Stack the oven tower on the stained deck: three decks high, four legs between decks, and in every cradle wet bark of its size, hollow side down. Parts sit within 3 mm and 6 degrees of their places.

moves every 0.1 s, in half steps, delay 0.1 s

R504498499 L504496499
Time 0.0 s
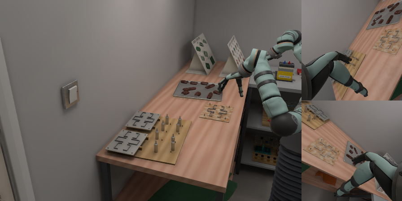C524 R651622618500600500421500562081t513490603i518589604m503590605e713582664 L590620541500600500579500438080t513510603i518411604m503410605e621622470

B503501505
B512504519
R498498502 B522508537
B531512551
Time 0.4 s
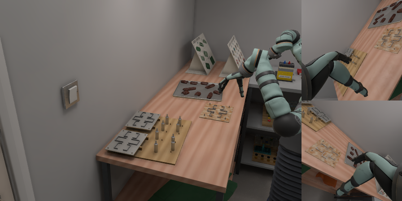C524 R644621615500600500418500557081t513490603i518589604m503590605e702582665 L587619534500600500582500443080t513510603i518411604m503410605e621622466

B536514558
B537515560
B533513555
B526510544
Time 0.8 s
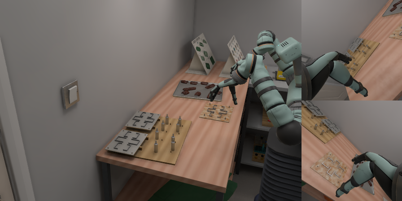C524 R615622603501600500409501542081t513490603i518589604m503590605e666582662 L574621513501600500591499459080t513510603i518411604m503410605e622623452

B516506527
hold
hold
hold
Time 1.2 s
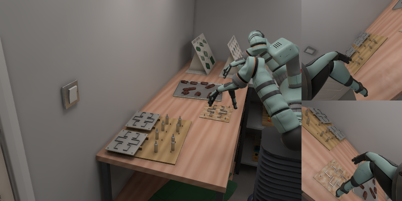C524 R611621599500600500407500537081t513490603i518589604m503590605e658581661 L574620507500600500593500463080t513510603i518411604m503410605e623622448

hold
hold
hold
hold
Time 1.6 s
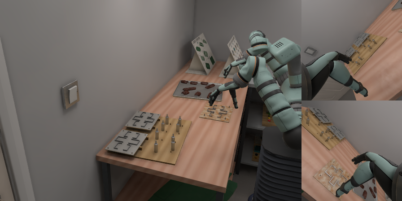C524 R610622599500600500407500537081t513490603i518589604m503590605e657582661 L573620507501600500593500463080t513510603i518411604m503410605e623622449

hold
R506496501
hold
hold
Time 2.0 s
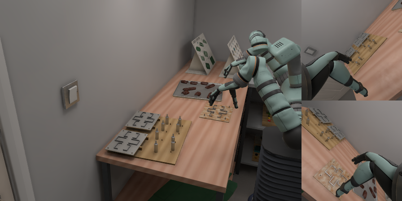C524 R611622599500600500407500537081t513490603i518589604m503590605e657582661 L573620507500600500593500463080t513510603i518411604m503410605e623622449

Ri499500500m500492500
Ri497500500m500471494
Ri496500500m501454476
Ri496500500m502459464
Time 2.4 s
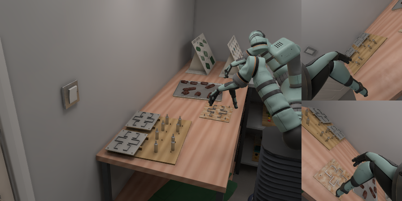C524 R611622599500600500407500537072t513490603i515589604m502559598e657582661 L573620507500600500593500463080t513510603i518411604m503410605e623622449

Rm503477468
hold
Rm500498493
Rm500499495
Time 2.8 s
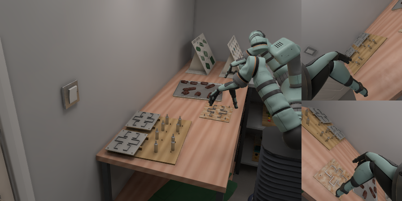C524 R610622599500600500407500537060t513489603i513588604m505537566e657582661 L573620507500600500593500463080t513510603i518411604m503410605e623622449

R503498504t500503501i500496501m500500496
R501500506t500508501i500491498
R496504515500502500500t500511497i500488492
R486512530500506500500t500512492i500490489
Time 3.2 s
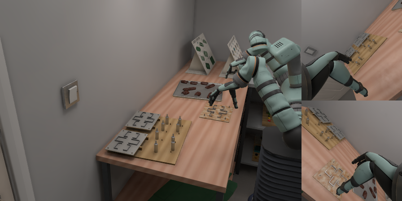C524 R609623601500600500408500538044t513499603i513574601m505537562e657582662 L573620507500600500593500463080t513510603i518411604m503410605e623622449

R476522548500508502500t500511487i500494489
R468532563500508502500t500506492
R461536574500510502500t500504494i500498496
R458540578500512502500t500502500i500498500
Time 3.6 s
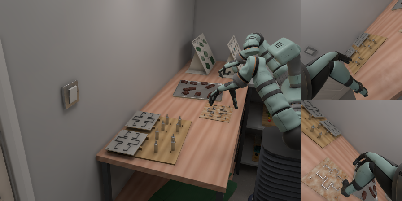C524 R601631615500600500411500545032t513508593i513570592m505537562e658588669 L573620507500600500593500463080t513510603i518411604m503410605e623622449

R458540578500514502500t500499500i500500499
R458540578500512502500t500500499
R458540578500512502500t499501498
R458540578500512502500
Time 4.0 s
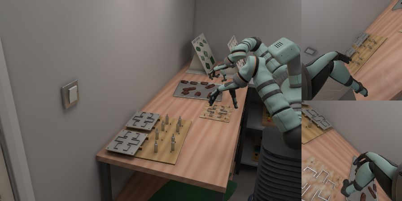C524 R591640632499600500415499553032t513509592i513570591m505537562e660596677 L573620507500600500593500463080t513510603i518411604m503410605e623623449

R456542578500512502500
R456540578500512502500t500500499
R458540578502512502500
R458540578503514504500
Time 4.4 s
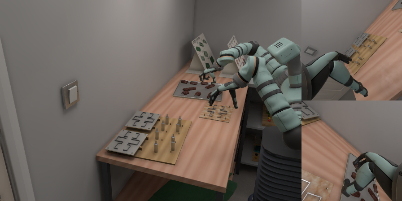C524 R582649648499600500420499560032t513509591i513570591m505537562e660603681 L573620507500600500593500463080t513510603i518411604m503410605e623623448

R458540578501514504500
R456540578500512502500
R456540580500512502500
R456540578501512504500
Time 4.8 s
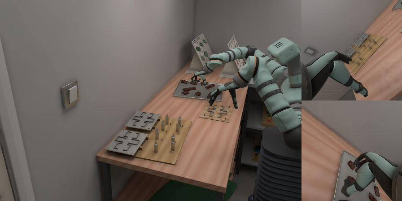C524 R570660668498600500427498569032t513509591i513570591m505537562e657610683 L573620507500600500593500463080t513510603i518411604m503410605e623623448

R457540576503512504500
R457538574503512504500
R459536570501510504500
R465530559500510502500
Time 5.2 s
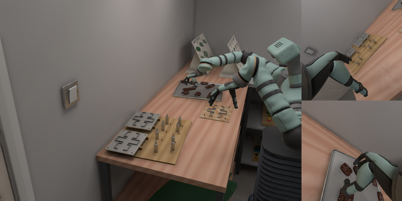C524 R561669684497600501433497574032t513509591i513570591m505537562e652618683 L573620507500600500593500463080t513510603i518411604m503410605e623623448

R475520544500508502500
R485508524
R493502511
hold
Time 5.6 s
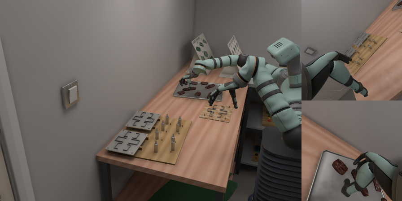C524 R557672689497600501435497576032t513509591i513570591m505537562e649621681 L573620507500600500593500463080t513510603i518411604m503410605e623623448

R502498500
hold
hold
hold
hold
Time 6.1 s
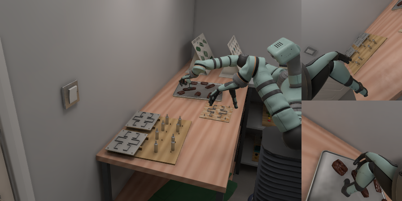C524 R557672689496600502435496576032t513509591i513570591m505537562e649622681 L573620507500600500593500463080t513510603i518411604m503410605e623623448

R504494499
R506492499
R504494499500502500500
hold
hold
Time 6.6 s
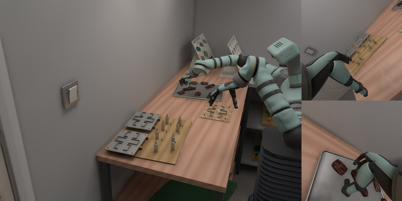C524 R557671689496600502436496577032t513509591i513570591m505537562e649621681 L573620507500600500593500463080t513510603i518411604m503410605e623623448

hold
R498496500
R490496501500502502500
R480498501500504502500
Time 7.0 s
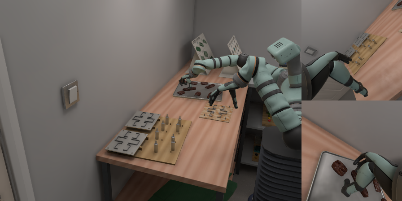C524 R555671689496600502437496577032t513509591i513570591m505537562e648621680 L573620507500600500593500463080t513510603i518411604m503410605e623623448

R474500501502506500500
R478498501502506500500
R488496500500504502500
R496496501
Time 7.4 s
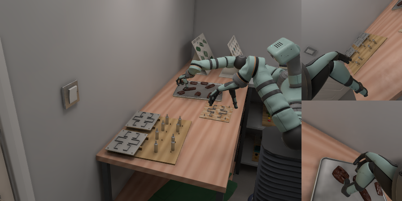C524 R551671689496600502439496579032t513509591i513570591m505537562e643623676 L573620507500600500593500463080t513510603i518411604m503410605e623623448

hold
hold
hold
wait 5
R502506498
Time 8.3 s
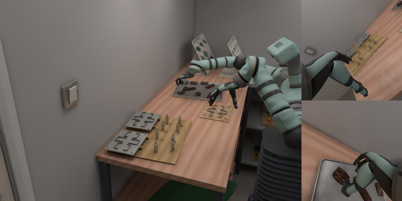C524 R551671689496600502439495579032t513509591i513570591m505537562e642623675 L573620507500600500593500463080t513510603i518411604m503410605e623623448

R502516498
R499526496500502498500
R497534494
R499536496
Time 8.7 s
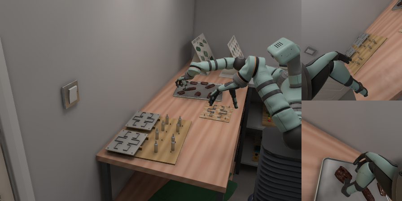C524 R550676688497600502440496580032t513509591i513570591m505537562e641626674 L573620507500600500593500463080t513510603i518411604m503410605e623623448

R502530500
R504520499
R504512499
R504508501
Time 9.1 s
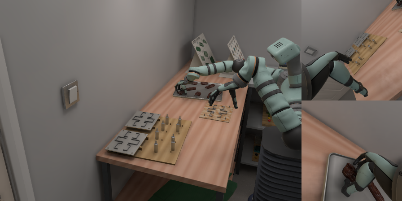C524 R550682688497600502440496580031t512510591i513570591m505537562e640628674 L573620507500600500593500463080t513510603i518411604m503410605e623623448

hold
Rt500498501
hold
Rt501502500i500497500
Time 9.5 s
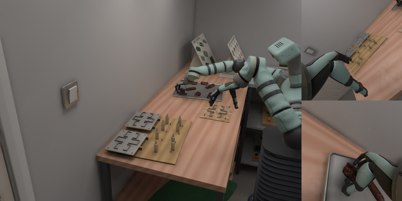C524 R550682688497600502440497580030t513510591i513570591m505537562e640629674 L573620507500600500593500463080t513510603i518411604m503410605e623622449

Rt501506500i501491500
Ri501489500
Ri501495500
Rt501503500i500501500
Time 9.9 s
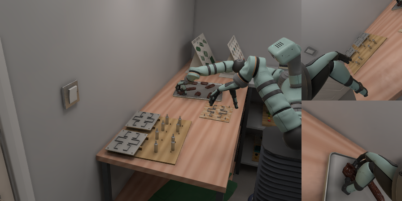C524 R550682688497600502440497580024t513513590i514562592m505537562e640629674 L573620507500600500593500463080t513510603i518411604m503410605e623622449

Rt501505499i501496498m500500499
Rt501510498i502489496m500500497
Rt501514497i502485494
Ri502486495m500500497
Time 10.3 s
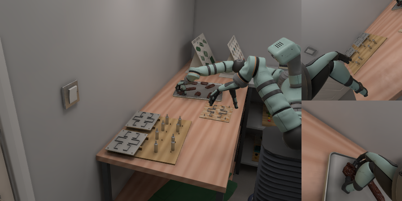C524 R550682688497600502440496580022t513515590i514561591m505537559e640629674 L573620507500600500593500463080t513510603i518411604m503410605e623622449

Rt501514497i502485495
Rm500500497
hold
hold
R503498504m500500498
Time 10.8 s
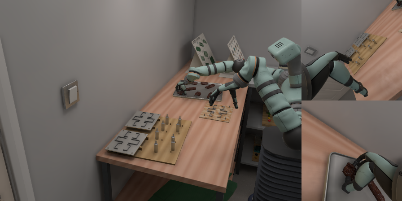C524 R550682688497600502440496580021t513515590i514561591m505537556e640629674 L573620507500600500593500463080t513510603i518411604m503410605e623622449

R502488502
R506472497
R513454490500502502500t501514496m500501498
R531454472500516502500
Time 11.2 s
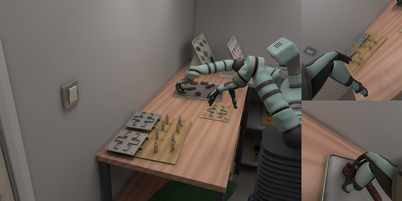C524 R551677687496600502440496580021t513515591i514561592m505537554e641625675 L573620508500600500593500463080t513510603i518411604m503410605e623623449

R546462454500530500500
R556476436500536498500e503472494
R563488427500538498500
R565496427500536498500
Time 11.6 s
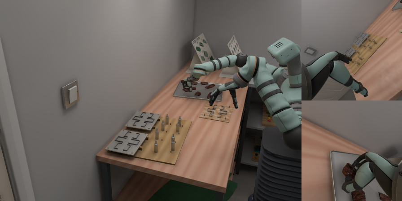C524 R564672672497600504466495594022t514515591i514561592m505538553e643617675 L573620507500600500593500463080t513510603i518411604m503410605e623623448

R565498429498536498500
R565498427498538498500
R565498427500538498500
R563498429500538498500
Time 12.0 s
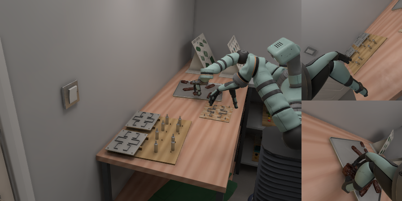C524 R576672658497600504489496599022t514515591i514561592m505538553e642611671 L573620507500600500593500463080t513510603i518411604m503410605e623623449

R563498429500538498500
R565498427500536498500
R567498427498536498500
R567504427498536498500
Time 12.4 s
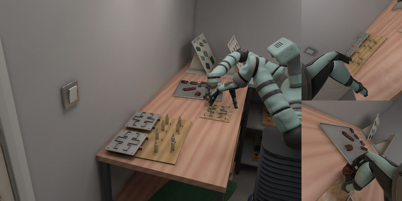C524 R590672642498600505517496598022t514515591i514561592m505538553e639608665 L573620507500600500593500463080t513510603i518411604m503410605e623623449

R564510431500536498500
R548518447500530498500
R532522466498522498500
R518520484498512498500
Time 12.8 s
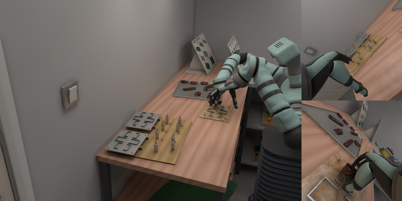C524 R600677630500600505539496592022t514516591i514561592m505538553e635611661 L573620507500600500593500463080t513510603i518411604m503410605e623622449

R507514495
hold
R502500500
hold
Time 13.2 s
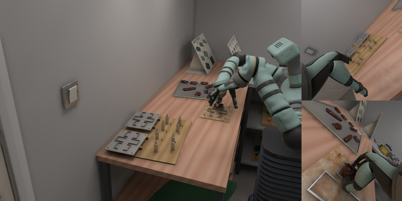C524 R601678630500600504539496592022t514516591i514561592m505538553e634613660 L573620507500600500593500463080t513510603i518411604m503410605e623622449

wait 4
R503498504
hold
Rt499514496i503484493
hold
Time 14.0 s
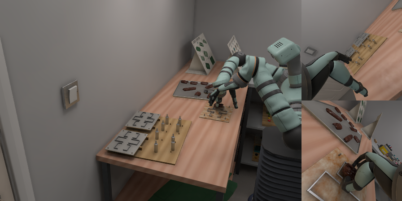C524 R601678630500600504539496592022t513515591i514561592m505538553e634613661 L573620507500600500593500463080t513510603i518411604m503410605e623622449

hold
hold
hold
hold
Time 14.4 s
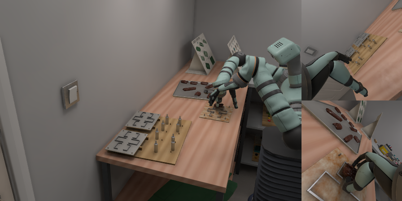C524 R601678630500600504539496592021t512516591i514561592m505538553e634613661 L573620507500600500593500463080t513510603i518411604m503410605e623622449

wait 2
R504500499500502500500
R506504499
R504508501
R502512502
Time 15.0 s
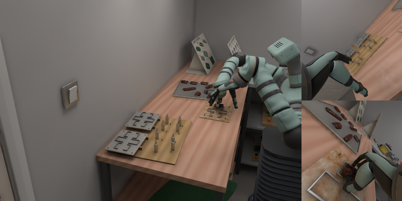C524 R601680630500600505540496592021t512516591i514561592m505538553e634614661 L573620507500600500593500463080t513510603i518411604m503410605e623622449

R502510502
R504506501t502514496
R504502499
hold
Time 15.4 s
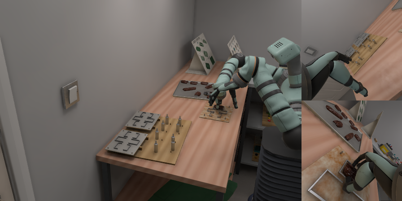C524 R601682630500600505540496591022t512516591i514561592m505538553e634616661 L573620507500600500593500463080t513510603i518411604m503410605e623622449

hold
hold
R502500502t501507498i501492497
Rt499500500i500499500
Rt500499500i500501500
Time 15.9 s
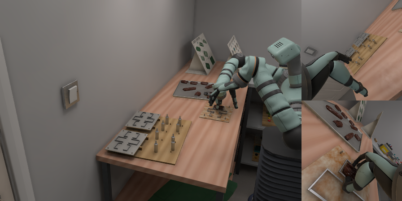C524 R601682630500600505540496591022t513515591i514561592m505538553e634616661 L573620507500600500593500463080t513510603i518411604m503410605e623622449

Rt500498500i500502500
Rt500497500i500502501
Rt499498500i500502500
Rt499498500
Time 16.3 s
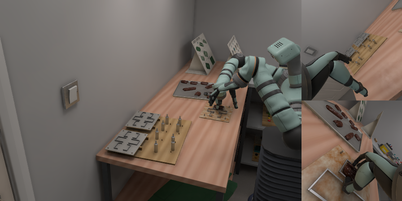C524 R601682630500600504540496592026t512513591i514564592m505538553e634616661 L573620507500600500593500463080t513510603i518411604m503410605e623622449

Rt499498500
hold
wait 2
R502492502t499496500i499503500m500499503
R502484502m500499506
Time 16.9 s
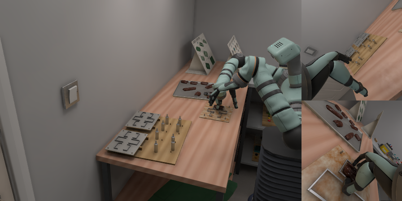C524 R601681630500600504540496592028t511511591i514565592m505538554e634615661 L573620507500600500593500463080t513510603i518411604m503410605e623623449

R503470506t501499500m500499506
R504460514500498500500t502502500m500500505
R505460536500486500500m500500504
R506466560500474500500
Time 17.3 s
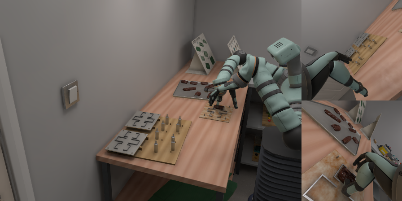C524 R601673635500600504533496594029t513511591i513567592m505537561e637609663 L573620507500600500593500463080t513510603i518411604m503410605e623622449

R509478582500468498500
R508488596500466498500
R509494598500466500500
R508496594500468500500
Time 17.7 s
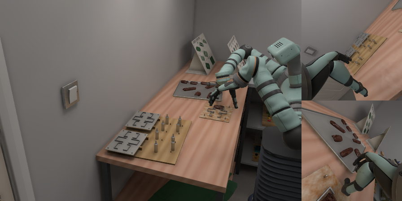C524 R602671656500600504508497600029t513511591i513567592m505537562e651605676 L573620508500600500593500463080t513510603i518411604m503410605e623623449

R508496590500468500500
R508498590500466500500
R508498592502466500500
R508498594502466500500
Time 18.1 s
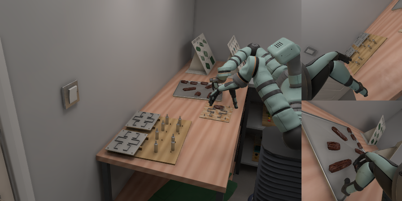C524 R603671674500600503485496599029t513511591i513567592m505537562e667606687 L573620507500600500593500463080t513510603i518411604m503410605e623623448

R508498592500466500500
R508496592500466500500
R508496592502466500500
R508498592502466500500
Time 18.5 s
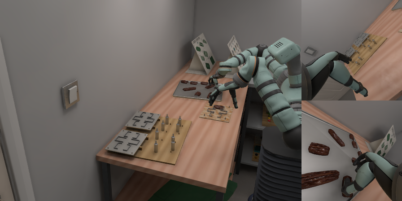C524 R605671697500600504456497590029t513511591i513567592m505537562e684610694 L573620508500600500593500463080t513510603i518411604m503410605e623623448

R506498590500466500500
R507498586500468500500
R508496576500474500500
R506496560500478502500
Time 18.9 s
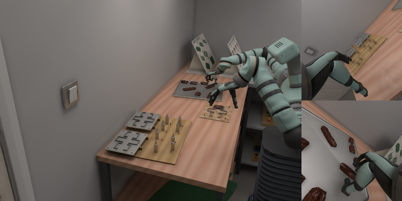C524 R606671715500600503437497578029t513511591i513567592m505537562e694613696 L573620508500600500593500463080t513510603i518411604m503410605e623623448

R503496536502486502500
R502498518502494500500
R503498506500498500500
R502496500
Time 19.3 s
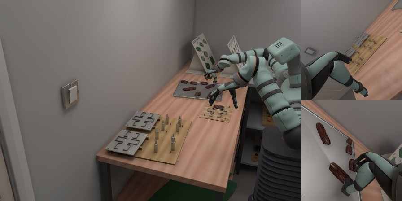C524 R606672719500600504433497574029t513511591i513567592m505537562e696614697 L573620508500600500593500463080t513510603i518411604m503410605e623623449

hold
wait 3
R500498498
R499498496
R502496498
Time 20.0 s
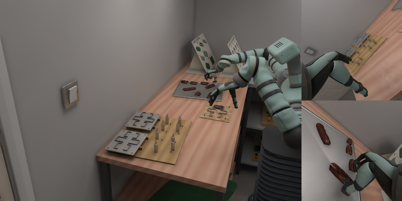C524 R606672718499600504433497574029t513511591i513567592m505537562e696614697 L573620508500600500593500463080t513510603i518411604m503410605e623623449

hold
hold
hold
R502506498t500502500i500498500
R500514498t500505499i500496499m500500499
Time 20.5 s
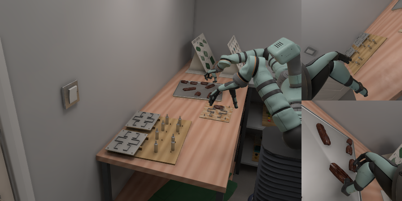C524 R606672718499600504433497574028t513511591i513567592m505537562e696614697 L573620508500600500593500463080t513510603i518411604m503410605e623623449

R500526498t500502500i500499500m500500501
R499536496500500502500
R499534496m500500501
R502528500
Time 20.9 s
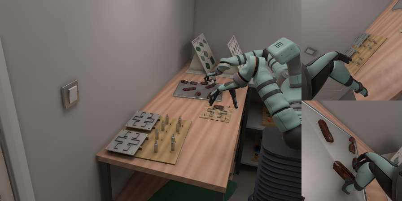C524 R605679718499600504433496574025t513513591i513566592m505537563e694616697 L573620508500600500593500463080t513510603i518411604m503410605e623623449

R504518499
R502510500
R502504500
R502504500t501499500
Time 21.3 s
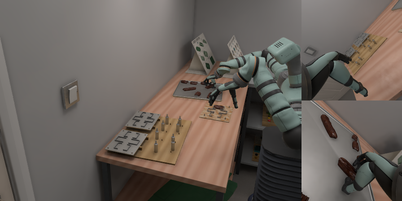C524 R605682718499600504433496574025t512514590i513566592m505537562e694617698 L573620507500600500593500463080t513510603i518411604m503410605e623623449

hold
hold
Rt502505501i501494500
Rt502510500i501489500
Rt502510500i501489500
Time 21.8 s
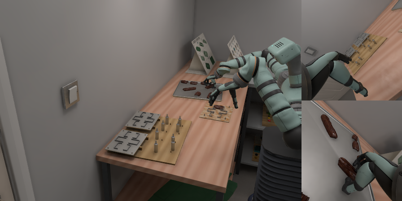C524 R605682718499600504433496574022t513515590i514563592m505536562e694617698 L573620507500600500593500463080t513510603i518411604m503410605e623622449

Ri501495500
Rt500501500i500498499
Rt500501499i501493497m500500498
Rt500506497i502488494m500500497
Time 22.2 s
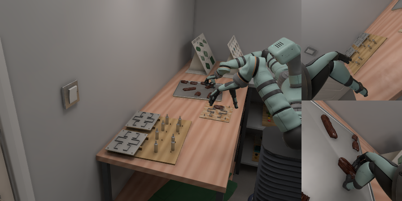C524 R605682718498600504433496574015t514520590i514557592m505536562e693617698 L573620507500600500593500463080t513510603i518411604m503410605e623622449

Rt501509497i503487494
Rt501511497i503484494m500500497
Rt501512496
Ri502484493m500500497
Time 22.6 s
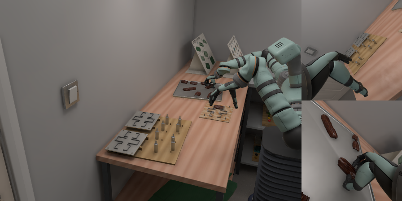C524 R605682718498600504433496574014t514520591i515556592m505537558e694617698 L573620507500600500593500463080t513510603i518411604m503410605e623622449

hold
hold
R502496500m500500498
R502488500
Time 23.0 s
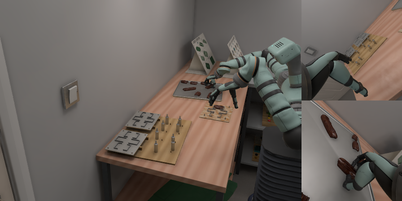C524 R605682718499600504433496574014t514520591i516556592m505537556e694617698 L573620507500600500593500463080t513510603i518411604m503410605e623623449

R501470494
R502452482500504500500t502513494m500501498
R500452452500516500500
R494462422500528500500
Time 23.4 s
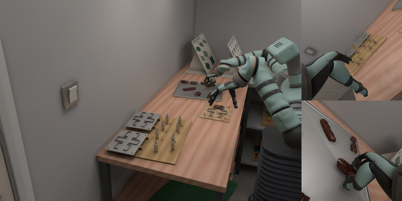C524 R605675713499600504437496578015t514520591i516556592m505537553e694615697 L574620508500600500593500463080t513510603i518411604m503410605e623623449

R491478402500534500500
R490492390500534498500e429476483
R489498388500534498500
R492496390500536500500
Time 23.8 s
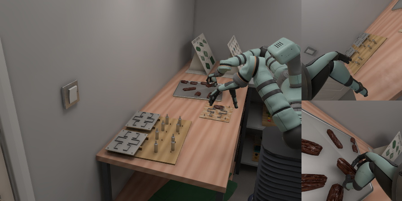C524 R603672690500600504459496591015t514520591i516556592m505538553e681610694 L573620508500600500593500463080t513510603i518411604m503410605e622623449

R492496390500536500500
R492498390500534498500
R491498388498536498500t502512494i501486493
R492498390498536500500
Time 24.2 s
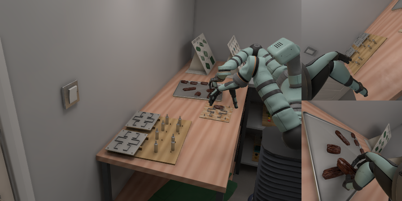C524 R601672669501600504482496598015t515520591i516556592m505538553e661606684 L573620508500600500593500463080t513510603i518411604m503410605e622623449

R492498390500534500500
R492496392500534500500
R492498396498534500500
R493500398498532500500
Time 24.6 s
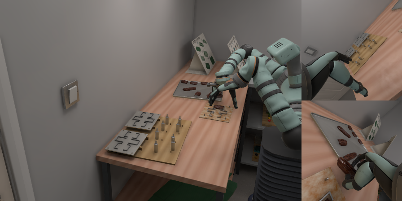C524 R598672642501600504512496599015t516520591i516556592m505538553e643605667 L573620507500600500593500463080t513510603i518411604m503410605e622623449

R494504394498532498500
R492508394498532500500
R496518420498526500500
R499524450498518500500
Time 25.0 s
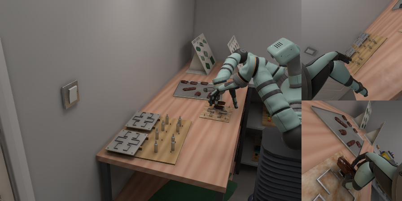C524 R597674621503600503533496594015t516520591i516556592m505538553e631609651 L573620507500600500593500463080t513510603i518411604m503410605e622623449

R501520478500510500500
R501514496
hold
hold
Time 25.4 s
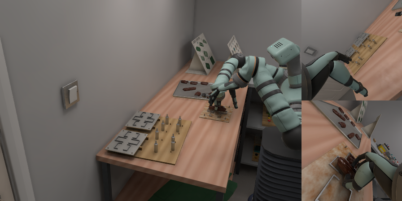C524 R596678617503600503539496592015t516520591i516556592m505538553e629613648 L573620507500600500593500463080t513510603i518411604m503410605e622623449

R502498502498500502500
R502498502
hold
hold
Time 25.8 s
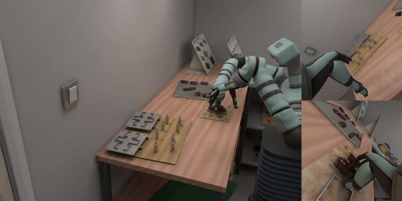C524 R596678617502600503539497592015t516520591i516556592m505538553e629613648 L573620507500600500593500463080t513510603i518411604m503410605e623623449

hold
R504496501
R504496503
hold
hold
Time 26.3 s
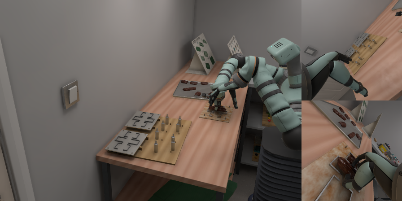C524 R596678617502600503539497592015t516520591i516556592m505538553e629613649 L573620507500600500593500463080t513510603i518411604m503410605e622623449

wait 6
R502502502500498498500
R503506504500496498500
R503508504
R502510502
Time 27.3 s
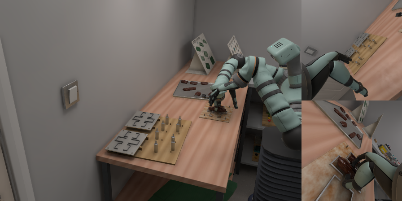C524 R596680617503600503537496593015t516520591i516556592m505538553e629614649 L573620507500600500593500463080t513510603i518411604m503410605e622623449

R502510502
R502506502
hold
hold
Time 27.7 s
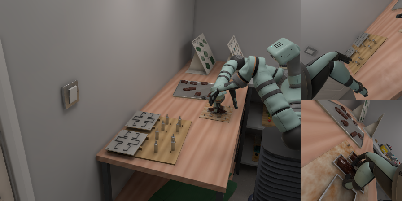C524 R596682617503600503537496593015t516520591i516556592m505538553e628615649 L573620507500600500593500463080t513510603i518411604m503410605e622623449

Rt500509496i501489496
Rt500503499i500496499
Rt500499500i500501500
Rt500498500
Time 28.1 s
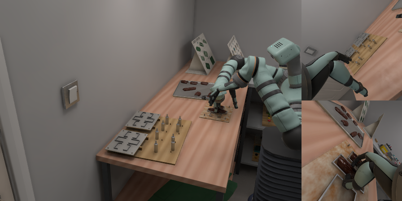C524 R596682617503600502537496593016t516519591i516557593m505538553e628615649 L573620507500600500593500463080t513510603i518411604m503410605e622623449

Rt500497500i500502500
Rt500497500i500502500
Ri500502500
Rt500498500
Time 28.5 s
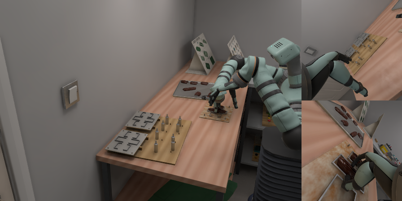C524 R596682617503600503537496593020t516516591i516559593m505538553e628615649 L573620507500600500593500463080t513510603i518411604m503410605e622623449

hold
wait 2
R504492501t499498500i499505499m500499503
R504482501t498498500i498506499m500500505
R503466508t498500499i497503499m500500505
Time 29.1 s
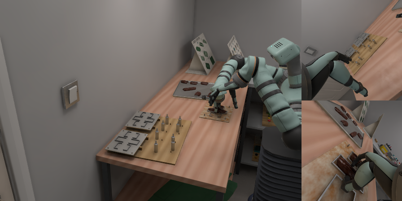C524 R596679618503600503537496593024t514514591i515564592m505537556e629614649 L573620507500600500593500463080t513510603i518411604m503410605e622623449

R503456522t499502500m500500505
R503458554i499499500m500500504
R505468586t500501500i500499500m500499504
R505482602
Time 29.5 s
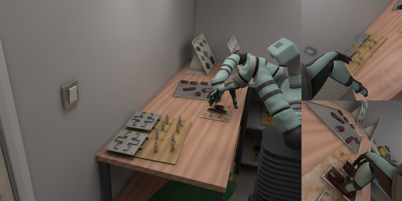C524 R597672632503600502537497593022t514516591i514563592m505536562e635606656 L573620507500600500593500463080t513510603i518411604m503410605e622623449

R504492608502500502500m500500501
R504496608
R506496606
R506498606
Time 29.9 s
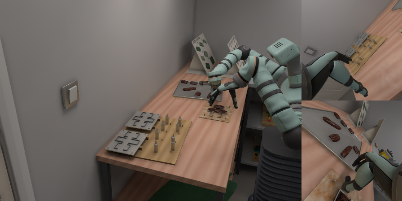C524 R597671656503600503537497593022t514516591i514563592m505537562e645604669 L573620507500600500593500463080t513510603i518411604m503410605e623623449

R504498604
R504498604502500502500
R504496606e535516540
R506496606e537516538
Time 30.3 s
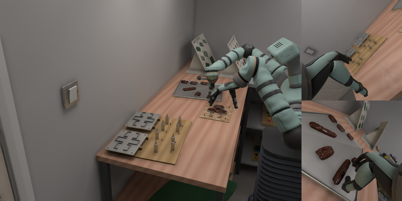C524 R597671679502600503538496593022t514516591i514563592m505537562e654606679 L573620507500600500593500463080t513510603i518411604m503410605e623623449

R506498606
R504498606502500502500
R504498606
R504498604
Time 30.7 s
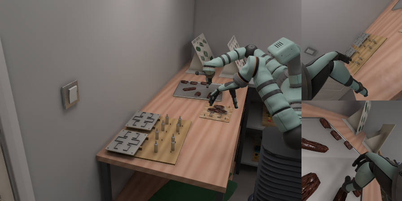C524 R598671700502600503538496593022t514516591i514563592m505537562e660608685 L573620507500600500593500463080t513510603i518411604m503410605e623623448

R504498604503498504500
R504498604
R503498600
R503498586
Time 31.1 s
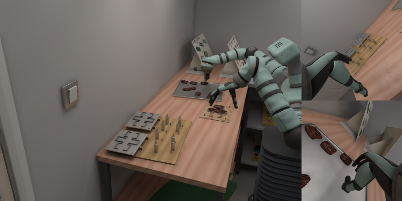C524 R598672723501600504537496593022t514516591i514563592m505537562e662612687 L573620508500600500593500463080t513510603i518411604m503410605e623623448

R503498566
R501496540
R501496520
hold
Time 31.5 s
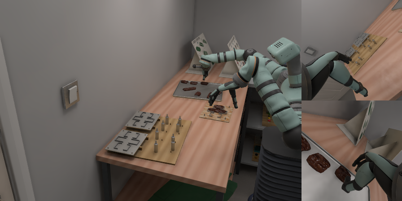C524 R599672734501600504537496593022t514516591i514563592m505537562e661615688 L573620508500600500593500463080t513510603i518411604m503410605e623623448

hold
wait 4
R502496498
hold
hold
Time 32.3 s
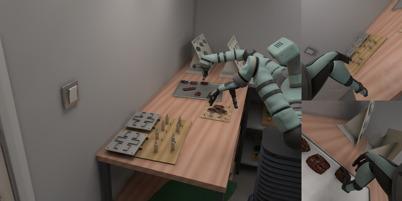C524 R598672733501600504537496593022t514516591i514563592m505537562e661615688 L573620508500600500593500463080t513510603i518411604m503410605e623623448

hold
R502504502500502502500t498495500i499505500
R503514504500504502500t498494501i499507500
R503526506500504500500t499494500
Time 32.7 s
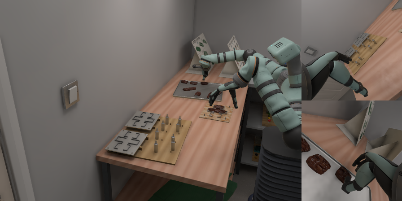C524 R598673734500600505538496592027t512512591i513567592m505537562e661616688 L573620508500600500593500463080t513510603i518411604m503410605e623623448

R503532506500504500500
R502528498500504502500
R498518488
R493506481
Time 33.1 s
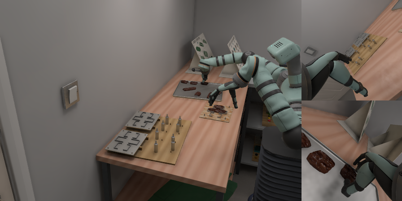C524 R598680733500600505541496591032t513509591i513570592m505537562e659619688 L573620508500600500593500463080t513510603i518411604m503410605e623623448

R491498475
R493502475
R496508482
R499510492
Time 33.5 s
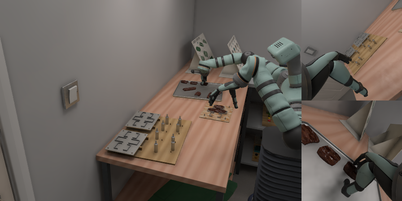C524 R596681729499600505540496591032t513509591i513570591m505537562e658619687 L573620507500600500593500463080t513510603i518411604m503410605e623623448

R502510498
hold
hold
hold
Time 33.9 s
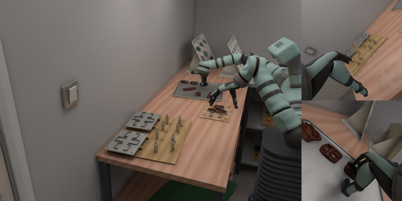C524 R596682728499600504540496591031t513510591i513570592m505537562e657620687 L573620507500600500593500463080t513510603i518411604m503410605e623623448

Rt500502500i500497500
R502504500t501508500i501492500
Ri501495500
Rt501506499i501496499m500500499
Rt501509498i501492497m500500497
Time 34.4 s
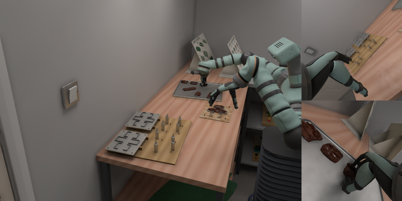C524 R595682728499600504540496591023t513515591i514564591m505537562e657620687 L573620507500600500593500463080t513510603i518411604m503410605e623623448

Rt501514496i502487495
Rm500500497
Rt501514497i502487496m500500497
hold
Rm500500497
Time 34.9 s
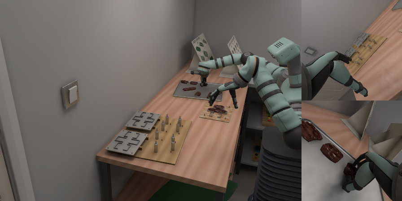C524 R595682728499600505540496591020t513517590i514563591m505537557e657620687 L573620507500600500593500463080t513510603i518411604m503410605e623623448

Ri502486495
hold
R504496501m500500498
R504486499
R503468494
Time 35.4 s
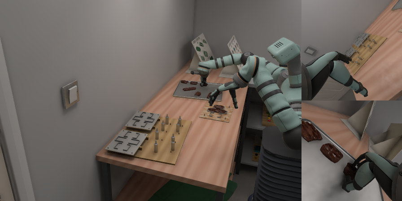C524 R596681728499600505540496591021t513517591i514563591m505537554e658619687 L573620508500600500593500463080t513510603i518411604m503410605e623623448

R503452479
R501454447
R497466418
R497480400
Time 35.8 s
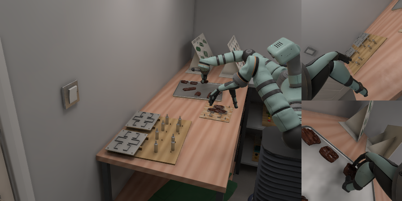C524 R595673718499600505540496591020t513517591i514563591m505537553e659612686 L573620508500600500593500463080t513510603i518411604m503410605e623623448

R496490394498502498500
R496496394
R496498394
R496498394
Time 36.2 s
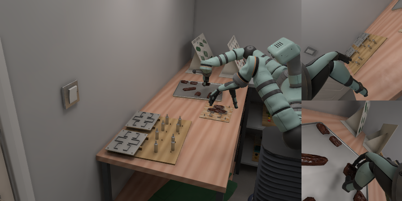C524 R594672697499600505541496591020t513517591i514563591m505537553e656608681 L573620508500600500593500463080t513510603i518411604m503410605e623623449

R498498391498502500500e464496470
R498498391e462500469
R496498394e459500463
R496498394e456502459
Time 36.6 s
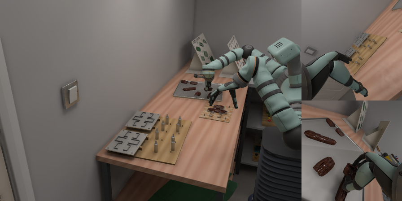C524 R593672673499600505542496591020t513517591i514563591m505537553e649606675 L573620507500600500593500463080t513510603i518411604m503410605e623622448

R496500394500502498500
R496498396
R498498395
R498496395
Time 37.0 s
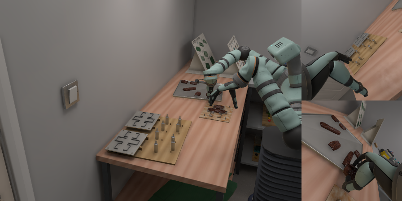C524 R592672647500600505542495590020t513517591i514563591m505537553e639606663 L573620507500600500593500463080t513510603i518411604m503410605e623622448

R496496396
R497498400498502500500
R497498400
R498502395e464522426
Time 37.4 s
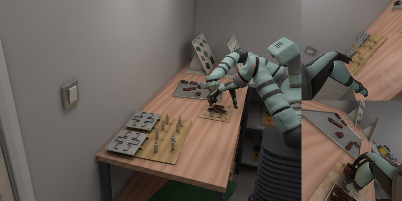C524 R591672624500600505543496590020t513517591i514563591m505537553e631607648 L573620507500600500593500463080t513510603i518411604m503410605e623622448

R498508395
R498518420
R499524450
R503520477
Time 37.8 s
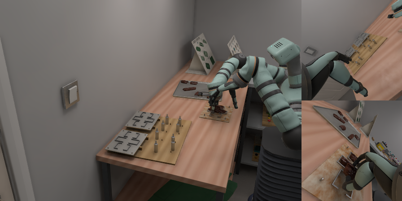C524 R590676605500600505543495590020t513517591i514563591m505537553e626612634 L573620507500600500593500463080t513510603i518411604m503410605e623622449

R503512494
R502506500
hold
hold
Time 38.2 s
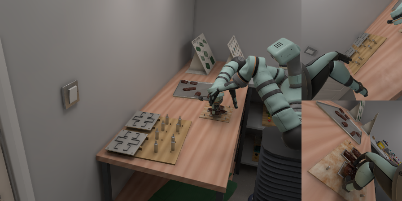C524 R590678604500600504543496590020t513517591i514563591m505537553e625614634 L573620508500600500593500463080t513510603i518411604m503410605e623622449

hold
hold
hold
R503498504
R505498505
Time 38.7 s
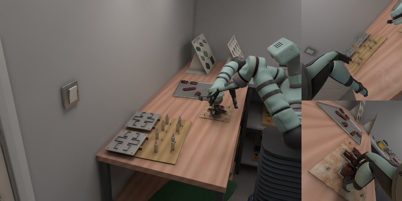C524 R590678604500600504543496590020t513517591i514563591m505537553e625614634 L573620507500600500593500463080t513510603i518411604m503410605e623622449

R504496503
hold
hold
hold
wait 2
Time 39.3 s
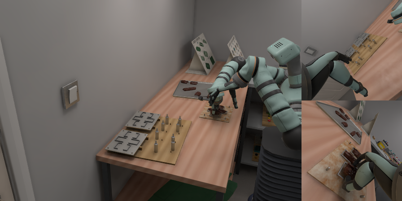C524 R590678605500600504543496590020t513517591i514563591m505537553e625613634 L573620507500600500593500463080t513510603i518411604m503410605e623622449

Rt500514495i502487496m500501499
hold
hold
R504502501
R506506503
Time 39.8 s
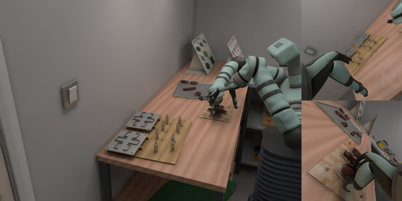C524 R590678605500600504543496590020t512518590i513564592m505538553e625614634 L573620507500600500593500463080t513510603i518411604m503410605e623622449

R506510503i503485494
R504514501
R504512501
R502506502
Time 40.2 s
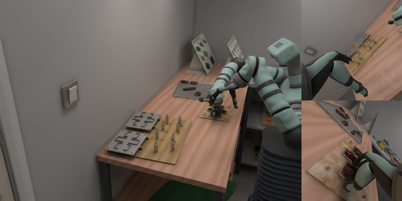C524 R590681605500600504543496590020t512518590i514564592m505538553e624616635 L573620507500600500593500463080t513510603i518411604m503410605e623622449

hold
hold
hold
R502502500t502510497i501489497
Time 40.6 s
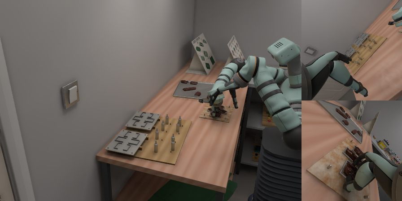C524 R590682605500600505543496590021t512518590i515563591m505538553e624616635 L573620507500600500593500463080t513510603i518411604m503410605e623622449

Rt500503499i500496499
R502500502t500499500i500501500
hold
Rt500498500i500502500
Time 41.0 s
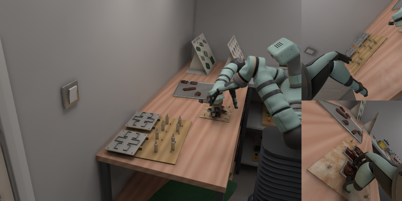C524 R590682605500600505543496590022t512517590i514565591m505538553e624616635 L573620507500600500593500463080t513510603i518411604m503410605e623622449

Ri500501500
hold
hold
Rt499500501
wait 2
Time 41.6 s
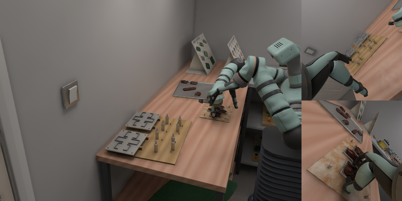C524 R590682605500600504543496590024t512515590i514566591m505538553e624616635 L573620507500600500593500463080t513510603i518411604m503410605e623622449

R504492501t498497500i500502500
R504484501t498496500
R504464501t500497500m500499502
R505446505t502498500i499501500m500499505
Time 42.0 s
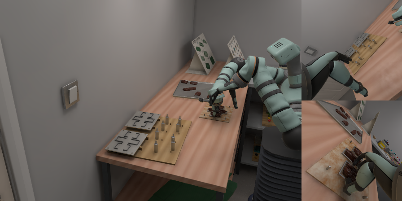C524 R590678605500600504543496590028t510512590i514567591m505538553e625613635 L573620507500600500593500463080t513510603i518411604m503410605e623623449

R512430517500496500500i499500500m500498506
R520424530500490500500t502499500m500499506
R528426547500472500500m500500505e539442549
R536432560498454498500
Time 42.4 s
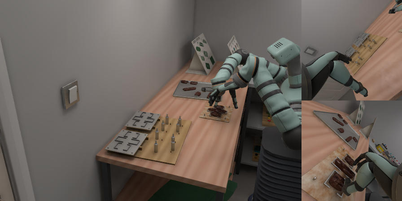C524 R594663611499600504533497594028t513511590i513567591m505536560e632601642 L573620507500600500593500463080t513510603i518411604m503410605e623622449

R544440573498446498500
R549446580500446498500
R551450582500446498500
R551452582500446498500
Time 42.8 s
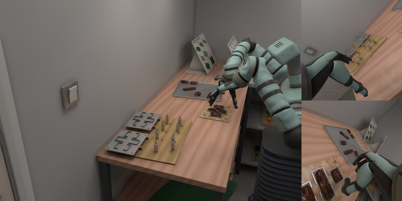C524 R605650630498600502486498599028t513511590i513567591m505536562e649589662 L573620507500600500593500463080t513510603i518411604m503410605e623622449

R549452582500448498500
R549452582500448498500e616506588
R549450584500446498500
R549452582500448498500
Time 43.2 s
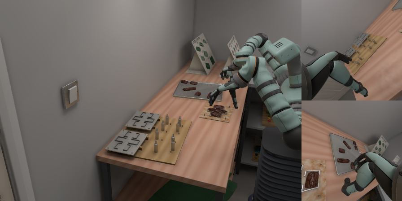C524 R616639649499600500447499585028t513511590i513567591m505536562e676590681 L573620507500600500593500463080t513510603i518411604m503410605e623623449

R549452580500450498500
R548454576500450498500
R541462565500458498500
R531470550502468500500
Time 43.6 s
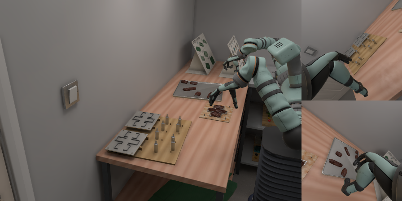C524 R624632663499600499423500564028t513511590i513567591m505536562e703601691 L574620508500600500593500463080t513510603i518411604m503410605e623623449

R518478532502480500500
R510488515500490498500
hold
hold
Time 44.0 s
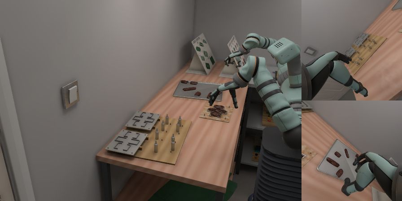C524 R627629667500600499417500556028t513511590i513567591m505536562e708605692 L573620508500600500593500463080t513510603i518411604m503410605e623623449

R502498500502500500500
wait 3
Li501500500m501500500
Li502500500
Lm502500500
hold
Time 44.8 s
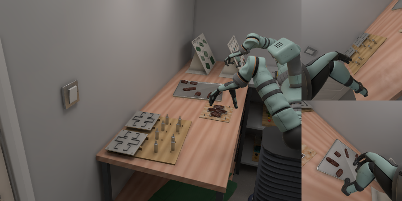C524 R627629667500600500417500556028t513511590i513567591m505536562e708605692 L573620508500600500593500463080t513510603i520411604m505410605e623623449

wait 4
L500496498502500500500
L493494493506500499500
L486492486510498499500
L475492479516498498500e490522499
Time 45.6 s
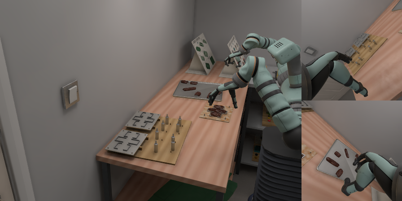C524 R627629667500600500417500556028t513511590i513567591m505536562e708605692 L571619506501600504593501463080t513510603i520411604m506410605e623624448

L464494474520500499500e480534503
L456496473524502499500e476538505
L447500477530502496500e471540510
L437506484532504496500e460542517
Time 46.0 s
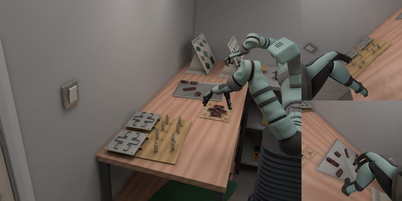C524 R627629667500600500417500556028t513511590i513567591m505536562e708605692 L561619501504597523593505463080t513510603i520411604m506410605e618632449

L429510495532508496500e449544529
L423514510530512496500e439538540
L420516533528514496500e434532551
L420516555524518497500e429520562
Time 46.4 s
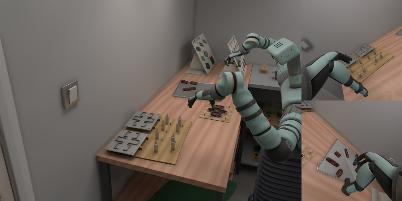C524 R626629667500600500417500556028t513511590i513567591m505536562e708604692 L546622503510590542590510458080t513510603i520411604m506410605e605640457

R504498501 L419518577516520498500
L418524599504520501500
L422532617491522507500e428490598
L434532626477524513500e441474601
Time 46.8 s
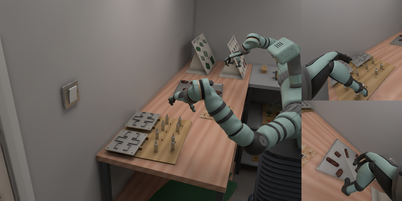C524 R627629667500600501417500556028t513511590i513567591m505536562e708605692 L528627522519586546582512444080t513510603i520411604m506410605e589640476

L450522624470522518500e451466601
L465508616467520523500e462458598
L475498600467518523500e474454592
L484488581469516522500e484454581
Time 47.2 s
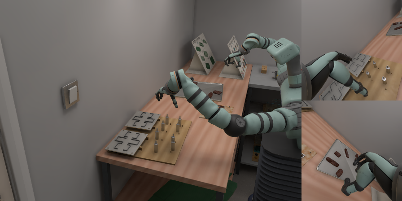C524 R627629668500600500417500556028t513511590i513567591m505536562e708605692 L516633547514596522570506429080t513510603i520411604m506410605e581630497

L490482562473512522500e492458564
L494482545478508517500e497468553
L498484529485506512500e499478538
L500490512493504507500e501486520
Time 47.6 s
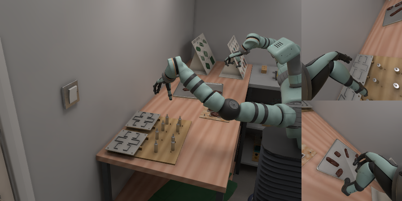C524 R627629668500600500417500556028t513511590i513567591m505536562e708605692 L513630559502600502563500422080t513510603i520411604m506410605e580622508

L502494502
L504496497500500502500
hold
hold
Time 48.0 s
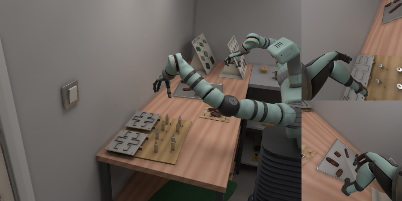C524 R627629668500600500417500556028t513511590i513567591m505536562e708605692 L513629560500600500562500421080t513510603i520411604m506410605e580622508

hold
hold
L506496497
L506494497
hold
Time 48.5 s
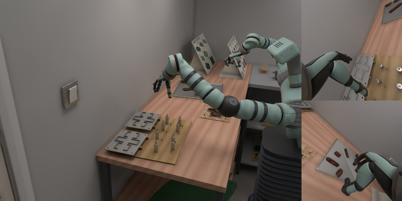C524 R627629668500600500417500556028t513511590i513567591m505536562e708605692 L513629560500600500562500421080t513510603i520411604m506410605e580622508

hold
L504498499i500502501
L504504497t500494501i500509501m500506500
L504512497t500489501i500514501m500512500
L504528497t500488501i500512500m500512500
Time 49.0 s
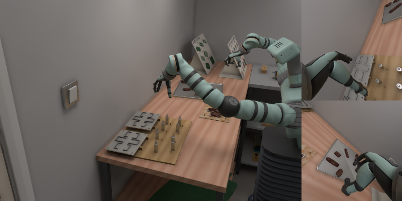C524 R627629668500600500417500556028t513511590i513567591m505536562e708605692 L513630560500600500562500421079t513507604i520417606m506414605e580623507

L504546497t500488500i500510500m500512500
L502560498t500489500i500511500m500512500
L502568498t500488500i500511500m500512500
L504570499t500492500i500506500
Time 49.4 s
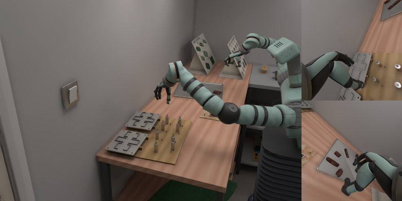C524 R627629668500600500417500556028t513511590i513567591m505536562e708605692 L513644560500600500562500422045t513491605i520434606m505432605e579632502

L504570499t500492499i500502499m500503499
L504564497t500501500i500502500m500502500
L504552497t500497500i500503500m500504500
L502534500t500493499i500504499m500504499
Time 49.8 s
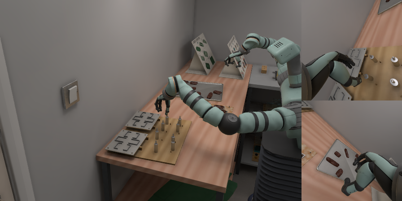C524 R627629668500600500417500556028t513511590i513567591m505536562e708605692 L514657560500600500562500422037t513486604i520437605m505436605e580640498

L502516500t501480496i499509498m500509498
L502504500t500501500i501500500m500500501
Lt500505501i501497501m500499501
Lm500497501
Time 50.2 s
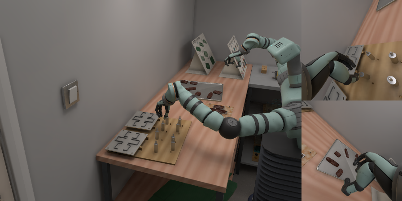C524 R627629668500600500417500556028t513511590i513567591m505536562e708605692 L514661560500600500562500421027t513479604i520440605m505440605e580642498

hold
Lt500501500i499500500
L504500499i500501500
L506508499500498500500
L506520499
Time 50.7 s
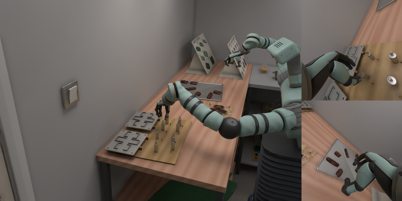C524 R627629668500600500417500556028t513511590i513567591m505536562e708605692 L514662560500600500562500422030t513482604i520439605m506439605e580642497

L504530499
L502534500
L502532498
L504522497
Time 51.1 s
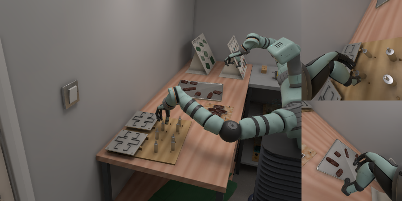C524 R627629668500600500417500556028t513511590i513567591m505536562e708605692 L514670560500600500563500422030t513482604i520440605m506439605e581646496

L504512499
L502502500
hold
hold
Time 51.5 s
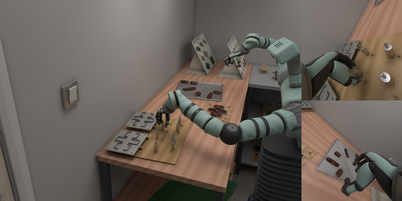C524 R627629668500600500417500556028t513511590i513567591m505536562e708605692 L514672560500600500563500422030t513482604i520440605m506439605e581647496

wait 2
Lt500496500i500505500m500505500
hold
Lt500496500i500505500m500505500
Lt500496500i500505500m500505500
Li500505500m500505500
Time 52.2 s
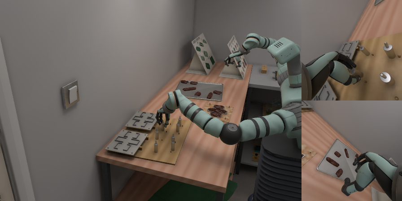C524 R627629668500600500417500556028t513511590i513567591m505536562e708605692 L514672560500600500563500422020t513478604i520446605m505445605e581647496

Lt500497500i500505500m500505500
Lt500497500i500505500m500505500
Lt500496500m500505500
Lt500498500m500501500
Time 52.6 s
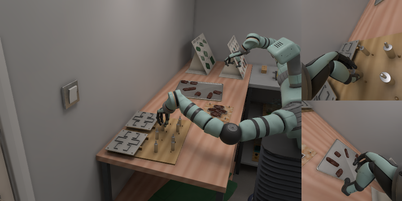C524 R627629668500600500417500556028t513511590i513567591m505536562e708605692 L514672560500600500563500422012t513475604i520451606m506450606e581647496

Lt500497499i499502499m500501499
Lt500492498i499503499m500503498
hold
Lt500492498i499504499m499505498
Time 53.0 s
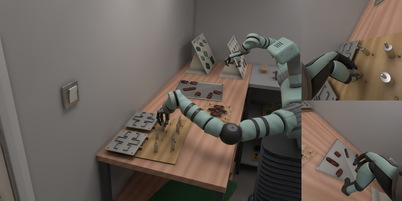C524 R627629668500600500417500556028t513511590i513567591m505536562e708605692 L514672560500600500563500422011t513474604i520452605m506450605e581647496

hold
hold
L502492498
L502482498
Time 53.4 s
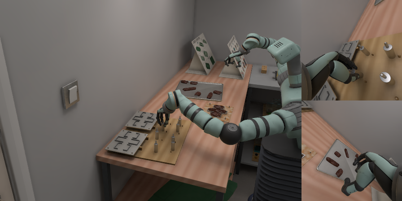C524 R627629668500600500417500556028t513511590i513567591m505536562e708605692 L514671560500600500563500422010t513474604i520452605m505451605e581647496

L504462499
L506444501
L513434510
L525432525500502500500
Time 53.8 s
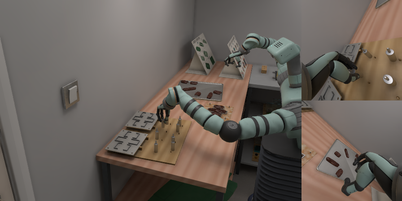C524 R627629668500600500417500556028t513511590i513567591m505536562e708605692 L515663561500600500563500422010t513474604i520452605m505451605e580642497

L544446545500504500500
L560466561500506500500
L570484570500508500500
L572494573500508498500
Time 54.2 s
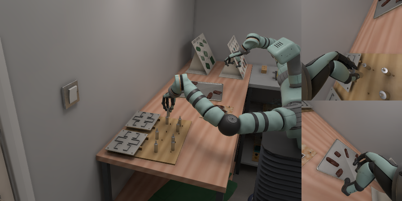C524 R627629668500600500417500556028t513511590i513567591m505536562e708605692 L527653574500600500559500419010t513474604i520452605m505451605e580638500

L572496573500508498500
L572496573500508500500
L574500573502508500500
L572502573502506500500
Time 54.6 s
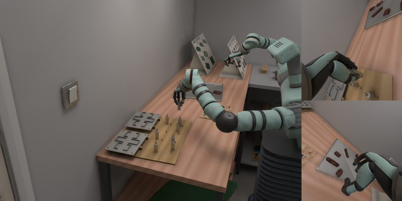C524 R627629668500600500417500556028t513511590i513567591m505536562e708605692 L541653589500600499555499417010t513474604i520452605m505451605e578638507

L572506571500506500500
L572508571500508498500
L570512572502508498500
L570514572502508500500
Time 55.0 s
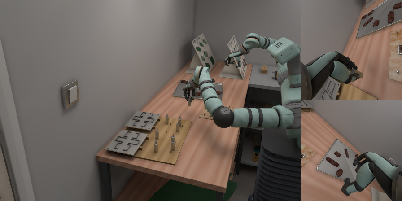C524 R627629668500600500417500556028t513511590i513567591m505536562e708605692 L558656607501600499550499413010t513474604i520452605m505451605e578638518

L572514569500506500500
L572514569500506500500
L567514568502508500500
L565514566502508500500
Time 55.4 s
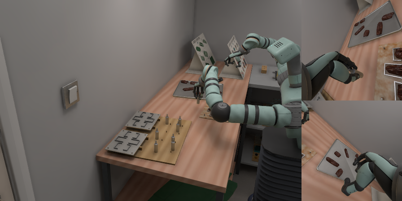C524 R627629668500600500417500556028t513511590i513567591m505536562e708605692 L572660622500600499546499411010t513474604i520452605m505451605e579638532

L572516569502506500500
L572518569502506500500
L560518557500506500500t499492498
L541516539500504500500
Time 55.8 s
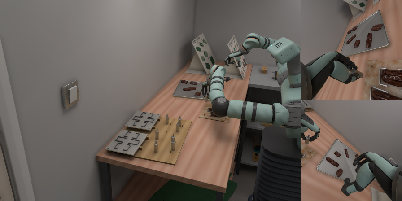C524 R627629668500600500417500556028t513511590i513567591m505536562e708604692 L587664637501600499542499409010t513474604i520452605m505451605e584639547

L523512519
L509508505502502500500
hold
hold
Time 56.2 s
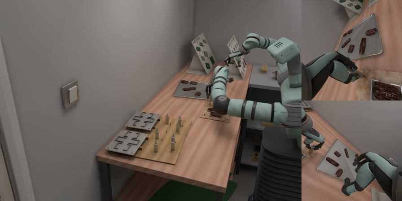C524 R627629668500600500417500556028t513511590i513567591m505536562e708604692 L591668642501600499540499408010t512474604i520452605m505451605e585641549

hold
hold
hold
hold
L499496496
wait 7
L503498496
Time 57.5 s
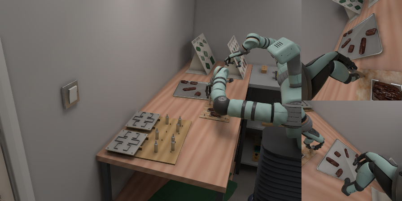C524 R627629668500600500417500556028t513511590i513567591m505536562e708604692 L591667642501600500540499408010t512474604i520452605m505451605e585641549

L505502495502500502500
L506508497
L504510497
L504508497
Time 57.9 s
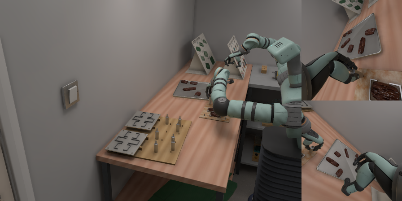C524 R627629668500600500417500556028t513511590i513567591m505536562e708604692 L591670642500600500540500408010t512474604i520452605m505451605e585642549

L502504498
hold
hold
hold
L502500498
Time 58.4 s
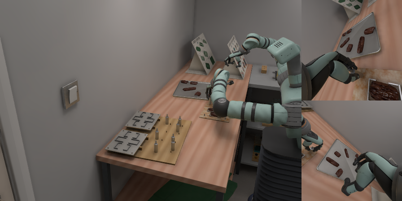C524 R627629668500600500417500556028t513511590i513567591m505536562e708604692 L591671642500600500540500408010t512474604i520452605m505451605e585643549

L502504498
L501504496
L501504496
hold
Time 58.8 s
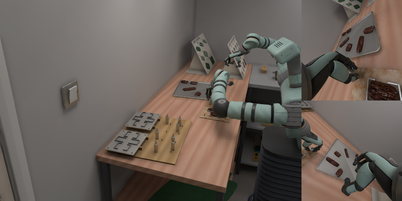C524 R627629668500600500417500556028t513511590i513567591m505536562e708604692 L591672641500600501540501408010t512474604i520453605m505451605e585644548

L502498498
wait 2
Lt500496499i500502499m500502499
Lt501500500i500500501m500501500
Lt500501500i500499500m500499500
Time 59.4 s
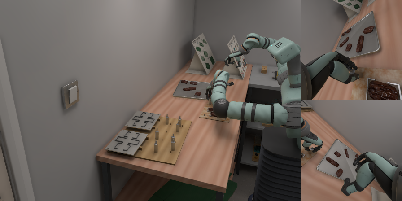C524 R627629668500600500417500556028t513511590i513567591m505536562e708604692 L591672642500600500540500408011t512475604i520452606m505450605e585644548

Lt500502500i500498500m500498500
Lt500502500i500497500m500497500
Lt500503500i500497500m500497500
Lt500506500i500490500m500492500
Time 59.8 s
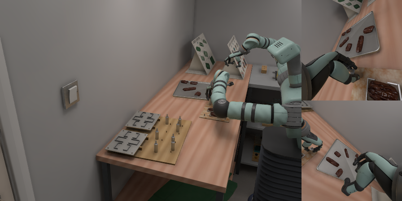C524 R627629668500600500417500556028t513511590i513567591m505536562e708604692 L591672642500600500540500408015t512477604i520450606m505448605e585644548

Lt500504500
Lt500502500
hold
Lm501500500
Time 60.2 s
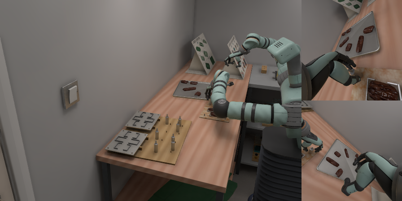C524 R627629668500600500417500556028t513511590i513567591m505536562e708604692 L591672642500600500540500408027t512481604i520441606m506441605e585644548

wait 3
L502492498t500502500i500498500m500498500
L502482498
L499464496
L495446491
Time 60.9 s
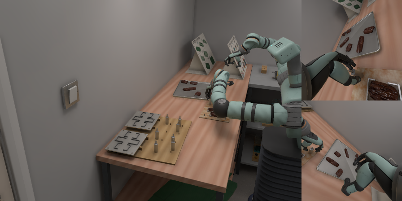C524 R627629668500600500417500556028t513511590i513567591m505536562e708604692 L591669641500600500540501408031t512482604i520439606m506439605e585642549

L479446475500498500500
L458454457500494500500
L438472442500492500500
L424488431500492500500
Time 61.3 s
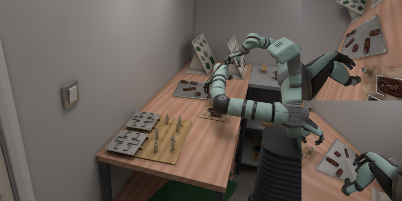C524 R627629668500600500417500556028t513511590i513567591m505536562e708604692 L584660635500600501542501409031t512483604i520439606m506439605e582637541

L422494427500492500500
L424496429498492500500
L426496431498492500500e491516445
L426498431500492500500
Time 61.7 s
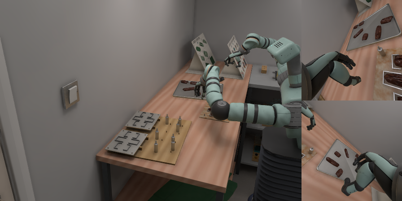C524 R627629668500600500417500556028t513511590i513567591m505536562e708605692 L567659620500600500548500412031t512483604i520439606m506439605e579639527

L424498429500492500500
L424496429500492502500
L426496429500492502500
L426496431500492500500
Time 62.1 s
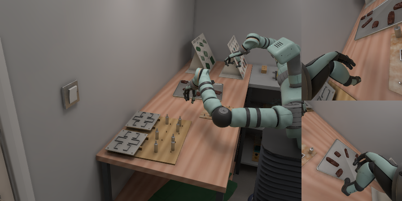C524 R627629668500600500417500556028t513511590i513567591m505536562e708605692 L548659603500600501554501416031t512483604i520439606m506439605e578641515

L427496433500492500500
L429498435498492500500
L426498431498492500500
L424498429500492502500
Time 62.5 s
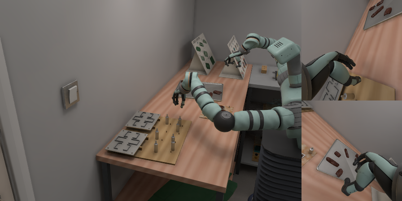C524 R627629668500600500417500556028t513511590i513567591m505536562e708605692 L531659588500600500558500419031t512483604i520439606m506439605e578641508

L436500440500492502500
L456502455
L477500475500496502500
L491500491
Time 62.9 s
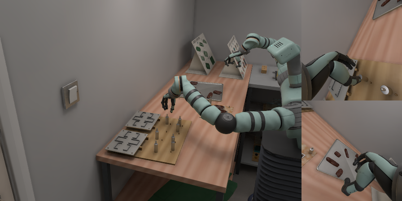C524 R627629668500600500417500556028t513511590i513567591m505536562e708605692 L520660578500600500561500421031t512483604i520439606m506439605e579641506

hold
hold
hold
L504496497
Lt501499500i500501500
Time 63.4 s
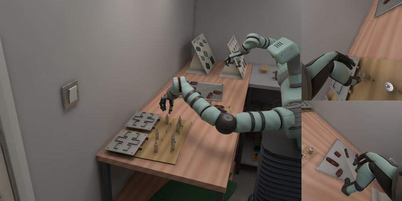C524 R627629668500600500417500556028t513511590i513567591m505536562e708605692 L520661578499600500562501422031t512483604i520439606m506439605e579641506

L504502499
L504508501500500498500
L506520501
L506530499
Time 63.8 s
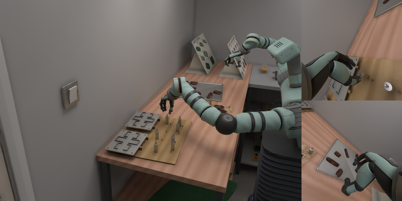C524 R627629668500600500417500556028t513511590i513567591m505536562e708605692 L520663578500600500562500422030t513482604i520440606m506439605e579642506

L504534497
L502532498
L502524500
L504512499498500500500
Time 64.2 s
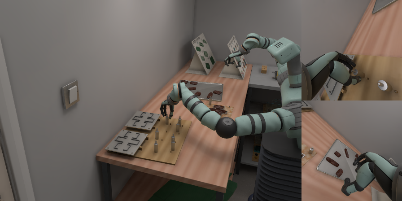C524 R627629668500600500417500556028t513511590i513567591m505536562e708605692 L520671578500600500562500422030t513482604i520440606m506439605e579646505

L504504499
hold
L502498498
hold
Lt500497500i500504500m500503500
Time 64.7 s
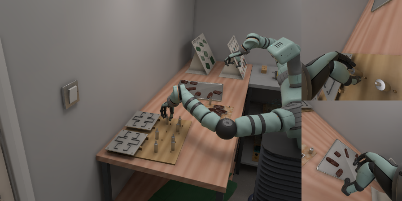C524 R627629668500600500417500556028t513511590i513567591m505536562e708605692 L521672578500600499562499422030t513482604i520440606m506439605e579647505

Lt500495500i500506500m500505500
Li500506500m500505500
Lt500496500i500506500m500505500
Lt500496500i500506500m500505500
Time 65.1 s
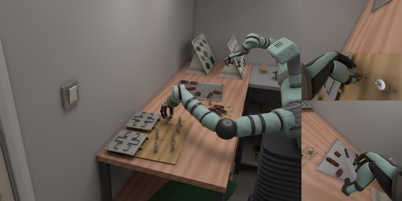C524 R627629668500600500417500556028t513511590i513567591m505536562e708605692 L521672578500600499562499422020t513477604i520445606m506444605e579647505

Lt500496500i500507500m500506500
Lt500496500m500506500
Lm500505500
Lt500496499i499503499m500501499
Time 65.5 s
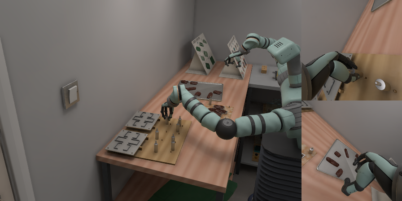C524 R627629668500600500417500556028t513511590i513567591m505536562e708605692 L521672578500600499562499422012t513475605i520451606m506450606e579647505

Lt500491497i499504498m499502498
hold
Lt501490497i499505498m500505498
hold
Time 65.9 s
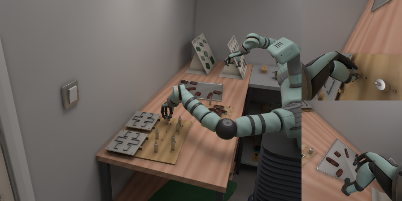C524 R627629668500600500417500556028t513511590i513567591m505536562e708605692 L521672578500600499562499422010t513473604i520452605m505449605e579647505

Lt501492498
hold
hold
hold
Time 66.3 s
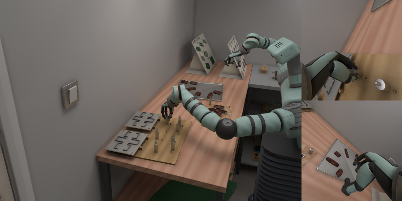C524 R627629668500600500417500556028t513511590i513567591m505536562e708605692 L521672578500600499562499422010t513473604i520452605m506450605e579647505

L502496500
L504496499
L504496499
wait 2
L502490500
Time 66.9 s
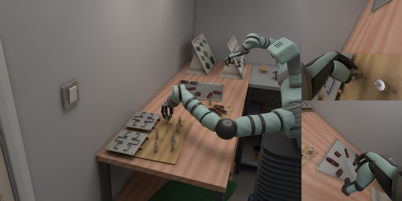C524 R627629668500600500417500556028t513511590i513567591m505536562e708605692 L521672578500600499562499422010t513473604i520452605m506450605e579647505

L502480500
L504460499
L506440499
L521430507
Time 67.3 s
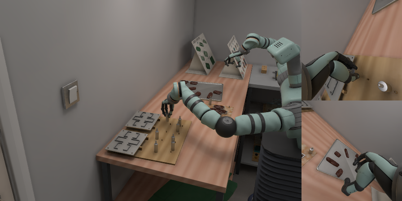C524 R627629668500600500417500556028t513511590i513567591m505536562e708605692 L522662579500600499562499422010t513473604i520452605m506450605e579643506

L541432519500504500500
L565450532500510500500
L584472543500514500500
L595488548502516500500t502491498m499505498
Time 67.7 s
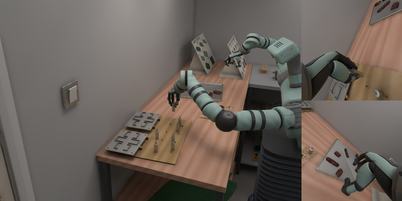C524 R627629668500600500417500556028t513511590i513567591m505536562e708605692 L537653587500600499556500417010t513473604i520452605m506450605e579638506

L599496550502516498500
L600498552500516498500
L598498552500516498500
L597498550500516498500
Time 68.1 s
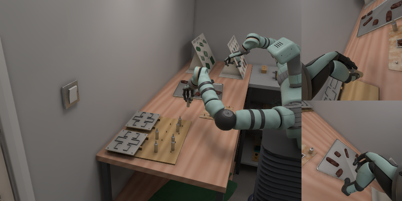C524 R627629668500600500417500556028t513511590i513567591m505536562e708605692 L558653598500600499546500411009t513473605i520452605m505450605e578637509

L599496550500516500500
L597496550502514500500
L597498550502514498500
L597498548500516498500
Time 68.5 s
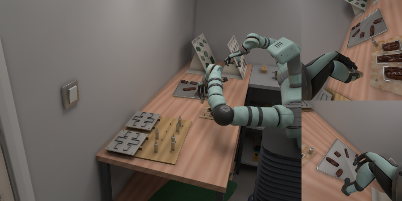C524 R627629668500600500417500556028t513511590i513567591m505536562e708605692 L579654610500600499535500406009t513473605i520452605m505450605e578635518

L597496548500516498500
L597496550502514500500e506498564
R502496498 L597496548502514500500e511500567
L595500548500516498500
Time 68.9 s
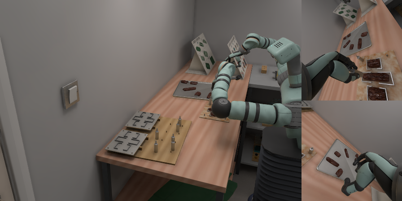C524 R627629668500600500417500556028t513511590i513567591m505536562e708605692 L598653620500600500526500403009t513473605i520452605m505450605e579633532

L595506548500516498500
L582522540502514500500
L562538530502510500500
L541546517502506500500
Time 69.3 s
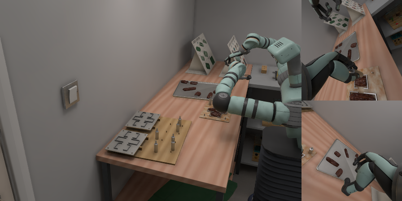C524 R627629668500600500417500556028t513511590i513567591m505536562e708604692 L616659630500600499516499401009t513473605i520452605m505450605e583634545

L521548505
L508534499t500491497i499504499
L502516498
L500504498
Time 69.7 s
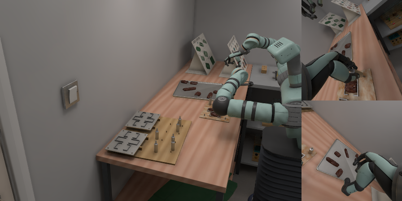C524 R627629668500600500417500556028t513511590i513567591m505536562e708604692 L618667631500600500515500401009t513473604i520452606m505450605e584640546

hold
hold
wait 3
L499498496
hold
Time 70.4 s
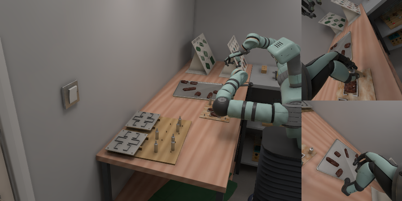C524 R627629668500600500417500556028t513511590i513567591m505536562e708604692 L618668631500600500515500401009t513473604i520452606m505450605e584640546

hold
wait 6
L503500496
L503504496
L504506497
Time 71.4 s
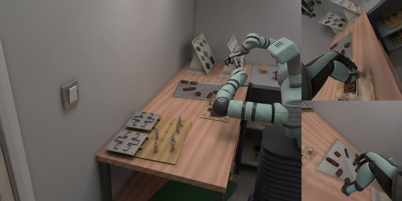C524 R627629668500600500417500556028t513511590i513567591m505536562e708604692 L618669630500600500515500401009t513473604i520452606m505450605e584641545

L502508498
L502508498
L502504498
hold
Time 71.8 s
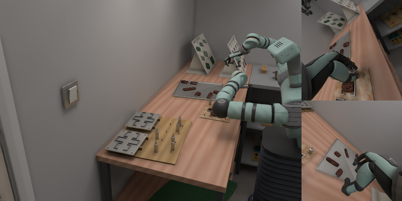C524 R627629668500600500417500556028t513511590i513567591m505536562e708604692 L619671630500600500515500401009t513473604i520452606m505450605e584643545

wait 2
L501500496
L501504496
L502506498
L502504498
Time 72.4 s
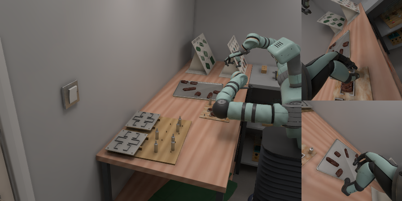C524 R627629668500600500417500556028t513511590i513567591m505536562e708604692 L619672630500600500515500401009t513473604i520452606m505450605e584644545

Lt499491497
L500498498
hold
L502498498
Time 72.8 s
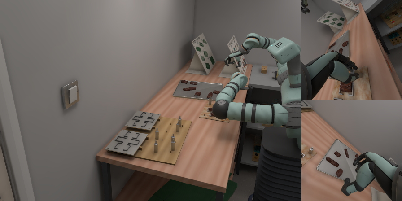C524 R627629668500600500417500556028t513511590i513567591m505536562e708604692 L618672630500600500515500401009t512473604i520453606m505450605e584644545

Lt500493498i500503499m500503499
Lt500498500i500501500m500501500
Lt500501500i500499500m500499500
Lt500501500i500498500m500499500
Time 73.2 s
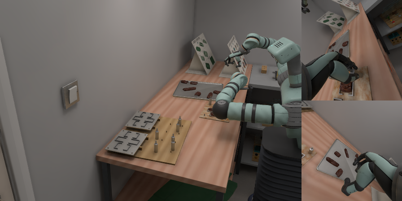C524 R627629668500600500417500556028t513511590i513567591m505536562e708604692 L619672630500600500515500401011t512474604i520452606m505450606e584644545

Lt500502500i500497500m500498500
Lt500502500i500497500m500497500
Lt500505500i500493500m500494500
Lt501505500i500491500m500493500
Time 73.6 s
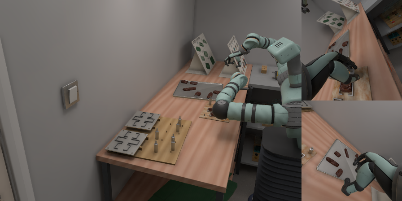C524 R627629668500600500417500556028t513511590i513567591m505536562e708604692 L619673630500600500515500401016t512477604i520449606m505447606e584644545

Lt501503500
hold
hold
hold
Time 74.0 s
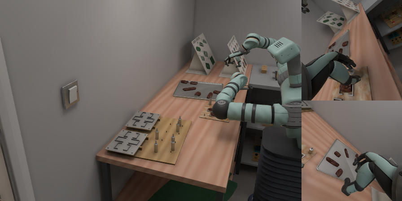C524 R627629668500600500417500556028t513511590i513567591m505536562e708604692 L619673630500600500515500401027t512480604i520441606m505441606e584644545

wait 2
L502492498t500502500i500498500m500498500
L502482498
L499462496e498486502
L493446491
L473446475500496500500
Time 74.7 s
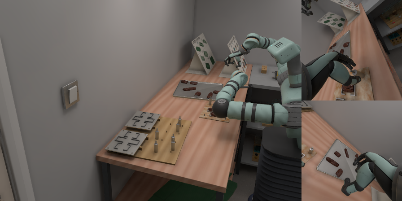C524 R627629668500600500417500556028t513511590i513567591m505536562e708605692 L618666630500600500515500401030t512482604i520439606m505439606e583640545

L452456458500490500500
L434474442500486500500
L420488432500484500500
L416494430498484500500
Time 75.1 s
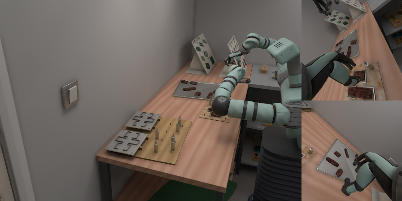C524 R627629668500600500417500556028t513511590i513567591m505536562e708605692 L606660620500600500523500403031t512482604i520439606m505439606e579636530

L419496432498484500500
L421498434500484500500e496514424
L421498434500482500500e501516427
L421496434498482500500e503510431
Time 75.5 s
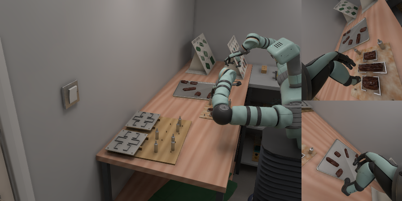C524 R627629668500600500417500556028t513511590i513567591m505536562e708605692 L585660604501600500537500407031t512482604i520439606m505439606e578638513

L421496434498484500500
L419498434500484502500
L421498434500484502500
L421498434498484500500
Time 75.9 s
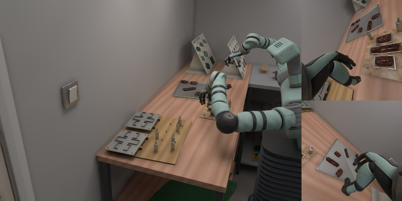C524 R627629668500600500417500556028t513511590i513567591m505536562e708605692 L567659589500600500548500412031t512482604i520439606m505439606e580639498

L421496434498484500500
L421496434500484502500
L421498434500482502500
L421498434500482500500
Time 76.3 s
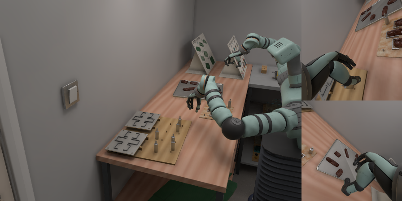C524 R627629668500600500417500556028t513511590i513567591m505536562e708605692 L549659574500600500559500419031t512482604i520439606m505439606e583639488

L421498434498484500500
L421496434498484502500
L421496436500484502500
L423496437500484502500
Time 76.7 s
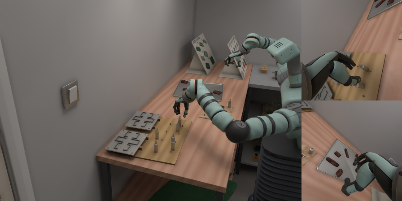C524 R627629668500600500417500556028t513511590i513567591m505536562e708605692 L531659560501600500568499427031t512482604i520439606m505439606e585639484

L423498437500484502500
L421498434498484502500
L419498434498486502500
L432498444500488502500
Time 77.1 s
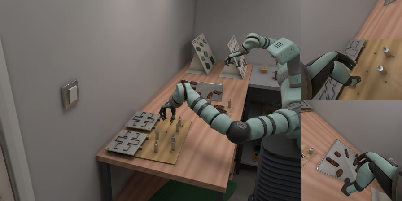C524 R627629668500600500417500556028t513511590i513567591m505536562e708605692 L515660547501600500575499434031t512482604i520439606m505439606e584639486

L450500460498488502500
L473500477498490502500
L493500493
hold
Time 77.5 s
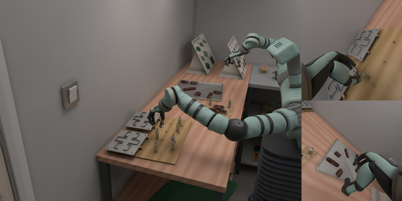C524 R627629668500600500417500556028t513511590i513567591m505536562e708605692 L505660539501600500580500440031t512482604i520439606m505439606e583639489

hold
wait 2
L502496502
L504496503
hold
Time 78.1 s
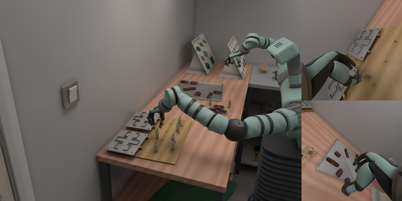C524 R627629668500600500417500556028t513511590i513567591m505536562e708605692 L505661540500600500580500440031t512482604i520439606m505439606e583639489

hold
L504502501m500501500
L504508501500498500500
L506520501
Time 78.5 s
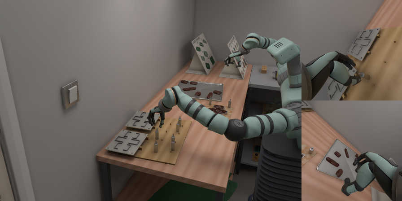C524 R627629668500600500417500556028t513511590i513567591m505536562e708605692 L506661540500600500580500440030t512482604i520439606m505439606e583639488

L506530501
L504534499
L502534500
L502524500
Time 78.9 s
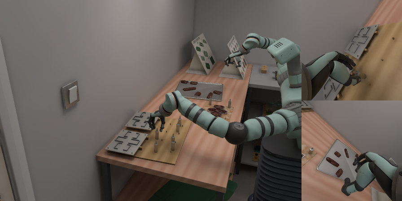C524 R627629668500600500417500556028t513511590i513567591m505536562e708605692 L506670540500600500581500441030t512482604i520439606m505440606e584643487

L504512499
L504502499
hold
hold
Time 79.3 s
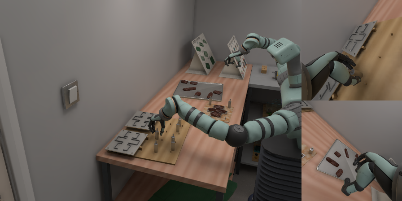C524 R627629668500600500417500556028t513511590i513567591m505536562e708605692 L506672540500600500581500441030t512482604i520439606m505440606e584644486

hold
Lt500497500i500504500m500504500
Lt500495500i500507500m500506500
hold
Lt500496500i500507499m500506499
Lt500496500i500507499m500506499
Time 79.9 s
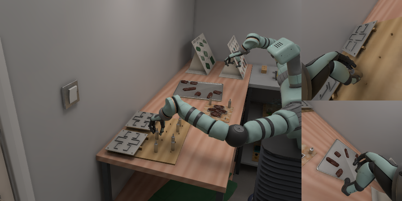C524 R627629668500600500417500556028t513511590i513567591m505536562e708605692 L506672540500600500581500441019t512478604i520446606m505446605e584644486

Lt500496500i500506500m500505500
Lt500496500i500504500m500505500
Lt500499500i499500500m500501500
L502498500t500495498i499501499m500502498
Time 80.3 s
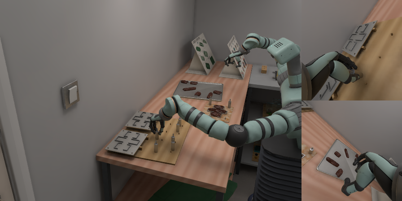C524 R627629668500600500417500556028t513511590i513567591m505536562e708605692 L506672540500600500581500441012t513475605i520452605m505450606e584644486

Lt501492498i499502499m500503498
hold
Lt500493498i500503499m500504498
Lt500496499i500502500m500503499
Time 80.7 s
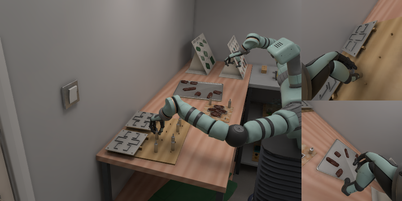C524 R627629668500600500417500556028t513511590i513567591m505536562e708605692 L506672540500600500581500441010t513474604i520452605m505450605e584644487

hold
hold
L502490500
L502482500
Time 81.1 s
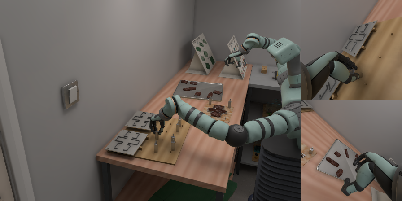C524 R627629668500600500417500556028t513511590i513567591m505536562e708605692 L506672540500600500581500441010t513474604i520452605m505449605e584644487

L504462499
L506442501
L516432512
L532432526500502500500t500494499i499502499m500504499
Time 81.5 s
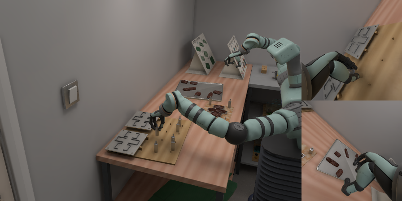C524 R627629667500600500417500556028t513511590i513567591m505536562e708605692 L507663541500600500581500441010t513474604i520452605m505449605e583639488

L552448544500506500500t500493498m500505498
L568470560500508500500
L577486567500510500500
L580494570502510500500
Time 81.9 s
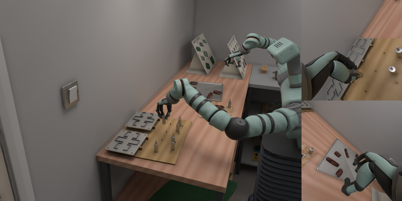C524 R627629668500600500417500556028t513511590i513567591m505536562e708605692 L518654552500600499578500437010t513474604i519452605m506450605e584636487

L580496572502508498500
L580496572500508498500
L580496570500510498500
L580498570502510498500
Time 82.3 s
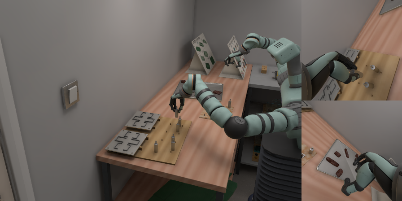C524 R627629668500600500417500556028t513511590i513567591m505536562e708605692 L538654569500600499573499432010t513474604i519452605m506450605e583635490

L580498570502508500500
L580498568500508500500
L580496568500510498500
L578496569502510498500
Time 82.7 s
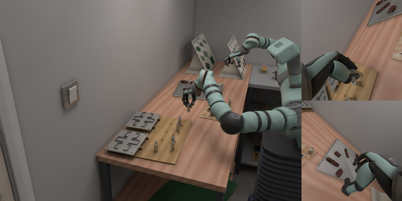C524 R627629668500600500417500556028t513511590i513567591m505536562e708605692 L555654585500600499568499427010t513474604i519452605m506450605e580634498

L578502571502510500500
L577508567500508500500
L566524556500506500500e493518553
L550538542502506500500
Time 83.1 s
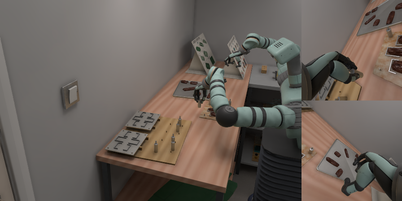C524 R627629668500600500417500556028t513511590i513567591m505536562e708605692 L570656599500600499564500423010t513474604i519452605m506450605e578634511

L529546524
L515546510t499495498i500502499m499504498
L506532501t499496499i500501499
L504516497
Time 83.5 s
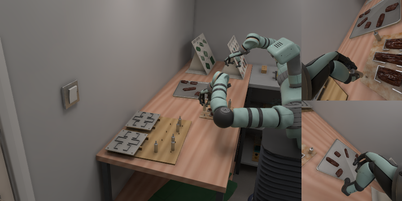C524 R627629668500600500417500556028t513511590i513567591m505536562e708605692 L575667604500600500563500422010t513474604i520452605m505450605e578640514

Lm500503499
L502498498t499495499
hold
hold
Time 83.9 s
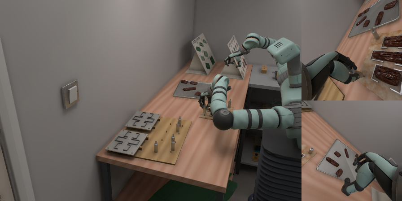C524 R627629668500600500417500556028t513511590i513567591m505536562e708605692 L575668604500600500563500422011t512474604i520452604m505450605e578640514

hold
hold
L499496496
L499496494
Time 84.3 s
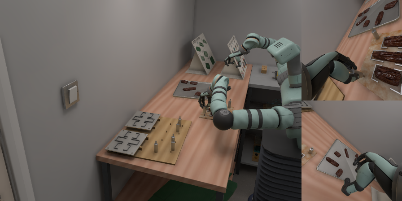C524 R627629668500600500417500556028t513511590i513567591m505536562e708605692 L575668604500600500563500422011t512474604i520452604m505450605e578640513

hold
hold
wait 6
L504500499500502500500
L506504499
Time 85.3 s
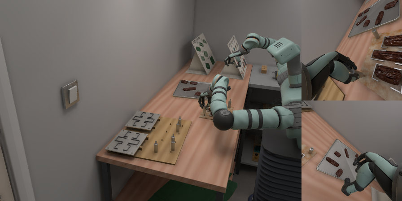C524 R627629668500600500417500556028t513511590i513567591m505536562e708605692 L575668603500600500562500422011t512474604i520452604m505450605e578641513

L504508499
L504510497
L502508498
L502504498
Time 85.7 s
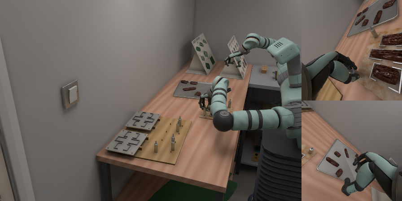C524 R627629668500600500417500556028t513511590i513567591m505536562e708605692 L576671604500600500562500422011t512474604i520452604m505450605e578642513

hold
hold
hold
L502500498
L502504498i500500501m500504498
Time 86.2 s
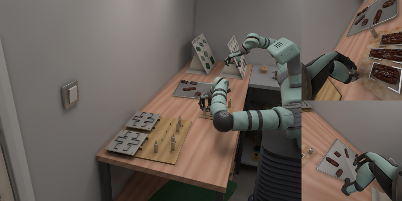C524 R627629668500600500417500556028t513511590i513567591m505536562e708605692 L576671604500600500562500422011t512474604i520452604m505450605e578643513

L502506498
L502504498
Lt500494499i500502499m500505498
Lt500493498
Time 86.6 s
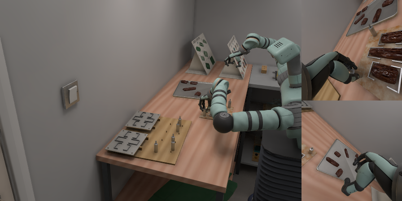C524 R627629668500600500417500556028t513511590i513567591m505536562e708605692 L576672604500600500562500422010t512474604i520452605m505450605e578644513

hold
hold
Lt500497499i500501500m500503499
Lt500500501i499500500m500501500
Lt500501500i500499500m500499500
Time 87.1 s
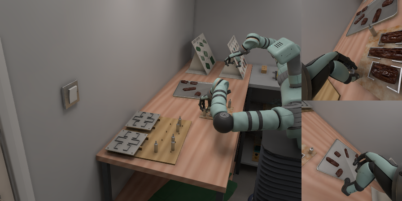C524 R627629668500600500417500556028t513511590i513567591m505536562e708605692 L576672604500600500562500422012t513475605i520452605m506450605e578644513

Lt500501500i500498500m500498500
Lt500502500i500497500m500497500
L502498498t500503500i500497500m500497500
Lt500506500i500491500m500493500
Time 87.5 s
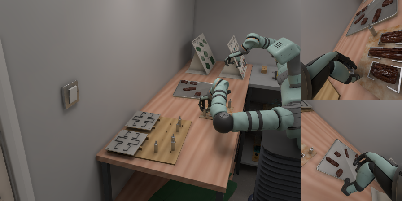C524 R627629668500600500417500556028t513511590i513567591m505536562e708605692 L576673604500600500562500422017t512477605i520449605m506446605e578644513

Lt500504500
hold
hold
hold
hold
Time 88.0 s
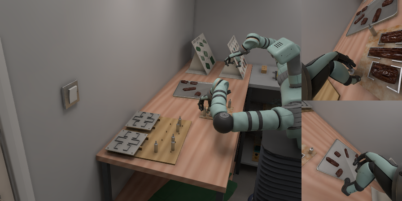C524 R627629668500600500417500556028t513511590i513567591m505536562e708605692 L576673604500600500562500422027t512481605i520441605m506441605e578644513

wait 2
L500490498t500502500i500498500m500498500
L500482498
L499462496
L494444489
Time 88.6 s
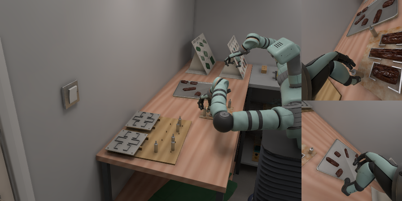C524 R627629668500600500417500556028t513511590i513567591m505536562e708605692 L575669603500600500562500422030t512482605i520440605m506439605e578641513

L477444467500498500500
L456456441500496500500
L441474421500494500500
L434490412500492500500
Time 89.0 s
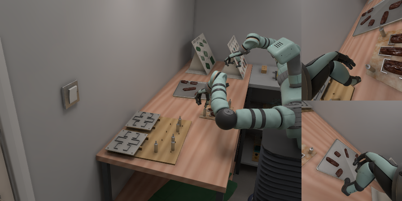C524 R627629668500600500417500556028t513511590i513567591m505536562e708605692 L565660590500600500565500424031t512483605i520439605m506439605e579636502

L432498412500492500500e517514429
L432498412500494500500e520514437
L432498414500494500500
L434498414498492500500
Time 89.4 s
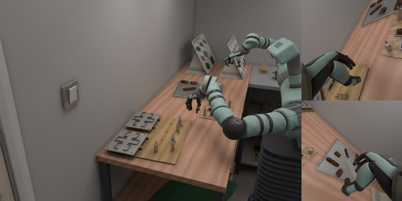C524 R627629668500600500417500556028t513511590i513567591m505536562e708605692 L551660573501600501568500427031t512483605i520439605m506439605e584638486

L434498414498492500500
L434496414500492500500
L434498414500492502500
L434498414498492502500
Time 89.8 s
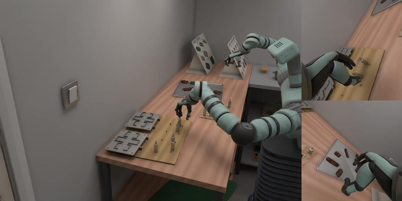C524 R627629668500600500417500556028t513511590i513567591m505536562e708605692 L534660551500600501573500431031t512483605i520439605m506439605e589638476

L434498414498492500500
L434496414500492500500
L435498416500492502500
L435496418498494502500
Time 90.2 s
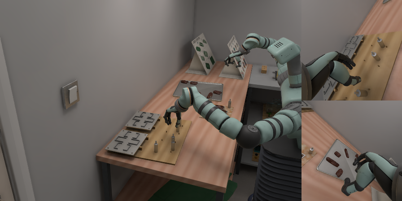C524 R627629668500600500417500556028t513511590i513567591m505536562e708605692 L521660534501600501576500435031t512483605i520439605m506439605e591638473

L434498414498494500500
L434498414498494502500
L444500427498494502500
L459500445498494500500
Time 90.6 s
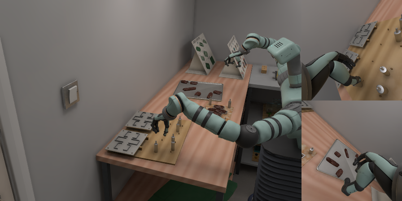C524 R627629667500600500417500556028t513511590i513567591m505536562e708605692 L505661514501600501579500439031t512483605i520439605m506439605e589638476

L478500471
L493500491498498502500
hold
L502496502
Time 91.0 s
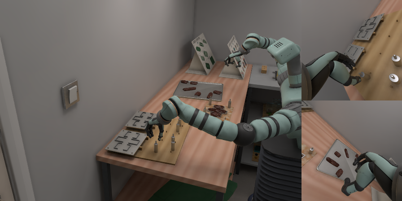C524 R627629667500600500417500556028t513511590i513567591m505536562e708605692 L503661512500600500580500440031t512483605i520439605m506439605e588638478

hold
hold
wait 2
L504496503
hold
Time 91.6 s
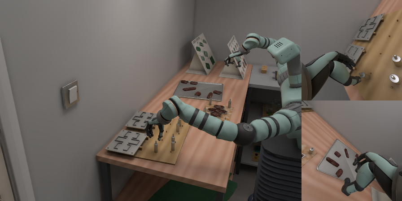C524 R627629667500600500417500556028t513511590i513567591m505536562e708605692 L503661512500600500580500440031t512483605i520439605m506439605e588638478

hold
hold
L506500499502498500500t500499500
L508508499
L508518499
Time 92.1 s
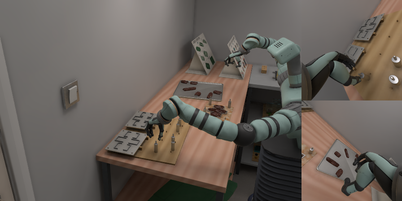C524 R627629668500600500417500556028t513511590i513567591m505536562e708605692 L503662512500600501580500440030t512482605i520439605m506439605e588639477

L506528501
L504534501
L504532499
L504522499
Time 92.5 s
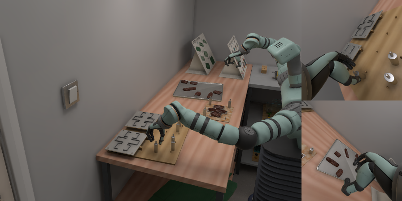C524 R627629668500600500417500556028t513511590i513567591m505536562e708605692 L504670512500600501580500440030t512482605i520439605m506439605e590642476

L502512500
hold
hold
hold
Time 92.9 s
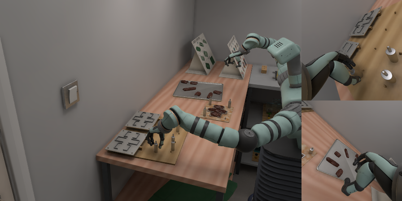C524 R627629667500600500417500556028t513511590i513567591m505536562e708605692 L504672512500600501580500440030t512482605i520439605m506439605e590643476

Lt500495500i500504500m500505500
hold
Lt500495500i500504500m500505500
Lt500495500i500504500m500505500
Lt500496500i500504500m500505500
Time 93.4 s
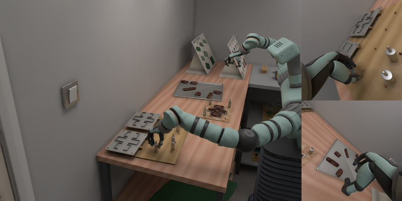C524 R627629667500600500417500556028t513511590i513567591m505536562e708605692 L504672512500600501580500440017t512475605i520445605m506446605e590643476

Lt500495500i500504500m500505500
Lt500495500i500504500m500505500
Lt500500499i500504500m499500500
Lt500500499i500504500
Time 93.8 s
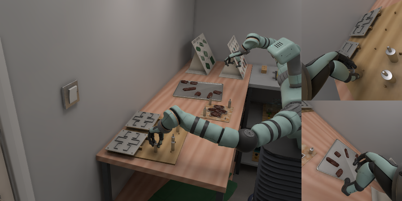C524 R627629667500600500417500556028t513511590i513567591m505536562e708605692 L504672512500600501580500440013t513474605i520450605m505448606e590643476

Lt500495499i499500500m500503499
Lt501491498i499501499m500506498
Lm500505498
Lt500493498
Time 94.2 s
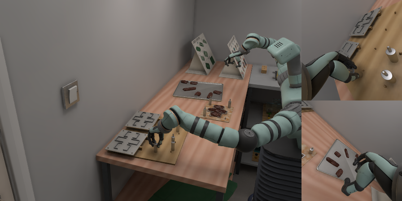C524 R627629667500600500417500556028t513511590i513567591m505536562e708605692 L504672512500600501580500440010t513472604i519450605m505448606e590643476

hold
hold
L504492499
L504482499
L504462501
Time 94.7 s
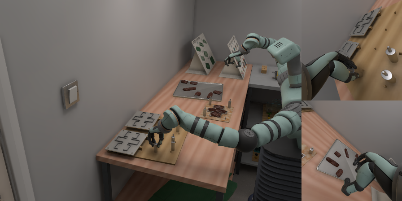C524 R627629667500600500417500556028t513511590i513567591m505536562e708605692 L504671512500600501580500440010t513472604i519450605m505448606e590642476

L506442503
L515432510
L531432520500502500500
L554448539500508500500t499493498i500502499m500505498
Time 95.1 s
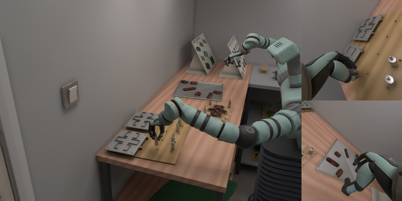C524 R627629667500600500417500556028t513511590i513567591m505536562e708605692 L507657515500600500580500440010t513472604i519450605m505448606e590637475

L570466555500512500500t499492498i500503499m500506498
L579484562500512500500
L583494566500512500500
L583496566502514500500
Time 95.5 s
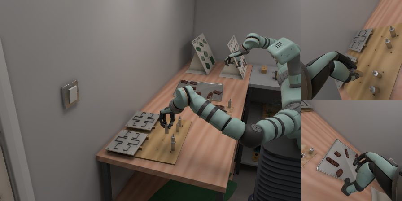C524 R627629667500600500417500556028t513511590i513567591m505536562e708605692 L523653528499600500574500433010t512472605i520451604m506448606e594635469

L583496566502514498500
L583498566502512498500
L583498566502512498500
L583498566500514498500
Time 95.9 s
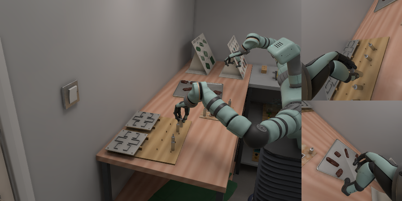C524 R627629668500600500417500556028t513511590i513567591m505536562e708605692 L541653543500600500568500427010t512472605i520451604m506448606e596633467

L583498566500514500500
L583496568502514500500
L583496566502514498500
L583498566502512498500
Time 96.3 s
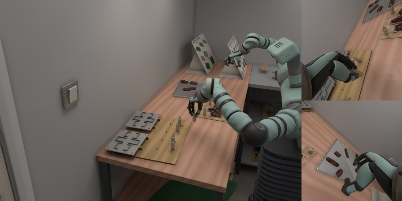C524 R627629668500600500417500556028t513511590i513567591m505536562e708605692 L557653555499600500561500421010t512472605i520451604m506448606e593632471

L583498566502512498500
L583496566500514500500
L583496566500514500500
L583496564502512498500
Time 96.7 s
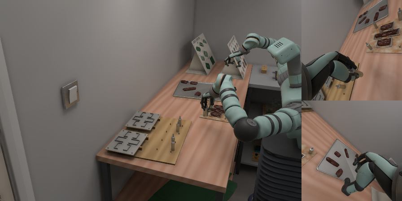C524 R627629668500600500417500556028t513511590i513567591m505536562e708605692 L577653572499600500552500415010t512472605i520451604m506448606e587631481

L581498564502512498500
L581502564502514500500
L581508562500514500500
L569524551500510498500
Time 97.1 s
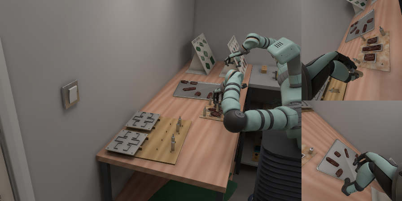C524 R627629668500600500417500556028t513511590i513567591m505536562e708605692 L593654585499600500545500411010t512472605i520451604m506448606e581629498

L552540540502508498500
L531546522502506500500e490546532
L515544508
L506532501
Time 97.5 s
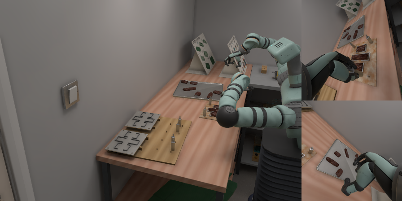C524 R627629668500600500417500556028t513511590i513567591m505536562e708605692 L602663593500600500540500408010t512472605i520451604m506448606e578636506

L502516500
L502506498
hold
hold
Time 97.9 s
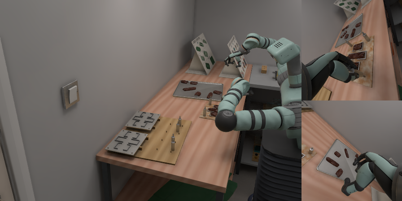C524 R627629668500600500417500556028t513511590i513567591m505536562e708605692 L603667593500600500540500408010t512472605i520451604m506448606e578638506

hold
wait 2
L499496496i500501500m499507497
hold
hold
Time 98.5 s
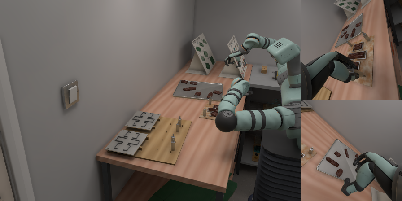C524 R627629668500600500417500556028t513511590i513567591m505536562e708605692 L602667593500600500540500408010t512472605i520450605m505448606e578638506

hold
hold
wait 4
L504500497
L506504497
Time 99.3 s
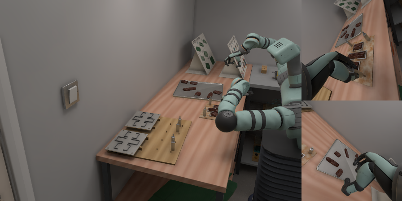C524 R627629668500600500417500556028t513511590i513567591m505536562e708605692 L602668592500600500540500408010t512472605i520450605m505448606e578639506

L506510497
L506512497
L504508499
L502504500
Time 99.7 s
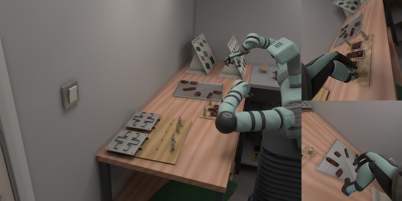C524 R627629668500600500417500556028t513511590i513567591m505536562e708605692 L603670592500600500540500408010t512472605i520450605m505448606e578641506

hold
L502498498
hold
hold
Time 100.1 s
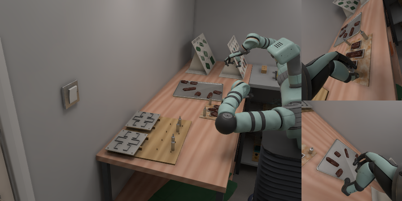C524 R627629668500600500417500556028t513511590i513567591m505536562e708605692 L603671592500600500540500408010t512472605i520450605m505448606e579641506

L502500498
L502504498
L502506498
L502504498
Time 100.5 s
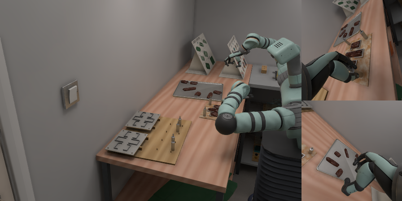C524 R627629668500600500417500556028t513511590i513567591m505536562e708605692 L603672592500600500540500408010t512472605i520450605m505449606e579642506

L502502500
hold
hold
Lt500494498m500505498
Lt500498500m500502500
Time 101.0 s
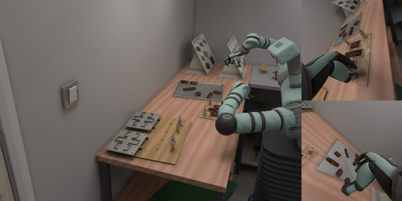C524 R627629668500600500417500556028t513511590i513567591m505536562e708605692 L603672592500600500540500408010t512473605i520451605m505449605e579642506

Lt500501500i500499500m500499500
Lt500501500i500498500m500498500
Lt500501500i500497500m500498500
Lt500502500i500497500m500497500
Lt500506500i500494501m500495500
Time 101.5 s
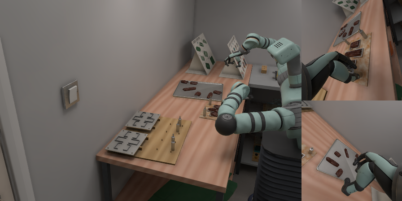C524 R627629668500600500417500556028t513511590i513567591m505536562e708605692 L603673593500600500540500408015t512475605i520448605m505446605e579642506

Lt500507500i500494501m500494500
Lt500505500
Lt500502500i500497500
hold
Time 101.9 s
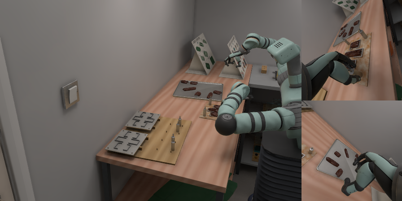C524 R627629668500600500417500556028t513511590i513567591m505536562e708605692 L603673593500600500540500408027t512481605i520442605m505441606e579642506

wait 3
L502492498t501501500i500498500m500499500
L502484498
L500464498m500499500
L498448502
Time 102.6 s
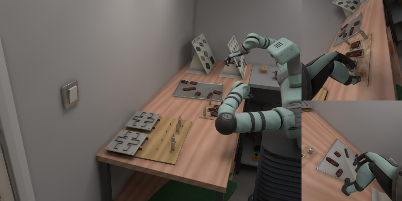C524 R627629668500600500417500556028t513511590i513567591m505536562e708605692 L603670592500600500540500408029t513482605i520440605m505440606e578639506

L486442516
L470448532
L456478546
L452510551500502500500e497534539
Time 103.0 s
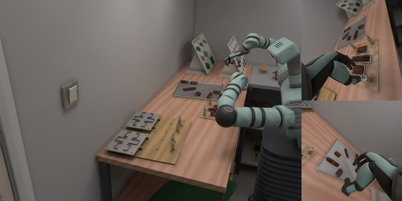C524 R627629668500600500417500556028t513511590i513567591m505536562e708605692 L597660599500600500540500408030t513482605i520439605m505439606e578634511

L466532535e500546528
L484540516
L497530504
L500516498
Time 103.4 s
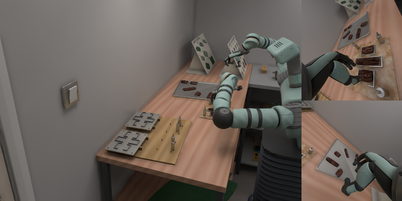C524 R627629668500600500417500556028t513511590i513567591m505536562e708605692 L591667605500600500539500408030t513482605i520439605m505439606e578642515

L502506498
hold
hold
hold
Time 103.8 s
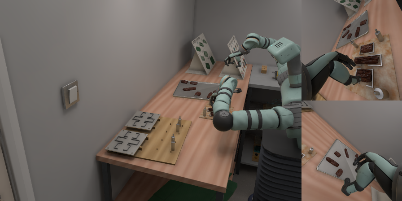C524 R627629668500600500417500556028t513511590i513567591m505536562e708605692 L591669605500600500539500408030t513482605i520439605m505439606e578643515

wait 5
L502498498t500493500i500505500m500506500
L502502498
L502504498t500493500i500505500m500506500
L502506500t500494500i500505500m500506500
L504506499t500494500i500505500m500506500
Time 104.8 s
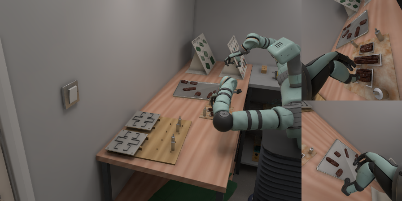C524 R627629668500600500417500556028t513511590i513567591m505536562e708605692 L592670605500600500539500408015t513474605i520445605m505447606e578644515

L504506499t500494500i500506500m500506500
L502506500t500494500i500506500m500506500
L502506500t499494500i500506500m500506500
L502506498t499494499i500506499m500506499
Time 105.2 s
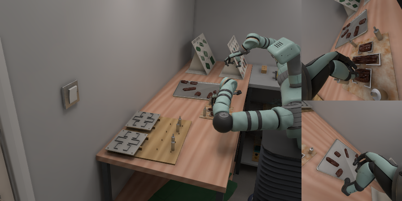C524 R627629668500600500417500556028t513511590i513567591m505536562e708605692 L592672605500600500539500408001t513467605i520452606m505454606e578645515

L502504498i500506499
Lt501494498i499503499
Lt501492497i499502499m500503498
Lt500495499i499501500m500502499
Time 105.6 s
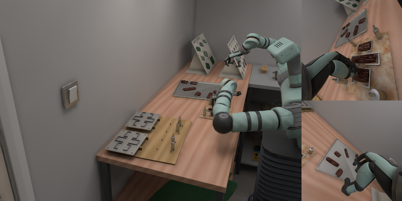C524 R627629668500600500417500556028t513511590i513567591m505536562e708605692 L592673605500600500539500408000t513463605i520456606m505457605e578646515

Lt500496499
hold
Li500502499
Lm500503499
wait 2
L502500498
L502502498
L502504498
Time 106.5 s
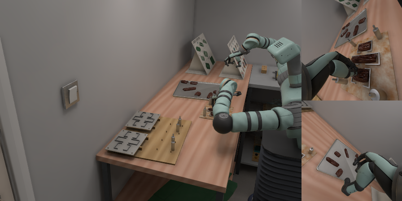C524 R627629668500600500417500556028t513511590i513567591m505536562e708605692 L592673605500600500539500408000t513463605i520456605m506457606e578646515

L502506498
L502506498
L502504498
Lt500494498i499502499
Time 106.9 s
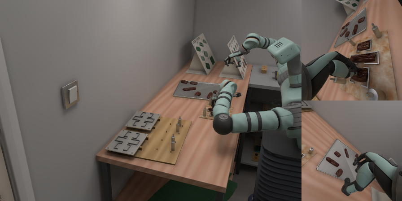C524 R627629668500600500417500556028t513511590i513567591m505536562e708604692 L592675605500600500539500408000t513463605i520456605m506457605e578647515

Lt501493497i499503499m499503498
hold
hold
Lm500503499
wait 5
L499500496
L499500494
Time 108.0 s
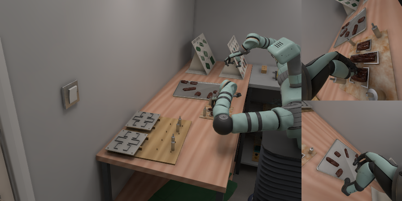C524 R627629668500600500417500556028t513511590i513567591m505536562e708605692 L592675605500600500539500408000t513462604i520456605m505458605e578647514

L499500494
Lt500494498
hold
L501500496
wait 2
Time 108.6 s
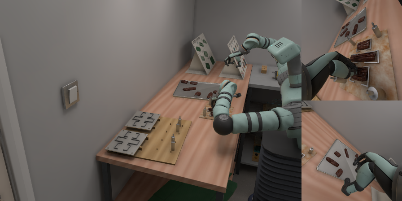C524 R627629668500600500417500556028t513511590i513567591m505536562e708605692 L592675605500600500539500408000t513462604i520456605m505458605e578647514

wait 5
L499500496
hold
L499498496
hold
hold
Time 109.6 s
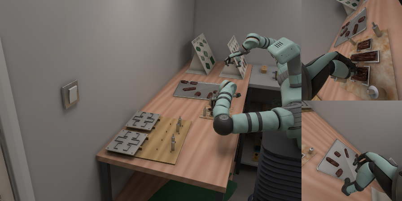C524 R627629668500600500417500556028t513511590i513567591m505536562e708605692 L591675604500600500539500408000t513462604i520456605m505457605e578647513

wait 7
L501500496
hold
L499498496
hold
hold
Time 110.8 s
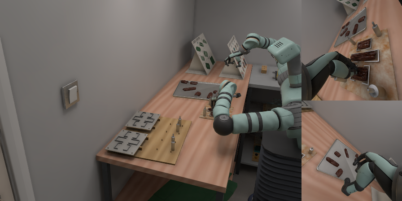C524 R627629668500600500417500556028t513511590i513567591m505536562e708605692 L591675604500600500539500408000t513462604i520456605m505457605e578647513

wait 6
L502492498
L502486500
L507476509
L513472524
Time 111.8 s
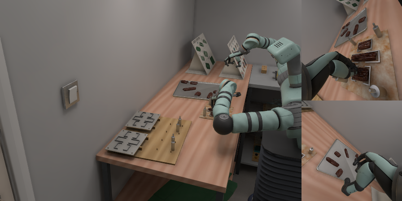C524 R627629668500600500417500556028t513511590i513567591m505536562e708605692 L591672605500600500539500408000t513462604i520456605m505457605e578645514

L523480549
L531490569
L534496574e511502583
L534498572e515504581
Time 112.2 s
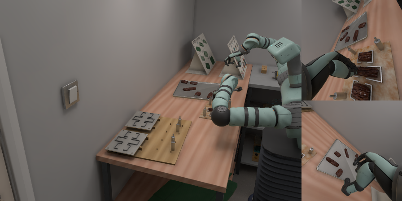C524 R627629668500600500417500556028t513511590i513567591m505536562e708605692 L597670619500600499539499408000t513462604i520456605m505457605e579642530

L530504561t500497499i499502499m500502499e517506566
L524508547e517510550
L514508526t500496499
L505508507
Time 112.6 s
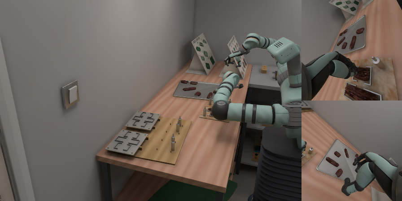C524 R627629668500600500417500556028t513511590i513567591m505536562e708604692 L602672630500600499539499408000t513463604i520456605m505457605e582643541

hold
hold
hold
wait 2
Lt501496498
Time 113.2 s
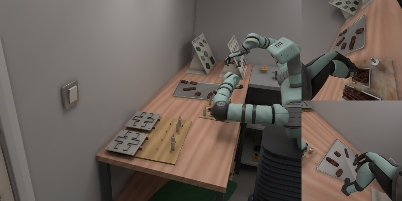C524 R627629668500600500417500556028t513511590i513567591m505536562e708604692 L602673630500600500539500408000t513463604i520456605m505457605e582644541

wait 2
L502500498
L502504498
L502508498
L501508496
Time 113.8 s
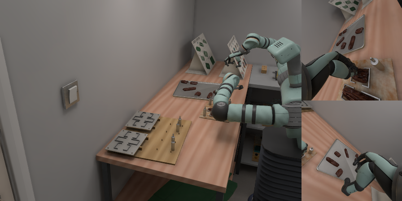C524 R627629668500600500417500556028t513511590i513567591m505536562e708604692 L602674630500600500539500408000t513463604i520456605m505457605e582645541

L499504496
L497500494t500496499
L495500495t500495498
Lt500493498i500503499m500503499
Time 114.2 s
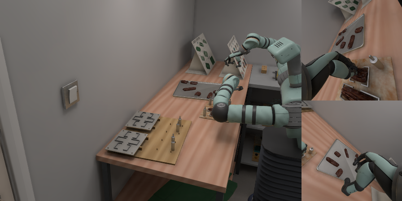C524 R627629668500600500417500556028t513511590i513567591m505536562e708604692 L602675630500600500539500408000t513463604i520456605m505458605e582645540

hold
hold
Li499503499
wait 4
L500496498
L500490498
L500476498
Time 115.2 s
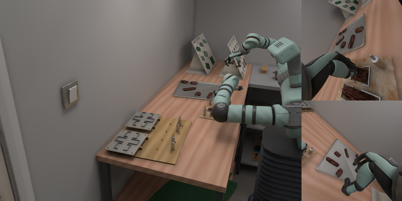C524 R627629668500600500417500556028t513511590i513567591m505536562e708604692 L601674630500600500539500408000t513462604i520456605m506458605e582645540

L501462496
L503452496
L504446497
L502448498
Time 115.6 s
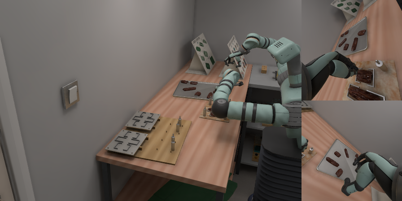C524 R627629668500600500417500556028t513511590i513567591m505536562e708604692 L601665630500600500539500408000t513462604i520456605m506458605e582638541

L502456498
L502470498t500497499i499502500m499502499
L500482498
Lm500502499
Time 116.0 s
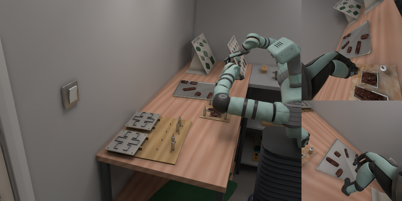C524 R627629668500600500417500556028t513511590i513567591m505536562e708604692 L601658630500600500539500408000t513463604i520456606m505458605e582633542

Lt500496499
Li500502499
Lt500496499
Lt500497499
Lm499501499
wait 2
Lt500496498m500502499 B501502500
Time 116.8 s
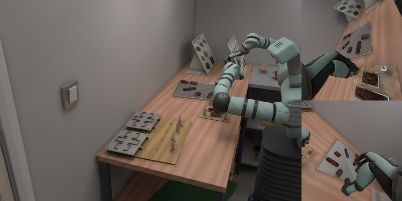C524 R627629668500600500417500556028t513511590i513567591m505536562e708604692 L601658630500600500539500408000t513463605i520456605m505457605e582633542

Li499502499 B505509500
Lt500496499 B512521500
R495496491500500500500 B519533501
B524542501
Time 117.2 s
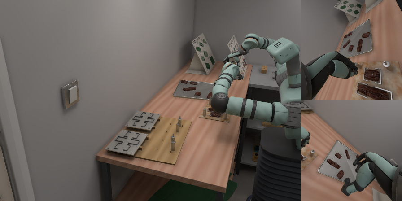C524 R620629662499600500417500556028t513511590i513567591m505536562e700604686 L594658624500600500539500408000t513463604i520456605m505457605e574634535

B527548501
B529551501
R506496501 B529550501
B526546500
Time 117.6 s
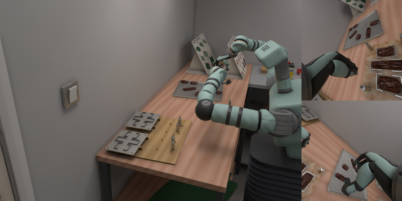C524 R596629643500600500417500556028t513511590i513567591m505536562e680604671 L571658605500600500540500408000t513463605i520456605m505457605e555633519

B522540500
B517531501
B511519501
hold
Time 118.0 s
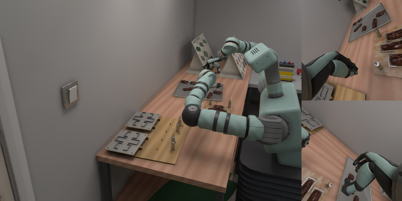C524 R585629634500600500417500556028t513511590i513567591m505536562e668605660 L560658596501600500540500408000t513463605i520456605m505457605e543633509

hold
hold
hold
hold
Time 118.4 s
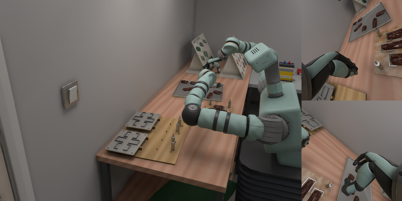C524 R587629636500600500417500556028t513511590i513567591m505536562e668605661 L561658598500600500540500408000t513463605i520456605m505457605e543633509

Lt501497498
hold
hold
hold
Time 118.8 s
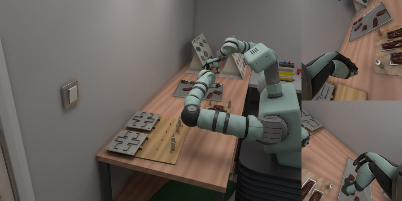C524 R586629635500600500417500556028t513511590i513567591m505536562e668605660 L561658597500600500540500408000t513463604i520456605m505458605e542633509

hold
Lt500497499
Lt500503501i501494502m499502498
Lt500518503i500479503m499509485
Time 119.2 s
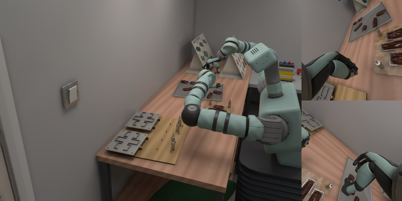C524 R586629635500600500417500556028t513511590i513567591m505536562e668605660 L561658597500600500540500408000t513464604i520455606m505458605e542633509

Lt500529503i498468502m499510470
Lt500534500i495466498m500503464
Lt500531497i496475496m501498476
Lt499522496i495486496
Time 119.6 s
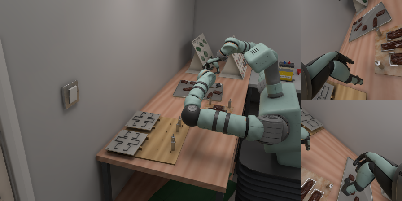C524 R586629636500600500417500556028t513511590i513567591m505536562e668605660 L561658597500600500540500408043t513498606i517418606m504466567e542633509

Li496493497m501499497
Lm500498497
hold
Lt500501500
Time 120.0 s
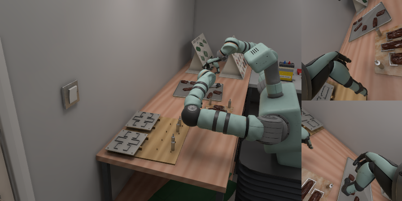C524 R586629635500600500417500556028t513511590i513567591m505536562e668605661 L561658597500600500540500408059t512511603i513415605m505463562e542633509

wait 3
R497498494t501505500i500495500 L495498495500498500500t500495501i500505499
R491502491t501511500i501489500 L487498492502496498500t500491500i500511492
R474508485498498502500t501511500i501488500 L466498484501488496500t500488495i500512490
R456516475496496503500t501508500i501493500 L443500477503480496500t500490494i500510487
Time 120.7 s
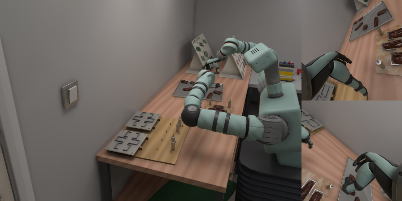C524 R585630635500600500417500556018t514518591i514560591m505536562e665603660 L559659596501600500542500409049t512506603i513425602m505463562e542634507

R441526467494494503500t501505500i501495500 L421500470505474493500t501493495i501510493
R428530461493492505500 L407500464505470491500t500499492i501510496
R422532458493492507500t499496500i500497500 L400502461505466491500t500502490i501509499
R420534458493492507500t500500498i501493497m500500499 L398502461507464493500t499500488i501511500
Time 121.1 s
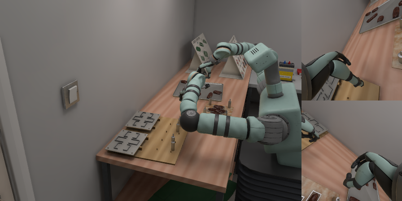C524 R568637626497600494414500551009t514524591i515553591m505536562e652600659 L537659589508600505563499422030t514493598i514438592m505463562e539636497

R420534458491492507500t500502500i500500501m500500501 L398502463507466495500t500493492i501505500
R420534458491494507500t500503499i500498499m499500500 L398504461507466495500t501490495i501505500
R420534458493494505500t501508498i501495498m500500498e419504478 L398508461509464495500t501490498i500503500
R420534456493492505500t500501500i499502500m500500501e420508476 L400510461509464495500t501490499
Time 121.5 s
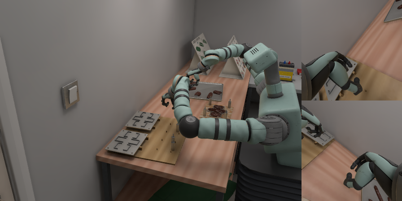C524 R550646617495599488411501546004t514526589i515549590m505536561e634600655 L514661581510599514581500442018t514484591i515445592m505463562e538638490

R420534456493492507500t500499501i499504502m500500501 L400512461509466495500t501490500
R420534458491492507500i499505502 L402514462510466497500t499501499i500503499
R420536460491492507500 L404520462510466497500t500501499i501505498m500500497
R418534460493492507500 L407518464510466499500t500499500i500500499m501500500
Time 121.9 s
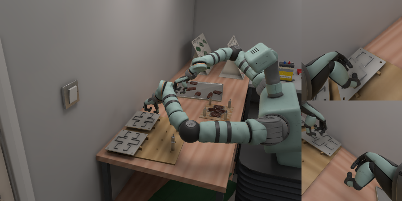C524 R533653609493598482409501541006t514526590i515553592m505536562e618604649 L494665574510597522593499462011t514479590i515447592m505463562e538641487

R418534460493494505500 L421514470510470501500i500499500m500500501
R420534460491494505500 L439512478508478501500t501496500
R422532460491492507500 L462506487504486501500t500500499i500501500
R424532461493492507500 L485500494502492502500t500498499i500503499m500500498
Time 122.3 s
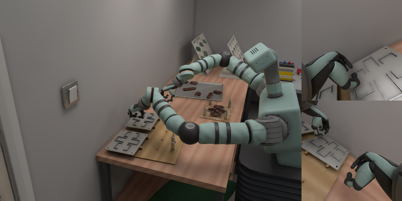C524 R513662599491596475407501535007t514526590i515553592m505536562e603613641 L477669568506595530598500482008t515476590i515447591m505463562e539642489

R437526468495494505500 L497498496t500499500i500500501m501500500
R450518474495496505500 Lt500497499i500502499m500500499
R470510484 Lt500499501i500498501m500500501
R487504494
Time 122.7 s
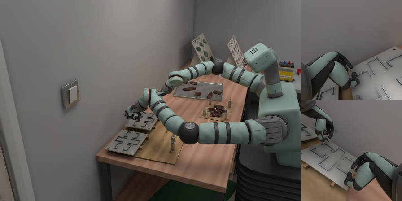C524 R502667593491595471405501532007t514526590i515553592m505536562e595619633 L476669567505595531599500483006t515474590i515449591m505463561e539642489

R498500498 Lt500500501
hold
R502496500
hold
hold
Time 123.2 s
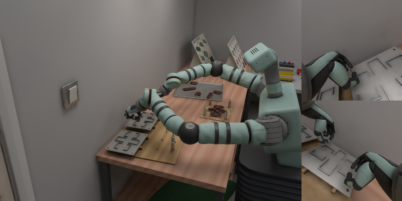C524 R500668592490595471405500532007t514526590i515553592m505536562e594620632 L476669567505595531599500483006t515474591i515447592m505463562e539642489

hold
L504494501
R504496497
hold
hold
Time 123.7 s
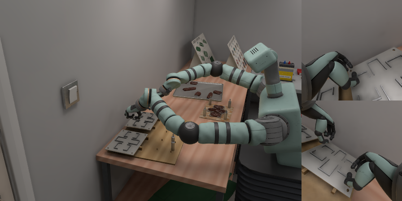C524 R500668592490595471405500532007t514526590i515553592m505536562e594620632 L476669568505595531599500483006t515474591i515447592m505463562e539642489

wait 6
R504502499 L504502499
R504508501500498500500 L504508499
R504518501 L506516501498500498500
R504524501 L506522501
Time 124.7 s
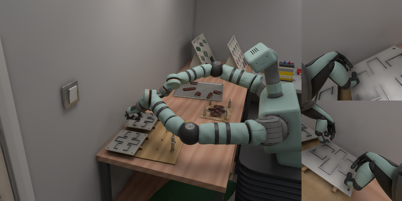C524 R501671592490595471405500532007t514526590i515553592m505536562e594621632 L476671568506595530599500483006t515474591i515447592m505463562e539643489

R504524501 L504522501
R504520501 L504518499
R504514499 L504512499
R504508499 L504506499
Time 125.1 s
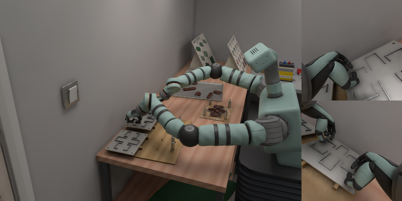C524 R501676593490595470405500531007t514526590i515553592m505536562e594624633 L476676568506595530599499483006t515474591i515447592m505463562e539646489

hold
L502498500
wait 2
Rt500503500i500497500 Lt500497500i500503500
Rt500505500i501495500 Lt500495500i500505500
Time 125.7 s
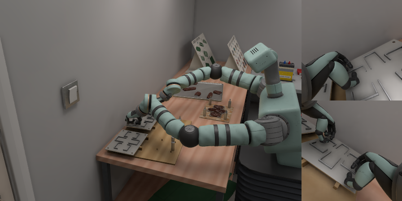C524 R501676593490595471405500532005t515527590i515552592m505536562e594624633 L476677568506595530599499483004t515473591i515448592m505463562e539646489

Li500505500
Ri501495500 Li501505500
Rt500502500i500495500 Lt500498500i501505500
Rt500502500i500495500 Lt500498500i501505500
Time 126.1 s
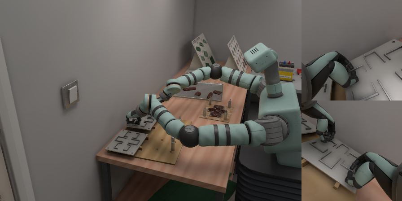C524 R501676593490595471405500532000t515531590i516547592m505536562e594624633 L476677568506595530599499483000t515469591i516453592m505463562e539646489

Rt500503500i500495499 Lt500497500i500500499
Rt500504500 Lt500496500
Rt501502498i501497498 Lt500498498i500504498
Rt501508495i502491494m500500498 Lt501493495i502511494m500500498
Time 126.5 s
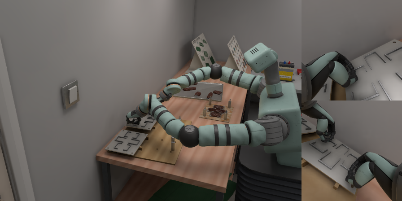C524 R501676593490595471405500532000t515532590i516544592m505536562e594624633 L476677568506595530599499483000t515467590i516455591m505463562e539646489

Rt502513491i503486490m500500497 Lt502488491i503516490m500500497
Rt502515490i503486489 Lt502486490i503516489
Ri503485489m500500497 Lt502485490m500500497
Li503515489
Rm500500497 L504496499m500500497
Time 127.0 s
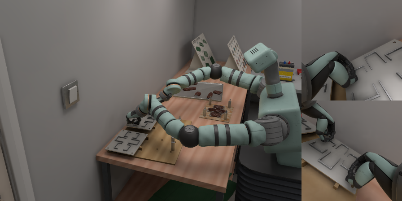C524 R501676593490595471405500532000t515532590i516544592m505536557e594624633 L476677568506595530599499483000t514467590i516456592m505463557e539646489

Rt502516490
hold
Rm500500498 Lm500500498
R502494500 L504494499
R502490500 L504490499
R504482499m500501498 L504482499m500499498
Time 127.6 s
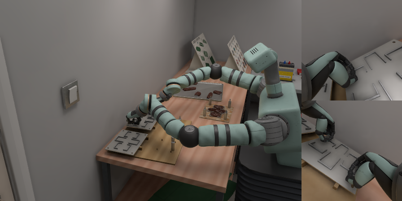C524 R501676593490595471405500532000t515533590i516544592m505536555e594624633 L476676568506595530599499483000t514467590i516456592m505463555e539646489

R504476497 L504474499
R504472497 L504472499
R504474499 L504474499
R504480499 L504480499
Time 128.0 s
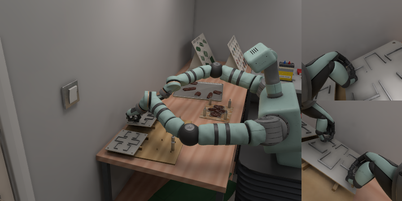C524 R501671593490595471405500532000t515533590i516544592m505537553e594621633 L476671568506595530599499483000t514467590i516456592m505462553e539644489

L504486499
R502492500 Lt503486491i503514490
Lt503485490i503515489
L504494499
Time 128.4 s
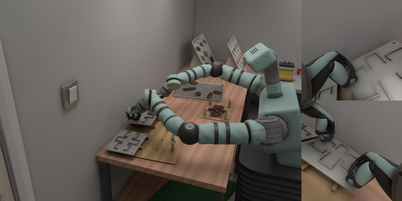C524 R501670593490595470405500532000t515533590i516544592m505537553e594621633 L476670568506595530599499483000t514467590i516456592m505462553e539643489

hold
hold
R504492497 L504492499
R504486497 L504486499
R504476499 L504474499
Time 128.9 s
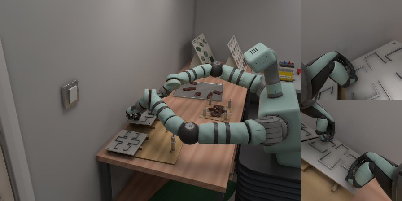C524 R501669593490595470405500532000t515533590i516544592m505537553e595620633 L476669568506595530599499483000t514467590i516456592m505462553e539642489

R504466499 L504464499
R504460499 L504460499
R504462499 L504462499
R504472499 L504472499
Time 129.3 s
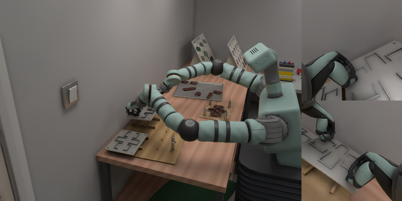C524 R501661593490595471405500532000t515533590i516544592m505537553e595617632 L476662568506595530599499483000t514467590i516456592m505462553e539639491

R504484499 L504482499
R502490500
hold
hold
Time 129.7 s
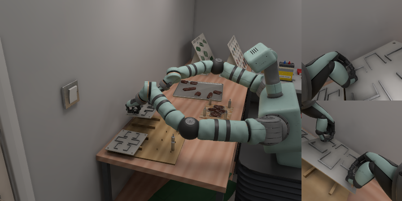C524 R501660593490595470405500532000t515533590i516544592m505537553e595616632 L476661568506595530599499483000t514467590i516456592m505462553e539638491

hold
B495495500
B487486500
B479476500
B472467500
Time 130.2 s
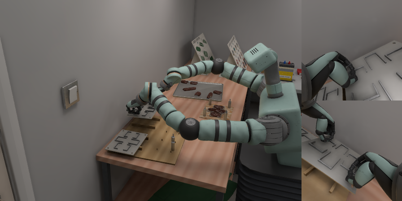C524 R507661596490595471405500532000t515533590i516544592m505537553e603616636 L482661571506595530599499483000t514467590i516456592m505462553e545638494

R513492504 B466460500
B462456500
B460455500
B461455500
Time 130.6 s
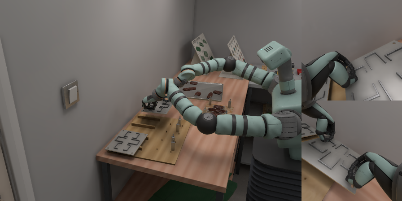C524 R530660608490595470405500532000t515533590i516544592m505537553e624616647 L505660583506595530599499483000t514467590i516456592m505462553e568638506

B464458500
B468464500
B474471500
B482480500
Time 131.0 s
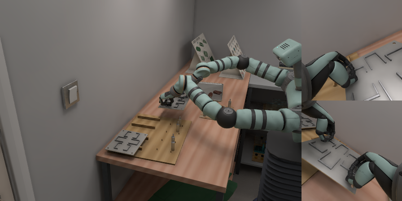C524 R550660618490595470405500532000t515533590i516544592m505537553e643616657 L525660593505595529599500483000t514467590i516456592m505462553e587638516

B491490500
hold
hold
hold
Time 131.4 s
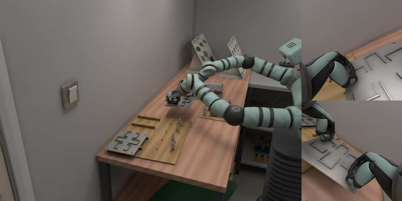C524 R552661619490595470405500532000t515533590i516544592m505537553e646616658 L527661594506595530599499483000t514467590i516456592m505462553e590638518

hold
hold
hold
hold
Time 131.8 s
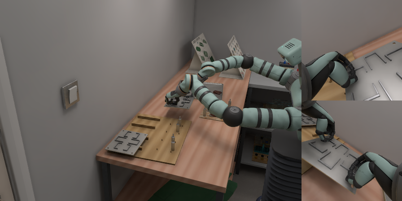C524 R552660619490595470405500532000t515533590i516544592m505537553e647616658 L528660594506595530599499483000t514467590i516456592m505462553e590638517

hold
hold
R506496499
R510496501 L510494499
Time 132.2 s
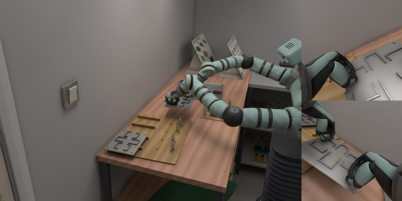C524 R552661619490595470405500532000t515533590i516544592m505537553e647616658 L527661594506595530599499483000t514467590i516456592m505462553e590638517

R514496500 L514496500
R527498503 L527496503
R541498505500502500500 L541496505500502500500
R560498508 L558498509t504484489
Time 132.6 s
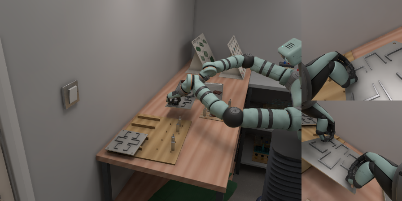C524 R557661620490595471405500532000t515533590i516544592m505537553e650615662 L533661595506595530598500483000t514467590i516456592m505462553e590639515

R574498509500502500500 L570498511500502500500
R580498510500504500500 L576498512500504500500
R582500511 L578500512
R582502511500502498500 L580500512500502498500
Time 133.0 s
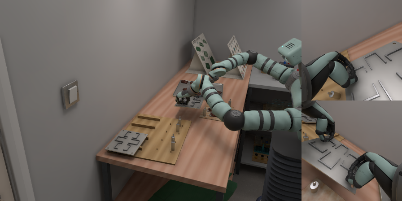C524 R571661622488595471406499534000t515533590i516544592m505537553e660611672 L546661597506595530598500481000t514467590i516456592m505462553e590640510

R582502511500502498500 L580500512500504498500
R584500509500502498500 L578500512
R584500509500504498500 L578500512498502498500
R580500510 L576498512500504498500
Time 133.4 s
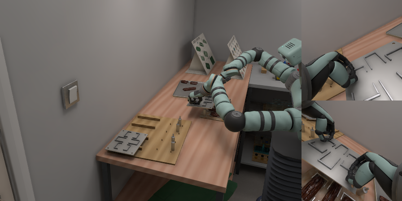C524 R589662624488595471407499536000t515533590i516544592m505537553e672610680 L563663600507595530598500479000t514468590i516457592m505462553e590639510

R574500511500502498500 L572500511
R562500508 L560500508
R549500506 L545498506498502500500
R531498502 L529496504
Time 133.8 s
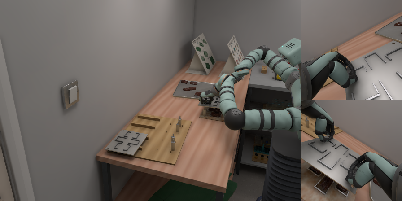C524 R605663627488595471407499538000t515533590i516544592m505537553e682609685 L579663603507595529597500477000t515468590i516457592m505462553e590638512

R516496500500502500500 L514496500
L506496497
R504496497500500498500
L502494498
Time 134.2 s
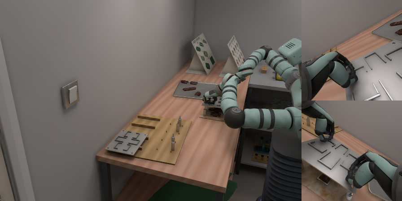C524 R607664627487595471408500538000t515533590i516544592m505537553e684609685 L581664603507595529597500477000t514468590i516457592m505462553e590638512

hold
hold
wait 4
R504496499502500502500 L504496499502500500500
R508496501504500501500 L508498501504500501500
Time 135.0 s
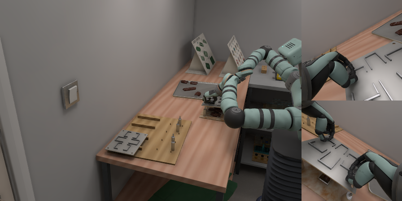C524 R607664627488595471408500538000t515533590i516544592m505537553e684609685 L581663604507595529597500477000t514467590i516457592m505462553e590638512

R515498504504500503500 L513498504504502501500
R517500506506500503500 L515500506506502503500
R513502504 L513504504
R508504501502500502500 L508506501502500502500
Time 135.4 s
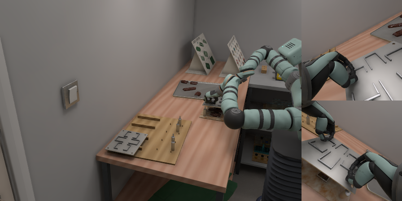C524 R609664628486596475408497538000t515533590i516544592m505537553e686609686 L583665605506594533597502476000t514468590i516457592m505462553e590639513

R506506499 L506506499
R504506497 L504506497502500500500
R502504498 L502504498
R502504498 L502504498
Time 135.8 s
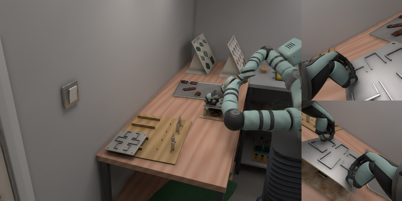C524 R610666629486596475408496538000t515533590i516544592m505537553e685610686 L583667605506594534597503476000t514467590i516457592m505462553e590641512

R502502498 L502502498
R502500498 L502500498
hold
hold
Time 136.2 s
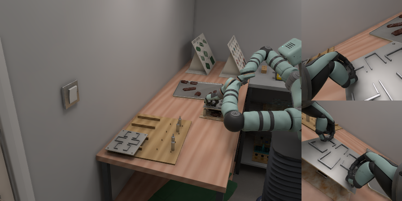C524 R610668629486596475408496538000t515533590i516544592m505537553e685611686 L583668605506594534597503476000t514467590i516457592m505462553e590642512

hold
R502498498 L502498498
R502502498 L502500498
R502504500 L504504497
R504506499 L504506497
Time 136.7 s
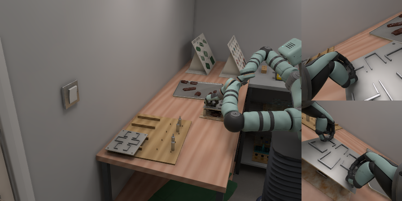C524 R610669629486596475408496538000t515533590i516544592m505537553e685611687 L583669605506594534597503476000t514467590i516457592m505462553e590643512

R504506497 L502504498
R502502498 L502502498
hold
hold
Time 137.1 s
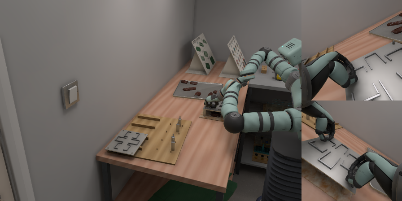C524 R610670629486596475408496538000t515533590i516544592m505537553e684612687 L583670605506594534597503476000t514467590i516457592m505462553e590644512

hold
R502498498t501508496i501491495 L502496498t502491495i501508495
Rt500499500i500499500 Lt500499500i500501500
R502496498i500501500 Lt500501500i500499500
Rt500498500i499502500 L502496500t500502500i499498500
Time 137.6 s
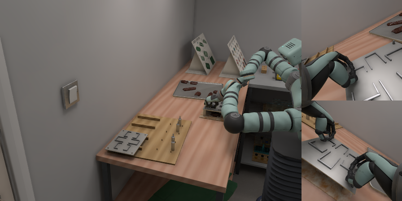C524 R610670629486596475408496538000t515532591i517544593m505537553e684612687 L583670605506594534597503476000t515468591i517456593m505462553e590644512

Rt500498500i500503500 Lt500503500i499498500
Rt500497500i499503500 Lt500503500i500497500
Rt500494500i499507500m500499503 Lt500506500i499492500m500501503
Rt500497500i499506499m500500505 Lt500504500m500501506
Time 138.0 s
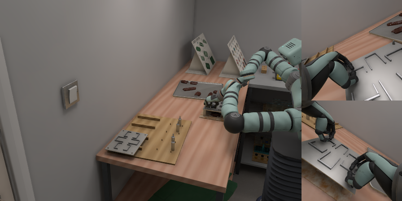C524 R610670629486596475408496538001t515529591i516548593m505537553e684612687 L583670605506594534597503476001t515471591i516453592m505462553e590644512

Ri499504499m500500505 Lt500502500i499496499m500501506
Rm500500505 Lm500500505
Rm500500505 Lm500500505
Lm500500503
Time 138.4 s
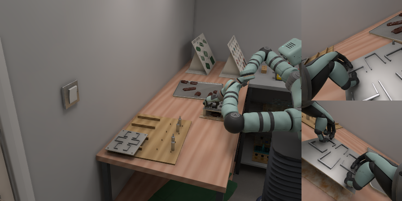C524 R610670629486596475408496538006t515527591i515553592m505537560e684612687 L584670605506594534597503476005t515474591i515448592m505464560e590644512

Lm500499504
hold
hold
Lm499499501
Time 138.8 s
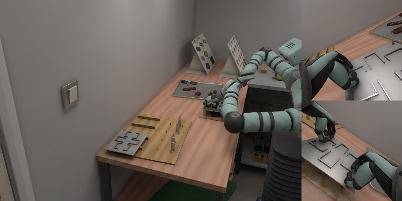C524 R610670629486596475408496538006t515527591i515553592m505537562e684612687 L584670605506594534597503476005t515474591i515448591m506464563e590644512

hold
hold
hold
hold
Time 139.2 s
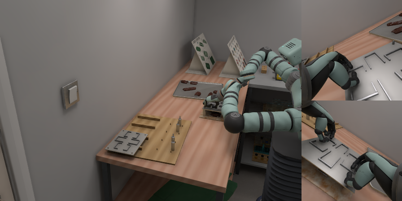C524 R610670629486596475408496538006t515527591i515553592m505537562e684612687 L583670605506594534597503476006t515474591i515447591m505463564e590644512

Lt500502500i500498500m500499500
L502498498
L504498497t500502500m501500499
L506498497
hold
Li499500500
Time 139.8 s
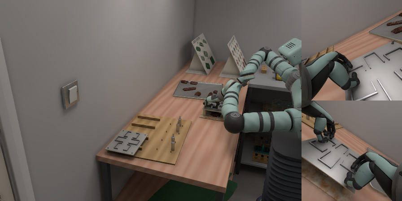C524 R610670629486596475408496538006t515527591i515553592m505537562e684612687 L584670605506594534597503476008t515476590i515446592m506463563e590644512

L504496497
hold
hold
Lm499500500
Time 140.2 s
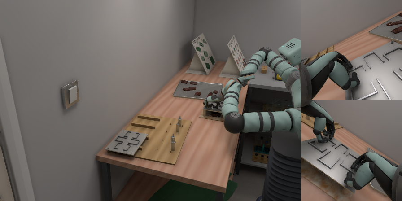C524 R610670629486596475408496538006t515527591i515553592m505537562e684612687 L584670605506594534597503476009t515476591i515446592m505463562e590643512

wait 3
L500498498
hold
hold
R500498498 Lm501500500
hold
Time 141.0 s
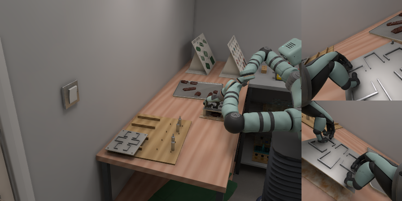C524 R610670628486596475408496538006t515527591i515553592m505537562e684612687 L584670605506594534597503476009t515476591i515446592m506464562e590644512

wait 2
Rt500499500
R502496498t500497500i500501500
R502490498 L502494500
R502484498t500499500 L502486500m499500501
R499470504502502500500 L501466496
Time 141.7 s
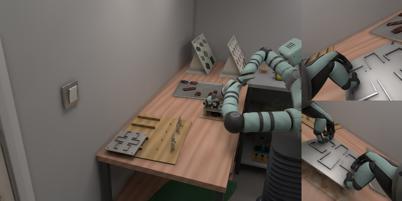C524 R610669628486596475408496538008t515524590i515554592m505537562e685611686 L584669605506594534597503476009t515476591i515446592m506464562e590643512

R492458515 L501448492
R479458537506502499500 L503436479498502500500
R464466563510504497500e508486497 L503430463496502501500
R456478578511506494500 L500436441492506501500
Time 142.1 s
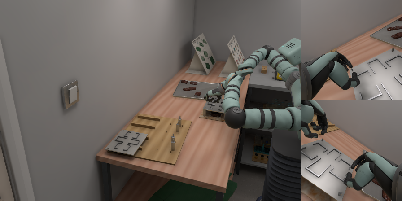C524 R605661637487597479409496540008t515525590i515554592m505537562e687608686 L584657601506594533597503475009t515476591i515446592m505464563e590634509

R451488585512504496500 L500448423488510502500
R451496587512504496500 L501460411488512504500
R451498587512506496500 L501470403486512504500
R453504585514506496500 L501476399486512502500
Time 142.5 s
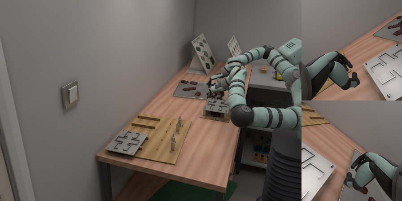C524 R593660657490599487410496543008t515525590i515554592m505537562e686609686 L584648582506597524594503467009t515476591i515446592m505464563e593627492

R452514583514506496500 L501476401486512502500
R454524579512506496500 L501476401486512504500e536492419
R457532576512506496500 L501478401486510504500
R466536563512504496500 L501478401486510504500
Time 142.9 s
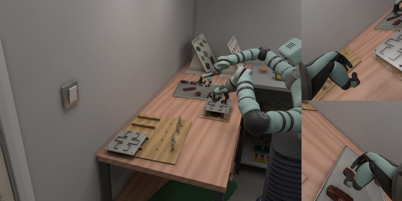C524 R582666677494600497412496547008t515525590i515554592m505537562e679612685 L584643557504599513591502458009t515476591i515446592m505464563e601624472

R476532548510504497500 L501476401486512504500
R486522530 L501476403486512504500
R494512515 L502478407488510504500
R499502504502500500500 L502480419488508504500
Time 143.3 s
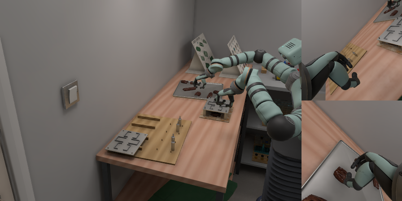C524 R579671683495600500412496548008t515525590i515554592m505537562e675615684 L584639539502600505587501451009t515476591i515446592m505464563e618618455

L502482435490508503500
L501488460
L501494480496502501500
L501498492
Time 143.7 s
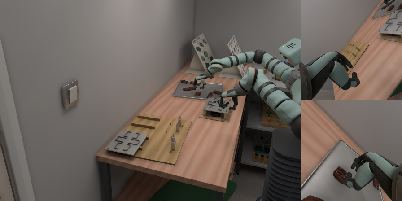C524 R579671683496600501412496547008t515525590i515554592m505537562e675615684 L584636529501600501585500447009t515476591i515446592m505464563e629613449

hold
hold
L504496499
hold
hold
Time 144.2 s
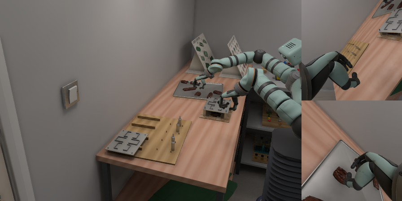C524 R579671683496600501412496547008t515525590i515554592m505537562e675615684 L584636528501600500585500447009t515476591i515446592m505464563e629613449

hold
R502498502
hold
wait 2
R502504498t499495500i499505500
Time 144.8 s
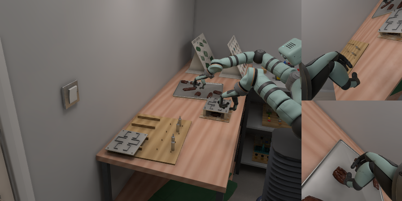C524 R579671683496600501412496547008t515525590i515554592m505537562e675615684 L584636528501600500585500447009t515476591i515446592m505464563e629613449

R501514496t499490501i499511500
R499526496t497487501i498515500
R497536494500498500500
R499534496t498493500
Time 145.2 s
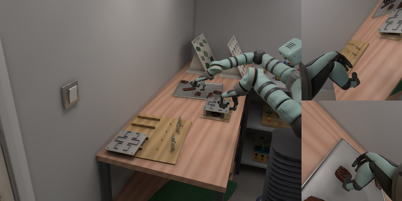C524 R578676682496600501412496547025t513514591i513566592m505537562e673618684 L584636528501600500585500447009t515476591i515446592m505464563e629613449

R502528498
R502520500
R502512500t501499500
R502504500t500499500
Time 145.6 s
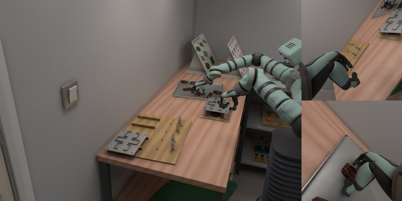C524 R578682682496600501412496547031t512510591i513570592m505537562e672620684 L584636528501600500585500447009t515476591i515446592m505464563e629613449

Rt501499500
hold
hold
Rt502501500i501497500
Rt502507500i501492500
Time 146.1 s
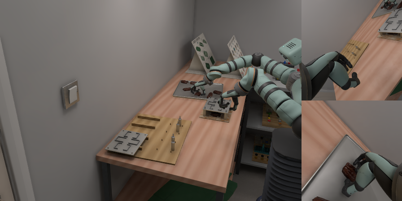C524 R578682682496600501412496547031t512510591i513570592m505537562e672620684 L584636528501600500585500447009t515476591i515446592m505464563e629613449

Rt502509500i501493500
Rt501506499i500496499m500500499
R502502500t501509498i501492497m500500497
Rt502513496i502487495
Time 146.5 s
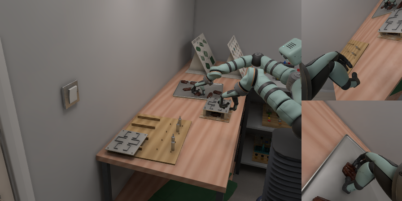C524 R578682682496600501412496547021t513516590i514563591m505537561e672621684 L584637528501600500585500447009t515476591i515446592m505464563e629613449

Rt502513497m500500497
Rt501514496i502487495m500500497
Rt501515496i502486495
Rm500500497
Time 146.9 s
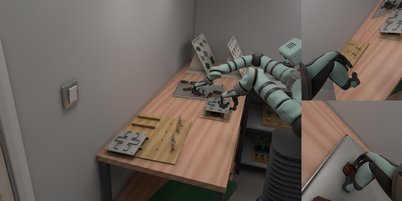C524 R578682682496600501412496547021t513517590i514562591m505537556e672621684 L584636528501600500585500447009t515476591i515446592m505464563e629613449

hold
hold
R502494500m500500498
R502486500
R504468497
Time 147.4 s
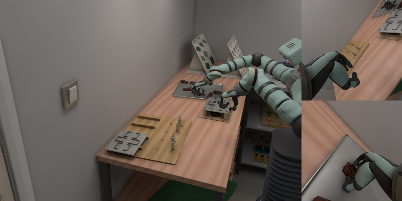C524 R578681682496600501412496547021t513516591i514562591m505537554e672620684 L583637528501600500585499447009t515476591i515446592m505464563e629613449

R507450491500502502500e501472494
R513438476500520502500e494462487
R519436461500540500500
R525442444500552498500
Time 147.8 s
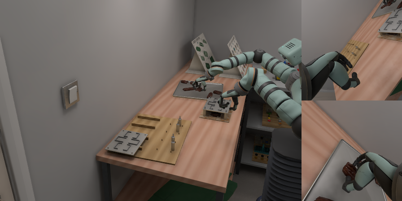C524 R580670677495600501420495560021t513517591i514562591m505537553e673612682 L584636528500600500585500447009t515476591i515446592m505464563e629613449

R528452434500560498500
R531464427500564500500
R534474423500566500500
R539482416500564498500
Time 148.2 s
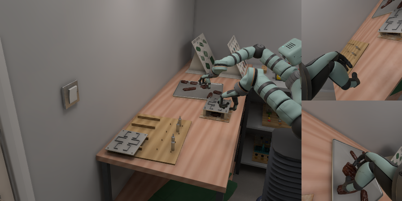C524 R587662662496600503456495590021t513517591i514562591m505537553e666602672 L584636528501600500585499447009t515476591i515446592m505464563e629613449

R541488410500564498500
R540494408500564498500
R541500410500562498500
R539506414500560498500
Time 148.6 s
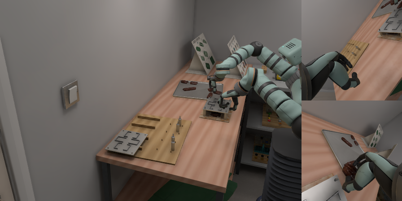C524 R596661640498600505508496600021t513517591i514562591m505537553e655597657 L584637528501600500585499447009t515476591i515446592m505464563e629613449

R536512423500558498500
R527520444498548500500
R518524465498534500500
R510520485500518498500
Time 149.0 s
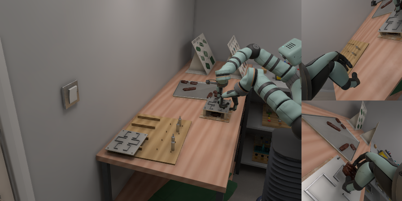C524 R601665629499600505537496593021t513517591i514562591m505537553e648600648 L584637528501600500585500447009t515476591i515446592m505464563e629613449

R505514495
R504506499498500500500
hold
hold
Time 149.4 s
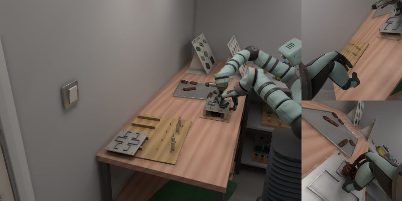C524 R601667629500600504539496592021t513517591i514562591m505537553e647601648 L584636528501600500585500447009t515476591i515446592m505464563e629613449

R502498502
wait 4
R503498504
R501502504500502500500
R501508504
R502510502
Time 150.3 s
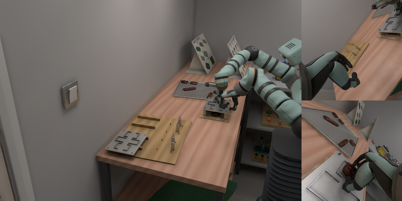C524 R601668629500600504540496592021t513517591i514562591m505537553e647602648 L584636528501600500585500447009t515476591i515446592m505464563e629613449

R502508502
R504504501
R504502501
hold
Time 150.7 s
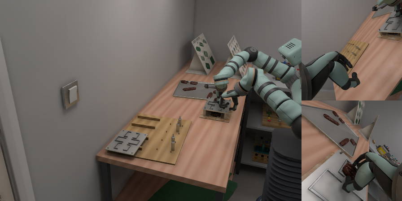C524 R601670629500600504540496592021t513517591i514562591m505537553e646603649 L584637528501600500585500447009t515476591i515446592m505464563e629613449

hold
R502496500
Rt501511497i502489497m500501499
Rt500504499i500496499m500500499
Rt500499500i500501500m500499500
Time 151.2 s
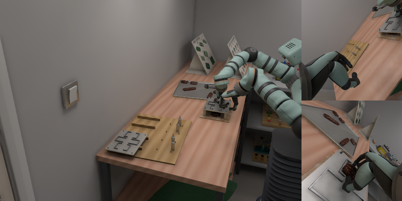C524 R601670629500600504540496592021t513516591i514562591m505538553e646603649 L584637528501600500585500447009t515476591i515446592m505464563e629613449

Rt500498500m500499501
Rt500498500i500502500
hold
hold
Rm500500502
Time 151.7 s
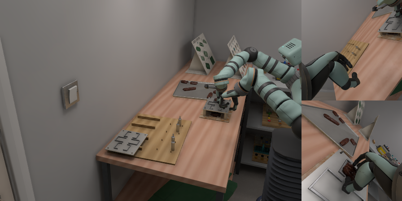C524 R601670629500600504540496592024t513514591i514564591m505537554e646603649 L584637528501600500585500447009t515476591i515446592m505464563e629613449

Rm500500505
Rm500500505
Rm500500505
Rt500497500i499503500m500500504
R502492502m500500503
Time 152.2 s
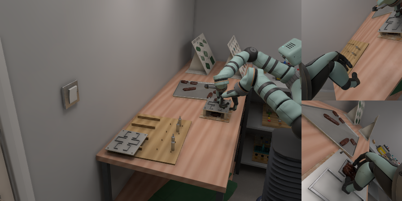C524 R601670629500600504540496592025t513514591i513565591m505536560e646603649 L584637528501600500585500447009t515476591i515446592m505464563e629613449

R502484502
R503472506i500501500
R504462512500496500500
R501460526500474500500
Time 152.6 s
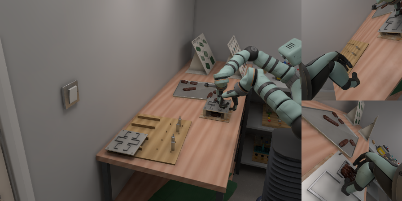C524 R601665630500600504539496592028t513511591i513567591m505536562e648600649 L583637528501600500585500447009t515476591i515446592m505464563e629613449

R499468542500450498500
R500476561500440498500e544488557
R499484571500438498500
R498492575500436500500
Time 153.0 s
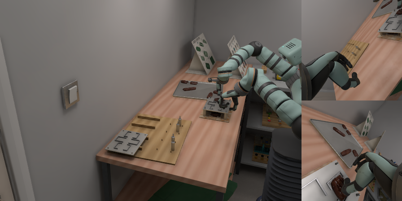C524 R600660643500600504497496600028t513511591i513567591m505536562e658596660 L584636528501600500585500447009t515476591i515446592m505464563e629613449

R498496577500438500500
R496498581500438500500
R496502581500438500500
R499508573502438500500
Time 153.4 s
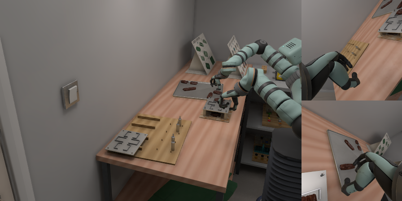C524 R598660660499600503450497587028t513511591i513567591m505536562e674599676 L584637528501600500585500447009t515476591i515446592m505464563e629613449

R498514563502438500500
R499522553500440500500
R499528542500442500500
R500532532500450500500
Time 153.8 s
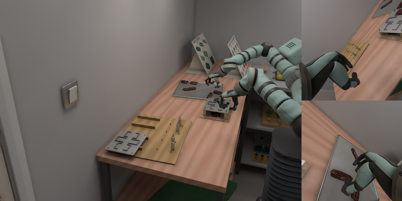C524 R598665672498600503417497555028t513511591i513567591m505536562e687607685 L584636528501600500585500447009t515476591i515446592m505464563e629613449

R499532526500460500500
R500522514500478500500
R503510504
R502502500
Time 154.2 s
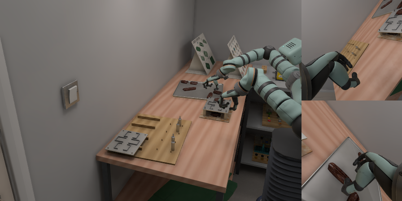C524 R598671676498600503408497538028t513511591i513567591m505536562e690611688 L584636528501600500585500447009t515476591i515446592m505464563e629613449

hold
hold
hold
R502506498t500502500i500499500
R501514494t500504499i500496499m500500499
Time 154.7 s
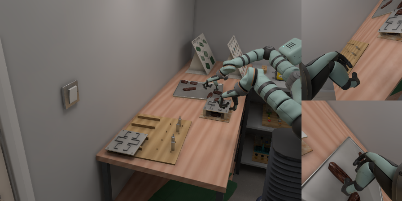C524 R597671676498600503408497539028t513511591i513567591m505536562e690611688 L584636528501600500585500447009t515476591i515446592m505464563e629613449

R499526492500500502500t500502500i500499500m500500501
R499536492t500503500i500497500m500500499
R501534494t500499500i500501500m500500501
R502528498i500501500
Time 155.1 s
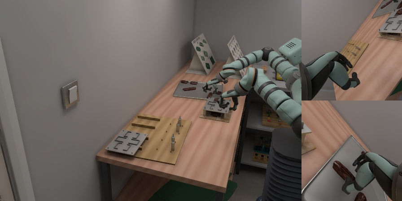C524 R597678674497600503408496539024t513515590i513565591m505536562e687614688 L584636528501600500585499447009t515476591i515446592m505464563e629613449

R502520498
R502512500
R502504500
hold
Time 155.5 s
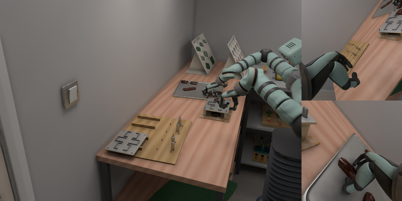C524 R597682674497600503408496539026t513513590i513566591m505536562e686615688 L584636528501600500585500447009t515476591i515446592m505464563e629613449

Rt501499500
Rt501499501
Rt501501501i500498501
Rt502507501i501492501
Rt502511500i502488500
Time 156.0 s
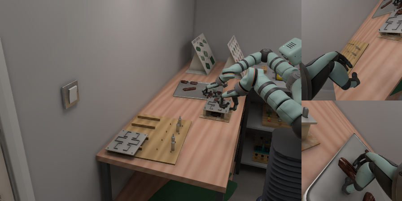C524 R597682674497600503408496539023t513515590i513563592m505536562e686615688 L584636528501600500585500447009t515476591i515446592m505464563e629613449

Ri501494500
Ri501495500
Rt500499500i500497499
Rt500502498i501491496m500500498
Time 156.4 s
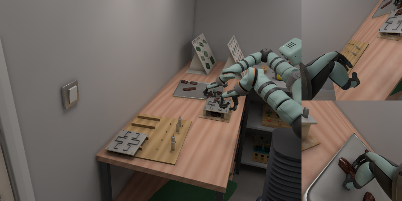C524 R597682674497600503408496539015t514520590i514557592m505536562e686615688 L584636528501600500585500447009t515476591i515446592m505464563e629613449

Rt500507497i502487494m500500497
Rt500510497i502487494
Rt501512496i503484493m500500497
Rt501512496
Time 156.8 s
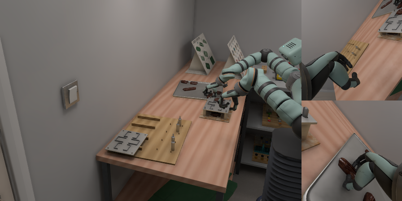C524 R597682674497600503408496539014t514520590i514557592m505536558e686615688 L584636528501600500585500447009t515476591i515446592m505464563e629613449

Rm500500497
hold
hold
R502498500m500500498
R502488500
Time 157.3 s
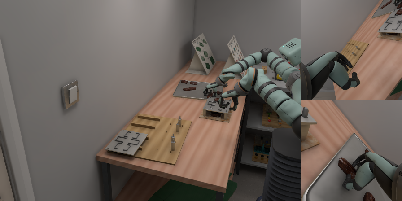C524 R597682674497600503408496539014t514520591i515556592m505536556e686615688 L584636528501600500585500447009t515476591i515446592m505464563e629613449

R502462500
R504436497500502500500t501513494m500501498
R504424487500506500500
R503424479500516500500
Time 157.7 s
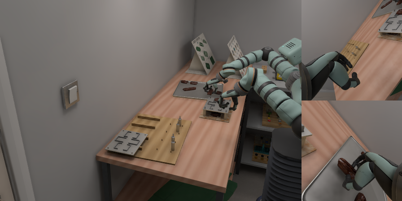C524 R597669672497600503409496542015t515519592i515556592m505537553e688611687 L584636528501600500585500447009t515476591i515446592m505464563e629613449

R500440466500540500500
R497458450500562500500e436458458
R498474426500570500500
R500482405500570500500
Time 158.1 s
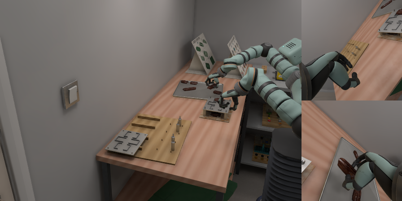C524 R596661659499600503437497578015t515519592i515556592m505537553e678602679 L584637528501600500585499447009t515476591i515446592m505464563e629613449

R499490397502570500500
R499496399502570500500
R499498399500568500500
R499500401498568500500
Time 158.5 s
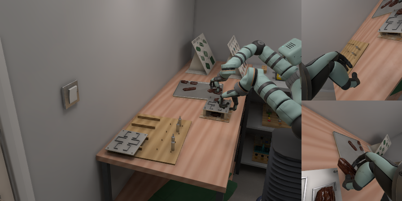C524 R596660637500600504485496599015t515519592i515556592m505537553e657596659 L584636528501600500585499447009t515476591i515446592m505464563e629613449

R501504401500568498500
R502508405500566498500
R501516427498556500500
R501522458498540500500
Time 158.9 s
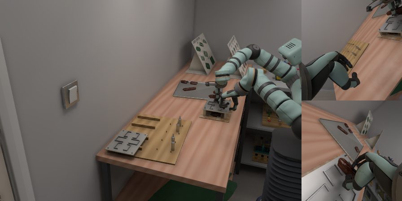C524 R595663619503600503528496596015t515519592i515556592m505537553e644599639 L583637528501600500585500447009t515476591i515446592m505464563e629613449

R502520482500522500500
R503514496
R504506501
hold
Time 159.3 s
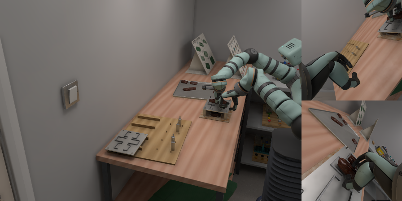C524 R595667617503600503537496593015t515519592i515556592m505537553e642602636 L584636528501600500585500447009t515476591i515446592m505464563e629613449

hold
hold
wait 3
R503498504
hold
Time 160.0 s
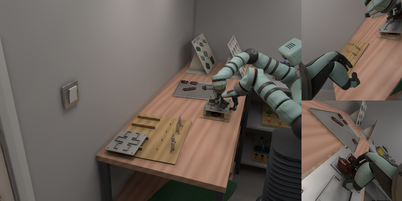C524 R595667617503600503537496593015t515519592i515556592m505537553e642602636 L584637528501600500585500447009t515476591i515446592m505464563e629613449

hold
hold
R504496499
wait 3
Rt499513493i502485493
R502498502
R503502504498502500500
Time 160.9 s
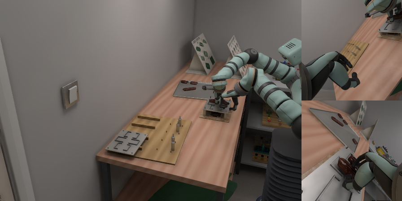C524 R595667617503600503537496593015t514520592i514556592m505537553e642602636 L584637528501600500585500447009t515476591i515446592m505464563e629613449

R504506503
R504510503
R502510502
R502506500
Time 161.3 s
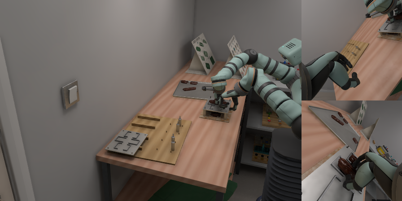C524 R595669617503600502537497593015t514520591i514556593m505537553e641604637 L584637528501600500585500447009t515476591i515446592m505464563e629613449

R504502499
R504500501
hold
hold
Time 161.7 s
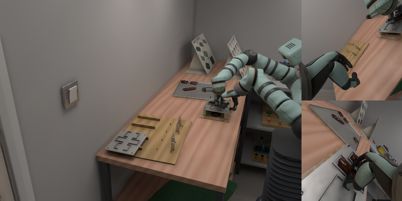C524 R596670617503600502538497593015t514520591i514556593m505537553e641605637 L584637528501600500585500447009t515476591i515446592m505464563e629613449

Rt500510496i502488495
Rt500504498i501495498
Rt500499500i500501500
hold
Rt500497500i500502500
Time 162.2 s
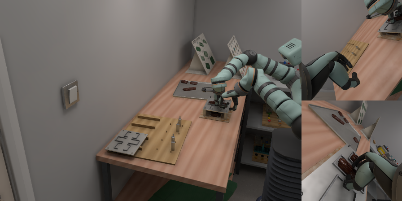C524 R596670617503600502538497593015t514519591i514557593m505537553e641605637 L584637528501600500585500447009t515476591i515446592m505464563e629613449

Rt500497500i500503500
hold
Rt500499500
Rt500501500i499502500m500500501
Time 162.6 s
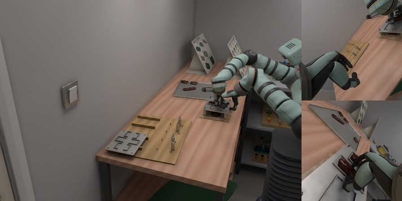C524 R596670617503600502538497593020t513516591i514560593m505537553e641605637 L584637528501600500585500447009t515476591i515446592m505464563e629613449

Ri499501499m500499504
Ri500500499m500500505
Rm500499504
Rm500500503
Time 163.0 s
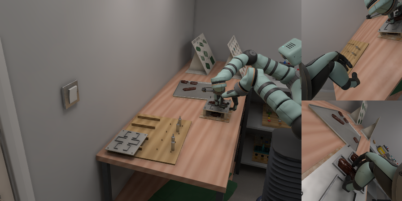C524 R596670617503600502537497593019t513517591i514561592m505537558e641605637 L584637528501600500585500447009t515476591i515446592m505464563e629613449

Rt500499500i500502500m500500503
R502492502t500499499m500500503
R502486502m500500503
R504474499
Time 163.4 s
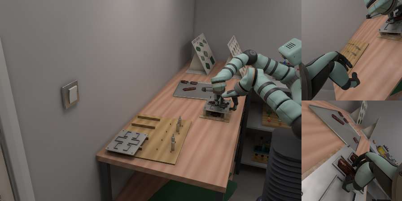C524 R595669617503600502537497593020t513517591i514562592m505536561e642604637 L584637528501600500585500447009t515476591i515446592m505464563e629613449

R504460499
R504452501
R502452502
R502466502
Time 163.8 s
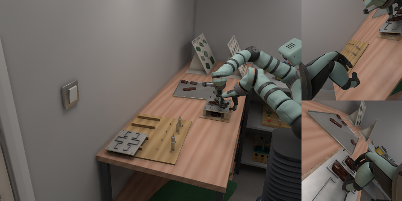C524 R596659617503600502537497593020t513517590i514562592m505537562e644598635 L584636528501600500585500447009t515476591i515446592m505464563e629613449

R502480502
R502490502
hold
hold
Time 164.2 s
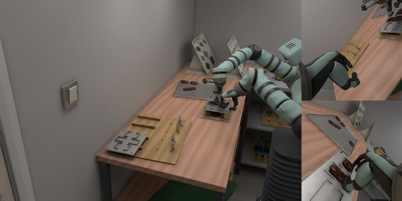C524 R595658617503600502538497593020t513517590i514562592m505537562e645596635 L583637528501600500585499447009t515476591i515446592m505464563e629613449

B503501500
B512505500
B525511500
B538516500
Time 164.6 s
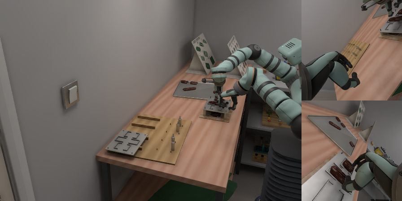C524 R591657617502600502538497593020t513517590i514562592m505537562e639597634 L579635528500600500585500447009t515476591i515446592m505464563e622613449

B547519499
B551521499
B550520500
B544518500
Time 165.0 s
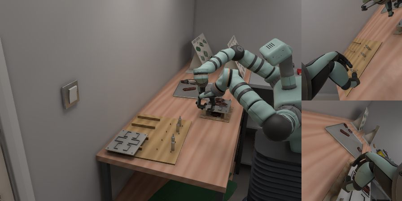C524 R562658617503600502538497593020t514517590i514562592m505537562e616597634 L550637528501600500585499447009t515476591i515446592m505464563e599613449

B535515500
B523510500
B510504500
hold
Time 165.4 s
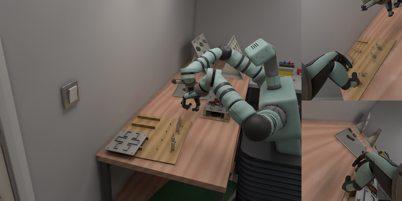C524 R554658617503600502538497593020t514517590i514562592m505537562e604596635 L541637527501600500585499447009t515476591i515446592m505464563e588613448

hold
hold
hold
hold
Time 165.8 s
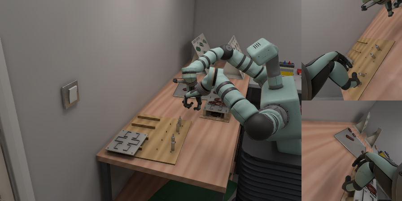C524 R555657617503600502538497593020t513517590i514562592m505537562e604596634 L543636528501600500585500447009t515476591i515446592m505464563e588613448

hold
hold
hold
R504496501
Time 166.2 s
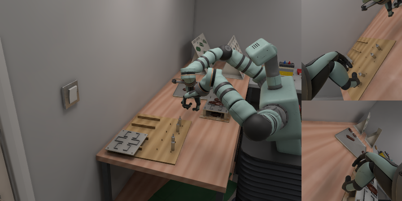C524 R555657617503600502538497593020t513517590i514562592m505537562e604596634 L543636528500600500585500447009t515476591i515446592m505464563e588613448

R502498502t500497500i500502499
R503498506t498493501i499507500
R506498515
R511500537
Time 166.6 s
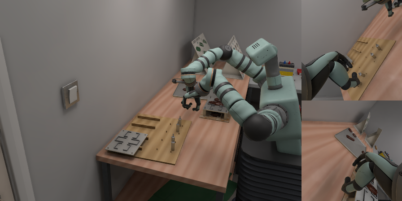C524 R555658618503600502538497593029t512511591i513568592m505537562e605596636 L542637528501600500585499447009t515476591i515446592m505464563e588613448

R516502560
R521502580
R523504596500500502500t501499500
R523504602
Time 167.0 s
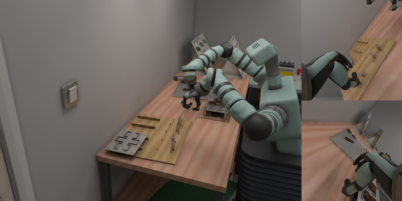C524 R558659635502600502538497593031t512510591i513569592m505537562e610595648 L543637528501600500585500447009t515476591i515446592m505464563e588613448

R526504604
R526506604502500500500
R526506604e538514558
R526508604
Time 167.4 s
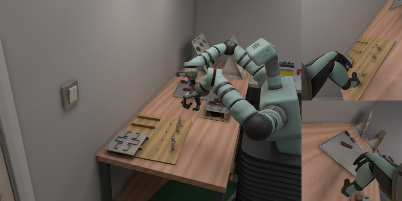C524 R563661658502600502537497593031t513509591i513569592m505537562e620596662 L543637528501600500585500447009t515476591i515446592m505464563e588613448

R524510604502500502500
R524510604
R525512602
R525512602
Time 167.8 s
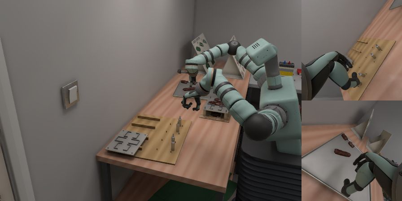C524 R569664684502600503538497593031t513509591i513569592m505537562e629599673 L543636528501600500585500447009t515476591i515446592m505464563e588613448

R524512604
R523512602502500502500
R523512602
R523512602
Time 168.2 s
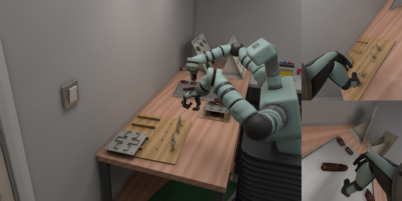C524 R573667704501600503538497593031t513509591i513569592m505537562e636604679 L543636528501600500585500447009t515476591i515446592m505464563e588613448

R523512602
R523512600502500502500
R523512596
R521508582
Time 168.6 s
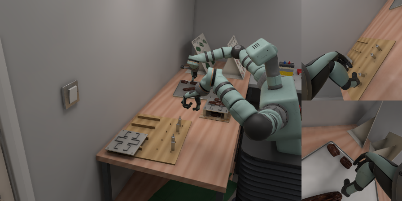C524 R579671729501600503538497593031t513509591i513569592m505537562e640609683 L543636528501600500585500447009t515476591i515446592m505464563e588613448

R514506565
R509502539
R505498520
R503498506500500502500
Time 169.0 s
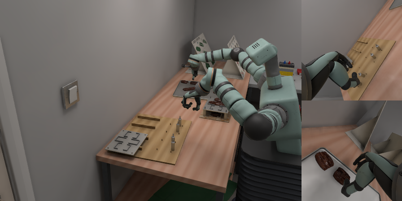C524 R580672737501600504538496593031t513509591i513569592m505537562e639613685 L543636528501600500585500447009t515476591i515446592m505464563e588613448

hold
R502496498
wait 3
R501496496
hold
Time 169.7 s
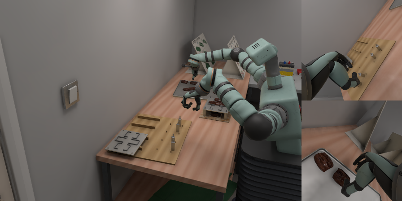C524 R580672737500600503538497593031t513509591i513569592m505537562e639613685 L543636528501600500585499447009t515476591i515446592m505464563e588613448

R501496496
hold
hold
hold
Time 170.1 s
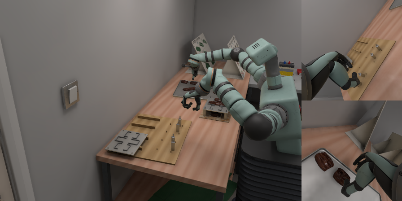C524 R580672737500600503538497593031t513509591i513569592m505537562e639612685 L543636528501600500585499447009t515476591i515446592m505464563e588613448

R499504496
R497512494502500502500
R495524493
R495532491
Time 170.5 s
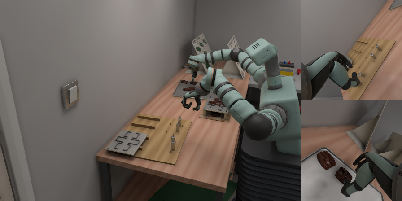C524 R579677736500600504538496593031t513509591i513569592m505537562e639614685 L543636528501600500585500447009t515476591i515446592m505464563e588613448

R497530490
R497524490
R499518494
R501510496
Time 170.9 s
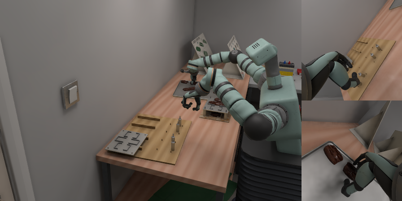C524 R578682734499600504538496593031t512509591i513569592m505537562e637616685 L543636528501600500585500447009t515476591i515446592m505464563e588613448

R504504497t499500500
hold
Rt499499500
hold
Rt500501499i500498499
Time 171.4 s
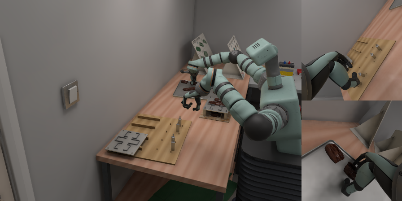C524 R578682734499600504538497593030t513510591i513569592m505537562e637617685 L543637528501600500585500447009t515476591i515446592m505464563e588613448

Rt501506500i501492500
Rt501506500i501489500
Ri500501500
Rt501501500i500503500
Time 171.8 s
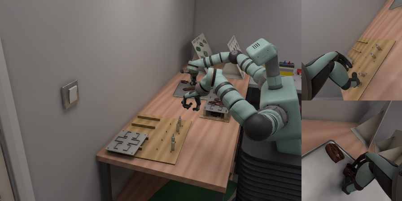C524 R578682734499600504538496593024t513514591i513564592m505537562e637617685 L543637528501600500585500447009t515476591i515446592m505464563e588613448

Rt500504499i501494498m500500499
Rt500509498i502486496m500500497
Rt501513497i503484494
Rt501513497i502487495m500500497
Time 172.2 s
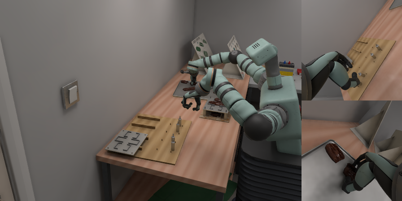C524 R578682734499600504538496593021t513515590i514561591m505537559e637617685 L543636528501600500585500447009t515476591i515446592m505464563e588613448

Rt501515497i502486495m500500497
hold
Rm500500497
Ri503485494
hold
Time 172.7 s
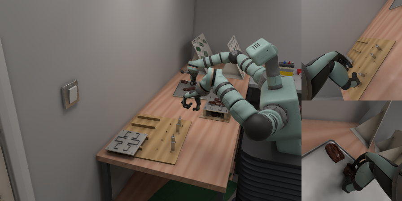C524 R578682734499600504538496593021t513516590i514561591m505537555e637617685 L543636528501600500585500447009t515476591i515446592m505464563e588613448

R502496500m500500498
R502490500
R504474499
R504458499m500501499
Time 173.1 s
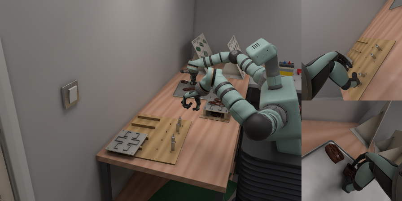C524 R578680734499600504538496593021t513516591i515561592m505537554e638616685 L542636528501600500585499447009t515476591i515446592m505464563e588613448

R504444497
R502438498
R502436500
R502438500t502515495
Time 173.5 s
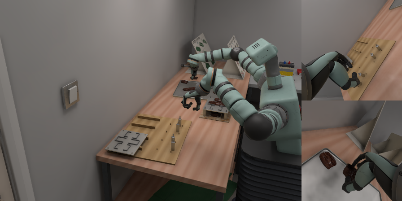C524 R578666734499600504538496593021t513516591i515561592m505538553e639610684 L543636528501600500585500447009t515476591i515446592m505464563e588613448

R502446498
R502454498
R504468499
R504482499
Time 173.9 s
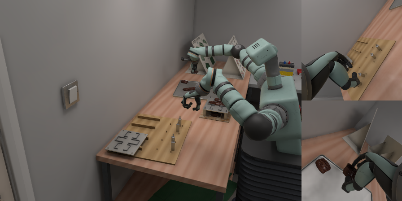C524 R578658734499600504538496593021t514516591i515561592m505538553e640606682 L543636528501600500585500447009t515476591i515446592m505464563e588613448

R502492500
hold
hold
hold
B499502500
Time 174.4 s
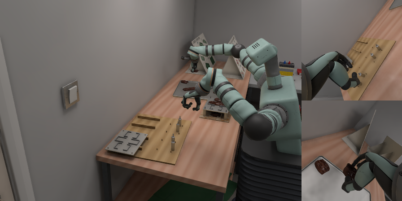C524 R578657734499600504538496593021t514516591i515561592m505538553e639606682 L543636528501600500585499447009t515476591i515446592m505464563e588613448

B497508500
B494516500
B491525500
B488533500
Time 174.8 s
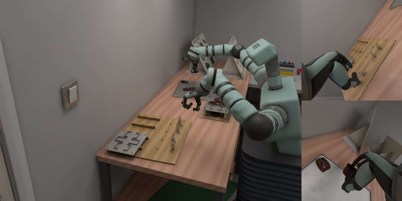C524 R578658728499600504538497593021t514516591i515561592m505538553e639606675 L543636522500600499585499447009t515476591i515446592m505464563e588613441

B486540500
B483547500
B481553500
B479557500
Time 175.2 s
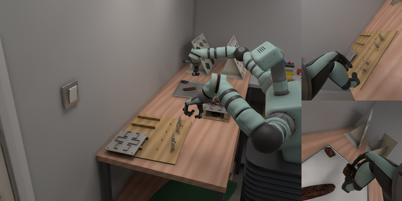C524 R577658709499600504538496593021t514516591i515561592m505538553e639606653 L542636503501600500585499447009t515476591i515446592m505464563e587613419

B478560501
B477562501
B477564500
B477564500
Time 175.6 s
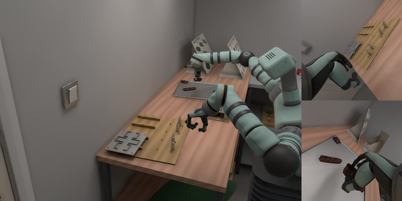C524 R576657680499600504538496593021t514516591i515561592m505538553e638606624 L541636474501600500585500447009t515476591i515446592m505464563e586613390

B477562500
B478560500
B480557500
B481552500
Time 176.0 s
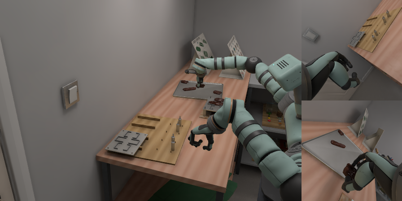C524 R575657650499600505538496593021t514516591i515561592m505538553e637606595 L540636444501600500585500447009t515476591i515446592m505464563e585613362

B483546500
B486539500
R504500503 B488532500
B491525500
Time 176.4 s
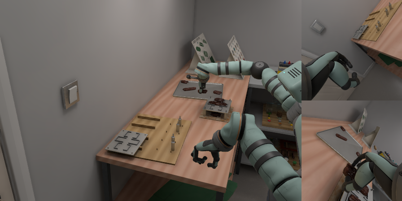C524 R575657628500600505538496593021t514516591i515561592m505538553e636606576 L540637421501600500585500447009t515476591i515446592m505464563e585613343

B494517500
Rt502514495i501485494 B497508500
hold
hold
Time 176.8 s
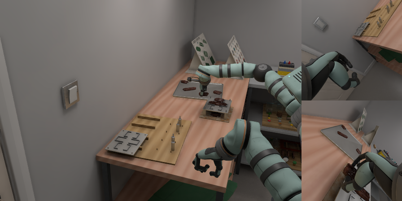C524 R575657623499600505538496593021t515516591i514561592m505538553e636606571 L540637417501600500585500447009t515476591i515446592m505464563e584613338

hold
hold
hold
hold
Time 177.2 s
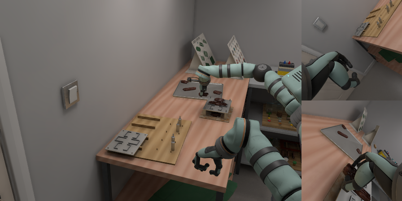C524 R575657623499600504538496593021t516516591i514561592m505538553e636606571 L540636417501600500585500447009t515476591i515446592m505464563e585613337

hold
hold
R507498495
R512496486
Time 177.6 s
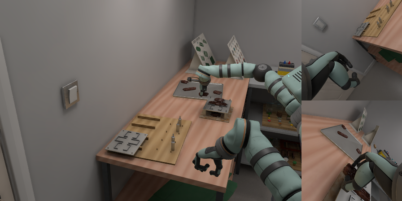C524 R575658623499600504538496593021t516516591i514561592m505538553e637606572 L540636417501600500585499447009t515476591i515446592m505464563e585613338

R526494468500502500500
R542496450500504500500
R556506436500506500500
R563516429
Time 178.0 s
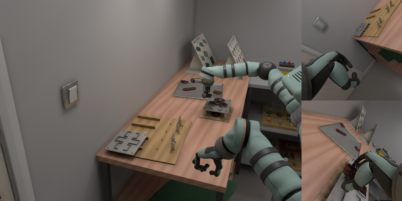C524 R583658613499600505540496592021t516516591i514561592m505538553e647603573 L540636417501600500585499447009t515476591i515446592m505464563e585613337

R549528443498504500500
R530536466
R514530484498502498500
R505518493
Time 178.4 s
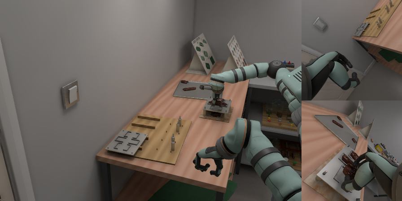C524 R590665605499600505541496591021t516516591i514561592m505538553e654604575 L540636417501600500585499447009t515476591i515446592m505464563e585613338

Rt499514496
hold
hold
hold
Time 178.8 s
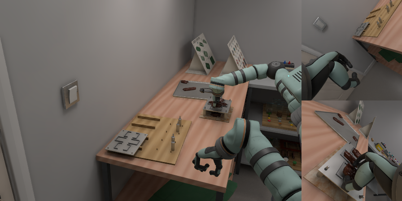C524 R590666604500600504542496591021t515516591i514562592m505538553e654604576 L540636417501600500585500447009t515476591i515446592m505464563e585613338

R502498500
hold
hold
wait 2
R502498500500498500500
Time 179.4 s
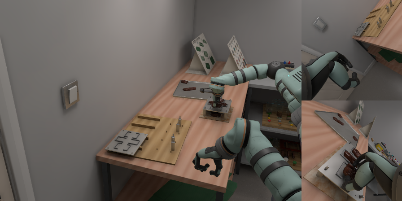C524 R590667605500600504542496591021t514516591i514562592m505538553e654604576 L540636417501600500585500447009t515476591i515446592m505464563e585613338

R500502502500496500500
R500506502502496500500
R502510500
R502510498
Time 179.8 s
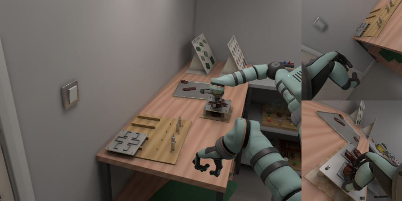C524 R590669605500600505539496592021t514516591i514562592m505538553e653605576 L540636417501600500585499447009t515476591i515446592m505464563e585613338

R502506498
R502500500
hold
hold
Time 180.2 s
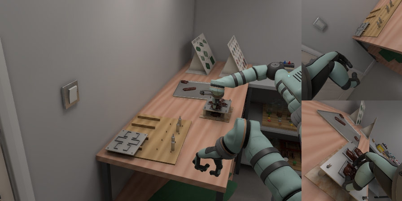C524 R590670605500600505539496592021t514516591i514562592m505538553e653605576 L540636417501600500585500447009t515476591i515446592m505464563e585613338

Rt500511497i502488495
Rt500504499i501496499
Rt500499500i500501500
Rt500498500
Rt500497500i500502500
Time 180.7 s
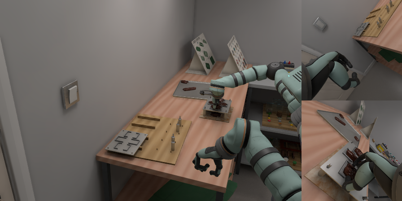C524 R590670605500600505539496592022t514516591i514563592m505538553e653605576 L540636417501600500585500447009t515476591i515446592m505464563e585613338

Rt500497500i500502500
hold
hold
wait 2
R502492498t499498500i499503500m500499503
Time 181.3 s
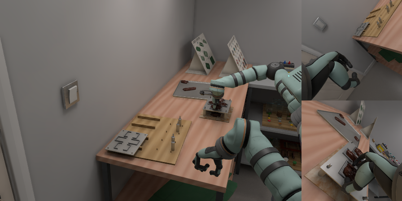C524 R590670605500600505539496592027t514512591i514565592m505538553e653605576 L540636417501600500585500447009t515476591i515446592m505464563e585613338

R502486498i499503499m500499506
R502472500t500499500m500499506
R502460500m500500505
R504454499m500500504
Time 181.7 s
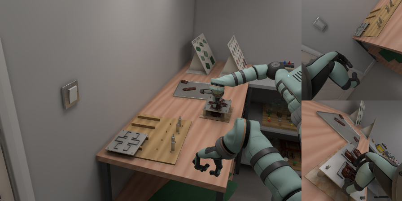C524 R590666605500600505539496592029t513511591i513567591m505536559e654604575 L540636417501600500585499447009t515476591i515446592m505464563e585613338

R504456499
R502468498
R500482498m500500501
R502492500
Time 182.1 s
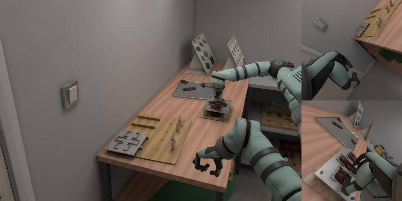C524 R590658605500600505539496592029t513511591i513568591m505536562e655602575 L540636417501600500585500447009t515476591i515446592m505464563e585613338

hold
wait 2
Ri500501502
Rt501497506i501505508m499501510
Rt502490512i502513513m499509527
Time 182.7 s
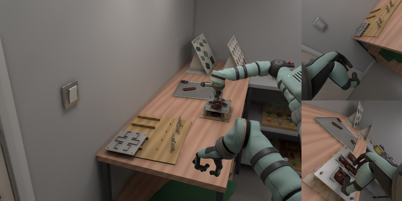C524 R590658605500600505539496592030t514510592i513570595m505536565e655602575 L540636417501600500585500447009t515476591i515446592m505464563e585613338

Rt499483512i505519510m499533539
Rt499483506i505512505m501550531
Rt500489501i505506500m501538515
Rt499496500m501522502
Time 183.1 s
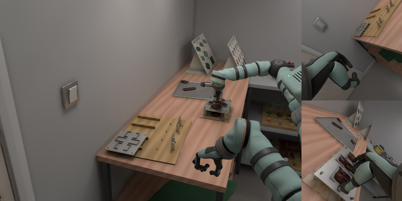C524 R590658605500600505539496592080t514492604i518588605m505579606e655602575 L540636417501600500585500447009t515476591i515446592m505464563e585613338

Rt499498500m500510500
hold
hold
R499496496500498500500t500505501i501496500m500493500
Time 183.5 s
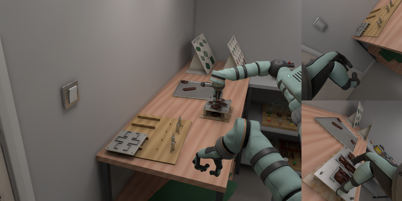C524 R590658605500600505539496592081t513490603i519586605m505589606e655602575 L540636417501600500585499447009t515476591i515446592m505464563e585613338

R492496489500494500500t500511501i501491500m500489499
R481498474498486500500t500513501i500491499m500489499
R469498460498478500500t500511500m500489500
R457498445500468500500t500508499i500493499m500488500
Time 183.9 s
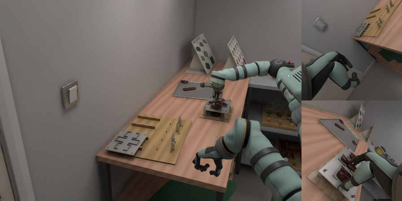C524 R587658601500600504532496595063t513502605i520575606m505578605e653601574 L540636417501600500585500447009t515476591i515446592m505464563e585613338

R445500433500460500500t500510499i500489500m500488500
R440500425498456500500t500511500i500487500m500489500
R438498423498456500500t500510500i500495500m500495500
R438498425498456500500t500503500i500496500m500496500
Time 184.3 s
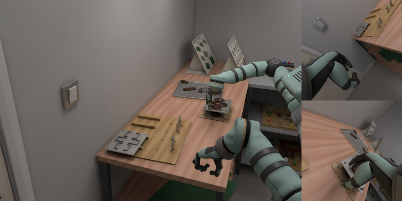C524 R572658584499600504498496600036t513514605i520563605m505563605e646600572 L540636417501600500585499447009t515476591i515446592m505464563e585613338

R438500425498456500500t500503500
R438500423498456500500
R438500423498454500500t500509498i500495499m500495499
R438498423498454500500t500501500i500499500m500499500
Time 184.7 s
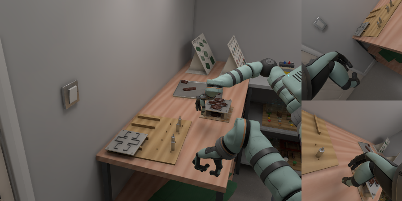C524 R558659567499600503464497593030t513518604i520561605m505560605e637599568 L540636417501600500585499447009t515476591i515446592m505464563e585613338

R436498424498456500500m501501500
R436500426498456500500
R438500425498454500500i500501500
R438500425498454500500m500501500
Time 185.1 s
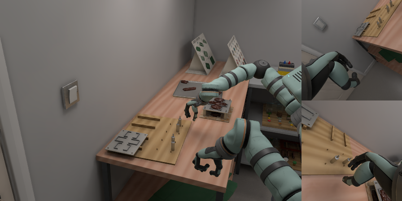C524 R545660552500600502438498579030t513518604i520560605m506561605e626600563 L540636417501600500585500447009t515476591i515446592m505464563e585613338

R438498425498456500500
R438498427498456500500
R441498431498458502500
R450498442498464502500
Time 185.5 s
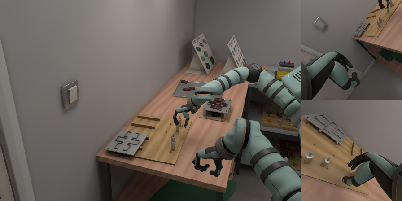C524 R529660534500600501414500550031t513518604i520561605m506561605e616604556 L540637417501600500585500447009t515476591i515446592m505464563e585613338

R462498457498472500500
R478498473500484500500
R490498487500492502500
R497496496
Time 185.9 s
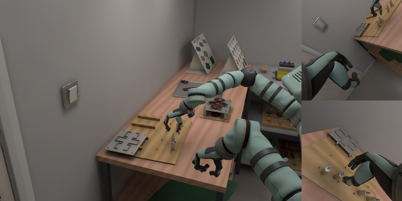C524 R523661527500600501407500537031t513518604i520561605m506561605e611606553 L539637417501600500585500447009t515476591i515446592m505464563e585613337

hold
hold
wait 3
R504498503
hold
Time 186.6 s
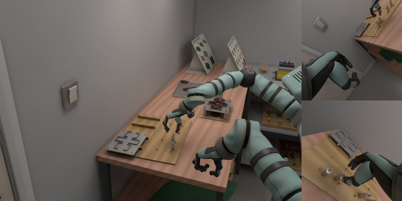C524 R523661527500600500407500537031t513518604i520561605m506561605e611606553 L540637417501600500585500447009t515476591i515446592m505464563e585613337

hold
hold
R506502501m500499500
R508508503500498500500
R508518503
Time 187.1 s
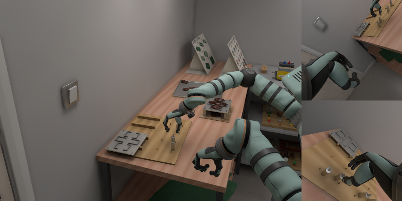C524 R524661527500600500407500537031t513518605i520561605m506561605e612606554 L540637417501600500585500447009t515476591i515446592m505464563e585613337

R506528503498500500500
R504534501
R504534499
R504524499
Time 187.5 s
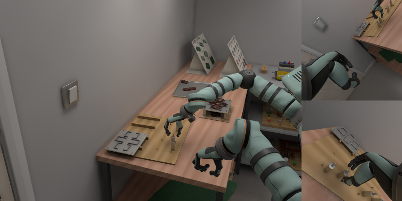C524 R524668527500600500407500537031t513518605i520561605m506560605e611610555 L540637417501600500585500447009t515476591i515446592m505464563e585613338

R502512502
R502504502
hold
hold
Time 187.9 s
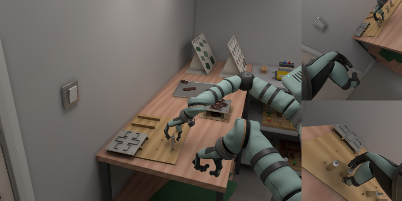C524 R524672527500600500407500537031t513518605i520561605m506560605e611611555 L540636417501600500585500447009t515476591i515446592m505464563e585613337

Rt500503500i500498500m500498500
Rt500505500i500496500m500496500
Rt500505500i500496500m500496500
Rt500505500i500495500m500496500
Rt500504500i500495500m500496500
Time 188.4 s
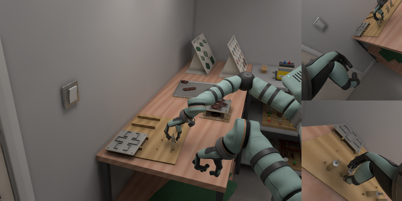C524 R524672527500600500407500537021t513523605i520556605m506556605e611611555 L540637417501600500585500447009t515476591i515446592m505464563e585613337

Rt500504500i500495500m500496500
Rt500504500i500495500m500496500
Rt500504500i500495500m500496500
Rt499500500i500499500m500495500
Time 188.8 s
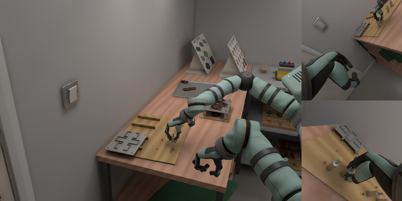C524 R524671527500600500407500537012t513526605i520551606m506551605e611611555 L540636417501600500585500447009t515476591i515446592m505464563e585613337

Rt500502499i500499499m499500500
Rt501506498i499497499m500499499
Rt501508498
hold
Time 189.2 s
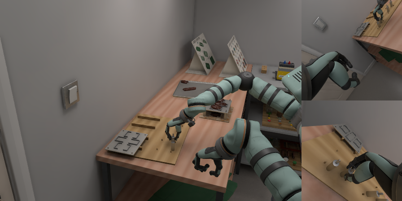C524 R524672527500600500407500537011t513527604i520551605m505550605e611611555 L540637417501600500585500447009t515476591i515446592m505464563e585613337

Rt500505499
Ri500496499
hold
hold
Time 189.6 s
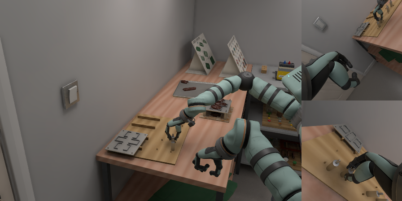C524 R524671527500600500407500537011t512527604i520551606m506551605e611611555 L540636417501600500585500447009t515476591i515446592m505464563e585613337

R504492499
R504484499
R502464502
R505444505
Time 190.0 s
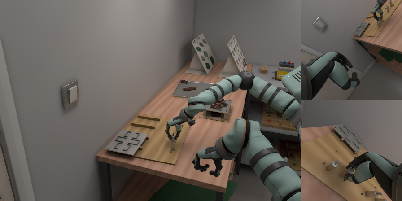C524 R524666528500600500407500537011t512527604i521551606m506551605e611609555 L539637417501600500585499447009t515476591i515446592m505464563e585613337

R514430514t502506498
R524430529500502500500t502507498m500498499
R537448554500506500500i499495498
R550470574500508500500t502507498m499497499
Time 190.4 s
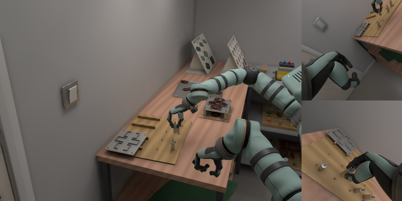C524 R529655534500600500408500539011t513528604i521551606m506551605e618603558 L540636417501600500585500447009t515476591i515446592m505464563e585613337

R557486583500508500500
R560494587500508500500
R560496587500508500500m500498499e565500538
R560498587500510498500
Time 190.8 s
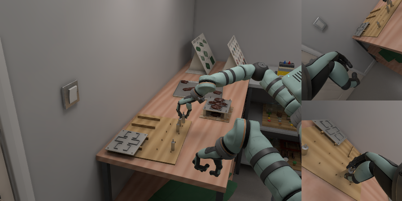C524 R543653556499600499411500545010t513528604i521551605m505550604e634603568 L540636417501600500585500447009t515476591i515446592m505464563e585613337

R560496585502510498500
R560498585502508500500
R560498585500508500500
R560498585500508498500
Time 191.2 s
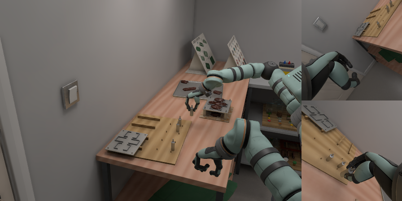C524 R554654572499600500413500550010t513528604i521551605m505550604e649605575 L540636417501600500585500447009t515476591i515446592m505464563e585613337

R557496583500508498500
R557496581500508500500
R560498585502508500500
R560500587502508500500
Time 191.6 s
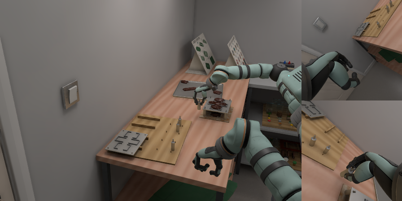C524 R567654591500600500417500555010t513528604i521551605m505550604e662609578 L540636417501600500585500447009t515476591i515446592m505464563e585613338

R550502572500508500500
R537504552500506500500
R522504527502504500500
R509502507
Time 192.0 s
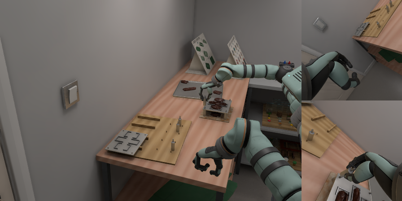C524 R575655604500600500419500559010t513528604i521551605m505550604e668611579 L540636417501600500585499447009t515476591i515446592m505464563e585613338

R502500500500502500500
hold
Rt500507498i498494498m500499500
hold
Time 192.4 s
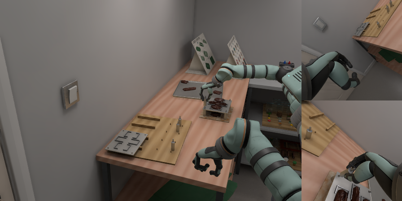C524 R575656604500600500420500560010t513528604i520551605m505550605e668611579 L540636417501600500585499447009t515476591i515446592m505464563e585613338

hold
hold
R501496496
hold
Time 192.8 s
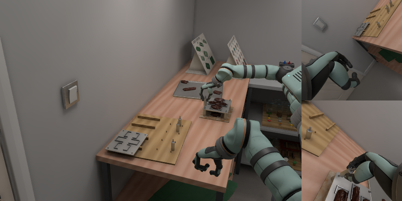C524 R575656604500600500420500560010t512528604i520551605m505550605e668611579 L540636417501600500585499447009t515476591i515446592m505464563e585613338

hold
R502496498
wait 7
R502498498
R504502497
R504506497
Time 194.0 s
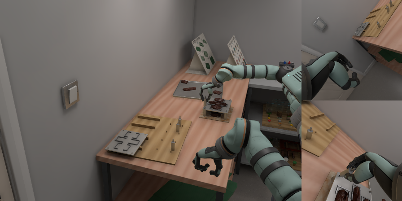C524 R575657603500600500420500560010t512528604i520551605m505550605e668611579 L540636417501600500585499447009t515476591i515446592m505464563e585613338

R502508498
R502506498
R502502498
R502500498
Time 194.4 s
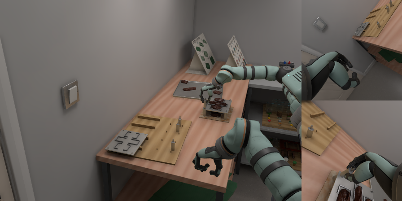C524 R575658603500600500420500560010t512528604i520551605m505550605e669612579 L540636417501600500585499447009t515476591i515446592m505464563e585613338

hold
hold
hold
R502498500
R502502500
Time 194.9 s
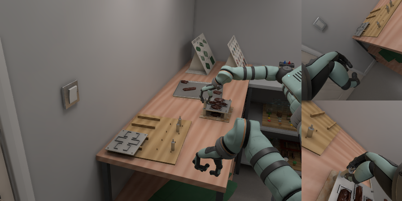C524 R575659603500600500420500560010t512528604i520551605m505550605e669612579 L540636417501600500585500447009t515476591i515446592m505464563e585613338

R502504498
R502504498
hold
hold
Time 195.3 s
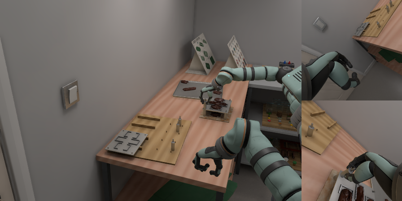C524 R575660603500600500420500560010t512528604i520551605m505550605e668612579 L540636417501600500585499447009t515476591i515446592m505464563e585613338

hold
R502498498t501503499i499497499
Rt501500500i500499500m500499500
Rt500499500i500501500m500501500
Rt500499500i500502500m500502500
Rt500498500i500503500m500503500
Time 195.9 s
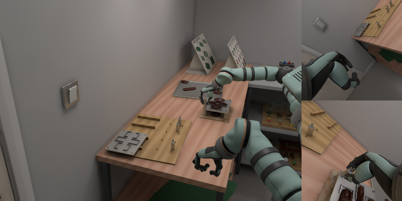C524 R575661603500600500420500560013t512526604i520552605m505550605e668612579 L540636417501600500585500447009t515476591i515446592m505464563e585613338

Rt500497500i500503500m500504500
Rt500494500i500506500m500507500
hold
hold
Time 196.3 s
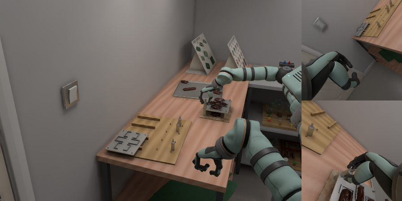C524 R575661603500600500420500560024t512521604i520558605m505557605e668612579 L540636417501600500585499447009t515476591i515446592m505464563e585613338

hold
hold
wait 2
R502490500t501498500i500502500m500503500
R502482500
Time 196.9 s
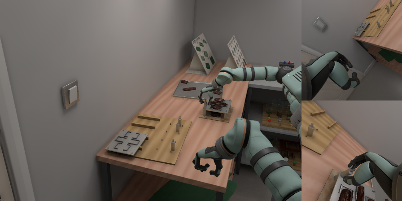C524 R575660603500600500420500560027t512520604i520559605m505559605e668612579 L540636417501600500585499447009t515476591i515446592m505464563e585613338

R502462498
R495446493t500499500
R473444475e467476492
R450456458
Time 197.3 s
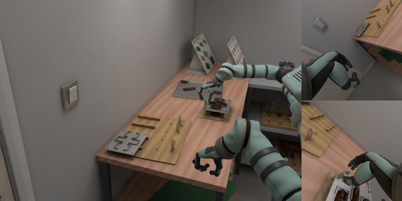C524 R573651601500600499420500560031t513518604i520561605m505561605e666609578 L540636417500600500585500447009t515476591i515446592m505464563e585613338

R432476442
R421496436
R419512436
R423522437
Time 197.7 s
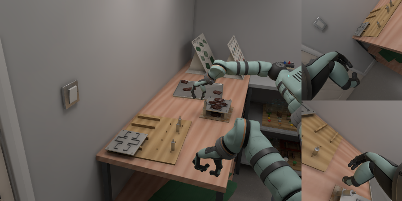C524 R558649590500600500420500560031t513518604i520561605m505562605e650605575 L540636417501600500585499447009t515476591i515446592m505464563e585613338

R427534439
R432538442
R443536451500500500500
R455528462
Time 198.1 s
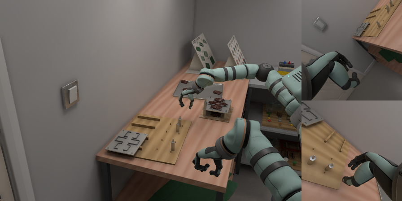C524 R542657577501600500420501560031t513518604i520561605m505562605e634607570 L540636417501600500585500447009t515476591i515446592m505464563e585613338

R473516477
R491506489
R499500496
hold
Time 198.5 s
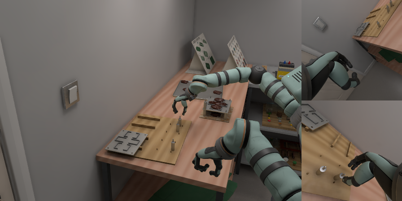C524 R536661572501600500420501560031t513518604i520561605m505562605e629608569 L540636417501600500585500447009t515476591i515446592m505464563e585613338

hold
hold
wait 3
R504496501
hold
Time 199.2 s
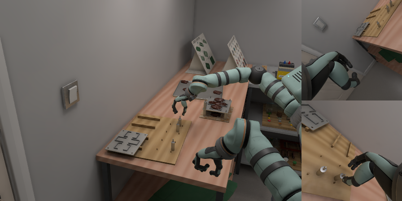C524 R536661572500600500420500560031t513518604i520561605m505562605e629608569 L540636417501600500585500447009t515476591i515446592m505464563e585613338

hold
R502498500
hold
R504502499m500499500
R504508499
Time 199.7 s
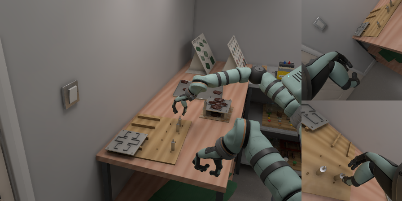C524 R536661572500600500420500560031t513518604i520561605m505561605e629608569 L540636417501600500585500447009t515476591i515446592m505464563e585613338

R504520499
R504530499
R504534499
R504532499
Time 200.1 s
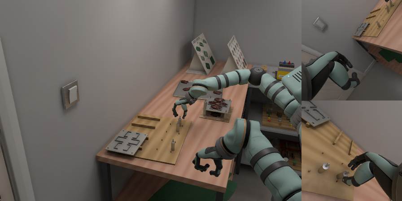C524 R536668572500600500420500560031t513518604i520561605m505561605e629611570 L540636417501600500585499447009t515476591i515446592m505464563e585613338

R504524499500500502500
R502514500
hold
hold
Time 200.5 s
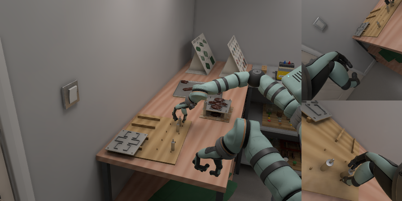C524 R536672572500600500420500560031t513518604i520561605m505561605e629612570 L540636417501600500585500447009t515476591i515446592m505464563e585613338

hold
Rt500504500i500495500m500496500
hold
Rt500504500i500495500m500496500
Rt500504500i500495500m500496500
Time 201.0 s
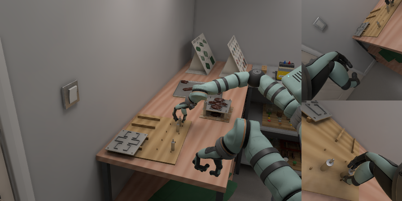C524 R536672572500600500420500560022t513522604i520556605m505556605e629612570 L540636417501600500585500447009t515476591i515446592m505464563e585613338

Rt500504500i500495500m500496500
Rt500504500i500494500m500496500
Rt500504500i500494500m500496500
Rt500504500m500496500
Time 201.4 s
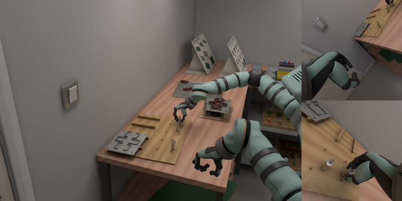C524 R536672572500600500420500560014t513525604i520550606m505552605e629612570 L540636417501600500585500447009t515476591i515446592m505464563e585613338

Rt500499500i500499499m500496500
Rt500502499i500497499m501500500
Rt500507498i499496499m500499499
Rm500500499
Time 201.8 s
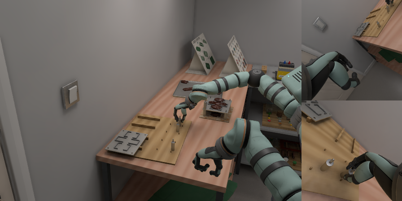C524 R536672572500600500420500560011t512526604i520549606m505550605e629612570 L540636417501600500585499447009t515476591i515446592m505464563e585613338

Rt501506499m500499499
Ri499496499
hold
hold
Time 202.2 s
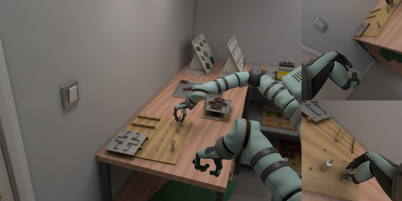C524 R536672572500600500420500560011t512526604i520549606m505551605e629612570 L540636417501600500585500447009t515476591i515446592m505464563e585613338

R504492499
R504482499
R502462500
R504442499
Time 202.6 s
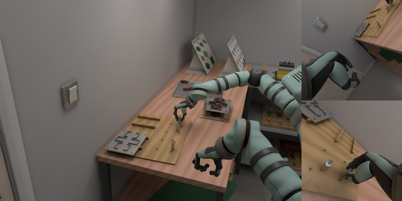C524 R537668572500600500420500560011t513526604i520549606m505551605e629611570 L540636417501600500585499447009t515476591i515446592m505464563e585613338

R517426504500502500500
R531420508500506500500t502507498i499495498m500498499
R554426515502518500500t502508498m500497499
R575438520500530500500
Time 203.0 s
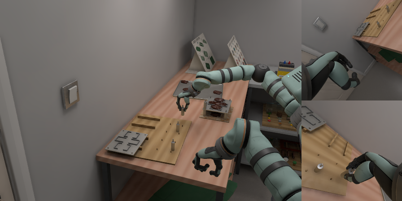C524 R543652574499600501424499565011t513527604i520549606m505550604e636604570 L540636417501600500585499447009t515476591i515446592m505464563e585613337

R590450525500534498500
R596462528500536498500e564480510
R601472531500536500500e570488511
R603480531500536498500
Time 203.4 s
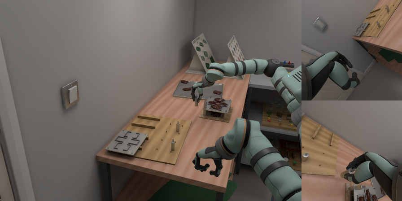C524 R564644581499600500443499582011t513527604i520549606m506550605e653600573 L540636417501600500585499447009t515476591i515446592m505464563e585613338

R603490531500536498500
R603496531500534498500
R605500531500534498500
R603506529500534498500
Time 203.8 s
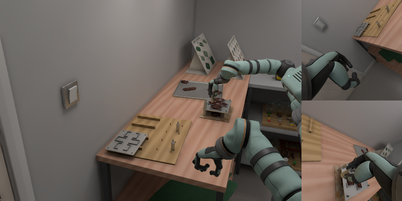C524 R586643587499600500467499594011t513527604i520549606m506550605e669605576 L540636417501600500585499447009t515476591i515446592m505464563e585613338

R588522525500532498500
R569536521500526498500
R544544514502516498500
R523544507
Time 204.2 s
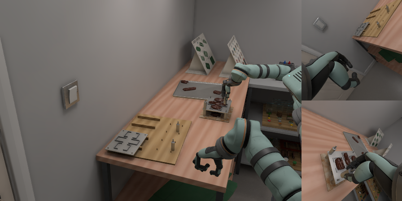C524 R601652592499600501485499599011t513527604i520549606m506550605e680612577 L540636417501600500585499447009t515476591i515446592m505464563e585613338

R510532501t501505499i500496499m500499500
R506518499
hold
R502498498
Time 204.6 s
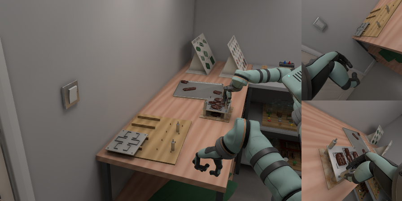C524 R602656592500600501485499599011t513526605i521549606m506551605e681613578 L540636417501600500585500447009t515476591i515446592m505464563e585613338

hold
hold
hold
hold
hold
R502496498
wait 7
R502500500498500500500
R502504500
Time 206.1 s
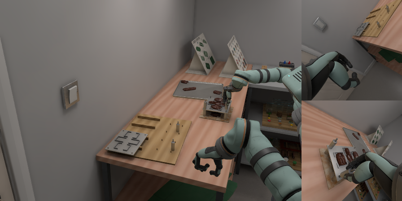C524 R602656592500600500485500599011t513526605i521549606m506551605e681613578 L540636417501600500585499447009t515476591i515446592m505464563e585613338

R502506500
R502506500
R504506497
R504504497
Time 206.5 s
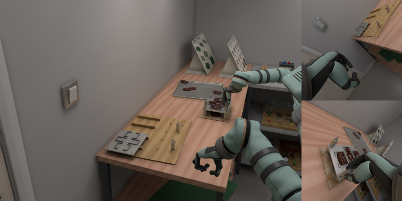C524 R602658592500600500485500599011t513526605i521549606m506551605e681614578 L540636417501600500585499447009t515476591i515446592m505464563e585613338

hold
hold
hold
R502500500
R502504500
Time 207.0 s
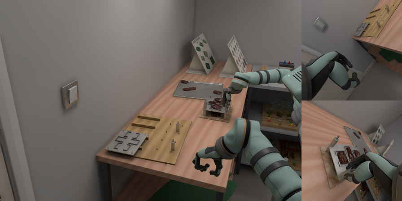C524 R602659592500600500485500599011t513526605i521549606m506551605e681614578 L540636417501600500585500447009t515476591i515446592m505464563e585613338

R502504498
R502504498t502506498m499498499
Rt502507498i498495498m499497499
Rt502508498
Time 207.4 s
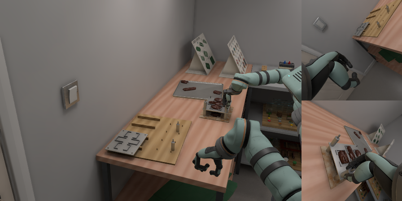C524 R602661592500600500485500599010t514527604i521549606m505550605e681614578 L540636417501600500585500447009t515476591i515446592m505464563e585613338

hold
hold
Rt501504499i500497499m500499499
Rt499500500i501500500m500501500
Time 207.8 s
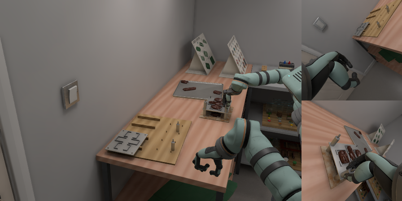C524 R602661592500600500485500599010t514527604i520549606m505550605e681614578 L540636417501600500585499447009t515476591i515446592m505464563e585613338

Rt500499500i500501500
Rt500498500i499502500m500502500
Rt500498500i499502500m500502500
Rt500497500i500503500m500503500
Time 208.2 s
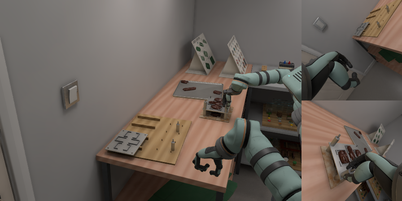C524 R602661592500600500485500599014t514525605i520551606m505552605e681614578 L540636417501600500585500447009t515476591i515446592m505464563e585613338

Rt500494500i500508500m500507501
Rt500496500
Rt499497500
Rm501502500
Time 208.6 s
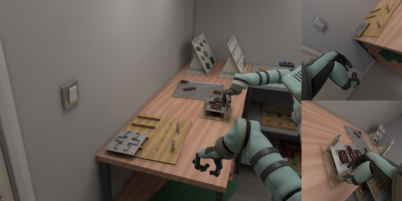C524 R602661592500600500485500599026t513520605i520558606m505558606e681614578 L540636417501600500585499447009t515476591i515446592m505464563e585613338

hold
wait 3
R502492500t500498500i500502500m500502500
R502482500
R500462498
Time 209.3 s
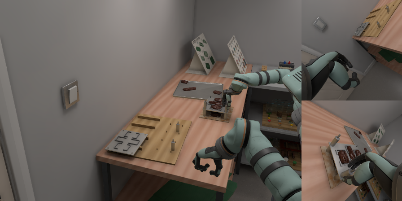C524 R602660592500600500485500599029t513519605i520560606m506560606e681614578 L540636417501600500585499447009t515476591i515446592m505464563e585613338

R495446493500498500500
R479448477500490500500
R460456457500478500500
R442472439500470500500
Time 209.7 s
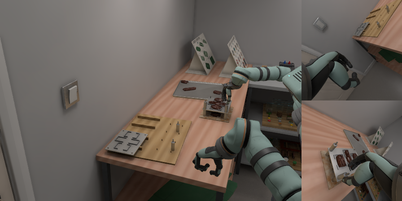C524 R599650589500600500480500598031t513518605i520561606m506561606e677610577 L540636417501600500585500447009t515476591i515446592m505464563e585613338

R428488429500466500500
R423496423500464500500
R425500423500464500500
R426504425498464502500e431472485
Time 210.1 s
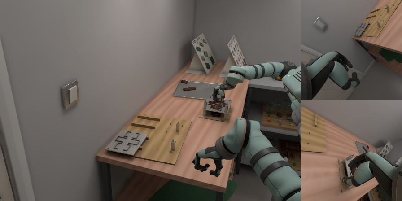C524 R580648571501600500452500588031t513518605i520561606m506561606e663603576 L540637417501600500585499447009t515476591i515446592m505464563e585613338

R426508427498464502500
R426510425498464502500
R426512425498464502500
R426514427498464502500
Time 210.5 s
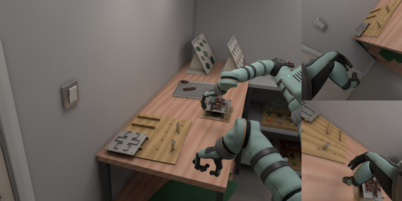C524 R563651555501600500430500572031t513518605i520561606m506561606e647599572 L540636417501600500585500447009t515476591i515446592m505464563e585613338

R426516427498462502500
R426516427498462502500
R426516427498464502500
R426516427500464502500
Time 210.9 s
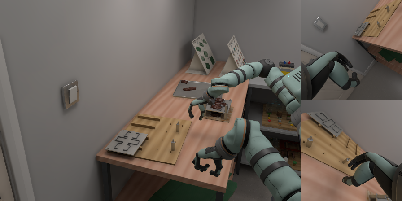C524 R549654540501600500415501552031t513518605i520561606m506561606e631600566 L540636417501600500585500447009t515476591i515446592m505464563e585613338

R426516427500464502500
R426516429498464502500
R431514432498464502500
R442512441498470502500
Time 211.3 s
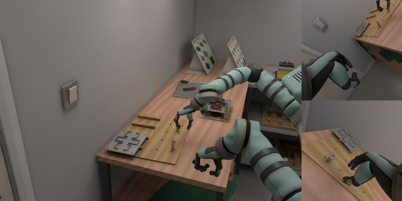C524 R532658524501600500404501527031t513518605i520561606m506561606e616605557 L540637417501600500585500447009t515476591i515446592m505464563e585613338

R454510454499478504500
R470504472499484504500
R487500490500492502500
R498500498
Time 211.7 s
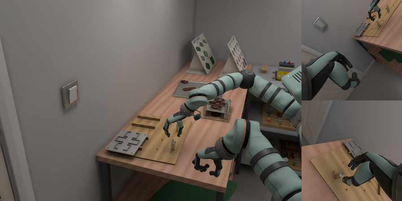C524 R522660515500600500401500512031t513518605i520561606m506561606e609608552 L539637417501600500585500447009t515476591i515446592m505464563e585613338

hold
hold
hold
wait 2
R504496503
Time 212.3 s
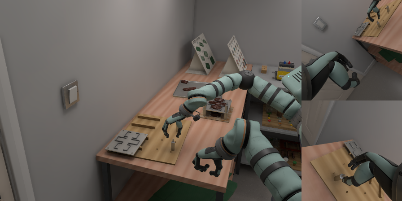C524 R522660515500600500401500512031t513518605i520561606m506561606e609608552 L540637417501600500585500447009t515476591i515446592m505464563e585613338

hold
hold
hold
R504502501i500499500
R506510503
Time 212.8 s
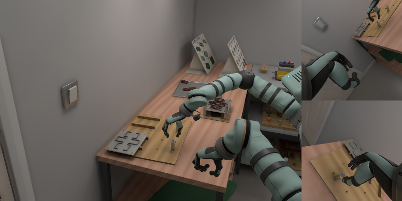C524 R523661515500600500401500512031t513518605i520561606m506561606e609608552 L540636417501600500585500447009t515476591i515446592m505464563e585613338

R506520503
R506530503
R504536501
R504534501
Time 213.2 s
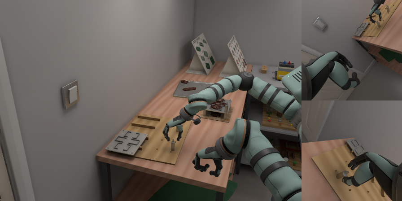C524 R523668516500600500401500512031t513518605i520560606m506561606e609611553 L540636417501600500585500447009t515476591i515446592m505464563e585613338

R504524499
R502514502
hold
hold
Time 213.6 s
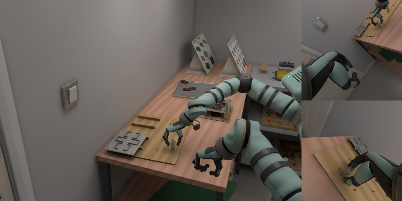C524 R523672516500600500401500512031t513518605i520560606m506561606e608613554 L540636417501600500585500447009t515476591i515446592m505464563e585613338

R504496499
hold
Rt500503500i500496500m500497500
Rt500506500i500493500m500494500
Ri500493500
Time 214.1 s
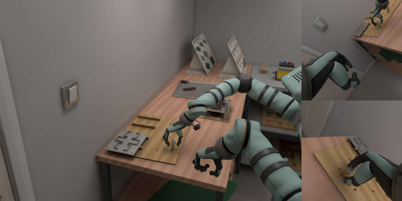C524 R523672516500600500401500512025t513520605i520557606m506558606e608613554 L540637417501600500585500447009t515476591i515446592m505464563e585613338

Rt500505500i500493500m500494500
Rt500505500i500493500m500494500
Rt500504500m500494500
Rt500505500m500494500
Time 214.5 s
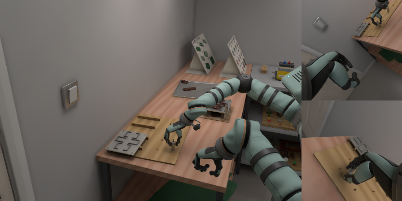C524 R523672516500600500401500512013t513525605i520550606m506551606e608613554 L540636417501600500585500447009t515476591i515446592m505464563e585613338

Rt501504499i499496499m500499499
Rt501508498i499495498m499498498
Rt501506498m499499498
Rt501508498i499494498m500497499
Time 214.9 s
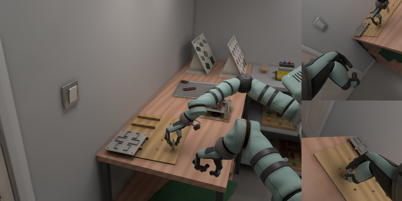C524 R523672516500600500401500512011t512526605i520549606m505550605e608613554 L540637417501600500585500447009t515476591i515446592m505464563e585613338

hold
hold
R502490502
R502482502
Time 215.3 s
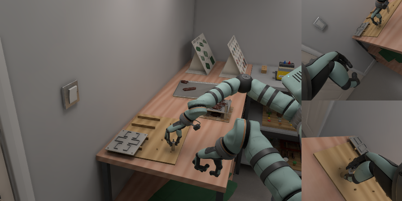C524 R523671516500600500401500512010t512526605i520549606m506549605e609613554 L540637417501600500585500447009t515476591i515446592m505464563e585613338

R502462502
R507444505
R515436522500506500500
R526440545500514500500t501509497i499493498
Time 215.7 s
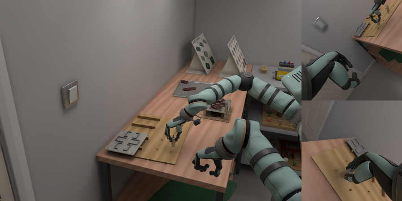C524 R524663517500600500401500512010t512526605i520549606m506549605e611608554 L539637417501600500585500447009t515476591i515446592m505464563e585613338

R539452569500520500500t501510497m500497499
R550464586500526500500
R550472592500528500500i498493498
R550476590500528500500t502510498
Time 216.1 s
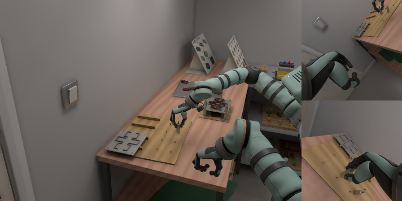C524 R534653535499600500405500531010t512527604i521548606m506549605e623603562 L540636417501600500585500447009t515476591i515446592m505464563e585613338

R550478590500526498500e552488527
R550476590500526498500
R552476590502528500500
R552476590502528500500
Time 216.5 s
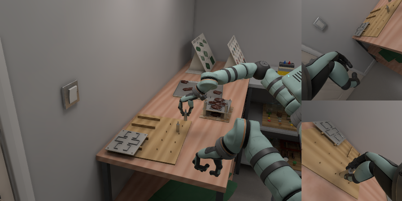C524 R544648555499600499414500550010t512527605i521548606m506549605e636601569 L540636417501600500585500447009t515476591i515446592m505464563e585613337

R550476590500528498500
R550480590500528498500
R550482590502528500500
R550484592502528500500
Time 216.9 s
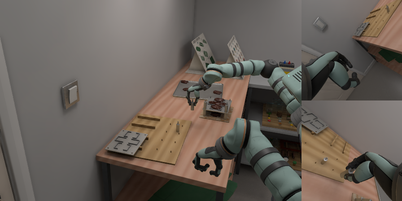C524 R555644576500600499426500567010t512527605i521548606m506549605e647602573 L540636417501600500585499447009t515476591i515446592m505464563e585613338

R550488592502528500500
R550492592502528500500
R550496590500528500500t503510497i498492497
R550496590500528500500
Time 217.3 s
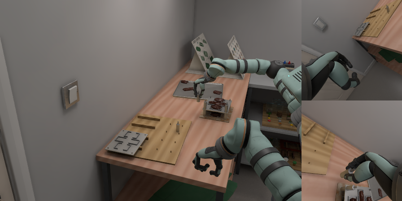C524 R566643596499600499442500582010t512527605i521548606m506549605e655604576 L540636417501600500585500447009t515476591i515446592m505464563e585613338

R550496590502526498500
R550496590502526498500
R552496590502528500500e506502501
R550498588502528500500
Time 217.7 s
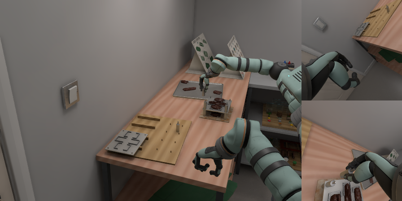C524 R577643617500600499460501592010t513526605i521548606m506549605e659606577 L540636417501600500585499447009t515476591i515446592m505464563e585613338

R550500590502528500500
R550506590502526500500
R544522577502524500500
R534536560502522500500
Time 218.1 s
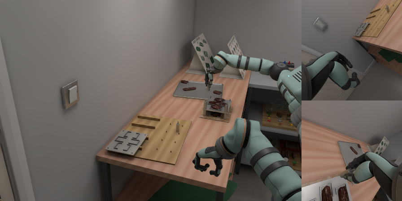C524 R586645634500600499477501597010t513526605i521548606m506549605e658608578 L540636417501600500585500447009t515476591i515446592m505464563e585613338

R521542536
R510542515
R504530503
R502516500
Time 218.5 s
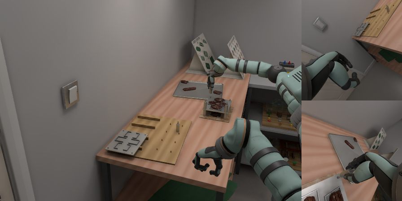C524 R590655642500600500485501599010t513526605i521548606m506549605e658611579 L540636417501600500585499447009t515476591i515446592m505464563e585613338

R502504498
hold
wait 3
R501496496
R501494494
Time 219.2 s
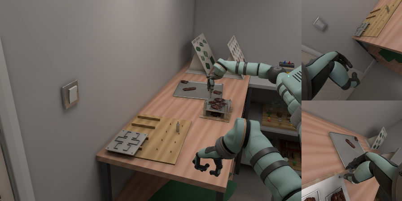C524 R590657642500600500485500599010t513526605i521548606m506549605e658612579 L540636417501600500585499447009t515476591i515446592m505464563e585613338

hold
R502496498m500498500
hold
hold
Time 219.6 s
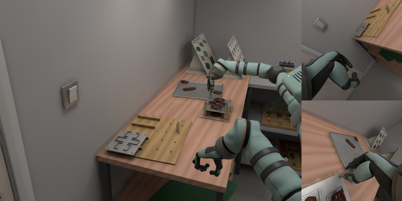C524 R590656641500600500485500599010t513526605i521548606m506549606e658611579 L540636417501600500585499447009t515476591i515446592m505464563e585613338

hold
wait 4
R506496497500502500500
R508498497
R506502497500502502500
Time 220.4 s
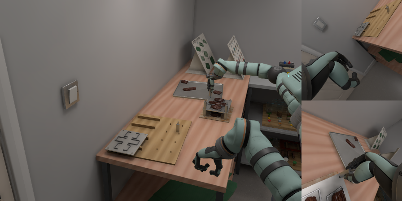C524 R591657641500600500486500599010t513526605i521548606m506549606e659611579 L540636417501600500585499447009t515476591i515446592m505464563e585613338

R504504497
R504504497
R502504498
R502500498
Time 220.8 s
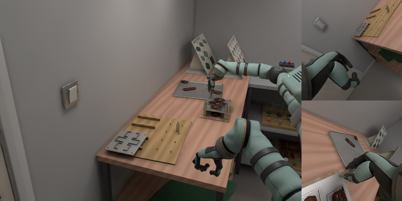C524 R591658641500600500486500599010t513526605i521548606m506549606e659612579 L540636417501600500585499447009t515476591i515446592m505464563e585613338

hold
hold
R502498498
R502502498
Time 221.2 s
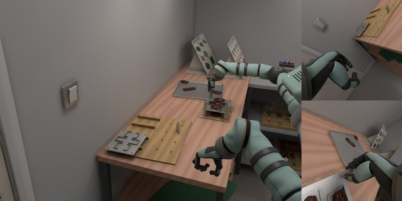C524 R591659641500600500486500599010t513526605i521548606m506549606e659612579 L540636417501600500585500447009t515476591i515446592m505464563e585613338

R502504498
R502504498
hold
hold
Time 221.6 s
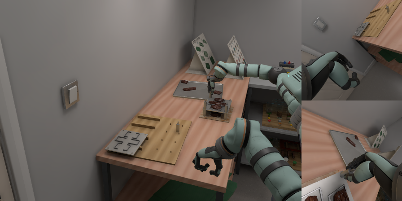C524 R591660641500600500486500599010t513526605i521548606m506549606e659613579 L540636417501600500585499447009t515476591i515446592m505464563e585613338

hold
R502496498t501505499i499496499m500499500
Rt499500500i500499500m500499500
Rt500499500i500501500m500501500
Rt500498500i500501500m500502500
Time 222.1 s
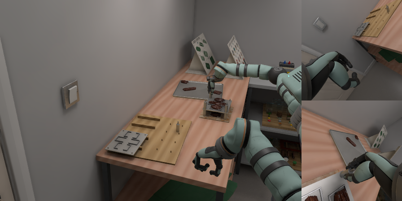C524 R591660641500600500486500599012t513525605i521549607m506550606e659613579 L540636417501600500585499447009t515476591i515446592m505464563e585613338

Rt500498500i500502500m500503500
Rt500498500i500503500m500503500
Rt500493499i499510499m500508499
Rt500495499
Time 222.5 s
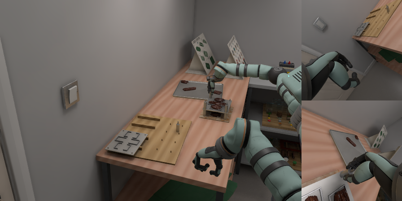C524 R591660641500600500486500599017t513523605i521552606m506553606e659613579 L540636417501600500585500447009t515476591i515446592m505464563e585613338

Rt500497499i499506499
hold
Rt500501500
Rm499500500
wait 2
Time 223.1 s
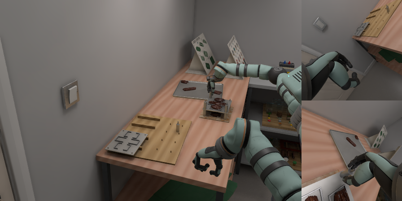C524 R591660641500600500486500599027t513520604i520559605m505559605e659613579 L540636417501600500585499447009t515476591i515446592m505464563e585613338

R502490498t500498500i500502500m500502500
R502482498
R499460496
R494442489500498500500
R479444464500490500500
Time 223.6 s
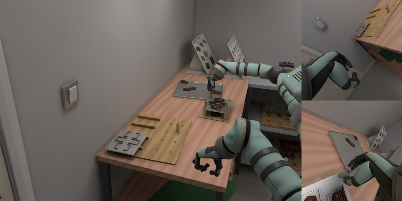C524 R591655641500600500486500599031t512518604i520561605m505561605e659611579 L540636417501600500585499447009t515476591i515446592m505464563e585613338

R460456439500482500500
R447474420500480500500e487480492
R440488411500478500500
R438494409500476500500
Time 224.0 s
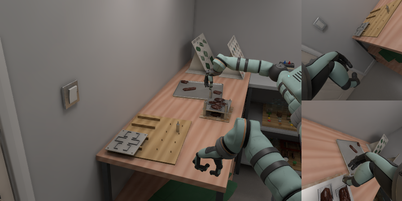C524 R581647627500600500473500596031t512518604i520561605m505561605e658607577 L540636417501600500585499447009t515476591i515446592m505464563e585613338

R438498409500476500500
R438498409500476500500
R440496409498476500500
R440498411498476500500
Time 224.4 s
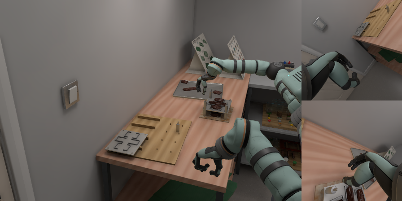C524 R566647607500600501456499590031t512518604i520561605m505561605e651605575 L540636417501600500585499447009t515476591i515446592m505464563e585613338

R440502411498476500500
R440508411498476500500
R440514413500476502500
R440522413500476502500e443500479
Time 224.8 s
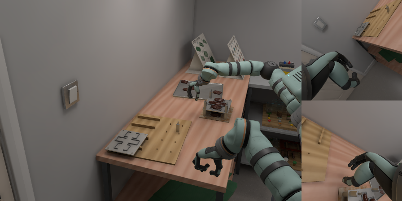C524 R553649587500600500440500580031t512518604i520561605m505561605e641604572 L540636417501600500585499447009t515476591i515446592m505464563e585613338

R442526415498476502500
R443528417498478500500
R445530420500478500500
R455528431500480502500
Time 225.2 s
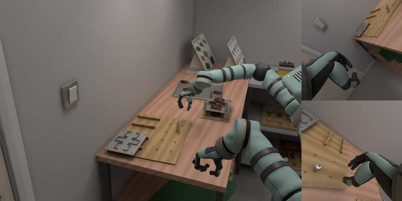C524 R539656568501600500427500568031t512518604i520561605m505561605e629605567 L540636417501600500585500447009t515476591i515446592m505464563e585613338

R465520446500484502500
R479510466498490502500
R492504483
R499500494500498500500
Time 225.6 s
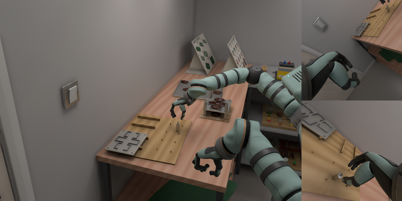C524 R532660558500600500420500560031t512518604i520561605m505561605e623607564 L540636417501600500585500447009t515476591i515446592m505464563e585613337

hold
hold
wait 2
R502498502
R503498504
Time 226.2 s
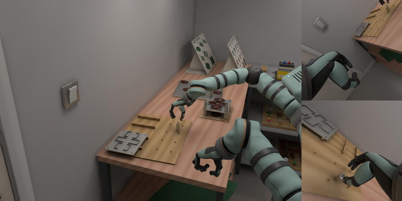C524 R532660558500600500420500560031t512518604i520561605m505561605e623607564 L540636417501600500585500447009t515476591i515446592m505464563e585613337

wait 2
R504496499
hold
R504500499i500499500
R506504499
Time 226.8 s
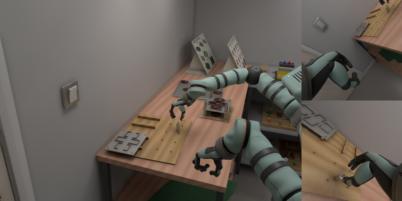C524 R532661558500600500420500560031t512518604i520561605m505561605e623607564 L540636417501600500585500447009t515476591i515446592m505464563e585613337

R508514499
R508526499
R506532499
R504534499
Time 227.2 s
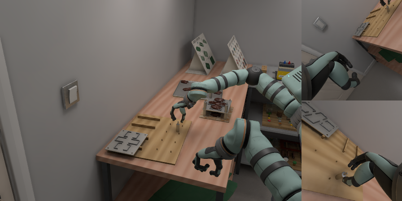C524 R533666557500600500420500560031t512518604i520560605m505561605e623609565 L540636417501600500585500447009t515476591i515446592m505464563e585613338

R502530502
R502518500
R504508499
hold
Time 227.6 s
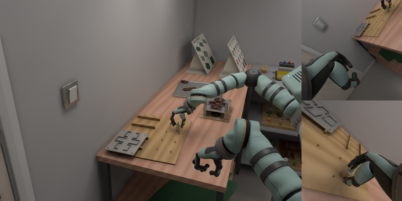C524 R533672558500600500420500560031t512518604i520560605m505561605e622611566 L540636417501600500585500447009t515476591i515446592m505464563e585613337

hold
hold
Rt500504500i500495500m500495500
hold
Rt500504500i500495500m500495500
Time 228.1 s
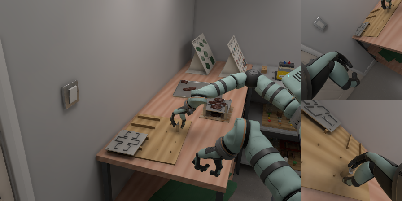C524 R533672558500600500420500560027t513519604i520558605m505559605e622611566 L540636417501600500585500447009t515476591i515446592m505464563e585613338

Rt500504500i500495500m500495500
Ri500495500m500495500
Rt500504500i500495500m500495500
Rt500504500i500494500m500495500
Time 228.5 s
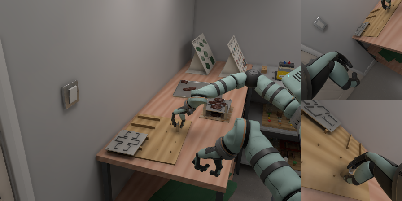C524 R533672558500600500420500560015t513524604i520551606m505552605e622611566 L540636417501600500585500447009t515476591i515446592m505464563e585613338

Rt500504500m500495500
Rt500501500i500498500m500499500
Rt501505499i499498499m500499499
R502498500t501507498i499497498m500498498
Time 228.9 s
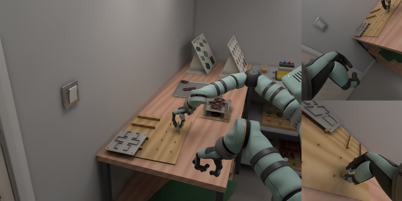C524 R533671558500600500420500560012t513525605i520549606m505549606e622611566 L540636417501600500585500447009t515476591i515446592m505464563e585613338

Rt501509497i499495498m500496498
Rt501508498
Rm500496499
hold
hold
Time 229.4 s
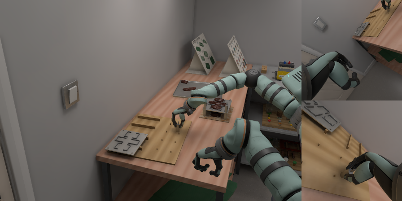C524 R533672558500600500420500560010t513526604i520549605m506549605e622611566 L540636417501600500585500447009t515476591i515446592m505464563e585613338

R502490500
R502482500
R504462501
R509442505
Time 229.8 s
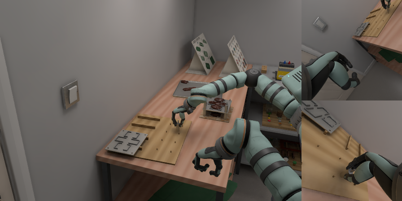C524 R533668558500600500420500560010t513526604i520549605m506549605e623610565 L539637417501600500585499447009t515476591i515446592m505464563e585613337

R524430517500506500500t500509498
R543430533500512500500
R561438551500516500500
R573446563500520500500
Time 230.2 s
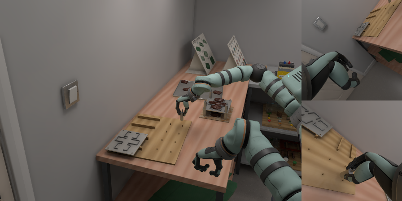C524 R543652566500600500426500567010t513526605i520549605m506549606e632603568 L540636417501600500585500447009t515476591i515446592m505464563e585613337

R579454566500522500500
R581460564500522498500
R581466566500522498500
R581472568500522500500
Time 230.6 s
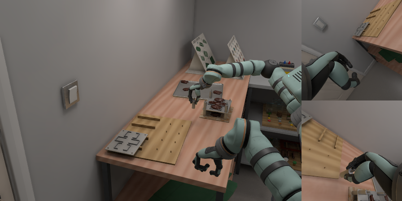C524 R560644581499600500438500579010t513526605i520549605m506549606e648602573 L540636417501600500585499447009t515476591i515446592m505464563e585613338

R584482570500522500500
R586490569500522498500
R586494569500522498500
R584498570500522498500
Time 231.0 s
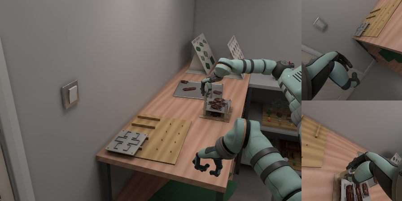C524 R577643595499600499450500587010t513526605i520549605m506549606e664605577 L540636417501600500585500447009t515476591i515446592m505464563e585613338

R584498572502522498500
R586498571502522500500
R586498569502522500500
R586498569502522498500
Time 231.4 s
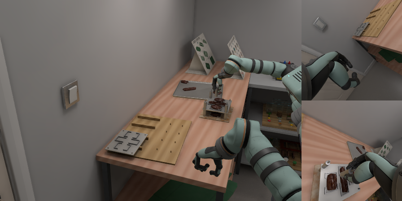C524 R595643610499600500465500594010t513526605i520549605m506549606e678611578 L540636417501600500585500447009t515476591i515446592m505464563e585613338

R586500569500522498500t502509497
R583504568500522500500
R575518561502520500500
R561534549502518498500
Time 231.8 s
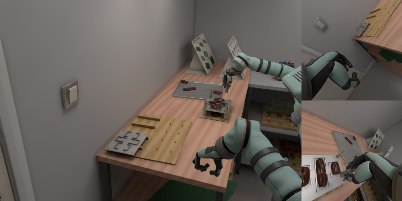C524 R613646625499600499481500598010t513526604i520549606m506549606e687616577 L540636417501600500585500447009t515476591i515446592m505464563e585613338

R538544529e514518500
R520544514500504500500
R506530503
R504516499
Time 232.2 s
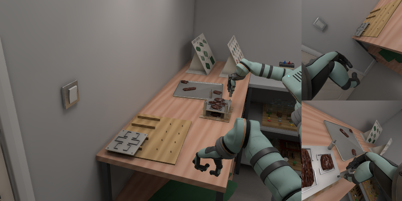C524 R618655630500600499486501599010t513526604i520549606m506549606e690619576 L540636417501600500585499447009t515476591i515446592m505464563e584613338

R502506498
hold
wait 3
R501494496
hold
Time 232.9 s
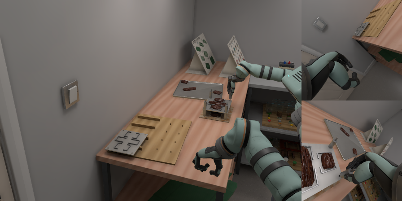C524 R618656630500600499486501599010t513526604i520549606m506549606e690620576 L540636417501600500585499447009t515476591i515446592m505464563e584613338

hold
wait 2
Rt500508498m499496498
hold
hold
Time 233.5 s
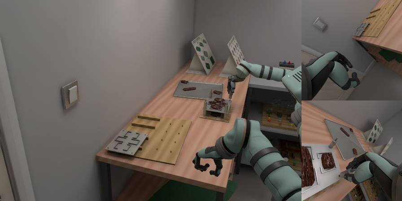C524 R618656630500600499486501599010t513526604i520549606m505549605e690620576 L540636417501600500585499447009t515476591i515446592m505464563e584613338

hold
R500498498502500500500
R502500500
R502502500
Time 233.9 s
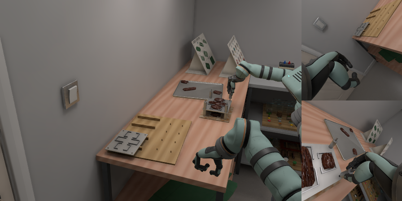C524 R618657630500600500486500599010t513526604i520549605m505549605e690620576 L540636417501600500585499447009t515476591i515446592m505464563e584613338

R502504500
R502504498
R502502498
R502500498
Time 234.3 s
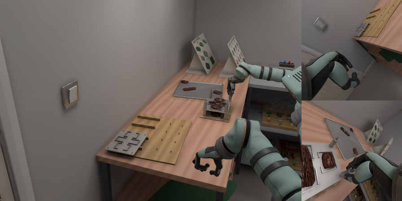C524 R618658630500600500486500599010t513526604i520549605m505549605e690620576 L540636417501600500585499447009t515476591i515446592m505464563e584613338

Rt500506498i499496499m501498499
hold
hold
R502498498m500497499
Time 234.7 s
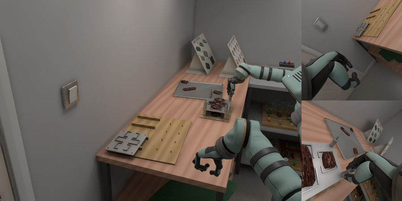C524 R618659630500600500486500599011t513526604i520549606m506549605e691620576 L540636417501600500585499447009t515476591i515446592m505464563e584613338

R502502498
R502504498
R502504498
R502502498500498500500
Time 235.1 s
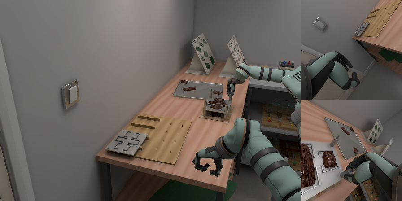C524 R618660630500600500486500599011t513526604i520549606m506549605e691620576 L540636417501600500585499447009t515476591i515446592m505464563e584613338

Rt500508499m499496499
Rt500509498i499495498
Rm500496498
Rt501507498i499496499m500497498
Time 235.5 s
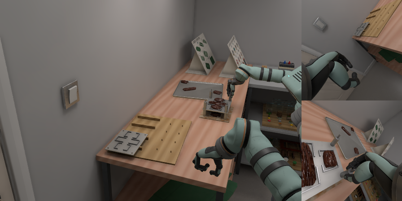C524 R618661630500600500485500599010t512526604i520549605m505549606e691620576 L540636417501600500585499447009t515476591i515446592m505464563e584613338

Rt500502500i500499500m500499500
Rt500499500i500501500m500501500
Rt500498500i500501500m500501500
Rt500498500i500502500m500502500
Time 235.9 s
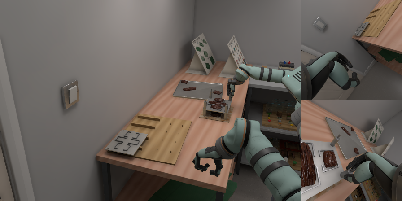C524 R618660630500600500485500599014t512524605i520550606m505551606e691620576 L540636417501600500585499447009t515476591i515446592m505464563e584613338

Rt500498500i500503500m500503500
Rt500495500i500507500m500507500
Rt500495500i500508500m500508500
Rt500497500
hold
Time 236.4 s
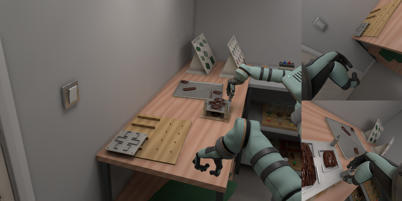C524 R618660630500600500485500599025t512520605i520557606m505558606e691620576 L540636417501600500585499447009t515476591i515446592m505464563e584613338

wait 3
Rt501500500
hold
hold
R502490498t500499500i500501500m500501500
R502482498i500502500
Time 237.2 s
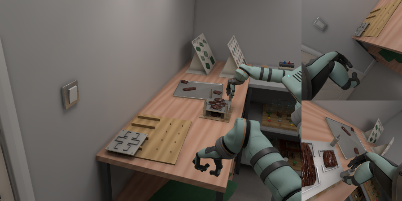C524 R618659630500600500485500599028t513519605i520560606m505560606e691620576 L540636417501600500585499447009t515476591i515446592m505464563e584613338

R502464498
R496446499t500499500
R476444499
R451452498500498500500
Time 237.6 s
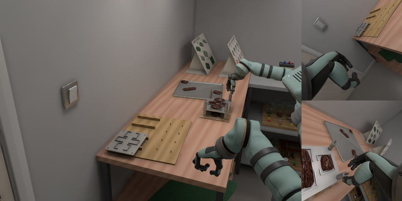C524 R614649630500600500485500599030t513518605i520561606m505560606e688617577 L540636417500600500585500447009t515476591i515446592m505464563e584613338

R435482498500496500500
R433512499502496500500
R456534500
R482542498
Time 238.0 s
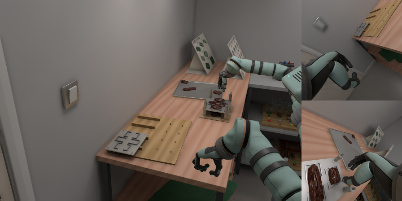C524 R602654630501600500483500598030t513518605i520561606m505560606e676613578 L539637417501600500585499447009t515476591i515446592m505464563e584613338

R496530499
R502514498
hold
R502498498
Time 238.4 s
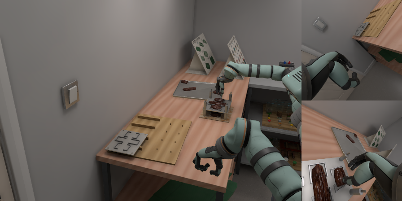C524 R602657630500600501483499598030t513518605i520561606m505560606e676613579 L540636417500600500585500447009t515476591i515446592m505464563e585613338

hold
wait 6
R502498498t500503500i500496500m500496500
R502500498t500506500i500493500m500494500
R502504500i500493500m500494500
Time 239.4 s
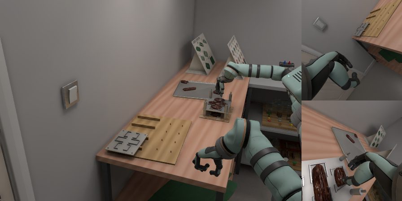C524 R602658630500600501482499598025t513520605i520558606m505557606e676613579 L540636417501600500585499447009t515476591i515446592m505464563e585613338

R502504500t500505499i500492499m500493499
R502504498t500505499i500493499m500493499
R502504498t500504500i500493500m500494500
R502504500m500495500
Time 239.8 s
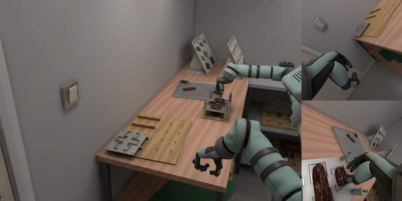C524 R602660630500600501482500598010t513526604i521549605m505549605e676614579 L540636417501600500585499447009t515476591i515446592m505464563e585613338

R502506500t500503500i499495500m500495500
R502506498t500504500i499494499m500494499
R502504498498500500500t500505500m500495500
R502504500t500504500i500497500m500497500
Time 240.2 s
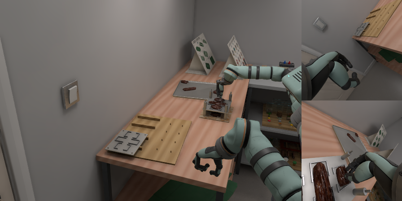C524 R602661630500600500482500598000t513530604i520543605m505543605e676614579 L540636417501600500585499447009t515476591i515446592m505464563e585613338

R502504500t500505500
R502504498t500505500e494492499
R501502496t500502500
R501500494t500505498i499497499m500498499
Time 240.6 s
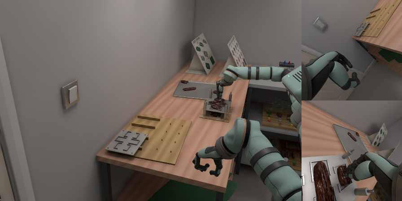C524 R602663630500600500482500598000t513534605i520542606m505542605e676613579 L540636417501600500585500447009t515476591i515446592m505464563e585613337

R501500494t500503499i499498499m500498499
R499498494t500507498i499496499m500497499
hold
R501498496
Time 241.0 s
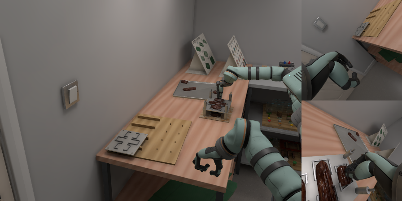C524 R601663630500600500482500598000t513535604i520541605m506542605e676613579 L540636417501600500585499447009t515476591i515446592m505464563e585613338

Rt500505498i499497499
Rt500504498
hold
Rt500505498m499497498
Rt501506498
hold
R502498498
hold
Rt500504499i499498499m500498499
Rt501506498i499497499m500497499
hold
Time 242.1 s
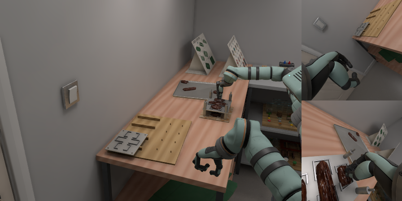C524 R601663629500600500482500598000t513535604i520542605m505541605e676613579 L540636417501600500585500447009t515476591i515446592m505464563e585613338

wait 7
Rt500503499i500498499m500498499
hold
hold
Rt501506498i499499499
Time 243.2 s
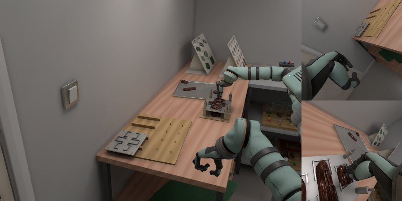C524 R601663629500600500482500598000t512534604i520539605m506541605e676613579 L540636417501600500585500447009t515476591i515446592m505464563e585613338

Rt501507498m499497499
hold
R502498500t501506498m500498499
hold
R502500502t501507498m500498499
Rt501506498m500499499
Rt501507498m499498499
hold
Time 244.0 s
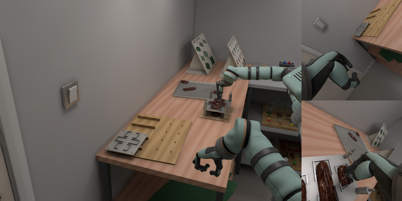C524 R601663629500600500482500598000t512534604i519539605m505540604e676613579 L540636417501600500585500447009t515476591i515446592m505464563e585613338

hold
Rm500498499
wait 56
R504496499
R504490499
R502476500
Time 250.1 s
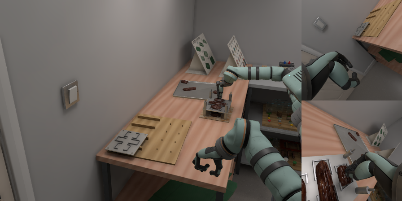C524 R602662630500600500483500598000t512535604i519540605m505541605e676613579 L540636417501600500585499447009t515476591i515446592m505464563e585613338

R502460498
R502450498
R502446498
R500450498
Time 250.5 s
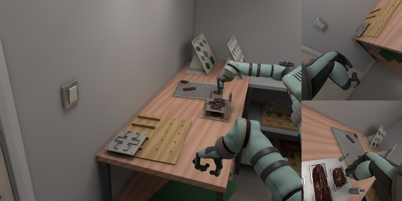C524 R602652630500600500482500598000t512535604i519540605m505541605e676612578 L540636417501600500585500447009t515476591i515446592m505464563e585613338

R502458500
R502470498t501504499i500499500m500499500
R502484498
R502492500
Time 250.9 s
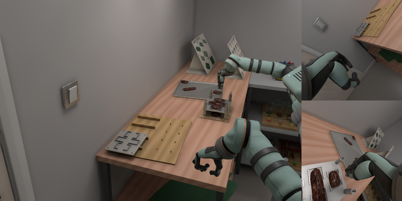C524 R601647630500600500482500598000t513535604i520541605m505541605e675611578 L540636417501600500585499447009t515476591i515446592m505464563e585613338

Rt500503499
R502496498
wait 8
B506498500
B518493500
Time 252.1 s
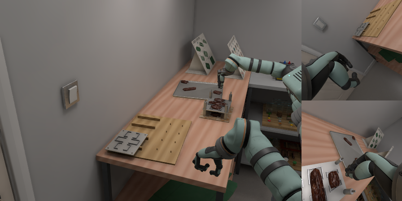C524 R601646630500600500483500598000t513534604i520541605m505541605e674611579 L540636417500600500585500447009t515476591i515446592m505464563e584613338

B531487500
B542482501
B549479501
B551479500
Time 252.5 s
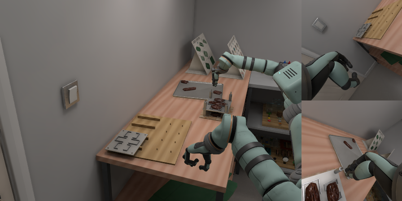C524 R589647641500600500482500598000t513534604i520541605m505541605e660611592 L528637428501600500585500447009t515476591i515446592m505464563e570613351

B548480500
B540483500
B529487500
B516493500
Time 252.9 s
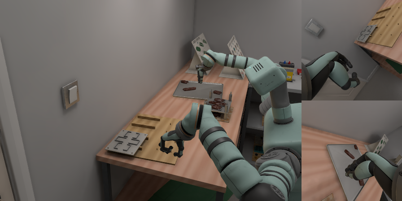C524 R573648657500600499482501598000t513534604i520541605m505541605e648611605 L512637444501600500585499448009t515476591i515446592m505464563e557613365

hold
hold
hold
hold
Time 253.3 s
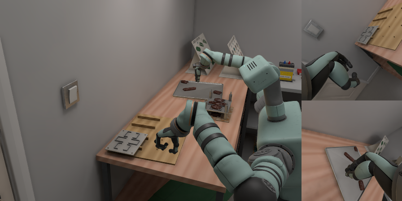C524 R573646657500600500482500598000t513534604i520541605m505541605e647611606 L512636445500600500585500448009t515476591i515446592m505464563e557613365

hold
hold
hold
hold
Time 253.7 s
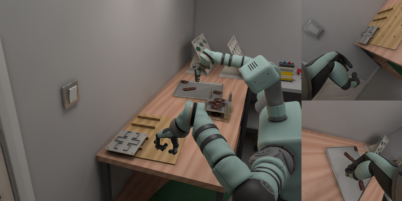C524 R572647658500600500482500598000t513534604i520541605m505541605e646611606 L511637446501600500585499448009t515476591i515446592m505464563e556613366

hold
hold
hold
hold
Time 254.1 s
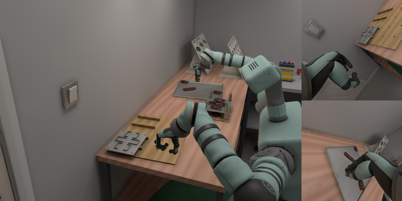C524 R572647658500600500482500598000t513534604i520541605m505541605e646611606 L511636445501600500585499448009t515476591i515446592m505464563e556613366

hold
hold
hold
hold
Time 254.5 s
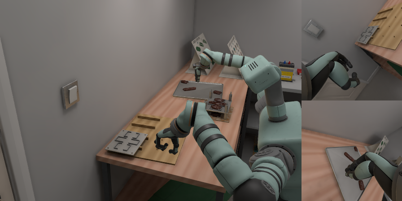C524 R572647658500600500482500598000t513534604i520541605m505541605e646611606 L511636445501600500585500448009t515476591i515446592m505464563e556613366

Rt500498500i501506501m500497497
Rt500484503i502519504m499491486
Rt499468502i497537502m499490472
Rt499466500i493539498m500497465
Rt501472497i493527496m501503474
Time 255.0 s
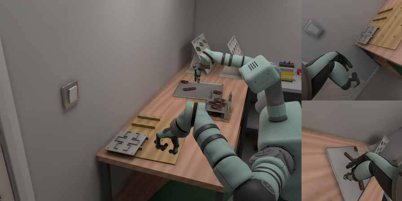C524 R572647658500600500482500598023t512513607i520567609m504531583e646611606 L511636445501600500585499448009t515476591i515446592m505464563e556613366

Rt501482496i495516496
hold
Ri498503499m500502498
Rm500502498
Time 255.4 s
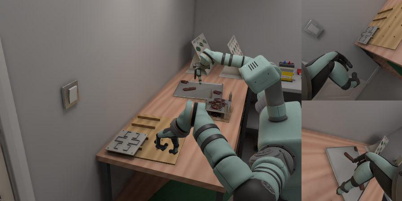C524 R572647658500600500482500598058t513491604i514587604m505535564e646611606 L511636445501600500585499448009t515476591i515446592m505464563e556613366

Rt500499500
hold
hold
R499496494t500507501i500498501 L498500502
R492498485500496500500t500510499i500492501 L495502509502498500500t500497499i500503499m500500499
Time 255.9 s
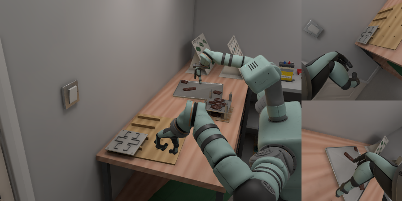C524 R572647657500600500482500598059t513491604i513588604m505537562e646611606 L511637446501600500585500448009t515476591i515446592m505464563e555613366

R480498468500492502500t500511495i500489496 L483508522504496497500t500498500i500501500
R465500450500488502500t500512488i500488491 L471516538504494497500t500498499i500502499
R451502434498484502500t500511488i500489487 L459526554506492497500t500500501i500500501
R443504421499480504500t500511491i500490490 L450530565508490497500
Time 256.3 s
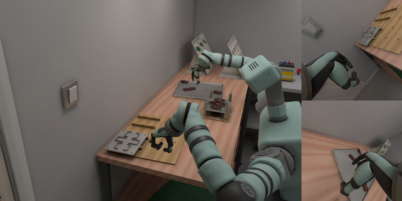C524 R564647647499600500473500596035t513507595i513572596m505537562e644610606 L504641454503600503587499451006t515474590i515447591m505464562e542621373

R440504415499478504500t501511496i501490495 L449530571510490497500t500501500
R438502413499478504500t501509499i501490499 L447530573510490497500
R438502413497478504500t501511500i501488500 L447532573510488499500
R438506411497478504500i501495500e453480494 L447534575510488499500i500500499
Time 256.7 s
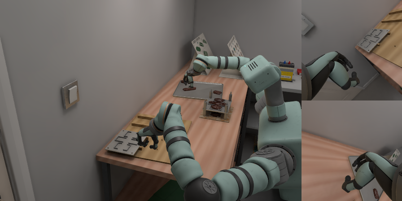C524 R550649628496600498458500591016t514519591i514559592m505537562e638608606 L492648471506599510591499459007t515475590i515447592m505464562e528629388

R438508411497478504500i501495500 L445532574510488499500
R440510413496478503500t500501500i500499500 L445532574510488499500
R440514413498478502500t499495499i500495499m500500499 L445532574510490499500
R439516415499478504500t500497500i500498500m500499500 L445532574512490498500
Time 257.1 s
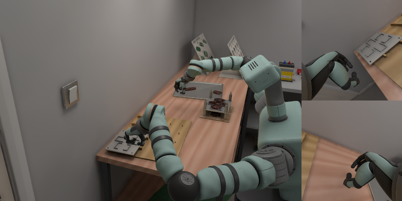C524 R534653607495600496442500581011t514522591i515554591m505537562e626604604 L478657490508598518594498467007t515475590i515447591m505464562e520636405

R438514413497478504500t500501500i500499500 L445532574512488498500
R439514415497478504500t500503499i500498499m501500500 L447532571510488501500
R439516415497478504500t500502500i500499500m500501500e428498477 L447532571510488501500
R440516415497478504500t500501500i500499500 L449530569510488501500
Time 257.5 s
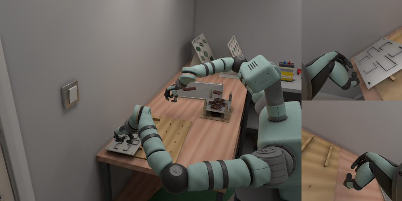C524 R520657588493600493429500570008t514524591i515553591m505537562e612604600 L466665507508596525597498476007t515475590i515447591m505464562e517642423

R439514415497478504500t501503499i501497499m500500499 L457526558510490501500
R438514413496478503500t501500500i500499500m500500501 L467518545508494501500
R440516413496480503500t501501500i500501500m500500501 L479510525504496501500
R439514415497480504500 L489502509
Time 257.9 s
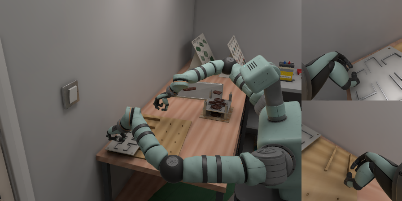C524 R506661569493599489418501558007t515525590i515552591m505537562e597605594 L459669516508595529598498480007t515475590i515447591m505464562e518644435

R439514415497478504500 L496498503502498502500
R439516415497478504500
R439518417496478503500 L502496498
R441514421496480503500
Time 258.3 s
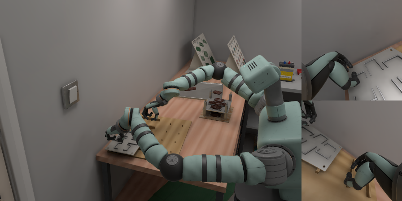C524 R493665552494599486411501545007t515525591i515553591m505537563e583610584 L459669516507595530598499480007t515475590i515447591m505464562e518644436

R449512432497482504500
R461508445499486504500
R477504467498492502500
R490500485498496502500
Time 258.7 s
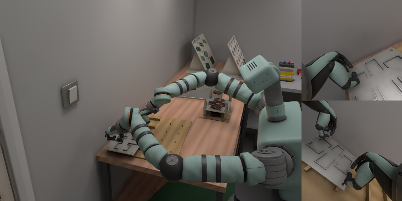C524 R484668540495598484407501536007t515525591i515553591m505537563e574614575 L458669516507595530598499480007t515475590i515447591m505464562e518644436

R497498494
hold
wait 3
R504496501
R504496503
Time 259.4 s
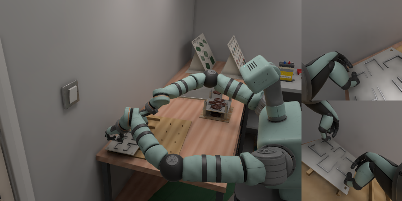C524 R484668539494598483406500535007t515525591i515553591m505537563e574615575 L458669516507595530598499480007t515475590i515447591m505464562e518644436

hold
hold
hold
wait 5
R502504500 L504500497
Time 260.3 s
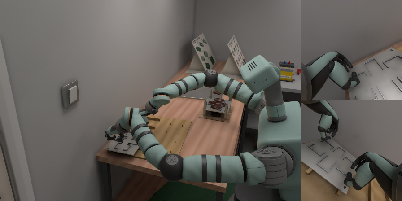C524 R484668539494598483406500535007t515525591i515553591m505537563e574614575 L458669516507595530598499480007t515475590i515447591m505464562e518644436

R502510498500498500500 L501506496
R502518498 L501516492500498502500
R500526498 L501522492
R500526498 L501520494
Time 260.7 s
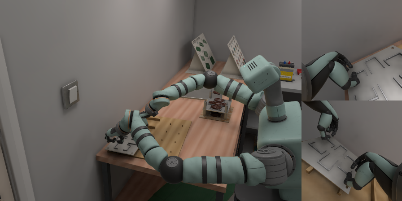C524 R483673539494598483406500534007t515525591i515553591m505537563e573617575 L458673515506595530598500481007t515475590i515447591m505464562e518646434

R502520498 L504516497
R504514499 L504512497
R504508499 L504506499
hold
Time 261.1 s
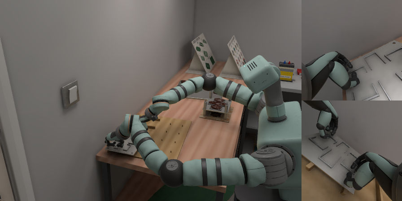C524 R483676539494598483406500534007t515526590i515553591m505537563e573619575 L458676515506595530598500481007t515475590i515447591m505464562e518648434

L502498500
Rt499500500
Rt499500501
Rt500501501i500498501 Lt500498500i500502500
Rt500504501i500496501 Lt500496500i500505500
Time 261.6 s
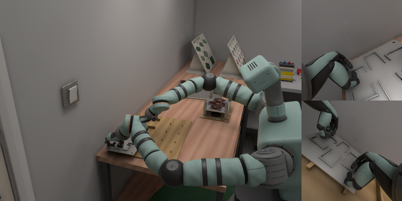C524 R483676539494598483406500534005t515527590i515552592m505537563e573619575 L458676515506595530598500481005t515474590i515447591m505464562e518648434

Ri500495500
Rt500503500i501495500 Li501505500
Rt500502500i501495500 Lt500498500i501505500
Rt500502500i501495500 Lt500498500i501505500
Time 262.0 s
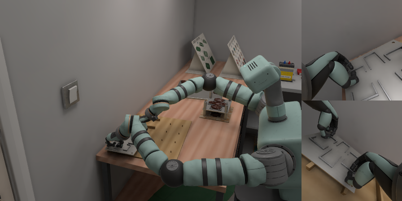C524 R483676539494598483406500534000t515531590i516546592m505537563e572619575 L458676515506595530598500481000t515470590i516454592m505464562e518648434

Rt500503500i499500500 Lt500497501i500505500
Rt499503500i499502500 Lt500497500
Rt500501499i500497499 Lt500496500i500501500
Rt501506496i502490495m500500497 Lt500498498i501504498
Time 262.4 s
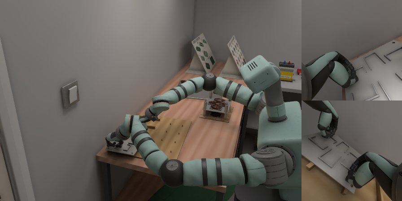C524 R483676539494598483406500534000t515533590i516546591m505537563e572619575 L458676514506595530598500481000t515468591i516456592m505464562e518648434

Rt502512493i503485491 Lt501492495i502509494m500499498
Rt502514491i503486490 Lt502486491i503514489m500500497
Rt502515491i503485490m500500497 Lt502485490i503515488
Lt503484490i504516488m500500497
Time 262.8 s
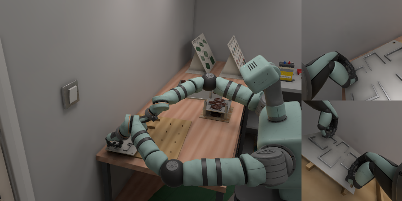C524 R483677539494598483406500534000t515532590i516544591m505537559e572619575 L458676515506595530598500481000t515468590i516457592m505464559e518648434

Rm500500497
Rm500500497 Lm500500497
hold
Lm500500498
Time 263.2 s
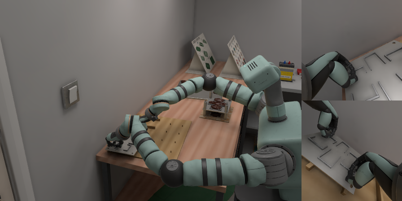C524 R483676539494598483406500534000t515532590i516543592m505537555e573619575 L458676514506595530598500481000t514468590i516457592m505464556e518648434

R502496500m500500498 L504494499m500500498
R502492500 L504492499
R502484500t502514491i503487490m500501498 L502482500
R504476499t501510495i502491494 L504474499m500499498
R506472497t500507496i501493495m500501499 L506472497502500500500
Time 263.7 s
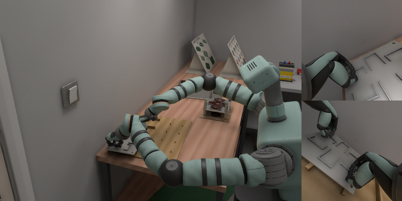C524 R483674539494598483406500534000t515532590i516543592m505538553e573618575 L458674515506595530598500481000t514468590i516457592m505463554e518647434

R506474497502500500500t501507496 L506474497
R504478499 L504478499
R502486500t501510494i499491493 L502486500
Rt501512493i498490492 L502492500
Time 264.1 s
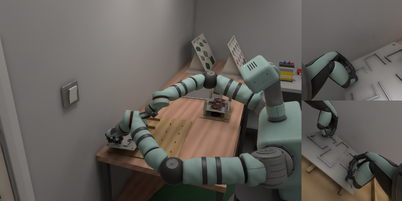C524 R483670539494599484406500534000t515532590i519543592m505538553e573616574 L458670514506595531598500481000t514468590i516457592m505463553e518646434

Rt502513492i500488491
Rt502514491i502487490 L504494499
Rt503515490i503485489
hold
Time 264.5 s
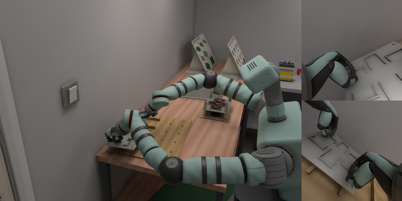C524 R483671539494599484406500534000t514532590i516543592m505538553e573616574 L458670515506595531598500481000t514468590i516457592m505463553e518645434

hold
R504492499 L504492499
R504486499 L504486497
R504476499 L504476497
R504466499 L504464499
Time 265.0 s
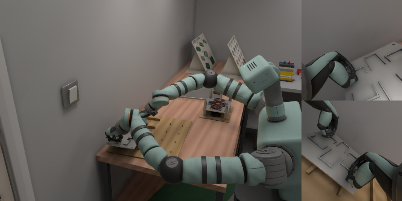C524 R483668539494599484406500534000t514532590i516543592m505538553e573615574 L458667514506595531598500481000t514468590i516457592m505463553e517644434

R504454499 L504454499
R504446499 L504446497
R504444499 L504444497
R502444500 L502444498
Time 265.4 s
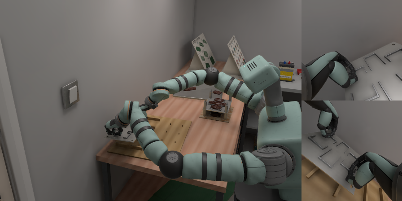C524 R483657539494599484406500534000t514532590i516543592m505538553e575610573 L458656514506595531598500481000t514468591i516457592m505463553e517639436

R502452500 L502452500
R504462499 L504460499
R504474501 L504472499
R504482499 L504484497
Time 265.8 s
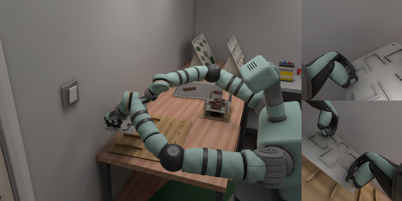C524 R483650539494599484406500534000t514532590i516543592m505538553e575606572 L458650515506595531598500481000t514468591i516457592m505463553e517634437

L504490497
hold
hold
hold
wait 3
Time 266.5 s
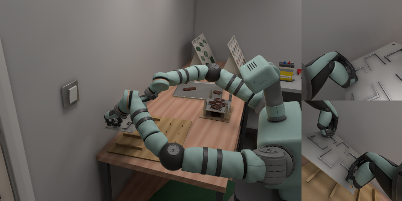C524 R483650539494599484406500534000t514532590i516543592m505538553e575606572 L458649514506595531598500481000t514468590i516457592m505463553e517634437

L506494499
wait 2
L504496499
B499498500
B498492500
B495484500
B492476500
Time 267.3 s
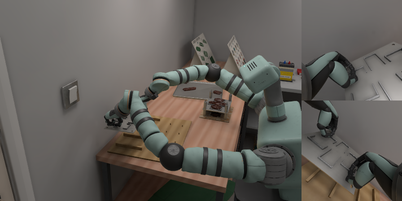C524 R485650541495599484406500534000t514532590i516543592m505538553e578606575 L460650516506595531598500481000t514468590i516457592m505463553e520634440

B489468499
B486461499
B484455499
B483449499
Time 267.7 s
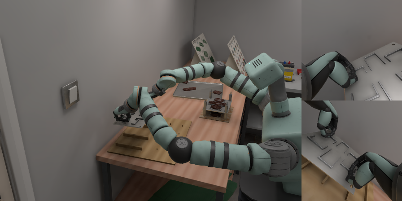C524 R497650555494599484406500534000t514532590i516543592m505538553e590606589 L472649531506595531598500481000t514468590i516457592m505463553e531634454

B481444499
B480441499
Lt503484490i504516486 B479438499
B478436499
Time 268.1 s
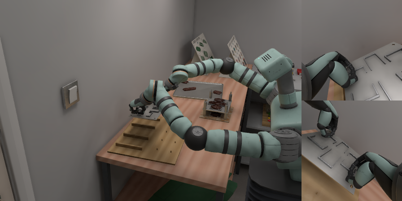C524 R515650577494599484406500535000t514532590i516543592m505538553e608606610 L490649553506595531598500480000t514468590i516457592m505463553e549634475

B478435499
B478436499
B478438499
B479440499
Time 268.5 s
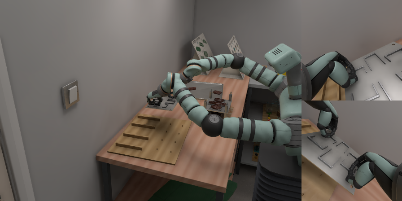C524 R535650601494599484406500535000t514532590i516543592m505538553e628606633 L510649576506595531598500480000t514468590i516457592m505463553e569634498

B481443499
B483448499
B485454499
R499496496 B486461500
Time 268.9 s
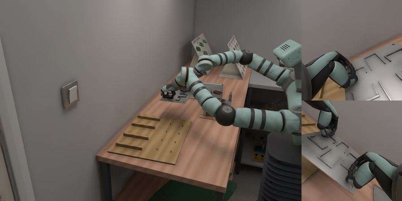C524 R552650620494598484406500535000t514532590i516543592m505538553e644606652 L527649596506595531598500480000t514468590i516457592m505463553e585634518

B489467500
B492475500
B494483500
B496491499
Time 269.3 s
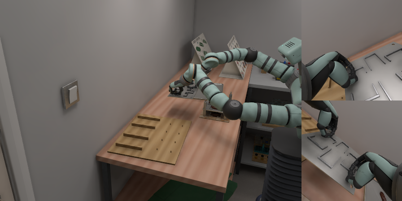C524 R560650629494598484406500535000t514532590i516543592m505538553e652606661 L535649605506595531598500480000t514468590i516457592m505463553e593634527

hold
hold
hold
hold
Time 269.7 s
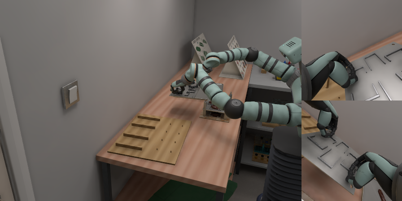C524 R560650629494599484406500535000t514532590i516543592m505538553e653606661 L535650605507595531598500480000t514468590i516457592m505463553e593634528

hold
R510494501 L510494501
R514496498 L514496498
R526498499 L526496497
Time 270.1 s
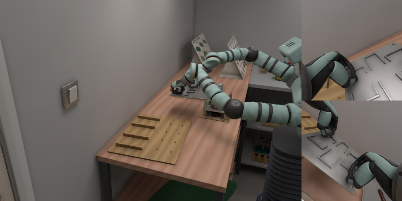C524 R561650630494599484406500535000t514532590i516543592m505538553e654606662 L536649606506595531598500480000t515468590i516457592m505463553e593634527

R542498499 L542496499
R561496500500502500500 L559498500500502500500
R573496501 L571498501
R579498500 L579498500
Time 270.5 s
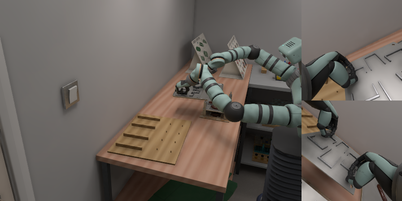C524 R571650630493599484407499536000t514532590i516543592m505538553e661602670 L545650606506595531598501479000t515468591i516457592m505463553e593636521

R583500499500502498500 L581500500500502498500
R583500499 L581498500
R583500499500502498500 L581498500
R580500498 L579498500498502500500
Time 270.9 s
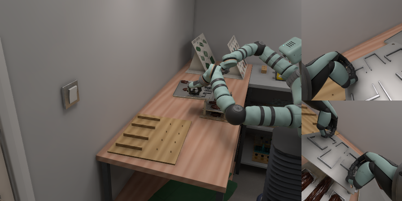C524 R588651630493599484407499537000t514532590i516543592m505538553e672599677 L563651606506595531598501478000t515468591i516457592m505463553e592636517

R574498498500502498500 L573498501
R563498500 L561498500500502498500
R548498500t504516490i503486489 L548498500
R530498498 L530498498
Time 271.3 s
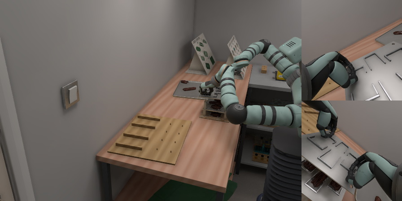C524 R604651630493598484408500538000t515532590i516543592m505538553e680598682 L578651606507595531597501477000t515468591i516457592m505463553e592634516

R516496498 L516496498
R508496499
hold
hold
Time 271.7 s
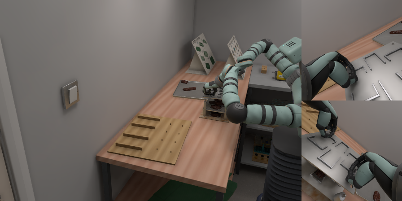C524 R606652630494599484408500538000t515532590i516543592m505538553e681598683 L580651606507595531597500477000t515468591i516457592m505463553e592633516

hold
hold
R504496497
R503496496
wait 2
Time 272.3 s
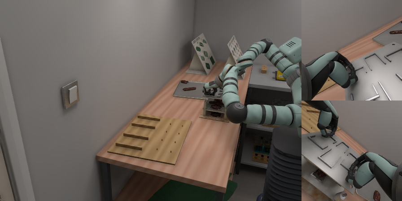C524 R606652629494599484408500538000t515532590i516543592m505538553e681598682 L580651606507595531597500477000t514468591i516457592m505463553e592633516

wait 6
R504496499502500502500 L504496497
R508496499 L508498497502502502500
R516498496504502501500 L514500496504502501500
R520498495506502503500 L518500496506500501500
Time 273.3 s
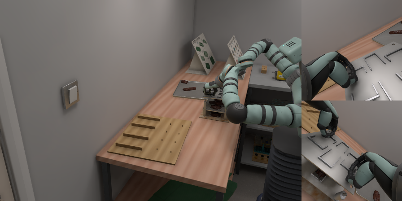C524 R607652629493599485408499538000t515532590i516543592m505538553e681597682 L581652606507595532597501476000t515468591i516457592m505463553e592634515

R516502496 L516502496504500501500
R510504497502502500500 L510506497502502502500
R506506497 L504506499
R504506497 L502506500
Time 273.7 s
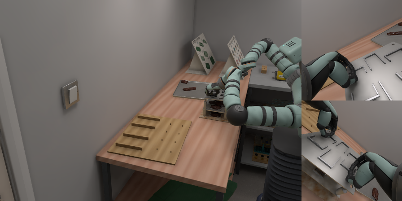C524 R609653629492599488408497540000t515532590i516543592m505538553e681597682 L583654606506594534597503475000t515468591i516457592m505463553e592636514

R502506500 L504506497
R502504500 L504504497
R504502497 L502502498
Lt503484491i504516485
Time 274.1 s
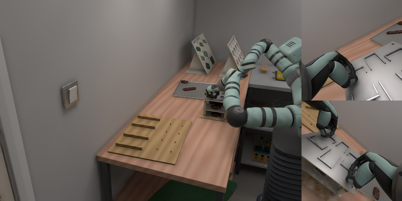C524 R609656629492599488408497540000t515532590i516543592m505538553e681598682 L583656606506594534597502475000t515468591i516457592m505463553e592637514

R502498500
hold
hold
hold
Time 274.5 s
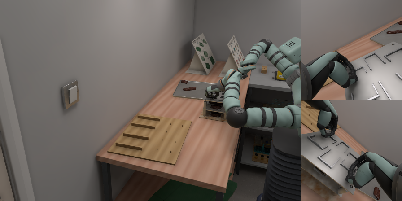C524 R609656629492599488408497540000t515532590i516543592m505538553e680598682 L583656606506594534597502475000t515468591i516457592m505463553e592637514

R504498497 L502498500
R502500498 L502500500
R502504500 L504504497
R502506500 L504506497
R502504498 L502506500
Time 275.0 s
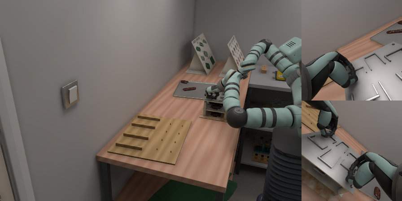C524 R609657629492599488408497540000t515532590i516543592m505538553e680599683 L583657606507594534597502475000t515468591i516457592m505463553e592639514

R504502497 L502502500
hold
hold
hold
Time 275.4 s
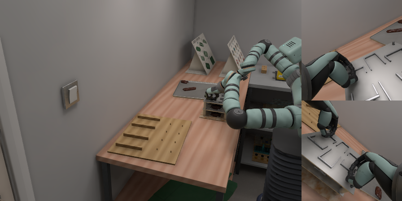C524 R610658629492599488408497540000t515532590i516543592m505538553e680599683 L583658606506594534597502475000t514468591i516457592m505463553e592639514

Rt502508495i501492495 Lt502492496i502509493
Rt500501500i500499500 Lt500501500i500501500
Rt500499500i500501500 Li500499500
Rt500498500i499502500 Lt500502500i500498500
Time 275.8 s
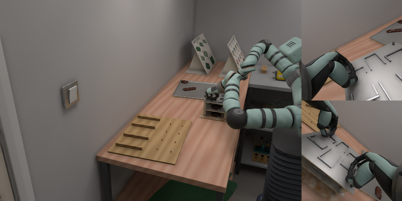C524 R610658629492599488408497540000t515532591i517544592m505538553e680599683 L583658606506594534597502475000t514469591i516457593m505463553e592639514

Rt500497500i500503500 L502496498t500503500i500497500
Rt500497500i499503500 Lt500503500i500497500
Rt500495500i499507500m500499504 Lt500506500i499492500m500501504
Rt500497500m500498506 Lt500503500m500501506
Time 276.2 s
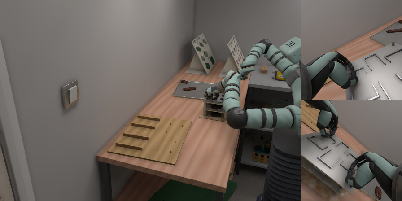C524 R610658629492599488408497540001t515529591i516547592m505538553e680599683 L583658606507594534597502475001t514471591i516454592m505463553e592639513

Ri499504500m500498506 Li499495499m500501507
Rm500500505 Lm500500505
Rm500501504 Lm500500504
Lm500500502
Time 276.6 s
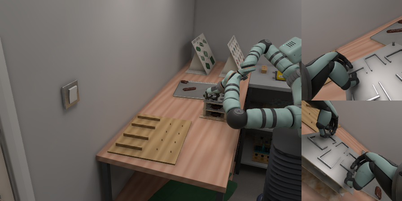C524 R610658629492599488408497540005t515526591i515552592m505536561e680599683 L583658606506594534597502475006t514474591i515447592m505464561e592639513

Rm500500502
Lm500499501
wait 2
R502490500t500498500i500502499 L502490500t500501500i500499500
R502482500 L504482499
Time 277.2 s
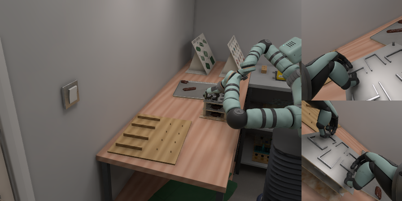C524 R610658629492599488408497540006t515526591i515553592m505536562e680599683 L583658606507594534597502475006t514474591i515447592m505463562e592639514

R503468506 L503462496
R504458516502508502500 L503444490
R505462540502534500500 L505434473498502502500
R506470562504558497500 L506434453494504503500
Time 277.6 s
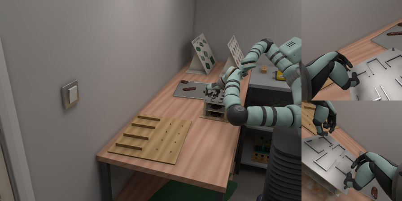C524 R610651632491599489411497545008t515525591i515554591m505536562e683596682 L583649604506594534597503475008t514475591i515446592m505463562e593631512

R506480580506568497500 L505448427490508501500
R506490592506570497500 L506464408486512502500e513482428
R506498594504570497500e499488490 L507478400484514504500e518492421
R506504590503570496500 L507486396484514504500e525498414
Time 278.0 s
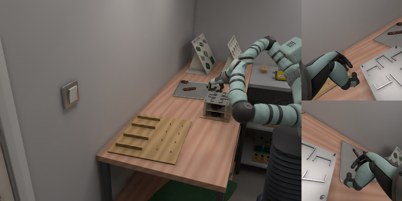C524 R611648650490599496444497583008t515525591i515554591m505536562e685593681 L584639587506596526595503468008t514475591i515446592m505463562e596626496

R507514584503570496500 L506490394484514504500e534496409
R506528580503570496500 L507492396484514504500e541494414
R504540576503570496500 L509492396484512504500e549496413
R505548572503570496500 L509492396484512504500
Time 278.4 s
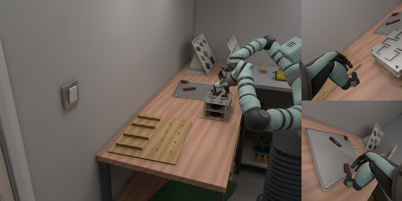C524 R612655671494600502500498600008t515525591i515554591m505536562e680593679 L586638561504599514590502457008t514475591i515446592m505463562e606624476

R505556566501570496500 L507492398484512504500
R504560562501566496500 L507492400484512504500
R505552554501556496500 L505494415486512504500
R505540542500544498500 L505494433490510503500
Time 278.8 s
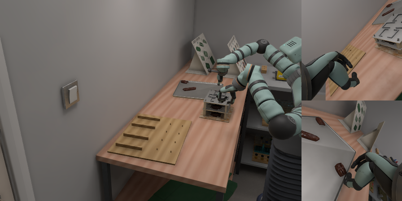C524 R612666683499600505543496590008t515525591i515554591m505536562e671601678 L586637541502600504586501450008t514475591i515446592m505463562e624618458

R506526528500528498500 L506494457492504503500
R504512516500514500500 L505494479496502503500
L503496492
hold
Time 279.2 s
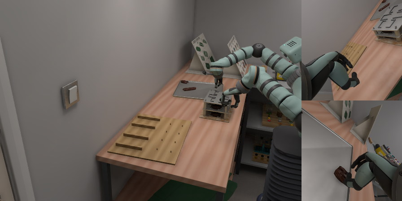C524 R613671689501600504560496580008t515525591i515554591m505536562e668604678 L587636534500600500584501446008t514475591i515446592m505463562e635610454

hold
hold
hold
hold
hold
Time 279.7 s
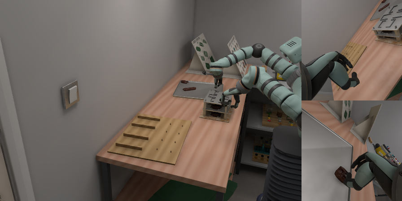C524 R613671688500600504559496580008t515525591i515554591m505536562e668604678 L587636534500600500584500446008t514475591i515446592m505463562e635610454

L504500497
hold
hold
hold
R502506502500502500500t499494500i499506500
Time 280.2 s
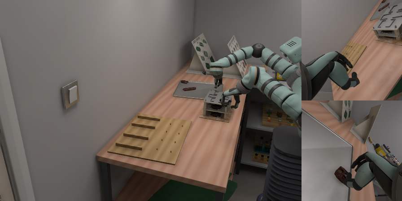C524 R613671688500600504559496580008t515525591i515554591m505536562e668604678 L587636533500600500584500446008t514475591i515446592m505463562e636610454

R503514504500504500500t498489501i498511500
R503524506500506500500t498488501i498514500
R503534508500508500500t498491500
R503534506500506500500t498494500
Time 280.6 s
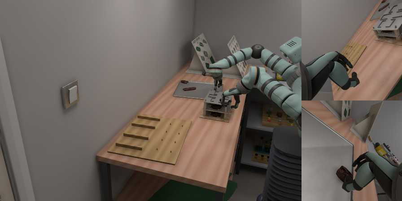C524 R613676689501600504562496578025t513514591i513566591m505536562e667608678 L587636533500600500584500446008t514475591i515446592m505463562e636610454

R504528501t499497500
R504520499t501498500
R502512500
R502504500t499500500
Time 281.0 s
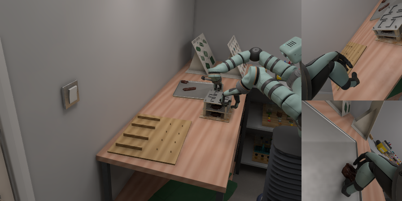C524 R613682690501600504564496577031t512510591i513569591m505536562e666611679 L587636533500600500584500446008t514475591i515446592m505463562e636610454

Rt500499500
hold
hold
Rt501501500i500497500
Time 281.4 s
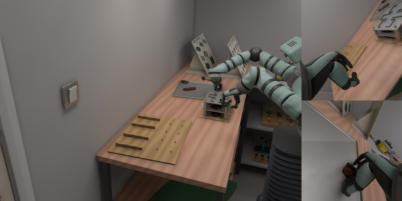C524 R613682690501600504564497577030t512510591i513569591m505536562e666611679 L587636533500600500584500446008t514475591i515446592m505463562e636610454

Rt502507500i501492500
Rt502508500i501493500
Rt501506499i500496499m500500499
Rt501509498i501493498m500500497
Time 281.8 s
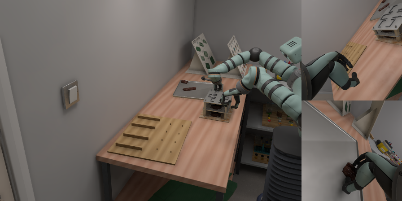C524 R613682690501600504564496577022t513515590i514563591m505537562e666611679 L587636533500600500584500446008t514475591i515446592m505463562e636610454

Rt501514496i502488495
Ri502488496m500500497
Rt502514496i502487495m500500497
Ri502486495
Rm500500497
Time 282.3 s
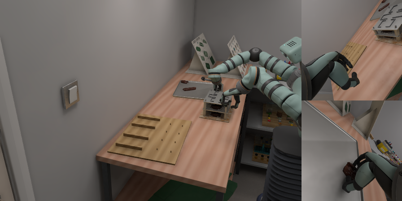C524 R613682690501600504564496577021t513517590i514563591m505537557e666611679 L587636533500600500584500446008t514475591i515446592m505463562e636610454

hold
hold
R502494502m500500498
R502486500
R502466498
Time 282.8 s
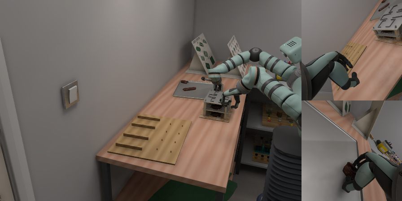C524 R613681690501600504564496577021t514517590i514563591m506537554e666611679 L587636533500600500584500446008t514475591i515446592m505463562e636610454

R501448492m500501499
R499432474500496500500e498470484
R494422456500492500500e497462476
R491420443500490498500e496456466
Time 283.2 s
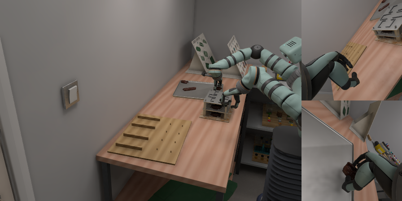C524 R612670686501600504562496579021t514517590i514563591m505538553e667603676 L587636533500600500584500446008t514475591i515446592m505463562e636610454

R489422433500490498500
R488430425500488500500
R485442419500488500500
R485458413500488500500
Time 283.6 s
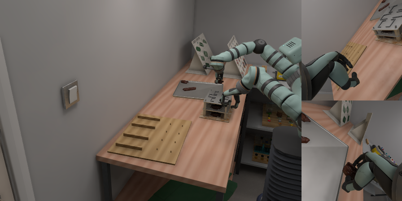C524 R609654670501600505555496584021t514517590i514563591m505538553e665593666 L587636533500600500584500446008t514475591i515446592m505463562e636610454

R484470407500488500500
R484484405500488500500
R484494405498490500500
R483502401498490500500
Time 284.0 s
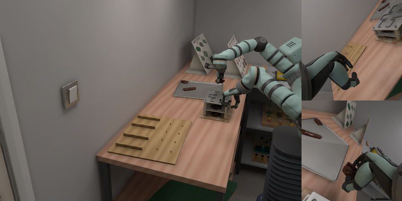C524 R604649647500600505546495589021t514517590i514563591m505538553e659590654 L587636533500600500584500446008t514475591i515446592m505463562e636610454

R483508403500490500500e458518443
R488518427500490500500
R494526454498492500500t500514496
R499522480
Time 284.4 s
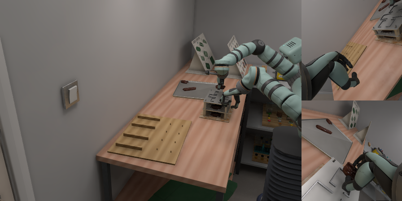C524 R601652631500600506540495592021t514517590i514563591m505538553e652593645 L587636533500600500584500446008t514475591i515446592m505463562e636610454

R501512496
R502504500
hold
hold
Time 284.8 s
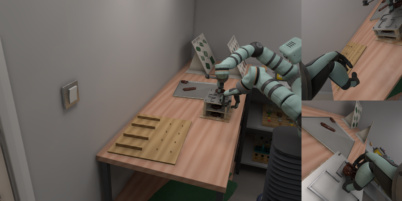C524 R601655629500600505539496592021t513517590i514563591m505538553e651595645 L587636533500600500584500446008t514475591i515446592m505463562e636610454

hold
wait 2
R504498503
R505498505
hold
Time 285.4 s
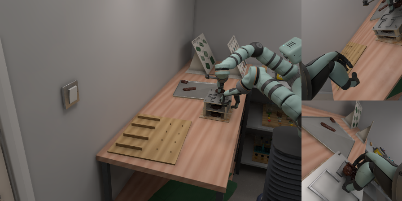C524 R601655629500600505539496592021t513517590i514563591m505538553e651595645 L587636533500600500584500446008t514475591i515446592m505463562e636610454

hold
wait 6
R502500502
R502504502500502500500
R504508501
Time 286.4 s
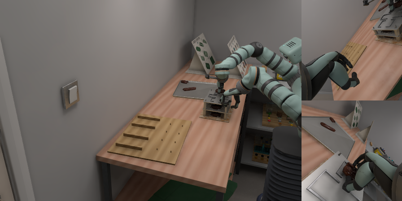C524 R601656629500600505540496592021t513517590i514563591m505538553e651595645 L587636533500600500584500446008t514475591i515446592m505463562e636610454

R504510501
R502508502
R502506500
hold
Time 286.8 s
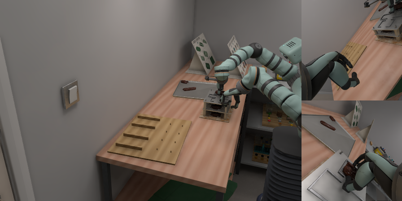C524 R601658630500600505540495591021t513517590i514563591m505538553e650597646 L587636533500600500584500446008t514475591i515446592m505463562e636610454

hold
hold
Rt500507498i501493498
Rt500501500i500499500
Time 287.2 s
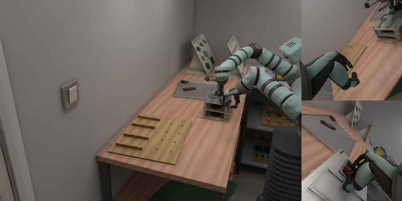C524 R601659629500600505540496591021t513517590i514563591m505538553e650597646 L587636533500600500584500446008t514475591i515446592m505463562e636610454

Rt500499500i500501500
Rt500498500i500502500
hold
hold
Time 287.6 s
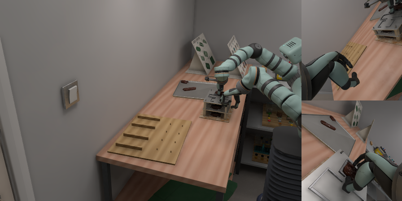C524 R601659629500600505540495591024t513515590i514565591m505538553e650597646 L587636533500600500584500446008t514475591i515446592m505463562e636610454

hold
hold
R504492501t498497500i499502500
R502486502
R502470502t500497500m500499502
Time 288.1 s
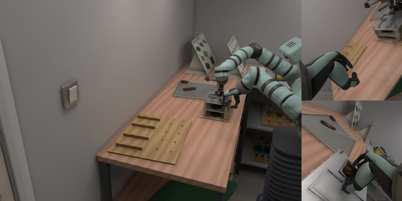C524 R601658629500600505540496592027t511512590i513566591m505538553e651596646 L587636533500600500584500446008t514475591i515446592m505463562e636610454

R504456501i500501500m500500505
R504452501m500499506
R502452500t501500500m500500506
R502466500m500500504
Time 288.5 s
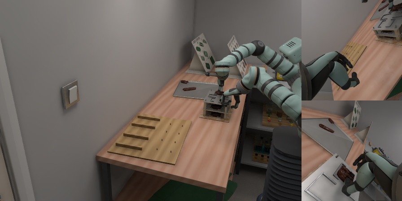C524 R601649629500600505540496592028t512511590i513567591m505537558e654590643 L587636533500600500584500446008t514475591i515446592m505463562e636610454

R504482501m500500503
R504492501
R502496502
hold
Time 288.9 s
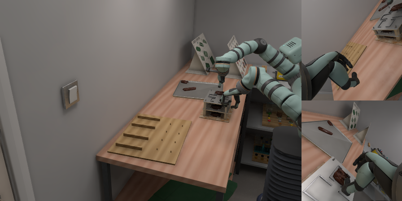C524 R601646629500600505540496591028t513511590i513567591m505537562e654589642 L587636533500600500584500446008t514475591i515446592m505463562e636610454

hold
hold
B501496507
B502488520
B504480535
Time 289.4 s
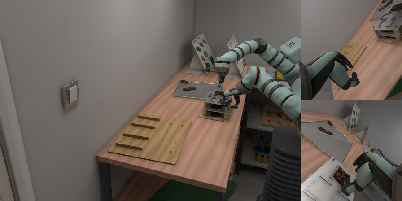C524 R600646628500600505539495592028t513511590i513567591m505537562e652589643 L587636532500600501585500448008t514475591i515446592m505463562e639610454

B506474547
B507468556
B508463564
B509461570
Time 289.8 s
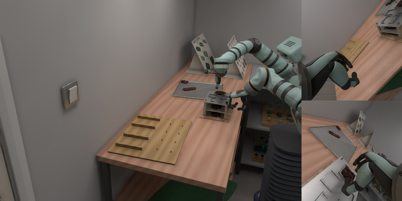C524 R591646621499600505521496598028t513511590i513567591m505537562e641589645 L597636524500600500593500464008t514475591i515446592m505463562e659610456

B510460572
B510461570
B509463566
B507467559
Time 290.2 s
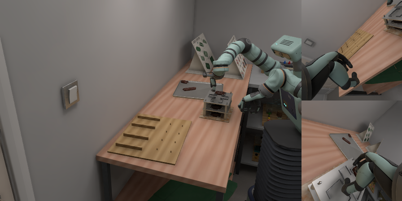C524 R583646612499600504502496600028t513511590i513567591m505537562e627589643 L607636518500600500598500482008t514475591i515446592m505463562e685610464

B506472550
B505479538
B503486524
B501494510
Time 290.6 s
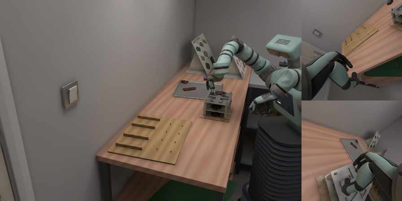C524 R579646604498600504488496599028t513511590i513567591m505537562e619589641 L616636514500600500600500496008t514475591i515446592m505463562e699610470

hold
hold
hold
R503498504498500500500
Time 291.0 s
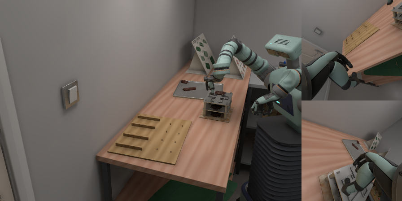C524 R579646603498600504488495599028t513511590i513567591m505537562e618589641 L617636513500600500600500497008t514475591i515446592m505463562e699610470

R501498506
hold
hold
hold
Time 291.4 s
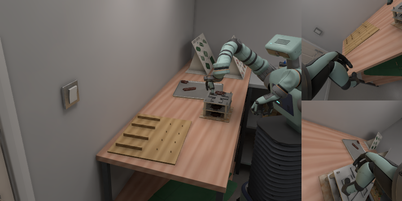C524 R579646603498600504488496599028t513511590i513567591m505537562e618589642 L616636513500600500600500497008t514475591i515446592m505463562e699610470

R501498508t500501500i500499500
R500498518t500504500i500496500m500500499
R499500538500498500500t500501500i500499500m499500500
R496500559t500504500i500497500m500500499
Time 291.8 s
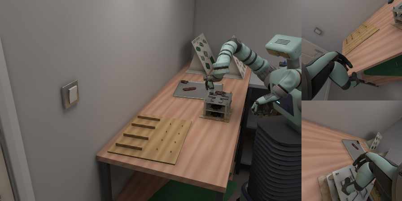C524 R578646609498600504487496599025t513513591i513565591m505537562e618589646 L616636513500600500600500497008t514475591i515446592m505463562e699610470

R492500580500496500500t501500500i500501500m500500501
R492502594500494498500
R491504602t500498500
R489502604500496500500
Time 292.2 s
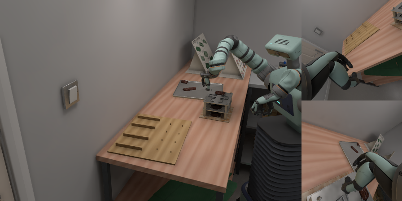C524 R576647627498600503484497599025t513514591i513565591m505537563e619587664 L616636514500600500600500497008t514475591i515446592m505463562e699610470

R489502604500494500500
R489502602502494498500e516512579
R491506602502496498500
R491512602502496500500
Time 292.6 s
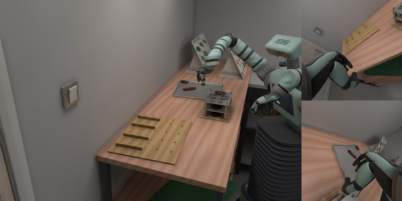C524 R573649652499600503479497598026t513513591i513566591m505537563e623589682 L616636514500600500600500497008t514475591i515446592m505463562e699610470

R491516600500494500500
R491524600500494500500
R491532598502496500500
R490538594502496500500
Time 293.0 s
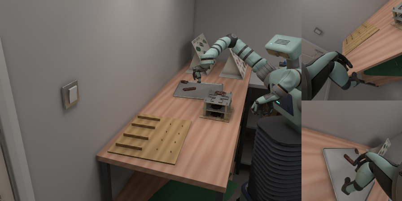C524 R571656674500600503475497597026t513513591i513566591m505537563e630594698 L616636514500600500600500497008t514475591i515446592m505463562e699610470

R492542592500496500500
R492544590500494500500
R492542590502494500500
R493540588502496500500
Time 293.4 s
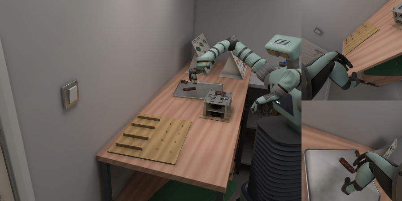C524 R568665692500600503471497596026t513513591i513566591m505537563e635602709 L616636514500600500600500497008t514475591i515446592m505463562e699610470

R493534573500496500500
R495526557
R499514536
R500504518
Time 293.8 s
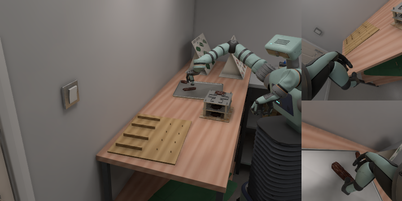C524 R567672705501600503470497595026t513513591i513566591m505537563e639607714 L616636514500600500600500497008t514475591i515446592m505463562e699610470

hold
hold
hold
R502498500
hold
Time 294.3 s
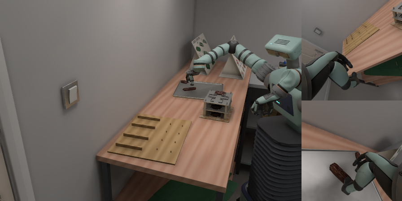C524 R567672706501600503470497595026t513513591i513566591m505537563e639607714 L616636514500600500600500497008t514475591i515446592m505463562e699610470

R502504500
R502512500
R502524498502500500500
R500534498
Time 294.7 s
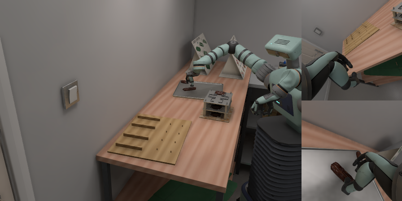C524 R567676705501600504470496595026t513513591i513566591m505537563e637608714 L616636514500600500600500497008t514475591i515446592m505463562e699610470

R500532500
R502526500
R504518499
R502512500
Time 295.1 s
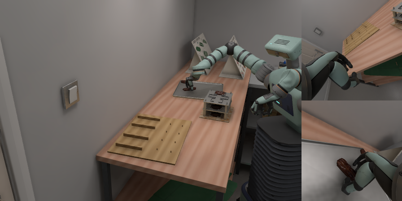C524 R567682705501600504470496595026t513513590i513566591m505537562e635609713 L616636514500600500600500497008t514475591i515446592m505463562e699610470

R502504500
hold
hold
hold
Rt501505500i500495500
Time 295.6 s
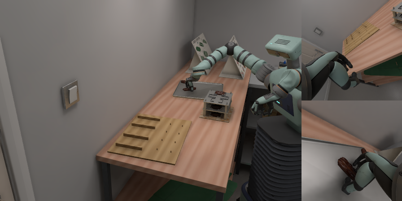C524 R567682705501600504470496595025t513513590i513566591m505537562e635610713 L616636514500600500600500497008t514475591i515446592m505463562e699610470

Rt502510500i501489500
Rt502511500i501489500
Ri500495500
Rt500501500
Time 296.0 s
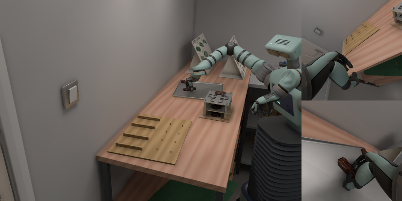C524 R567682705501600504470496595015t514520591i514558592m505537562e635610713 L617636514500600500600500497008t514475591i515446592m505463562e699610470

Rt500501499i501493497m500500498
Rt500506497i502488494m500500497
Rt501509497i503487494
Rt501511496i503484493m500500497
Rt501512496
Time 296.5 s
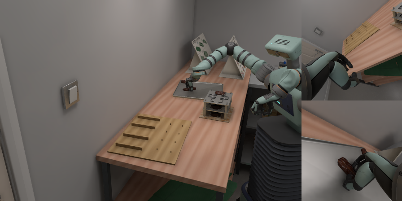C524 R567682705501600504470496595014t514520590i515557591m505537559e635610713 L616636514500600500600500497008t514475591i515446592m505463562e699610470

Rm500500497
hold
hold
R502496502m500500498
R502486502
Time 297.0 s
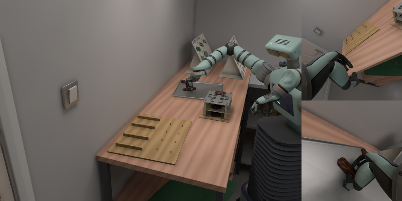C524 R567682705501600504470496595014t514520591i515557592m505537556e635610713 L616636514500600500600500497008t514475591i515446592m505463562e699610470

R503466496
R506446487500502500500t501513495m500501498
R516434466500510500500
R523430443502518500500
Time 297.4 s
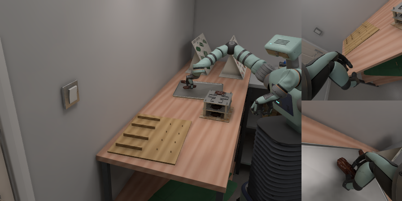C524 R567674703501600504471497596015t514520591i515556592m505537554e637606713 L616636514500600500600500497008t514475591i515446592m505463562e699610470

R526432424502520500500
R529438414502520500500
R531442411502520500500
R531444411502520500500
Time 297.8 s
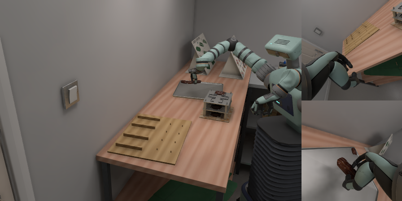C524 R574659684501600505488495599015t515520591i515556592m505538553e633598704 L616636514500600500600500497008t514475591i515446592m505463562e699610470

R532450409500522500500
R534458405500524498500
R534468403502522498500
R533478401502522500500
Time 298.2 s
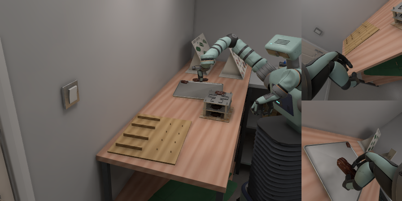C524 R580651666502600506502494600015t515520591i515556592m505538553e627590690 L616636514500600500600500497008t514475591i515446592m505463562e699610470

R535488399500522500500
R535494399500522498500
R534498403500522498500
R534500403500522500500
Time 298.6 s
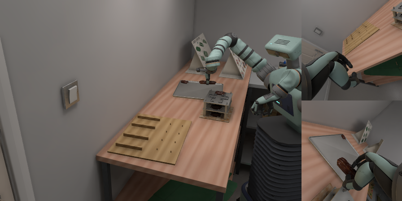C524 R588649641503600507521492598015t515520591i515556592m505538553e621588674 L616636514500600500600500497008t514475591i515446592m505463562e699610470

R537502398500520500500e476504412
R537508398500520498500e484502407
R530518419500518498500e482514428
R520526449498514500500e480524456
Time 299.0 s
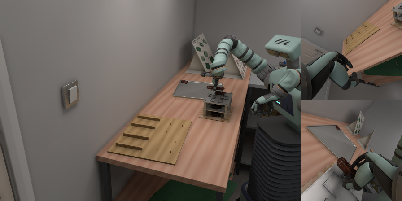C524 R595650622504600508533491594015t515520591i515556592m505538553e617589657 L616636513500600500600500497008t514475591i515446592m505463562e699610470

R509522477e483524480
R503514496
R502506502
hold
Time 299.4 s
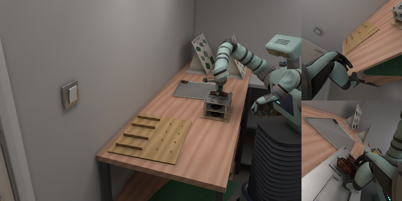C524 R596655617504600507537492592015t515520591i515556592m505538553e615592655 L616636514500600500600500497008t514475591i515446592m505463562e699610470

hold
hold
hold
hold
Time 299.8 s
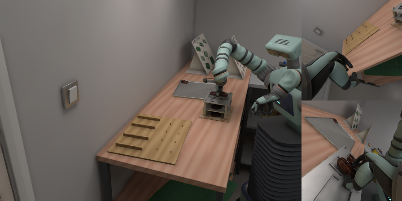C524 R596655617504600507537492592015t515520591i515556592m505538553e615592655 L616636513500600500600500497008t514475591i515446592m505463562e699610470

Rt500513494
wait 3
R503500504500500498500
R501504504
R501508504500498500500
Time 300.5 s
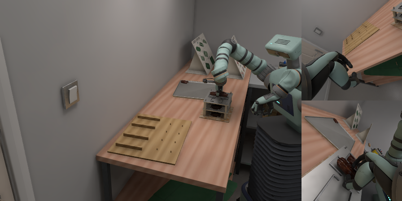C524 R596656617505600507537492592015t515520591i515556592m505538553e614593655 L616636513500600500600500497008t514475591i515446592m505463562e699610470

R503512504
R503510504500500500500
R500506502
hold
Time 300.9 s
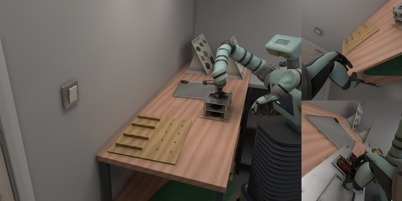C524 R596658617505600507537491593015t515520591i515556592m505538553e613594655 L616636514500600500600500497008t514475591i515446592m505463562e699610470

hold
hold
Rt499507497i501492497
Rt499500500i500499500
Rt500499500i500501500
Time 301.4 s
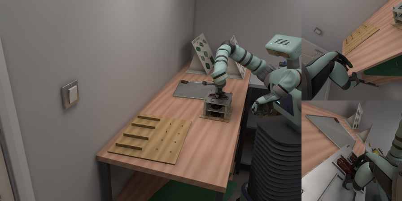C524 R596658617505600507537491593015t514520591i514557592m505538553e613594655 L616636513500600500600500497008t514475591i515446592m505463562e699610470

Rt500498500i500502500
Rt500497500i500502499
hold
Rt500500499i500502500m500499503
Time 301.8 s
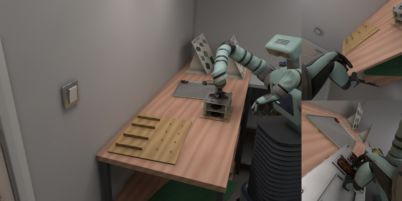C524 R596658617505600507537492593019t514517591i514559592m505538553e613594655 L616636513500600500600500497008t514475591i515446592m505463562e699610470

Rt500501500m500499504
Rt500501500i500501500m500499505
Rt500501500m500500505
Rm500500504
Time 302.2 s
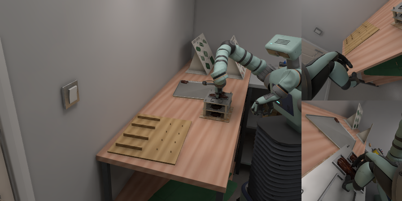C524 R596658617505600507537491593018t514518591i514560592m505536558e613594655 L616636513500600500600500497008t514475591i515446592m505463562e699610470

Rm500500503
Rm500500502
R503494504t499498500i499502500
R503486504m500500501
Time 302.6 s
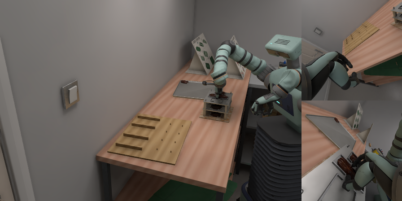C524 R596658617505600507537492593018t514518591i514561592m505536562e613594655 L616636513500600500600500497008t514475591i515446592m505463562e699610470

R501474508
R500460514
R493456539
R484462575500502502500
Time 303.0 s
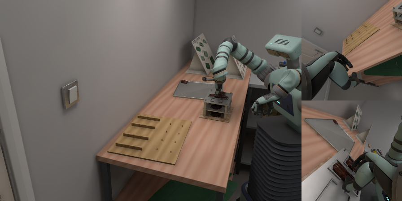C524 R594650623505600507537492592021t513516591i514562592m505536562e617589658 L616636513500600500600500497008t514475591i515446592m505463562e699610470

R477474600500504502500
R476488608500504500500
R476496610500504502500
R476498608
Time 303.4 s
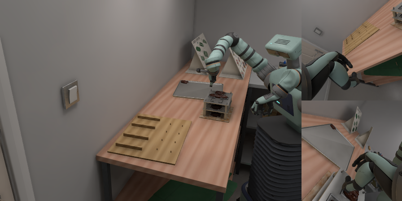C524 R588648647504600506540493591021t513516591i514562592m505536562e623585674 L616636514500600500600500497008t514475591i515446592m505463562e699610470

R474498608500502502500
R474500608500504502500
R476506608502504502500e515516553
R476512606502502502500e511522551
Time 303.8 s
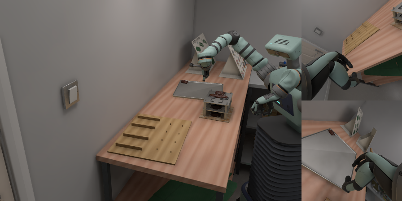C524 R583648667504600505542494590021t513516591i514562592m505536562e628587687 L616636514500600500600500497008t514475591i515446592m505463562e699610470

R476518606502502502500e507532552
R475524604500504502500
R475530604500504502500
R475530604e501540538
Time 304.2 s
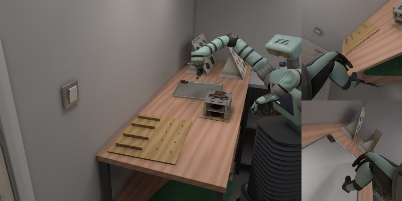C524 R577654690503600504545495589021t513516591i514562592m505536562e630593698 L616636514500600500600500497008t514475591i515446592m505463562e699610470

R477530602502502502500e499544536
R477532602503504504500e496542529
R475532602501504504500e495544525
R475532602e490544519
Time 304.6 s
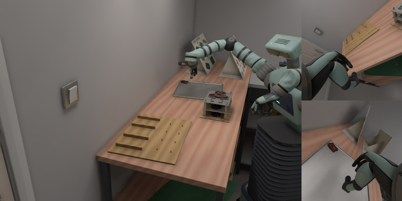C524 R571661712503600504547495588021t513516591i514562592m505536562e631602705 L616636514500600500600500497008t514475591i515446592m505463562e699610470

R477532602502502502500
R477530600503504504500
R480528591
R484522577503502504500
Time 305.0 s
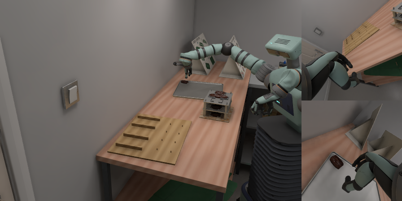C524 R566669734502600504549496587021t513516591i514562592m505536562e627610707 L616636514500600500600500497008t514475591i515446592m505463562e699610470

R489514554
R492508529
R498502512500500502500
hold
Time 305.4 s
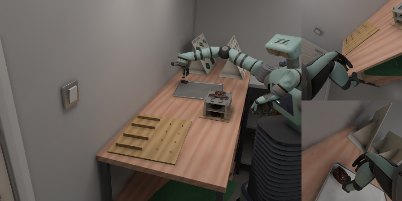C524 R564671742501600504550496586021t513516591i514562592m505536562e625614706 L616636514500600500600500497008t514475591i515446592m505463562e699610470

hold
hold
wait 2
R501496496
hold
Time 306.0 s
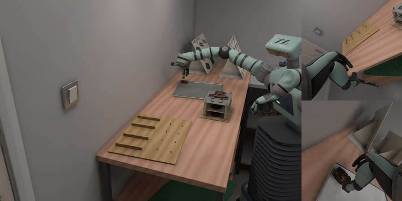C524 R564671742501600504550496586021t513516591i514562592m505536562e625614706 L616636514500600500600500497008t514475591i515446592m505463562e699610470

R504496497
R504496497
hold
Rt500499500i500501500
R502502500t499494500i499507500
R500510502t499493500
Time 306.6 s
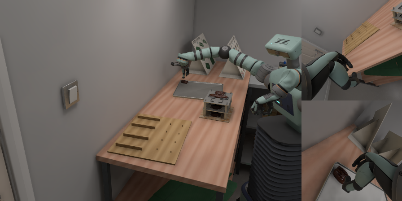C524 R564671742501600504550496586021t513516591i513563592m505536562e625614706 L616636514500600500600500497008t514475591i515446592m505463562e699610470

R497522504
R493532505
R496530501
R499520492
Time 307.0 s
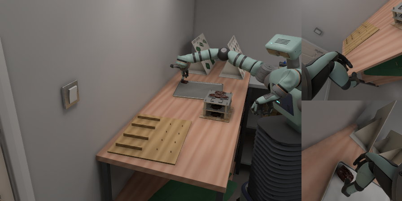C524 R562678742501600505550496586031t512509591i513569592m505536562e622619705 L616636514500600500600500497008t514475591i515446592m505463562e699610470

R502508482
R503500473
R501496476
R500496484
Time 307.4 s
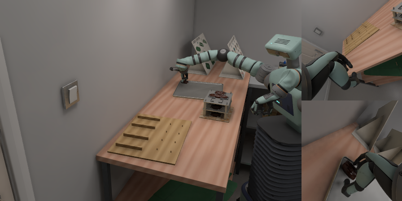C524 R562680738501600505550496586031t512509591i513569592m505536562e622618705 L616636514500600500600500497008t514475591i515446592m505463562e699610470

R501496492
hold
hold
hold
hold
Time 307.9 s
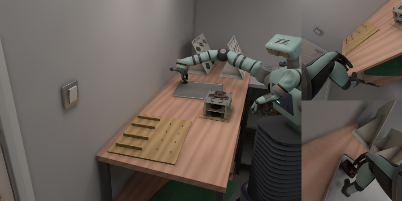C524 R562680737501600505550496586031t512509591i513569592m505536562e622618704 L616636514500600500600500497008t514475591i515446592m505463562e699610470

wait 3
R503496504500502500500t500501500
R501498510500506500500i500499500
R502502516500508500500t501506500i501495499m500500499
R500506516500508500500t501500500i500500499m500500501
R501508510t500501500i500499500
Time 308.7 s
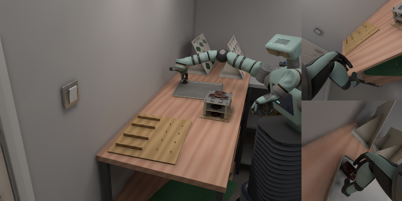C524 R561681739501600504554496584027t513512591i513566591m505536562e620621703 L616636514500600500600500497008t514475591i515446592m505463562e699610470

R503510504m500500501
hold
hold
Rt501500500
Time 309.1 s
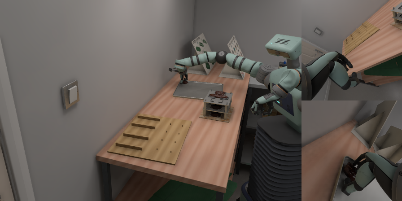C524 R561682740501600504555496583027t512512591i513567592m505536562e619622703 L617636514500600500600500497008t514475591i515446592m505463562e699610470

Rt501499500
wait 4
Rt500502500i500498500
Rt501505500i501495500
hold
hold
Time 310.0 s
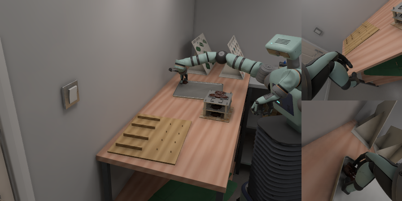C524 R561682740501600504555496583022t514515590i514564592m505536562e619622703 L616636514500600500600500497008t514475591i515446592m505463562e699610470

Rt500502500i500501500
Ri500495498m500501500
Rt500507498i501489496m500500498
Rt501512496i503484494m500500497
hold
Rt501515496i502485495m500500497
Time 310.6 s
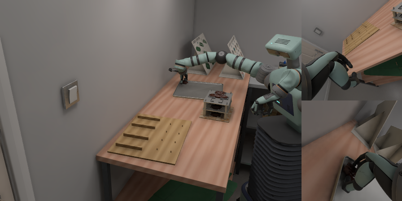C524 R561682740501600504555496583021t514516590i514561591m505536559e619622703 L616636514500600500600500497008t514475591i515446592m505463562e699610470

Ri502485495
Rm500500497
hold
hold
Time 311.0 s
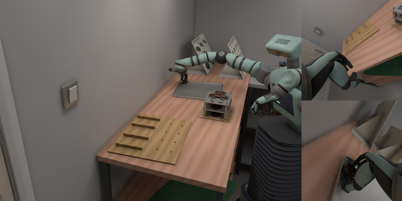C524 R561682740501600504555496583021t514516591i514561591m505536556e619622703 L616636514500600500600500497008t514475591i515446592m505463562e699610470

R504496499m500500498
R504488499
R503468494
R506450485t501516495m500501499
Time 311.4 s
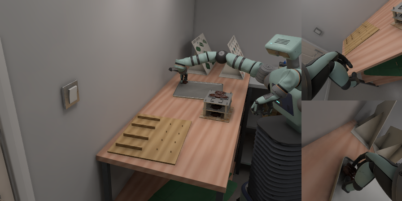C524 R561679740501600504555496583021t514516591i514561592m505536554e620620703 L616636514500600500600500497008t514475591i515446592m505463562e699610470

R511442460
R518444435500498500500
R521452415500496500500
R524458404500496500500
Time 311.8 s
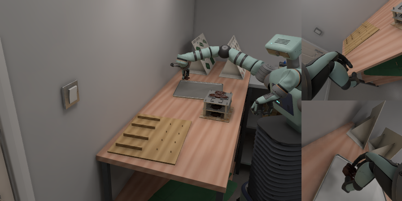C524 R564668727500600505553496584021t514516591i514561592m505537553e625610704 L616636514500600500600500497008t514475591i515446592m505463562e699610470

R523464400500496498500
R524468402500496498500
R524468402
R522468402500498498500
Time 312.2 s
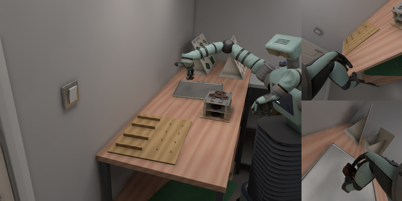C524 R569660703500600505551495586021t514516591i514561592m505537553e627602702 L616636514500600500600500497008t514475591i515446592m505463562e699610470

R522468402500496498500
R524468402498496498500
R524468402498496498500
R524470402500496500500
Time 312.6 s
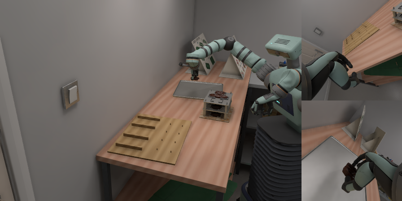C524 R574654681500600506548495588021t514516591i514561592m505537553e626596695 L616636514500600500600500497008t514475591i515446592m505463562e699610470

R523472400500496500500
R523474400500496498500
R523480398
R523486398498496498500e475498445
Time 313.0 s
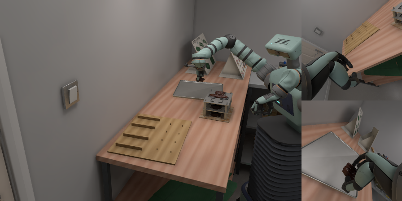C524 R579649659501600506545494589021t514516591i514561592m505537553e622591684 L616636514500600500600500497008t514475591i515446592m505463562e699610470

R523490398e474500439
R523496400498496500500e479494430
R523496400500496500500e482492424
R525498398500496498500e484498421
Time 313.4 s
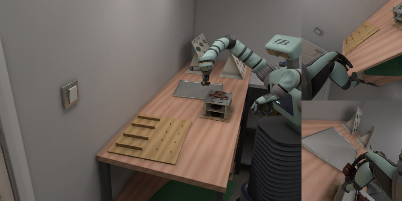C524 R583648637500600507542494590021t514516591i514561592m505537553e618589670 L616636514500600500600500497008t514475591i515446592m505463562e699610470

R523498400498496498500e485502419
R522500404498496500500e490506421
R523502400498496500500e497504412
R525508398
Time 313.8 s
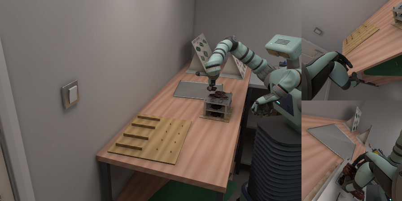C524 R588649617501600507540494591021t514516591i514561592m505537553e617589652 L616636514500600500600500497008t514475591i515446592m505463562e699610470

R520516419498498500500
R513524448498496500500
R507520475
R503514494
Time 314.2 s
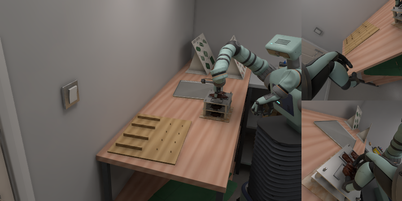C524 R590654604501600507538494592021t514516591i514561592m505537553e616593641 L616636513500600500600500497008t514475591i515446592m505463562e699610470

R502506502
hold
hold
hold
hold
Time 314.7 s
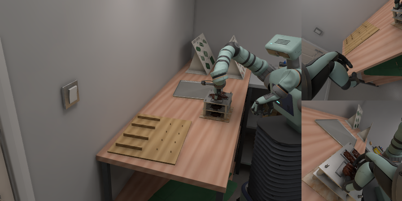C524 R590655604501600506538494592021t514516591i514561592m505537553e615594641 L616636513500600500600500497008t514475591i515446592m505463562e699610470

R503498506
R501498508
hold
hold
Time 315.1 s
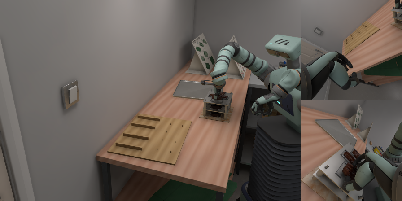C524 R590655604501600506538494592021t514516591i514561592m505537553e615594642 L616636513500600500600500497008t514475591i515446592m505463562e699610470

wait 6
R504502503500502500500
R504506503
R502508502t502516494m500500499
R502510502
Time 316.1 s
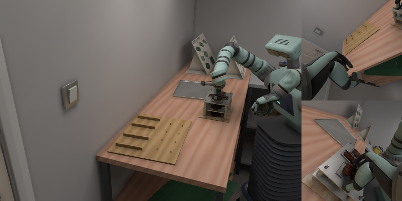C524 R590656605501600506539494592021t514516591i514561592m505537553e614595642 L616636513500600500600500497008t514475591i515446592m505463562e699610470

R503510504
R503506504
hold
hold
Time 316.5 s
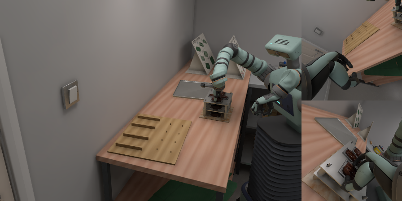C524 R590658605501600506539494592021t515516591i514561592m505537552e614596642 L616636513500600500600500497008t514475591i515446592m505463562e699610470

R502498502
hold
Rt500512497i501488496
Rt500504499i500496499
Rt500499500i500501500
Rt500498500
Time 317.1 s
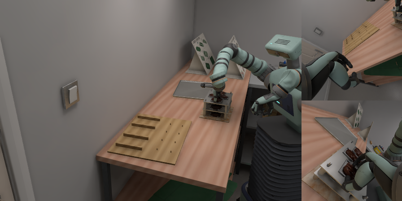C524 R590658605501600506539494592021t515516591i514562592m505537552e614596642 L616636513500600500600500497008t514475591i515446592m505463562e699610470

Rt500497500i500502500
Rt499497500i500503500
Rt500498500
Rt499500500m500499504
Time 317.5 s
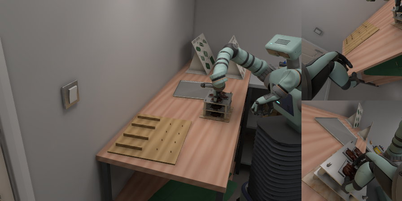C524 R590658605501600506539494592026t514513591i514565592m505537552e614596642 L616636513500600500600500497008t514475591i515446592m505463562e699610470

Rm500500505
Ri499500499m500501506
Rm500500505
Rm500500504
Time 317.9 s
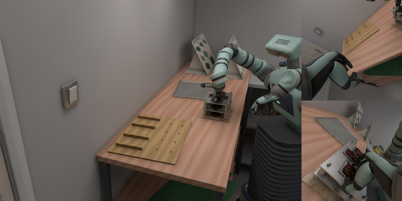C524 R590658605501600506539494592026t514513591i513565592m505537558e614596642 L616636513500600500600500497008t514475591i515446592m505463562e699610470

Rm500499503
Rt499498500i500502500
R502492502
R502484502i500502500m500500501
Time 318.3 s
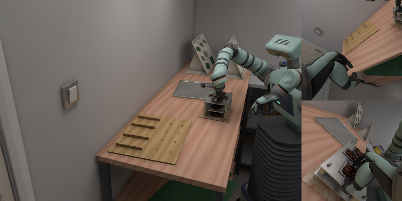C524 R590658604501600506539494592027t513512591i513566591m505536562e614596642 L616636513500600500600500497008t514475591i515446592m505463562e699610470

R504466501
R510448501
R522436495500498500500
R535432487500494500500
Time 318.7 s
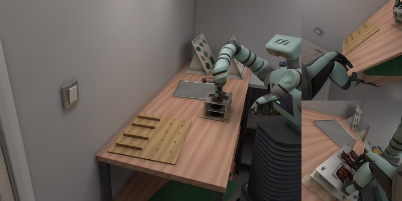C524 R593646603501600506538494593028t513511591i513567591m505536562e619589641 L616636514500600500600500497008t514475591i515446592m505463562e699610470

R552440479498484500500
R569454471494472501500
R580468467494470499500
R584478467496472499500
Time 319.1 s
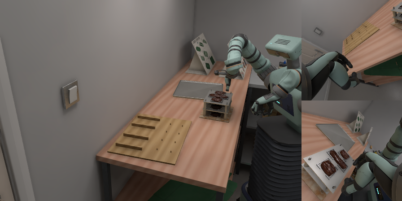C524 R606638597499600503521497598028t513511591i513567591m505536562e626581640 L617636513500600500600500497008t514475591i515446592m505463562e699610470

R575484470496476499500
R559488476496480499500
R538492485498488498500e501502490
R519496493498494498500
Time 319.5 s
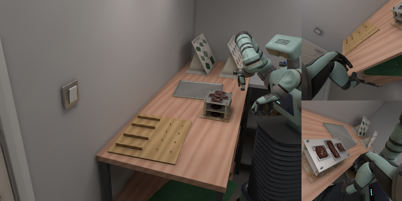C524 R619635591499600501506499600028t513511591i513567591m505536562e629579638 L617636513500600500600500497008t514475591i515446592m505463562e699610470

hold
hold
hold
hold
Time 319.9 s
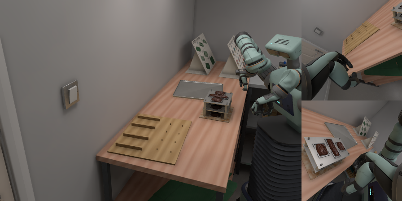C524 R620635591500600500505500600028t513511591i513567591m505536562e628579638 L616636513500600500600500497008t514475591i515446592m505463562e699610470

hold
hold
hold
hold
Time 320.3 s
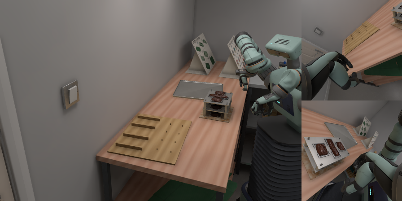C524 R620635591500600500505500600028t513511591i513567591m505536562e628579638 L616636513500600500600500497008t514475591i515446592m505463562e699610470

hold
hold
hold
hold
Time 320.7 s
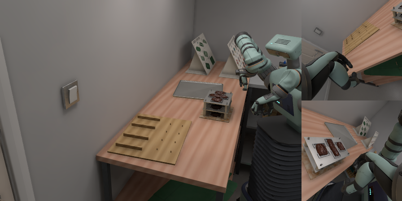C524 R620635591500600500505500600028t513511591i513567591m505536562e628579638 L616636513500600500600500497008t514475591i515446592m505463562e699610470

done
